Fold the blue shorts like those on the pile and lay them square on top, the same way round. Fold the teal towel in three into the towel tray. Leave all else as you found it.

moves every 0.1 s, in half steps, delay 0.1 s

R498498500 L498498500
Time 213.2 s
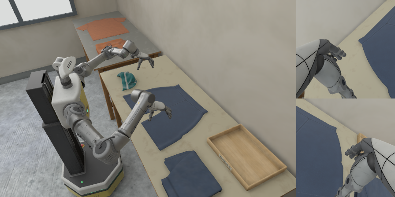C541 R501732476500600500597500524104t509490633i525612635m507613635r489613631e435707397 L478732618500600500403500476104t509510633i525388635m506387635r489387631e395719668

B503497500
B510488500
B520476500
B528466500
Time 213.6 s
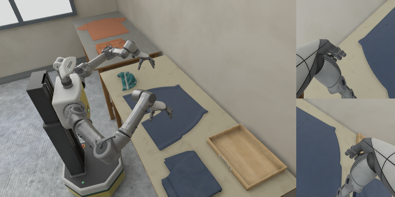C541 R505731473500600499597500524104t509490633i525612635m507613635r489613631e441707394 L483731615500600500403500476104t509510633i525388635m506387635r489387631e401719664

B534460500
B536457500
B536457500
B533461500
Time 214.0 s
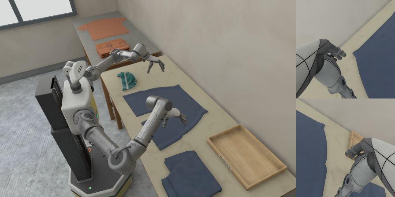C541 R526732458500600500597500524104t509490633i525612635m507613635r489613631e460707379 L503732599500600500403500476104t509510633i525388635m506387635r489387631e420719650

B527468500
B519477500
B509489500
hold
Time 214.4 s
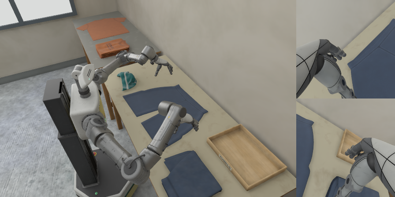C541 R538733449499600500597501524104t509490633i525612635m507613635r489613631e471707371 L515732591499600500403499476104t509510633i525388635m506387635r489387631e431719642

hold
hold
hold
hold
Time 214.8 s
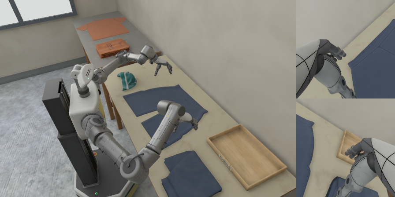C541 R537732450500600500597500524104t509490633i525612635m507613635r489613631e471707371 L514731592500600500403500476104t509510633i525388635m506387635r489387631e431719642

hold
hold
hold
hold
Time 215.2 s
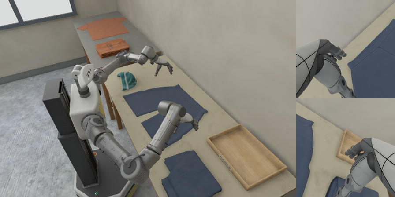C541 R537732450500600500597500524104t509490633i525612635m507613635r489613631e471707371 L514731592500600500403500476104t509510633i525388635m506387635r489387631e431719642

hold
R498500502
R494504510504498502500
R488514522510496508500
R484524534516494512500
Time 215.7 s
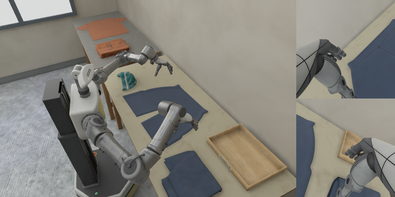C541 R536734453497600503597502526104t509490633i525612635m507613635r489613631e472708372 L514731592500600500403500476104t509510633i525388635m506387635r489387631e431719642

R480532546522492516500e510520506
R472536558530492522500e510526506
R464538568538494528500e510540504
R460536574544496534500e512546508
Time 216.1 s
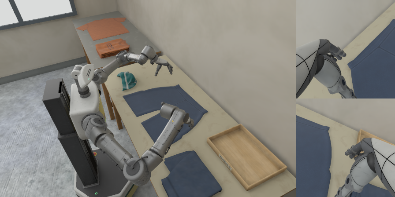C541 R529741466480595524594511532104t509490633i525612635m507613635r489613631e474714372 L514731592500600500403500476104t509510633i525388635m506387635r489387631e431719642

R458530580550498540500e512550508
R460522582556504544500e510558510
R464508580562512550500e504560506
R472494576568518558500e502566508
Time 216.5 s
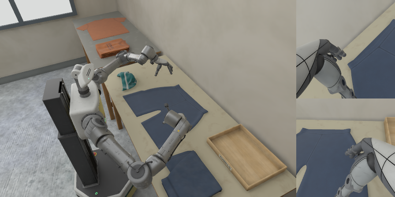C541 R520745485454567559589527538104t509490633i525612635m507613635r489613631e475725374 L514731592500600500403500476104t509510633i525388635m506387635r489387631e431719642

R488476566570526564500e496570504
R510456552570534572500e494566506
R528440536570538580500e492562506
R546428518570542586500e490552504
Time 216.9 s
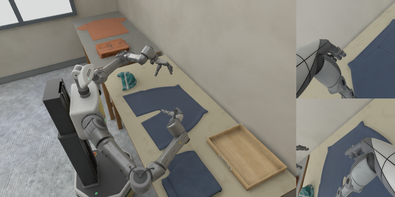C541 R522734498454501589576552539104t509490633i525612635m507613635r489613631e474738375 L514731592500600500403500476104t509510633i525388635m506387635r489387631e431719642

R562422500568544594500e490542502
R572420484568542602500e494526502
R576428474566538608500e496518502
R574450466562534614500e498514502
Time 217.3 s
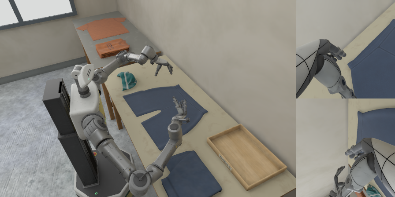C541 R540715495506440580540575553104t509490633i525612635m506613635r489613631e472743375 L514731592500600500403500476104t509510633i525388635m506387635r489387631e431719642

R568478466558530620500
R556512470555526624500
R538544476549524624500e500504502
R520570480538524622500e500504502
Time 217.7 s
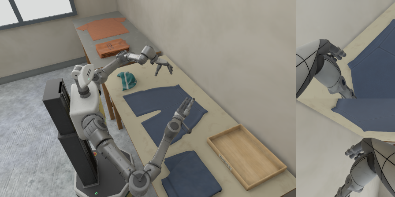C541 R555717487574452547488559579104t509490633i525612635m506613635r489613631e472744374 L514731592500600500403500476104t509510633i525388635m506387635r489387631e431719642

R500590484528524618500e502494500
R484598484518522610500e504486500
R472596478508522600500e504480498
R462584470498520590500e504472496
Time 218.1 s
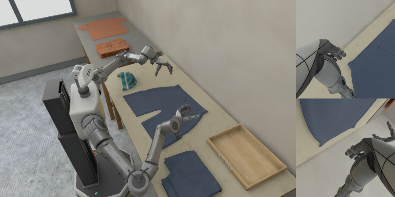C541 R554741482594520529467525591104t509490633i525612635m506613635r489613631e471742373 L514731592500600500403500476104t509510633i525388635m506387635r489387631e431719642

R454572464492518584500e502468492
R446556460490514574500e502464494
R440544458486510568500e500466492
R436528458486506562500e502466496
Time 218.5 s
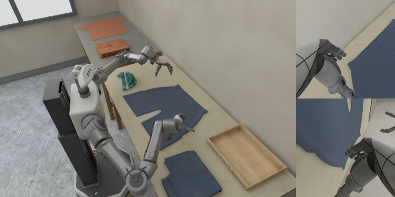C541 R542757473570570516466512593104t509490633i525612635m507613635r489613631e470735371 L514731592500600500403500476104t509510633i525388635m506387635r489387631e431719642

R432516462486504556500e502470498
R430504466486500552500e504472500
R428496470488496548500e502472498
R430488472490496542500e500476498
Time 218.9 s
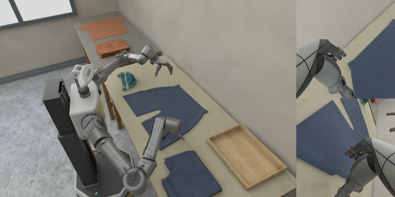C541 R525761465537593508463507593104t509490633i525612635m506613635r489613631e469728369 L514732592500600500403500476104t509510633i525388635m506387635r489387631e431719642

R434484474490494538500
R440480478492492534500
R446480482494492528500
R454482484494494524500
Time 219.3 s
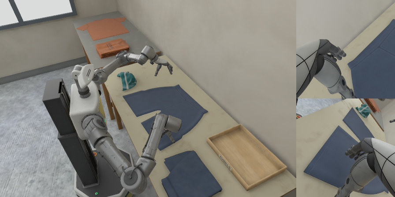C541 R510757460512599503457503590104t509490633i525612635m506613635r489613631e468723368 L514731592500600500403500476104t509510633i525388635m506387635r489387631e431719642

R464482486494494520500
R472484490496496514500
R482488494498498508500
R490492498500498506500
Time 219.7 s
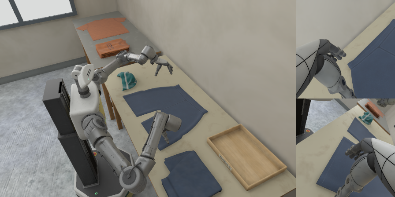C541 R503755457501600500454501589104t509490633i525612635m506613635r489613631e468721367 L514731592500600500403500476104t509510633i525388635m506387635r489387631e431720642

R496496500
hold
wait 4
R496498500
hold
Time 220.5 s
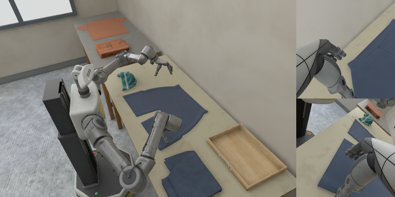C541 R503754457500600500453500588104t509490633i525612635m506613635r489613631e468721368 L514731592500600500403500476104t509510633i525388635m506387635r489387631e431720642

hold
L498498500
L504498494
R498500500t500501500i500499500m500498500r500498500 L512498484500502500500t500498500i500502500m500502500r500502500
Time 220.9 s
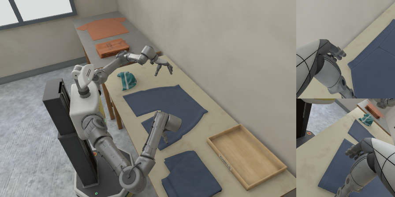C541 R502754457500600500453500588104t509490633i525612635m506613635r489613631e468721368 L514731591500600500403500476104t509510633i525388635m506387635r489387631e432720641

R498502500t500504501i500498501m500499500 L526500470500506500500t500496501i500502501m500501500
R498506502t500511503i500494502m500496501r500496500 L538502456500508500500t500489503i500506502m500504501r500504500
R498508502t500503500i500497500m500497500r500498500 L552502442500510500500t500498500i500503500m500503500
R498510502t500503501i500498501m500499500r500496500 L560506432500510498500t500497500m500501500r500505500
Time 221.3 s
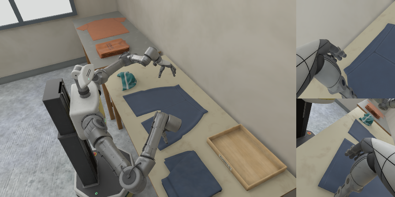C541 R502756457499600500453500588094t510498635i525607636m506609636r489610631e468722368 L523732582499600500402499481094t510502635i525393636m506391636r489391631e442720635

R498512500t499510501i500495501m500498500r500496500 L566510428500512498500t499490501i500505501m500502500
R498512502t500499499i500500499m500498500r500497500 L566514430500514498500t500501499i500495498
R498510502t500499499i500498499m500496500r500496500 L564516434500514498500t500500499i500496498m500504500r500504500
R496510502t500496498i500499499m500496500r500495500 L564518436500512498500t500502499i500498498m500504500r500505500
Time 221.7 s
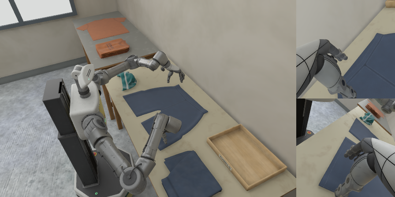C541 R502759457500600500453500588091t510499635i525605636m506607636r489605631e468723368 L538735566499600500400499491089t510501634i524397638m506393636r489395631e455721622

R496512502t500501499i500497500m500496500r500495500 L562522438498512498500t500498500i501502498m500504500r500505500
R496512502t500503500i500496500m500496500r500495500 L560524442498512498500t501496500m500504500r500505500
R498512502t501504500i500496500m500496500r500495500 L558528446500514496500i500504499m500504500r500505500e536506446
R498510502t501505500i500496500m500495500r500495500 L556530448500514496500i500502500m500505500r500505500
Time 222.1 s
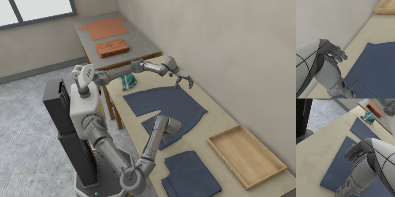C541 R502762458499600500453500588084t510501634i525600636m506602636r489599631e467724367 L552741553499600500400499501082t511497634i525400636m506398636r489402631e465722609

R496510502i500496500m500495500r500496500 L554532450500512498500t501497500i500504500m500505500r500504500
R496512502t501504500i500495500m500495500r500495500 L552534454498512498500t501496500i500504500m500505500r500504500
R498512502t501504500m500495500r500496500 L552534458498514496500m500505500r500504500
R498510504t501505500i500496500m500495500r500495500 L550538460500514496500t501495500i500504500m500505500r500505500
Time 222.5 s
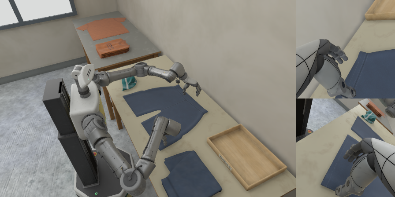C541 R502765458499600500453500588073t511506634i525595636m506595636r489593631e467726367 L564748542499600500401499511072t511494634i525405636m506405636r489407631e471724596

R496510504t501504500i500496500m500495500r500496500 L548540462500512498500i500504500m500505500r500505500
R496512502t501504500i500495500m500495500r500495500 L548540466500512498500t501495500i500505500m500505500r500505500
R496512502t501505500i500496500m500495500r500496500 L546544470500510498500t501496500i500504500m500505500r500504500
R498510502t501505500i500496500m500495500r500495500 L540546474498506498500t501496500i500504500m500505500r500504500
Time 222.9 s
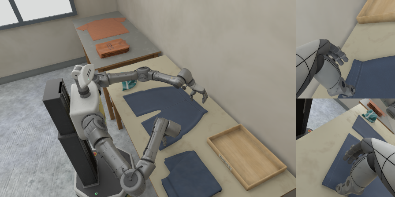C541 R502768458500600500453500588062t512512634i525590636m506589636r489587631e467727367 L575758534499600501402499520061t512488634i525410636m506411636r489413631e475726582

R498508502t501504500i500495500m500495500r500497500 L532548480t501496500i500505500m500506500
R498506502t501504500i500495500m500496500r500498500 L522544488t501496500i500505500r500502500
Rt501504500i500496500 L514532494t501496500i500504500
R496500502t500508499i500496499m500497499 L508520498t500496500i500503500m500502500
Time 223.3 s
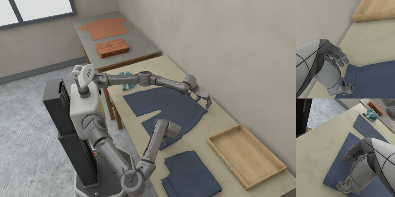C541 R502769458500600500453500588051t513517634i525584636m506584636r489584631e467728367 L581767530499600500402499521051t513484634i525416636m506417636r489416631e477729573

Rt500500501i500499500m500499500 Lt501489499i500507499m500504499
Rt500500501 Lt500499500i500501500m500500499
R498498502t500498500 L496498502m500499500
Li500497500
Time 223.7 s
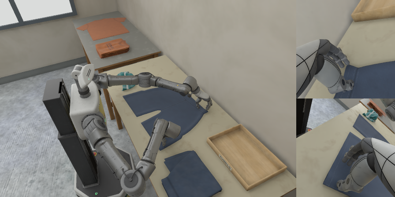C541 R502770458500600500453500588048t513519634i525583636m506583636r489584631e467728367 L582769530500600500402500521045t514480634i525419636m506418635r489416631e477729573

hold
Li500499500
L496496502
L494494502
L494496502
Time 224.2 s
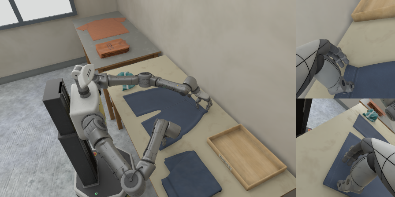C541 R502770458500600500453500588049t513518634i525583636m506583636r489584631e467728367 L582768530500600500402500521048t513481634i525417636m506417635r489416631e477729573

hold
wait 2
R498500500 L496500502
R498502500 L496502502
R498508502 L496508502
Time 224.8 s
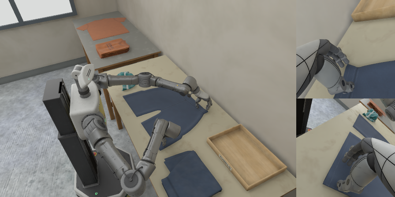C541 R502770458500600500453500588049t513518634i525583636m506583636r489584631e467728367 L581769530500600500402500521048t513481634i525417636m506417635r489416631e477730573

R498512502 L496512500
R498514500 L496518500
R498516500 L494520502
R498516502 L494518502
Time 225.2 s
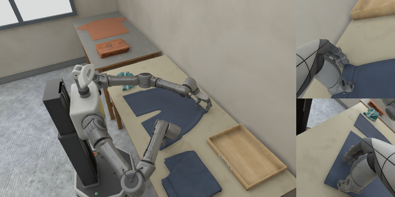C541 R502773458499600500453500588049t513518634i525583636m506583636r489584631e467730367 L581772530500600500402500521048t513481634i525417636m506417635r489416631e477732573

R498512502 L496514502
R498508502 L496510500
R498504502
L496502502
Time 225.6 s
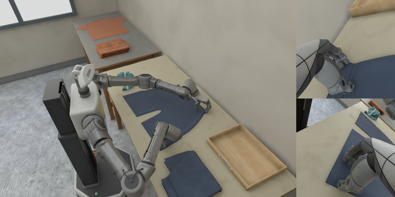C541 R502776458499600500453499588048t513518634i525583636m506582635r489584631e467731367 L581775530500600500402500521048t513481634i525417636m506417635r489416631e476734574

R498504500
hold
Rm501501500
hold
Rt500501500i500498499m500499500r500498500 Lt500498500i500502500m500501500r500502500
R496502504t500504500i500497500r500495500 L494502502t500495500i500503500r500505500
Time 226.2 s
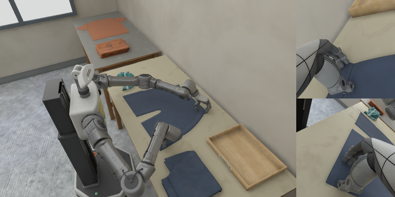C541 R502776458499600501453499588048t513518634i525583635m507583635r489584631e466731367 L581775530500600500402500521047t513481634i525417636m506417635r489416631e476734574

Rt501515498i500491499m500496500r500494500 L492500502t501485498i499508499m500504499r500507500
R496502506t502526495i499486498m500493499 L492500504t502475494i499514497m500508498e500494504
R494502506t503530492i499482496m500491498r500496500 L490500504500500500500t503471491i499517496m500511498r500505500
R494502506t501522493i499484496m500491498r500495500 L490498502t501478492i499515496m500510498r500505500
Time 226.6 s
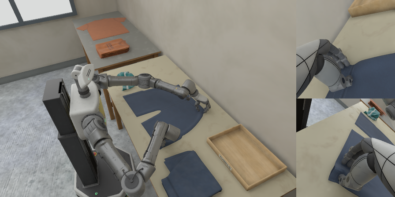C541 R501776459499600501453499588015t518542630i524570634m506575634r489577631e467732368 L580776530500600500402500521013t518457629i524431633m506425633r489423631e476734576

R496500506t500513495i499488497m500492499r500493500 L492498502t500487496i499510498m500508499r500506500
R496498504t499506499m500493500r500493500 L492498502t498495499i500506499m500506499r500506500
R494498504t499506498i499491498m500495500r500494500 L492498504t498500502i500503500m500504501r500506500
R494500506t499507498m500496500r500495500 L490498504t496520507i501493503m500496503r500501500
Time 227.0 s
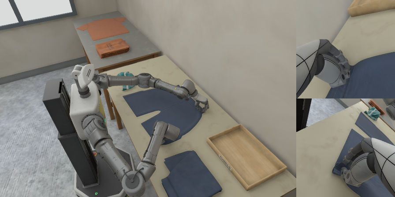C541 R501776460500600500453500588001t519549628i524565633m506566633r489569631e467732368 L579776530500600500402500521000t519449627i524438632m506433632r489431631e476734578

R494500508t499509497i499489497m500495499r500495500 L490498502t496518507i501495503m500499503r500501500
R494500506t500510496 L492498502t498509504i501495502m500498501r500503500
R496500506t500512496i499488497m500495499r500497500 L492500502t500491498i500503499m500502499
R496500506t500513495i499487496m500495499r500497500 L492500502t502478493i499510497m500506498r500504500
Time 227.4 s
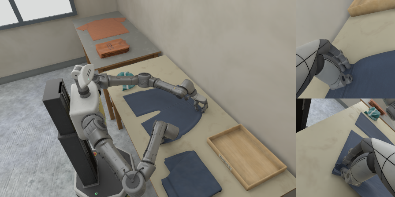C541 R500776461500600500453500588000t519549629i524564634m506564633r489564631e468732369 L577775531500600500402500521013t517461633i524433635m506431635r489434631e475735580

R496500506t500514494i499486496m500495499 L492500502t503473489i498514495m500508497
R494502506t501516493i499485495m499494498r500497500 L492500502t501481491
R494502506t501517493m499494498 L492498502t500486493i499510496m500505499r500502500
R494502506t501517492i498485494m500494498r500498500 L492498504t500487494i499511496
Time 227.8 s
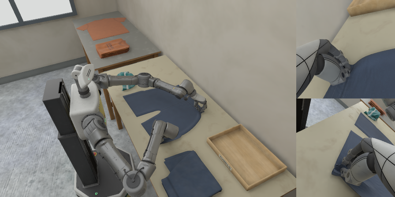C541 R500776463500600500453500588000t519548630i524563635m506562634r489561631e468733369 L576776531500600500402500521000t520447628i524438633m506439632r489436631e475736581

R496502506t501518492i498484494m500494498r500498500 L492498502t500487494i499512496
Rt501518492m500494498 L494498502t497513506i500497502m500496503r500503500
Rt501518492m500494498r500498500 L496500502t498510506i500500502m500500503r500505500
Rt501519491i498483493m500493497 Lt498507504i500502501
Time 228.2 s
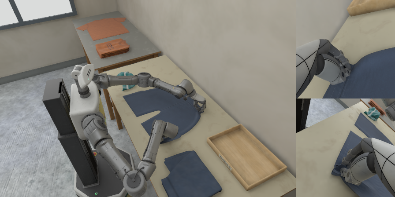C541 R499776463500600500453500588000t519548631i525562635m506561634r489559631e469733369 L575775531500600500402500521000t518454633i524437635m506439634r489440631e474736582

Rt501519491 Lt500499502i500504501m500503501r500505500
Rt501519491 Lt500497500i500505500m500505500r500505500
Rt501519491 Lt501496500i500506499m500505500r500505500
Rt501519491 Lt501496500i500507499m500505500r500504500
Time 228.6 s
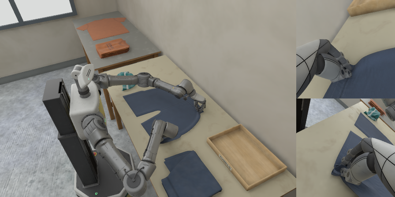C541 R499776463500600500453500588000t518548631i526562635m507561634r489558631e469733369 L576775531500600500402500521000t518453635i525441636m506443636r489446632e474736582

Rt501519491 Lm500505500
Rt501519491 Li500506499m500505499
Rt501519491 Lt501491497i499506498m500502498
Rt501519491 Lt502479492i497512495m500505497
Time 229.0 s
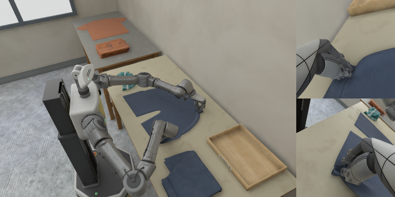C541 R499776463500600500453500588000t518548631i526562635m507561634r489558631e469733369 L576775531500600500402500521000t518453636i526444636m506447635r489448632e474736582

Rt501519491 Lt504468485i495517492m499508495
Rt501519491 Lt504467484i495519491
Rt501519491 Lt504468484
Rt501519491 Lt504468484
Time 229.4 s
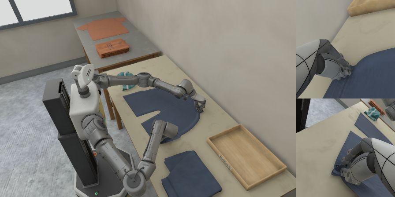C541 R499776463500600500453500588000t518548631i526562635m507561634r489558631e469733369 L575775531500600500402500521000t518450634i524442637m505451633r489448632e474736582

Rt501519491 Lt504469485
Rt501519491 L498502500t504470485i497521491
Rt501519491 L498498500t502479490i498517493m501500500r499498500
Rt501519491 L498494500t500493497i499510497m501497502
Rt501519491 L496486500t499508500i499500499m501491503r500493500
Rt501519491 L496480500t499506501i498504499m500494503r500498500
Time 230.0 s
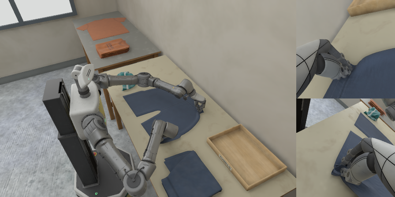C541 R499776463499600500453500588000t518548631i526562635m507561634r489558631e469733369 L575775531500600500402500521000t519449634i526441637m506451633r488447631e474735582

Rt501519491 L498482500t499507501i499500499m500491503r500495500
Rt501519491 L498486502t499505501i499502499m500493503r500499500
Rt501519491 L498490502500502500500t499506500i500498499m501492501r500496500
Rt501519491 L496492502500502498500t500501500i500500499m500499500r500499500
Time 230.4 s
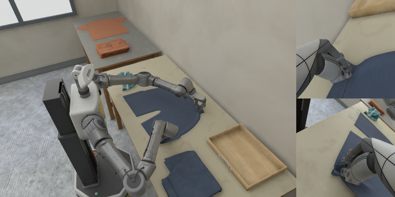C541 R499776463499600500453500588000t518548631i526562635m507561634r489558631e469733369 L575771531500600500402500521000t517456635i525442636m506443635r488442631e475734582

Rt501519491 L496494500500504498500t499504500i500497500m500497500r500497500
Rt501519491 L496494502500504498500t500502500i500498500
Rt501519491 L496494502500504498500t499505500i500495500m500495500r500495500
Rt501519491 L494496502500504498500t500501500i500499500m500499500r500499500
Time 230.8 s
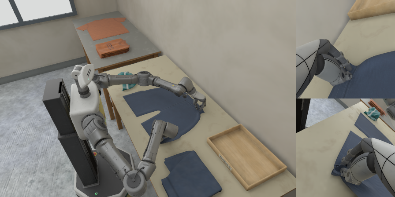C541 R499776463499600500453500588000t518548631i526562635m507561634r489558631e469733369 L575770531501600500403501524004t517460634i525440635m506439635r488439631e474734583

Rt501519491 L494496500498504498500t499504500i500496500m500496500r500496500
Rt501519491 L494496500498504498500t500501500i500499500m500499500r500499500
Rt501519491 L494498500500504498500t499505500i500495500m500495500r500495500
Rt501519491 L494498500500504498500t500501500i500499500m500499500r500499500
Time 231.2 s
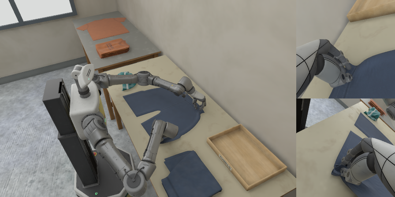C541 R499776463500600500453500588000t518548631i526562635m507561634r489558631e469733369 L574770531503600499404503527010t516463635i525436635m506436635r488435631e474734585

Rt501519491 Lt499504500i500496500m500496500r500496500
Rt501519491 L496498500500504500500t499506500i500494500m500494500r500494500
Rt501519491 Lt499509500i500491500m500491500r500491500
Rt501519491 L496498502t498510499i500489500m500489500r500490500
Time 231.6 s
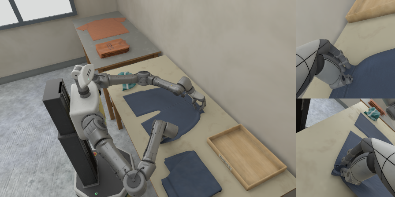C541 R499776463500600500453500588000t518548631i526562635m507561634r489558631e469733369 L574770531503600499405503530022t515468635i525430635m506430635r488429631e474734585

Rt501519491 Lt498511499i500489500m500489500r500489500
Rt501519491 Li500492500m500492500r500492500
Rt501519491 Lt499505500
Rt501519491
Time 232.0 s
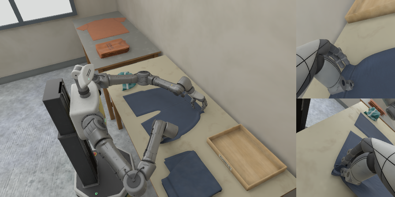C541 R499776463500600500453500588000t518548631i526562635m507561634r489558631e469733369 L574770531503600499405503530046t514480634i525418635m506418635r488417631e474734585

Rt501519491
Rt501519491
Rt501519491 L498502500
Rt501519491 L498508500
Rt501519491 L498512502
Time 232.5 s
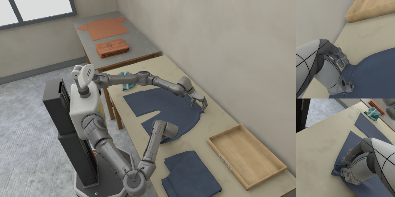C541 R499776463500600500453500588000t518548631i526562635m507561634r489558631e469733369 L574771531503600499405503530048t513481634i525417635m506417635r488417631e474735585

Rt501519491 L498514502
Rt501519491 L496514502
Rt501519491 L496514500
Rt501519491 L498512500
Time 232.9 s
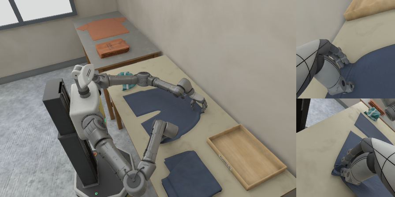C541 R499776463500600500453500588000t518548631i526562635m507561634r489558631e469733369 L574774531503600499405503530048t513481634i525417635m506417635r488417631e473737585

Rt501519491 L498508500
Rt501519491 L498504500
Rt501519491
Rt501519491
Rt501519491
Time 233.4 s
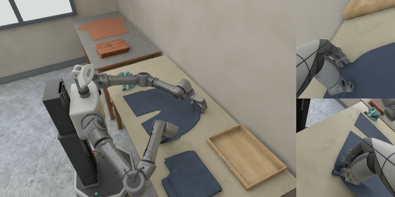C541 R499776463500600500453500588000t518548631i526562635m507561634r489558631e469733369 L574775531503600500405503530048t513482634i525417635m506417635r488417631e473738585

Rt501519491 Lm500499500
Rt501519491 L496502502t500497500i500502500m500501500r500502500
Rt501519491 Lt500494500r500505500
Rt501519491 L494502502t501486498i500507499m500504499r500506500
Rt501519491 L492502502t502476495i499512498m500507499
Rt501519491 L492502504t503470491i499517496m500510498r500503500
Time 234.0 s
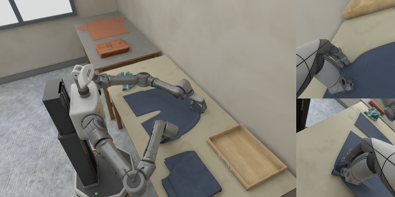C541 R499776463500600500453500588000t518548631i526562635m507561634r489558631e469733369 L573776531503600499405503530031t515470633i525424634m506421634r488423631e473738586

Rt501519491 L494500504t502476492i499514497m500509498r500504500
Rt501519491 L494500504t500485495i499511497m500509498r500506500
Rt501519491 L492498502t499493499i499507499m500507500r500506500
Rt501519491 L492498502t499493499i499508499m500506500r500506500
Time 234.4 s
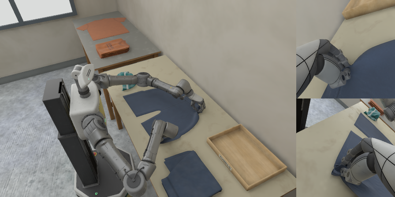C541 R499776463499600500453500588000t519548631i526562635m507561634r489558631e469733369 L572776531503600499405503530001t519450627i524435633m506431633r488428631e472739587

Rt501519491 L492500504t499493498i499509498m500505500r500505500
Rt501519491 L492500504t499492497i499511497m500506499r500505500
Rt501519491 Lt499493498r500505500
Rt501519491 L494500502t500491496i499512496m500505498
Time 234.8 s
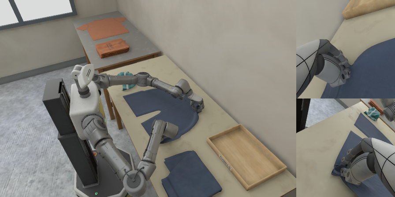C541 R499776463500600500453500588000t518548631i526562635m507561634r489558631e469733369 L571776531503600499405504530000t519450629i524435634m506435633r488435632e472739588

Rt501519491 L492500502t500487494i499514495m500506498r500503500
Rt501519491 L492502504t500487494
Rt501519491 L492502504t500487494i499515495r500502500
Rt501519491 L492502502t500486494m499506499
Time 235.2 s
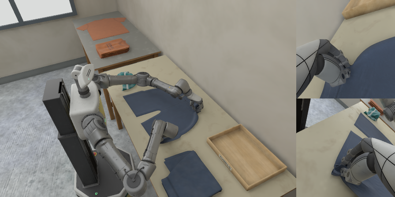C541 R499776463500600500453500588000t519548631i526562635m507561634r489558631e469733369 L570776532504600499405504530000t519450629i524436634m507437633r488437632e471740589

Rt501519491 L492502502t500485493r500502500
Rt501519491 L492502502t501485493i498515494m500506498
Rt501519491 L494502504t501484493i497516494m500507497r500502500
Rt501519491 Lt501484493
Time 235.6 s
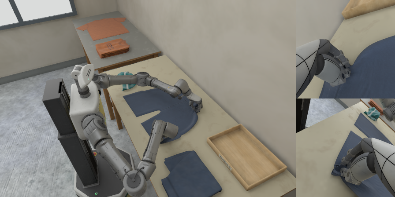C541 R499776463500600500453500588000t519548631i526562635m507561634r489558631e469733369 L569776532504600499405504530000t519449629i525436635m506438634r488439632e471740590

Rt501519491 Lt501484493
Rt501519491 Lt501484492i498517493r500501500
Rt501519491 Lt501484492
Rt501519491 Lt501484492
Rt501519491 Lt501484492
Rt501519491 Lt501484492
Rt501519491 Lt501484492
Rt501519491 Lt501484492
Rt501519491 Lt501484492
Rt501519491 Lt501484492
Rt501519491 Lt501484492
Rt501519491 Lt501484492
Rt501519491 Lt501484492
Rt501519491 Lt501484492
R498498502t501519491 L498498502t501484492
R498492502498500498500t501519491 L498494504498500500500t501484492
R498484502t501519491 L498490504t501484492
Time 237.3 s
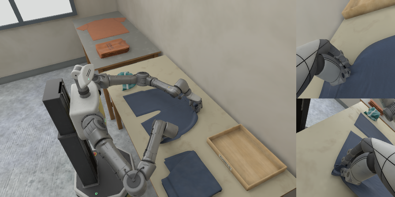C541 R499775463500600500453500588000t519548631i526562635m507561634r489558631e469733369 L569775532503600499405503530000t519449630i525436635m506438634r489441632e471740591

R496476502498500498500t501519491r500499500 L496486504498500498500t501484492
R496468504498500498500t501519491 L498480504498500498500t501484492
R494462506496500498500t501519491 L498476504496500498500t501484492
R494454508496500498500t501519491 L498474506496500498500t501484492
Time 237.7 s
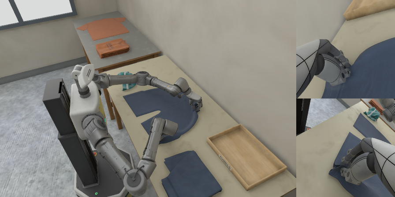C541 R499770464501600498453502588000t519549631i526562635m507561634r489557632e470729370 L569772533504600497405505530000t519449630i525436635m506438634r489441632e471739592

R492446512496500498500t501519491 L498470508496500498500t501484492
R490438518494500498500t501519491 L496464512494500496500t501484492
R488434522494500498500t501519491 L496462516494500496500t501484492e496486516
R486434528494500496500t501519491 L494464520494500498500t501484492e494484518
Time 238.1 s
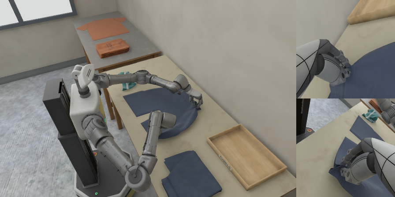C541 R498758466503600494453506588000t519549631i526562635m507561634r489557632e475724373 L569766535506600494405508529000t519449630i525436635m506438634r489441632e470736595

R482434532494500496500t501519491 L492462520494500496500t501484492e494486520
R478436538494500498500t501519491 L492462522492500496500t501484492
R476438542494500498500t501519491 L490464526492500496500t501484492
R476440546494500498500t501519491 L490466530494500496500t501484492
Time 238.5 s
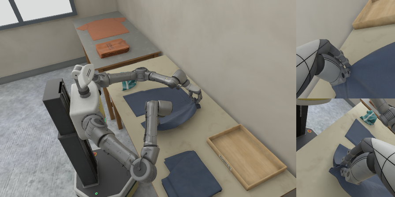C541 R494744474505599490453512588000t519549631i526562635m507561634r489557632e483717382 L568758539509599488405512529000t519449630i525436635m506438634r489441632e468734601

R474444548494500496500t501519491 L488468530494500498500t501484492
R470450550494500496500t501520491m499492497 L486470530494500498500t501484492
R468452554494500498500t501520491 L486472534494500496500t501484492
R468456558494500498500t502520491i496483493 L486476536492500496500t501484492
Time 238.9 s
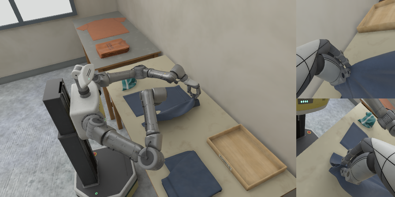C541 R489732484508598485454517587000t519549631i526562635m506561634r489557632e492710394 L566751545511598484405516528000t519449630i525436635m506438634r489441632e464733607

R466460562494500496500t502520490i496482493r500499500 L484478538492500498500t501484492
R464464564494500496500t502520490 L482478538494500498500t501484492
R464468564496500496500t502520490m500492497 L482480538494500496500t501484492
R462472566496500496500t502521490r499499500 L482484540494500496500t501484492
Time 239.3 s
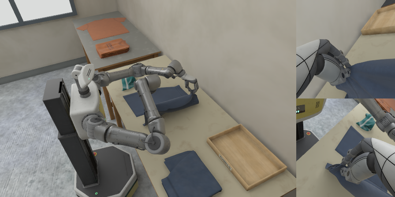C541 R483725496510597480454523586000t519549631i526562635m506560634r489557632e498704407 L564747552513597480406519527000t519449630i525436635m506438634r489441632e461733612

R462478568494500498500t502521490i496481493 L480486538494500496500t501484492
R460484568494500498500t502521489i496481492r500499500 L478488540494500498500t501484492
R460488570496500496500t502522489m500492496r500499500 L476492540494500498500t501484492
R460492568496500496500t502522489i497481492m500492496r500498500 L476492538494500496500t501484492
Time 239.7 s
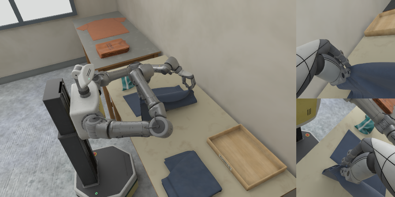C541 R474719512513596474455528585000t518548632i525562636m506559635r489556632e503694430 L559744562516595475406523526000t519449630i525436635m506438634r489441632e454735621

R460498568496500496500t502522489 L478498538494500496500t501484492
R462502566496500496500t502522489 L478500536494500498500t501484492
R464506562496500498500t502522489e496482572 L480502536494500498500t501484492
R468510556496500498500t502522489 L480502532494500498500t501484492
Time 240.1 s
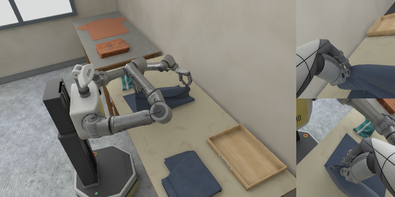C541 R466719528515594470456534583000t518548632i525562636m506559635r488554632e503689448 L555744570519594470407526525000t519449630i525436635m506438634r489441632e447737628

R472510548498500498500t502522489 L482504526494500498500t501484492
R476510540498500498500t502522489 L486504522496500498500t501484492
R480510532498500498500t502522489 L488504516498500498500t501484492
R484510524t502522489 L490504512498500498500t501484492
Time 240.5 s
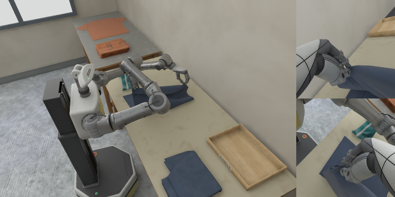C541 R460722538517593467457537582000t518548632i525562636m506559635r488554632e501687460 L551745576520592467407529524000t519449630i525436635m506438634r489441632e442740632

R486508516500500498500t502522489 L494500510t501484492
R492504510t502522489 L496500506498500500500t501484492
R494502506t502522489 L496500502t501484492
Rt502522489 Lt501484492
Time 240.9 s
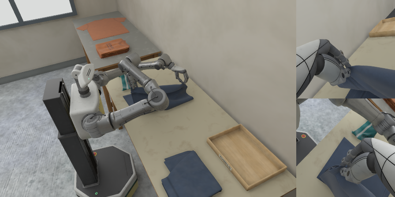C541 R458724542518592466457538582000t518548632i525562636m506559635r488554632e500687464 L550746579521591465408530523000t519449630i525436635m506438634r489441632e440741633

Rt502522489 Lt501484492
Rt502522489 Lt501484492
Rt502522489 Lt501484492
Rt502522489 L498498498t501484492
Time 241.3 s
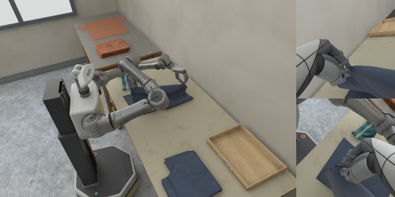C541 R458724542518593466457538582000t518548632i525562636m506559635r488554632e500687464 L550746579521591465408530523000t519449630i525436635m506438634r489441632e440740633

Rt502522489 Lt501484492
R498498496t502522489 L498498496t501484492
R498498494t502522489 L500498494t501484492
Rt502522489 Lt501484492
Rt502522489 Lt501484492
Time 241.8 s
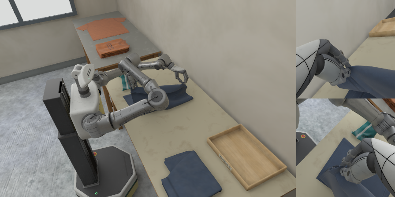C541 R458724542518593466457538582000t518548632i525562636m506559635r488554632e500687464 L550746578521591465407530523000t519449630i525436635m506438634r489441632e440741633

Rt502522489 Lt501484492
Rt502522489 Lt501484492
Rt502522489 Lt501484492
Rt502522489 Lt501484492
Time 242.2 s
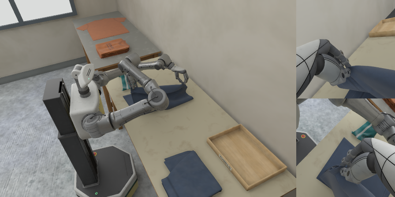C541 R458724542518593466457538582000t518548632i525562636m506559635r488554632e500687464 L550746578521591465408530523000t519449630i525436635m506438634r489441632e440741633

Rt502522489 Lt501484492
Rt502522489 Lt501484492
Rt502522489 Lt501484492e498476508
Rt502522489 Lt501484492e490446520
Rt502522489 L498496498t501484492e488430522
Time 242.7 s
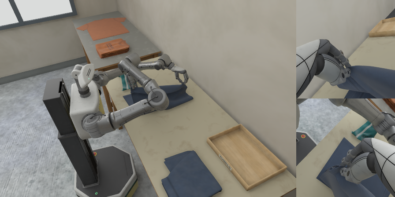C541 R458724542518593466457538582000t518548632i525562636m506559635r488554632e500687464 L551746578521591465407530523000t519449630i525436635m506438634r489441632e439735635

Rt502522489 Lt501484492e488430518
Rt502522489 Lt501484492e492430512
Rt502522489 Lt501484492e492432508
Rt502522489 Lt501484492e496432502
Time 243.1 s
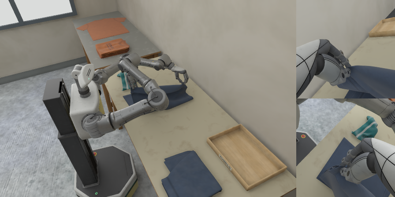C541 R458724542518593466457538582000t518548632i525562636m506559635r488554632e500687464 L551746578521591465407530523000t519449630i525436635m506438634r489441632e437719638

Rt502522489 Lt501484492e498434498
Rt502522489 Lt501484492e500438494
Rt502522489 L498496498t501484492e502460494
Rt502522489 Lt501484492e502484496
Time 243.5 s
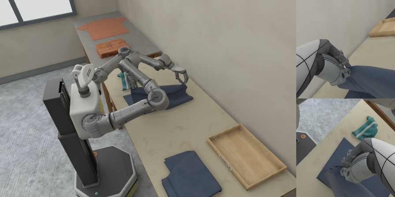C541 R458724542518592466457538582000t518548632i525562636m506559635r488554632e500687464 L551746578521591465408530523000t519449630i525436635m506438634r489441632e435706638

Rt502522489 Lt501484492
Rt502522489 Lt501484492
Rt502522489 Lt501484492
Rt502522489 Lt501484492
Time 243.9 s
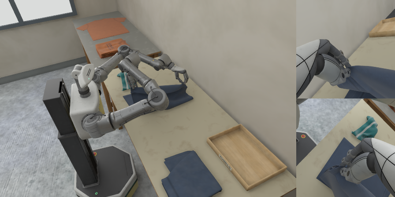C541 R458724542518593466457538582000t518548632i525562636m506559635r488554632e500687464 L550746578521591465408530523000t519449630i525436635m506438634r489441632e435706638

Rt502522489 Lt501484492
Rt502522489 Lt501484492
Rt502522489 L498498498t501484492
R498498500t502522489 L498498500t501484492
R494500504t502522489 L496500502500500498500t501484492
R490504510498500498500t502522489 L494502504498500498500t501484492
R488508518496500498500t502522489 L492502508496500498500t501484492
R484512524496500498500t502522489 L490504514496500498500t501484492
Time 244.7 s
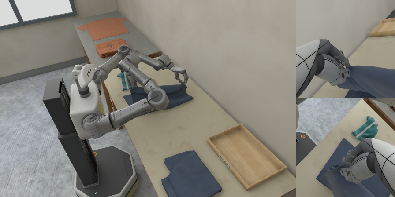C541 R457725544518592465457539581000t518548632i525562636m506559635r488554632e499687467 L550747579522591464408531523000t519449630i525436635m506438634r489441632e434706639

R480518530496500498500t502522489 L488508516496500498500t501484492
R476524536496500498500t502522489 L486512520494500496500t501484492
R474530538496500496500t502522489 L484514522492500496500t501484492
R474534540494500496500t502522489 L484518522492500496500t501484492
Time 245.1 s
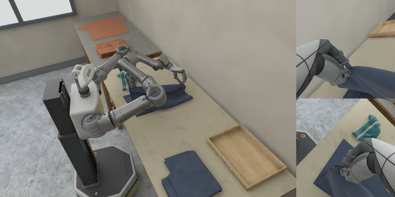C541 R453730552519590462458543580000t518548632i525562636m506559635r488554632e497688478 L548749584524589460409534522000t519449630i525436635m506438634r489441632e429709642

R474538540494498496500t502522489 L484520522492500494500t501484492
R476542538496498496500t502522489 L486522522492500494500t501484492
R478544536496500496500t502522489 L486522520492500496500t501484492
R478546532494500496500t502522489 L488524518492500496500t501484492
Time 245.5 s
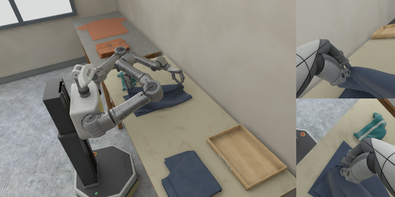C541 R448739561522588457459548577000t518548632i525562636m506559635r488554632e492690490 L545754589527585455410539519000t519449630i525436635m506438634r489441632e425713645

R478548530494500496500t502522489 L488526516492500496500t501484492
R480550528494500496500t502522489 L488526514492500496500t501484492
R484552524496500496500t502522489 L490528512492500496500t501484492
R486554520496500496500t502522489 L492528510492500494500t501484492
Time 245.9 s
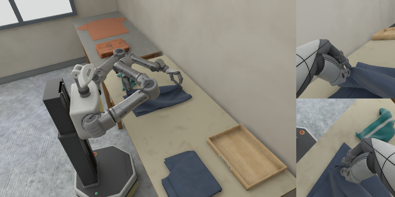C541 R444750568525584452460554574000t518548632i525562636m506559635r488554632e488695499 L543760593529581449411543517000t519449630i525436635m506438634r489441632e421719647

R488554516494500496500t502522489 L492528508490500496500t501484492
R488554512494500496500t502522489 L492528506492500496500t501484492
R490550508496500496500t502522489 L494528504492500496500t501484492
R494544504496500498500t502522489 L496524502494498496500t501484492
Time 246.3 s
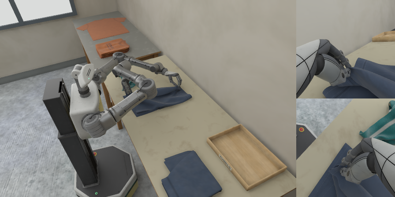C541 R442762571527581448462559572000t518548632i525562636m506559635r488554632e484701506 L541767595532576444413547514000t519449630i525436635m506438634r489441632e419729647

R496538502496500498500t502522489 L498520500494498496500t501484492
R496530500t502522489e492508512 L498514498496500498500t501484492
R496522500500500498500t502522489e494510510 L496512498496500500500t501484492
R498514498500500498500t502522489e496512508 L498506498498500498500t501484492
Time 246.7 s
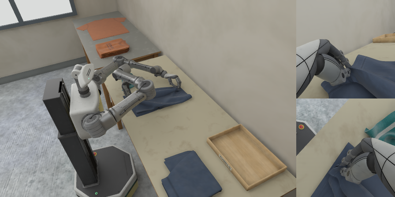C541 R442770572528579446463561570000t518548632i525562636m506559635r488554632e483704508 L541771596534573441414549512000t519449630i525436635m506438634r489441632e418735647

R498508498t502522489e498508504 L500504496t501484492
R498502498500500500500t502522489 Lt501484492
Rt502522489 Lt501484492
Rt502522489 Lt501484492
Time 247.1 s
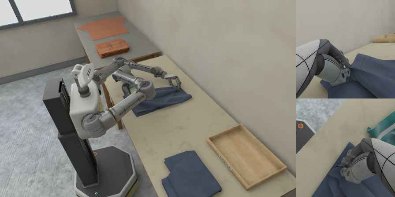C541 R441772572529579446463562570000t518548632i525562636m506559635r488554632e483704508 L541773596534573441414550511000t519449630i525436635m506438634r489441632e418736647

Rt502522489 Lt501484492
Rt502522489 Lt501484492
Rt502522489 Lt501484492
Rt502522489 Lt501484492
Rt502522489 Lt501484492
Rt502522489 Lt501484492
Rt502522489 Lt501484492
Rt502522489 Lt501484492
Rt502522489 Lt501484492
Rt502522489 L500496498t501484492
Rt502522489 L502496502t501484492
R494498498t502522489 L504498506t501484492
R492498498t502522489e492490508 L506498512t501484492
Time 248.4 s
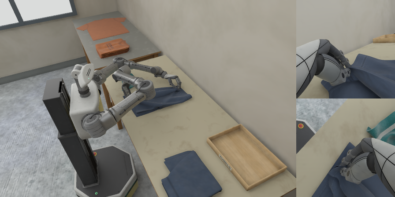C541 R441772572529579446463561570000t518548632i525562636m506559635r488554632e483704509 L542773597534573440414550511000t519449630i525436635m506438634r489441632e418737647

R492498500t502522489e492478504 L508496512t501484492
R492498498t502522489e492478504 L506496508t501484492
Rt502519491i497483493m500494497r500502500e494486504 L504498504t500487494i498515494m500505498r500499500
Rt499505498i498493497m501501499r500508500 L502498500500500500500t499499500i499507498m500499500r500495500
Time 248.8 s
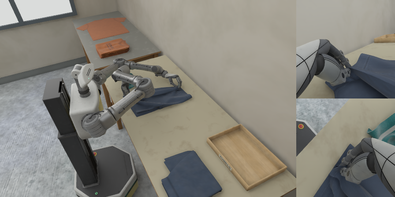C541 R440772572529579446463562570000t518548632i525562636m506559635r488554632e481700509 L543772599534573440414550511000t519449630i525436635m506438634r489441632e419739646

R498498498t497489502i499505499m501509500r500514501 Lt497514504i500497500m500493501r500492499
Rt497483503i500509500m501511501r500510499 Lt496519504i500494500m500491501r500490500
Rt497481502i500510500m500511501r500508499 L500496498t497519503i500492501m500492501
Rt498490501i500506501m500505501r500505499 Lt497515502m500497501r500496500
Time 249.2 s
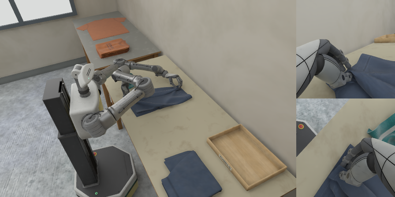C541 R440772573529579446463562570020t516533634i525570636m507570635r488567631e481700509 L543772599534572440414550511019t516466634i525431635m506430635r488431632e419739646

Rt500497500i500501500m500501500 Lt498510501i500499500
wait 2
L498500498
Lt499504500
Lt499503500
hold
L498500496502500500500t500502501
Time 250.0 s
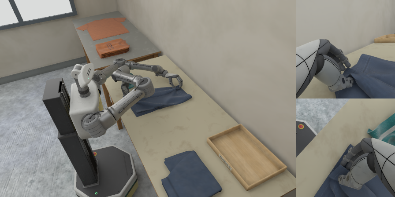C541 R440772572529579446463561570024t515530634i525571636m507571635r488571631e481700509 L543772600534573440414550511025t515471634i525430635m506429636r488429631e419739646

R498498498504500502500 L498498496504500502500
R500498496508500504500 L500496496508500504500
R502498494512500506500 L502494494512500506500t499503501
R502496492516500508500 L502494492518500510500t500502501e518446500
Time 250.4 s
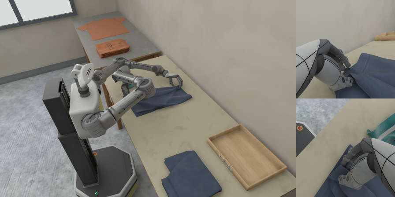C541 R440772572526582450462557573024t515530634i525571636m507571635r488571631e484701506 L544772599532577444413547514025t515471634i525430635m506429636r488429631e420734646

R502496490522500512500 L502494494524500512500e522432498
R502496490524500514500 L502492494526500512500t500501500
R502496490524500514500 L502492494528500514500
R502498492524500512500 L502492492528500514500t500499500
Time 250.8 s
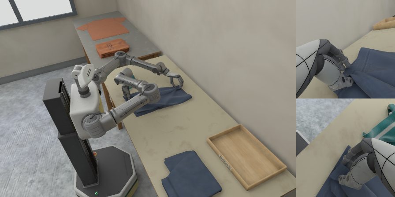C541 R440772571518592465457539581024t515530634i525571636m507571635r488571631e492705496 L544772599524588460409534522025t515472635i525430635m506429636r488429631e425720645

R502498492526500512500 L502492492528500514500
R502498492526500514500 L500494492526500514500t500498500
R502498492524500514500 L500496494526500514500
R502500494522500512500 L502496494524500512500
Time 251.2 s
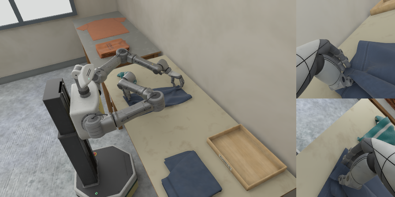C541 R441772571509598484454519587024t515530634i525571636m507571635r488571631e498713485 L544772599514597479406519527024t515470635i525430635m506429636r488429631e430714642

R502500494522500512500 L500496494522500510500
R500500494522500512500 L500498496522500510500
R500502494522500512500 L500498496520500512500
R502502494522500512500 L500500496520500512500
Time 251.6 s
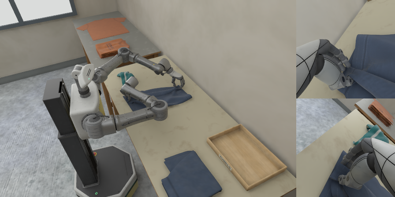C541 R441772571500600500453500588024t515530634i525571636m507571635r488571631e502724476 L544772599505600495405507529024t515470635i525430635m506429636r488429631e435711639

R500502494524500512500 L500500496522500510500e526482480
R500500496520500510500 L500498498518500508500
R498500498512500508500 L498498498512500506500
R496500504506500504500 L496498502508500504500
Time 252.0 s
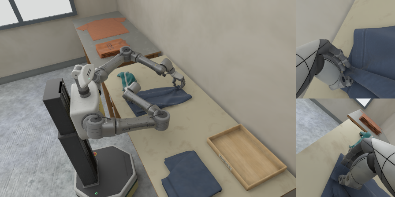C541 R441772571492599514454484587024t515530634i525571636m507571635r488571631e503734468 L544772600499600507404497529024t515470635i525430635m506429636r488429631e439707636

R494500508504500502500 L494498506
R490500512 L494498508
R488498514 L494498508502500502500
R488498518 L492498510
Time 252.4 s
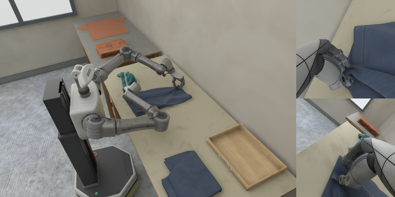C541 R439773574491598516454482587024t515530634i525571636m507571635r488571631e502736470 L543772602497600510404495529024t515470635i525430635m506429636r488429631e439707636

R486498520502500500500 L492496512502500500500
R486500522 L492496516502500500500
R484500524 L492498514
R484498524 L490498514502500502500
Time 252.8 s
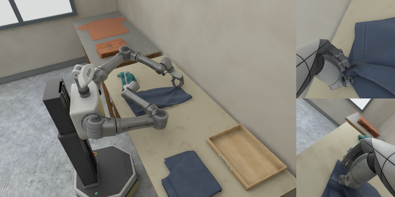C541 R436773579491598516454481587024t515530634i525571636m507571635r488571631e500736476 L542772605497599510404494529024t515470635i525430635m506429636r488429631e437707637

R484498524502500500500 L490498516
R486498524 L490498516502500500500
R486498524 L490498516504500500500
R486498522502500500500 L492498514
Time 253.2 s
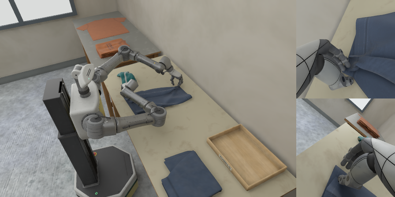C541 R433773585491598517454481587024t515530634i525571636m507571635r488571631e498737482 L540772609497599512405493529024t515470635i525430635m506429636r488429631e435706639

R486498520 L492496514502500502500
R488498516502500502500 L492496512502500502500
R490498512 L492496510
R492498510r500501500 L492496510i500499500m500499499r500499500
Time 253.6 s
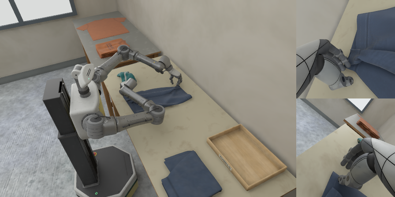C541 R431773590490598518454480586024t515530634i525571636m507571635r488571631e496737486 L539772613496599514405492529024t515470635i525430635m506429636r488429631e433706640

R494496508 L494496508502500500500
R494492504t500499500i500501500m500501500r500502500 L494492508t500501499i500498500m500498500r500498500
R496486502 L494486506
R496478504t500498500i500502500m500502500r500502500 L494480506t500502499i500498500r500498500
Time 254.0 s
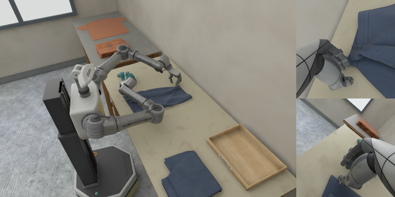C541 R430771591490598518454480586026t515530634i525571636m507572635r488573631e495736488 L538770615496599514405492529026t515470634i525428635m506428635r488427631e432705640

R496474504e500478508 L494476506t500502500m500499500
R496472502t500498500i500502500m500502500r500502500e502478504 L494472506t500502500i500498500m500498500r500498500
R496470500e502476504 L494470504
R496470500i500502500m500502500 L494472504t500501500
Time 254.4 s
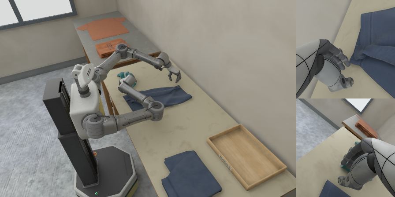C541 R429765592490598518454480586030t515528634i525573636m507574635r488575631e495731489 L537765617496599514405492529030t515472634i525426635m506426635r488425631e430703641

R498474500t500499500m500501500 L496476502
R498482500 L496482500
R498488498 L498488500
R498492498 L498492500
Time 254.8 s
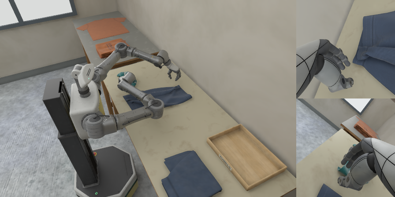C541 R429761593490598518454480586032t515527634i525575636m507575635r488575631e496728490 L536762618496599514405492529031t515473634i525426635m506426635r488425631e429701641

hold
hold
hold
R508498494502500500500t500499500m500501500r500501500 L500496494500504502500t500501500i500499500m500499500r500499500e508496494
R520498490504502500500t500498500i500501500r500502500 L500496490502508504500t500503500i500498500m500498500r500498500e516494490
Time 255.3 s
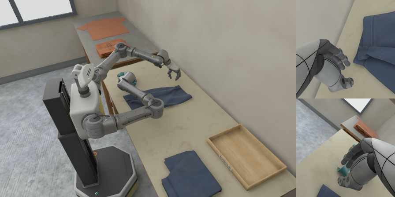C541 R429761593490598518454480586032t515527634i525575636m507575635r488575631e496728489 L536761618495599514405491529031t515473634i525426635m506426635r488425631e430701641

R538496484504502502500i500502500m500502500 L500492482504512506500i500498500m500498500r500498500
R554494480504502504500i500501500m500501500 L500492476504518508500i500498500m500498500r500498500
R564494476506504504500t500497500i500503500m500503500r500503500 L502492472504522510500t500503500i500497500m500497500r500497500
R568496474506504504500t500499500i500501500m500501500r500501500 L502492470506524512500m500498500r500498500
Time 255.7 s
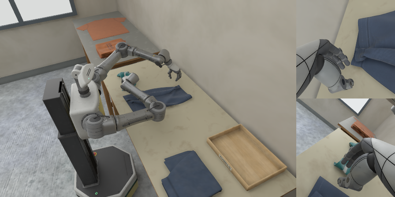C541 R439760590488597521456476586035t514525634i525576636m507576635r488577631e500730479 L536760614492598517409486540036t514475634i525423635m506423635r488423631e434699638

R568496476506504504500t499496500i500504500m500504500r500504500 L502494468506526512500t499503500i500497500m500497500r500497500
R566496476506504504500t500499500i500501500m500501500r500501500 L500494468506526512500
R564496478506504504500t499496500i500504500m500504500r500504500 L500496468506526512500t499503500i500497500m500496500r500497500
R562498478506504504500t500499500i500501500m500501500r500501500 L500496468504526512500t500502500i500499500m500498500
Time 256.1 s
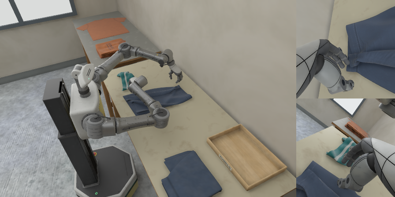C541 R454760585486595527460470586041t514522634i525579636m507579635r488580631e504731467 L537760608487596524421476556042t514478634i525420635m506420635r488419631e440699633

R560500478506502504500t499496500i500504500m500504500r500504500 L500496468504524512500t499504500i500496500m500497500r500496500
R558498480506502504500t500499500i500501500m500501500r501500500 L500496466506524512500t500502500i500498500m500499500r500499500
R556498480506504504500t499496500i500504500m500504500r500504500 L498498466506524512500t499504500i500496500m500497500r500497500
R556500480504504504500t499496500r500503500 L498500466504520510500m500497500e532500470
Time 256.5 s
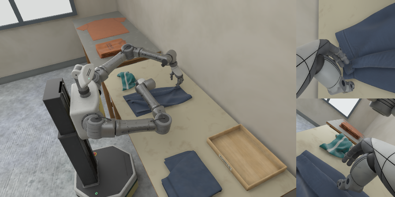C541 R468760581483593531463465586047t513520634i525583636m507583636r489583631e505733458 L537759601484594530435467569049t513482634i525417635m506417635r488416631e447699628

R558504480 L498504462502512506500e524498476
R558510480 L498510460
R548518484500500500500 L496516466
R536522488 L496520474
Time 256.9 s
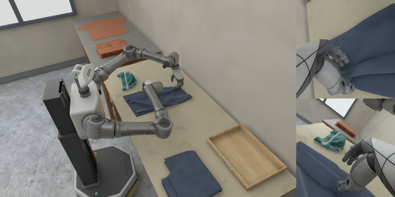C541 R481762577482593533464463586053t513516634i525585636m507585636r488586631e506734452 L537761594482593533442463573054t513484634i525414635m506414636r488414631e450699624

R518522494 L498522486
R504522498 L498522494
R496522500 L496522500
R496522500 L496522502
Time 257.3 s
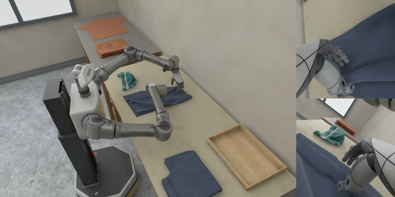C541 R484767576482593533464463586053t513516634i525585636m507585636r488586631e505737451 L536767591482593533442463573054t513484634i525414635m506414636r488414631e451702625

R496518500 L498516500
R498510498 L498508498
R498502498 L498502498
hold
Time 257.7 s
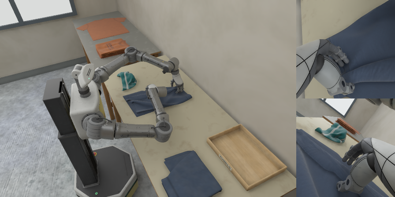C541 R484771576482593533464463586053t513516634i525585636m507585636r488586631e505739452 L536770592482593533442463573054t513484634i525414635m506414636r488414631e451703625

hold
R498498498
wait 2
R494498506 L494498504
R488498516 L490498512
R480498526e498496528 L486498520
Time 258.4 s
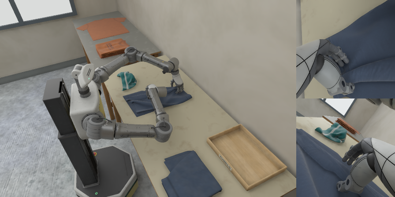C541 R483771577482593533464463586053t513516634i525585636m507585636r488586631e504739454 L536770593482593533442463573054t513484634i525414635m506414636r488414631e450703626

R476498534e496498538 L484498526
R474498538e494502542 L482498528
R476498538e494500540 L482498528
R478498534 L484496526
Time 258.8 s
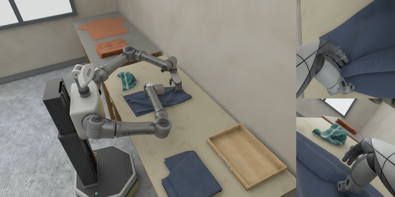C541 R479771586482593533464463586053t513516634i525585636m507585636r488586631e504738462 L532770599482593533442463573054t513484634i525414635m506414636r488414631e446703630

R478498532 L486496526
R478498532 L486498524e490498508
R480498530 L486498524e488496508
R484498528 L486496522
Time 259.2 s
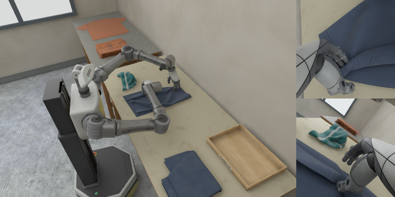C541 R474771593482593533464463586054t513516634i525585636m507585636r488586631e502738470 L530770605482593533442464573054t513484634i525414635m506414636r488414631e442702633

R484498524 L486498520
R490498514 L492498512
L496498502
Rt500501500
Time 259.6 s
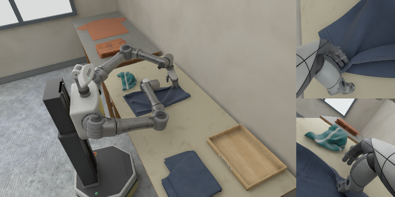C541 R472771598482593533464463586054t513515634i525585636m507585636r488586631e501738473 L528770609482593533442464573054t513484634i525414635m506414636r488414631e440702634

hold
hold
R496498498
hold
hold
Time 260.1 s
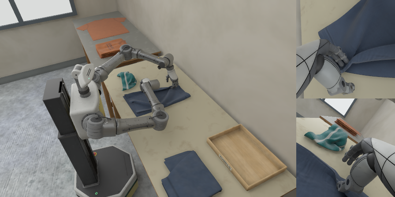C541 R472771598482593533464463586053t513516634i525585636m507585636r488586631e501738473 L528770609482593533442463573054t513484634i525414635m506414636r488414631e440702634

R500498502
R500498508 L500498496
R500496516 L502498492
R502496522 L502496490
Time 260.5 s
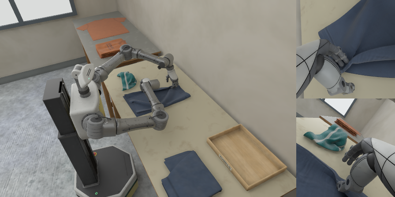C541 R472771599482593533464463586053t513516634i525585636m507585636r488586631e500738476 L528770608482593533442463573054t513484634i525414635m506414636r488414631e441702634

R504498524 L502496490
R508498522 L504498490
R510496520 L504498490
R510496518 L504498490
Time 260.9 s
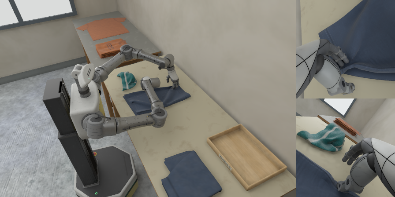C541 R474770605482593533464463586053t513516634i525585636m507585636r488586631e498737481 L529770607482593533442463573054t513484634i525414635m506414635r488414631e442703633

R510496516 L504496490
R514496516 L502496490
R516496516 L502498490
R518496516 L504498490
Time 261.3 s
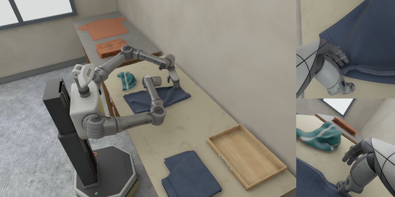C541 R477770609482593533464463586053t513516634i525585636m507585636r488586631e497737485 L530770605482593533442463573054t513484634i525414635m506414635r488414631e443703632

R520496516 L504498490
R520496514 L502498490
R514496508 L502496492
R510496504
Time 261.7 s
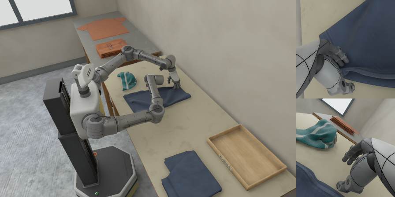C541 R482770613482593533464463586053t513516634i525585636m507585636r488586631e495736489 L531770603482593533442463573054t513484634i525414635m506414635r488414631e444703631

hold
L498498498
hold
hold
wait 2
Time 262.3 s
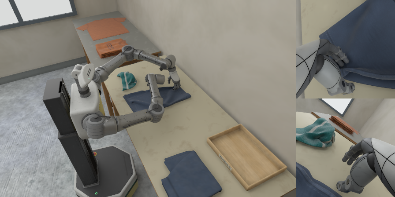C541 R483770614482593533464463586053t513516634i525585636m507585636r488586631e495736489 L531770603482593533442463573054t513484634i525414635m506414635r488414631e444703631

R500494494 L498494498
R500490492 L498490498
R502480486e506490492 L498484498
R504472480e510484486 L496480500
R506466472e514482478 L496474500
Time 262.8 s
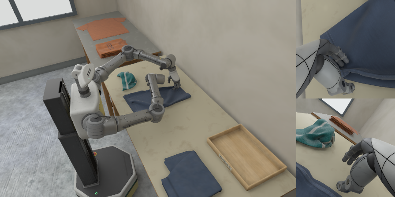C541 R483767612482593533464463586053t513516634i525585636m507585636r488586631e496734486 L531768603482593533442463573054t513484634i525414635m506414635r488414631e444702631

R506464464 L496472500
R510466458 L496476502500498498500
R512470456500502500500 L498480504500494496500
R516476450496510502500 L500482504498484494500e494490504
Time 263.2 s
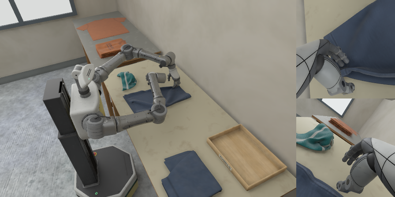C541 R486760604483593533464463586053t513516634i525585636m507585636r488586631e500731478 L531763604483593532441464572054t513484634i525414635m506414635r488414631e442700632

R522480442490518502500 L502484506494478492500t500499500m500501500e488492508
R532484432488524502500 L506486508494474490500e484498510
R542486424486526502500 L508488510494474488500e488504510
R552486420486528502500 L512488510494474488500e490500508
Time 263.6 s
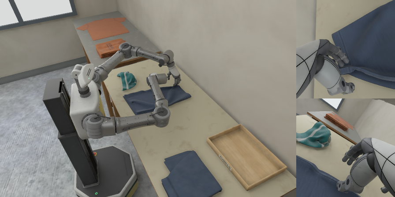C541 R492756591486595529478469592053t513516634i525585636m507585636r488586631e505724464 L532760606484595526427471562053t513483634i525414635m506415635r488414631e438698634

R558484418486528500500 L512490510494474488500i500501500
R562488420486526500500 L514490508496474488500
R564490428486526502500 L512492510496476488500
R564492440486528502500 L512494508494476488500
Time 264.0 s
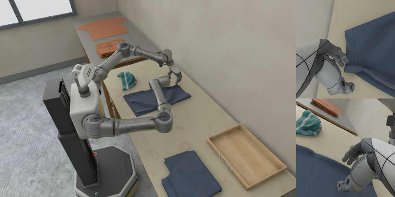C541 R505754573491597522499478598053t513516634i525585636m507585636r488586631e507718448 L535758608488597519414480547052t513483634i525415635m506415635r488414631e436698636

R562492454486528500500t500501500i500499500m500499500r500499500 L512494508494474490500r500501500
R556494476486526500500 L510494506494474490500
R554496494488526500500 L506496502494476490500
R550498506490526498500 L504500500496478492500
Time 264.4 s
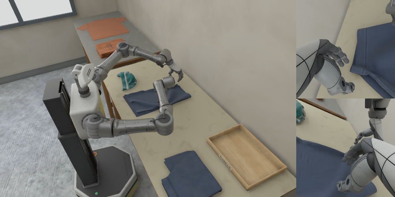C541 R519753565493599513520488597052t513517634i525584636m507585636r488585631e507714447 L538758610493599512405489530052t513483634i525415635m506415635r488415631e433698638

R552502510492526498500e498484532 L506500498496480494500
R556502514494524498500 L506500492494480496500
R554502516494522496500 L506500490494482496500e510500494
R534500510496514496500 L504498494498488496500
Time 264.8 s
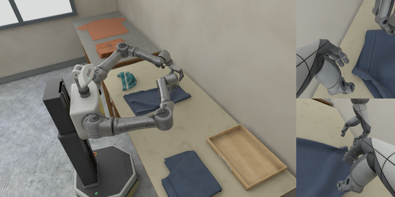C541 R532754567495600508538494592051t513517634i525584636m507584636r488585631e506711454 L540758609495600507401494515052t513483634i525415635m506415635r488415631e433699638

hold
L496498496
hold
R500500498
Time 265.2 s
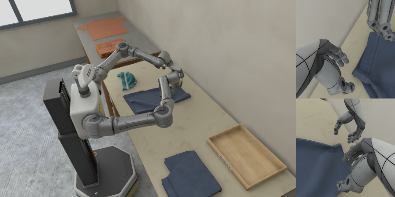C541 R535754568497600507542495591051t513517634i525584636m507584636r488585631e506710455 L540758608496600506401495511052t513483634i525415635m506415635r488415631e433699638

R504500500500502500500 L500498496
R508498502 L500498494500498500500
R514498504498504500500 L500498492498494500500
R522500506498506500500 L500500490498492500500
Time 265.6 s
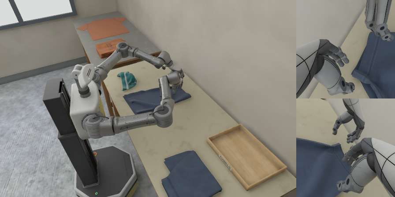C541 R537754569497600507543495590051t513517634i525584636m507584636r488585631e506710457 L541758608496600506401495510052t513483634i525415635m506415635r488415631e434699638

R532502510498508498500 L502502486498490498500
R538504512498510498500 L502504484498486498500
R536508512496510498500 L502506486498484498500
R536510510496510498500 L500508488498486498500
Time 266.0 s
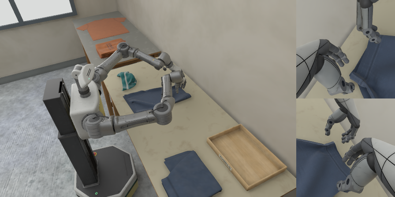C541 R544755572498600504549497587051t513517634i525584636m507584636r488585631e505711463 L541759605496600504400496501052t513483634i525415635m506415635r488415631e435700637

R534510510496512498500 L500508488498486498500
R530512510496512498500 L500510486498486498500
R526514508496510498500 L500510488498484498500
R520516506496510498500 L500512492498484498500
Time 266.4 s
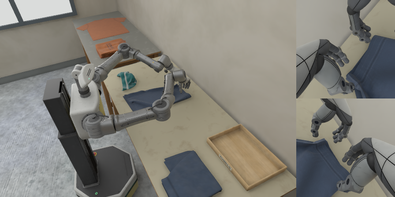C541 R552758574498600501555500583051t513517634i525584636m507584636r488585631e503712471 L542762603498600501401498490052t513483634i525415635m506415635r488415631e436702637

R516516506496510498500 L500514494498486500500
R514518504498510498500 L498514496498488500500
R510522504 L498516498
R508526502500502500500 L498520498
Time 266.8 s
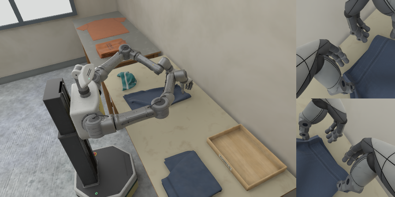C541 R556763576499600499561502579051t513517634i525584636m507584636r488585631e502714476 L542765602498600499402498480052t513483634i525415635m506415635r488415631e437704637

R504528502e494514520 L500522498
R502530500 L498524496
R502526498 L498522496
R500524498 L498516498
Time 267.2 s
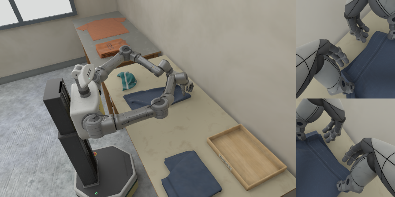C541 R557770577498600498562502579051t513517634i525584636m507584636r488585631e501717478 L542771602498600500402498480052t513483634i525415635m506415635r488415631e438707637

R496520498 L498514498
R496518496 L498512498e510506494
R498514496 L500510498
R498508498 L498506498
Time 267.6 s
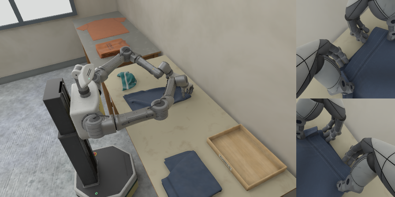C541 R557774576499600498562502579051t513517634i525584636m507584636r488585631e501720478 L542774602498600500402498480052t513483634i525415635m506415635r488415631e438708636

R496504498
R496502498 L498502500
R498502498 L500502498500498500500m500501500
hold
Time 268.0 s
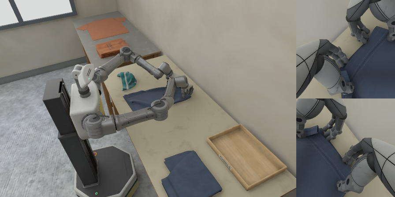C541 R557775576499600498562502579051t513517634i525584636m507584636r488585631e501720478 L542775602498600500402498480052t513483634i525415635m506415635r488415631e438708636

Rt500499500 Lt500499501
hold
hold
R498502498 L498502498500500498500t500499500i499500501
R498502498502500498500t500501500i500498500m500498500r500498500 L496502498500500496500t501497500i499502501m500502500r500502500
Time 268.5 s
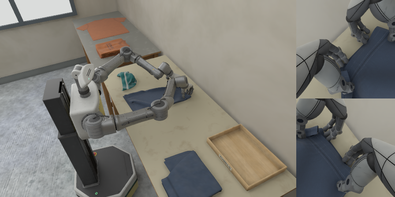C541 R557775577499600498561502579051t513517634i525584636m507584636r488585631e501720478 L542775602498600500402498479051t513483635i525415635m506416635r488415631e438709637

R496502496t500504500i500497500r500495500 L494502498500500496500t500495499i500502500m500501500r500504500
R496504494t501513498i499493499m500496499r500494500 Lt501486498i500507499m500504499r500506500
R496504494t502524495i499487497m500493498r500494500 L496504498t502476494i499513497m500507498r500505500
R496502494t503532491i499482496m500490497r500496500 L494504498t503468491i499517496m500510497r500504500
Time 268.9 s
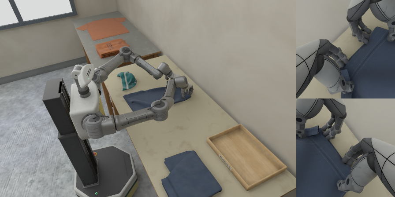C541 R557775576499600499561501579042t514522633i524579635m507581635r488580631e502721477 L542775602500600500402500479041t514477634i525420635m506418635r488420631e437709637

R496502494t502526492i499485496m500491498r500496500 L494502498t502473492i499515497m500510499r500505500
Rt501517495i499489498m500492499r500494500 L496500496t500484495i499510498m500508499r500506500
R496498494t499507499m500494500r500493500 L494498496t499494499i500507499m500507500r500507500
R494498492t499505499i500493499m500495500r500494500 L492498496t498498501r500507500
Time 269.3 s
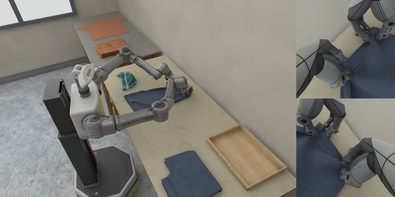C541 R556776576499600499561501579005t519547628i524566633m507571633r488573631e502721475 L541776602500600500402500479003t519451627i524434633m506429633r488426632e436709638

R494500492t499504500i500493499m500495500r500494500 Lt498500501i500505499r500506500
R496500494t499503500 L494500498t498500501m500503500r500505500
R496500494t499503500m499495499r500496500 L494500498t498501501i499504499r500504500
R496502494t499506498i499492498m499494498r500497500 L494498498t499498500i499506499m500503500
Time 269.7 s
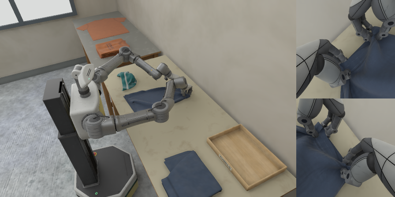C541 R556775575499600499561501579004t518547629i524565634m507569635r489567631e503721474 L540775602500600500402500479002t519452629i524434633m507432634r488433632e436709638

R496502492t500509497i499490497m500493498r500497500 L494500498t500489496i499511497m500506499
R496502492t500512495i498488496m500492497 L494500498t500487494i499512496m500506498r500502500
R496502492t500514494i498487495m500491497r500498500 L492500498t500486494i499513496m500507498r500502500
R496502492t500515494i498486495 Lt500486494i498514496r500502500
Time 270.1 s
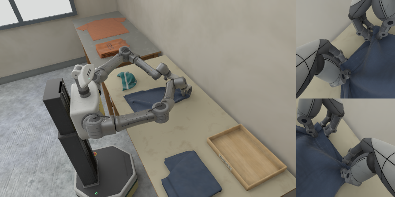C541 R555775574499600499561501579002t519548629i524565634m506567635r489564631e503721473 L539775601500600500402500479000t519451629i524435634m507435634r488436632e435709639

R496502492t500514494m500492497 L494500498t500486493i498514495m499507498r500502500
R498502490t500514494i498485495r500498500 L492500498t501485493i498515495m499508498r500502500
R498504490t500515493i498484494m500492497 L492502500t501484493r500502500
R496504492t501515493 L494502500t501484492i498516494
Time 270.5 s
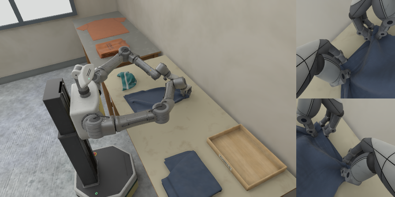C541 R554775573499600500561501579000t519549629i524565635m507565634r489562631e503721471 L538775601501600499402500479000t519451630i525435635m506436634r488438632e435709639

Rt501515493i498483494r500499500 Lt501483492m500508497r500502500
Rt501515493m499492497r500499500 L496502500t501483492i498517494
Rt501515493 Lt501483492
R500504494t501516493i498483494m499491497r500499500 Lt501483492m500509497r500501500
Rt501516493r500499500 Lt501482492r500501500
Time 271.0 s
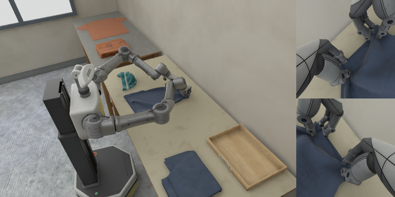C541 R554775573499600500561501579000t519549630i525565635m506563635r489560631e504721471 L538775601501600499402500479000t519451630i525436635m507436635r488440632e435709639

Rt501517493i498482494 Lt501482491
Rt501517492r500498500 Lt501482491i497517493m499509496r500501500
Rt501517492i497481493m500491496 Lt501482491i497518493
Rt501518492r500498500 Lt501482491
Rt501518492 Lt501482491r500501499
R500504494t501518491 Lt501482491
R500502494t501518491 L496498500t501482491
R500498494t501518491i497480492 L496494500t501482491
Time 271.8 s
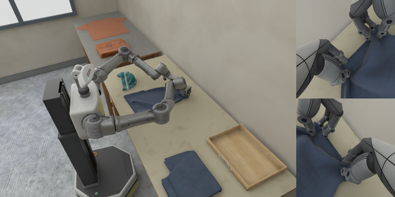C541 R554775573499600500561501579000t519550630i525565636m506563635r489559632e504721471 L537775601501600499402500479000t519450630i526436635m506437635r488442631e434709639

R498490494t501518491 L494488500t501482491
R496482492t501518491r500498499 L494480498t501481491
R494474492t501518491m500491496 L492472496t501481491m500509496
R494470492t501518491 L492468496t501481491
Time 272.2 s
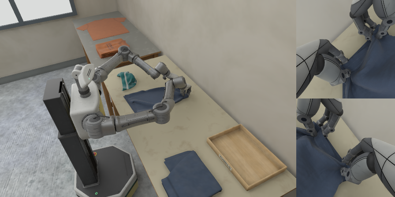C541 R553772573499600499561501579000t519550630i526564636m506563635r489557631e504719470 L537772601500600499402500479000t519450630i526436635m506437635r488442631e434707639

R496468492t501518491e500480500 L494468498t501481491
R496470492t501518491m500491496e500478502 L494470498t501481491r500501500e502494498
R496472494t501519491 L494472498t501481491m500509496e502486496
R496476494t501519491 L494476498t501481491e500482496
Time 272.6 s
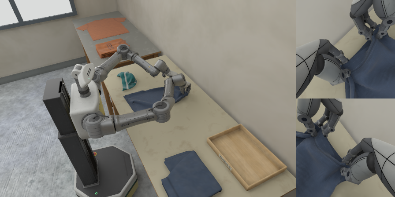C541 R552766572499600499561501579000t519550631i526564636m507562635r489557631e504714469 L536766600500600499402500479000t519450631i526436635m506437635r488442631e433704640

R498480494t501519491 L496478498t501481491i496519493
R498486494t501519491m499490496 L496486498t501481491
Rt501519491r500499500 L498490498t501481491m499510496
Rt501519491 Lt502480490
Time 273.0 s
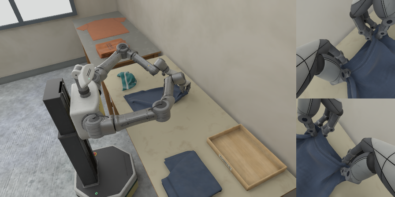C541 R552764572499600499561501579000t519550631i526564636m506561635r489557631e504713469 L535763600500600499402500479000t519450631i525436636m507437635r488443631e432702639

Rt501519491 Lt502480490r500501500
Rt501519491 Lt502480490i498520492
Rt501519490i496480492 Lt502480490
Rt501519490r500499500 L500498500t502480490
Rt501519490 L504502500t502480490m500510495
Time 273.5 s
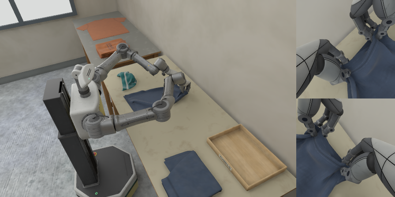C541 R552764572499600499561501579000t519550631i525564636m506561635r489557631e504713469 L535763600500600499402500479000t519450631i527437636m506438636r488444631e432702639

Rt501519490 L508508500t502479490
Rt501519490i498479492 L510514500t502479490
Rt501520490m500492496 L512516500t502479490
R500496496t502520490 L514516500t502479489
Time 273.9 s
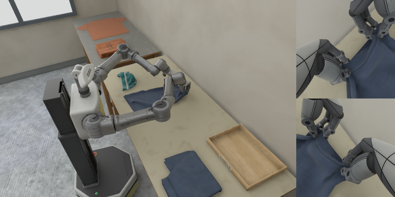C541 R552764572499600499561501579000t519550631i525564636m506560635r489556631e504713469 L537766600500600499402500479000t519450631i528437636m507438636r488444631e434704639

Rt502520490m500491496r500499500 L512516500t502479489m499511495r500501500
Rt502520490 L512516500t502479489
Rt502520490 L508512498t502479489
Rt502520490 L504506500t502480490i494518493m500510495
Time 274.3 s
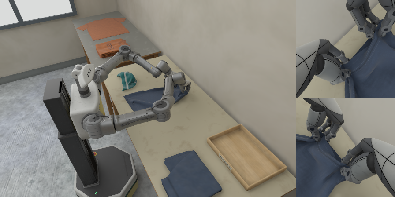C541 R552764572499600499561501579000t519550631i527563636m506560635r489556632e504713469 L540770600500600499402500479000t519450631i528437636m506438636r488444631e436706637

Rt502520490 Lt500490495i496511495m500504497r500494501
Rt502520490 Lt497510501i498497499m501493499r500485501
Rt502520490 L498498498t496524503i499487500m500488500r500481501
Rt502520490 Lt495527503i499485500m500485500r500488499
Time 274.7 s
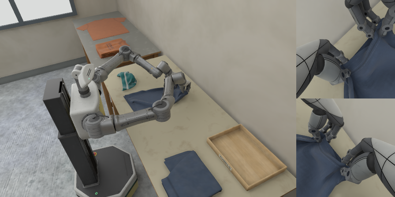C541 R552764572499600499562501579000t519550631i527563636m506560635r489556632e504713469 L541771601500600499402500479003t518454631i525436635m506434635r488434632e437707637

Rt502521490 Lt496521502r500491499
Rt502521490 Lt499507500i500496500m500496500
Rt502521490
Rt502521490i495480492 Lt500499500r500498500
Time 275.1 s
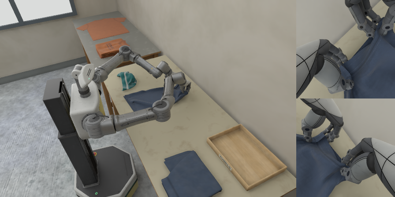C541 R552763572499600499562501579000t519550631i527563636m506560635r489556632e504713468 L541771601500600500402500479039t514477634i525422636m506422635r488422631e437707637

Rt502521490r500499500 L500496498m500499500
Rt502521490 L504496498t500501500i500499500m500498500r500498500
Rt502521489 L508492498500500502500t500503500i500497500m500496500r500497500
Rt502521489i496479491r500498499 L510490500500500504500t500501500i500498500m500499500r500499500
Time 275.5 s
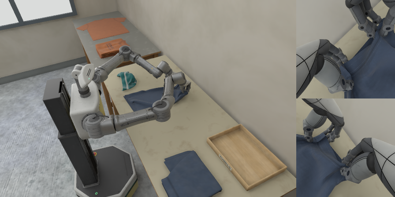C541 R552763572499600499561501579000t519550631i525563636m506560635r489556632e504713469 L542770601499600499402499479041t514478634i525421636m506420635r488420631e438707637

Rt502521489 L512488502500500504500t499504500i500496500m500496500r500496500
Rt502521489 L512488502500500504500t500501500i500499500m500499500r500498500
Rt502521489 L514486502500500504500t499504500i500496500m500496500r500495500
Rt502521489i499478491 L514488502500500504500t500501500i500499500m500499500r500499500
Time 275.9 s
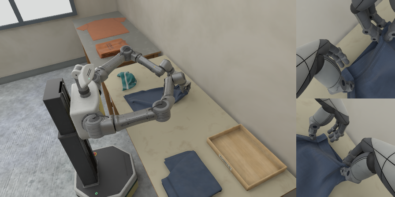C541 R552763572499600499561501579000t519549631i523564636m506560635r489555631e504713469 L545768602496600499402496479047t513481634i525418636m506417635r488417631e440705634

Rt502521489 L512488502500500504500t499504500i500496500m500496500r500496500
Rt502521489 L510488502t500501500i500499500m500499500r500499500
Rt502521489 L508492500500500502500t499504500i500496500m500496500r500496500
Rt502521490 L504496500t499506500i500494500m500494500r500494500
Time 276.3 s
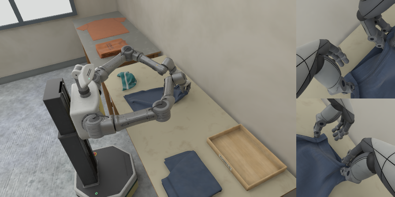C541 R552763572499600499561501579000t519550631i526563636m506560635r489555631e504713469 L547767603493600498402493479053t513484634i525414636m506414635r488413631e443704632

Rt502521490 Lt499507500i500493500m500494500r500494500
Rt502521489 Lm500496500
Rt502521489m500491495
Rt502521489
Rt502521489
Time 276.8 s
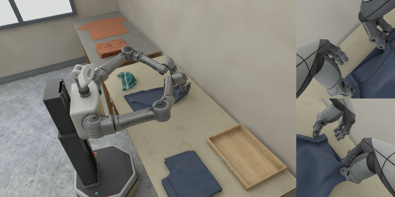C541 R552763572499600499561501579000t519550631i526563636m506560635r489555631e504713469 L548767603493600499402493479066t512490634i525408636m506408635r488408631e443704632

Rt502521490 L498498496
Rt502521490 L498500496500498500500
Rt502521490 L496504494500496500500
Rt502521489 L494508492500496498500
Rt502521489 L492510490500494498500e506502496
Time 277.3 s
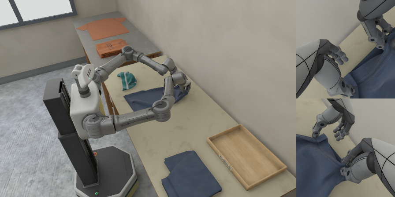C541 R552764572499600499561501579000t519550631i526563636m506560635r489555631e504713469 L547768602494600498403494477066t512490634i525408636m506408635r488408631e443705632

Rt502521489 L492512490500494500500
Rt502521489 L496512492500494500500
Rt502521489 L496518494
Rt502521490 L498518498502498498500
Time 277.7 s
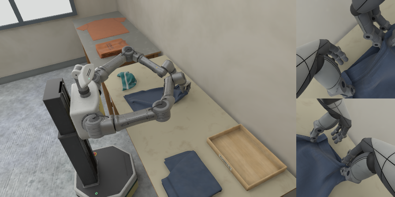C541 R552763572499600499561501579000t519550631i526563636m506560635r489555631e504713469 L546772600494600498404494473066t512490634i525408636m506408635r488408631e443706632

Rt502521490 L498516498
Rt502521489 L498514498
Rt502521489 L498512498
Rt502521489 L498508498
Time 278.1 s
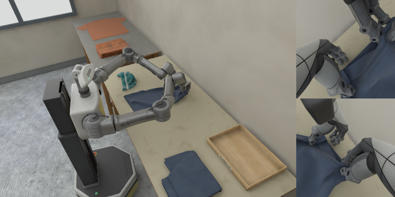C541 R552763572499600499561501579000t519550631i526563636m506560635r489555631e504713469 L546775601495600499404495473066t512490634i525408636m506408635r488408631e444708632

Rt502521489 L498504498
Rt502521490
Rt502521490
Rt502521489 L498504498
Rt502521489
Rt502521489 Lt500498500i500501500m500501500r500502500
Rt502521489 L496504496t500496500r500504500
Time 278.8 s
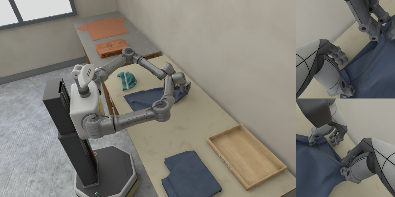C541 R552763572499600499561501579000t519550631i526563636m506560635r489555631e504713469 L547775601496600499404495473066t512490634i525408636m506408635r488408631e444709632

Rt502521489 L494502496498500504500t501490500i500505500m500503500r500505500
Rt502521490 L492502496t501480498i500511499m500506499
Rt502521490 L492504496t501479497i499514499m500507499r500503500
Rt502521489 L492504496t502474494i499518498m500511499r500505500
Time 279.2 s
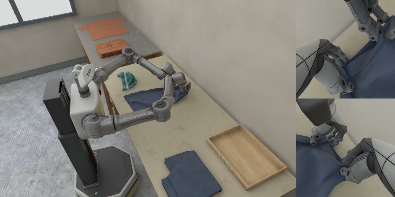C541 R552764572499600499561501579000t519550631i526563636m506560635r489555631e504713469 L546776600495600498404494473044t515475633i524416635m506414634r488413631e443708633

Rt502521489 L492502498t501484497m500509500r500508500
Rt502521489 L492500498500500504500t500492498m500508500r500509500
Rt502521489 L492500496t498499500i500503500m500505500r500508500
Rt502521489 L492500496t498504501i500500501m500502500r500504500
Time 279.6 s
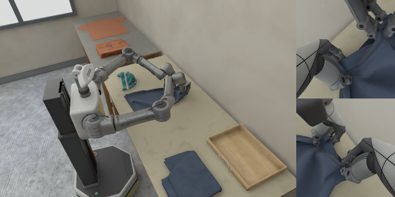C541 R552764572499600499561501579000t519550631i526563636m506560635r489555631e504713469 L544776600493600498404493473021t517462631i524428634m506423634r488422631e443708633

Rt502521490 L492500498500500502500t498508503i501498501m500501501r500501500
Rt502521490 L492500498t498512503i501496501m500499501r500499500
Rt502521489 L492502496500500504500t499507502i501499501r500501500
Rt502521489 L492502496i500498500r500503500
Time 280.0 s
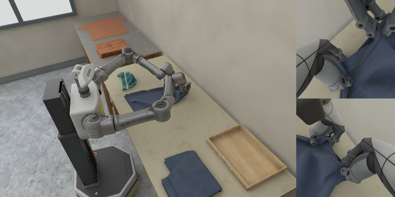C541 R552763572499600499561501579000t519550631i526563636m506560635r489555631e504713469 L543775600492600497404491473032t515472634i525424635m506423635r488423631e443708633

Rt502521489 L492502496500500504500t500493499i500504500m500502500r500505500
Rt502521489 L490504496498500504500t501482496i499510498m500505499
Rt502521490 L490504496498500504500t503473491i499516496m500508498
Rt502521490 L494502496t502475491i499515496m500509498r500503500
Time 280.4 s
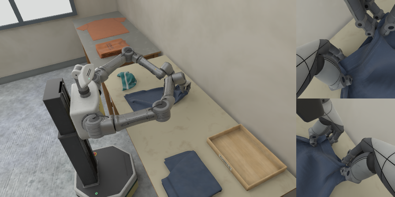C541 R552764572499600499561501579000t519550631i526563636m506560635r489555631e504713469 L542776599490599496404489473012t518458631i524432634m506427634r488427631e442707633

Rt502521489 Lt500486495i499509498r500504500
Rt502521489 Lt499496499i499505499m500503499r500504500
Rt502521489 Lt498500501i500504500m500502500r500504500
Rt502521489 Lt498503502i500502500r500504500
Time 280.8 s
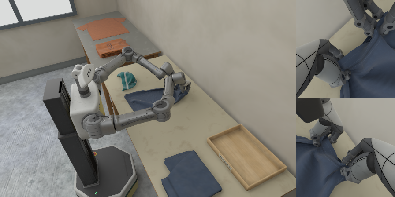C541 R552763572499600499561501579000t519550631i526563636m506560635r489555631e504713469 L542776599489599496404489473005t518453630i524433634m506431634r488431632e442707633

Rt502521489 Lt498506502i500501500m500501500
Rt502521490 Lt498506502m500501500r500503500
Rt502521490 Lt498506502i500499500m500500501
Rt502521489 Lt499505502
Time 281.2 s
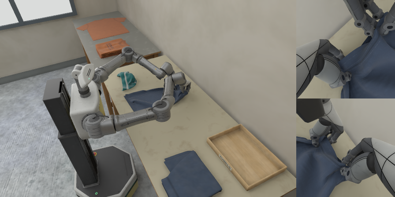C541 R552763572499600499561501579000t519550631i526563636m506560635r489555631e504713469 L542776599489599496404489473010t517459632i524433634m506431635r488435632e442707633

Rt502521489 Lt499505502i500499501
Rt502521489 Lt499505502i500499501
Rt502521489 Lm500499500
Rt502521489 Lr500501500
Rt502521490 Lm500501500
Rt502521490 L496502498t499504501m500501500
Rt502521489 Lt499503501i500501500r500499499
Rt502521489 L494502498i500503500m500504500
Rt502521489 Lt500496499i500504499m500502500r500501500
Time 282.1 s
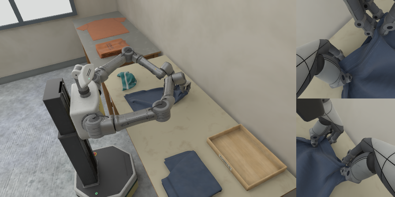C541 R552763572499600499561501579000t519550631i526563636m506560635r489555631e504713469 L542775599489599496404489473014t517462633i524432635m506431635r488435631e442707633

Rt502521489 L494502498t501484495i499510497m500505498r500502500
Rt502521490 L494502496t503474489i498515494m500508496r500503500
Rt502521490 Lt503474489i498514495
Rt502521489 L496502498t502478490
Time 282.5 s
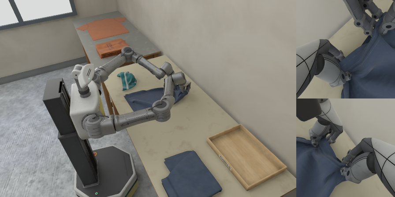C541 R552763572499600499561501579000t519550631i526563636m506560635r489555631e504713469 L541775599489599496404489473003t518455632i524437634m507435634r488436631e442707634

Rt502521489 Lt502478490i499513495r500502500
Rt502521489 Lt502478490i499514495m499508498
Rt502521489 Lt502478489
Rt502521489 Lt502478489i498515494r500502500
Rt502521490 Lt502477489
Rt502521490 Lt502477489i497515494
Rt502521489 Lt502477489m500509496
Rt502521489 Lt502477489r500502500
Rt502521489 Lt502477489
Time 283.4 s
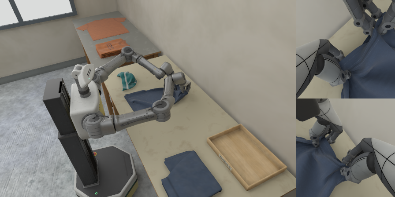C541 R552763572499600499561501579000t519550631i526563636m506560635r489555631e504713469 L541775599489599496404489473002t518454632i525437635m506435635r488439632e442707634

Rt502521489 Lt502477489i498516494
Rt502521489 Lt502477489
Rt502521490 L496498498t502477489
Rt502521490 L496494498502500500500t502477489
Rt502521489 L494488498502502496500t502477489
Rt502521489 L492480500502504494500t502477489
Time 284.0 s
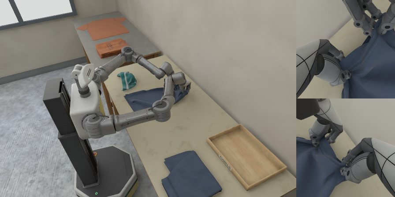C541 R552764572499600499561501579000t519550631i526563636m506560635r489555631e504713469 L541774599491600497404490473002t518454632i525437635m506435635r488440632e441707634

Rt502521489 L490474500502504494500t502477489
Rt502521489 L490470500502504494500t502477489m500508497
Rt502521489 L492468500502504494500t502477489
Rt502521490 L492468500500504494500t502477489e488486506
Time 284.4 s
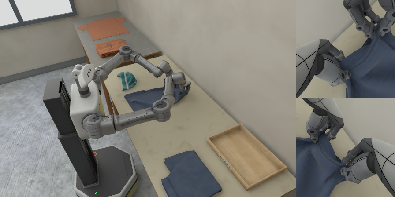C541 R552763572499600499561501579000t519550631i526563636m506560635r489555631e504713468 L539769600495600499403495476002t518454632i525437635m506435635r488440632e438704636

Rt502521490 L492472498500504494500t502477489e490486504
Rt502521489 L492474500502504494500t502477489
Rt502521489 L494480500502504496500t502477489
Rt502521489 L496486500t502477489
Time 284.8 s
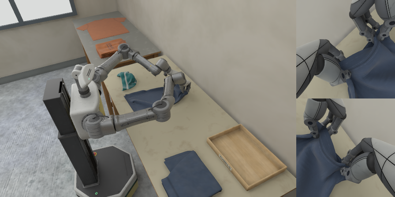C541 R552763572499600499561501579000t519550631i526563636m506560635r489555631e504713469 L538764600499600500402499479001t518454632i525437635m506435635r488440632e435702638

Rt502521489 L498492498500500498500t502477489m500509497
Rt502521489 Lt502477489
Rt502521490 Lt502477489
Rt502521490 Lt502477489
Rt502521489 Lt502477489
R500502496t502521489 Lt502477489
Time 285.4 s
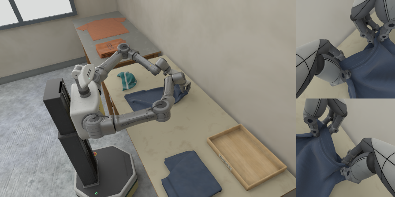C541 R552763572499600499561501579000t519550631i526563636m506560635r489555631e504713469 L538763600500600500402500479001t518454632i525437635m507436635r488440632e434702638

R502506498t502521489 Lt502477489
R504514500t502521489 Lt502477489
R506518500t502521489 Lt502477489
R506522500t502521489 Lt502477489i497517493
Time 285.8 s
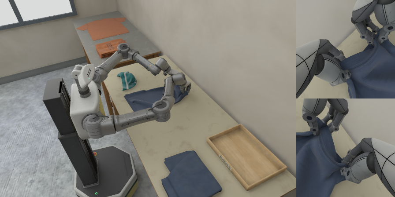C541 R553766572499600499561501579000t519550631i526563636m506560635r489555631e504715470 L538763599500600500402500479001t518453632i525436635m507436635r488440632e434702638

R506522500t502521490r500499500 Lt502477489
R506518498t502521490 Lt502477489
R504512498t502521490 Lt502477489
R502506496t500512494i497486494m500496497r500503500 Lt502477489r500501499
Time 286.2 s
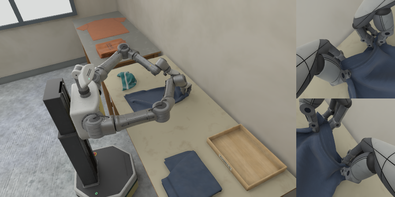C541 R554770573499600499561501579000t519550631i526563636m506560635r489556632e504717471 L538763599500600500402500479001t518453632i525436635m507435635r488440632e434702638

Rt497492500i499501498m500507499r500511500 Lt502477489
Rt496477503i499513499m500516500r500516500 Lt502477489
Rt495474503i499515499m500517500r500519500 Lt502477489
Rt496479502i499515500m500511501r500514498 Lt502477489
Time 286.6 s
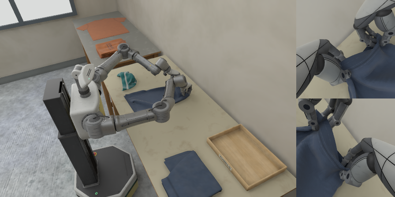C541 R555771573499600499561501579026t515531634i525573635m506574635r489572632e504718471 L538763600500600500402500479001t518453632i525436635m507435635r488441631e434702638

Rt499492500r500510498 Lt502477489
Ri500501500r500506498 Lt502477489
Lt502477489
R500496498 Lt502477489
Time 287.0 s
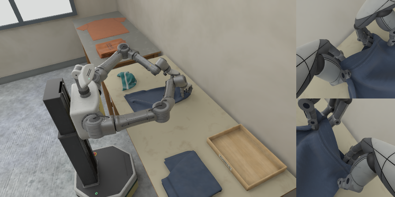C541 R555771573499600499561501579040t514523634i524579635m506578636r489583630e504717471 L538763600500600500402500479001t518453632i525436635m507435635r488441631e434702638

R500494500500502500500t500498501i500501501m500502500r499502500 Lt502477489
R502492502t499497501i500503501m500504500r499503501 Lt502477489
R504490504498504502500t500498500i500501500m500502499r499501501 Lt502477489
R506488506498504502500t499496500i500504500m500504500r500504501 Lt502477489
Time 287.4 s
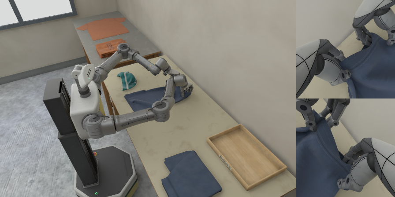C541 R556769574498600498563502578044t514521634i525580636m506581635r488585631e503717473 L538763600500600500402500479001t518453632i525436635m507435635r488441631e434702638

R508486508498504502500t500500499i500501500m501500500r500500501 Lt502477489
R510486506498504502500t500497500i500504500m500503500r500503500 Lt502477489
R508486508498504500500t500499500i500501500m500501500r500498500 Lt502477489
R506486506498504500500t499496500i500504500m500505500r500501500 Lt502477489
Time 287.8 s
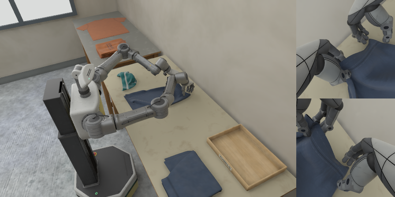C541 R558767576497600497565505576049t513518634i525584635m507583635r488587631e501715479 L538763600500600500402500479001t518453632i525436635m507435635r488441631e434702638

R504488504498504502500t500499500i500501500m500501500r500499500 Lt502477489
R504490502t499496500i500504500m500504500r500503500 Lt502477489
R502492502500502500500t499494500i500506500m500506500r500506500 Lt502477489
Rt499492500i500508500m500507500r500507500 Lt502477489
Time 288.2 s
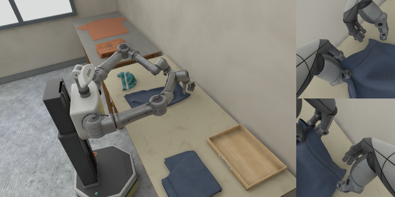C541 R559765577495600496567506574058t513514634i525588636m507588635r488589631e499714483 L538763600500600500402500479001t518453632i525436635m507435635r488441631e434702638

Ri500505500m500505500 Lt502477489
Lt502477489
Lt502477489
Lt502477489
Lt502477489
R496500498 Lt502477489
R492506502 Lt502477489
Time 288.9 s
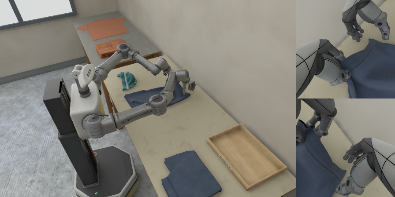C541 R559765577496600496567506574068t512509634i525593636m507593635r488593631e499714483 L538763600500600500402500479001t518453632i525436635m507435635r488441631e434702638

R490510504t500501500 Lt502477489
R490514504 Lt502477489
R490516504i500499500m500499500r501499500 Lt502477489
R490516502500500498500 Lt502477489
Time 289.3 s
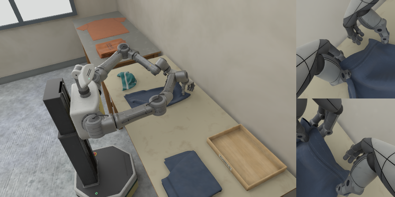C541 R558769579496600496567506574067t512509634i525593636m507593635r488593631e499716484 L538763600500600500402500479001t518453632i525436635m507435635r488441631e434702638

R494518498 Lt502477489
R496520496 Lt502477489
R498520498 Lt502477489
R498516498 Lt502477489
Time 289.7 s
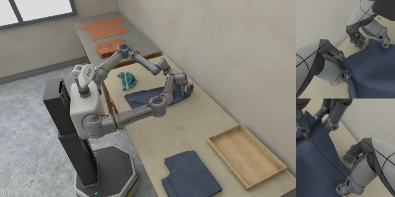C541 R557774579496600495567506574066t512509634i525592636m507592635r489593631e499719484 L538763600500600500402500479001t518453632i525436635m507435635r488441631e434702638

R496514498 Lt502477489
R496510496e498504510 Lt502477489
R496506496 Lt502477489
Lt502477489
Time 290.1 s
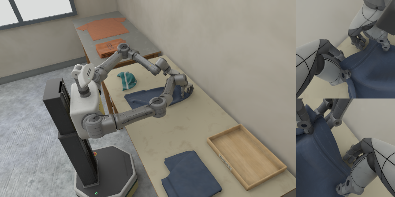C541 R557775579497600496567505574066t512509634i525592635m507592635r489593631e499719484 L538763600500600500402500479001t518453632i525436635m507435635r488441631e434701638

Lt502477489
Lt502477489
Lt502477489
Rt500501500i500499500m500499500r500499500 Lt502477489
Rr500497500 Lt502477489
R494504494t500509500i500495500m500497500r500494500 Lt502477489
R492504492498500502500t501518499i500490500m500495500 Lt502477489
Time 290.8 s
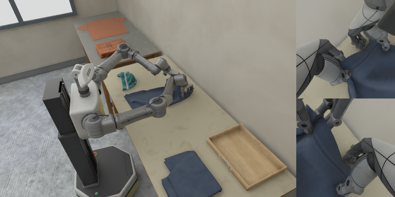C541 R557775579497600496567505574066t512510634i524592635m506592635r489591631e499719483 L538763600500600500402500479001t518453632i525436635m507435635r488441631e434701638

R492504490t501523497i500486499m500493499r500496500 Lt502477489
R492504490t502526495i499481498m500490499r500495500 Lt502477489
R494504490498500504500t501520495i499483498m500489499r500492500 Lt502477489
R494502490t500511497m500490499r500490500 Lt502477489
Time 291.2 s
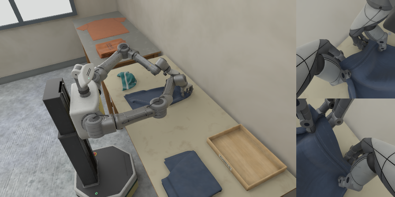C541 R556776578496600496567505574028t516535631i524576634m506582634r489584631e500719482 L538763600500600500402500479001t518453632i525436635m507435635r488441631e434701638

R494500492498500502500t499502500i500496500m500493500r499491500 Lt502477489
R494500492t498496502i500501501m500497501r499496500 Lt502477489
R494500492498500502500t497490503i501504501m500500501r499500500 Lt502477489
R494500492t497486503i501506501m500502501r500502500 Lt502477489
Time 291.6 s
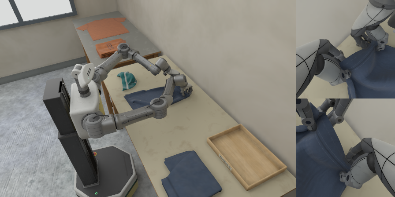C541 R555776577495600495567507574018t517539631i524571634m506575634r488575631e500719481 L538763600500600500402500479001t518453632i525436635m507435635r488441631e434701638

R492502492498500502500t498489503i501503501m500499501r501500500 L498498498t502477489
R492502492498500502500t499493502 Lt502477489
R494502494498500502500t500502500m500500501r500497500 Lt502477489
R494504494496500502500t501515497i499493499m500497499r500495500 Lt502477489
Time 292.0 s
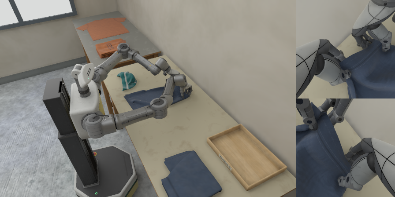C541 R555775576494600494567509574032t515526634i525575635m506575635r489575631e501719480 L538763600500600500402500479001t518453632i525436635m507435635r488441631e434701638

R492504492496500502500t502525493i499487497m500494498 Lt502477489
R492504492t503529490i499483495m500492497r500497500 Lt502477489
R494502492t502521491i499487496m500493498r500497500 Lt502477489
R494498492t500515494i499490497m500494499r500496500 Lt502477489
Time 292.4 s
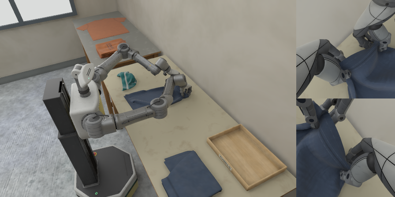C541 R554776575493599492567510574004t518547629i524565633m506569633r489570631e501719480 L538763600500600500402500479001t518453632i525436635m507435635r488441631e434701638

Rt500514494i499489497m500494499 Lt502477489
R496498494t500515494m500494499r500497500 Lt502477489
R494498494t501516493i498487496m500494498r500497500 Lt502477489
Rt501517492i498486495m500494498r500497500 Lt502477489
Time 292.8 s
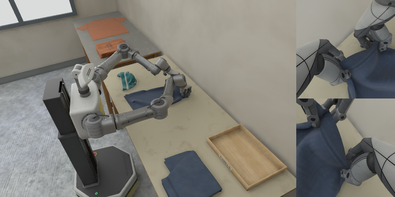C541 R553776575493599492567511574002t518548630i525566634m507567634r489566631e501718479 L538763600500600500402500479001t518453632i525436635m507435635r488441631e434701638

R496500494t501517492i498485495m499494498r500497500 Lt502477489
Rt501517492m499494498 Lt502477489
Rt501517492 Lt502477489
Rt501518492i498485495m500494498 Lt502477489
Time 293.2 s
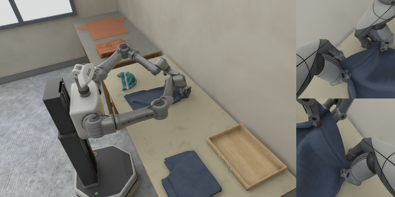C541 R553776574493599492567510574002t518547631i525565635m506565634r489563632e501718478 L538763600500600500402500479001t518453632i525436635m507435635r488441631e434701638

Rt501518492r500499500 Lt502477489
Rt501518492m500493498 Lt502477489
Rt501519492i498484495r500498500 Lt502477489
Rt501519491i498484494 Lt502477489
Rt501520491m500493497 Lt502477489
Rt502520490i498483493m500492497r500498500 Lt502477489
Rt502520490 Lt502477489
Rt502520491i498483494 Lt502477489
R496498496t502520491 L498496498t502477489
R496492494500498500500t502521490 L498496498500502500500t502477489
R496484494502496498500t502521490 L496494498500504500500t502477489
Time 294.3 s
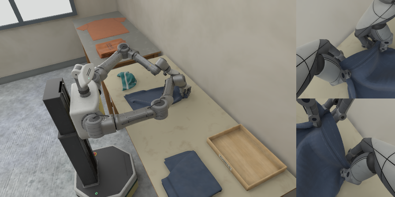C541 R552775574493599492567511574002t518547631i525565635m506565634r489561632e501718478 L538763600500600500402500480001t518453632i525436635m507435635r488441631e434701638

R496476492504496498500t502521490m500492497 L496494498500504500500t502477489
R494468490506496496500t502521490 L496492498500506500500t502477489
R494466490506496496500t502521490i498482493r500499499 L494492496500506500500t502477489
R494466490506494496500t502521490 L494492496500506500500t502477489
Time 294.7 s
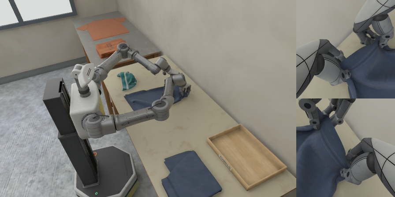C541 R552769573496600495564506576001t518547631i525565635m507564635r489560632e503716473 L537762600500600500401500484001t518453632i525436635m507435635r488441631e433701639

R494466492506494496500t502521490i497482493e504484484 L496494496500506500500t502477489
R496468490504494496500t502521490 L496494498500506500500t502477489
R494470490504496496500t502521490 L496494498500506500500t502477489
R496476492504498498500t502521490 Lt502477489
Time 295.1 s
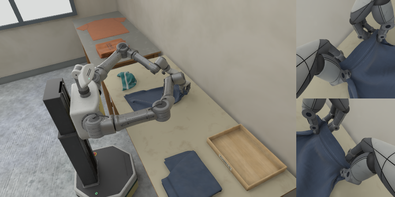C541 R551763571500600499561501579001t518547631i525565635m507564634r489560631e504712468 L537761600500600500401500489001t518453632i525436635m507435635r488441631e432700639

R498486496502498500500t502521490 L496496496500502500500t502477489
Rt502521490 Lt502477489
R498496498t502521490 Lt502477489
Rt502521490 Lt502477489
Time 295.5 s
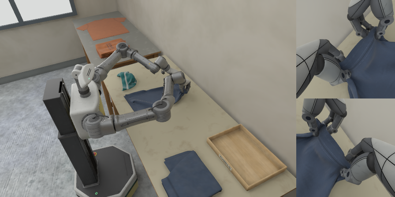C541 R551761571500600499560501580001t518547631i525565635m507564634r489560631e504712467 L536761599500600499401500489001t518453632i525436635m507435635r488441631e432700639

Rt502521490 Lt502477489
R498496496t502521490 Lt502477489
R496492496502500498500t502521490 L496492498502500498500t502477489
R492484494504500496500t502521490 L494484496504500496500t502477489
R488470490504500492500t502521490 L486470492504500492500t502477489
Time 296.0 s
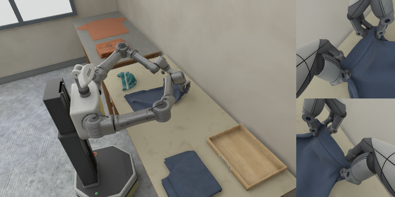C541 R551760571501600500560499580001t518547631i525565636m507564634r489560631e505711467 L536760599501600500401501489001t518453632i525436635m507435635r488441631e432700639

R482458488506500488500t502521490 L480458488506500488500t502477489
R476450486508500486500t502521490 L474450484508502486500t502477489
R472448484508500486500t502521490 L472448484508502486500t502477489
R470450480508500486500t502521490 L468450482508500486500t502477489
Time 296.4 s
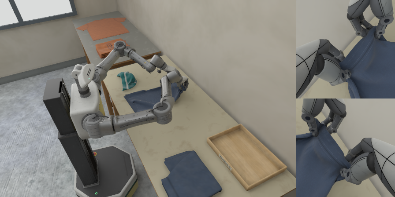C541 R546750569512599506560488579001t518548631i525566636m507564635r489560631e506708458 L531750597511599506401512490001t518453632i525436635m507435635r488441631e426697642

R466452480508500486500t502521490 L466454480508500486500t502477489
R464458480508500486500t502521490e502486466 L464458478508500486500t502477489e478484506
R466464480508500488500t502521490 L466462480506500488500t502477489
R474472484504500492500t502521490 L474472484504500492500t502477489
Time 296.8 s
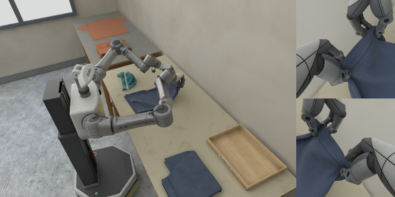C541 R540741565522597512558477578001t518548631i525566636m507564635r489560631e506705450 L524740593522597511403523491001t518453632i525436635m507435636r488441631e420694644

R484484490502500496500t502521490 L484484490504500496500t502477489
R492492494t502521490 L492492494502500498500t502477489
Rt502521490 Lt502477489
Rt502521490 L498498498t502477489
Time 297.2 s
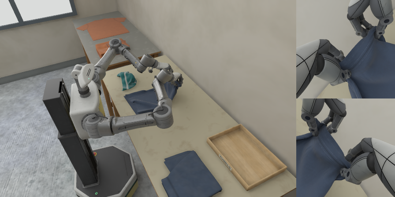C541 R538739564524596513558475578001t518548631i525566636m507564635r489560631e506704448 L523738592524596513404526491001t518453632i525436635m507435636r488441631e419693644

Rt502521490m499492497 Lt502477489
Rt502521490r500499500 Lt502477489
Rt502521490 Lt502477489
Rt502521490 Lt502477489 B498499500
Rt502521490 Lt502477489 B490497500
Rt502521490 Lt502477489 B478495500
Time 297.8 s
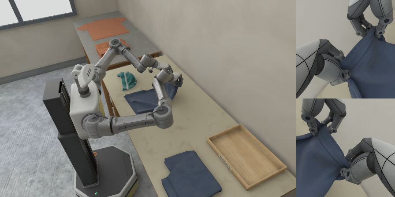C541 R537739563524596512558476578001t518548631i525566636m506564635r489559631e504704447 L522739591524596513404525491001t518453632i525436635m507435636r488441631e418693643

Rt502521490 Lt502477489 B467492500
Rt502521490 Lt502477489 B457489500
Rt502521490 Lt502477489 B449487500
Rt502521490 Lt502477489 B443486500
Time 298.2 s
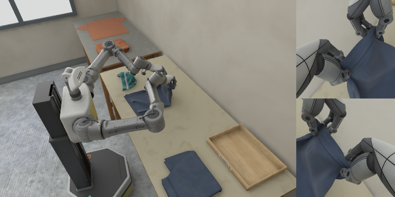C541 R520739554524596512558475578001t518548631i525566636m506564635r489559631e488704438 L505738582524596513404525491001t518453632i525436635m507435636r488441631e401693635

Rt502521490 Lt502477489 B439485500
Rt502521490 Lt502477489 B438485500
Rt502521490 Lt502477489 B440485500
Rt502521490 Lt502477489 B444486500
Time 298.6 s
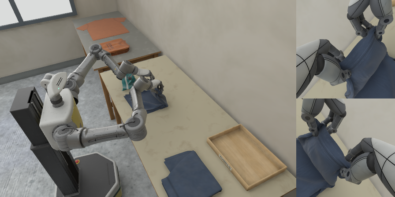C541 R495738541524596513557475578001t518548631i525566636m506564635r489559631e464704426 L480738569524596513404526491001t518453632i525436635m507435636r488441631e377693622

Rt502521490i498480493 Lt502477489 B450488500
Rt502521490 Lt502477489 B459490500
Rt502521490 Lt502477489 B468492500
Rt502522489i496481492m500491496r500499500 Lt502477489m499510496 B479495500
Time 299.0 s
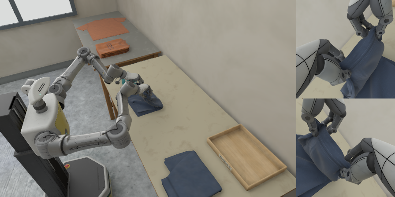C541 R478738532524596513557475578001t518547632i527564636m506564635r489559631e446704417 L463738560524596513404526491001t518453632i525436635m507435636r488441631e360693612

Rt502522489 Lt502477489 B491498500
Rt502522489 Lt502477489
Rt502522489 Lt502477489
Rt502522489 Lt502477489
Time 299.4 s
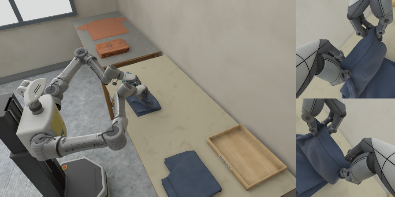C541 R477739532524596512558476578000t518548632i526565636m506564635r489558631e444704416 L462739560524596513404525491001t518453632i525436635m506435636r488441631e358693611

Rt502522489 Lt502477489
Rt502522489 Lt502477489
Rt502522489 Lt502477489
Rt502522489 Lt502477489
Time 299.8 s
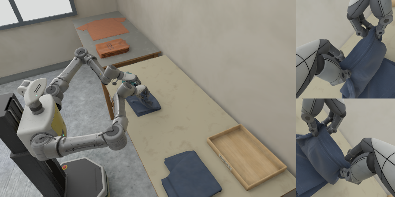C541 R476738531524596513558475578000t518548632i526565636m506564635r489558631e444704415 L461738559524596513404526491001t518453632i525436635m506435636r488441631e357693611

Rt502522489 Lt502477489
Rt502522489 Lt502477489
Rt502522489 Lt502477489
R496498496t502522489 L496498496t502477489
R494500494502500498500t502522489 L494500496502500498500t502477489
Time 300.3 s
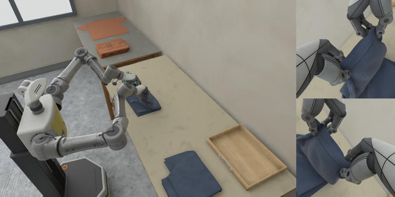C541 R476739531524596513558475578000t518548632i526565636m506564635r489558631e444704415 L461738559524596513404525491001t518453632i525436635m506435636r488441631e357693611

R492504492502500496500t502522489 L490504494502500496500t502477489
R488508490504500494500t502522489 L488508492504500494500t502477489
R484512488504500492500t502522489 L484512490504500492500t502477489
R480516486504500490500t502522489 L480516488506500490500t502477489
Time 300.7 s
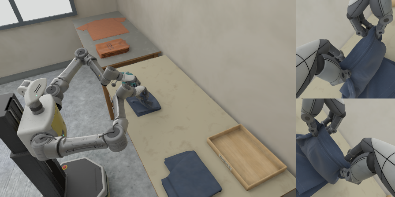C541 R474740530528595515556472578000t518548632i526565636m506564635r489558631e445707413 L459740558528595515405529492001t518453632i525436635m506435636r488441631e357695612

R478520484506500488500t502522489 L474522486506500488500t502477489
R476524482508500488500t502522489 L472524484508500486500t502477489
R474528480508500486500t502522489 L472528484508500486500t502477489
R474530482508500484500t502522489 L474530486508500486500t502477489
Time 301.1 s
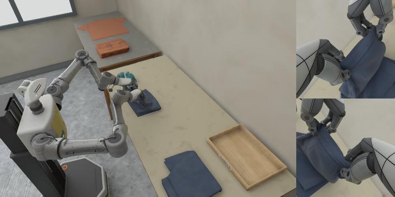C541 R469745527536591519553463576000t518548631i526565636m506564635r489558631e445716408 L454745556537591520408539493001t518453632i525436635m506435636r488441631e356702614

R476530484508500486500t502522489 L476532488508500486500t502477489
R478532484508500486500t502522489 L476534488508500486500t502477489i497518493
R478534486508500484500t502522489e496550486 L478534488508500486500t502477489e508536502
R478536486508500484500t502522490e494552490 L478536488510500486500t502477489r500501500
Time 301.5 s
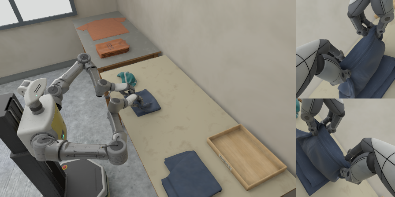C541 R465752525547585524548452574000t518548631i526566636m506564635r489558631e445727405 L449752553547585524413549496001t518452632i525436635m506435636r488441631e357710615

R480538486508500486500t502522490e492558488 L480538488510500486500t502477489
R482540488508500486500t502521490e490560490 L480540488508500486500t502477489
R484540488508500486500t502521490m500491496e490554488 L482540490508500486500t502477489
R484540490508500486500t502521490 L484540492508500486500t502477489
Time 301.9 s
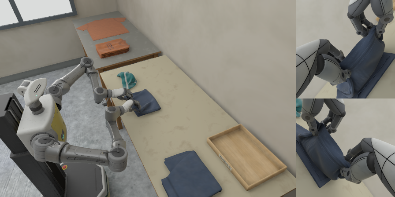C541 R461760523556578529542443570000t519549631i526566636m506564635r489558631e443739403 L446760551556577529419559500001t518452632i525435636m506435636r488441631e359720614

R488538490506500490500t502521490 L486536492506500490500t502477489
R490534492504500494500t502521490 L490532494504500494500t502477489
R492528494502500494500t502521490 L492528496504500496500t502477489
R494522496502500496500t502521490 L494524496502500496500t502477489
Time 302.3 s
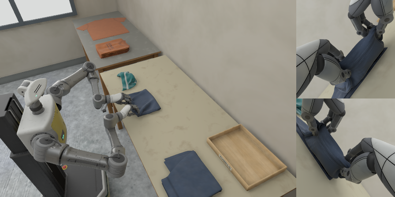C541 R458768521561572532538437568000t519549631i526566636m507564635r489558631e440748402 L443768550561572532424564502001t518452632i525435636m506435636r488442631e360728614

R498516496502500498500t502521490 L496516498t502477489
R498508496t502521490 L498508498t502477489m500511495
R498504496t502521490i496479492 L500502498502500500500t502477489
Rt502521490 Lt502477489
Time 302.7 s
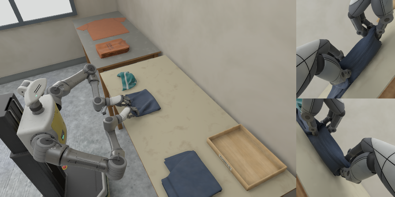C541 R458771521562571533537436567000t519549631i526566636m507564635r489558631e439751401 L443771550563571533425566502001t518452632i525435636m506435636r488442631e360731613

R500498498t502521490 Lt502477488i497519492
Rt502521489 Lt502477488
Rt502521489 Lt502477488
Rt502521489 Lt502477489
Rt502521489 Lt502477489
Rt502521489 Lt502477489
R500498494t502521489e502492494 L496498498t502477489
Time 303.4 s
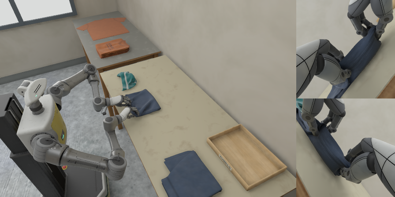C541 R458771521562571533537436567000t519549631i525567637m507564635r489558631e439750401 L443771550563571533425566503001t518452632i524435636m506435636r488442631e360731613

R498498490t502521489 L492498494t502477488
R498498488t502521489 L492500492t502477488
R498498488t502521490 L492500494t502477489
R500498490t500513494i498484494m500494497r500503501 L494500496t501485493i499514495m500507496r500498500
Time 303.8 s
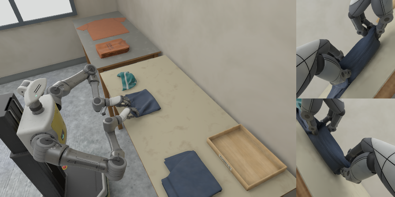C541 R457771519562571533537436568000t519549631i525567637m507564635r489558631e439750400 L442771548563571533425566503001t518452632i524435636m506435636r488442631e361732613

Rt498495500i499495497m500502499r500510501 Lt498503499i500503498m500499498r500491501
Rt497482503i499504499m500508500r500512500 Lt497517502i500494500m500494499r501492500
Rt496479503i499506499m500509501 Lt497520503i499492500m500493500r501491500
Rt497481502i499508500m500507501r500507500 Lt497519502i500491500m500493500r500492500
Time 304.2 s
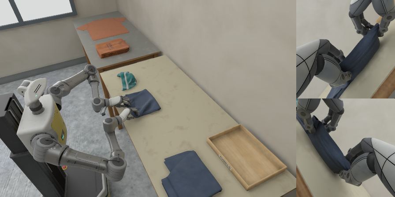C541 R458771519562571533537436567019t516535634i525569635m507571635r489569631e439750399 L441771549563571533425566503019t516465634i525430635m506430635r489433631e361732613

Rt499493500i500504500 Lt499508500i500497500m500497500
Rt500499500i500501500m499500500 Lt500501500
Rt500501500m500501500r500502500 Lt500499500i500500501r500498500
R496498498 L498496496498500502500i500499500e504490500
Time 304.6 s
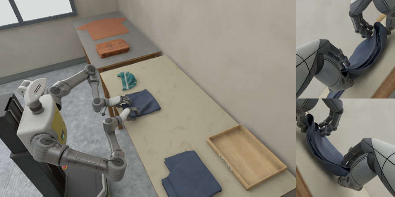C541 R458771519562571533537436567030t515527634i525573635m506573635r489573632e439750399 L441771549563571533425566503030t515473634i525427636m506427635r488427632e361732613

R494498496498500504500t500499500i500502500m500502500r500502500 L496496496498500504500t500501500m500499500r500498500
R494496496496500508500t500498500i500503500m500503500r500503500 L494496494496500508500t500502500i500497499m500497500r500497500
R492494494494500510500t500499500i500502500m500501500r500501500 L492496494494500510500t500501500i500499500m500498500r500499500
R490494494492500512500t499496500i500504500m500504500r500504500 L492496494494500512500t499504500i500496500m500496500r500496500
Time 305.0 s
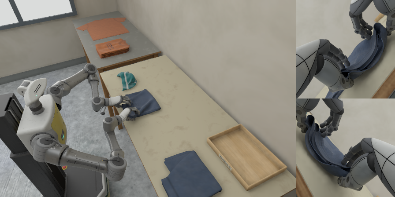C541 R457771518559574532540439569033t515526634i525575635m506576635r489576632e440749399 L440771548559574531422562501033t515474634i525425635m507425635r489424632e361730613

R492496494492500514500t500498500i500501500m500501500r500501500 L492496494494500514500t500501500i500499500m500499500r500499500
R492496494494500514500t499496500i500504500m500504500r500504500 L492494494492500514500t499504500i500496500m500496500r500496500
R492494494494500514500t500499500i500501500m500501500r500501500 L492494494492500514500t500501500i500499500m500499500r500499500
R492494496492500514500t499496500i500504500m500504500r500504500 L494496496494500514500t499504500i500496500m500496500r500496500
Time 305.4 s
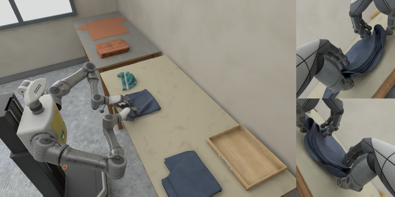C541 R455771517550582527546448572040t514523634i525579635m506579635r489580632e441743399 L438771547550582526415553497040t514477634i525421635m507421635r488420632e360726614

R494496496492500514500t500499500i500501500m500501500r500501500 L494496494494500514500t500501500i500499500m500499500r500499500e504470500
R496496496494500512500t499496500i500504500m500504500r500504500e506472504 L496496484492504512500t499504500i500496500m500496500r500496500e522418488
R496494496494500510500t499494500i500506500m500506500r500506500 L498496488494502512500t499506500i500494500m500494500r500494500e536362478
R496494496494500512500t500497500i500502500m500502500r500502500 L496492504494498512500t500502500i500498500m500498500r500498500e528348466
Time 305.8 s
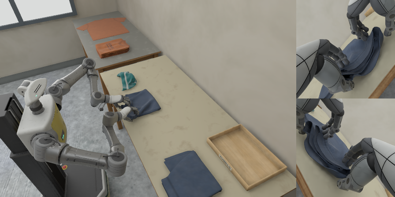C541 R454771517542588522551457575049t513519634i525583635m506584636r489584632e443737400 L438771545542588521410544496048t513481634i525417635m507417635r488416632e364709611

R498494498494500512500t499496500i500504500m500503500r500504500 L494492508494498514500t499504500i500496500m500496500r500497500e510382470
R498492500492500514500t500499500i500501500m500501500r500501500 L494490506494498514500t500501500i500499500m500499500e500420478
R500490500492500516500t499495500i500505500m500505500r500505500 L498490502492498516500t499505500i500495500m500495500r500495500e492450490
R500484500492500516500t500498500i500501500m500502500r500502500 L498482502492500518500t500502500i500498500m500499500r500498500e480464498
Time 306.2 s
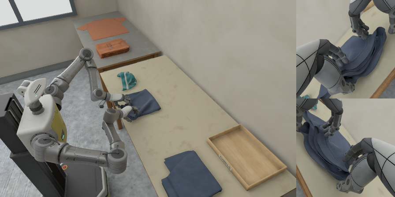C541 R453770516532593517555467577055t513515634i525587635m507587636r489587632e444731401 L437770546533593517406534493055t513485634i525414635m507413635r488413632e364689607

R502474500492500516500t499496500i500504500m500504500r500504500 L498474502492500518500t499504500i500496500m500496500r500496500e474462500
R502466500490500516500t500499500i500502500m500501500r500501500 L498464504490500518500t500502500i500498500m500498500r500498500
R502460498490500518500t499495500i500505500m500505500r500505500 L498460506490500518500t499505500i500495500m500495500r500495500
R502460500492500516500 L500460510492500516500
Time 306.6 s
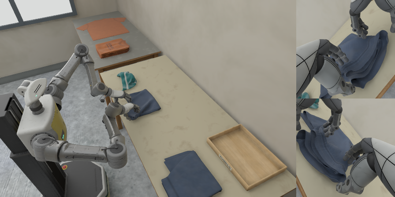C541 R453764516519598510558480579062t512512634i525590635m507590636r489591632e445721403 L436764547519598510402520491063t512489634i525410635m507410635r488409632e357681607

R506464502494500512500 L504464512494500512500
R514466506494500510500 L510468518496500510500
R524468512494500510500 L518468524496500508500
R532468518496500508500 L524468530496500508500
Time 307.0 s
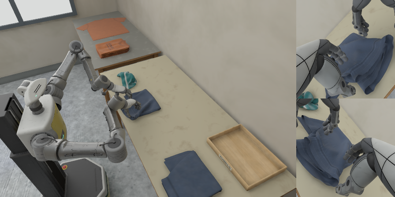C541 R456757518510599505559490580068t512509634i525593635m507593636r489594632e445712406 L438757551511599506401511490068t512491634i525407635m507407635r488406632e351675607

R538470520496502508500 L530470534496500508500e492474490
R536474518496500506500 L530474530496500506500e498478490
R526482512498500504500 L522480522498500504500e502492494
R516486506 L512486514e502502500
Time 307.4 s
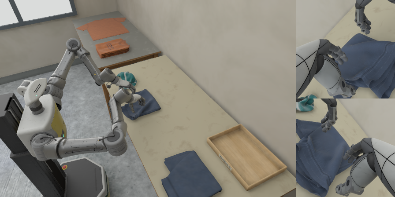C541 R464752522505600502560495580068t512509634i525593635m507593636r489594632e445707411 L444752558505600502401506490068t512491634i525407635m507407635r488406632e349671605

hold
R500496498 L500496498500498500500
hold
L498498498
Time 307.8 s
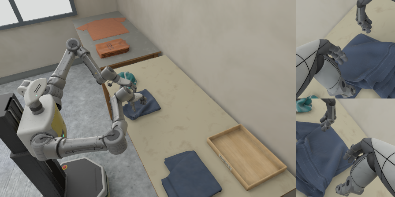C541 R465751522505600502560495580068t512509634i525593635m507593636r489594632e445707411 L445751559505600502401505490068t512491634i525407635m507407635r488406632e349671606

hold
hold
L498502500
L498502500
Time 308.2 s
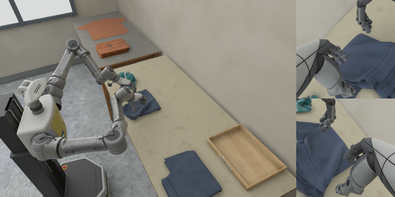C541 R465751522505600502560495580068t512509634i525593635m507593636r489594632e445707411 L445751559505600502401505490068t512491634i525407635m507407635r488406632e349671606

hold
hold
Re498482502
R498500498e492444502
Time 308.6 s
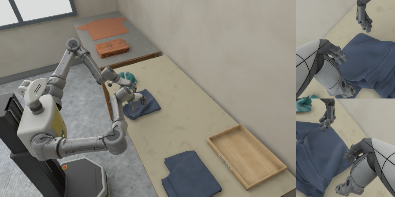C541 R465751522505600502560495580068t512509634i525593635m507593636r489594632e445705411 L445751559505600502401505490068t512491634i525407635m507407635r488406632e349671606

Re486420504
Re480414508
Re476414514
Re472418520
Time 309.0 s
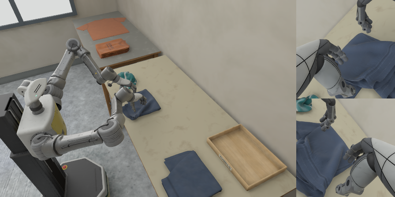C541 R465751523505600502560495580068t512509634i525593635m507593636r489594632e440686413 L445751559505600502401505490068t512491634i525407635m507407635r488406632e349671606

Re470422524
R500496498e468428530
R504496504500500502500e478456528 L504498504500500502500
R510498510500502502500e492488526 L510498512
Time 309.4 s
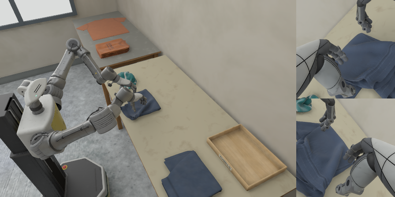C541 R465751523505600502560495580068t512509634i525593635m507593636r489594632e434672418 L445751560505600502401505490068t512491634i525407635m507407635r488406632e349671606

R522500522498504502500 L524498524500498502500
R534500536498506502500 L538500536500494504500
R542502546496508504500 L548500546498492506500
R550502550496510504500 L554502550498492506500e536514494
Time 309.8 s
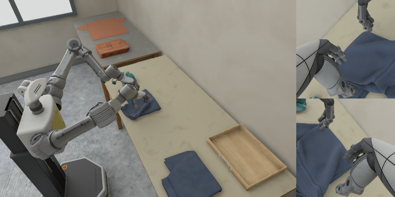C541 R472752530502600500564499577068t512509634i525593635m507593636r489594632e434673428 L453752568501600501401501486068t512491634i525407635m507407635r488406632e353671604

R550504550496512504500 L556502550498492504500
R550508548496512504500 L554506548498492506500
R548508544496510504500 L552506544500492506500
R546510538496510504500 L550508540500492506500
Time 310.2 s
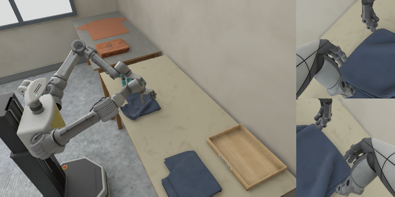C541 R484753541497600496570505571068t512509634i525593635m507593636r489594632e433681444 L465754579495600499402495480068t512491634i525407635m507407635r488406632e361673602

R542512534496512504500 L546512536500492506500
R540516532496512504500 L544514532500492504500
R538518528496510502500 L542516528500492504500
R536524522496508502500 L538520524500494504500e550520476
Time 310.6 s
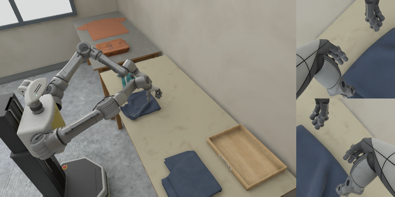C541 R493757549492600494575510565068t512509634i525593635m507593636r489594632e430694460 L475757586491600497404490475068t512491634i525407635m507407635r488406632e371677598

R530532514 L532528516500496502500
R520534510 L524534510
R510524508502500496500 L514528506
R502520498502500498500e466560546 L506516504e512516500
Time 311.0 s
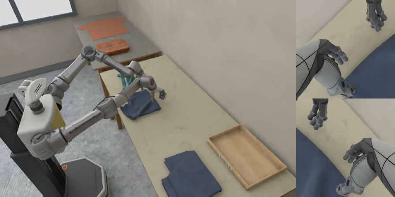C541 R499764553492599493576511564068t512509634i525593635m507593636r489594632e423708474 L481764590489599497404489473068t512491634i525407635m507407635r488406632e377681595

R498512488e474546532 L502506498e516510496
R494510486498502500500e490522514
Re500508500
R492498492 L498496498
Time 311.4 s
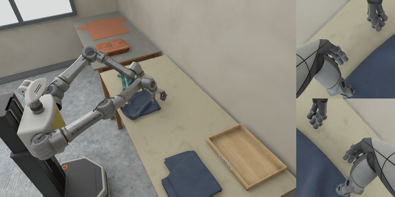C541 R500765553492599493576511564068t512509634i525593635m507593636r489594632e419714479 L482766590490599497404489473068t512491634i525407635m507407635r488406632e378682595

hold
R492500492 L498500498
R492504492 L498502498
R492508492e514506488 L498508496
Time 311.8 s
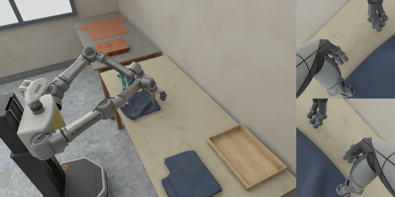C541 R499766553492599493576511564068t512509634i525593635m507593636r489594632e419714479 L482766590490599497404489473068t512491634i525407635m507407635r488406632e378682595

R492510492e522506478 L496512496
R494514490e522510476 L496516496e506512500
R490518492e520512478 L496518498e512512498
R490520492 L496520498
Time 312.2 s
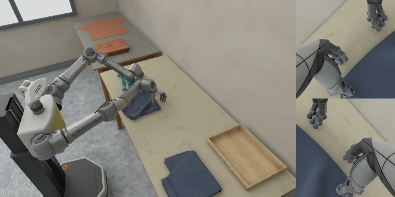C541 R499770552492599493576511564068t512509634i525593635m507593636r489594632e424715474 L481770590490599497404489473068t512491634i525407635m507407635r488406632e379683595

R490522492 L496522496
R492518492 L496518498
R492516492 L496514498
R492510492 L498510496
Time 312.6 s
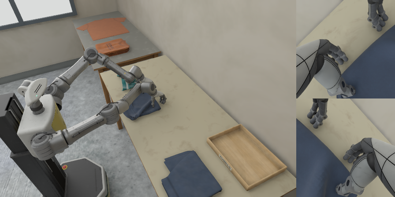C541 R499774552492599493576511564068t512509634i525593635m507593636r489594632e427717470 L481774590490599497404489473068t512491634i525407635m507407635r488406632e379686595

R492504494 L498506496
R494504494
Rm500499500 Lt500500499
Rt500500499
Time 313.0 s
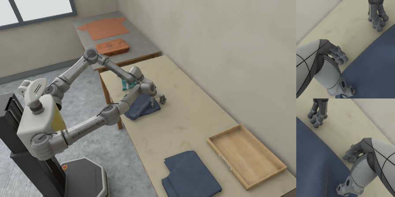C541 R498775552492599493576510564069t512509634i525593635m506594635r489594632e427717470 L481775590490599497404490473068t512491634i525407635m507407635r488406632e380686595

R494502494
hold
Lm500499500
hold
R494502494500500500500m500499500 Lm500499501
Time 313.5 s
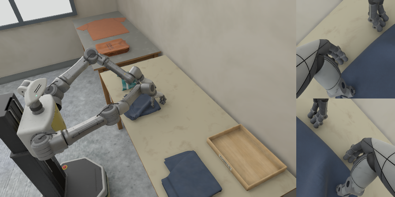C541 R498775552492599493576510564069t512508633i525593635m506594635r489594632e427717469 L481775590490599497404490473068t512492633i525407635m507407635r488406632e380686595

R494502494502500498500t500503500i500498500m500498500r500499500 Lt500497501i501501501m500501501r500501500
R492502492t500504500m500499500r500496500 L496502496t500495500i500502500m500501500r500504500
R492502490500500502500t501509500i500495500m500498500r500494500 L494502496500500502500t501490500i500505500m500502500r500506500
R492502492t501518499i500490500m500495500r500494500 L492502496500500504500t501482498i499510499m500505499
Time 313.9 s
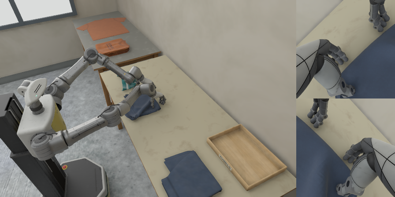C541 R498775551493600494576509564064t512512633i525591635m506593635r489590632e430716465 L481775589490599497404490473063t512488634i525409635m507408635r488410632e379686595

R492502494t501521498i499488499m500493499r500496500 L492502496t501478497i499513499m500507499r500504500
R492502492498500502500t502525496i499486498m500490499r500496500 L492502496498500504500t502476496i499515498m500510499r500505500
R492502492t501519496i499489498m500491499r500494500 L492500496t500485498m500509500r500508500
R492500494t500510499i500494500r500492500 L494500496500500502500t498514502i501495501m500501501r500502500
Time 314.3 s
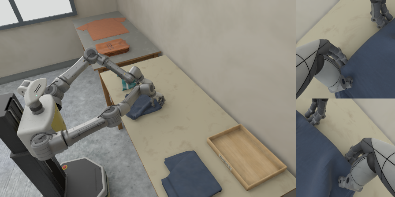C541 R497775551492599493576511564030t516533631i524576634m506582634r489584632e431716464 L479775589488599496405487473027t516465631i524425634m507419634r488417632e379686595

R494500494500500502500t499502500m500496500r500492500 L494500496500500502500t497519503i501493502m500500501r500502500
R494502494498500502500t498498501i501500501m500498501r500496500 L494500496500500504500t496520503i501494502
R492502494498500502500t498493502i501501501r500499500 L492502498t499506502i501499501r500502500
R492502492498500502500t498489502i501503501r500501500 L492502496498500504500t500497500i500501500r500504500
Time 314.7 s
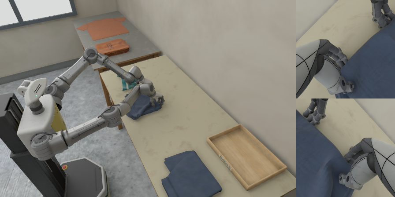C541 R496775550491599492576512564027t516534632i525576635m506579635r489578632e431716464 L479775589486599496405486473048t513483634i525419636m507418635r488418632e379685595

R492502492498500502500t499492502i500500501r500499500 L492504496t502484498i500507499m500503500r500505500
R492502492498500502500t499495501m500501500 L492504496500500504500t502473493i499514497m500507498r500505500
R492502492498500504500t500504500i499496499m500499500r500495500 L492504496500500506500t503468491i499518496m500510498
R492504492498500504500t501515497i499490497m500496499 L494500496t502475491i499515496m500509498r500504500
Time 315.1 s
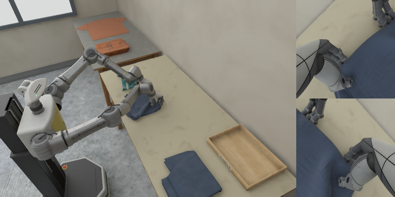C541 R495775549489599491576515563035t515528634i525577636m506579635r489576632e431715464 L477775588483598495405483473016t517460630i524430633m507425634r488424632e379685595

R492504492496500504500t502524493i499485496m500493498 L494498498500500502500t500484495i499512498m500508499r500505500
R492502492t502527491i499483496m500492498r500497499 L492498498500500502500t500487496i499511498m500507499r500506500
R492500492t502522491m500493498 L492500498t500488496i499512497m500506499r500505499
R492502492t501517493i499488497m500494499r500496500 L492500498t500486495i499514496m500507499r500505499
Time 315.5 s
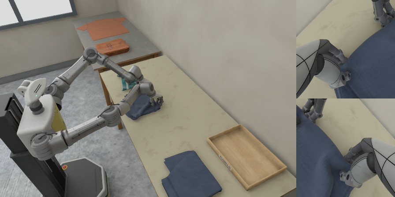C541 R494775549487599489576517563010t518544630i525567633m506572633r489573631e431715464 L476775588482598495405481473006t518454630i525433634m507431633r488430632e379685595

R494504492t500516494i499488497m500494500r500495500 L492502498t500485494m500507499r500505500
R494504492t500515494m500495499 Lt501484493i498514495m499507498
Rt501517493i498487496m500494499r500495500 L494502498t501483493i498515495m499508498r500504500
R496504494t501518493i498486496m500494499r500495500 Lt501483493
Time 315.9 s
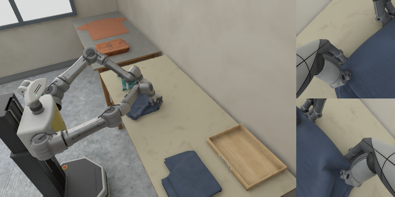C541 R494774548487599489576517563007t518545630i525567634m507569634r489570632e432715463 L476774588482598495405481473005t518454630i525434634m506433634r488435632e378684596

R494504494t501518493 L494504500t501483493i498515495
Rt501519492i498485495m499494498r500496499 Lt501482492i498516495m500508498r500502500
Rt501519492i498484495m499493498r500496499 Lt501482492
R498506494t501520492r500496499 Lt501481492
Rt501520492 Lt501480491i497516494m500508497r500502500
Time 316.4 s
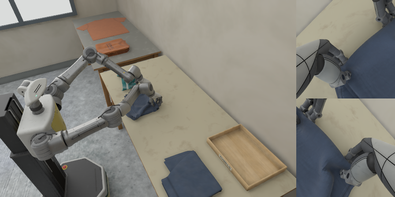C541 R493774548487599489576517563007t518545632i525567635m506568635r489567632e432714462 L475774588482598495405482473004t518455631i525435635m506434634r488437632e378684596

Rt502521491i498483494m500493498r500496499 Lt502480491
Rt502521490m500492497r500495499 Lt502480491i497517494r500502499
Rt502521490i498482494 Lt502480491m500508497
Rt502521490 Lt502480491
Rt502521490r500494498 Lt502479491m500508497
Rt502522490m500492497 Lt502479491r500502500
Rt502522490r500494498 Lt502479491
Rt502522490 Lt502479490
Rt502522490 Lt502479490m500509497
Rt502522490 Lt502479490
Rt502522490 Lt502479490
Rt502522490 Lt502479491
Rt502522490 Lt502479491
Rt502522490 Lt502479490i498518493
Rt502522490 Lt502478490
Rt502522490 Lt502478490
Rt502522490 Lt502478490
Rt502522490 Lt502478490
Rt502522490 Lt502478490
Rt502522490 Lt502478490
Rt502522490 Lt502478490
Rt502522490 Lt502478490
Rt502522490 Lt502478490
Rt502522490 Lt502478490
Rt502522490 Lt502478490
Rt502522490 Lt502478490
Rt502522490 Lt502478490
Rt502522490 Lt502478490
Rt502522490 Lt502478490
Rt502522490 Lt502478490
Rt502522490 Lt502478490
Rt502522490 Lt502478490
Rt502522490 Lt502478490
Rt502522490 Lt502478490
Rt502522490 Lt502478490
Rt502522490 Lt502478490
Rt502522490 Lt502478490
Rt502522490 Lt502478490
Rt502522490 Lt502478490
Rt502522490 Lt502478490
Rt502522490 Lt502478490
R498506494500500500500t502522490 Lt502478490
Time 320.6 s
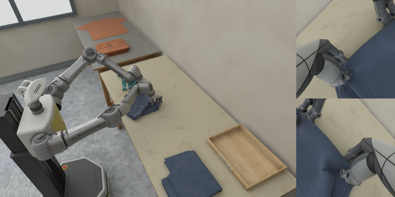C541 R493774548487599489576517563006t518544632i526566635m507567635r488566632e432714462 L475774588482598495405482473004t518455632i525435635m507435635r488439632e378684596

R498504494500500498500t502522490 L494506498500500500500t502478490
R498502492502500498500t502522490 L494502498502500496500t502478490
R496494492504500496500t502522490 L492498498504502492500t502478490
R496486492506498492500t502523490 L490492498504502490500t502478490
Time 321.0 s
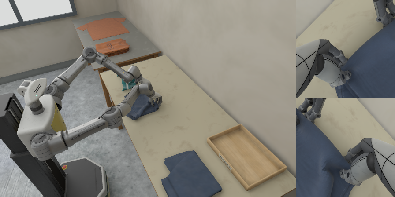C541 R493774548489599491576514564006t518544632i526566635m507567635r488565632e434713459 L475773587485599496405485473004t518455632i525435635m507435635r488438632e376684597

R496478490508498488500t502523490i497482493m499492497e516482466 L488482498504500488500t502478490r500502500e482490510
R494472490510500488500t502523489r500495498 L486474496504502486500t502478490e476488512
R494466488510500488500t502523489 L486470496504502484500t502478490e472494516
R494464488508498490500t502523489m500492497 L486468496504502484500t502478490m499509496r500502499e472498518
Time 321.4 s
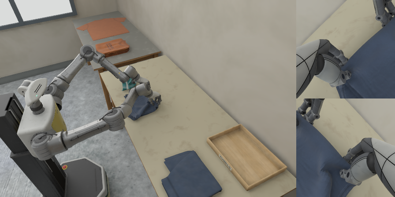C541 R492768547498600498576503565006t518545632i526566635m506567635r488564631e438708449 L473769587495600499403495474003t518455632i525435635m507435635r488439632e370681600

R494462490t502523489 L486466496502500490500t502478490e478494512
R494460490t502523489 L486462496500500496500t502478490e484486504
R494458488t502523489m500492497 L486458494t502478490e486480498
R490454486t502523489 L484456494t502478490
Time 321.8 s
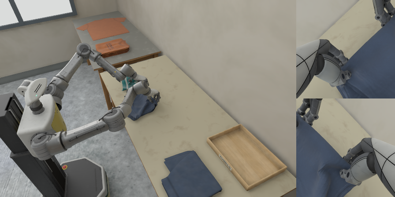C541 R491761546500600500575500566005t518545632i526566635m506567635r488563631e439703445 L471761586500600500403500475003t518454632i525435635m506435635r488440632e365678602

R488452484t502523489 L482452494t502478490
R488452486t502523489 L484450494t502478489
R490456486t502523489i496481493 L484454494t502478489i497519493
R492464488t502523489 L486462496t502478489
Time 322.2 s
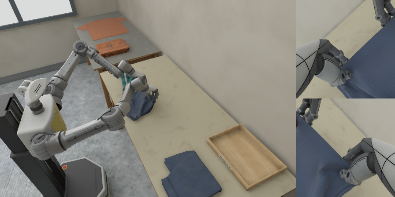C541 R488751544500600500575500566005t518545632i526566635m506566635r488563631e439698442 L468752584500600500403500475003t518454632i526434635m506435635r488440632e360673602

R494474490t502523489 L490474498t502478490
R498482490t502524489m500492497 L494482500t502478490m500510496
R500490492t502524489 Lt502478490
Rt502524489 Lt502478489
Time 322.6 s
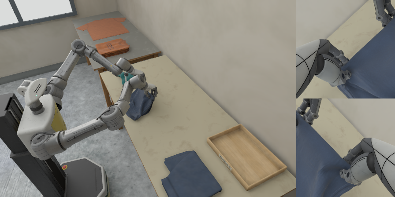C541 R486748544500600500575500566005t518545632i524566636m507566635r488563631e439696441 L467748584500600500403500475003t518455632i526435636m507435635r488440632e359672602

Rt502524489 Lt502477489r500502500
Rt502524489 Lt502477489
Rt502524489 Lt502477489
Rt502524489m499491497 Lt502477489
Rt502524489 L496496500t502477489
R500492492t502524489 L494494500t502477489
R498488492t502524488 L492488500t502477489
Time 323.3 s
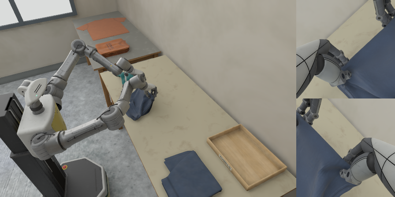C541 R486748544500600500575501566005t518545632i524566636m506566635r488563631e439696441 L467748584500600500403500475003t518455632i526435636m507435635r488441632e359672602

R494480490t502524488 L488480500t502477489
R488474488t502524488e496480494 L484474498t502477489
R484466488t502524489i498480493 L480468494t502477489e486484498
R482460486t502524489m500491496 L476462492t502477489e484482496
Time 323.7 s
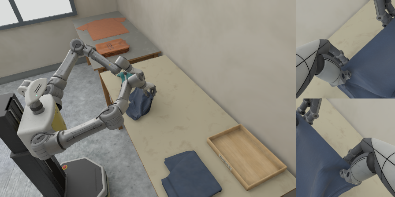C541 R483743543500600500575500566005t518545632i524566636m506566635r488563631e438691439 L464743583500600500403500475003t518455632i526435636m507435635r488441632e356669602

R478454482t502525488 L474454488t502477489
R478450480t503525488i497480492 L474450486t502477489
R478446480t503526488 L474448484t502477489
R478448480t503526488 L474448484t502477489
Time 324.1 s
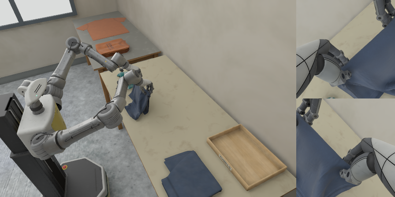C541 R478733540500600500575500566005t518544633i524565636m506566635r488563631e437685435 L459734580500600500403500475003t518455632i526435636m507435635r488441632e350666602

R480448480t503525488 L476448482t502477489
R482446478t503526488 L480448480t502477489e488478490
R484442474t503526488 L484442478t502477489
R488440470t503526488 L486440474t502477489
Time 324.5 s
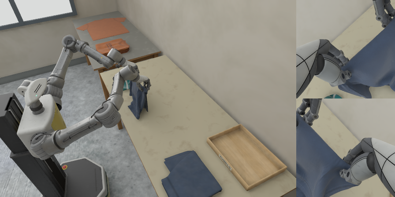C541 R474723536500600500575500566005t518544633i524565636m506566635r488563631e436679431 L455723576500600500403500475003t518455632i526435636m507435635r488441632e346661601

R490442468t503526488 L486442468t502477489
R490446464t503526488e490470474 L488448466t502477489
R488454460t503526488 L486456462t502477489
R486466456t503526488 L484466458t502477489
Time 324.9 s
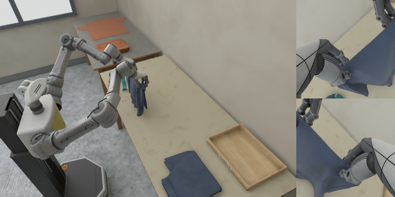C541 R472712529500600500575500566005t518544633i524565636m506566635r488563631e434673425 L452712569500600500403500475003t518455632i526435636m507435635r488441632e345657598

R484476452500502500500t503526488m500490496 L482476454500502500500t502477489
R480480448t503526488 L480482452t502477489e500482486
R476482446500502500500t503526488 L476484448502504500500t502477489
R474484440t503526488 L474484444t502477489
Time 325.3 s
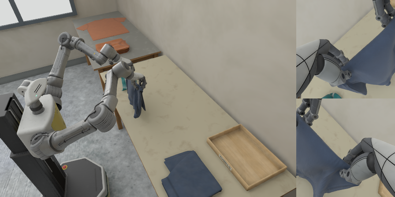C541 R468709519500600500576500565005t518544633i524565636m506565635r488563631e433670414 L448709559500600500403500476003t518455632i526435636m507435635r488441632e344654595

R474486436500502500500t503526488 L472486438500504500500t502477489
R472488432t503526488 L470488434t502477489
R468488428500502502500t503526488e486490434 L468490432500502500500t502477489e504478478
R466488424t503526488e482488432 L466490428500504500500t502477489e504476474
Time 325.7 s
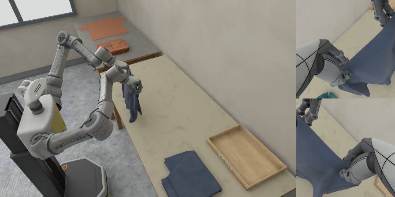C541 R462707505500600501577499564005t518544633i524565636m506565635r488563631e431668400 L443707545500600500402500478003t518455632i526435636m507435635r488441632e344650592

R464490420498502500500t503526487 L464490422t502477489e506476474
R464492420t503526487 L464492424500504500500t502477489e510476472
R466492426500502502500t503526488 L466494430t502477489e510476472
R470494434t503526488 L470496438t502477489e510478472
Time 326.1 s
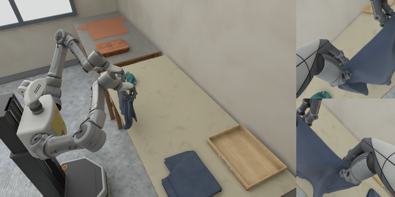C541 R454706489501600501578499563005t518544633i524565636m506566635r488563631e426667383 L435706529501600501402501481003t518455632i526435636m507435635r488441632e345644586

R476496446498502502500t503526488 L474498448498502500500t502477489e508484476
R482496458t503526488 L480496462t502477489
R486496472t503526488 L484496476500502502500t502477489
R492496484t503526487 L490498486t502477489
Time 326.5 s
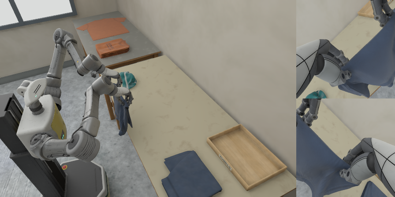C541 R449706480500600500578500562005t518544633i524565636m506565635r488563631e422667375 L431706520500600500402500482003t518455632i526435636m507435635r488441632e345641582

R498496492t503526487 L494498494t502477489
Rt503526488 Lt502477489
Rt503526488 Lt502477489
Rt503526488 Lt502477489
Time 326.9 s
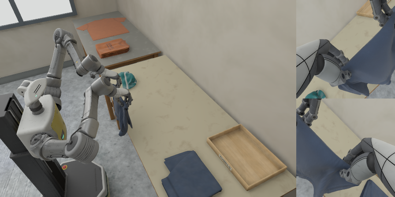C541 R449706479500600500578500562005t518544633i524565636m506565635r488563631e422667374 L431706519500600500402500482003t518455632i526435636m507435635r488441632e346641581

Rt503526488 Lt502477489
Rt503526487 Lt502477489
Rt503526487 Lt502477489
Rt503526487 Lt502477489
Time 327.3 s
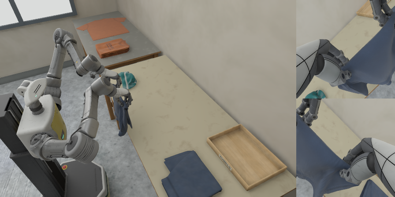C541 R449706479500600500578500562005t518544633i524565636m506565635r488563631e422667374 L431706519500600500402500482003t518455632i526435636m507435635r488441632e346641581

Rt503526488 Lt502477489 B501497500
Rt503526488 Lt502477489 B502491500
R500496496t503526488 Lt502477489 B504483500
Rt503526488 Lt502477489 B505475500
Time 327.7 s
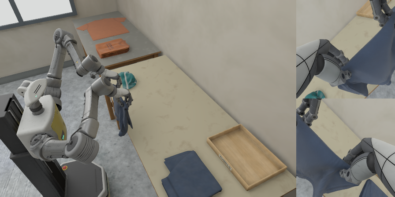C541 R450706477500600500578500562005t518544633i524565636m506565635r488563631e424667371 L432706517500600500402500482003t518455632i526435636m507435635r488441632e348641578

Rt503526487 Lt502477489 B507468500
Rt503526487 Lt502477489 B509461500
Rt503526487 Lt502477489 B510455500
Rt503526488 Lt502477489 B511450500
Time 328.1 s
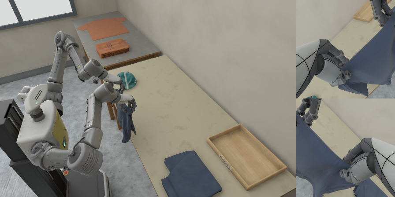C541 R458706461500600500578500562005t518544633i524565636m506565635r488563631e431667355 L440706501500600500402500482003t518455632i526435636m507435635r488441632e355641562

Rt503526488 Lt502477489 B512445500
Rt503526488 Lt502477489 B514440500
Rt503526488 Lt502477489 B514437500
Rt503526487 Lt502477489 B515434500
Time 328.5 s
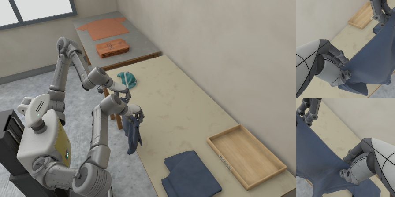C541 R470706437500600500578500562005t518544633i524565636m506565635r488563631e443667332 L452706477500600500402500482003t518455632i526435636m507435635r488441632e367641539

Rt503526487 Lt502477489 B515432500
Rt503526487 Lt502477489 B515432500
Rt503526488 Lt502477489 B515432500
Rt503526488 Lt502477489 B515433500
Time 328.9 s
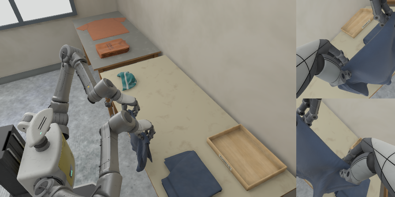C541 R484706409500600500578500562005t518544633i524565636m506565635r488563631e457667304 L466706449500600500402500482003t518455632i526435636m507435635r488441632e381641511

Rt503526488 Lt502477489 B515434500
Rt503526488 Lt502477489 B515437500
Rt503526487 Lt502477489 B514440500
Rt503526487 Lt502477489 B512445500
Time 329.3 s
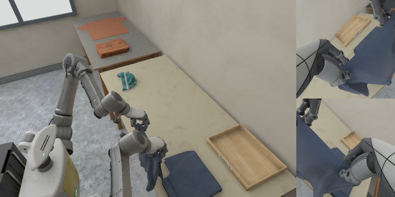C541 R497706383499600500578500562005t518544633i524565636m506565635r488563631e470667278 L479706423500600500402500482003t518455632i526435636m507435635r488441632e394641485

Rt503526487 Lt502477489 B511450500
Rt503526488 Lt502477489 B510455500
Rt503526488 Lt502477489 B508462500
Rt503526488 Lt502477489 B507468500
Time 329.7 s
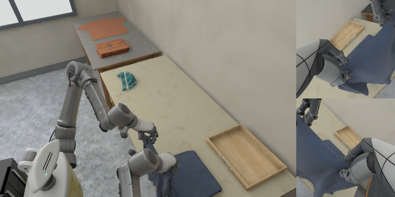C541 R507706364499600500578500562005t518544633i524565636m506565635r488563631e479667260 L488706404500600501402500482003t518455632i526435636m507435635r488441632e403641467

Rt503526488 Lt502477489 B506475500
Rt503526487 Lt502477489 B504483500
Rt503526487 Lt502477489 B502491500
Rt503526487 Lt502477489
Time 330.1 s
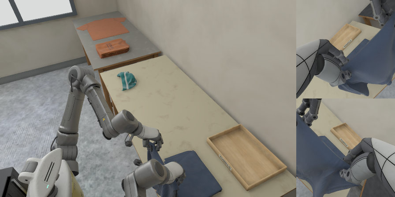C541 R510706357499600500578500562005t518544633i524565636m506565635r488563631e483667253 L492706397499600501402500482003t518455632i526435636m507435635r488441632e406641460

Rt503526488 Lt502477489
Rt503526488 Lt502477489
Rt503526488 Lt502477489
Rt503526488 Lt502477489
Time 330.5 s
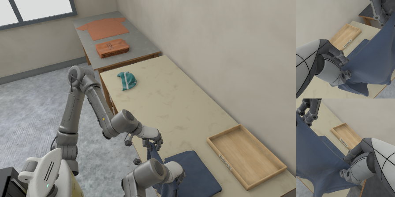C541 R510706358500600500578500562005t518544633i524565636m506565635r488563631e483667252 L492706398500600500402500482003t518455632i526435636m507435635r488441632e407641460

Rt503526487 Lt502477489
Rt503526487 Lt502477489
Rt503526487 Lt502477489
Rt503526488 Lt502477489
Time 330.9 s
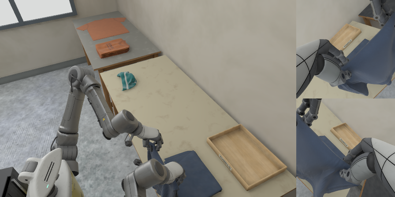C541 R510706357500600500578500562005t518544633i524565636m506565635r488563631e483667252 L492706398500600500402500482003t518455632i526435636m507435635r488441632e407641460

Rt503526488 Lt502477489
R498498500t503526488 L498498500t502477489
Rt503526488 Lt502477489
Rt503526487 Lt502477489
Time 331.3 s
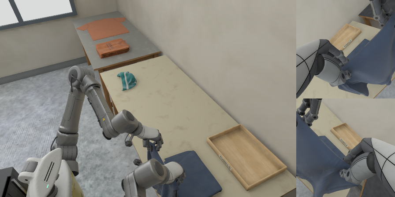C541 R510706357500600500578500562005t518544633i524565636m506565635r488563631e483667252 L492706397500600500402500482003t518455632i526435636m507435635r488441632e407641459

Rt503526487 Lt502477489
Rt503526487 Lt502477489
Rt503526488 Lt502477489
Rt503526488 Lt502477489
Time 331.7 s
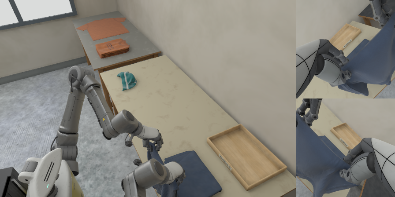C541 R510706357500600500578500562005t518544633i524565636m506565635r488563631e483667252 L492706397500600500402500482003t518455632i526435636m507435635r488441632e407641459

Rt503526488 Lt502477489
Rt503526487 Lt502477489
Rt503526487 Lt502477489
Rt503526487 Lt502477489
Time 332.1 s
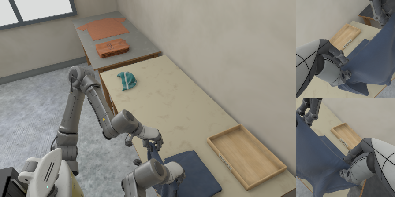C541 R510706357500600500578500562005t518544633i524565636m506565635r488563631e483667252 L492706397500600500402500482003t518455632i526435636m507435635r488441632e407641459

Rt503526488 Lt502477489
Rt503526488 Lt502477489
Rt503526488 Lt502477489
Rt503526488 Lt502477489
Rt503526487 Lt502477489
R500498500t503526487 L500500502t502477489
R504502504t503526487 L502504504t502477489
R510508508t503526488 L508510510t502477489
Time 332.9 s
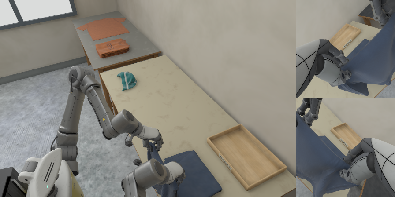C541 R510706357500600500578500562005t518544633i524565636m506565635r488563631e483667252 L492706398500600500402500482003t518455632i526435636m507435635r488441632e407641460

R516514514t503526488 L514514516t502477489
R520522518t503526488 L520522520t502477489
R526528522t503526487 L526530522t502477489
R528536522t503526487 L528534524t502477489
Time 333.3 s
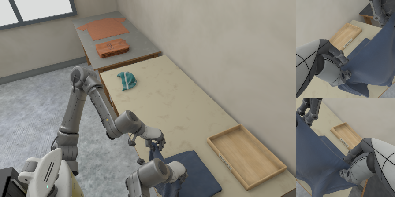C541 R514711361499600500578501562005t518544633i524565636m506565635r488563631e487670257 L496711401499600500402499482003t518455632i526435636m507435635r488441632e411644462

R530538520500502498500t503526487i498480492 L530538522t502477489
R530540518t503526488 L528542520t502477489
R528542516t503526488 L526544516t502477489e528520506
R528544514t503527487 L526544514t502477489e528520504
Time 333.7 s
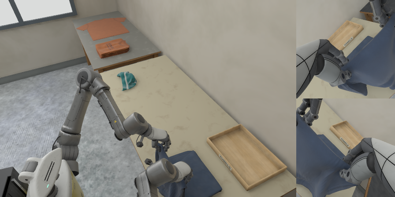C541 R521720366500600499579501562005t518544633i525565636m506565635r488563631e492676261 L503720406499600500402499482003t518455632i526435636m507435635r488441632e416649463

R528546510t503527487 L526546512t502477489e532522504
R526548510t503527487 L528546512t502477489e534524506
R526546512t503527487 L528548512t502477489e534526506
R530544512500500500500t503527487 L528546514498500500500t502477489e534526504
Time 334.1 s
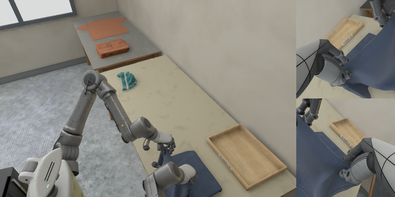C541 R527731368500600499579500562005t518544633i525565636m506565635r488563631e495682264 L509730408499600500402499482003t518455632i526435636m507435635r488441632e423653464

R532540514500500502500t503527487 L530542516t502477489e532526502
R532538514500500504500t503527487 L532540516498500502500t502477489
R530536514498500504500t503527487 L532536514498502504500t502477489
R528530512t503527487e512516524 L528530514t502477489
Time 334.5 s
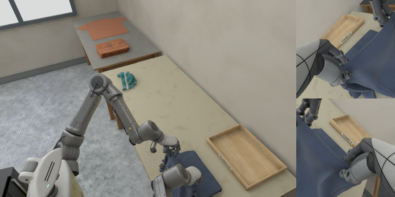C541 R534740372497600499578503562005t518544633i525565636m506565635r488563631e499688268 L516740411497600499402497482003t518455632i526435636m507435635r488441632e429658464

R522522510500500502500t503527487 L522524512498500502500t502477489
R514514506t503527487 L514514508t502477489
R508508502500500500500t503527487 L508508504t502477489
R502502500500500500500t503527487 Lt502477489
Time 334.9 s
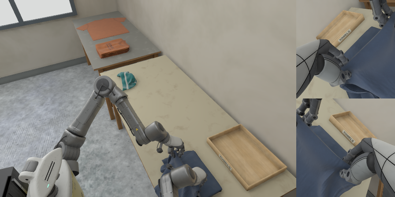C541 R539745374495600498578505562005t518544633i525565636m506565635r488563631e500689271 L521745414495600498402495482003t518455632i526435635m507435635r488441632e433661464

Rt503527487 Lt502477489
Rt503527487 L498498500500500500500t502477489
Rt503527487 Lt502477489
Rt503527487 Lt502477489
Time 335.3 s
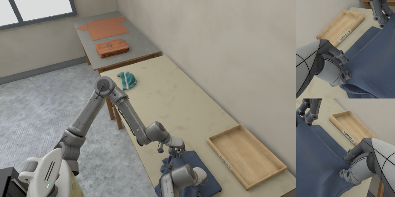C541 R539745374495600498578505562005t518544633i525564636m506565635r488563631e500690271 L521745414495600498402495482003t518455632i526435635m507435635r488441632e433661464

R498494498t503527487 L498494500t502477489
R498488498500500502500t503527487 L496488498t502477489
R494480498t503527487 L494480498498500502500t502477489
R492472496498500504500t503527487 L492470498498500504500t502477489
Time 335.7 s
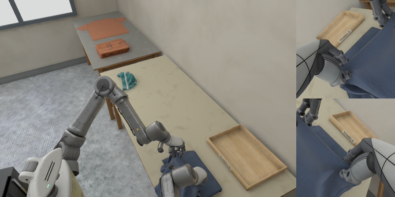C541 R539743374494600498578506562005t518544633i525564636m506565635r488563631e500688271 L521743414495600497402494482003t518455632i526435635m507435635r488441632e432660464

R488462494496500504500t503527487 L488460494498500506500t502477489
R484454492496500506500t503527487 L484456492498500506500t502477489
R480454490498500506500t503527487 L480456492498500506500t502477489e486478490
R478456490498500508500t503527487 L478456490496500508500t502477489e486478490
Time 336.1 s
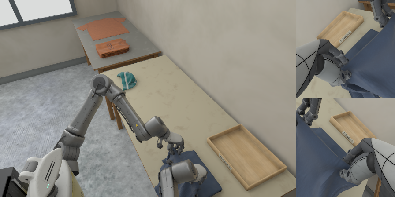C541 R536734372490599496578510562005t518544633i525564636m506565635r488563631e498683271 L518735412490599495402490482003t518455632i526435635m507435635r488441632e428656463

R476460488496500508500t503527487 L474458488496500508500t502477489m499510496e486482492
R472460488494500508500t503527487 L472460488496500508500t502477489
R466462484494500510500t503527487 L466464486496500510500t502477489
R462466482496500510500t503527487 L462466484496500510500t502476489
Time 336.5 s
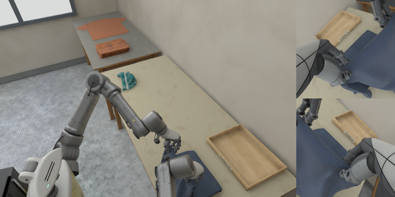C541 R530726369484598492577518561005t517544633i525564636m506565635r488563631e496678270 L512726409484598492403483483003t518455632i526435635m506436635r488441632e424652462

R460476482496500510500t503527487 L458478482496500510500t502476489i496519493
R458486480496500510500t503527487e490484492 L458486480498502510500t502476489
R460496480496500508500t503527487 L460496482498502508500t502476489
R460504480t503527487 L458504482498500506500t502475488
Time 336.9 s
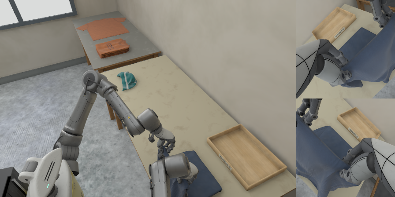C541 R521723365477597490576524561005t517544633i525564636m506565635r488563631e493675267 L503723405477597490404476484003t518456633i524436636m506436635r488441632e420650462

R462510482498500504500t503527487 L462508484t502475488e492494500
R468512484t503527487 L468510486498500502500t503475488e494494498
R478510488t503527487 L478510490t502475488
R486508494498500502500t503527487 L486508496500500502500t502475488m500509496
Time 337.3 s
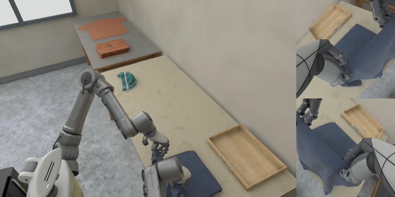C541 R514725362476596489575526560005t517544633i525564636m506565635r488563631e492674264 L496725402476596489405474484003t518456633i524436636m506436635r488442632e418649463

R494504496t503527487 L492504498500500502500t503475488
Rt503527487 Lt503475488
Rt503527487 Lt503475488
Rt503527487 Lt503475488i498519492
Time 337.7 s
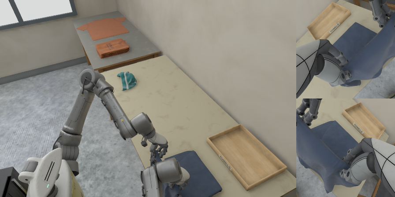C541 R513726362475596488575527560005t517544633i525564636m506565635r488563631e492675263 L495726402475596489405473484003t518456633i524436636m507436635r488442632e418649463

Rt503527487 Lt503475488
Rt503527487 Lt503475488
Rt503527487 Lt503475488
Rt503527487 Lt503475488
Rt503527487 Lt503475488
Rt503527487 Lt503475488
Rt503527487 Lt503475488
R496496498t503527487 L498494500t503475488
R494490496t503527487 L494490498t503475488
R488482494t503527487 L486482496t503475488
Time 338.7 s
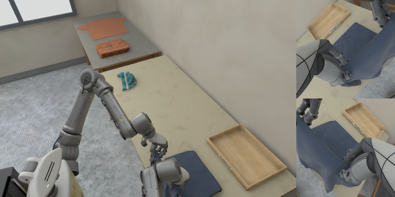C541 R513725362475596488575527560005t517544633i525564636m506565635r488563631e492674263 L495725402475596489405473484003t518456633i524436636m507436635r488442632e418648463

R480474490t503527487 L480476492t503475488
R474474488t503527487 L476474490t503475488
R472480486t503527487 L472480488t503475488
R468488484t503527487 L466488486t503475488
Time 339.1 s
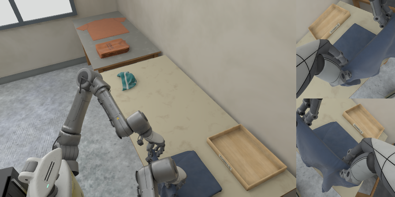C541 R508721360475596488575526560005t517544633i525564636m506565635r488563631e490672261 L490721400475596489405474484003t518456633i524436636m507436635r488442632e414647463

R464496484t503527487 L462496484t503475488
R462502482t503527487 L462502484t503475488
R464506482t503527487 L464506486t503475488e490492496
R476514488t503527487 L476512490t503475488
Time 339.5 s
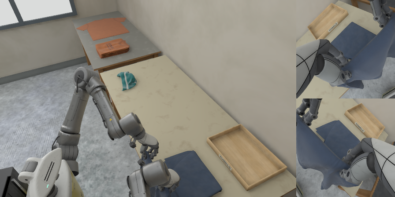C541 R500721356475596489575526560005t517544633i526564636m506565635r488563631e487671257 L482721396475596489405474484003t518456633i524436636m507436635r488442632e410645463

R490522496t503527487 L490520496t503475488
R500528498t503527487 L498528500t503475488
R500530500t503527487e506510500 L500532502t503475488
R506522502t503527487e506508504 L506524504t503475488
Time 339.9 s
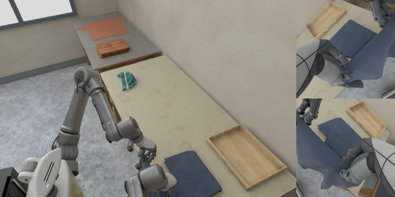C541 R499727356475596488575527560005t517544633i526564636m506565635r488563631e488673256 L481727396475596489405473484003t518456633i524436636m507436635r488442632e412646463

R514512506t503527487 L512512508t503475488
R528508512t503527487 L526506514t503475488
R540504518t503527487 L540506520t503475488
R544504520t503527487 L544504522t503475488
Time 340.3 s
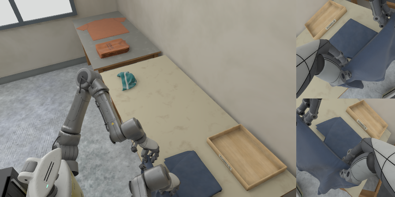C541 R505729358475596488575527560005t517544633i526564636m506565635r488563631e490675259 L487729398475596489405473484003t518456633i524436636m507436635r488442632e416648463

R540504518t503527487 L540504520t503475488
R538502516502500498500t503527487 L536502518t503475488e520508494
R536502516t503527487 L534502518t503475488
R536504514t503527487 L536502516502500496500t503475488
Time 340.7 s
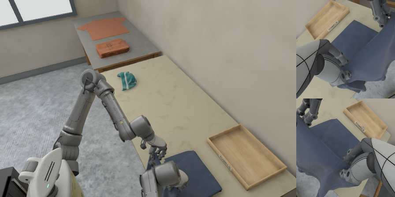C541 R514730362475596489575526560005t517544633i526564636m506565635r488563631e493677263 L495730402475596488405473484003t518456633i524436636m507436635r488442632e420650463

R536504516t503527487 L536504518t503475488
R536504516500500498500t503527487e510506522 L536504518t503475488
R536504516502500496500t503527487e508504522 L536502518t503475488
R536502516t503527487 L536502518t503475488
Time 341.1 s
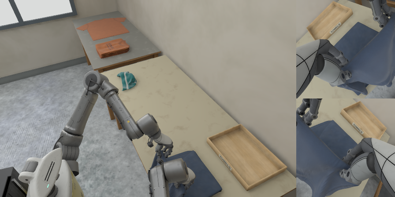C541 R522731366476596489575526561005t517544633i525564636m506565635r488563631e495678268 L504731406476596489405474484003t518456633i524436636m507436635r488442632e424652462

R536502514t503527487 L536502516502500496500t503475488
R538502514t503527487 L536502516t503475488
R536502516t503527487 L536502518t503475488
R534502516500500496500t503527487 L534502518t503475488e522508492
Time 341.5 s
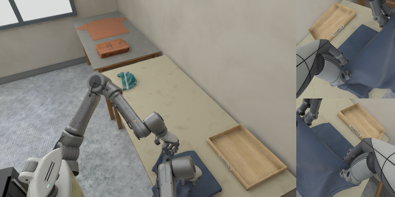C541 R530732370476597490575525561005t517544633i525564636m506565635r488563631e497680273 L512732410477597490404475484003t518456633i524436636m507436635r488442632e428655462

R532502514t503527487 L532502516t503475488
R524500508t503527487 L524500512t503475488
R516500504t503527487 L514500508t503475488
R506498502t503527487 L506498504t503475488
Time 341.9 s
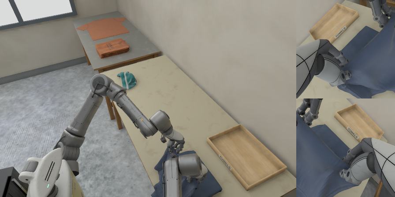C541 R536733372478597489576524561005t517544633i525564636m506565635r488563631e499682277 L518733412477597490404475484003t518456633i524436636m507436635r488442632e430656461

Rt503527487 Lt503475488
Rt503527487 L498498500500500498500t503475488
R500498498t503527487 Lt503475488
R500498498t503527487 Lt503475488
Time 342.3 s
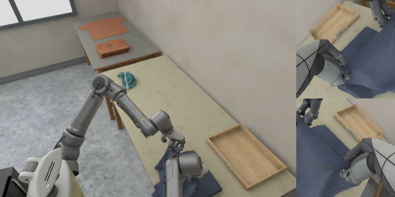C541 R536733372478597489576524561005t517544633i525564636m506565635r488563631e499682277 L518733412478597490404476484003t518456633i524436636m507436635r488442632e430656461

Rt503527487 Lt503475488
Rt503527487 Lt503475488
R502498500t503527487 L502498502t503475488
R508500502t503527487 L508500504t503475488
R516504506t503527487 L516504508t503475488
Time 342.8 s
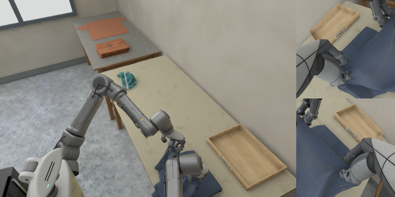C541 R537733373478597489576524561005t517544633i525564636m506565635r488563631e499682278 L518733412478597490404476484003t518456633i524436636m507436635r488442632e431656461

R524508510t503527487 L526508512t503475488
R532512514t503527487 L532512516t503475488
R538516516t503527487 L536516518t503475488
R536518516t503527487 L536520518t503475488
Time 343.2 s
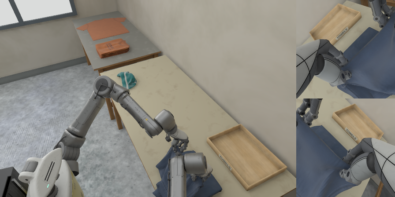C541 R543735375478597489576524561005t517544633i525564636m506565635r488563631e501685283 L525735415477597490404476484003t518456633i524436636m507436635r488442632e436660460

R534520514t503527487 L534522516t503475488e530518488
R534522514502500498500t503527487 L532524516t503475488
R532524514t503527487 L532524516t503475488
R530528512t503527487e506520530 L530528516t503475488
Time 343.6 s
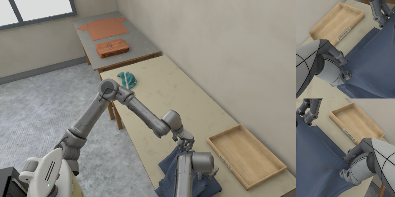C541 R551740379478597490576524561005t517544633i525564636m506565635r488563631e502690289 L533740419477597490404476484003t518456633i524436636m507436635r488442632e441664458

R528532512t503527487 L528532514t503475488
R526532510t503527487 L524532512t503475488
R522530508t503527487 L522528510t503475488
R514520506t503527487 L514522508t503475488
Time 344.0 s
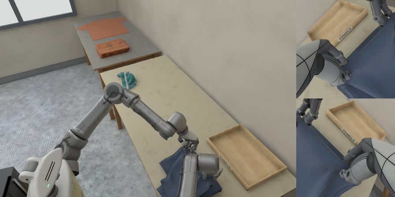C541 R557748382478597490576524561005t517544633i526564636m506565635r488563631e504694294 L539747422477597490404476484003t518456633i524436636m507436635r488442632e446669458

R508512502t503527487 L508514504t503475488
R502504500t503527487 Lt503475488
Rt503527487 Lt503475488
R498498498t503527487 L498498500t503475488
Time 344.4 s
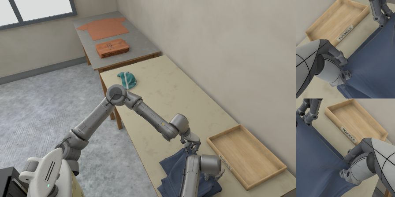C541 R559750383478597490576523561005t517544633i525564636m506565635r488563631e504695295 L541750422478597490404476484003t518456633i524436636m507436635r488442632e447670457

Rt503527487 Lt503475488
Rt503527487 Lt503475488
Rt503527487 Lt503475488
R500498500t503527487 L500498502t503475488
R504498502t503527487 L502498504t503475488
R510500508498500502500t503527487 L508502508500500502500t503475488
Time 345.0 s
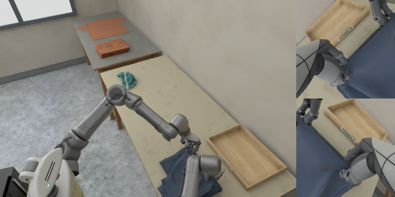C541 R559750383478597490576523561005t517544633i525564636m506565635r488563631e504696296 L541750423478597490404476484003t518456633i524436636m507436635r488442632e447671457

R514504512498500504500t503527487 L516504512t503475488
R518508512498500504500t503527487 L520506514498500504500t503475488
R518510510498500504500t503527487 L518510512498500506500t503475488
R516514508498500506500t503527487 L516516510498500506500t503475488
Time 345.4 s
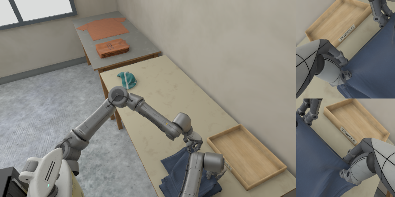C541 R563752386475596489575527561005t517544633i525564636m506565635r488563631e504698304 L545752425475596489405473484003t518456633i524436636m507436635r488442632e451675456

R514520506496500506500t503527487 L514520508498500506500t503475488
R512526506496500506500t503527487 L512526506498500506500t503475488e526528484
R510530504498500506500t503527487 L510528504496500506500t503475488
R506530502498500506500t503527487 L508528502496500506500t503475488
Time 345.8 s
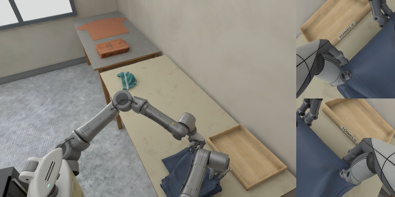C541 R566757387470594486573532560005t517543633i525564636m506565635r488563631e503703313 L548757427470594486406468485003t518456633i524436635m507436635r488442632e456680454

R502528500496500506500t503527487 L504528502498500506500t503475488
R502524500496500506500t503527487 L502524502498500506500t503475488
R500522498496500506500t503527487 L500524500498500506500t503475488
R496518498498500504500t503527487 L498518500498500506500t503475488
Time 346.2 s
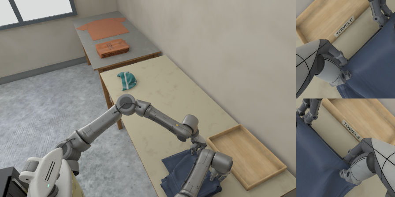C541 R568763388465592484572537559005t517543633i525564636m506565635r488563631e501708322 L549764428465592484408463486003t518456633i524436635m507436635r488442632e459686453

R494512496498500502500t503527487 L498510500t503475488
R494504494498500502500t503527487 Lt503475488
R494504496t503527487 Lt503475488
R496504496t503527487 Lt503475488
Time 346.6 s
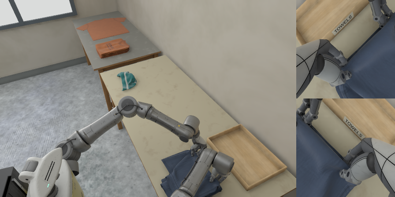C541 R568765388463591483571540558005t517543633i525564636m506565635r488563631e500709326 L550765428463592483409461486003t518456633i524436635m507437635r488442632e460687452

Rt503527487 Lt503475488
Rt503528487 Lt503475488
Rt503526488i497482493 Lt502476489i498518493
R496500496502500498500t502520492i497486495m500493498r500498499 Lt502481493i499515495m499507498
R496498496502500496500t502518493i497487496m500494498r500498500 L498498498502500498500t501483494i499513496m499506498r500501500
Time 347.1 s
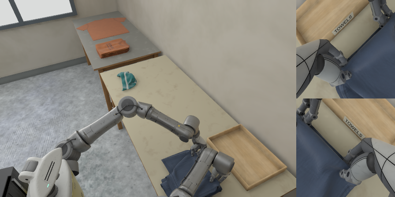C541 R568765388463591483571539558005t517543633i526563636m506565635r488563631e500709325 L550765428463592483409461486003t518456633i524436635m507437635r488442632e460687452

R498498496502500496500t501514495i498489496m500495498r500499500 L500496498502500496500t501487495i499511496m500505498r500500499
R498496496502500496500t500505498i499494498m500497499r501500500 L500496498502500494500t500495498i499506498m500503499r500497500
R498496498502500494500t499494500i500502499m500501499r500503500 L498498500502500494500t499506501i500498500m500498500r500492500
R500496498502500494500t499496501i500500499m500498500r500501500 L500496500502500494500t499505501i499500500m499500500r500495500
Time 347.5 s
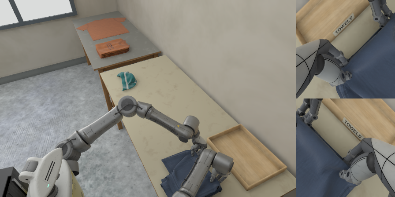C541 R568765388466593484572536559007t517541634i525563636m507565635r489564631e501708321 L550765428466593484408464485005t517458633i525437636m507437635r488440631e459686453

R500498496504500494500t499494501i500503500m500502500r500503500 L500496500504500494500t499508501i500496500m500497500r500494500
R498498498504500492500t499496500 L500498500504500494500t499504501i500499500m500499500r500499500
R498498498504500492500t499493499i500506500m500506499r500505500e504496488 L502498500504500492500t499505500i500496499m500497500r500497500
R500496500504500494500t500497500i500501500m500501500r499500500 L502496498502500492500t500500499i500500499m500499500r501500500e502496494
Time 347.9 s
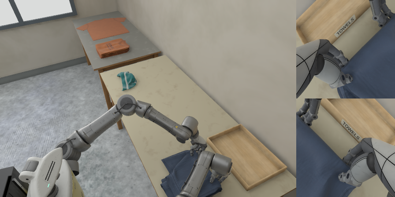C541 R569765388470594486573532560016t516534635i525566635m507566635r489567631e503708317 L551765428470594486407468484015t516465635i525434636m506434635r488434632e458685454

R502496500504500494500t499495500i500502500m500502500r500502500 L502496500502500492500t500502500i500497500m500496500r500496500
R500498500504500494500t500499500i500502500m500502500r500502500 L502496500504500494500t500501500i500499501m500499500r500498500
R500498500504500492500t499497500i500506500m500506500r500507500 L502500500504500494500t499504500i500496500m500496500r500495500
R500498498504500492500t500501500i500501500m500502500r500502500 L502498498504500492500t500501500i500499500m500499500r500499500
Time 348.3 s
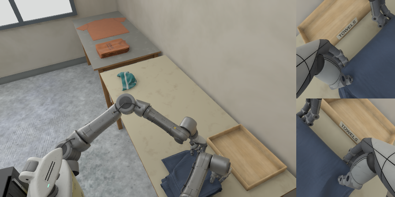C541 R570765389475596489575526561025t515529634i525570635m507570635r488570631e503706313 L552765429475596489405474484020t516467634i525431636m506431635r488431632e457683453

R502498498502500494500t500498500i500503500m500503500r500504500 L502496500502500494500t500503500i500497500m500496500r500497500
R502498500502500496500t500500499i500501500m500501500r500501500 L502496500502500494500t500501500i500499500m500499500r500499500
R502498502504500494500t499496500i500504500m500504500r500504500 L502498502502500494500t499504500i500496500m500496500r500496500
R502498500t500499500i500501500m500501500r500501500 L502498502502500494500t500501500i500499500m501500500r500499500
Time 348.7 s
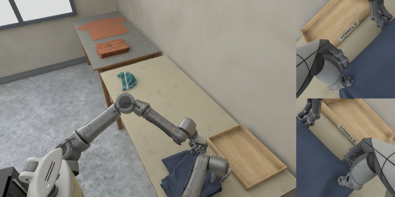C541 R571765390480597491576522561030t515527634i525574635m507574635r488574631e504706311 L553765429480598491404479483025t515470634i525429635m506428635r489428632e456682454

R502496498502500494500t499496500i500503500m500503500r500503500 L504496500502500494500t499503500i500497500m500497500r500497500
R502496500502500494500t500498500i500501500m500501500r500501500 L504496502504500496500t500501500i500499500m500499500r500500499
R504496500502500494500t499495500i500504500m500504500r500504500 L502496502504500496500t499504500i500496500m500496500r500496500
R504496502504500496500t500498500i500501500m500501500r500501500 L502496500502500494500t500501500i500499500m500499500r500499500
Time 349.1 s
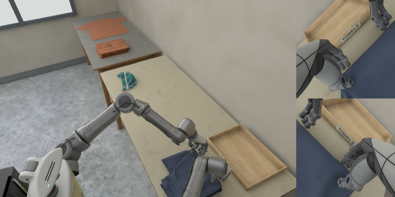C541 R573764390484598492577518561037t514523634i525576635m507576635r488577631e504706309 L555764430483598493403482483031t515473634i525426635m506426635r489426631e456681454

R502496502504500496500t499495499i500504500m500504500r500504500 L502496500502500494500t500503500i500497500m500497500r500496500
R502496500502500494500t499493499i500506500m500506500r500506500 L504496502502500496500t499505500i500495500m500494500r500494500
Rt498489499i500510500m500510500r500510500 Lt499509500i500491500m500491500r500491500
Rt498491500i500509500m500509500r500509500 L500498498500500498500t498511500i500490500m500490500r500490500
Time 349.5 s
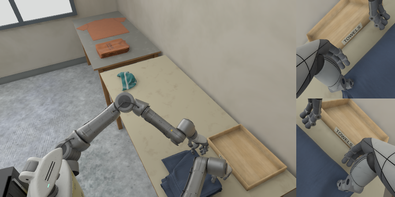C541 R574764391487599494577514562050t513516633i525582636m507582635r488583631e504706309 L556764431487599494403486483040t514477634i525421636m507420635r488420631e456681454

R498494500t499496500 L498494498t499509500i500491500m500491500r500491500
R498488500502500498500t500501501 L498490500502500498500
R500480500502500496500 L500480500502500496500
R502470498502500494500 L502470500502500494500
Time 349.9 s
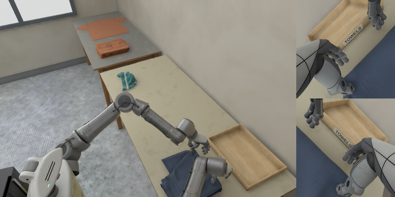C541 R574763391488599494578513562063t512511634i525590636m507590635r488590631e504706308 L556763431488599495402487483061t512487634i525411636m507410635r488410631e455680454

R502462500504500494500t500501500 L502462500504500494500
R500458500504500492500 L500458498504500492500e496482492
R498456498504500492500 L498454498502500492500
R494454496504500494500e496474492 L496452498502500494500
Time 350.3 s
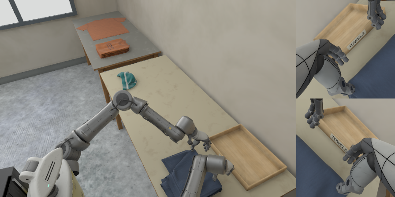C541 R575755392494600497578507562062t512512634i525590636m507590635r488590631e504702306 L557755431493600497402493482061t512488634i525410636m507410635r488409631e452675454

R492452494502500494500e496474492 L492454498504500494500
R490454494502500494500e498480492 L490454496504500494500
R490460494502500496500 L490460494502500496500
R490466494502500496500 L490466494502500496500
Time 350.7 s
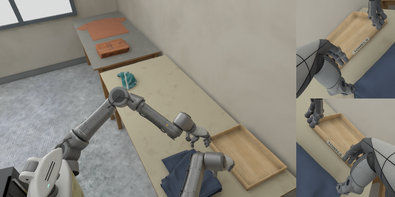C541 R574745391498600499578502562062t512512634i525590636m507590635r488590631e503695302 L556745431498600499402498482061t512488634i525410636m507410635r488409631e449670455

R490474496 L492476496502500496500
R492482496502500498500 L494482496
hold
L496496498
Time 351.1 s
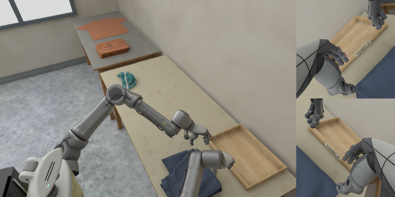C541 R573740390500600500578500562062t512512634i525590636m507590635r488590631e503693300 L555740430500600500402500482061t512488634i525410636m507410635r488409631e447668455

R498498500
hold
hold
L498498498
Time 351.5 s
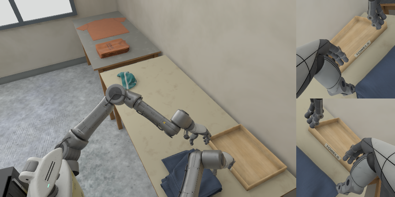C541 R573740390500600500578500562062t512512634i525590636m507590635r488590631e503693300 L555740430500600500402500482061t512488634i525410636m507410635r488409631e447668455

hold
L500498496
hold
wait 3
B500503500
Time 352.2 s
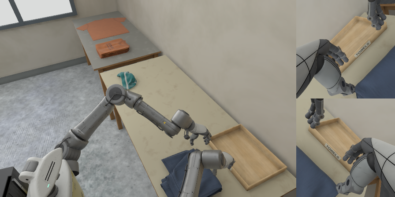C541 R573740390500600500578500562062t512512634i525590636m507590635r488590631e503693300 L555740430500600500402500482061t512488634i525410636m507410635r488409631e447668455

B499508500
R496498500 B498512500
B498516500
B497521500
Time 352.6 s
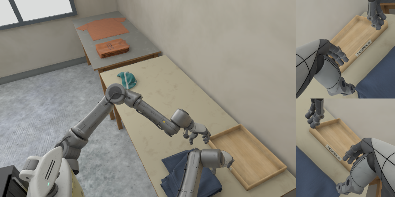C541 R572740394500600500578500562062t512512634i525590636m507590635r488590631e501693304 L554740433500600500402500482061t512488634i525410636m507410635r488409631e445668460

B497525500
L496498502 B496529500
B496533500
B495537500
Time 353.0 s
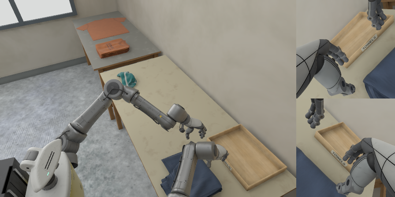C541 R567740405500600500578500562062t512512634i525590636m507590635r488590631e497693316 L550740444500600500402500482061t512488634i525410636m507410635r488409631e441668472

B495540500
B494544500
B494548500
B494551500
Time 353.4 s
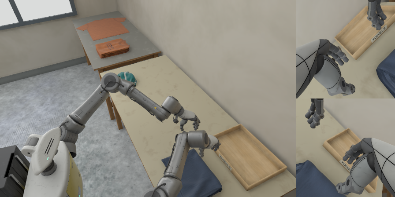C541 R561740422500600500578500562062t512512634i525590636m507590635r488590631e490693334 L543740462500600500402500482061t512488634i525410636m507410635r488409631e434668490

B493554500
B492557500
B492559500
B492562500
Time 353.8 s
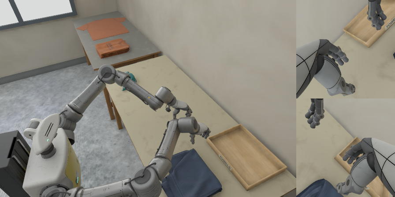C541 R552740445500600500578500562062t512512634i525590636m507590635r488590631e480693358 L534740485500600500402500482061t512488634i525410636m507410635r488409631e424668513

B492564500
B491566500
B491568500
B491570500
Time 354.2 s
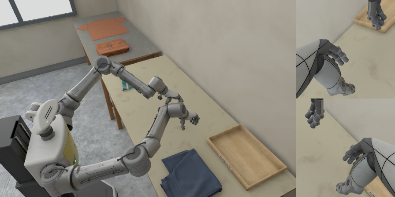C541 R541740472500600500578500562062t512512634i525590636m507590635r488590631e470693385 L523740512500600500402500482061t512488634i525410636m507410635r488409631e414668541

B491571500
B491572500
B491573500
B490574500
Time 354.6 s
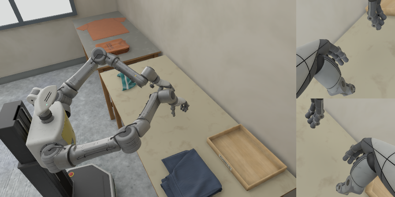C541 R529740502500600500578500562062t512512634i525590636m507590635r488590631e458693415 L512740541500600500402500482061t512488634i525410636m507410635r488409631e402668570

B490574500
B491573500
B491573500
B490572500
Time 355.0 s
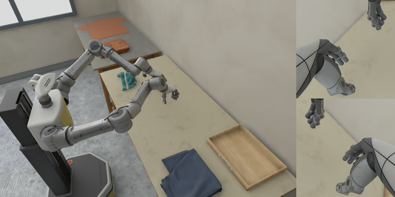C541 R517740532500600500578500562062t512512634i525590636m507590635r488590631e446693446 L500740572500600500402500482061t512488634i525410636m507410635r488409631e390668601

B490572500
B491571500
B491570500
B491569500
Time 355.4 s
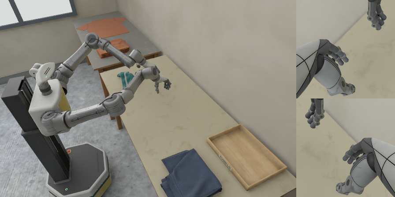C541 R506740562500600500578500562062t512512634i525590636m507590635r488590631e434693475 L488740602500600500402500482061t512488634i525410636m507410635r488409631e378668631

B491567500
B492564500
B492562500
B492560500
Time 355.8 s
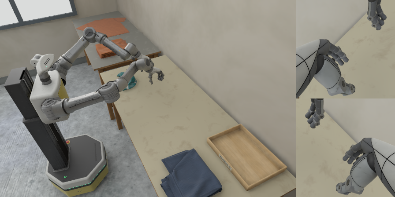C541 R495740590500600500578500562062t512512634i525590636m507590635r488590631e424693502 L477740630500600500402500482061t512488634i525410636m507410635r488409631e368668658

B493557500
B493554500
B493551500
B494547500
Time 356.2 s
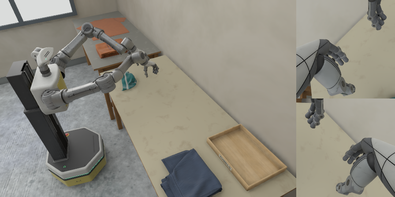C541 R486740613500600500578500562062t512512634i525590636m507590635r488590631e415693525 L468740653500600500402500483061t512488634i525410636m507410635r488409631e359668680

B495544500
B495541500
B495537500
B495533500
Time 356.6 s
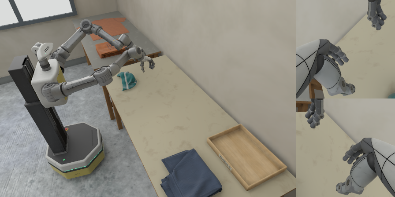C541 R480740629500600500578500562062t512512634i525590636m507590635r488590631e410693539 L462740669500600500402500482061t512488634i525410636m507410635r488409631e354668694

B496529500
B497525500
B498521500
B498517500
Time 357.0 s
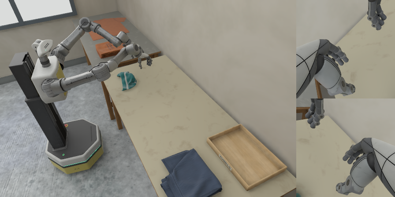C541 R474740643500600500578500562062t512512634i525590635m507590635r488590631e404693553 L456740682500600500402500482061t512488634i525410636m507410635r488409631e348668708

B498512500
B499508500
hold
hold
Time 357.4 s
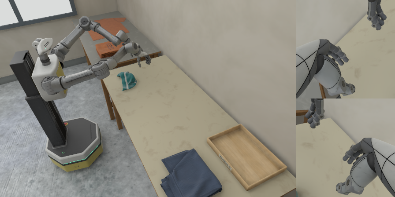C541 R472740647500600500578500562062t512512634i525590636m507590635r488590631e403693557 L455740687500600500402500482061t512488634i525410636m507410635r488409631e347668712

hold
hold
hold
R494498496 L494498498
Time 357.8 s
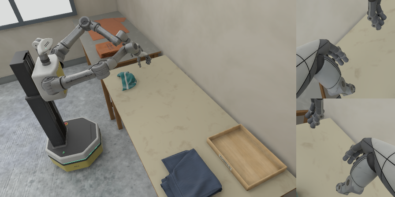C541 R473740647500600500578500562062t512512634i525590636m507590635r488590631e403693556 L455740687500600500402500482061t512488634i525410636m507410635r488409631e347668712

R490498490500500498500 L490498494500500498500m500501500r500501500
R484498484502502496500 L486498490502500496500
R476498478502502494500r500499500 L478498486502502494500i500501500
R470498470502504492500t500501500i500499500m500499500 L472496480502502490500t500499500
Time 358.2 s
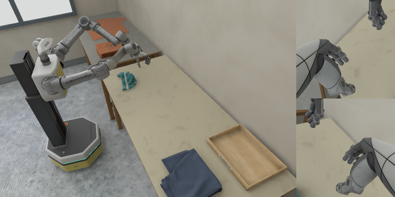C541 R470740645502600501579498561062t512512634i525590636m507590635r488590631e403693550 L453740685502600501402502483061t512488634i525410636m507411635r488410631e345666714

R462498466504504490500i500498500 L466498478504502488500m500501500r500501500
R456500460504504488500t500504500r500499500 L460498474504504488500t500496500i500502500
R452502458504504488500t500501500m500499500 L458500470504504488500t500499500i500501500m500501500r500501500e482498516
R452502458504504488500t500502500i500498500r500499500 L458500468504502488500t500498500i500502500m500501500r500501500e484500516
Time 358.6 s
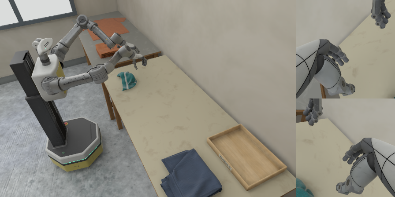C541 R462740637511599503580489559058t513514634i525588636m507589635r488589632e402692535 L446740680511599503402512485058t513486634i525412636m507411635r488411631e339665718

R452504458504504488500t500507500i500495500m500497500r500498500 L460500468504502486500t500493499i500505499m500504499r500502500e488506518
R454504462504506488500t500501500i500499500m500499500 L460500470502504486500t500499500i500501500m500501500e490510518
R454504464504506488500t500505500i500497500m500498500r500498500 L460502468502504488500t500495499i500503500m500502500r500502500
R452504464504504488500t500498500i500501500 L462502470504504488500t500502500i500499500
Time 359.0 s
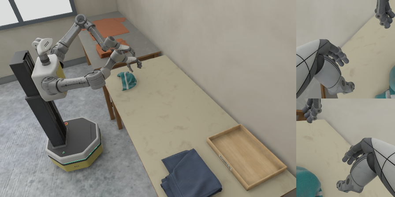C541 R453741629522597506581479555052t513518634i525585636m507587635r488587632e400693523 L437740674522597506403523488052t513482634i525415635m507414635r489413631e336666722

R454506466504504488500t500499500m500498500r500498500e490508462 L464500468504504486500t500501500i500501500r500502500
R454506468504506488500i500501500r500499500 L466500468504502486500
R454506470502506486500t500500499i500499500r500499500 L466500468504502488500m500501500
R454508472504504486500t500501500m500499500r500499500 L466502466504504488500r500501500
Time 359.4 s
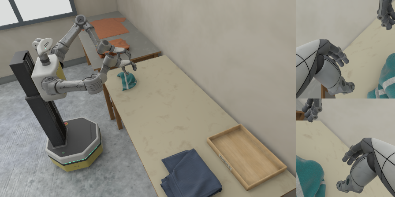C541 R443742622532594508580468551052t513517634i525585636m507585635r488586632e397696514 L430740667532594509406533490052t513483634i525415635m507415635r489414631e336669724

R452510472504504488500i500498500m500499500r500498500 L468504464504504486500t500499500i500501500m500502500r500501500e514510496
R448514472504504486500t500504500i500498500m500499500 L466508462504504486500t500496500i500502500m500501500r500501500e520510490
R446522472506506484500t500501500m500499500 L464512458506504486500t500499500i500501500m500501500r500501500
R446532474506506486500t500503500i500498500m500499500 L466516456506504486500t500497500i500502500m500501500r500501500
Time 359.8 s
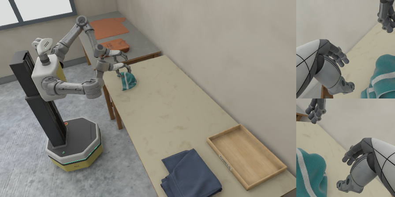C541 R432745616543590511577457547048t513519634i525583636m507584635r488584632e396702509 L423741659543590510410544494048t513481634i525417635m507416635r489415631e339671723

R446540474504504486500t500501500i500499500m500498500r500499500e504546492 L470520456506504486500t500499500i500501500r500502500
R450544478504504486500t500501500e506550498 L472526458506502486500t500496500i500502500
R458544482506504484500i500499500r500498500e506558506 L474528462504502486500t500499500i500501500m500502500
R472548488504504484500m500499500e510560508 L478530472504504488500t500501500r500501500
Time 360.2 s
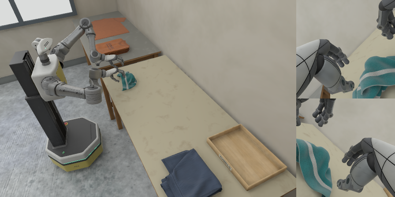C541 R422753610554583514573446541045t514520634i525582636m507582635r488583632e397713508 L417746649553584513416554499045t514479634i525418635m507417635r489417631e348677717

R482548494504504486500e508560514 L484530480506504488500m500501500
R490548498502504490500 L490532490506502488500t500501500
R494546500502502492500 L494530496504502488500e526536488
R498538500502500492500 L496528500502500490500e522530490
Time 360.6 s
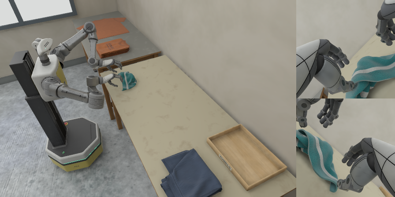C541 R419763609562577515569438538045t514521634i525581636m507581635r488582632e398725510 L415753646561578515421561503045t514480634i525419635m506419635r489418631e355684714

R498530500500500494500 L498524500502500492500
R498520500500500496500 L498516500
R498512500 L498508500500500498500
L498504500
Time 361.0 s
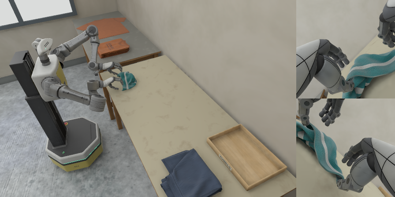C541 R419769609565574516566435537045t514521634i525581636m507581635r488582632e398730510 L415757646565575516424565503045t514480634i525419635m506419635r489418631e358688712

hold
hold
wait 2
R498498502 L498498502
R498498504
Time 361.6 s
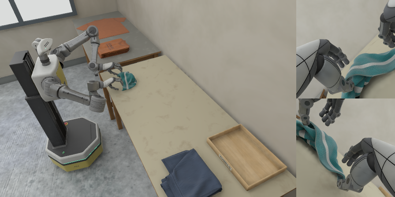C541 R419769609565574516566435537045t514521634i525581636m507581635r488582632e398730511 L415758646565574516424565503045t514480634i525419635m506419635r489418631e358689712

L496498502
hold
hold
hold
R500500500 L502500502
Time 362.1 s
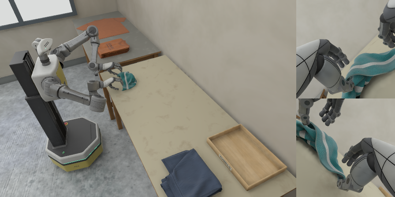C541 R419769609565574516566435537045t514521634i525581636m507581635r488582632e398730511 L415758646565574516424565503045t514480634i525419635m506419635r489418631e358689713

R504500502 L504502504
R510502504e502492504 L508502506
R514504506 L512504508
R518506508 L514504510
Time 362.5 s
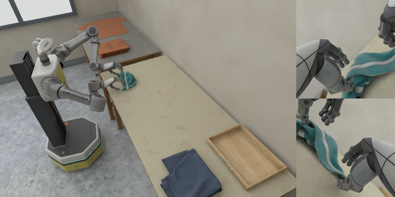C541 R421770610565574516566435537045t514521634i525581636m507581635r488582632e398729511 L417759647565574516424565503045t514480634i525419635m506419635r489418631e357689713

R522506508 L514504510e498500502
R520502506 L516502508
R520498506 L516500506
R520498506 L516498506
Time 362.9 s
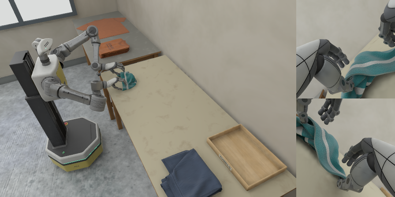C541 R426771612565574516566435537045t514521634i525581636m507581635r488582632e399729512 L421760649565575516424565503045t514480634i525419635m506419635r489418631e357689714

R520500506 L516498506
R520498506e502492504 L516498504
R520498506e502492502 L516498504
R520498506e502494504 L516498506
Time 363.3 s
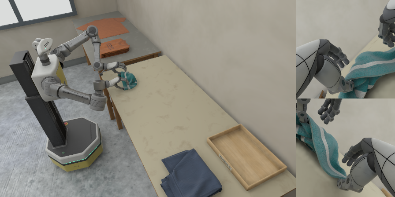C541 R431771613565575515566435537044t514521634i525581636m507581635r488582632e399728512 L425760650565575516424565503045t514480634i525419635m506419635r489418631e357689714

R520498506 L516496504
R520496506 L514494504
R516496506 L510496504e502498494
R510496502 L508498502
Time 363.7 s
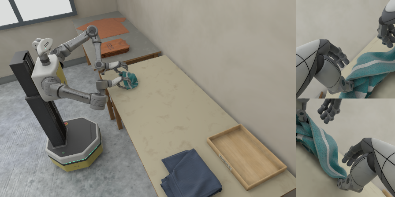C541 R436771614565575515566435537044t514521634i525581636m507581635r488582632e399727513 L429759651565575516424565503045t514480634i525419635m506419635r489418631e356689714

R504498502 L504498502
L500498502
hold
hold
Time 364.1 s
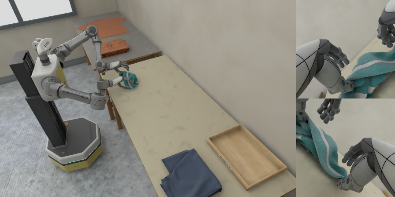C541 R437771615565574516566435537044t514521634i525581636m507581635r488582632e399727513 L429759651565575516424565503045t514480634i525419635m506419635r489418631e356689714

hold
R502500500498500510500t500501500i500499500r500497500 L500500500498500510500t500499500r500503500
R504502500494500522500t500506499i500496499m500498499r500494500 L502502502494500522500t500493499i500503500m500502500r500506500
R502502500492500526500t500501500i500498500m500499500r500498500e502466500 L502502502494500526500t500499500i500501500m500501500r500501500
R500502500494500526500t500503500i500496500m500496500r500497500 L500502502494500526500t501497500i500504500m500504500r500502500
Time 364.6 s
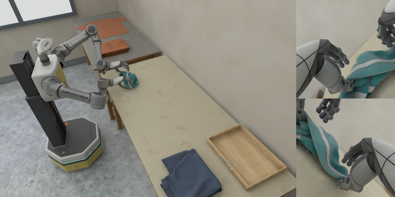C541 R437772615557581513573443539040t514524634i525579635m507580635r488578632e399722512 L430760651556581514418557502041t514477634i525420635m506420635r489422631e354685715

R500502498496500522500t500503501i500496501m500496501r500497500 L498502502494500522500t500497500i500505500m500505500r500504500e490474496
R498502498496500518500i500495500m500496500r500495500 L496502500494500518500
R496500498496500514500t501503500i500495500m500495500r500495500 L496500500496500514500t501497500i500505500m500505500r500505500
R494498498498500510500t501504500i500495500m500495500r500495500 L496498500498500510500t500497500i500505500m500505500r500505500
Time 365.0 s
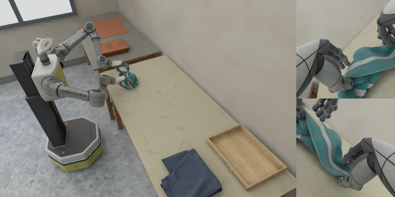C541 R437773614543590510581457541031t515528634i525574636m506576635r488574632e399718512 L429761651543590510410543500033t515474634i525425635m506425635r489426631e352680715

R494500498498500506500t501504500i500495500m500495500r500496500 L494498500t500497500i500505500m500505500r500505500
R494500498t501504500i500495500m500495500r500496500 L492498500t501496500i500505500m500505500r500505500
R494500498500500498500t501504500i500496500m500495500r500496500 L492500500500500498500i500505500m500505500r500504500
R492498496502500496500t501504500i500495500m500495500r500495500 L492500500500500496500t501496500i500505500m500505500r500504500
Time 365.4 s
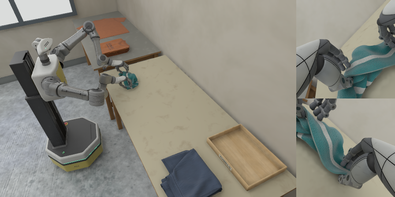C541 R436774614539591509582460541020t516532634i525568636m506570635r489569632e399717511 L428762652540591510408540499023t515470634i525431635m506431635r489432631e352680716

R492498496502500494500t501504500i500496500m500495500r500496500 L492498500502500496500i500505500m500505500r500504500
R492498498500500494500t501504500i500495500m500495500r500495500 L492498500502500496500t501495500i500505500m500505500r500505500
R492498498500500496500t501504500m500495500 L492498500502500496500i500504500m500504500
R494498498502500496500t501504500i500496500m500495500r500496500 L492500500500500496500t501496500i500504500m500504500r500504500
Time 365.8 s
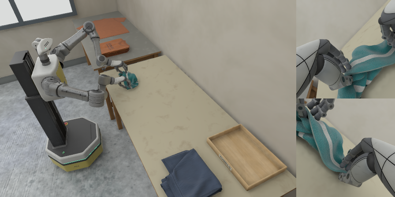C541 R434774613543590510581457541010t516537634i525562636m506563635r489563632e399719511 L427762652543590510410543500012t516466634i525437636m506437635r489437632e352681716

R494498498502500494500t501504500i500494500m500495500r500494500e502502500 L492500500500500494500t501497501i500506500m500505500r500505500
R494500498t501504500i500494500m500495500r500494500 L494498500t501496501i500506500m500505500r500505500
R496498498500500498500t501504500i500493499m500495500r500494499 L494498500t501496501i500506500m500505500r500506500
Rt501505500i500493498m500494500r500494499 Lt501494500i500506499m500506500r500506500
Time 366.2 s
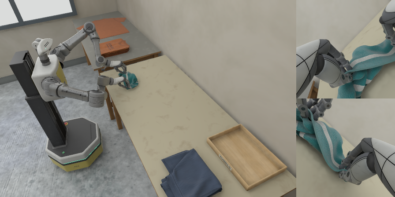C541 R434774613545588511579454540001t517540635i525557637m507558636r489556632e399719511 L426762652545589511411546500003t516462635i525443636m506443636r489443632e352682716

R498498500t501507499m500494499 Lt501492499m500506499r500505500
Rt501511497i498492498m500496498 Lt502491499
Rt503524491i496486494m499492495 Lt502484495i497509497m500506497
Rt504535484i494480491m499489493 Lt504472489i495515494m499510495
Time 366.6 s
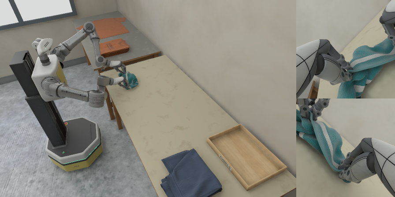C541 R434774613545588511579454540000t517540636i526555636m507556637r489551631e399719511 L426762652545589511411546500000t516461636i526445636m507444637r489448632e352682716

Rt505535484m499488494 Lt505462483i494521490m498513493
Rt504534484i493481491 Lt505463483
Rt504534484 Lt505463483
Rt504534484 Lt505464483
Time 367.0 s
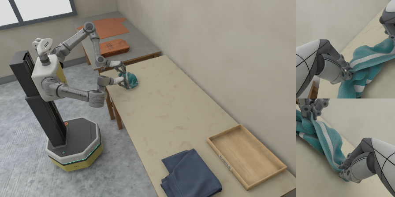C541 R434774613545588511579454540000t517542635i525554636m507555636r489551631e399719511 L426762651545589511411546500000t517459636i525445636m503447636r489449631e352682716

Rt504534484 Lt505464483
Rt504534484 Lt505464483
R498494500t504534484 L498496500t505464483
R498490500t504534484 L498494500t505464483
R496484498t504534484 L496490502t505464483
R496478498t504534484 L494484502t505464483
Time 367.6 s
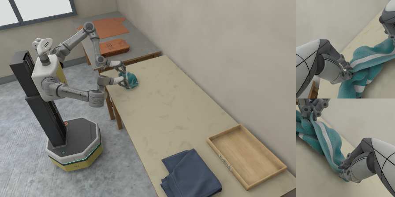C541 R434772612545588511579454540000t517542635i526554636m507555636r489551631e398718510 L426761652545589511411545500000t517459635i525445636m503447636r489449631e351681717

R496472498t504534484 L494480500t505464483
R496468498t504534484 L492478500t505464483
R496466496t504534484 L492478502t505464483e492482498
R496466496t504534484 L492478502t505464483
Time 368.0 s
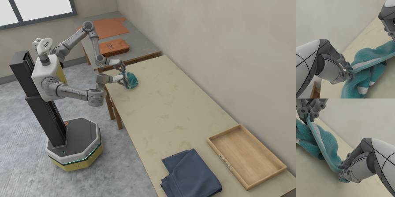C541 R433766612545588511579454540000t517542635i526554636m507555636r489551631e398714509 L424757652545589511411546500000t517459635i525445636m503447636r489449631e349678717

R496466496t504534484 L492478502t505464483
R498468498t504534484e496474500 L494478502t505464483
R498468498t504534484 L494478500t505464483
R496474498t504534484 L494482502t505464483
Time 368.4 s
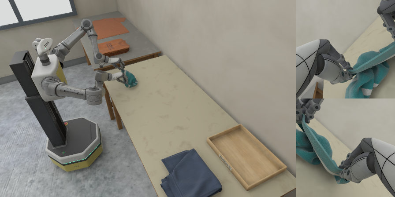C541 R433760611545588511579454540000t517542635i526554636m507555636r489551631e397709508 L423753652545589511411546500000t517459635i525445636m503447636r489449631e346675718

R496482498t504534484 L496486500502500498500t505464483
R498488500t504534484 L496492500t505464483
Rt504534484 L498496500500500500500t505464483
Rt504534484 Lt505464483
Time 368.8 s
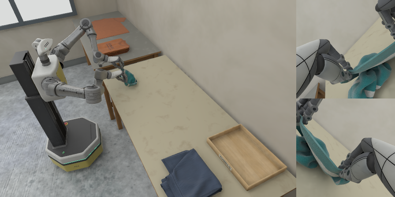C541 R433756611545588511579454540000t517542635i526554636m507555636r489551631e396707507 L423750652546588511411546500000t517459635i525445636m503447636r489449631e346674718

Rt504534484 Lt505464483
Rt504534484 Lt505464483
Rt504534484 Lt505464483
R498494500t504534484 L498494502t505464483
R500488500t504534484 L500490502t505464483
R502478500t504534484 L500482502500500502500t505464483
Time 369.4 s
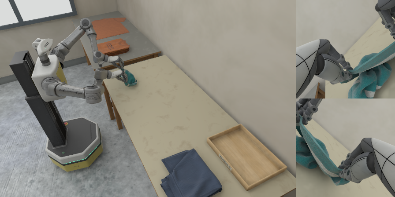C541 R433756611545588511579454540000t517542635i526554636m507555636r489551631e396706507 L423750652546588511411546500000t517459635i525445636m503447636r489449631e345673718

R502470500498500502500t504534484 L502472502t505464483e490478498
R502460500t504534484 L502462504498500502500t505464483e484470498
R504450500500500504500t504534484 L502452506498500504500t505464483
R506442500500500504500t504534484 L504444506500500506500t505464483
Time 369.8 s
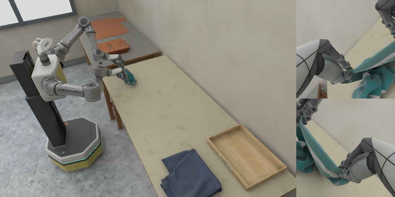C541 R434749611544589511580456541000t517542635i526554636m507555636r489551631e395700507 L424743653544589510410544500000t517459635i525445636m503447636r489449631e341667718

R506434500498500504500t504534484e488452498 L504436506500500506500t505464483
R504428500498500504500t504534484e486448500 L502432504498500504500t505464483
R502426500498500504500t504534484e484450500 L498430504498500504500t505464483
R498428500498500504500t504534484e484454500 L496430506500500504500t505464483
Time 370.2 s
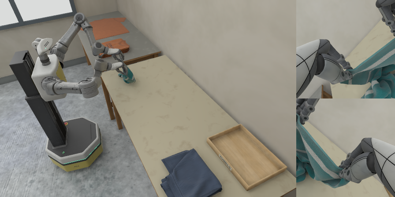C541 R435734611541591510581459541000t517542635i526554636m507555636r489551631e392689506 L425730654540591509408540499000t517459635i525445636m503447636r489449631e333658717

R498428498500500504500t504534484e482454500 L494430506500500504500t505464483
R496426498500502504500t504534484e484458502 L492430504t505464483
R494426498t504534484e484462502 L490430504500500502500t505465483
R492428498498500502500t504534484e482462502 L490432504500500504500t505465483
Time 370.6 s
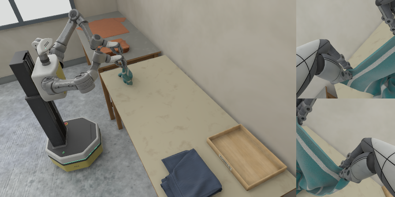C541 R435718611538592510583462541000t517542635i526554636m507555636r489551631e388679506 L424715655538592509407538499000t517459635i525445636m503447636r489449631e325650716

R490426496498500502500t504534484e482462502 L488430504t505465483
R490428496498500504500t504534484e482464502 L488430502500500502500t505465483
R490428496t504534484e482466504 L488430502500498502500t505465484
R490428496498500502500t504534484e484468506 L488432502500498504500t505465484
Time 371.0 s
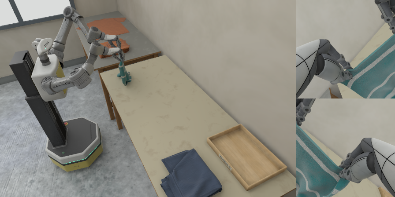C541 R433703611535593509584464542000t517542635i526554636m507555636r489551631e383671506 L422700655535593508407536499000t517459635i526445636m503447636r489449631e317643713

R488428496498500502500t504534484e484468506 L488430502t505465483
R488428496498500502500t504534484e484468508 L488432502500500502500t505465483
R488426494t504534484 L486432502t505465483
R488428494t504534484 L486430502t505465483
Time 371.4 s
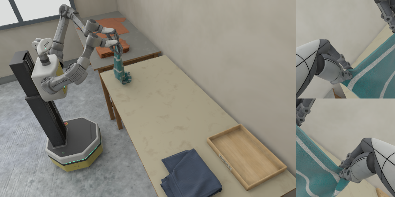C541 R430687611534594509584466542000t517542635i526554636m507555636r489551631e379664508 L419685655533594508406534499000t517459635i526445636m503447636r489449631e311638711

R488430494t504534484 L486432500t505465484e480482484
R488430494t504534484 L488432500t504465484
R488428494498502500500t504534484 L486432500t505465483
R486428494t504534484 L484432500t505465483
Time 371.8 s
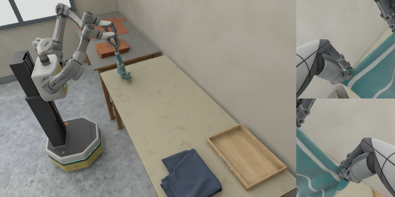C541 R428672610533594508584466542000t517542635i526554636m507555636r489551631e376658510 L417670654533594507406534499000t517459635i526445636m503447636r489449631e306635708

R486428494t504534484e482472514 L484432502t505465483
R486430494500500500500t504534484e482472514 L484434500t505465484
R486432494t504534484 L484436498t505465484e506498496
R486438494t504534484 L486444500t505465483e510502498
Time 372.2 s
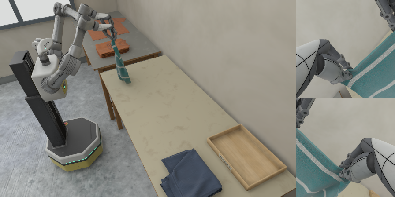C541 R424657609533594508585467542000t517542635i526554636m507555636r489551631e372652513 L413656653534594507406534499000t517459635i526445636m503447636r489449631e304633706

R490450494t504534484 L490454504t505465483
R492460496t504534484 L492460502t505465483
R492468496t504534484 L492468500t505465484
R494478494t504534484 L494480502t505465484
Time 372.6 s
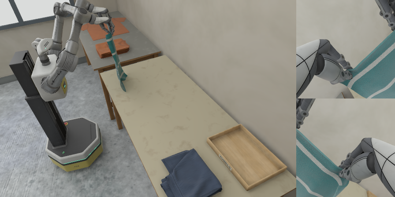C541 R422646609533594508585467542000t517542635i526554636m507555636r489551631e370648516 L412646653533594507406534499000t517459635i526445636m503447636r489449631e304632704

R498486496t504534484 L496488504t505465483
R500494498t504534484 Lt505465483
Rt504534484 L498500504t505465483
Rt504534484 Lt505465484
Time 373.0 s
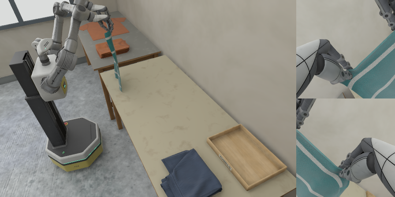C541 R421644609533594508584467542000t517542635i526554636m507555636r489551631e370648516 L411644652534594508406534499000t517459635i526445636m503447636r489449631e304632704

R500498496t504534484 Lt505465484
Rt504534484 Lt505465483
Rt504534484 Lt505465483
Rt504534484 Lt505465483
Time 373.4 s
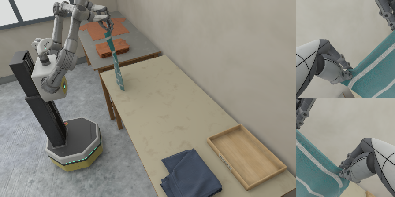C541 R421644609533594508584467542000t517542635i526554636m507555636r489551631e370648516 L411644652534594508406534499000t517459635i526445636m503447636r489449631e304632704

Rt504534484 Lt505465484
Rt504534484 Lt505465484
Rt504534484 Lt505465483
Rt504534484 Lt505465483
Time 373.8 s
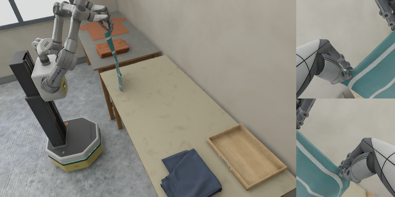C541 R421644609533594508584467542000t517542635i526554636m507555636r489551631e370648516 L411644652534594508406534499000t517459635i526445636m503447636r489449631e304632704

Rt504534484 Lt505465483
Rt504534484 Lt505465484
Rt504534484 Lt505465484
Rt504534484 Lt505465483
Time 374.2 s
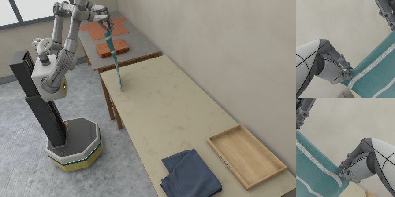C541 R421644609533594508584467542000t517542635i526554636m507555636r489551631e370648516 L411644652534594508406534499000t517459635i526445636m503447636r489449631e304632704

Rt504534484 Lt505465483
Rt504534484 Lt505465483
Rt504534484 Lt505465484
Rt504534484 Lt505465484
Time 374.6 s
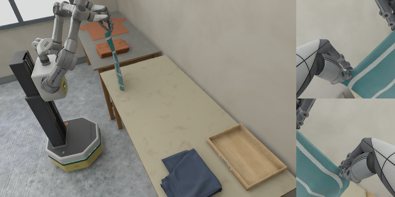C541 R421644609533594508584467542000t517542635i526554636m507555636r489551631e370648516 L411644652534594508406534499000t517459635i526445636m503447636r489449631e304632704

Rt504534484 Lt505465483
Rt504534484 Lt505465483
Rt504534484 Lt505465483
Rt504534484 Lt505465484
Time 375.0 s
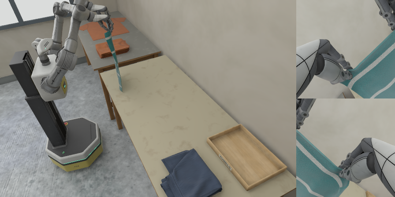C541 R421644609533594508584467542000t517542635i526554636m507555636r489551631e370648516 L411644652534594508406534499000t517459635i526445636m503447636r489449631e304632704

Rt504534484 Lt505465484
Rt504534484 Lt505465483
Rt504534484 Lt505465483
Rt504534484 Lt505465483
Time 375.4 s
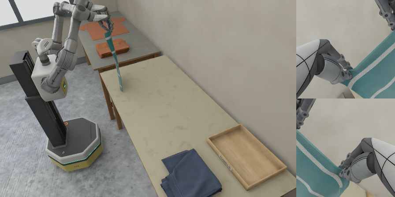C541 R421644609533594508584467542000t517542635i526554636m507555636r489551631e370648516 L411644652534594508406534499000t517459635i526445636m503447636r489449631e304632704

Rt504534484 Lt505465484
Rt504534484 Lt505465484
Rt504534484 Lt505465483
Rt504534484 Lt505465483
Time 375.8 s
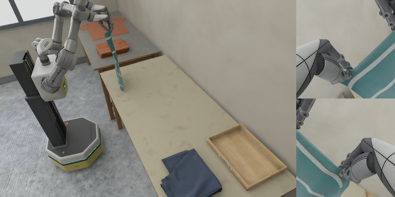C541 R421644609533594508584467542000t517542635i526554636m507555636r489551631e370648516 L411644652534594508406534499000t517459635i526445636m503447636r489449631e304632704

Rt504534484 Lt505465483
Rt504534484 Lt505465484
Rt504534484 Lt505465484
Rt504534484 Lt505465483
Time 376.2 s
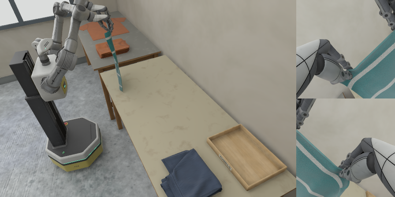C541 R421644609533594508584467542000t517542635i526554636m507555636r489551631e370648516 L411644652534594508406534499000t517459635i526445636m503447636r489449631e304632704

Rt504534484 Lt505465483
Rt504534484 Lt505465483
Rt504534484 Lt505465484
Rt504534484 Lt505465484
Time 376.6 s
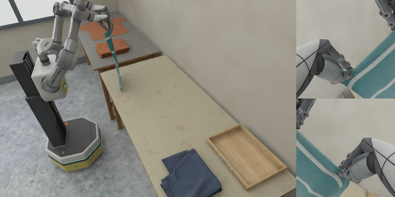C541 R421644609533594508584467542000t517542635i526554636m507555636r489551631e370648516 L411644652534594508406534499000t517459635i526445636m503447636r489449631e304632704

Rt504534484 Lt505465483
Rt504534484 Lt505465483
Rt504534484 Lt505465483
Rt504534484 Lt505465484
Rt504534484 Lt505465484
Rt504534484 Lt505465483
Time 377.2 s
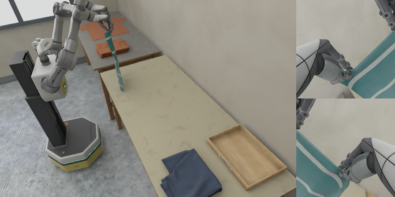C541 R421644609533594508584467542000t517542635i526554636m507555636r489551631e370648516 L411644652534594508406534499000t517459635i526445636m503447636r489449631e304632704

Rt504534484 Lt505465483
Rt504534484 Lt505465483
Rt504534484 Lt505465484
Rt504534484 Lt505465484
Rt504534484 Lt505465483
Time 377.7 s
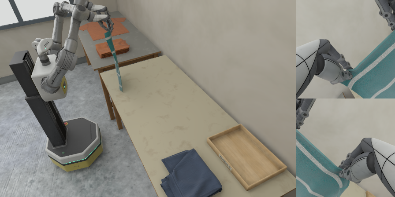C541 R421644609533594508584467542000t517542635i526554636m507555636r489551631e370648516 L411644652534594508406534499000t517459635i526445636m503447636r489449631e304632704

Rt504534484 Lt505465483
R500500496t504534484 L496500502t505465483
R496500496t504534484 L490498500t505465484
R490498494500498500500t504534484 L482498496500496502500t505465484e506502504
R480496490498494500500t504534484 L468498490500492502500t505465483e506504506
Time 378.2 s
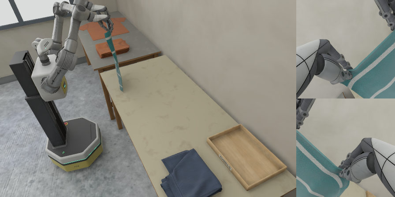C541 R421644609533594509584467542000t517542635i526554636m507555636r489551631e369648515 L410644652533594508406534499000t517459635i526445636m503447636r489449631e304632704

R474494486498492500500t504534484 L458496484500490502500t505465483e506506506
R468494486498490502500t504534484 L450494478500488502500t505465483e502502500
R466494486498488502500t504534484 L448496476502488502500t505465484e504500498
R468496484500488502500t504534484 L450496478502488504500t505465484e504498494
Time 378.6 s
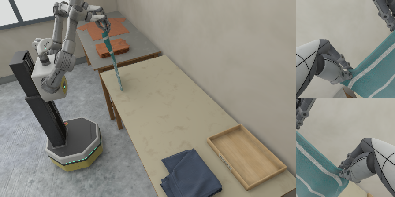C541 R415643606531594510581468548000t517542635i526554636m507555636r489551631e367648511 L400643648532594510406533491000t517459635i525445636m503447636r489449631e303632705

R470498486500488502500t504534484 L454498480500488504500t505465484e502496490
R472498488498490504500t504534484 L460498482500488504500t505465483e504496492
R472498488498492504500t504534484 L464498486500492504500t505465483e508498496
R470500490t504534484 L468500488498496502500t505465484e502500498
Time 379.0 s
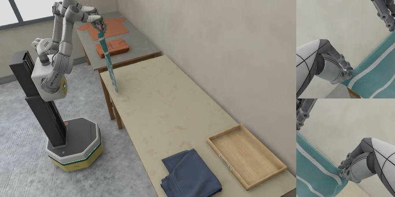C541 R408642603529595512578470555000t517542635i526554636m507555636r489551631e365649507 L391643644529595512406531483000t517459635i525445636m503447636r489449631e303631703

R470500490498498502500t504534484 L468500488498498502500t505465484e496500498
R470500488498500504500t504534484 L468502488500500504500t505465484
R474504488t504534484 L474502490500500504500t505465484e506502502
R480504492498500502500t504534484 L482504494t505465483e512506506
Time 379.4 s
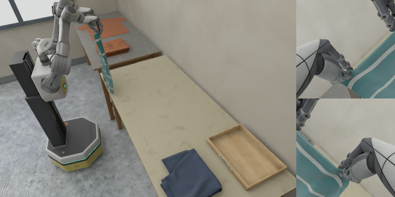C541 R402643601527596512578471556000t517542635i526554636m507555636r489551631e363649504 L384643641527596512406529482000t517459635i525445636m503447636r489449631e303631703

R488504496t504534484 L488506498498500502500t505465483e512506506
R494508500500500502500t504534484 L494508500t505465484
R498510502t504534484 L500510502t505465484
R504512502t504534484 L504512504500500502500t505465484
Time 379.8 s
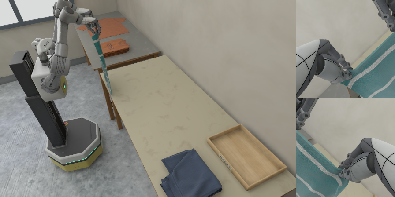C541 R400645600526596511578473556000t517542635i526554636m507555636r489551631e363649503 L383645640526596511406528482000t517459635i525445636m503447636r489449631e304632705

R508514504t504534484 L508514504t505465484
R512514506t504534484 L510516506t505465483
R514514508t504534484 L514514508500500498500t505465483
R518512510500500498500t504534484 L518510512t505465484
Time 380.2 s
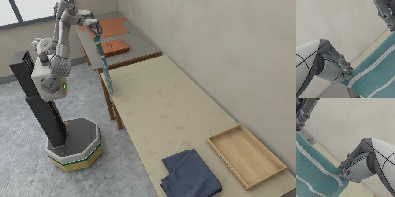C541 R403648601525596511578473556000t517542635i526554636m507555636r489551631e365651504 L385648641525596511405527482000t517459635i525445636m503447636r489449631e306634706

R524510512t504534484 L524510514502500498500t505465484
R532510514500500498500t504534484 L530510514t505465484
R536510516t504534484e514504512 L534510516500500498500t505465484
R538510518502500498500t504534484 L538510518t505465483
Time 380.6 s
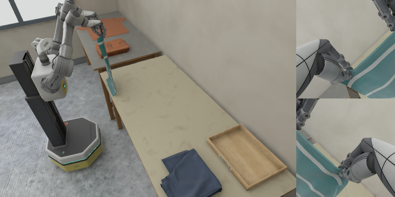C541 R410651604526596511578472556000t517542635i526554636m507555636r489551631e368652506 L392651644526596512406528482000t517459635i525445636m503447636r489449631e309636707

R536508518502500496500t504534484 L538510520500500498500t505465483
R536512518t504534484 L536512518502500496500t505465484
R536514516t504534484 L534512518t505465484
R534516516502500498500t504534484 L534516516t505465484e514512504
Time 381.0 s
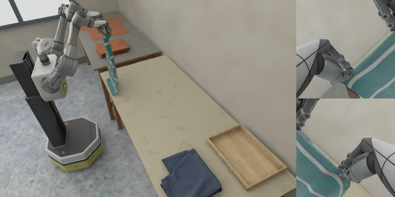C541 R418654608528595512578471556000t517542635i526554636m507555636r489551631e372654509 L401654648528595513406530482000t517459635i525445636m503447636r489449631e314638709

R532516516502500496500t504534484 L534518516500500498500t505465483e514512506
R532520514t504534484 L530520516502500496500t505465483e518514508
R532524516500500496500t504534484 L532524516t505465484e518514510
R532528516t504534484 L532528516500500496500t505465484
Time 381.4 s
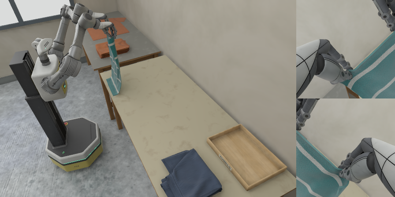C541 R426658611529595512577469556000t517542635i526554636m507555636r489551631e376656512 L409658651529595513407531482000t517459635i525445636m503447636r489449631e317641710

R532528514502500498500t504534484 L530530516t505465484
R528526512502500498500t504534484 L526526514t505465483
R522524510t504534484 L522522512502500498500t505465483
R514516506t504534484 L514514508t505465484
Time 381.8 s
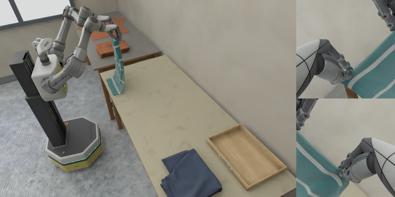C541 R434665615530594513577468555000t517542635i526554636m507555636r489551631e379660513 L416665655530594513407532482000t517459635i525445636m503447636r489449631e320644712

R506508504502500498500t504534484 L506508504t505465484
Rt504534484 Lt505465484
Rt504534484 Lt505465483
Rt504534484 Lt505465483
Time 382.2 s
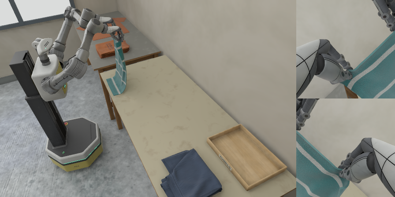C541 R436667615531594514576467555000t517542635i526554636m507555636r489551631e380661513 L418667656531594514407533482000t517459635i525445636m503447636r489449631e321644712

Rt504534484 Lt505465484
Rt504534484 Lt505465484
Rt504534484 Lt505465484
Rt504534484 Lt505465483
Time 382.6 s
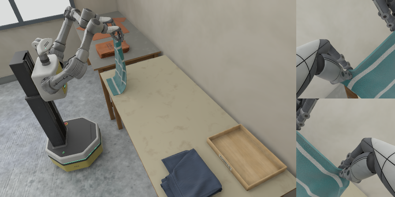C541 R436667615531594514576467555000t517542635i526554636m507555636r489551631e380661513 L418667656531594514407533482000t517459635i525445636m503447636r489449631e321644712

Rt504534484 Lt505465483
Rt504534484 Lt505465484
Rt504534484 Lt505465484
Rt504534484 Lt505465484
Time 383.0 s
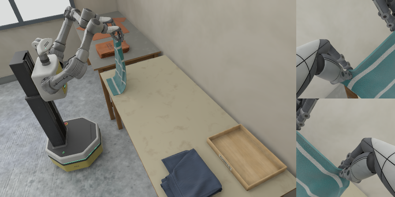C541 R435667615531594514576467555000t517542635i526554636m507555636r489551631e380661513 L418667656531594514407533482000t517459635i525445636m503447636r489449631e321644712

Rt504534484 Lt505465483
Rt504534484 Lt505465483
Rt504534484 Lt505465484
Rt504534484 Lt505465484
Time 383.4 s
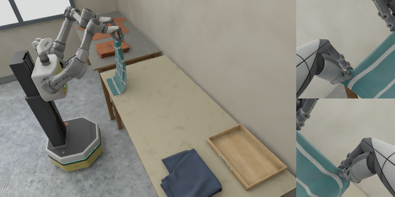C541 R435667615531594514576467555000t517542635i526554636m507555636r489551631e380661513 L418667655531594514407533482000t517459635i525445636m503447636r489449631e321644712

Rt504534484 Lt505465484
Rt504534484 Lt505465483
Rt504534484 Lt505465483
Rt504534484 Lt505465484
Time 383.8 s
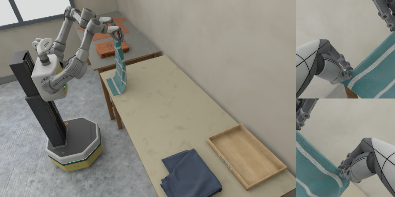C541 R435667615531594514576467555000t517542635i526554636m507555636r489551631e380661513 L418667656531594514407533482000t517459635i525445636m503447636r489449631e321644712

Rt504534484 Lt505465484
Rt504534484 Lt505465484
Rt504534484 Lt505465483
Rt504534484 Lt505465483
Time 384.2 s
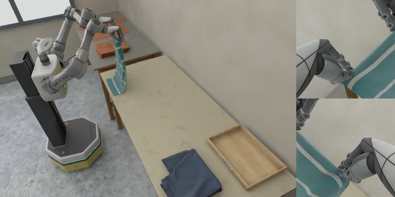C541 R435667615531594514576467555000t517542635i526554636m507555636r489551631e380661513 L418667656531594514407533482000t517459635i525445636m503447636r489449631e321644712

R500500500t504534484 L500500502t505465484
R504504502t504534484e500500502 L504504502500500498500t505465484
R510510506500500498500t504534484 L510512506t505465484
R516518508t504534484 L516520510500500498500t505465483
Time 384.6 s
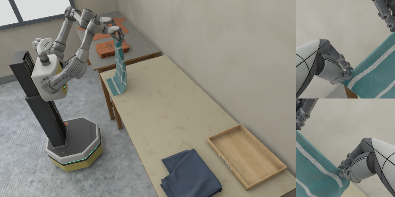C541 R437668616532594514576466555000t517542635i526554636m507555636r489551631e380661514 L419668656532594514408534482000t517459635i525445636m503447636r489449631e322645712

R526528512500498496500t504534484 L526528514t505465483
R536538516502500496500t504534484 L534538516502500496500t505465484
R540544518502500496500t504534484 L540544520502500494500t505465484e524522508
R542548520502500494500t504534484 L542546520502502494500t505465484e524524508
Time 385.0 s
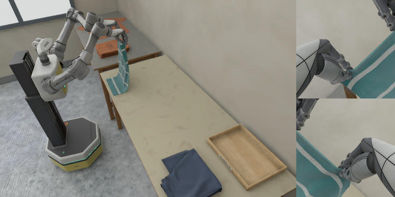C541 R445676619534593514575464555000t517542635i526554636m507555636r489551631e384665516 L427676660534593515408536483000t517459635i525445636m503447636r489449631e326649714

R542548520502500494500t504534484 L542550522502500496500t505465483
R544550520502500494500t504534484 L544550522502500494500t505465483
R546550520502500494500t504534484 L544550520502500494500t505465484
R544550520504500496500t504534484 L544550520502500494500t505465484
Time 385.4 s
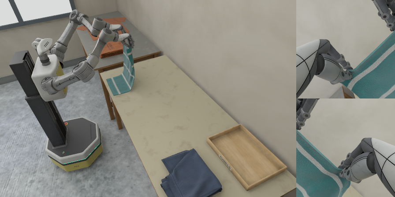C541 R455687624537591515574461555000t517542635i526554636m507555636r489551631e390672519 L438687664537591517410540483000t517459635i526445636m503447636r489449631e332656716

R542550520504500494500t504534484e524534520 L544550520502500494500t504465484
R544550520t504534484 L542550522502500494500t504465483
R542550520502500494500t504534484 L542550520502500494500t504465483e530534504
R542550518502500494500t504534484 L544552520t504465484e532534500
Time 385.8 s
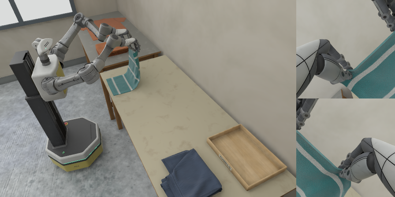C541 R466699629541590517573457554000t517542635i526554636m507555636r489551631e395680523 L448699669540590518411543484000t517459635i525445636m503447636r489449631e338663717

R544550518502500494500t504534484 L544550520502502494500t504465484e532538502
R544552518504500494500t504534484 L542550520502502494500t504465484
R542552520t504534484 L542552520502500494500t504465483
R542550518502500496500t504534484 L542552520t504465483
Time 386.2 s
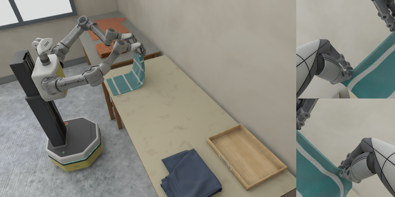C541 R476710633543588518571454553000t517542635i526554636m507555636r489551631e400689529 L458710673543588519413546485000t517459635i526445636m503447636r489449631e345671718

R542550518502500494500t504534484 L542552520502500494500t504465484
R542550518502500494500t504534484 L542550520502500494500t504465484e530544494
R542550518504500494500t504534484 L540548520502500494500t504465484e530542492
R538548516t504534484 L538546518t504465483e530546492
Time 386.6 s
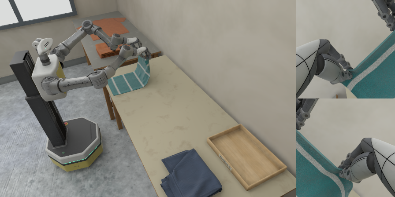C541 R486722638546586520570451552000t517542635i526554636m507555636r489551631e403699535 L468722678546586521414549486000t517459635i526445636m503447636r489449631e351680717

R532542514502500496500t504534484 L534542516500500496500t504465483e528544492
R526532510502500496500t504534484 L526534512500500496500t504465483e522536492
R518522506502500496500t504534484 L518522508502500496500t504465484
R510514504t504534484 L510512504t504465484
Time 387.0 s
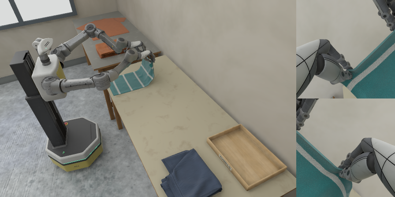C541 R492730640548585521568449552000t517542635i526554636m507555636r489551631e405706540 L475730681548585521415551486000t517459635i526445636m503447636r489449631e355687716

R504504500500500498500t504534484 L504506502t504465484
R500500500t504534484 L500500502500500498500t504465483
Rt504534484 Lt504465483
Rt504534484 Lt504465483
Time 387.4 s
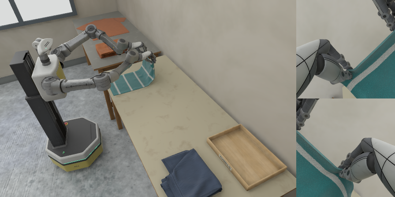C541 R493731641549585521568448552000t517542635i526554636m507555636r489551631e405707540 L476731681549585521416552486000t517459635i526445636m503447636r489449631e355688716

Rt504534484 Lt504465484
Rt504534484 Lt504465484
Rt504534484 Lt504465484
Rt504534484 Lt504465483
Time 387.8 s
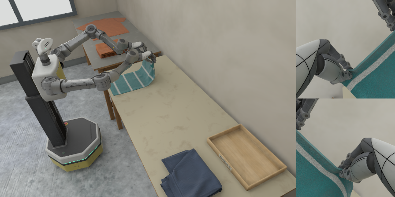C541 R493731641549585521568448552000t517542635i526554636m507555636r489551631e405707540 L476731681549585521416552486000t517459635i526445636m503447636r489449631e355688716

Rt504534484 Lt504465483
Rt504534484 Lt504465483
R498498498t504534484 Lt504465484
Rt504534484 L496498498t504465484
R494500496t504534484 L494498496t504465484
R488500492t504534484 L490500494t504465483
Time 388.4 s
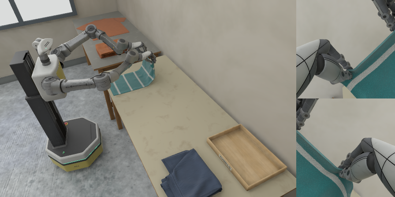C541 R493731641549585521568448552000t517542635i526554636m507555636r489551631e405707540 L476731681549585521416552486000t517459635i526445636m503447636r489449631e355688716

R482502488500498498500t504534484 L482504490500502498500t504465483
R476506484498498498500t504534484 L476508484t504465483
R470512480498498498500t504534484e498506474 L470512482500502500500t504465484
R464514478498496496500t504534484e496506466 L464516480502504500500t504465484
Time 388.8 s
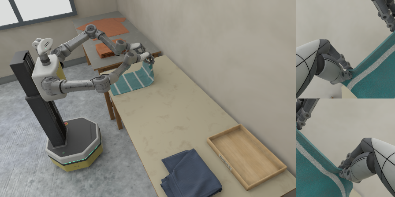C541 R488733638550584521567448553000t517542635i526554636m507555636r489551631e405708534 L471733678550584521416553487000t517459635i526445636m503447636r489449631e354689718

R460518476496496496500t504534484 L460520478502504498500t504465484
R458520476496496496500t504534484 L458524478500502496500t504465483
R456522478498496496500t504534484 L458524480502500496500t504465483e498514508
R456526478500496494500t504534484 L458524482502500496500t504465483e498512506
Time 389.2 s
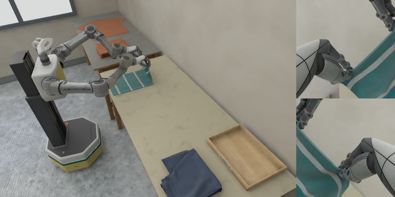C541 R480738633552583520563446556000t517542635i526554636m507555636r489551631e403711525 L463738673552583521417555489000t517459635i526445636m503447636r489449631e352691721

R458528480500496494500t504534484 L458526482502500494500t504465484e500516506
R460530482500494494500t504534484 L460528482502500494500t504465484
R460530482498494492500t504534484 L462530484502500494500t504465483
R462532482498496492500t504534484 L462532486502500496500t504465483
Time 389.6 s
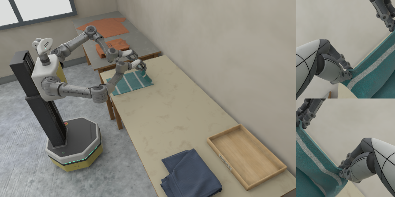C541 R471744629556580522558443558000t517542635i526554636m507555636r489551631e401718517 L454744669556580522420559490000t517459635i526445636m503447636r489449631e351695723

R464534484500496494500t504534484 L464534486504500496500t504465483
R464536484500498494500t504534484 L464534486504500494500t504465484e508524498
R466538484500498494500t504534484 L466538486502500494500t504465484e510528496
R468540486500498492500t504534484 L468538488502500494500t504465484e510530496
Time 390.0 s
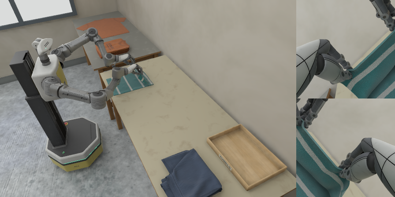C541 R463752625559577523554440559000t517542635i526554636m507555636r489551631e399726512 L447752666560577524423563492000t517458635i526444636m502447636r489449631e352700724

R470542486502498492500t504534484 L470540488504500494500t504465484
R472544488502498494500t504534484e488542484 L472542488504500494500t504465483
R474544488500498494500t504534484 L474544490502500494500t504465483
R476544490500498494500t504534484 L476542492502500494500t504465484
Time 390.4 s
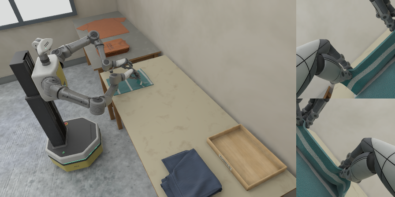C541 R457761623563573525550437559000t517542635i526554636m507555636r489551631e396735508 L441762663563573525426567493000t517458635i526444636m502447636r489449631e354708723

R480544492t504534484 L480542494t504465484e510532492
R484542492500500496500t504534484 L484540494502500498500t504465484
R488536494t504534484 L488532496502500498500t504465484
R492528496500500498500t504534484 L490526498500500498500t504465484
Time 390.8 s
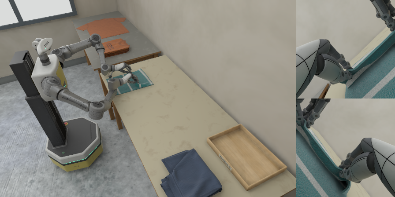C541 R454770621565571526548435559000t517542635i526554636m507555636r489551631e393744507 L438771662565571526427568494000t517458635i526444636m502447636r489449631e356715722

R496518498t504534484 L494514500t504465484
R496510498t504534484 L496508500t504465483
Rt504534484 Lt504465483
R500500500t504534484 Lt504465483
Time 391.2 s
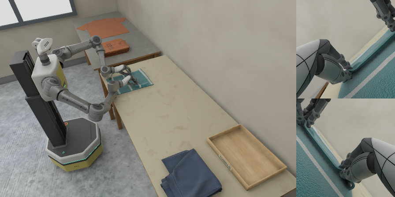C541 R453773621566571526547435559000t517542635i526554636m507555636r489551631e392746506 L437773662566571526428569494000t517458635i526444636m502447636r489449631e356717722

Rt504534484 Lt504465484
Rt504534484 Lt504465484
R500498500t504534484 Lt504465484
R502496500t504534484 L502496504t504465483
R504494502t504534484 L504496506t504465483
R508490506t504534484 L508494508t504465484
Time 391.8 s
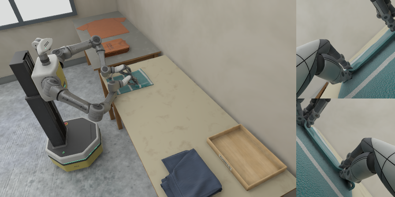C541 R454773621565571526547435559000t517542635i526554636m507555636r489551631e393746507 L438773662565571526428569494000t517458635i526444636m502447636r489449631e356717722

R510486506t504534484e508490508 L510494508t504465484e502492498
R508488506t504534484e506492506 L508494508t504465484
R504492504t504533485i494481491m498490494e504494504 L504494506t504466485i494521491m503510495r500499500
R502492504t502523491i496489495m499495496r500504501e504496506 L502494504t503476490i497513494m503505496r500496500
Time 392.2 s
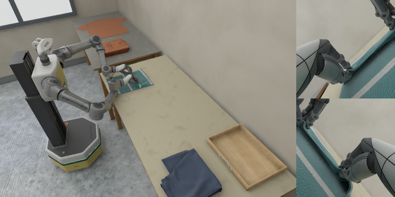C541 R456771623565571526547435559000t517542635i526554636m507555636r489551631e394744508 L440772663565571526428569494000t517458635i526445636m503447636r489449631e356715722

R502492504t501510497i498498499m499499498r500505501e504496506 L504494502t501489496i498504497m503500498r500497499
R502492504t500499499i499507500m500505499r500508500e502500504 L504492502t500501499i499492501m501493499r500492500
R502494504t500500499i499501499m500502500r500504500e502500504 L502492500t500499499i498499499m501498499r500496500
R502494504t499496500i499503498m500505500r500506500e504498508 L502492500t500502500i498498499m501496500r500494501
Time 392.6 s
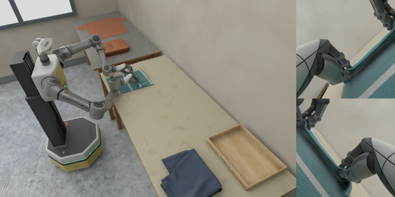C541 R456770623565571526547435559001t517542634i525560636m506559635r489558631e395743509 L441771664565571526428569494001t517458634i526440636m506441635r489442631e356714722

R500492504t500498500i500501498m500503500r500503500e504498508 L502494500m501497500
R500494504t499494500i500505499m500505500r500505500e502500504 L502494500t499506500i499495499m500493500r500494500
R500494504t499493500i500507500m500507500r500507500e502500504 L502494500t499509500i500492500m500493500r500492500
Rt499491500i500509501m500509500r500509500e502500504 Lt498510500i501491500m500492500r500491500
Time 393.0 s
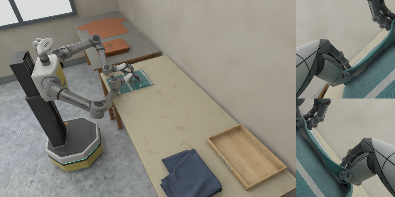C541 R457769624565571526547435559012t516537634i525564634m506564635r488564631e395743510 L442770664565571526428569494012t516463634i524436635m507435635r489436631e356714722

Rm500506500 Lt499506500r500493500
hold
hold
hold
hold
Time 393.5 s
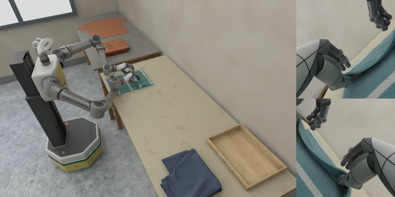C541 R457769624566571526547435559023t515531634i525570635m506570635r488571631e395743510 L442770664565571526428569494023t515469634i525430635m507430635r489429631e356714722

R500500498 L498498502
R500502496 L498500504
R502506492 L496502506
R504510488 L492504510
R504508486 L492504512
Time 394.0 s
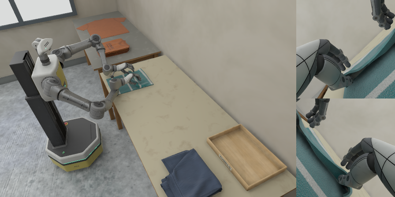C541 R458770623565571526547435559023t515531634i525570635m506570635r488571631e394744508 L441771665565571526428569494023t515469634i525430635m507430635r489429631e355714723

R504504484 L492502514
R506502478 L490500516
R506502474e490498478 L490498518
R506500470e490496478 L488498518
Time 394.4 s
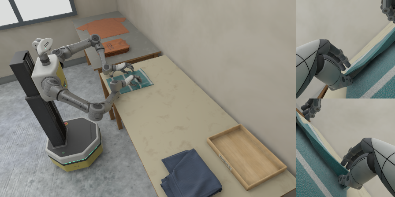C541 R459772618565571526547435559023t515531634i525570635m506570635r488571631e392744505 L440771669566571526428569494023t515469634i525430635m507430635r489429631e353714726

R506498466e488496476 L488500518
R508498464e488496476 L486500520
R508500466e488496476 L486498518
R506500468e488498478 L486498514
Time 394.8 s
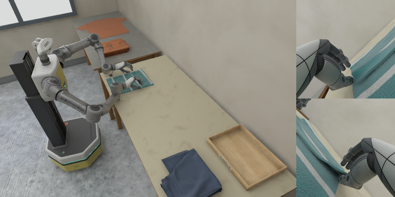C541 R461772610565571526547435559023t515531634i525570635m506570635r488571631e390743499 L437771673565571526428569494023t515469634i525430635m507430635r489429631e350714729

R506498470m500501500r500501500e488500480 L484498512t500501500i500499500m500499500r500499500
R504496474e490500484 L484498508
R500496478t500498500i500502500m500502500r500502500e492496486 L482498504t500502500i500499500m500498500r500499500
R490492480e490496484 L478494502i500499500r500499500
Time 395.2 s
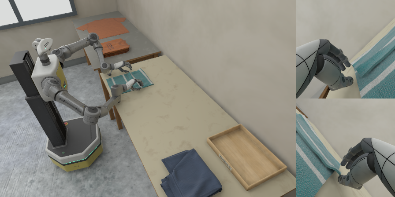C541 R462771605566571526547435559025t515530634i525571635m507571635r488572631e387742494 L434771675565571526428569494025t515470634i525429635m507429635r489428631e347714731

R480488482e488494480 L472488500t500502500i500498500r500498500
R472484482t500499500i500502500m500501500r500501500e490488482 L466484496m499499500
R470482484t500499500m500501500r500502500e490484480 L466486494i500498500m499498500r500498500
R476486490t500499500m500501500e492488484 L476488496t500501500m500499500r500499500
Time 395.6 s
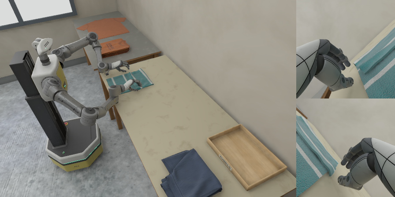C541 R457769601566571526547435559028t515529634i525573635m507573635r488574631e384739490 L427769674566571526428569494029t515472634i525427635m506427635r489426631e345712733

R484490494r500501500e496494492 L484492498
Re498500496
hold
R498498500
hold
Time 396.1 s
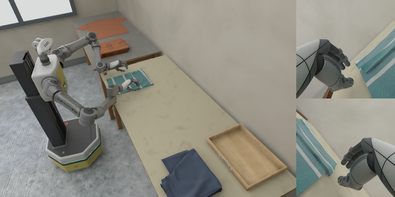C541 R455768600565571526547435559029t515528634i525574635m507573635r488575631e383738488 L426768674565571526428569494030t515472634i525426635m507426635r488426631e345712733

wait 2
Re500500502 Le506498496
L498500500
Re500498504 Le508496494
Re500498504 Le508494496
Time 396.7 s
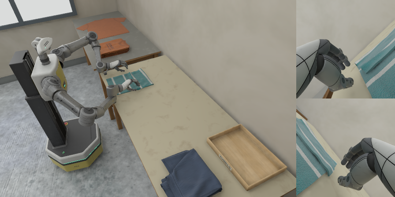C541 R455768600566571526547435559029t515528634i525574635m507573635r488575631e383737488 L425768674565571526428569494030t515472634i525426635m507426635r488426631e345711733

Re498496504 Le506492494
R498500500e498498506 Le506494494
Re496496506 Le508494494
R498500500e496494506 Le508494494
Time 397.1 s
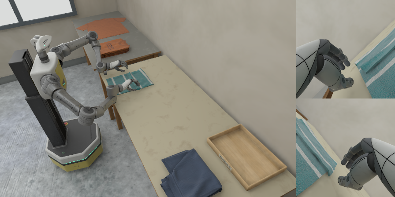C541 R455768600565571526547435559029t515528634i525574635m507574635r488575631e382736489 L426768674565571526428569494030t515472634i525426635m507426635r488426631e347709732

Re496494506 Le508492492
Re496494508 Le506490492
Re494492508 L498500500e508490492
Re492492508 Le508490490
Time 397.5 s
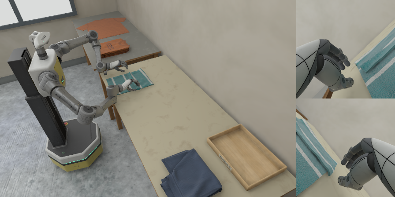C541 R456768600566571526547435559029t515528634i525574635m507574635r488575631e381734490 L426768674565571526428569494030t515472634i525426635m507426635r488426631e348706731

Re492492510 Le508490490
Re492492510 Le506488490
Re490494510 Le506490490
Re490492510 Le506488490
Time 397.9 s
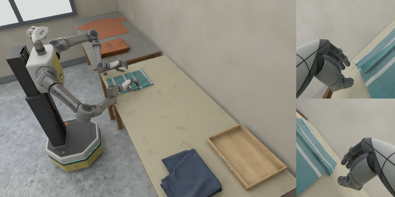C541 R455768600565571526547435559029t515528634i525574635m507574635r488575631e379732492 L426768674566571526428569494030t515472634i525426635m507426635r488426631e349704729

Re490492510 Le506488490
Re490492510 Le504490490
Re490492512 Le504490490
Re490490512 Le504488488
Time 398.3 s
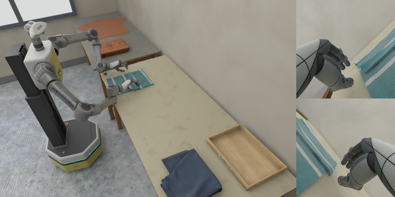C541 R455768600565571526547435559029t515528634i525574635m507574635r488575631e377730493 L426768674565571526428569494030t515472634i525426635m507426635r488426631e349701728

R498498500e490490512 L498496500e504488488
Re490490512 Le504488488
Re490490512 Le504488488
Re490490512 Le502490488
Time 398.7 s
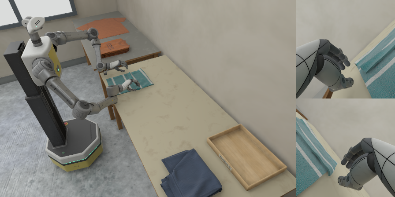C541 R456768600566571526547435559029t515528634i525574635m507574635r488575631e374727495 L426768674566571526428569494030t515472634i525426635m507426635r488426631e350698725

Re492492510 Le502492490
R498496500e494492510 Le502494492
Re496494508
hold
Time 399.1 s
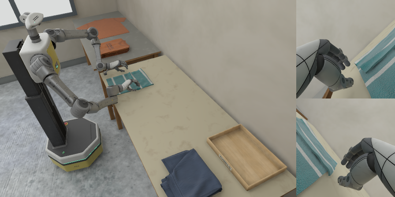C541 R456768600566571526547435559029t515528634i525574635m507574635r488575631e372725497 L426768674566571526428569494030t515472634i525426635m507426635r488426631e350696723

R498496500e500498506 L496496500e502498496
Re500498504
R498496500
hold
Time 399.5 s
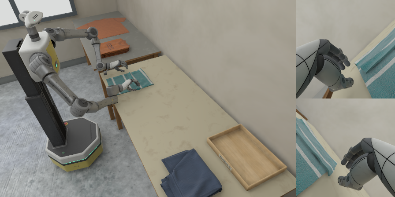C541 R455768600565571526547435559029t515528634i525574635m507574635r488575631e372725497 L425768674565571526428569494030t515472634i525426635m507426635r488426631e350696723

hold
R494492500 L496494500
R490488500500500504500t500499500i500501500m500501500r500501500 L490488498498500504500t500501500i500499500m500499500r500499500
R482480498498502508500 L482480496496498508500
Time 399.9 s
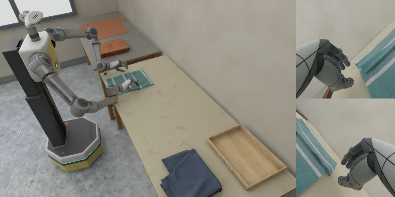C541 R455767600565571526548435559029t515528634i525574635m507574635r488575631e372724496 L425768673565571526427569494030t515472634i525426635m507426635r488426631e350695724

R474474498498504512500t500498500i500501500m500502500r500501500 L476476494496498512500t500502500i500499500m500498500r500498500
R466472498496504516500i500501500r500501500 L468472488494500514500i500499500e496470514
R462474498494504520500t500498500i500502500m500502500r500501500 L464474486492500516500t500502500i500499500m500498500e496468514
R458482496494506520500 L462482484492498520500e496474512
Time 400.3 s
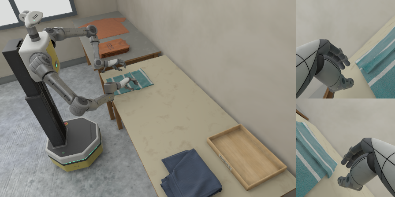C541 R449762599558578523556442559033t515526634i525575635m507575635r488576631e376714493 L419763671558578523421561490033t515474634i525425635m507424635r488424631e349689727

R456490496494506520500t500498500r500502500 L462492482490498520500i500498500r500499500e496484508
R456496498494506520500m500501500r500501500 L464496480490498518500t500501500e498488506
R456498498496506522500i500501500m500501500r500502500 L464496478492500518500t500501500m500499500r500498500e500490502
R456498498496504522500t500499500 L464498474492500520500t500501500r500499500e502492500
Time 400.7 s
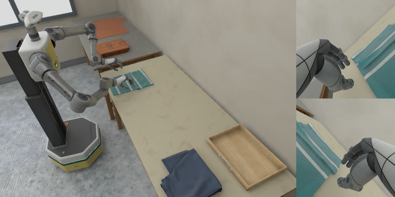C541 R439762598546587517567454559036t514525634i525577635m507577635r488578632e378707491 L411762667545587518413548485036t514475634i525423635m507423635r488423631e348686729

R456498498494504520500t500499500i500502500m500501500 L466500472492498520500t500502500i500499500m500498500r500499500e506494496
R454502498494506520500t500499500i500501500m500501500 L466502470492498518500e508496494
R452504498494506520500t500498500i500501500m500502500r500501500 L466504468492500518500i500499500r500499500e508496494
R452506498494504520500m500501500 L466506466492500520500t500501500e510500490
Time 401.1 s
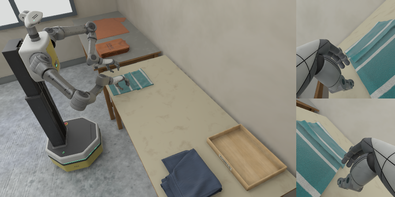C541 R429762597532594512575467557038t514524634i525578635m507578635r488579632e380703491 L403763661532594512408534482039t514477634i525422635m507421635r488421631e349685728

R450510500494504522500i500501500m500501500r500501500 L466510462492498520500t500501500i500499500m500499500r500498500e512506488
R450514500494506522500t500499500 L466512460490498518500t500501500e514508482
R452514500494506520500t500499500i500501500m500501500r500501500 L468514460490500518500t500501500i500499500e514506482
R456516500496504516500i500501500 L470516464492500516500t500501500
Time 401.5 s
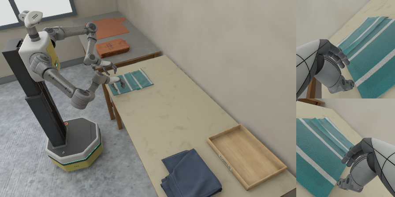C541 R418766597517598507582482555041t514522634i525579635m507579636r488580632e382702492 L395766652518598506404519480041t514478634i525421635m507420635r488420631e352687724

R464516500496504514500 L476516470494498514500
R474510500496502510500 L484510478496500510500
R484506500498502506500e508494506 L490506486498500506500
R492502500e506494504
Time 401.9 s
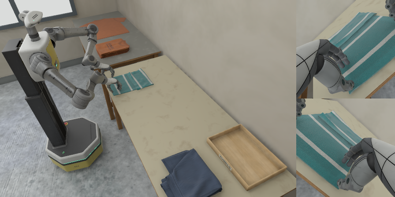C541 R411769597508600505584491553042t514522634i525580635m507580636r488580632e383702493 L390769646509600502403509479042t514478634i525420635m507420635r488419631e354689721

R496500500500500502500e502498502
hold
hold
R496500500 L496502500
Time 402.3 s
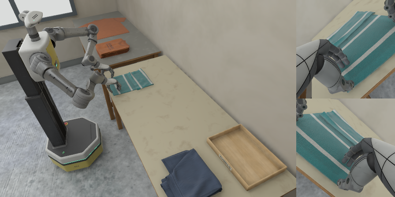C541 R410769597507600505584492553042t514522634i525580635m507580636r488580632e383702493 L390769645508600502403508479042t514478634i525420635m507420635r488419631e354689721

R494504498 L494506498
R492510498 L492510498
R492512498 L490512498
R494514498 L492514498
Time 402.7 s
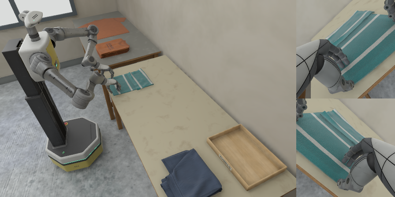C541 R409771596506600505584492553042t514522634i525580635m507580636r488580632e382704493 L389771645508600502403508479042t514478634i525420635m507420635r488419631e354692721

R494514500 L496514498
R496514500 L498514500e502504496
R498514500 L498514500
R498512500 L498512500
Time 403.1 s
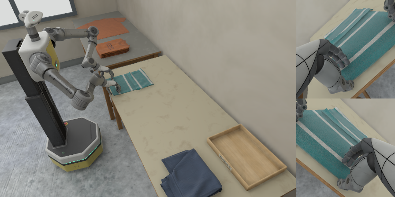C541 R408774596506600505584492553042t514522634i525580635m507580636r488580632e381706493 L389775645508600502403508479042t514478634i525420635m507420635r488419631e354694720

R498508502t500501500i500498500m500498500r500498500 L498510500t500498500i500501500m500502500r500502500
R500506502t500503500m500499500r500496500 Lt500496500m500501500r500505500
R502506504500500498500t501509499i499495499m500497499r500494500 L502508502500500498500t501488498i499506499m500503499r500506500
Rt501519496i499491498m500495498 Lt502478495i499512498m499506498
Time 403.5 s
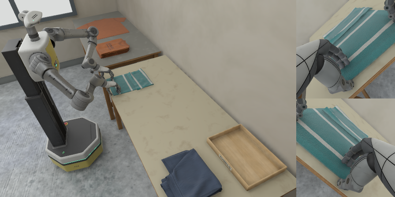C541 R408775596507600505584492553041t514522634i525578635m507579635r488578632e381707494 L388775644508600502403508479040t514477634i525421635m507421635r488423631e353694720

R504506504502500498500t502522495i499490498m500494498 L506508502t503469490i498516496m499509497
R504504504502500496500t502525492i499487497m500492498r500498500 L504504502500500496500t502475492i499514497m500509498r500503500
R500500502502500496500t501519494i499488497m500492499r500496500 L500500502t500485495i499511497m500507499r500504500
R498498500t500513495i499490497m500493499r500495500 L498500500502500496500t499491498i499509498m500506500r500505500
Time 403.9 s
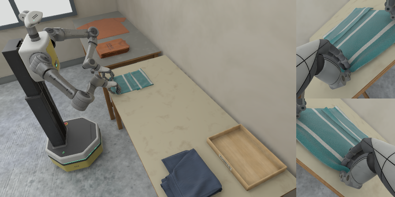C541 R410776597508600505584490553006t518547628i524566633m507571633r488573632e380708494 L390776645510600502403510479003t519451628i524434633m506431633r488427631e353695720

R500498500502500498500t499510497i499490498m499494500r500495500 L500500500502500496500t499491497i499511497m500505500r500506500
R502500502502500496500t500511496i499489497m499494499r500496500 Lt499491497m500506499r500505500
R502500502502500496500t500512496i499488497m500494499r500496500 L502502502500500496500t500489496i499512497m500506499r500505500
R502500502502500496500t500514494i499487496m500493498r500496500 L502502502t500488495m500507498r500504500
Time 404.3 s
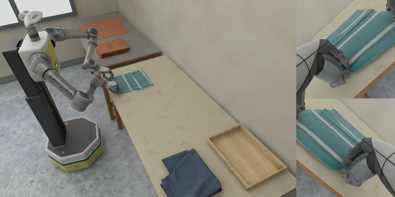C541 R410776597511599507584487553002t519548629i523566634m506566633r488567632e379709494 L391776645512599503403512479000t519451629i524435633m506434634r488434632e353696720

R502500502t500514494r500496500 L502502502502500498500t500487495i499512496
R504500504t500515494i499486495m500493498 L504502502502500498500t501485493i499513495m500508497r500503500
Rt501515494m500493498r500498500 Lt501484493i498513495
R502500504t501516493i499485495m500492497 L502502502t501484493i498514495m500509497r500502500
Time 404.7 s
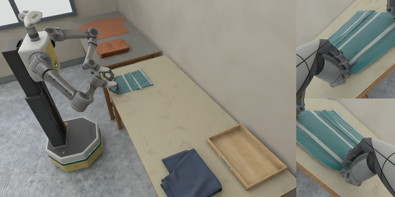C541 R411776598512599508584486553001t519548630i523565634m506566634r488563632e379709494 L392776645514599503403515479000t519451630i525437634m507435634r488438632e353696719

R502498504t501516493r500498500 L504500502t501484493
R502498504t501516493i499484495m500492497 Lt501483492m499509497r500501500
R502500504t501517492i499484494m500491497 L502502502t501482492i498514495r500502500
R502500502t501517492r500499500 L502502502t501482492
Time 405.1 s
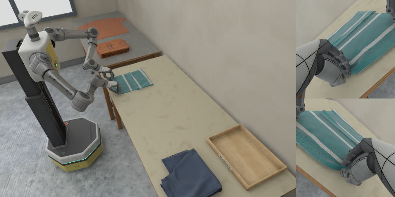C541 R412776598512599508584486553001t518547630i524565635m507565635r488562632e380709494 L392776645514599503403515479000t519452630i525438634m506436635r488439632e353696719

Rt501518492i499484494r500498500 Lt501482491i498514494m500509496
Rt501518492 Lt501481491i498515494m500510496r500501500
Rt501519492m499491497 Lt501481491
Rt501519491 L498502502t501481491
Rt501519491i497484494m499490496 Lt501480491r500501500
Rt501520491r500499499 Lt502480491
Rt501520491 Lt502480491m500510496
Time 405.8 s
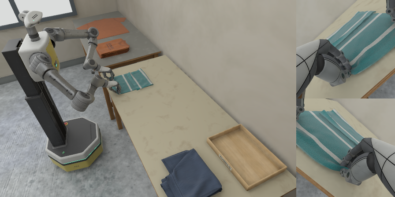C541 R412776598512599508583486553000t518547631i524564635m506564635r488559631e380709494 L393776645514599503403515479000t518451631i525440634m507436636r488441632e353696719

Rt502520491i498483494r500499500 Lt502480490m500511495r500501499
Rt502520490i498483493m500490496r500499500 Lt502480490i497515494
R498500500t502520490 Lt502480490r500501500
R500496500t502521490 L500498502500500502500t502480490i497513495r500501500e506490496
R502488502498500502500t502521490i498483493 L502490502500500504500t502480490
R506476504496500506500t502521490r500499500e522470510 L506478502500500508500t502480490
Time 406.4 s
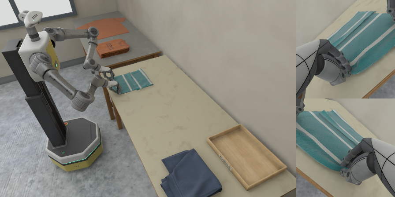C541 R412775598512599507584486553000t518547631i524563635m506563635r488558631e380709494 L393775645514599503403514479000t519451631i524442634m507437635r488443631e354695719

R508464506494500508500t502521490 L512466504498500510500t502480491m499510496r500501500
R510458508494500508500t502521490 L514460504498500510500t501481490i498513494
R514458508494500510500t502521490 L516458506498500512500t501481491i498514494
R516458508492500512500t502521490 L518458506496500514500t502481490m499509496r500501500
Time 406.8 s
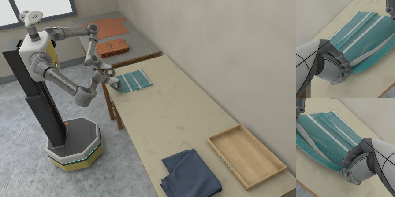C541 R415767600504600503584495554000t518547631i525563635m506563635r488557631e386699497 L396767646505600502402505479000t519449631i525441634m506439635r488444631e355685721

R518458510492500514500t502521490 L520458506494500514500t502480490e502442510
R520458510494500516500t502521490 L520460508494500514500t502480490m500509496
R520460510494500514500t502521490 L522460510494500514500t501481490
R522464512494500514500t502522490m500490496 L522462510494500514500t501481491i497515494
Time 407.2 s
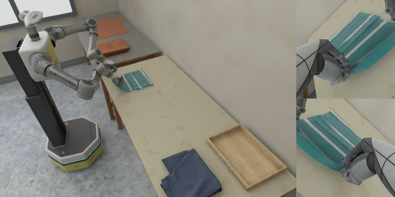C541 R419758601493600498584507554000t518547631i525563635m506563635r488557631e392689501 L401759648494600497402493479000t519449631i525441634m506440635r489444631e355674723

R524464512494500514500t502522490 L524464510494500514500t501481490
R528466514494500512500t502522490e522454528 L528468512496500514500t502480490
R530468514494500510500t502522489i497482493r500499500 L530470512496500512500t502480490m499509496r500501500
R530472514496500510500t502522489m500489495 L530472514496500510500t502480490i497515493
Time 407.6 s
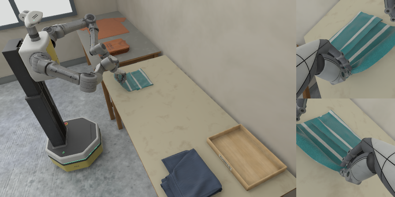C541 R425751604483598493583518553000t518547632i524563635m506563636r488557631e396679507 L407752650483598494404482479000t519449631i525441635m506440635r489445631e355665724

R528476512496500510500t502522489 L528474514496500508500t502480490
R522482508t502523489 L522482510496500506500t502480490
R512488506498500502500t502523489 L514488506t502480490
R504494502t502523489 Lt502480490
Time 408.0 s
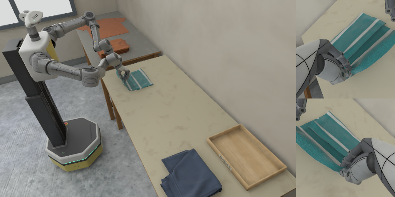C541 R430748606478597491582523553000t518547632i524563635m507563636r488556631e399675511 L412748652478597491405477480000t519449631i525441635m506440635r489445631e354661724

Rt502523489 Lt502480490
Rt502523489 Lt502480490
Rt502523489 Lt502480490
Rt502523489 Lt502480490
Rt502523489 Lt502480490
Rt502523489 L498500500t502480490
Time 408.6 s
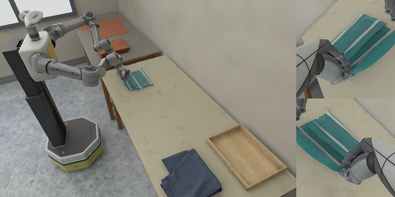C541 R430748606478597491582523553000t518547632i524563635m507563636r488556631e399675511 L412748652478597491405477480000t519449631i525441635m506440635r489445631e354661724

Rt502523489 Lt502480490
Rt502523489 Lt502480490
Rt502523489 Lt502480490
Rt502523489 Lt502480490
Rt502523489 Lt502480490
Rt502523489 Lt502480490 B502500500
Rt502523489 Lt502480490m500509496 B510501500
Rt502523489 Lt502480490 B520503500
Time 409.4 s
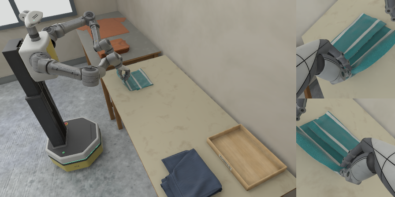C541 R431747606479597491582523553000t518547632i524563635m507563636r488556631e400675512 L413747652479597491405477480000t519449631i525441635m506440635r489445631e356661724

Rt502523489 Lt502480489 B529504500
Rt502523489 Lt502479489 B537505500
Rt502523489 Lt502479489 B543506500
Rt502523489 Lt502480489 B545506500
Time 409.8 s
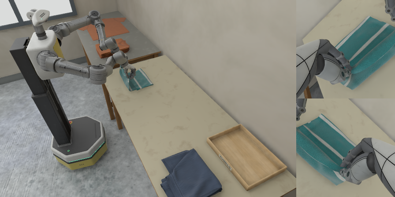C541 R447748612478597491582523553000t518547632i524563635m507563636r488556631e415675518 L428748658478597491405477480000t519449631i525441635m506440635r489445631e370661730

Rt502523489 Lt502480489 B543506500
Rt502523489 Lt502480489 B540506500
Rt502523489 Lt502480490i497516493 B534505500
Rt502523489 Lt502480490 B527504500
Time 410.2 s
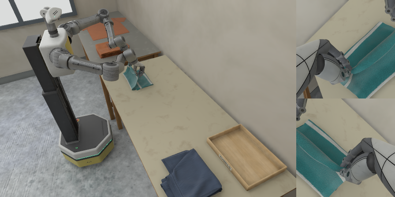C541 R463748619478597491582523553000t518547632i524563635m507563636r488556631e431675524 L445748665478597491405477480000t519449631i525441635m506440635r489445631e387661737

Rt502523489 Lt502480490 B517502500
Rt502523489 Lt502479490 B507501500
Rt502523489 Lt502479490
Rt502523489 Lt502479489m500510495
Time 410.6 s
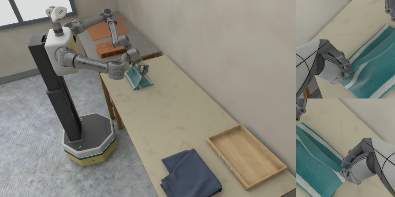C541 R467748621478597491582523553000t518547632i524563635m507563636r488556631e435675526 L449748667478597491405477480000t519449631i526441635m506440635r489445631e391661739

Rt502523489 Lt502479489r500501500
Rt502523489 Lt502479489
R502502502t502523489 Lt502479489
Rt502523489 Lt502479489
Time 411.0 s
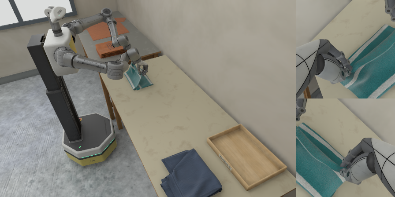C541 R467748621478597491582523553000t518547632i524563635m507563636r488556631e435675526 L449748667478597491405477480000t519449631i526441635m506440635r489446631e391661739

Rt502523489 Lt502479489
Rt502523489 Lt502480489
Rt502523489 Lt502480489
Rt502523489 Lt502479489
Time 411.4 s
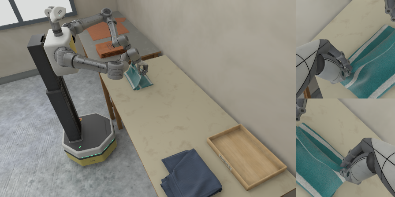C541 R467748621478597491582523553000t518547632i524563635m507563636r488556631e435675526 L449748667478597491405477480000t519449631i526441635m506440635r489446631e391661739

Rt502523489 Lt502480489
R502502502500500502500t502523489 L500502502500500502500t502480489
R504504502498500504500t502523489 L504504502498500504500t502480489
R510510504496500508500t502523489 L512510504496500508500t502479489
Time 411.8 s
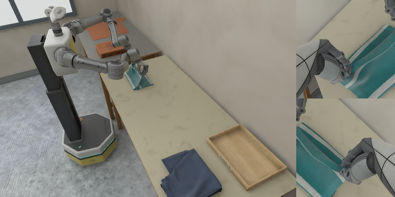C541 R468748621477597491581525552000t518547632i524563635m507563636r488556631e436675527 L449749667477597491405475480000t519449631i526441635m506440635r489446631e391661738

R518518506494500512500t502523489 L516518508494500512500t502480489
R520524508494500514500t502523489 L518522510494500512500t502480489
R518526508494502512500t502523489 L518524508494500512500t502480489
R518526506494502512500t502523489 L518526508496500514500t502480489
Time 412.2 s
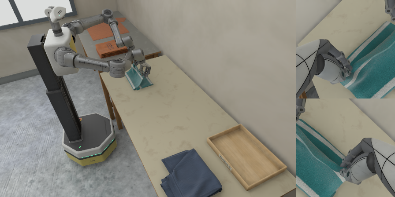C541 R472754622467593487579535551000t518547632i524563635m507562636r488556631e438677534 L453754669468594486408465482000t519449631i526442635m506440635r489446631e393664736

R516526506496500512500t502523489 L518526508496500514500t502480490
R516528506496500512500t502523489 L516530508494500512500t502480490
R516532506494500514500t502523489 L516532506494500512500t502480490
R516534508494500514500t502523489 L516534508496500512500t502479489
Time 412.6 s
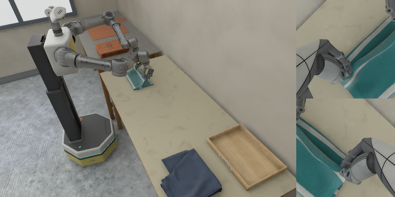C541 R476760624457589483574545549000t518546632i524562635m507562635r488556631e440680542 L457760670457589483412455483000t519449631i526442635m506441635r489446631e396668733

R514534508494500510500t502523489 L514534506496500512500t502479489
R510526504496500506500t502524489 L508526504496500508500t502479489e514522480
R504516502498500504500t502524489e504510530 L504516502498500504500t502480489e512512486
R500506500t502524489 Lt502480489
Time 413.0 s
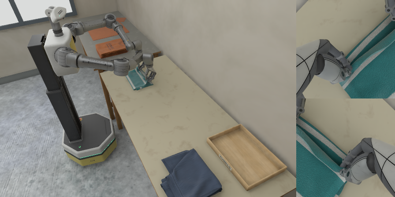C541 R478766625451585481571552547000t518546632i524562635m507562635r488556631e441684547 L459766671451585480416448485000t519449631i526441635m506441635r489446631e398672730

R498498500500500500500t502524489i498482493r500499500 L498500500500500500500t502480490
Rt502524488 Lt502480490
Rt502524488 Lt502480490
Rt502524488i498481492m499489495 Lt502479489
Rt502524488 Lt502479489
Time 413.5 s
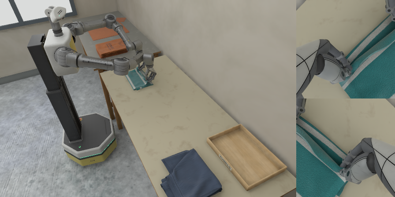C541 R478767625451585480571552548000t518546632i523562636m507562635r488556631e441683549 L460767671451585480416448485000t519449631i526441635m506441635r489446631e399672729

Rt502524488 Lt502480489
R500500500t502524488 L498498500t502480489
R502502500498500502500t502524488 L502502502498500502500t502480489
R506506502498500506500t502524488 L506506504498500506500t502480490
R510508506498500506500t502524488 L510508506498500508500t502480490
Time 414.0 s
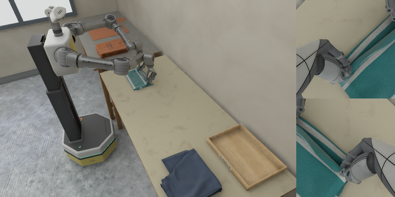C541 R479768625449584480570554547000t518546632i523562636m507562635r488556631e441684551 L460768671449584479417446485000t519449631i526441635m506441635r489446631e399673728

R510506504496500506500t502524488 L510506504498500506500t502480490
R506504504496500506500t502524488 L506504504498500504500t502480489
Rt502522490i499483493m499490496r500501500 L500502502498500504500t501482491i496514494m500508496r500499500
R494496498t500510496i500490496m500495498r500504500 L494496498t500494497i498507497m500504498r500495500
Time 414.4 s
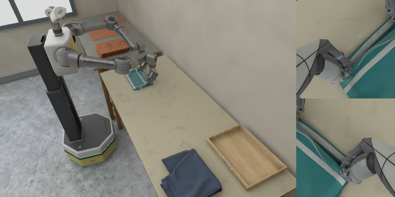C541 R481769626445581478567558546000t518546632i524562636m506562635r488556631e441686556 L462769672445581478420442487000t519449631i526441635m506441635r489446631e400675726

R492492496t499496501i501499499m500501499r500508500 Lt498508502i499499500m501499500r500492500
R494492498t498489502i501504500m500504500r500509500 L496492498t497516503i500493500m501493500r500492499
R498494500t498490502i500501500m500501500r500505500 L496494500t497514504i500497500m501496500r500495500
R500494500t498490501i500505500m500504500r500505500 L498494502t498514502i500494500m500494500r500494500
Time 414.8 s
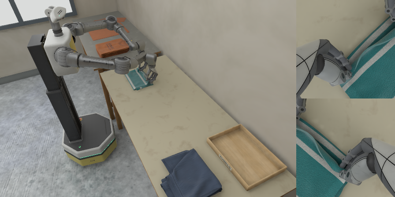C541 R480768625446581478568558546011t516538634i525565635m506565636r488565631e441685555 L462768672445581478420442487009t517461634i525436635m507436635r488438631e400675726

R500494502t499497500i500502500m500502500r500502500 L502494502t499504500i500498500m500498500r500496501
R502494502502500498500t499496500i500505500m500505500r500505500 L504494502502500496500t499504499i499495500m500495500r500494500
R504494502502500496500t500499500i500501500m500502500r500502500 L504494502t500501500i500498500m500499500r500498500
R506492502502500496500t499496500i500504500m500504500r500505500 L504492502502500496500t499504500i500495500m500496500r500495500
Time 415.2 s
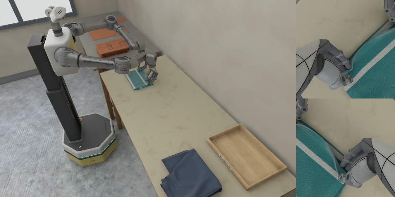C541 R481767626447582479568556546020t516533634i525569635m507569635r488569631e441685555 L463767673447582479419443486019t516467634i525432635m507432635r488432631e400674726

R506492504502500494500t500498500i500502500m500502500r500502500 L506492502502500494500r500497500
R506490504502500492500t499495500i500505500m500505500r500505500 L506492504502500492500t499505500i500494500m500494500r500494500
R506490502504500490500t500498500i500502500m500502500r500502500 L506490504504500490500t500502500i500498500m500497500r500498500
R506490502506500486500t499496500i500504500m500504500r500504500 L506490504506500486500t499504500i500496500m500495500r500495500
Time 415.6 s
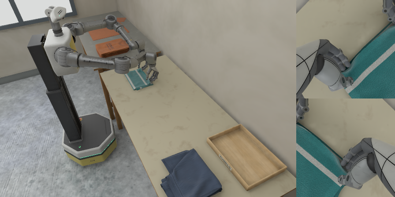C541 R484766627451585480571552548028t515529634i525573635m507573635r488573631e441684553 L465766673451585480416448485028t515472634i525427635m507427635r488426631e400673727

R504492500508500482500t500499500i500502500m500501500r500501500 L504490502508498482500m500498500r500498500
R502492500510500478500t499495500i500505500m500505500r500504500 L502490502510498478500t499505500i500495500m500495500r500495500e492486510
R498492500510500474500t500498500i500502500m500502500r500502500 L498492500510500474500t500502500i500498500m500498500r500498500
R494494498512500472500t499495500i500504500m500505500r500505500 L494494498510500472500t499505500i500495500m500495500r500495500
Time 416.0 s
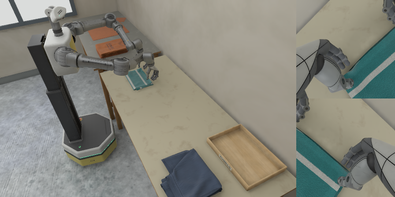C541 R485764628464592485578538550034t514526634i525576635m507576635r488576631e441683548 L467764674464592486409462482036t514475634i525423635m507423635r488423631e398670729

R490496496512500472500t500499500i500501500m500501500r500502500 L490498498512500472500t500502500i500498500m500498500r500498500
R488498496512500470500t499496500i500504500m500504500r500504500 L488500496512500470500t499505500i500495500m500495500r500495500
R488500496512500472500t500498500i500501500m500501500r500501500e486524462 L488500496510500472500t500502500i500498500m500498500r500498500
R488502496510500476500t499495500i500505500m500504500r500504500 L486502496510500476500t499505500i500495500m500496500r500495500
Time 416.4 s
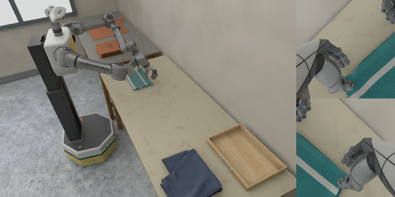C541 R484764627488599495584513553042t514522634i525580635m507580636r488581631e437687536 L466764674488599495403487479045t514480634i525418635m507418635r488418631e394673735

R490502496508500482500t499493500i500507500m500507500r500507500 L488504496508500480500t499507500i500493500m500494500r500493500
R490504496508500486500t499492500i500508500m500509500r500509500 L492504496506500484500t499507500m500493500
R494504496506500490500m500506500 L494502498504500490500e502512496
Ri500503500
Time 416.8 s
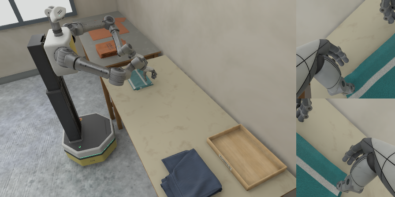C541 R483765627500600500585500553058t513514634i525588636m507588636r488589631e434692530 L465765673500600500402500479059t512487634i525412635m507411635r488411631e393678736

hold
L498500500
hold
R498498502
R498500502498500502500 L498500500500500502500
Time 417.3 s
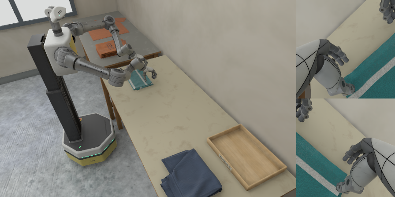C541 R483765627500600500585500553059t512513634i525589636m507589636r488590631e434692530 L465765673500600500402500479060t512487634i525412635m507411635r488411631e393678736

R498502504496500504500 L500504500498500506500
R500506506496498506500 L500508500498498508500
R500512506496498508500r500499500 L500510502498498508500m499501500
R500514506494498508500 L500512500498498508500
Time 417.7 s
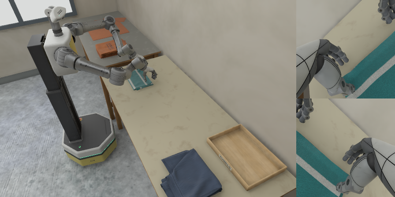C541 R484767628495600497584506554059t512513634i525589636m507589636r488590631e436691534 L465767673495600499403494478060t512487634i525412635m507411635r488411631e394677735

R500514506494498508500 L500514500498498510500
R500516504494500508500 L500516500498498510500
R500520502496500506500 L500520500498500508500
R498522502498498504500 L500522500500500504500
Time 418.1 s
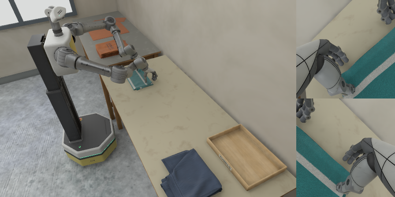C541 R484771629489599493583513554060t512513634i525589636m507589636r488589631e437692538 L465771673487599497403487477060t512487634i525411635m506412635r488411631e396679732

R498520500 L498520500
R498516498 L496516500e504510492
R496508498498500500500t500503500i500497500m500497500r500498500 L496510500500500502500t501497500i500503500m500503500r500503500
R494504498t500507499i500496500m500498500r500494500 L494504500t500493500i500504500m500502500r500506500
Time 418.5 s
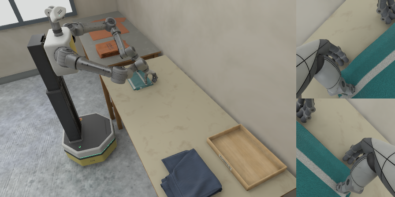C541 R484775629488599492583514555059t512514634i525589635m507588635r488589631e437693539 L465775673487599497404486477059t512487634i525412635m506412635r488411631e396680731

R494504498498500502500t501515498i499491499m500495499 L492504500498500502500t501485499i499508500m500504500
R494504496t502525495i499485498m500492498r500495500 L492504498498500504500t502475496i499515499m500507499r500505500
R492504496498500504500t502523495i499485498m500491498r500496500 L492504498t502476495i499514498m500508499r500505500
R492502496498500504500t502524493i499485497m500490498r500494500 L492502498500500504500t501480495i499513498m500510499r500507500
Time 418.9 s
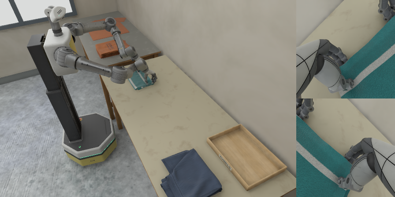C541 R483775628487599491582516554028t516533631i524576634m507580634r488582631e437693539 L464775673485599496404484477028t516467632i524425634m506420634r488418631e396680731

R494500498498500502500t500516496i499488498m500491499r500492500 L492500498500500504500t500491498m500507499r500508500
R494500498496500502500t499507499i500494499m500494500r500492500e506490512 L492500498498500504500t499500501i500503500m500505500r500507500
R494500496t498501501i500497500m500496501r500493500 L492500500t498502501i500502500m500503500r500506500
R492498496498500502500t498497502i500498501r500494500 L492500500500500502500t498505502i501501501r500505500
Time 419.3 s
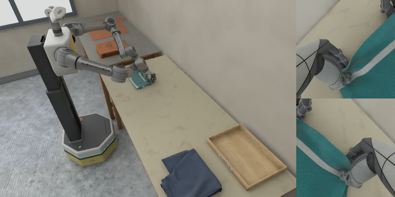C541 R482775628485598490582518554012t518543630i524569633m507573634r488573631e437691540 L463775673482598495404482477017t517461631i524429634m506426634r488427631e396680732

R492498496500500502500t498496502i500499501 L490500498t499501501i500503500m500503500
R494500494t498496502r500496500 L490500498t499501501r500503500
R494500494t499500501i500497500m500497500r500497500 L492500500t500494499i499506499m500504500
R494498496t499500500i500498500 L492500500t500491497i499507498m500504499r500503500
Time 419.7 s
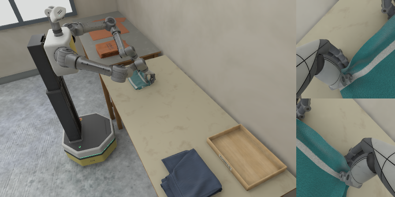C541 R481775627484598490582519554014t517540632i524568634m507571634r488568632e437691539 L462775672482598495404481477015t517462632i524431634m506429634r488431631e396679732

R494498496t500508497i500493498m500495499r500498500 L492500500t501483494i499512497m500507499
R494500496t501515495i499490497m500493498r500497500 L492500500t501482493i499512496m500507498r500503500
R494500496t501519493i499488496m499492498 L492500500t501482493i499513496m500506498
R494498496t501519492i499488496m499493498 L492500500t501482493i499514496m500506498r500502500
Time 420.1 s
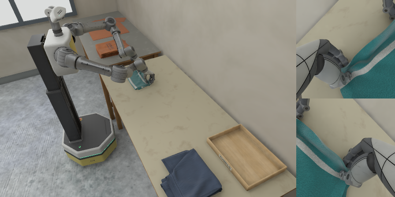C541 R480775626484598489582519554007t518543631i524565634m507567634r488565632e437691538 L460775672482598495404481477006t518456631i524434634m506433634r488434631e396679732

R494500496t501519492i499487496m500493498r500498500 L492500500t501482492m500507498r500502500
R496500496t501519492m500493498 L494500500t501481492i498515495r500502500
Rt501520492i498486496m500492498r500498500 L494500500t501481492i498515495m500508498r500503500
R496500496t502520491i498486495r500498500 Lt501480491i498516494
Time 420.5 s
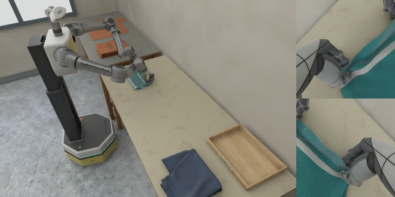C541 R479775626484598490582519554005t518544631i525564634m506566634r488563632e437691537 L460775672482598495404481477006t518456631i524434635m506434634r488437632e396679732

Rt502521491i498485495m500491497r500497500 Lt501480491m500509497
Rt502522490i498484494m500491497 L496500502t502479491i498517494r500502500
Rt502522490 Lt502479491
Rt502522490m499490497r500498499 Lt502479491
Rt502522490 Lt502479491m500509497r500502499
Rt502522490 Lt502478491
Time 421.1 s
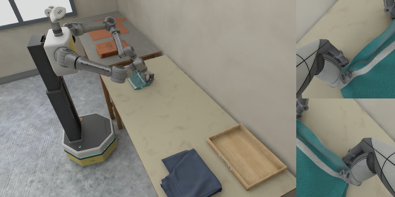C541 R479774626484598490582519554004t518544632i525564635m506564635r488560631e437691537 L460774672482598495404481477005t518456632i524434635m507435635r488439631e396679732

Rt502523490i497484494 Lt502478490
Rt502523490 Lt502478490i498518493m499510496r500502500
Rt502523490r500498500 Lt502478490
Rt502524489i498483493m500490496 Lt502478490
Rt502524489 Lt502478490m500510496
Rt502524489 Lt502478490
Rt502524489 Lt502478490
Rt502524489 Lt502478490
Rt502524489 Lt502478490
Rt502524489 Lt502478490
R498498498t502524489 L496498502t502478490
R498492498t502524489 L496492500t502478490
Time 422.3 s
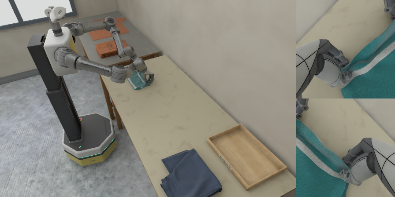C541 R479774626484598490582519554004t518544632i525564635m506564635r488560632e437691537 L459774672482598495404481477005t518456632i524434635m506435635r488440632e395679733

R496484500t502524489 L496484500498500500500t502478490
R496476500502500500500t502524489 L494476500t502478490
R496468500504500502500t502524489 L494470500498500498500t502478490e500476504
R496466500t502524489 L496468498t502478490e502476500
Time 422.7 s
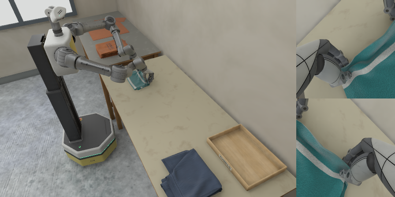C541 R479770626483598491582519554004t518544632i526564635m506565635r488560632e437688535 L459770671482598494404481477005t518456632i524435635m506435635r488440632e395676734

R496470500t502524489 L496468498498500500500t502478490
R496474500502500500500t502524489 L498472498t502478490
R498480500t502524489 L498480498498500500500t502478490
R498484500t502524489 L498486498t502478490
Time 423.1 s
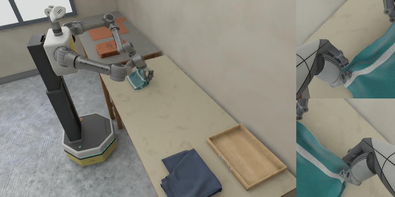C541 R478764626483598492582518555004t518544632i526564635m506565635r488560632e437685534 L459764671482598493404481478005t518456632i524435635m506435635r488440632e394672735

R498492500500500502500t502524489 Lt502478490
Rt502524489 Lt502478490
Rt502524489 Lt502478490
Rt502524489 L498498500t502478490
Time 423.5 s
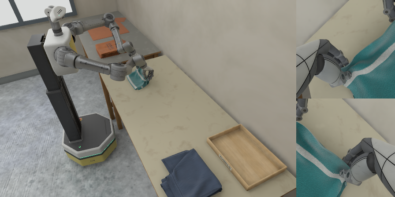C541 R478764626482598492582519554004t518544632i526563635m506565635r488560632e437684534 L459764671482598493404481478005t518456632i524435635m506435635r488440632e394672735

Rt502524489 Lt502478490
Rt502524489 Lt502478490
R498504500t502524489 L498504500t502478490
R498510500500500498500t502524489 L498510502t502478490
R500520500t502524489 L500520502502500500500t502478490
R500528500498500498500t502524489 L500530502t502478490
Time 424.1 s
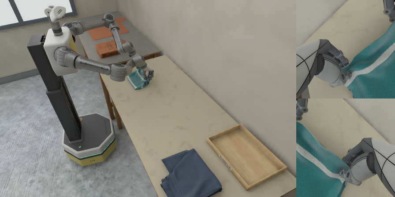C541 R478766626483598492582519554004t518544632i526564635m506565635r488560632e437686535 L459766671482598493404481477005t518456632i524435635m506435635r488440632e394674735

R500534498496500498500t502524489 L500534502502500500500t502478490
R500534498t502524489 L500532504504500500500t502478490
R500524498498500498500t502524489 L498522502t502478490
R498514498t502523490i497483494 L498514500t502478490
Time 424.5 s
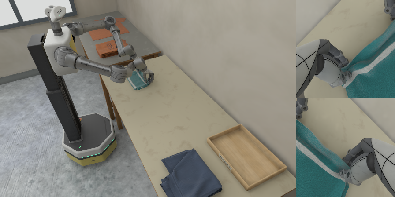C541 R479773626484598490582519554004t518544632i526564635m506564635r488560632e437690537 L459773672482598495404481477005t518456632i524435635m506435635r488440632e395678733

R498506498t501516494i497488496m500493497r501500500 L498506502t501485494i499514496m500507497r500499500
R500502500t499503499i498495498m500497498r500504500 L500502502t499498500i500506499m500502499r500496500
R502502502t498490502i500504500m500504500r500508499 L502502502t498511502i500497500m500496500r500492499
R504502502t499492502i500501500m500501500r500505499 L504502502t498509502i500500499m500499500r500495499
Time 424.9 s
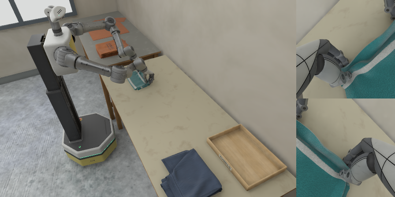C541 R480774626484598490582519554007t517542633i524565635m507566635r488563631e437691538 L460774672482598495404481477009t517459633i525434636m506434636r488436632e395679733

Rt498489502i500504500m500503500r500506500 L504500502t498512502i500497500m500496500r500494500
R502500502t499492501i500502500m500501500r500502500 L504500502i500498500m500499500r500498500
R502500502502500498500t498489501i500504500m500504500r500505500 L502500500502500498500t498511501i500494500m500496500r500495500e506500492
R502498502502500496500t499493500i500501500m500501500r500501500 L502500500502500496500t499507501i500499500m500499500r500499500e504498496
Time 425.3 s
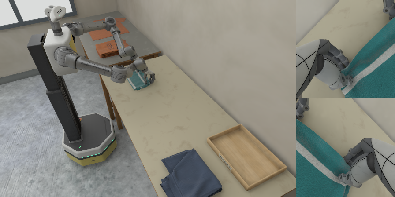C541 R481774627485598490582518554021t515532634i525569635m507569635r488569631e437692538 L461774672482598496404482477023t515469634i525430635m506431635r488431631e396679732

R502498500502500494500t499491500i500503500m500504500r500504500e502504504 L502498500502500494500t499508500i500497500m500496500r500496500
R502498502504500494500t499495500i500501500m500501500r500501500e500498500 L502498502502500494500i500499500m500498500r500498500
R502498504t499493500i500505500m500505500r500505500e500504506 L502498502t499508500i500495500m500495500r500495500
R502500504502500498500t499496500i500503500m500503500r500503500 L504500502500500496500t499504500i500498500m500498500r500498500
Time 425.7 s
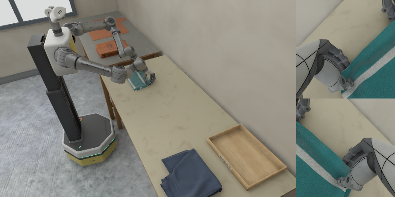C541 R482774627488599492583515554031t514524634i525572635m507572635r488572631e437692538 L462774673486599497404485477033t514476634i525427635m507427635r488427631e396679732

R502500504502500496500t499494500i500506500m500506500r500506500 L504500502500500496500t499506500i500496500m500495500r500495500
R502500502t499497500i500503500m500503500r500503500 L502500502500500496500t500503500m500498500r500497500
R502498502502500498500t499495499i500505500m500505500r500505500 L504498502t499505499i500495500m500495500r500494500
R504496504t500497500i500502500m500502500r500502500 L504498502t500502500i500497500m500498500r500497500
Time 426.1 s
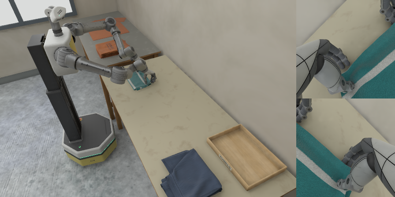C541 R483774628489599493583512554042t513519634i525577635m507577635r488578631e436693538 L464774673488599497404487477043t513482634i525423635m507423636r488422631e396680732

R506494504496500506500t499495500i500505500m500505500r500505500 L506494502498500506500t499504499i500495500m500495500r500495500
R508488504490500512500i500503500m500503500r500503500 L508488502496500514500t500502500i500497500r500498500
R502486502492500510500t499495500i500506500m500506500r500506500 L504486502498500512500t499505500i500494500m500494500r500495500
R496486500496500506500t500501500i500502500m500502500r500503500 L496486498500500506500t500499500i500497500m500497500r500497500
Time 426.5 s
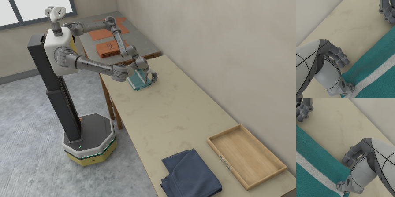C541 R484773629483598489582520554052t513514634i525582636m507582635r488583631e438689542 L465773673481598495405480477052t513486634i525417636m507417636r488417631e397677731

R492486498t500499500i500505500m500505500r500505500 L492488496t500501500i500495500m500495500r500495500
R492488496t500501500i500502500m500502500r500502500 L492490498t500499500i500498500m500498500r500497500
R492494496502500498500t500497500i500505500m500505500r500505500 L492494498t499503500i500495500m500495500r500495500
R492496496t500499500i500501500m500501500r500501500 L492496498500500498500t500501500i500499500m500499500r500499500
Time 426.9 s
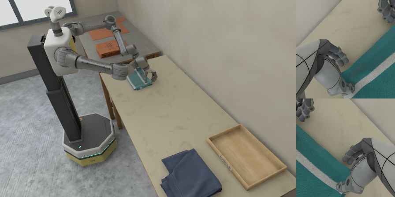C541 R483771628483598489582521554056t513514634i525587636m507587635r488587631e438688540 L464771673480598495405479477057t513486634i525413636m507413636r488412631e397676731

R492496496502500496500t499497500i500504500m500504500r500504500 L492496498500500494500t499503500i500496500m500496500r500496500
R492496496502500494500t500499500i500501500m500501500r500501500 L490496500502500494500t500501500i500499500m500499500r501499500
R492498496504500496500t499496500i500505500m500505500r500504500 L488498498502500496500t499504500i500496500m500496500r501496500
R492500496504500496500t500499500i500501500m500501500r500501500 L490500498500500496500t500501500i500499500m500499500r500499500
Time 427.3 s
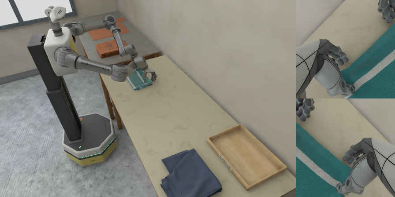C541 R482770627486599491582517554062t512512634i525590636m507590635r488590631e437689538 L462770673484599496404483477063t512489634i525410636m507410636r489409631e396676732

R494500496t499496500i500504500m500504500r500504500 L492500498500500496500t499504500i500496500m500496500r500496500
R494500498t499494500i500506500m500506500r500507500 Lt499506500i500494500m500494500r500494500
Rt499491500i500510500m500510500r500510500 Lt498509500i500491500m500490500r500491500
Rt499491500i500509500m500509500r500509500 Lt499509500i500491500m500491500r500491500
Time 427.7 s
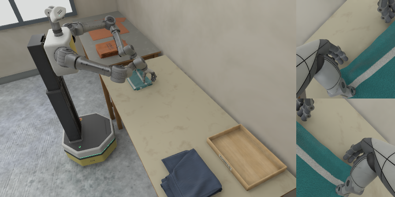C541 R481771627487599492583515554076t511505634i525597636m507597636r488598631e437690536 L462771672485599496404485477076t511495634i525403636m507403636r489402631e395677733

hold
Li500498500
hold
R498500498 L496500500
R496504498500500498500t500501500i500499500m500499500r501499500 L494504500500500498500t500499500i500501500m500501500r500501500
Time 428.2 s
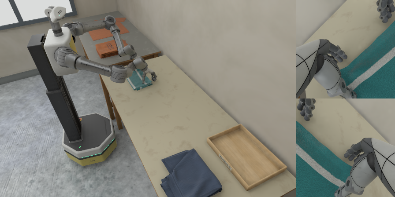C541 R481771627487599492583516554088t510499634i525603636m507603635r488603631e437690536 L461771672485599496404485477088t510501634i525397636m507397636r489396631e395677733

R492508498502500496500t500502500 L492508498502500496500t500496501
R490512500504500496500t500508501i500496501m500498500r500498500 L492512496502500496500t500491501i499504501m500502500r500502500
R490514498502500496500t500501500i500499500 L490514496500500496500t500501500i500499500m500499500
R492512498502500496500t500503500i500498500 L490514496500500496500t500497500i500502500m500501500
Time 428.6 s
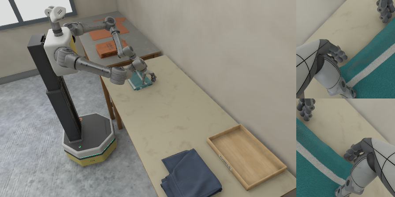C541 R480774627490599493583512554081t511504635i525600636m507601635r489602631e436693535 L460774672488599497404488477081t511496635i525400636m507398636r489398631e395680733

R492510498t500497499i500502499 L492510498500500496500t500503499i500498499
R494506498502500498500t500501500i500501500m500499500r500498500 L494506498t500500499i500502500m500503500r500502500
R494504498t500511500i500495500m500495500r500495500 L494506500t500498500i500501500m500502500r500505500
R494504496t501519500i499489501m500492500r500494500 L492506498500500502500t500488501i500507501m500506500r500506500
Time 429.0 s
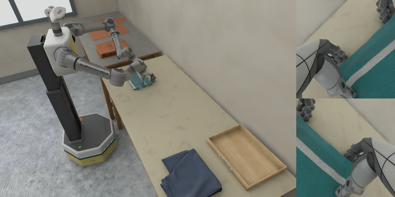C541 R479775626492600495583510555080t511505634i525600636m507601635r488599631e435695534 L460775671490599497403490477082t511497634i525400636m507398635r489400631e394682734

R492504496498500502500t501527498i499485500m500490499e504492506 L490504498t501478500i499512501m500509500
R492502496498500504500t502530495i499482499m500488499r500494500e504492506 L490504498t501477499i499513500m500510500
R494504496t501521496i500484498m500488499r500492500e502498504 L492504500500500504500t501476496i499516499m500509499r500504500
R496502498t499510497i500490498m500490499r500492500 L492504500t500486497i500512498m500510499r500507500
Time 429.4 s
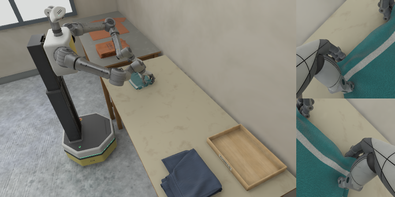C541 R478775625490599494583512554034t516533632i524580635m507586634r489591631e435694534 L458775671489599498403489477048t514475634i524413636m507408635r489405631e394682734

R494500498498500502500t498497500i500499499m500497500r500496500 L492504500498500504500t500493498i500509498m500511499r500509500
R494502498t497490502i500503501m500499501r500496500 L492502500t499498500i500505499m500508500r500508500
R494502498t497482503i501508501m500504501r500499500 L492500500500500502500t498503501i500501500m500503501r500504500e504496496
R492500496498500502500t497486503i501503501m500500501r500497500 L492500498500500502500t498508502i501498501m500500501r500502500e506494494
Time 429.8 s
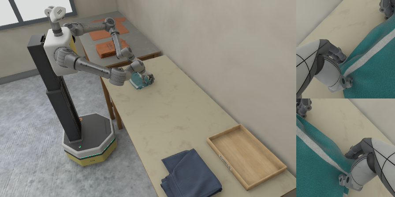C541 R477775625489599493583513554038t515527633i524581635m507583635r489586631e435693534 L457775671487599497404487477034t515469632i524421635m507418635r489415631e394681734

R492500494t497484502i501507501m500503501r500501500 L492502498500500502500t497515502i501493501m500496501r500498500
R492502496498500502500t498491501i500503501m500500501r500499500 L492502498500500502500t498510501i501498500m500500501r500502500
Rt499493500i500502500 L492502498500500504500t498509500i500497500m500499500r500501500
R494504496498500504500t500502500i500498500m500498500r500498500 L492504500t499503500i500501500m500503500r500503500
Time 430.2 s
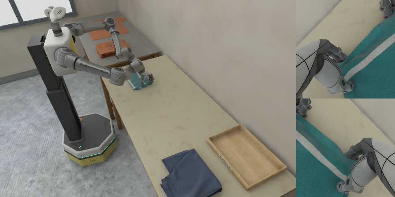C541 R476775624488599492583514554055t512514634i525585636m507585636r489585631e435692533 L456775671486599497404485477048t513481634i525417635m507416635r489416631e395680734

R492504496t501506499m500498499r500495500 L492504500498500504500t500496500m500501500
R490504496498500504500t501519498i499490499m500495499r500495500 L490504498t501487499i500506500m500502500r500505500
R490504496496500504500t502528494i499484497m500492498r500496500 L490504498500500504500t502478496i499512499m500504499r500505500
R492504496496498504500t503531492i499481496m500490498r500496500 L492504498500500506500t503470492i499517497m500508498
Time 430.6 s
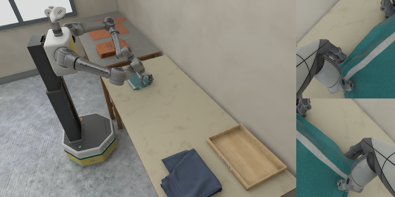C541 R475775624486599491583517554033t515529633i524577634m507580635r489580631e435692533 L455775670484599496404484477036t515472633i525421635m507419635r489420631e394680734

R496502498496498504500t502524492i499484497m500490498r500494500 L492504498498500506500t502473491i499516496m500510498r500504500
R496500498496500504500t500516495i499489498m500491499r500493500 L494500500498500506500t501481494i499512497m500509499r500505500
R494500498498500504500t500511496i499490498r500493500 L494500500498500506500t500488496r500506500
R494500496498500504500t500512497m499493499r500494500 L494500500500500506500t500489497i499510498m500505499r500506500
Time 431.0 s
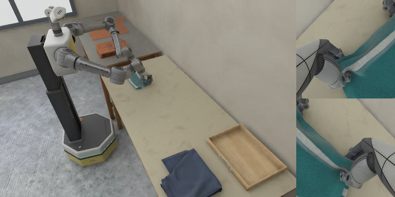C541 R474775623483598489582520554013t517541630i524568633m507571634r489573631e436691534 L454775670480598495405479477011t518456630i524430633m507428634r489426631e395679734

R494500496496500506500t500510497i500491498r500495500 L492500498500500506500t500490497i499510498m500505499r500505500
R492502496496500506500t500513496i499489498m500493499r500496500 L492502498498500506500t500488496i499511498m500505499
R494500496496500506500t500513496r500496500 L492502500498500506500t500487495i499512497m500506499r500503500
R494500496496500506500t501516494i499487496m500492498 L492502500498500506500t501485494i499513496m499506498r500503500
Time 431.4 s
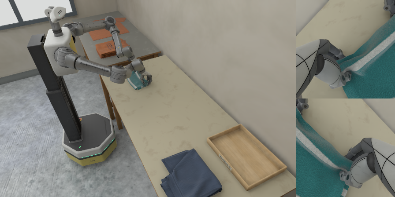C541 R473775623479597486581525553012t517540631i524567634m507569635r489568632e437689535 L453775670476597494406475477010t518456631i525431634m507430634r489430632e395678733

Rt501520492i499486495m500491497r500496500 L492502500500500506500t501482493i498515496m499507498r500503500
R496500496t501521492i499485495 Lt501482492
R496500496498500500500t502521491m500491497 Lt501481492m500507498r500502500
Rt502521491 L494500500500500500500t501480492i498516495m500507498r500503500
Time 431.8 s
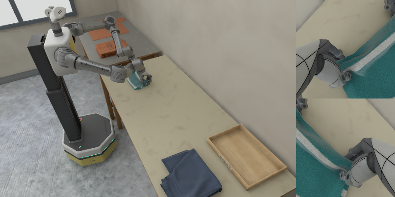C541 R472775622477596485580528553011t517541632i525567634m507568635r489566632e437689536 L452775669473596494407473477009t518456631i524432635m506431634r489433632e396677733

R496500498t502521491i498484495m499490497r500497499 Lt501480492m500507498
R496500496t502521491 L494502502t502480491m500508498
Rt502522491r500496499 Lt502479490i499517494r500503499
Rt502523490i498483494m500490496 Lt502479490m500508497
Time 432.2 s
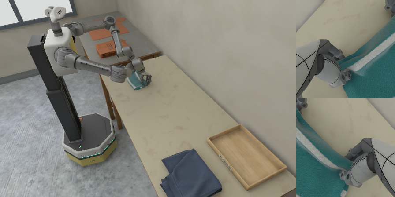C541 R472775622477596485580528553010t517541632i524567635m506568635r489565632e437689535 L452775669473596493406473478008t518456631i525432635m507432635r489434632e395677733

Rt502523490 Lt502479491
Rt502523490 Lt502479491
Rt502523490 Lt502479490m499508497
Rt502523490 Lt502479490i497517494
Rt502523490 Lt502479490
Rt502523490 Lt502479490
Rt502523490 Lt502478490
Rt502523490 Lt502478490
Rt502523490 Lt502479490
Rt502523490 Lt502479490
Rt502523490 Lt502478490
Rt502523490 Lt502478490
Rt502523490 Lt502479490
Rt502523490 L496500502t502479490
R498496498t502523490 L494496502t502478490
R496488496502500500500t502523490 L494490500498500500500t502478490
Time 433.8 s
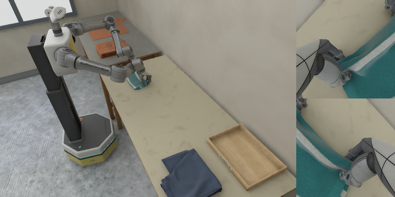C541 R472775622477596485580528553010t517541632i524566635m506567635r489564632e437688535 L451774669473596493406472478007t518456631i524432635m506432635r489435632e395677733

R494476496504500502500t502523490 L494478500t502478490
R494468496t502523490r500497499 L492468500498498498500t502478490
R494464494504502502500t502523490 L490464500496498498500t502478490r500502500e494474510
R494464496t502523490 L490466498496498498500t502478490
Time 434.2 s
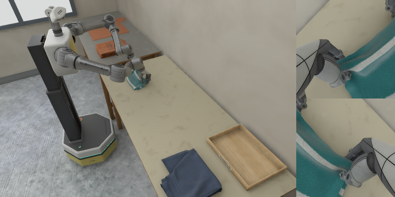C541 R470769621475596487580528553010t517541632i524566635m506567635r488564632e437685532 L450769669474596491406473478007t518456631i524432635m506432635r489435632e394673735

R496470498504500500500t502523490 L494472500496500498500t502479490
R498480498t502523490 L496482502498500500500t502479490
R498490498t502523490 Lt502478490m500508497
Rt502523490 L498496500t502478490
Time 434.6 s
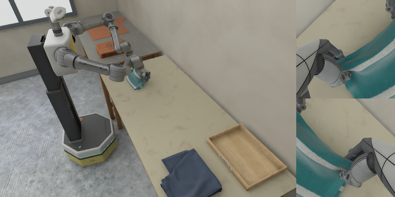C541 R470765621475596489580527554010t517541632i524566635m506567635r488564632e436683531 L449765669475596489406473478007t518456631i524432635m506433635r489436632e393671737

Rt502523490 Lt502478490
Rt502523490 Lt502478490
R500496498500500500500t502523490 Lt502478490
R500490500t502523490 L498492500t502478490
R500484500t502523490 L498484500t502478490
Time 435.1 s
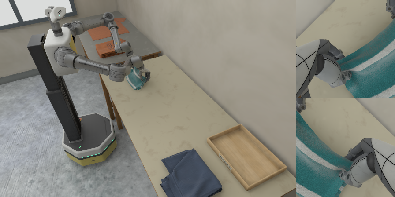C541 R470764621475596489580527554010t517541632i524566635m506567635r488564632e436683531 L449764668475596489406473478007t518456632i524432635m506433635r489436632e393670737

R500472500500500502500t502523490e504478504 L498472502t502478490
R500458500t502523490e506468506 L500460502498500502500t502478490
R502448500t502523490 L500450502t502478490
R504444500498500500500t502524490 L502444502t502478490
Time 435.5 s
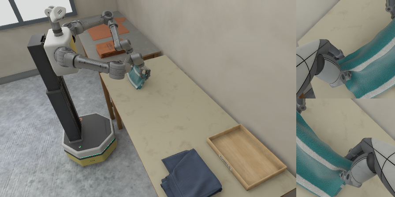C541 R470757621474596489580528554010t517541632i524566635m506567635r488564632e437677530 L450756669474596488406472479007t518456632i524432635m506433635r489436632e392665738

R506440502498500502500t502524490 L504442504500500502500t502478490
R506442502t502524490 L506444506t502478490
R510444504t502524490m500490496 L510446508t502478490
R516444506t502524490 L514446508t502478490e500460492
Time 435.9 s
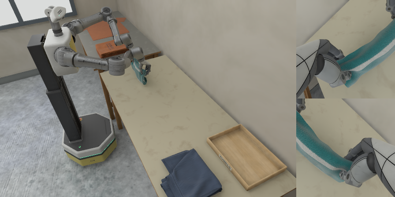C541 R472744622473596488579529553010t517541632i524566635m507567635r488564632e437669531 L452744670473596488407471479007t518456632i524432635m506433635r489436632e391657738

R520446508500500502500t502524490i499483494r500497499 L518446510500500502500t502478490
R522446508t502524490 L522446512t502478490
R524450510t502524490 L522452512t502478490
R522458510498500500500t502524489m499489496e506476524 L520460510t502478490
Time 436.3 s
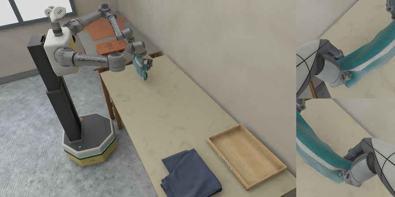C541 R477733624472595488579530553010t517541632i525566635m507567635r488564632e438664533 L456733672472595488407470479007t518456632i524432635m506433635r489436632e390649738

R514470506t502524489r500496499e504480518 L514472508t502478490
R508482502500500500500t502524489 L508482506500500500500t502478490
R504490500t502525489i498482494 Lt502478490
Rt502525489 Lt502478490
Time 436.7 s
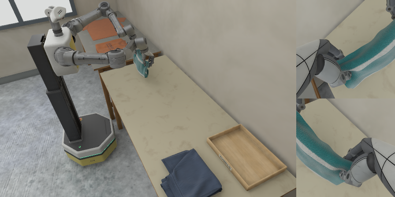C541 R480729625472595488579530553009t517541632i525566635m506566635r488563632e439660535 L459729673472595488407470479007t518456632i524432635m506433635r489436632e390647737

Rt502525489 Lt502478490
Rt503526489i497482493m500489496 Lt502478490
Rt503526489 Lt502478490
Rt503526489r501496499 Lt502478490
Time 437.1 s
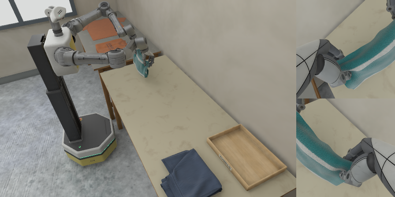C541 R480729625472595488579530553009t517540633i525565635m507566636r488563632e439660535 L459729673472595488407470479007t518456632i524432635m506433635r489436632e390647737

Rt503526489m499489496 Lt502478490
Rt503526489 Lt502478490
Rt503526488r500496499 Lt502478490
Rt503527488 Lt502478490i498518494
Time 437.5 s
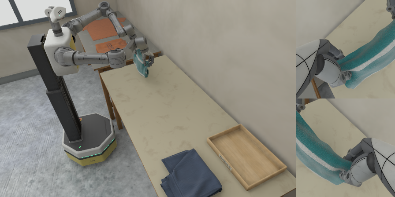C541 R480729625472595488579530553009t517540633i525565635m506566636r489562632e439660535 L459729673472595488407470479007t518456632i524432635m506433635r489436632e390647737

Rt503527488m500489495 Lt502478490
Rt503527488 Lt502478490m500509497r500502499
Rt503527488 Lt502478490
Rt503527488 Lt502478490
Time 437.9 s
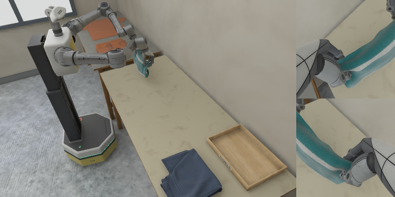C541 R480729625472595488579530553009t517540633i525565635m507566636r489562633e439660535 L459729673472595488407470479007t518456632i524432635m506433635r489436632e390647737

Rt503527488 Lt502477490
Rt503527488 Lt502477490
Rt503527488 Lt502477490r500502500
Rt503527488 Lt502477490
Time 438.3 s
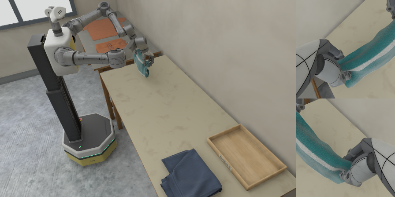C541 R480729625472595488579530553009t517540633i525565635m507566636r489562633e439660535 L459729673472595488407470479007t518456632i524432635m506433635r489436632e390647737

Rt503527488 Lt502477489i498519493
Rt503527488 Lt502477489m500509496
Rt503527488 Lt502477489
Rt503527488 Lt502477489
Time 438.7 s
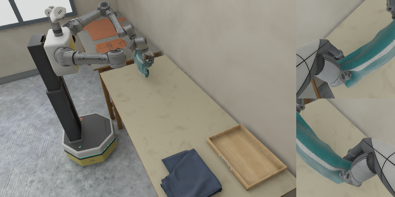C541 R480729625472595488579530553009t517540633i525565635m507566636r489562633e439660535 L459729673472595488407470479007t518456632i524432635m506433635r489436632e390647737

Rt503527488 Lt502477489r500502499
Rt503527488 Lt502477489
Rt503527488 Lt502477489
Rt503527488 Lt502477489
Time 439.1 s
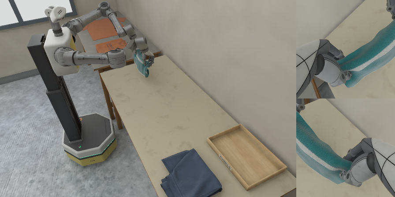C541 R480729625472595488579530553009t517540633i525565635m507566636r489562633e439660535 L459729673472595488407470479007t518456632i524432635m507433635r489437632e390647737

Rt503527488 Lt502477489
Rt503527488 Lt502477489 B501498500
Rt503527488 Lt502477489 B502494500
Rt503527488 Lt502477489 B503489500
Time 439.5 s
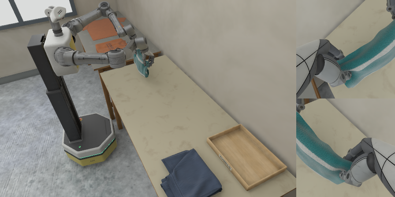C541 R480729625472595488579530553009t517540633i525565635m507566636r489562633e439660534 L459729672472595488407470479007t518456632i524432635m507433635r489437632e390647736

Rt503527488 Lt502477489 B504485500
Rt503527488 Lt502477489 B505480500
Rt503527488 Lt502477489 B506476500
Rt503527488 Lt502477489 B507472500
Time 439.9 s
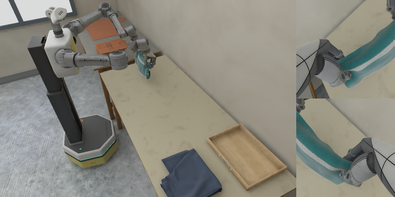C541 R484729617472595488579530553009t517540633i525565635m507566636r489562633e443660527 L464729664472595488407470479007t518456632i524432635m507433635r489437632e394647728

Rt503527488 Lt502477489 B508468500
Rt503527488 Lt502477489 B509464500
Rt503527488 Lt502477489 B511461500
Rt503527488 Lt502477489 B512457500
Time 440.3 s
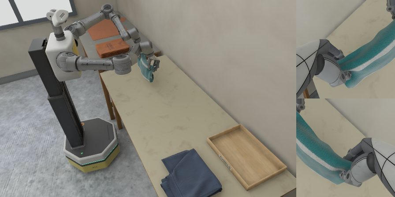C541 R492729603472595488579530553009t517540633i525565635m507566636r489562633e451660513 L471729650472595488407470479007t518456632i524432635m507433635r489437632e402647714

R500500498t503527488 Lt502477489 B512453500
Rt503527488 Lt502477489 B513450501
Rt503527488 Lt502477489 B514447500
Rt503527488 Lt502477489 B515444500
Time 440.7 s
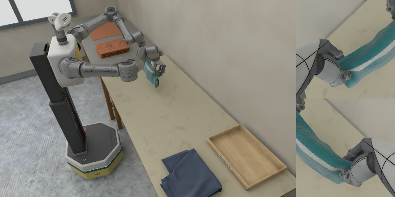C541 R503729583472595488579530553009t517540633i525565635m507566636r489562633e462660493 L482729631472595488407470479007t518456632i524432635m507433635r489437632e413647695

Rt503527488 Lt502477489 B515442500
Rt503527488 Lt502477489 B516439500
Rt503527488 Lt502477489 B516436500
Rt503527488 Lt502477489 B517435501
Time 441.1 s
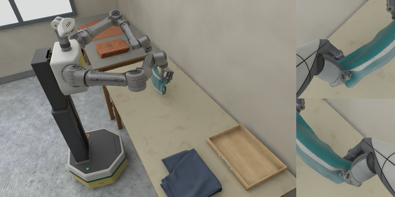C541 R516729559472595488579530553009t517540633i525565635m507566636r489562633e475660469 L496729606472595488407470479007t518456632i524432635m507433635r489437632e426647670

Rt503527488 Lt502477489 B518433500
Rt503527488 Lt502477489 B518431500
Rt503527488 Lt502477489 B518430500
Rt503527488 Lt502477489 B518430500
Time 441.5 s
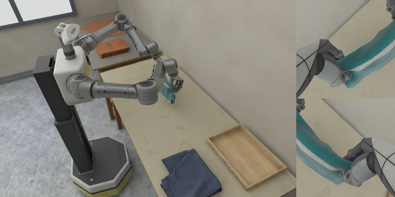C541 R531729531472595488579530553009t517540633i525565635m507566636r489562633e491660442 L511729579472595488407470479007t518456632i524432635m507433635r489437632e441647643

Rt503527488 Lt502477489 B519429500
Rt503527488 Lt502477489 B519428500
Rt503527488 Lt502477489 B519428500
Rt503527488 Lt502477489 B519428501
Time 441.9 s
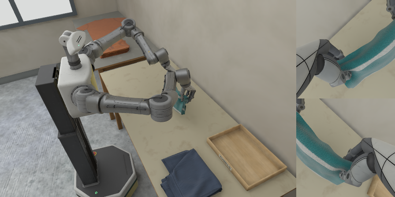C541 R547729503472595488579530553009t517540633i525565635m507566636r489562633e506660413 L526729550472595488407470479007t518456632i524432635m507433635r489437632e457647614

Rt503527488 Lt502477489 B519429501
Rt503527488 Lt502477489 B518430500
Rt503527488 Lt502477489 B518430500
Rt503527488 Lt502477489 B518432500
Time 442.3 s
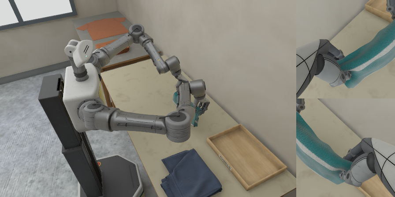C541 R563729475472595488579530553009t517540633i525565635m507566636r489562633e522660385 L542729522472595488407470478007t518456632i524432635m507433635r489437632e472647586

Rt503527488 Lt502477489 B517434500
Rt503527488 Lt502477489 B517435500
Rt503527488 Lt502477489 B517437500
Rt503527488 Lt502477489 B516440500
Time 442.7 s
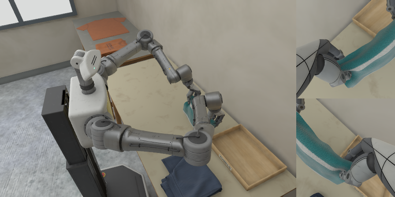C541 R577729448472595488579530553009t517540633i525565635m507566636r489562633e536660359 L556729496472595488407470478007t518456632i524432635m507433635r489437632e487647560

Rt503527488 Lt502477489 B515442500
Rt503527488 Lt502477489 B514444500
Rt503527488 Lt502477489 B514448500
Rt503527488 Lt502477489 B513451501
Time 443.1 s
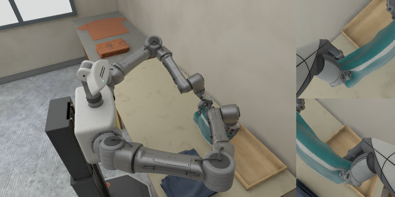C541 R589729426472595488579530553009t517540633i525565635m507566636r489562633e549660336 L569729473472595488407470478007t518456632i524432635m507433635r489437632e499647538

Rt503527488 Lt502477489 B512454500
Rt503527488 Lt502477489 B511458500
Rt503527488 Lt502477489 B510461500
Rt503527488 Lt502477489 B509465500
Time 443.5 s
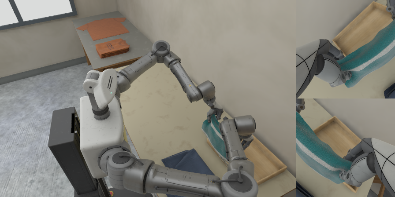C541 R599729409472595488579530553009t517540633i525565635m507566636r489562633e558660319 L578729456472595488407470478007t518456632i524432635m507433635r489437632e508647520

Rt503527488 Lt502477489 B508469500
Rt503527488 Lt502477489 B507473500
Rt503527488 Lt502477489 B506477501
Rt503527488 Lt502477489 B505482500
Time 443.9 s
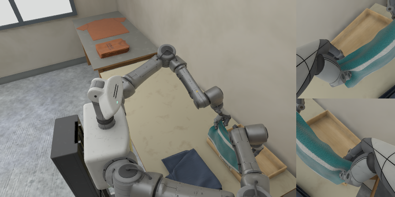C541 R605729398472595488579530553009t517540633i525565635m507566636r489562633e564660308 L584729445472595488407470478007t518456632i524432635m507433635r489437632e514647509

Rt503527488 Lt502477489 B504486500
Rt503527488 Lt502477489 B502490500
Rt503527488 Lt502477489 B501495500
Rt503527488 Lt502477489
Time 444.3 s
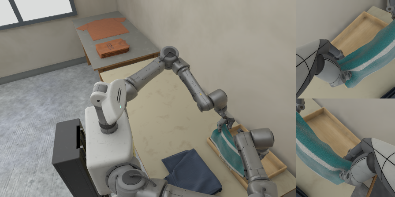C541 R607729393472595488579530553009t517540633i525565635m507566636r489562633e567660304 L587729441472595488407470478007t518456632i524432635m507433635r489437632e517647505

Rt503527488 Lt502477489
Rt503527488 Lt502477489
Rt503527488 Lt502477489
Rt503527488 Lt502477489
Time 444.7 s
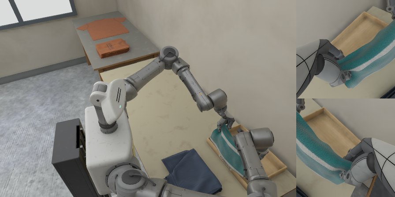C541 R607729394472595488579530553009t517540633i525565635m507566636r489562633e567660304 L586729442472595488407470478007t518456632i524432635m507433635r489437632e517647505

Rt503527488 Lt502477489
Rt503527488 Lt502477489
Rt503527488 Lt502477489
Rt503527488 Lt502477489
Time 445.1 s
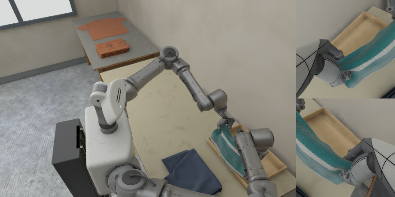C541 R607729394472595488579530553009t517540633i525565635m507566636r489562633e567660304 L586729441472595488407470478007t518456632i524432635m507433635r489437632e517647505

Rt503527488 Lt502477489
R498498500t503527488 L498498500t502477489
Rt503527488 Lt502477489
Rt503527488 Lt502477489
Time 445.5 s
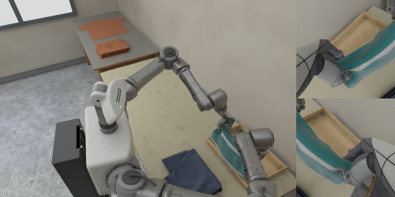C541 R607729394472595488579530553009t517540633i525565635m507566636r489562633e567660304 L586729441472595488407470478007t518456632i524432635m507433635r489437632e517647505

Rt503527488 Lt502477489
Rt503527488 Lt502477489
Rt503527488 Lt502477489
Rt503527488 Lt502477489
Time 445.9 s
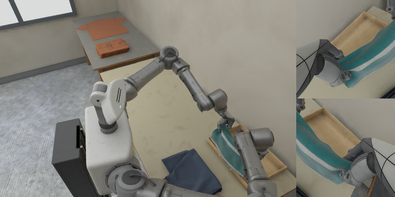C541 R607729394472595488579530553009t517540633i525565635m507566636r489562633e567660304 L586729441472595488407470478007t518456632i524432635m507433635r489437632e517647505

R500500500t503527488 L498500502t502477489
R502504504t503527488 L502504506t502477489
R504506510t503527488 L506508512t502477489
R508510514500500502500t503527488 L508510516498500502500t502477489
R512514516t503527488 L510514518t502477489
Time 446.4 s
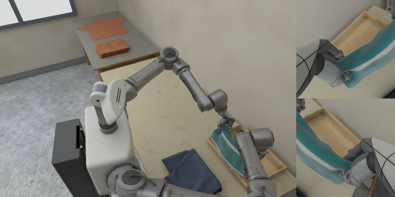C541 R608731396471595488579531553009t517540633i525565635m507566636r489562633e568662307 L588731443472595488407470478007t518456632i524432635m507433635r489437632e517648506

R516520518498500502500t503527488 L514520520500500502500t502477489
R518524520t503527488 L516526522500500502500t502477489
R520528520500498502500t503527488 L520530522498498502500t502477489
R522532516500498504500t503527488 L522532520498498504500t502477489
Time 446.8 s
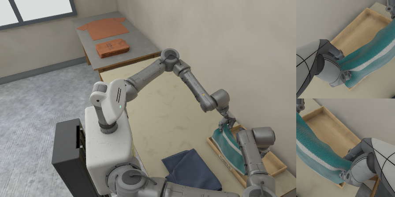C541 R612736400470594487578533553009t517540633i525565635m507566636r489562632e569666314 L591736447470594487408467479007t518456632i524432635m507433635r489437632e518652505

R522534514498500504500t503527488 L520534516498500504500t502477489
R520538510498500502500t503527488 L520536512498500502500t502477489
R518540508498500502500t503527488 L520540512498500502500t502477489
R518540508498500504500t503527488 L520542510498500504500t502477489e520528478
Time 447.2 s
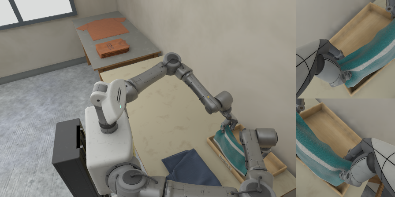C541 R617744403467593485577536553009t517540633i525565635m507566636r489562632e570671321 L596744450467593485409464479007t518456632i524433635m507433635r489437632e521659503

R522538508t503527488i497482493 L520538510t502477489e522528476
R524536508500500502500t503527488 L524532512500500502500t502477489
R528530510500500502500t503527488 L528530512500500502500t502477489
R534526514t503527488 L532526516500498502500t502477489
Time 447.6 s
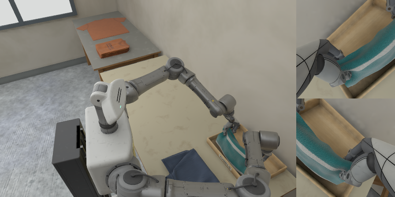C541 R623752406464592484576539552009t517540633i524565635m507566636r489562632e570677330 L602752453464592484410461480007t518456632i524433635m507433635r489437632e525664499

R536524514500500500500t503527488 L532526518t502477489
R532526512t503527488 L532526516t502476489
R530528512t503527488 L532528514500500498500t502476489
R528530510500500496500t503527488 L528530514502500496500t502476489
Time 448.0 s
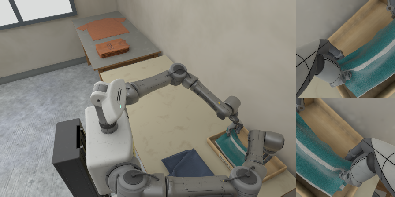C541 R631758409463591484575540552009t517540633i524565635m507566636r489562632e569683342 L609758456463591484411460479007t518456632i524433635m507433635r489437632e528671494

R526530510502500494500t503527488 L526530514502500494500t502476489r500502499
R522530508502500492500t503527488 L522532512502500492500t502476489
R518530506502500490500t503527488 L520530510504500492500t502476489
R514526504504500488500t503527488 L516526508506500490500t502476489
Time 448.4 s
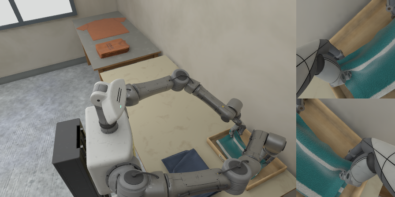C541 R637766412466593485577537553009t517540633i524565635m507566636r489562632e566689353 L616766459466593485409464479007t518456632i524433635m507433635r489437632e530677490

R510522502504500490500t503527488 L510524506504500490500t502477489e504520486
R506516500504500492500t503527489 L506518504504500492500t502477489
R502510498502500492500t503527489 L506510504504498494500t502477489
R498506498t503527489 L502508502502498494500t502477489
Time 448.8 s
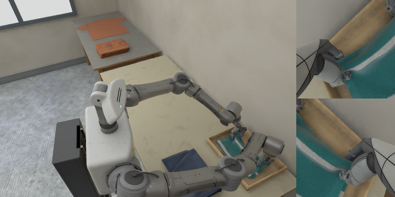C541 R640771413471595488579531553009t517540633i524566636m507566636r489562633e564692355 L619771460471595488407469478007t518456632i524432635m507433635r489437632e530680488

R496504496t503527488m499488495 Lt502477489
R494500496502500498500t503527488i498480492r500496499 L498500502t502477489
Rt503527488 L498500500t502477489
Rt503527488 Lt502477489
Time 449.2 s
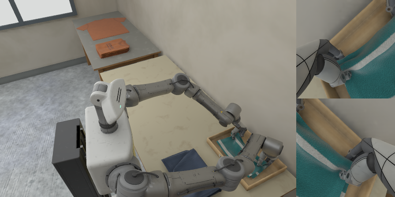C541 R641772414473596488579529554009t517541633i525566636m506566636r489562633e564692355 L619772461473596488407471478007t518456632i524432635m507433635r489437632e530680488

Rt503527488 Lt502477489
Rt503527488 Lt502477489
Rt503527488 Lt502477489
R496498496498500498500t502524489i497482493m500489495 L498498500502500500500t502479491i498518494m500509497
R496498500494498494500t501514495i498489496m500493497r500500498 L500500500508502500500t500490496i499512496m500506498r500499500
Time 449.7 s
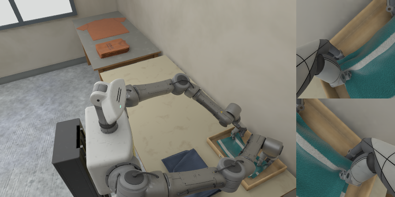C541 R641772413473596488579529554009t517541633i525566636m506566636r488562633e564693356 L619772461473596488407471478007t518456632i524432635m507433635r489437632e530680488

R496498502494498490500t499500500i500498499m500499499r500504498 L502500500512502498500t498505501i500503499m500501500r500495500
R498496500500498490500t498492501i500503500m500503499r500508499e504496490 L502498500508500494500t498512502i500498500m500498500r500493500
R498496498504500490500t499493501i500501499m500500498r500505499 L502498500504500492500i500499500m500499500r500495500
R498496498506500492500t499491501i500504500m500503499r500506500 L500498500502500490500t498512501i500496500m500496500r500495500
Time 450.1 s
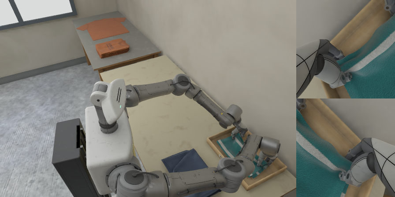C541 R642772414479597486580525554018t516535634i525569636m506569636r488568632e566691352 L620772461476597494406475477016t516464634i525431636m507432635r489431632e531680487

R498496500506500494500t499495500i500501499m500501499r500501500 L500496498502500490500t499507501i500498500m500498500r500498500
R498496502504500494500t499493500i500505500m500505500r500504500 L502498498502500492500t498509500i500496500m500495500r500496500
R498498502504500494500t499496500i500502500m500502500r500502500 L502498500502500494500t499505500i500498500m500498500r500498500
R500498500504500496500t499494500i500505500m500505500r500505500 L502498500500500496500t499505500i500496500m500495500r500495500
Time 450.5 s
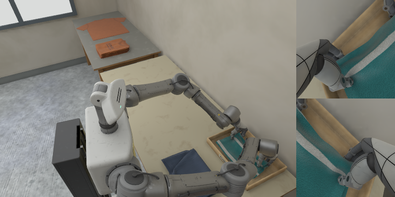C541 R642772415484598489582519555029t515527634i525572635m506572635r488572631e566692348 L622772461482598496405481476030t514474634i525428636m507428635r489427632e530681489

R500496500504500496500t500499500i500502500m500503500 L502498500500500494500t500501500i500498500m500498500r500498500
R500496500504500494500t499496500i500505500m500506500r500506500 L502498500502500492500t500501500i500495500m500495500r500495500
R498496500504500492500t500499500i500502500m500502500r500503500 L500496500502500492500t500499500i500497500m500498500r500498500
R498496500504500492500t499497500i500505500m500505500r500505500 L500496500502500492500t500503500i500495500m500495500r500495500
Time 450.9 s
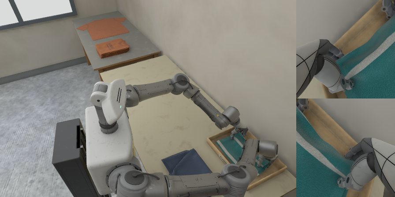C541 R644772415488599492582515555038t514523634i525577635m506578635r488578631e567692346 L623772461486599496404486476038t514477634i525423636m507423636r489423632e529681490

R500496500506500494500t500499500i500502500m500502500r500502500 L502496502502500492500t500501500i500498500m500498500r500498500
R500496502506500494500t499496500i500505500m500505500r500505500 L502498500502500492500t499504500i500496500m500495500r500495500e500504496
R500494502506500492500t500498500i500502500m500501500r500501500 L502496500502500490500t500501500i500499500m500499500r500499500
R500492500506500490500t499495499i500505500m500504500r500504500 L504492500502500490500t499504499i500496500m500496500r500496500
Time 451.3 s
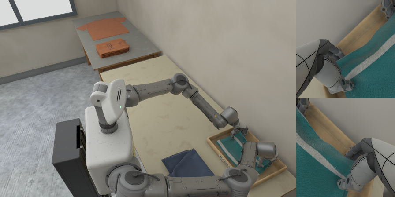C541 R645772416493600496583508555046t513520634i525581635m506582635r488582631e567692343 L624772462492600498403492476045t513480635i525419636m507419636r489418632e528681492

R500490500506500490500t500499499i500502500m500501500r500501500 L502490500502500490500t500501499i500499500m500499500r500499500
R500488500506500490500t499496500i500504500m500505500r500505500 L500486498502500488500t499504500i500495500m499496500r500496500
R498484500506500490500t500499500i500502500m500502500r500502500 L500482500502500488500t500501500i500498500m499498500r500498500
R496478498508500490500t499495500i500505500m500505500r500505500 L498480502504500488500t499504500i500495500m500495500r500495500
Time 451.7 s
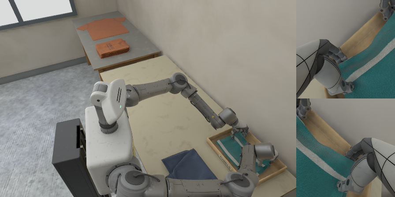C541 R646770417501600500583500556053t513516634i525585635m506585635r488586631e567693337 L625770462501600500403501476051t513483634i525416636m506416636r489415632e526682494

R494472498508500490500t499494500i500507500m500506500r500506500 L496476498504500490500t499506500i500493500m500493500r500493500
R492468496506500492500 L494470498502500490500t499506500
R492466494506500494500i500503500e504490480 L492464498502500490500
R490466494504500494500e504488482 L488466498502500492500
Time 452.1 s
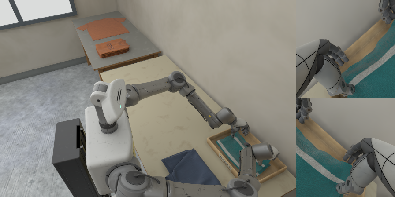C541 R645764417507600505583491555065t512510634i525592635m507591635r488592631e568692330 L625764462509600502403509476064t512489634i525409636m506409636r489408632e524681498

R488468494504498494500e502490480 L488466498t500501500
R490472492 L488472496500500496500
R492482494502500498500 L490480496
R494490498
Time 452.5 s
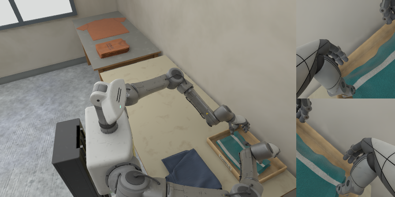C541 R644757415511599507582487555066t512510634i525592635m506592635r488592631e568690325 L623758462513599503404513476066t512490634i525408636m506408636r489408632e522678501

hold
hold
hold
hold
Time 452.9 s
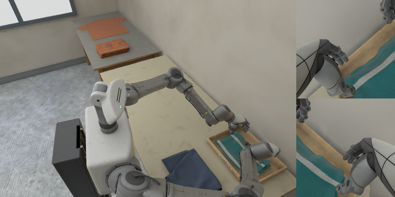C541 R644757415511599508582486555066t512510634i525592635m506592635r488592631e568690325 L623757462513599503404513476066t512490634i525408636m506408636r489408632e522678501

hold
R496498498 L498496498
Le506496492
hold
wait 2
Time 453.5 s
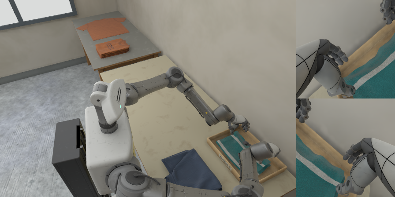C541 R643757415511599508582486555066t512510634i525592635m506592635r488592631e568690325 L623757461513599503404513476066t512490634i525408636m506408636r489408632e522677501

R492500500 L494500496500502500500
R488502500498498502500 L490500490
R482504502498494502500 L484502484500504502500
R476504504498492502500t500501500 L478506478500508504500t500499500
R468510504498490502500i500499500m500499500 L474510472500510504500i500501500
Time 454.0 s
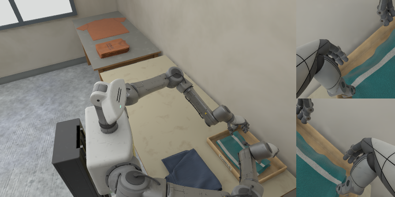C541 R641758416510599507581488558066t512510634i525592635m506592635r488592631e568690324 L621758459512599503403512479066t512490634i525408636m506408636r489408632e522677502

R466512506498488504500i500498500r500499500 L472514466500512504500m500501500r500501500
R468516506496486506500t500504500 L472516468500514506500t500496500i500502500
R470516506496484504500t500501500m500499500 L476518472498516506500t500499500i500501500m500502500
R478518504496484504500t500504500i500498500m500499500 L482518480498516506500t500497500i500502500
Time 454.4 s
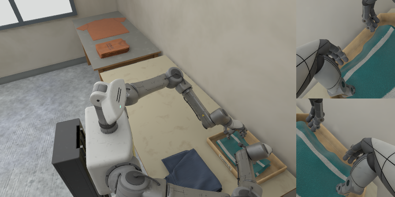C541 R634761417507600505575492566063t512512634i525590635m506591635r488591631e568689323 L615761452508600502401509488063t512488634i525410636m506409636r489409632e522679502

R486520502496486506500t500499500i500499500 L488518486498514506500t500501500i500501500e508500490
R494520502 L496520494498508504500
R498518502500498500500 L500522500t500501500i500499500
R500520500 L500520500500500500500
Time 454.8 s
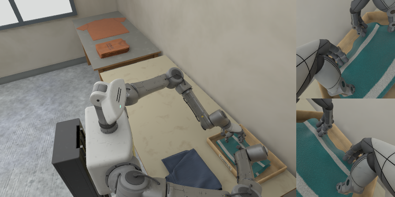C541 R632766418503600504570495572062t512512634i525589635m506590635r488591631e568690325 L614766450505600500400505497062t512488634i525411636m506410636r489409632e522680501

R500518500 L500516500
R500514500 L502512502
R502510500 L504510502
R502508500 L504508500
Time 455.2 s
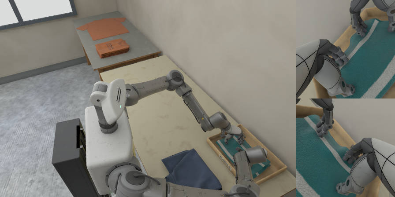C541 R633770418504600504570495572062t512512634i525589635m506590635r488591631e568692327 L614770450505600500400505497062t512488634i525410636m506410636r489409632e523683500

R502508500i500501500 L502506500
R500506500r501500500 L500504500
R498506500
hold
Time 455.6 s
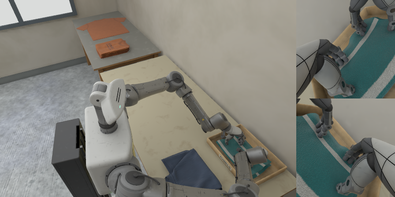C541 R634771418504600504570494571062t512511634i525590635m506590635r489591631e568693328 L615771450505600500400505497062t512489634i525410636m506410636r489409632e523684499

Rm500500501 Lt500499500
hold
Rt500501500
Rt500499500i500502500m500502500r499501500 Lt500501500i500498500m500498500r500499500
R498500502t500497500i500503500m500503500r499503500 L502500500t500502500m500497500r500498500
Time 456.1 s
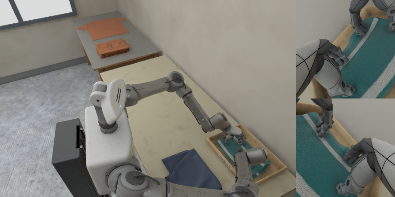C541 R634771418504600504570495572063t512511634i525590635m506590636r489591631e568693328 L615771450505600500400505497062t512489634i525410636m506410636r489409632e523684499

R500500504502500500500t500498500i500502500r499502500 L504500500500500498500m500498500r500499500
R502498504t499495500i500505500m500506500r500504500 L504498500t499505500i500496500m500496500r500496500
R502498504t500497500i500502500m500504500r500501500 L504498500t500502500i500498500m500498500r500498500
R502498504500500498500t499494500i500505500m501507500r500504500 L504498500t499505500i500496500m500495500r500495500
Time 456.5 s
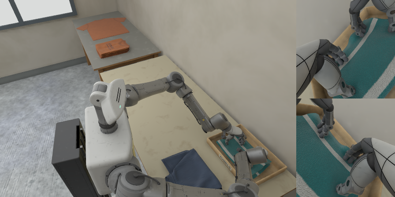C541 R634771419504600505570494572069t512508634i525594635m506594635r488594631e568693329 L616771450506600500400506497070t512493634i525406636m506407636r489406632e523684499

R502500502t499496500i500502500r500502500 L504498500t500503500i500498500m500498500r500498500
R502500502t499493499i500504500m500508500r500505500 L504498500500500498500t499506500i500495500m500495500r500495500
R502498504i500502500r500502500 L504498500t499504500i500498500m500498500r500498500
R502498504t499492499i500505500m500508500r500505500 L504498500t499506500i500495500m500495500r500495500
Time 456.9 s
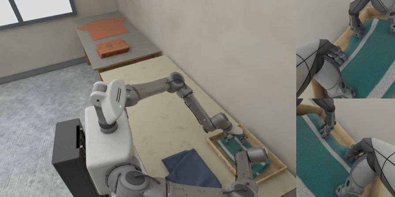C541 R635771420504600504570494572079t511504634i525597636m507599635r488598631e568693330 L618771450506600500400506496079t511498634i525402636m506403636r489401632e523684498

R500498504t499494500i500503500m500505500r500502500 L504498500t499505499i500497500r500497500
R500498502t499492500i500506500m500507500r500505500 L502498498t499507499i500494500m500494500r500495499
R500498500502500498500i500503500m500503500 L500498498500500498500i500497500
R498494500t499494499i500504500m500501500r500505500 L500494500t499505500i500497500m500496500r500496500
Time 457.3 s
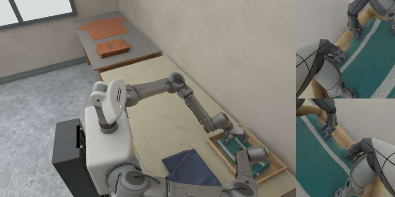C541 R636771421505600505570493572093t510496633i525603636m507607635r488602631e567694331 L619771450506600500400506496090t510504633i525397636m506397636r489397631e524685498

R496488498t499495499i500503500 L498488500t499504500i500498500m500497500
R496476498t500497500m500499500e504482502 L496478498
R494468498t500500501i500502500m499500500r501502500e506476500 L496470498t500499500i500498500m500498500r500498500e504478500
R492460496t500504501 L494462498t500497501e502468502
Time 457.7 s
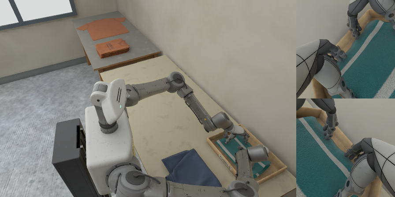C541 R636768421505600505570492572100t509490633i525606636m507607635r488606631e568690330 L619768450507600500400507496098t509509633i525394636m506394636r489393632e524682499

R488452492502502500500t500503501i500502500m500502500r500503500 L488456498502500498500t500498500i500498500m500498500r500498500
R482446482502504498500 L478450500502498496500
R476446468504506496500t500499500i500502500m500503500r500503500 L468446504500494496500t500501500i500498500m500497500r500498500
R472444454506506496500 L452444510500494494500m500498500
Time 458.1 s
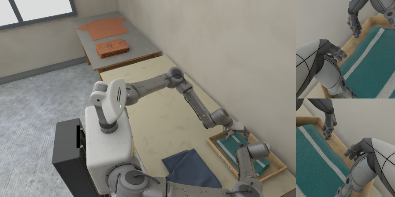C541 R634758418507600506571491570099t509493634i525609636m506609635r489609632e569686320 L616758451509600501401509495098t509506634i525392636m506392636r488391632e521675503

R466446442504506496500t500498500i500501500 L442446514500494494500t500501500i499498500r500498500e470472540
R464448442504508496500m500501500 L438452516500492494500t500501500m500499500e468470538
R464454444504508496500i500501500r500501500 L438456514500492496500r500498500
R464458444504508496500 L438456514502492496500r500499500
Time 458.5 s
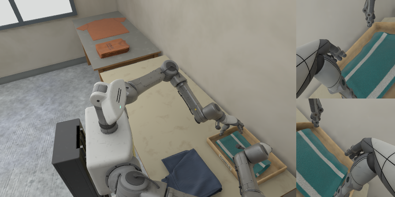C541 R627746407512599510574485565103t509491633i525610635m506611635r489611632e566683303 L604747454515599501402515489102t509508634i525389635m507390636r488389632e512669513

R464460444504508498500 L438458514502492496500t500501500i500499500m500499500
R462462442502506498500e478478438 L438460512502492496500
R460462440502506496500t500499500i500501500m500501500r500501500e476476440 L436462512502492496500m500499500r500499500
R458464438502508496500 L434464514500492496500
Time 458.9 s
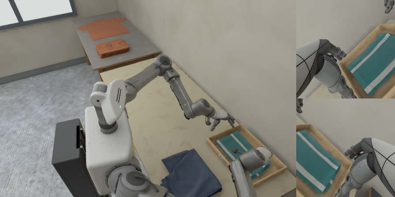C541 R619737394516598512577481560104t509491633i525611635m506611635r489612632e560679288 L591738457519598503403519484104t509509633i524389635m507389636r488388632e504664520

R456468438502508498500 L432466514500492496500m500499500
R458472440502508498500 L434468512502492496500t500501500e466482524
R460474442502506498500 L436472512502492496500e470482518
R464480448502506498500 L444478510502494496500
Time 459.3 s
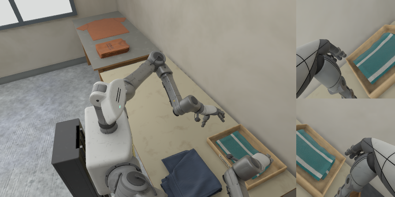C541 R610730381519597513580477555104t509490633i525612635m506612635r489613632e552675274 L576730460523597505405523478104t509510633i524390636m507388636r488387632e496661526

R468486454502506498500m500501500r500501500 L450484508502496498500i500498499
R474490464502504498500 L460488508500496500500
R480492472 L468492506500496500500
R486494482500502500500 L478496504
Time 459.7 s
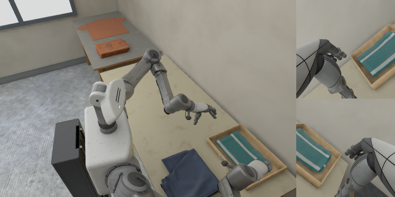C541 R604727372522597514582474552104t509490633i525612635m506612635r489613632e546674266 L567727461525597506407525474103t509510633i524392636m507388636r488387632e490660528

R490498488 L486496502502498500500
hold
R498498498 L496498500500500500500
hold
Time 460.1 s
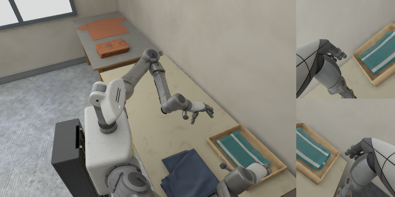C541 R603727370522597514582474551104t509490633i525612635m506612635r489614632e545673265 L564726462525597507407526474103t509510633i524392636m507388636r488387632e490660529

hold
hold
hold
hold
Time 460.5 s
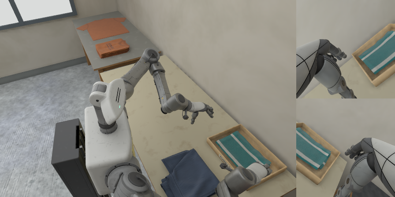C541 R603727370522597514582474551104t509490633i525612635m506612635r489614632e545673265 L564726462525597507407526474103t509510633i524392636m507388636r488387632e490660529

hold
hold
hold
hold
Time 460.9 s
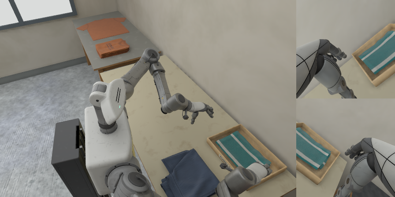C541 R603727370522597514582474551104t509490633i525612635m506612635r489614632e545673265 L564726462525597507407526474103t509510633i524392636m507388636r488387632e490660529

done
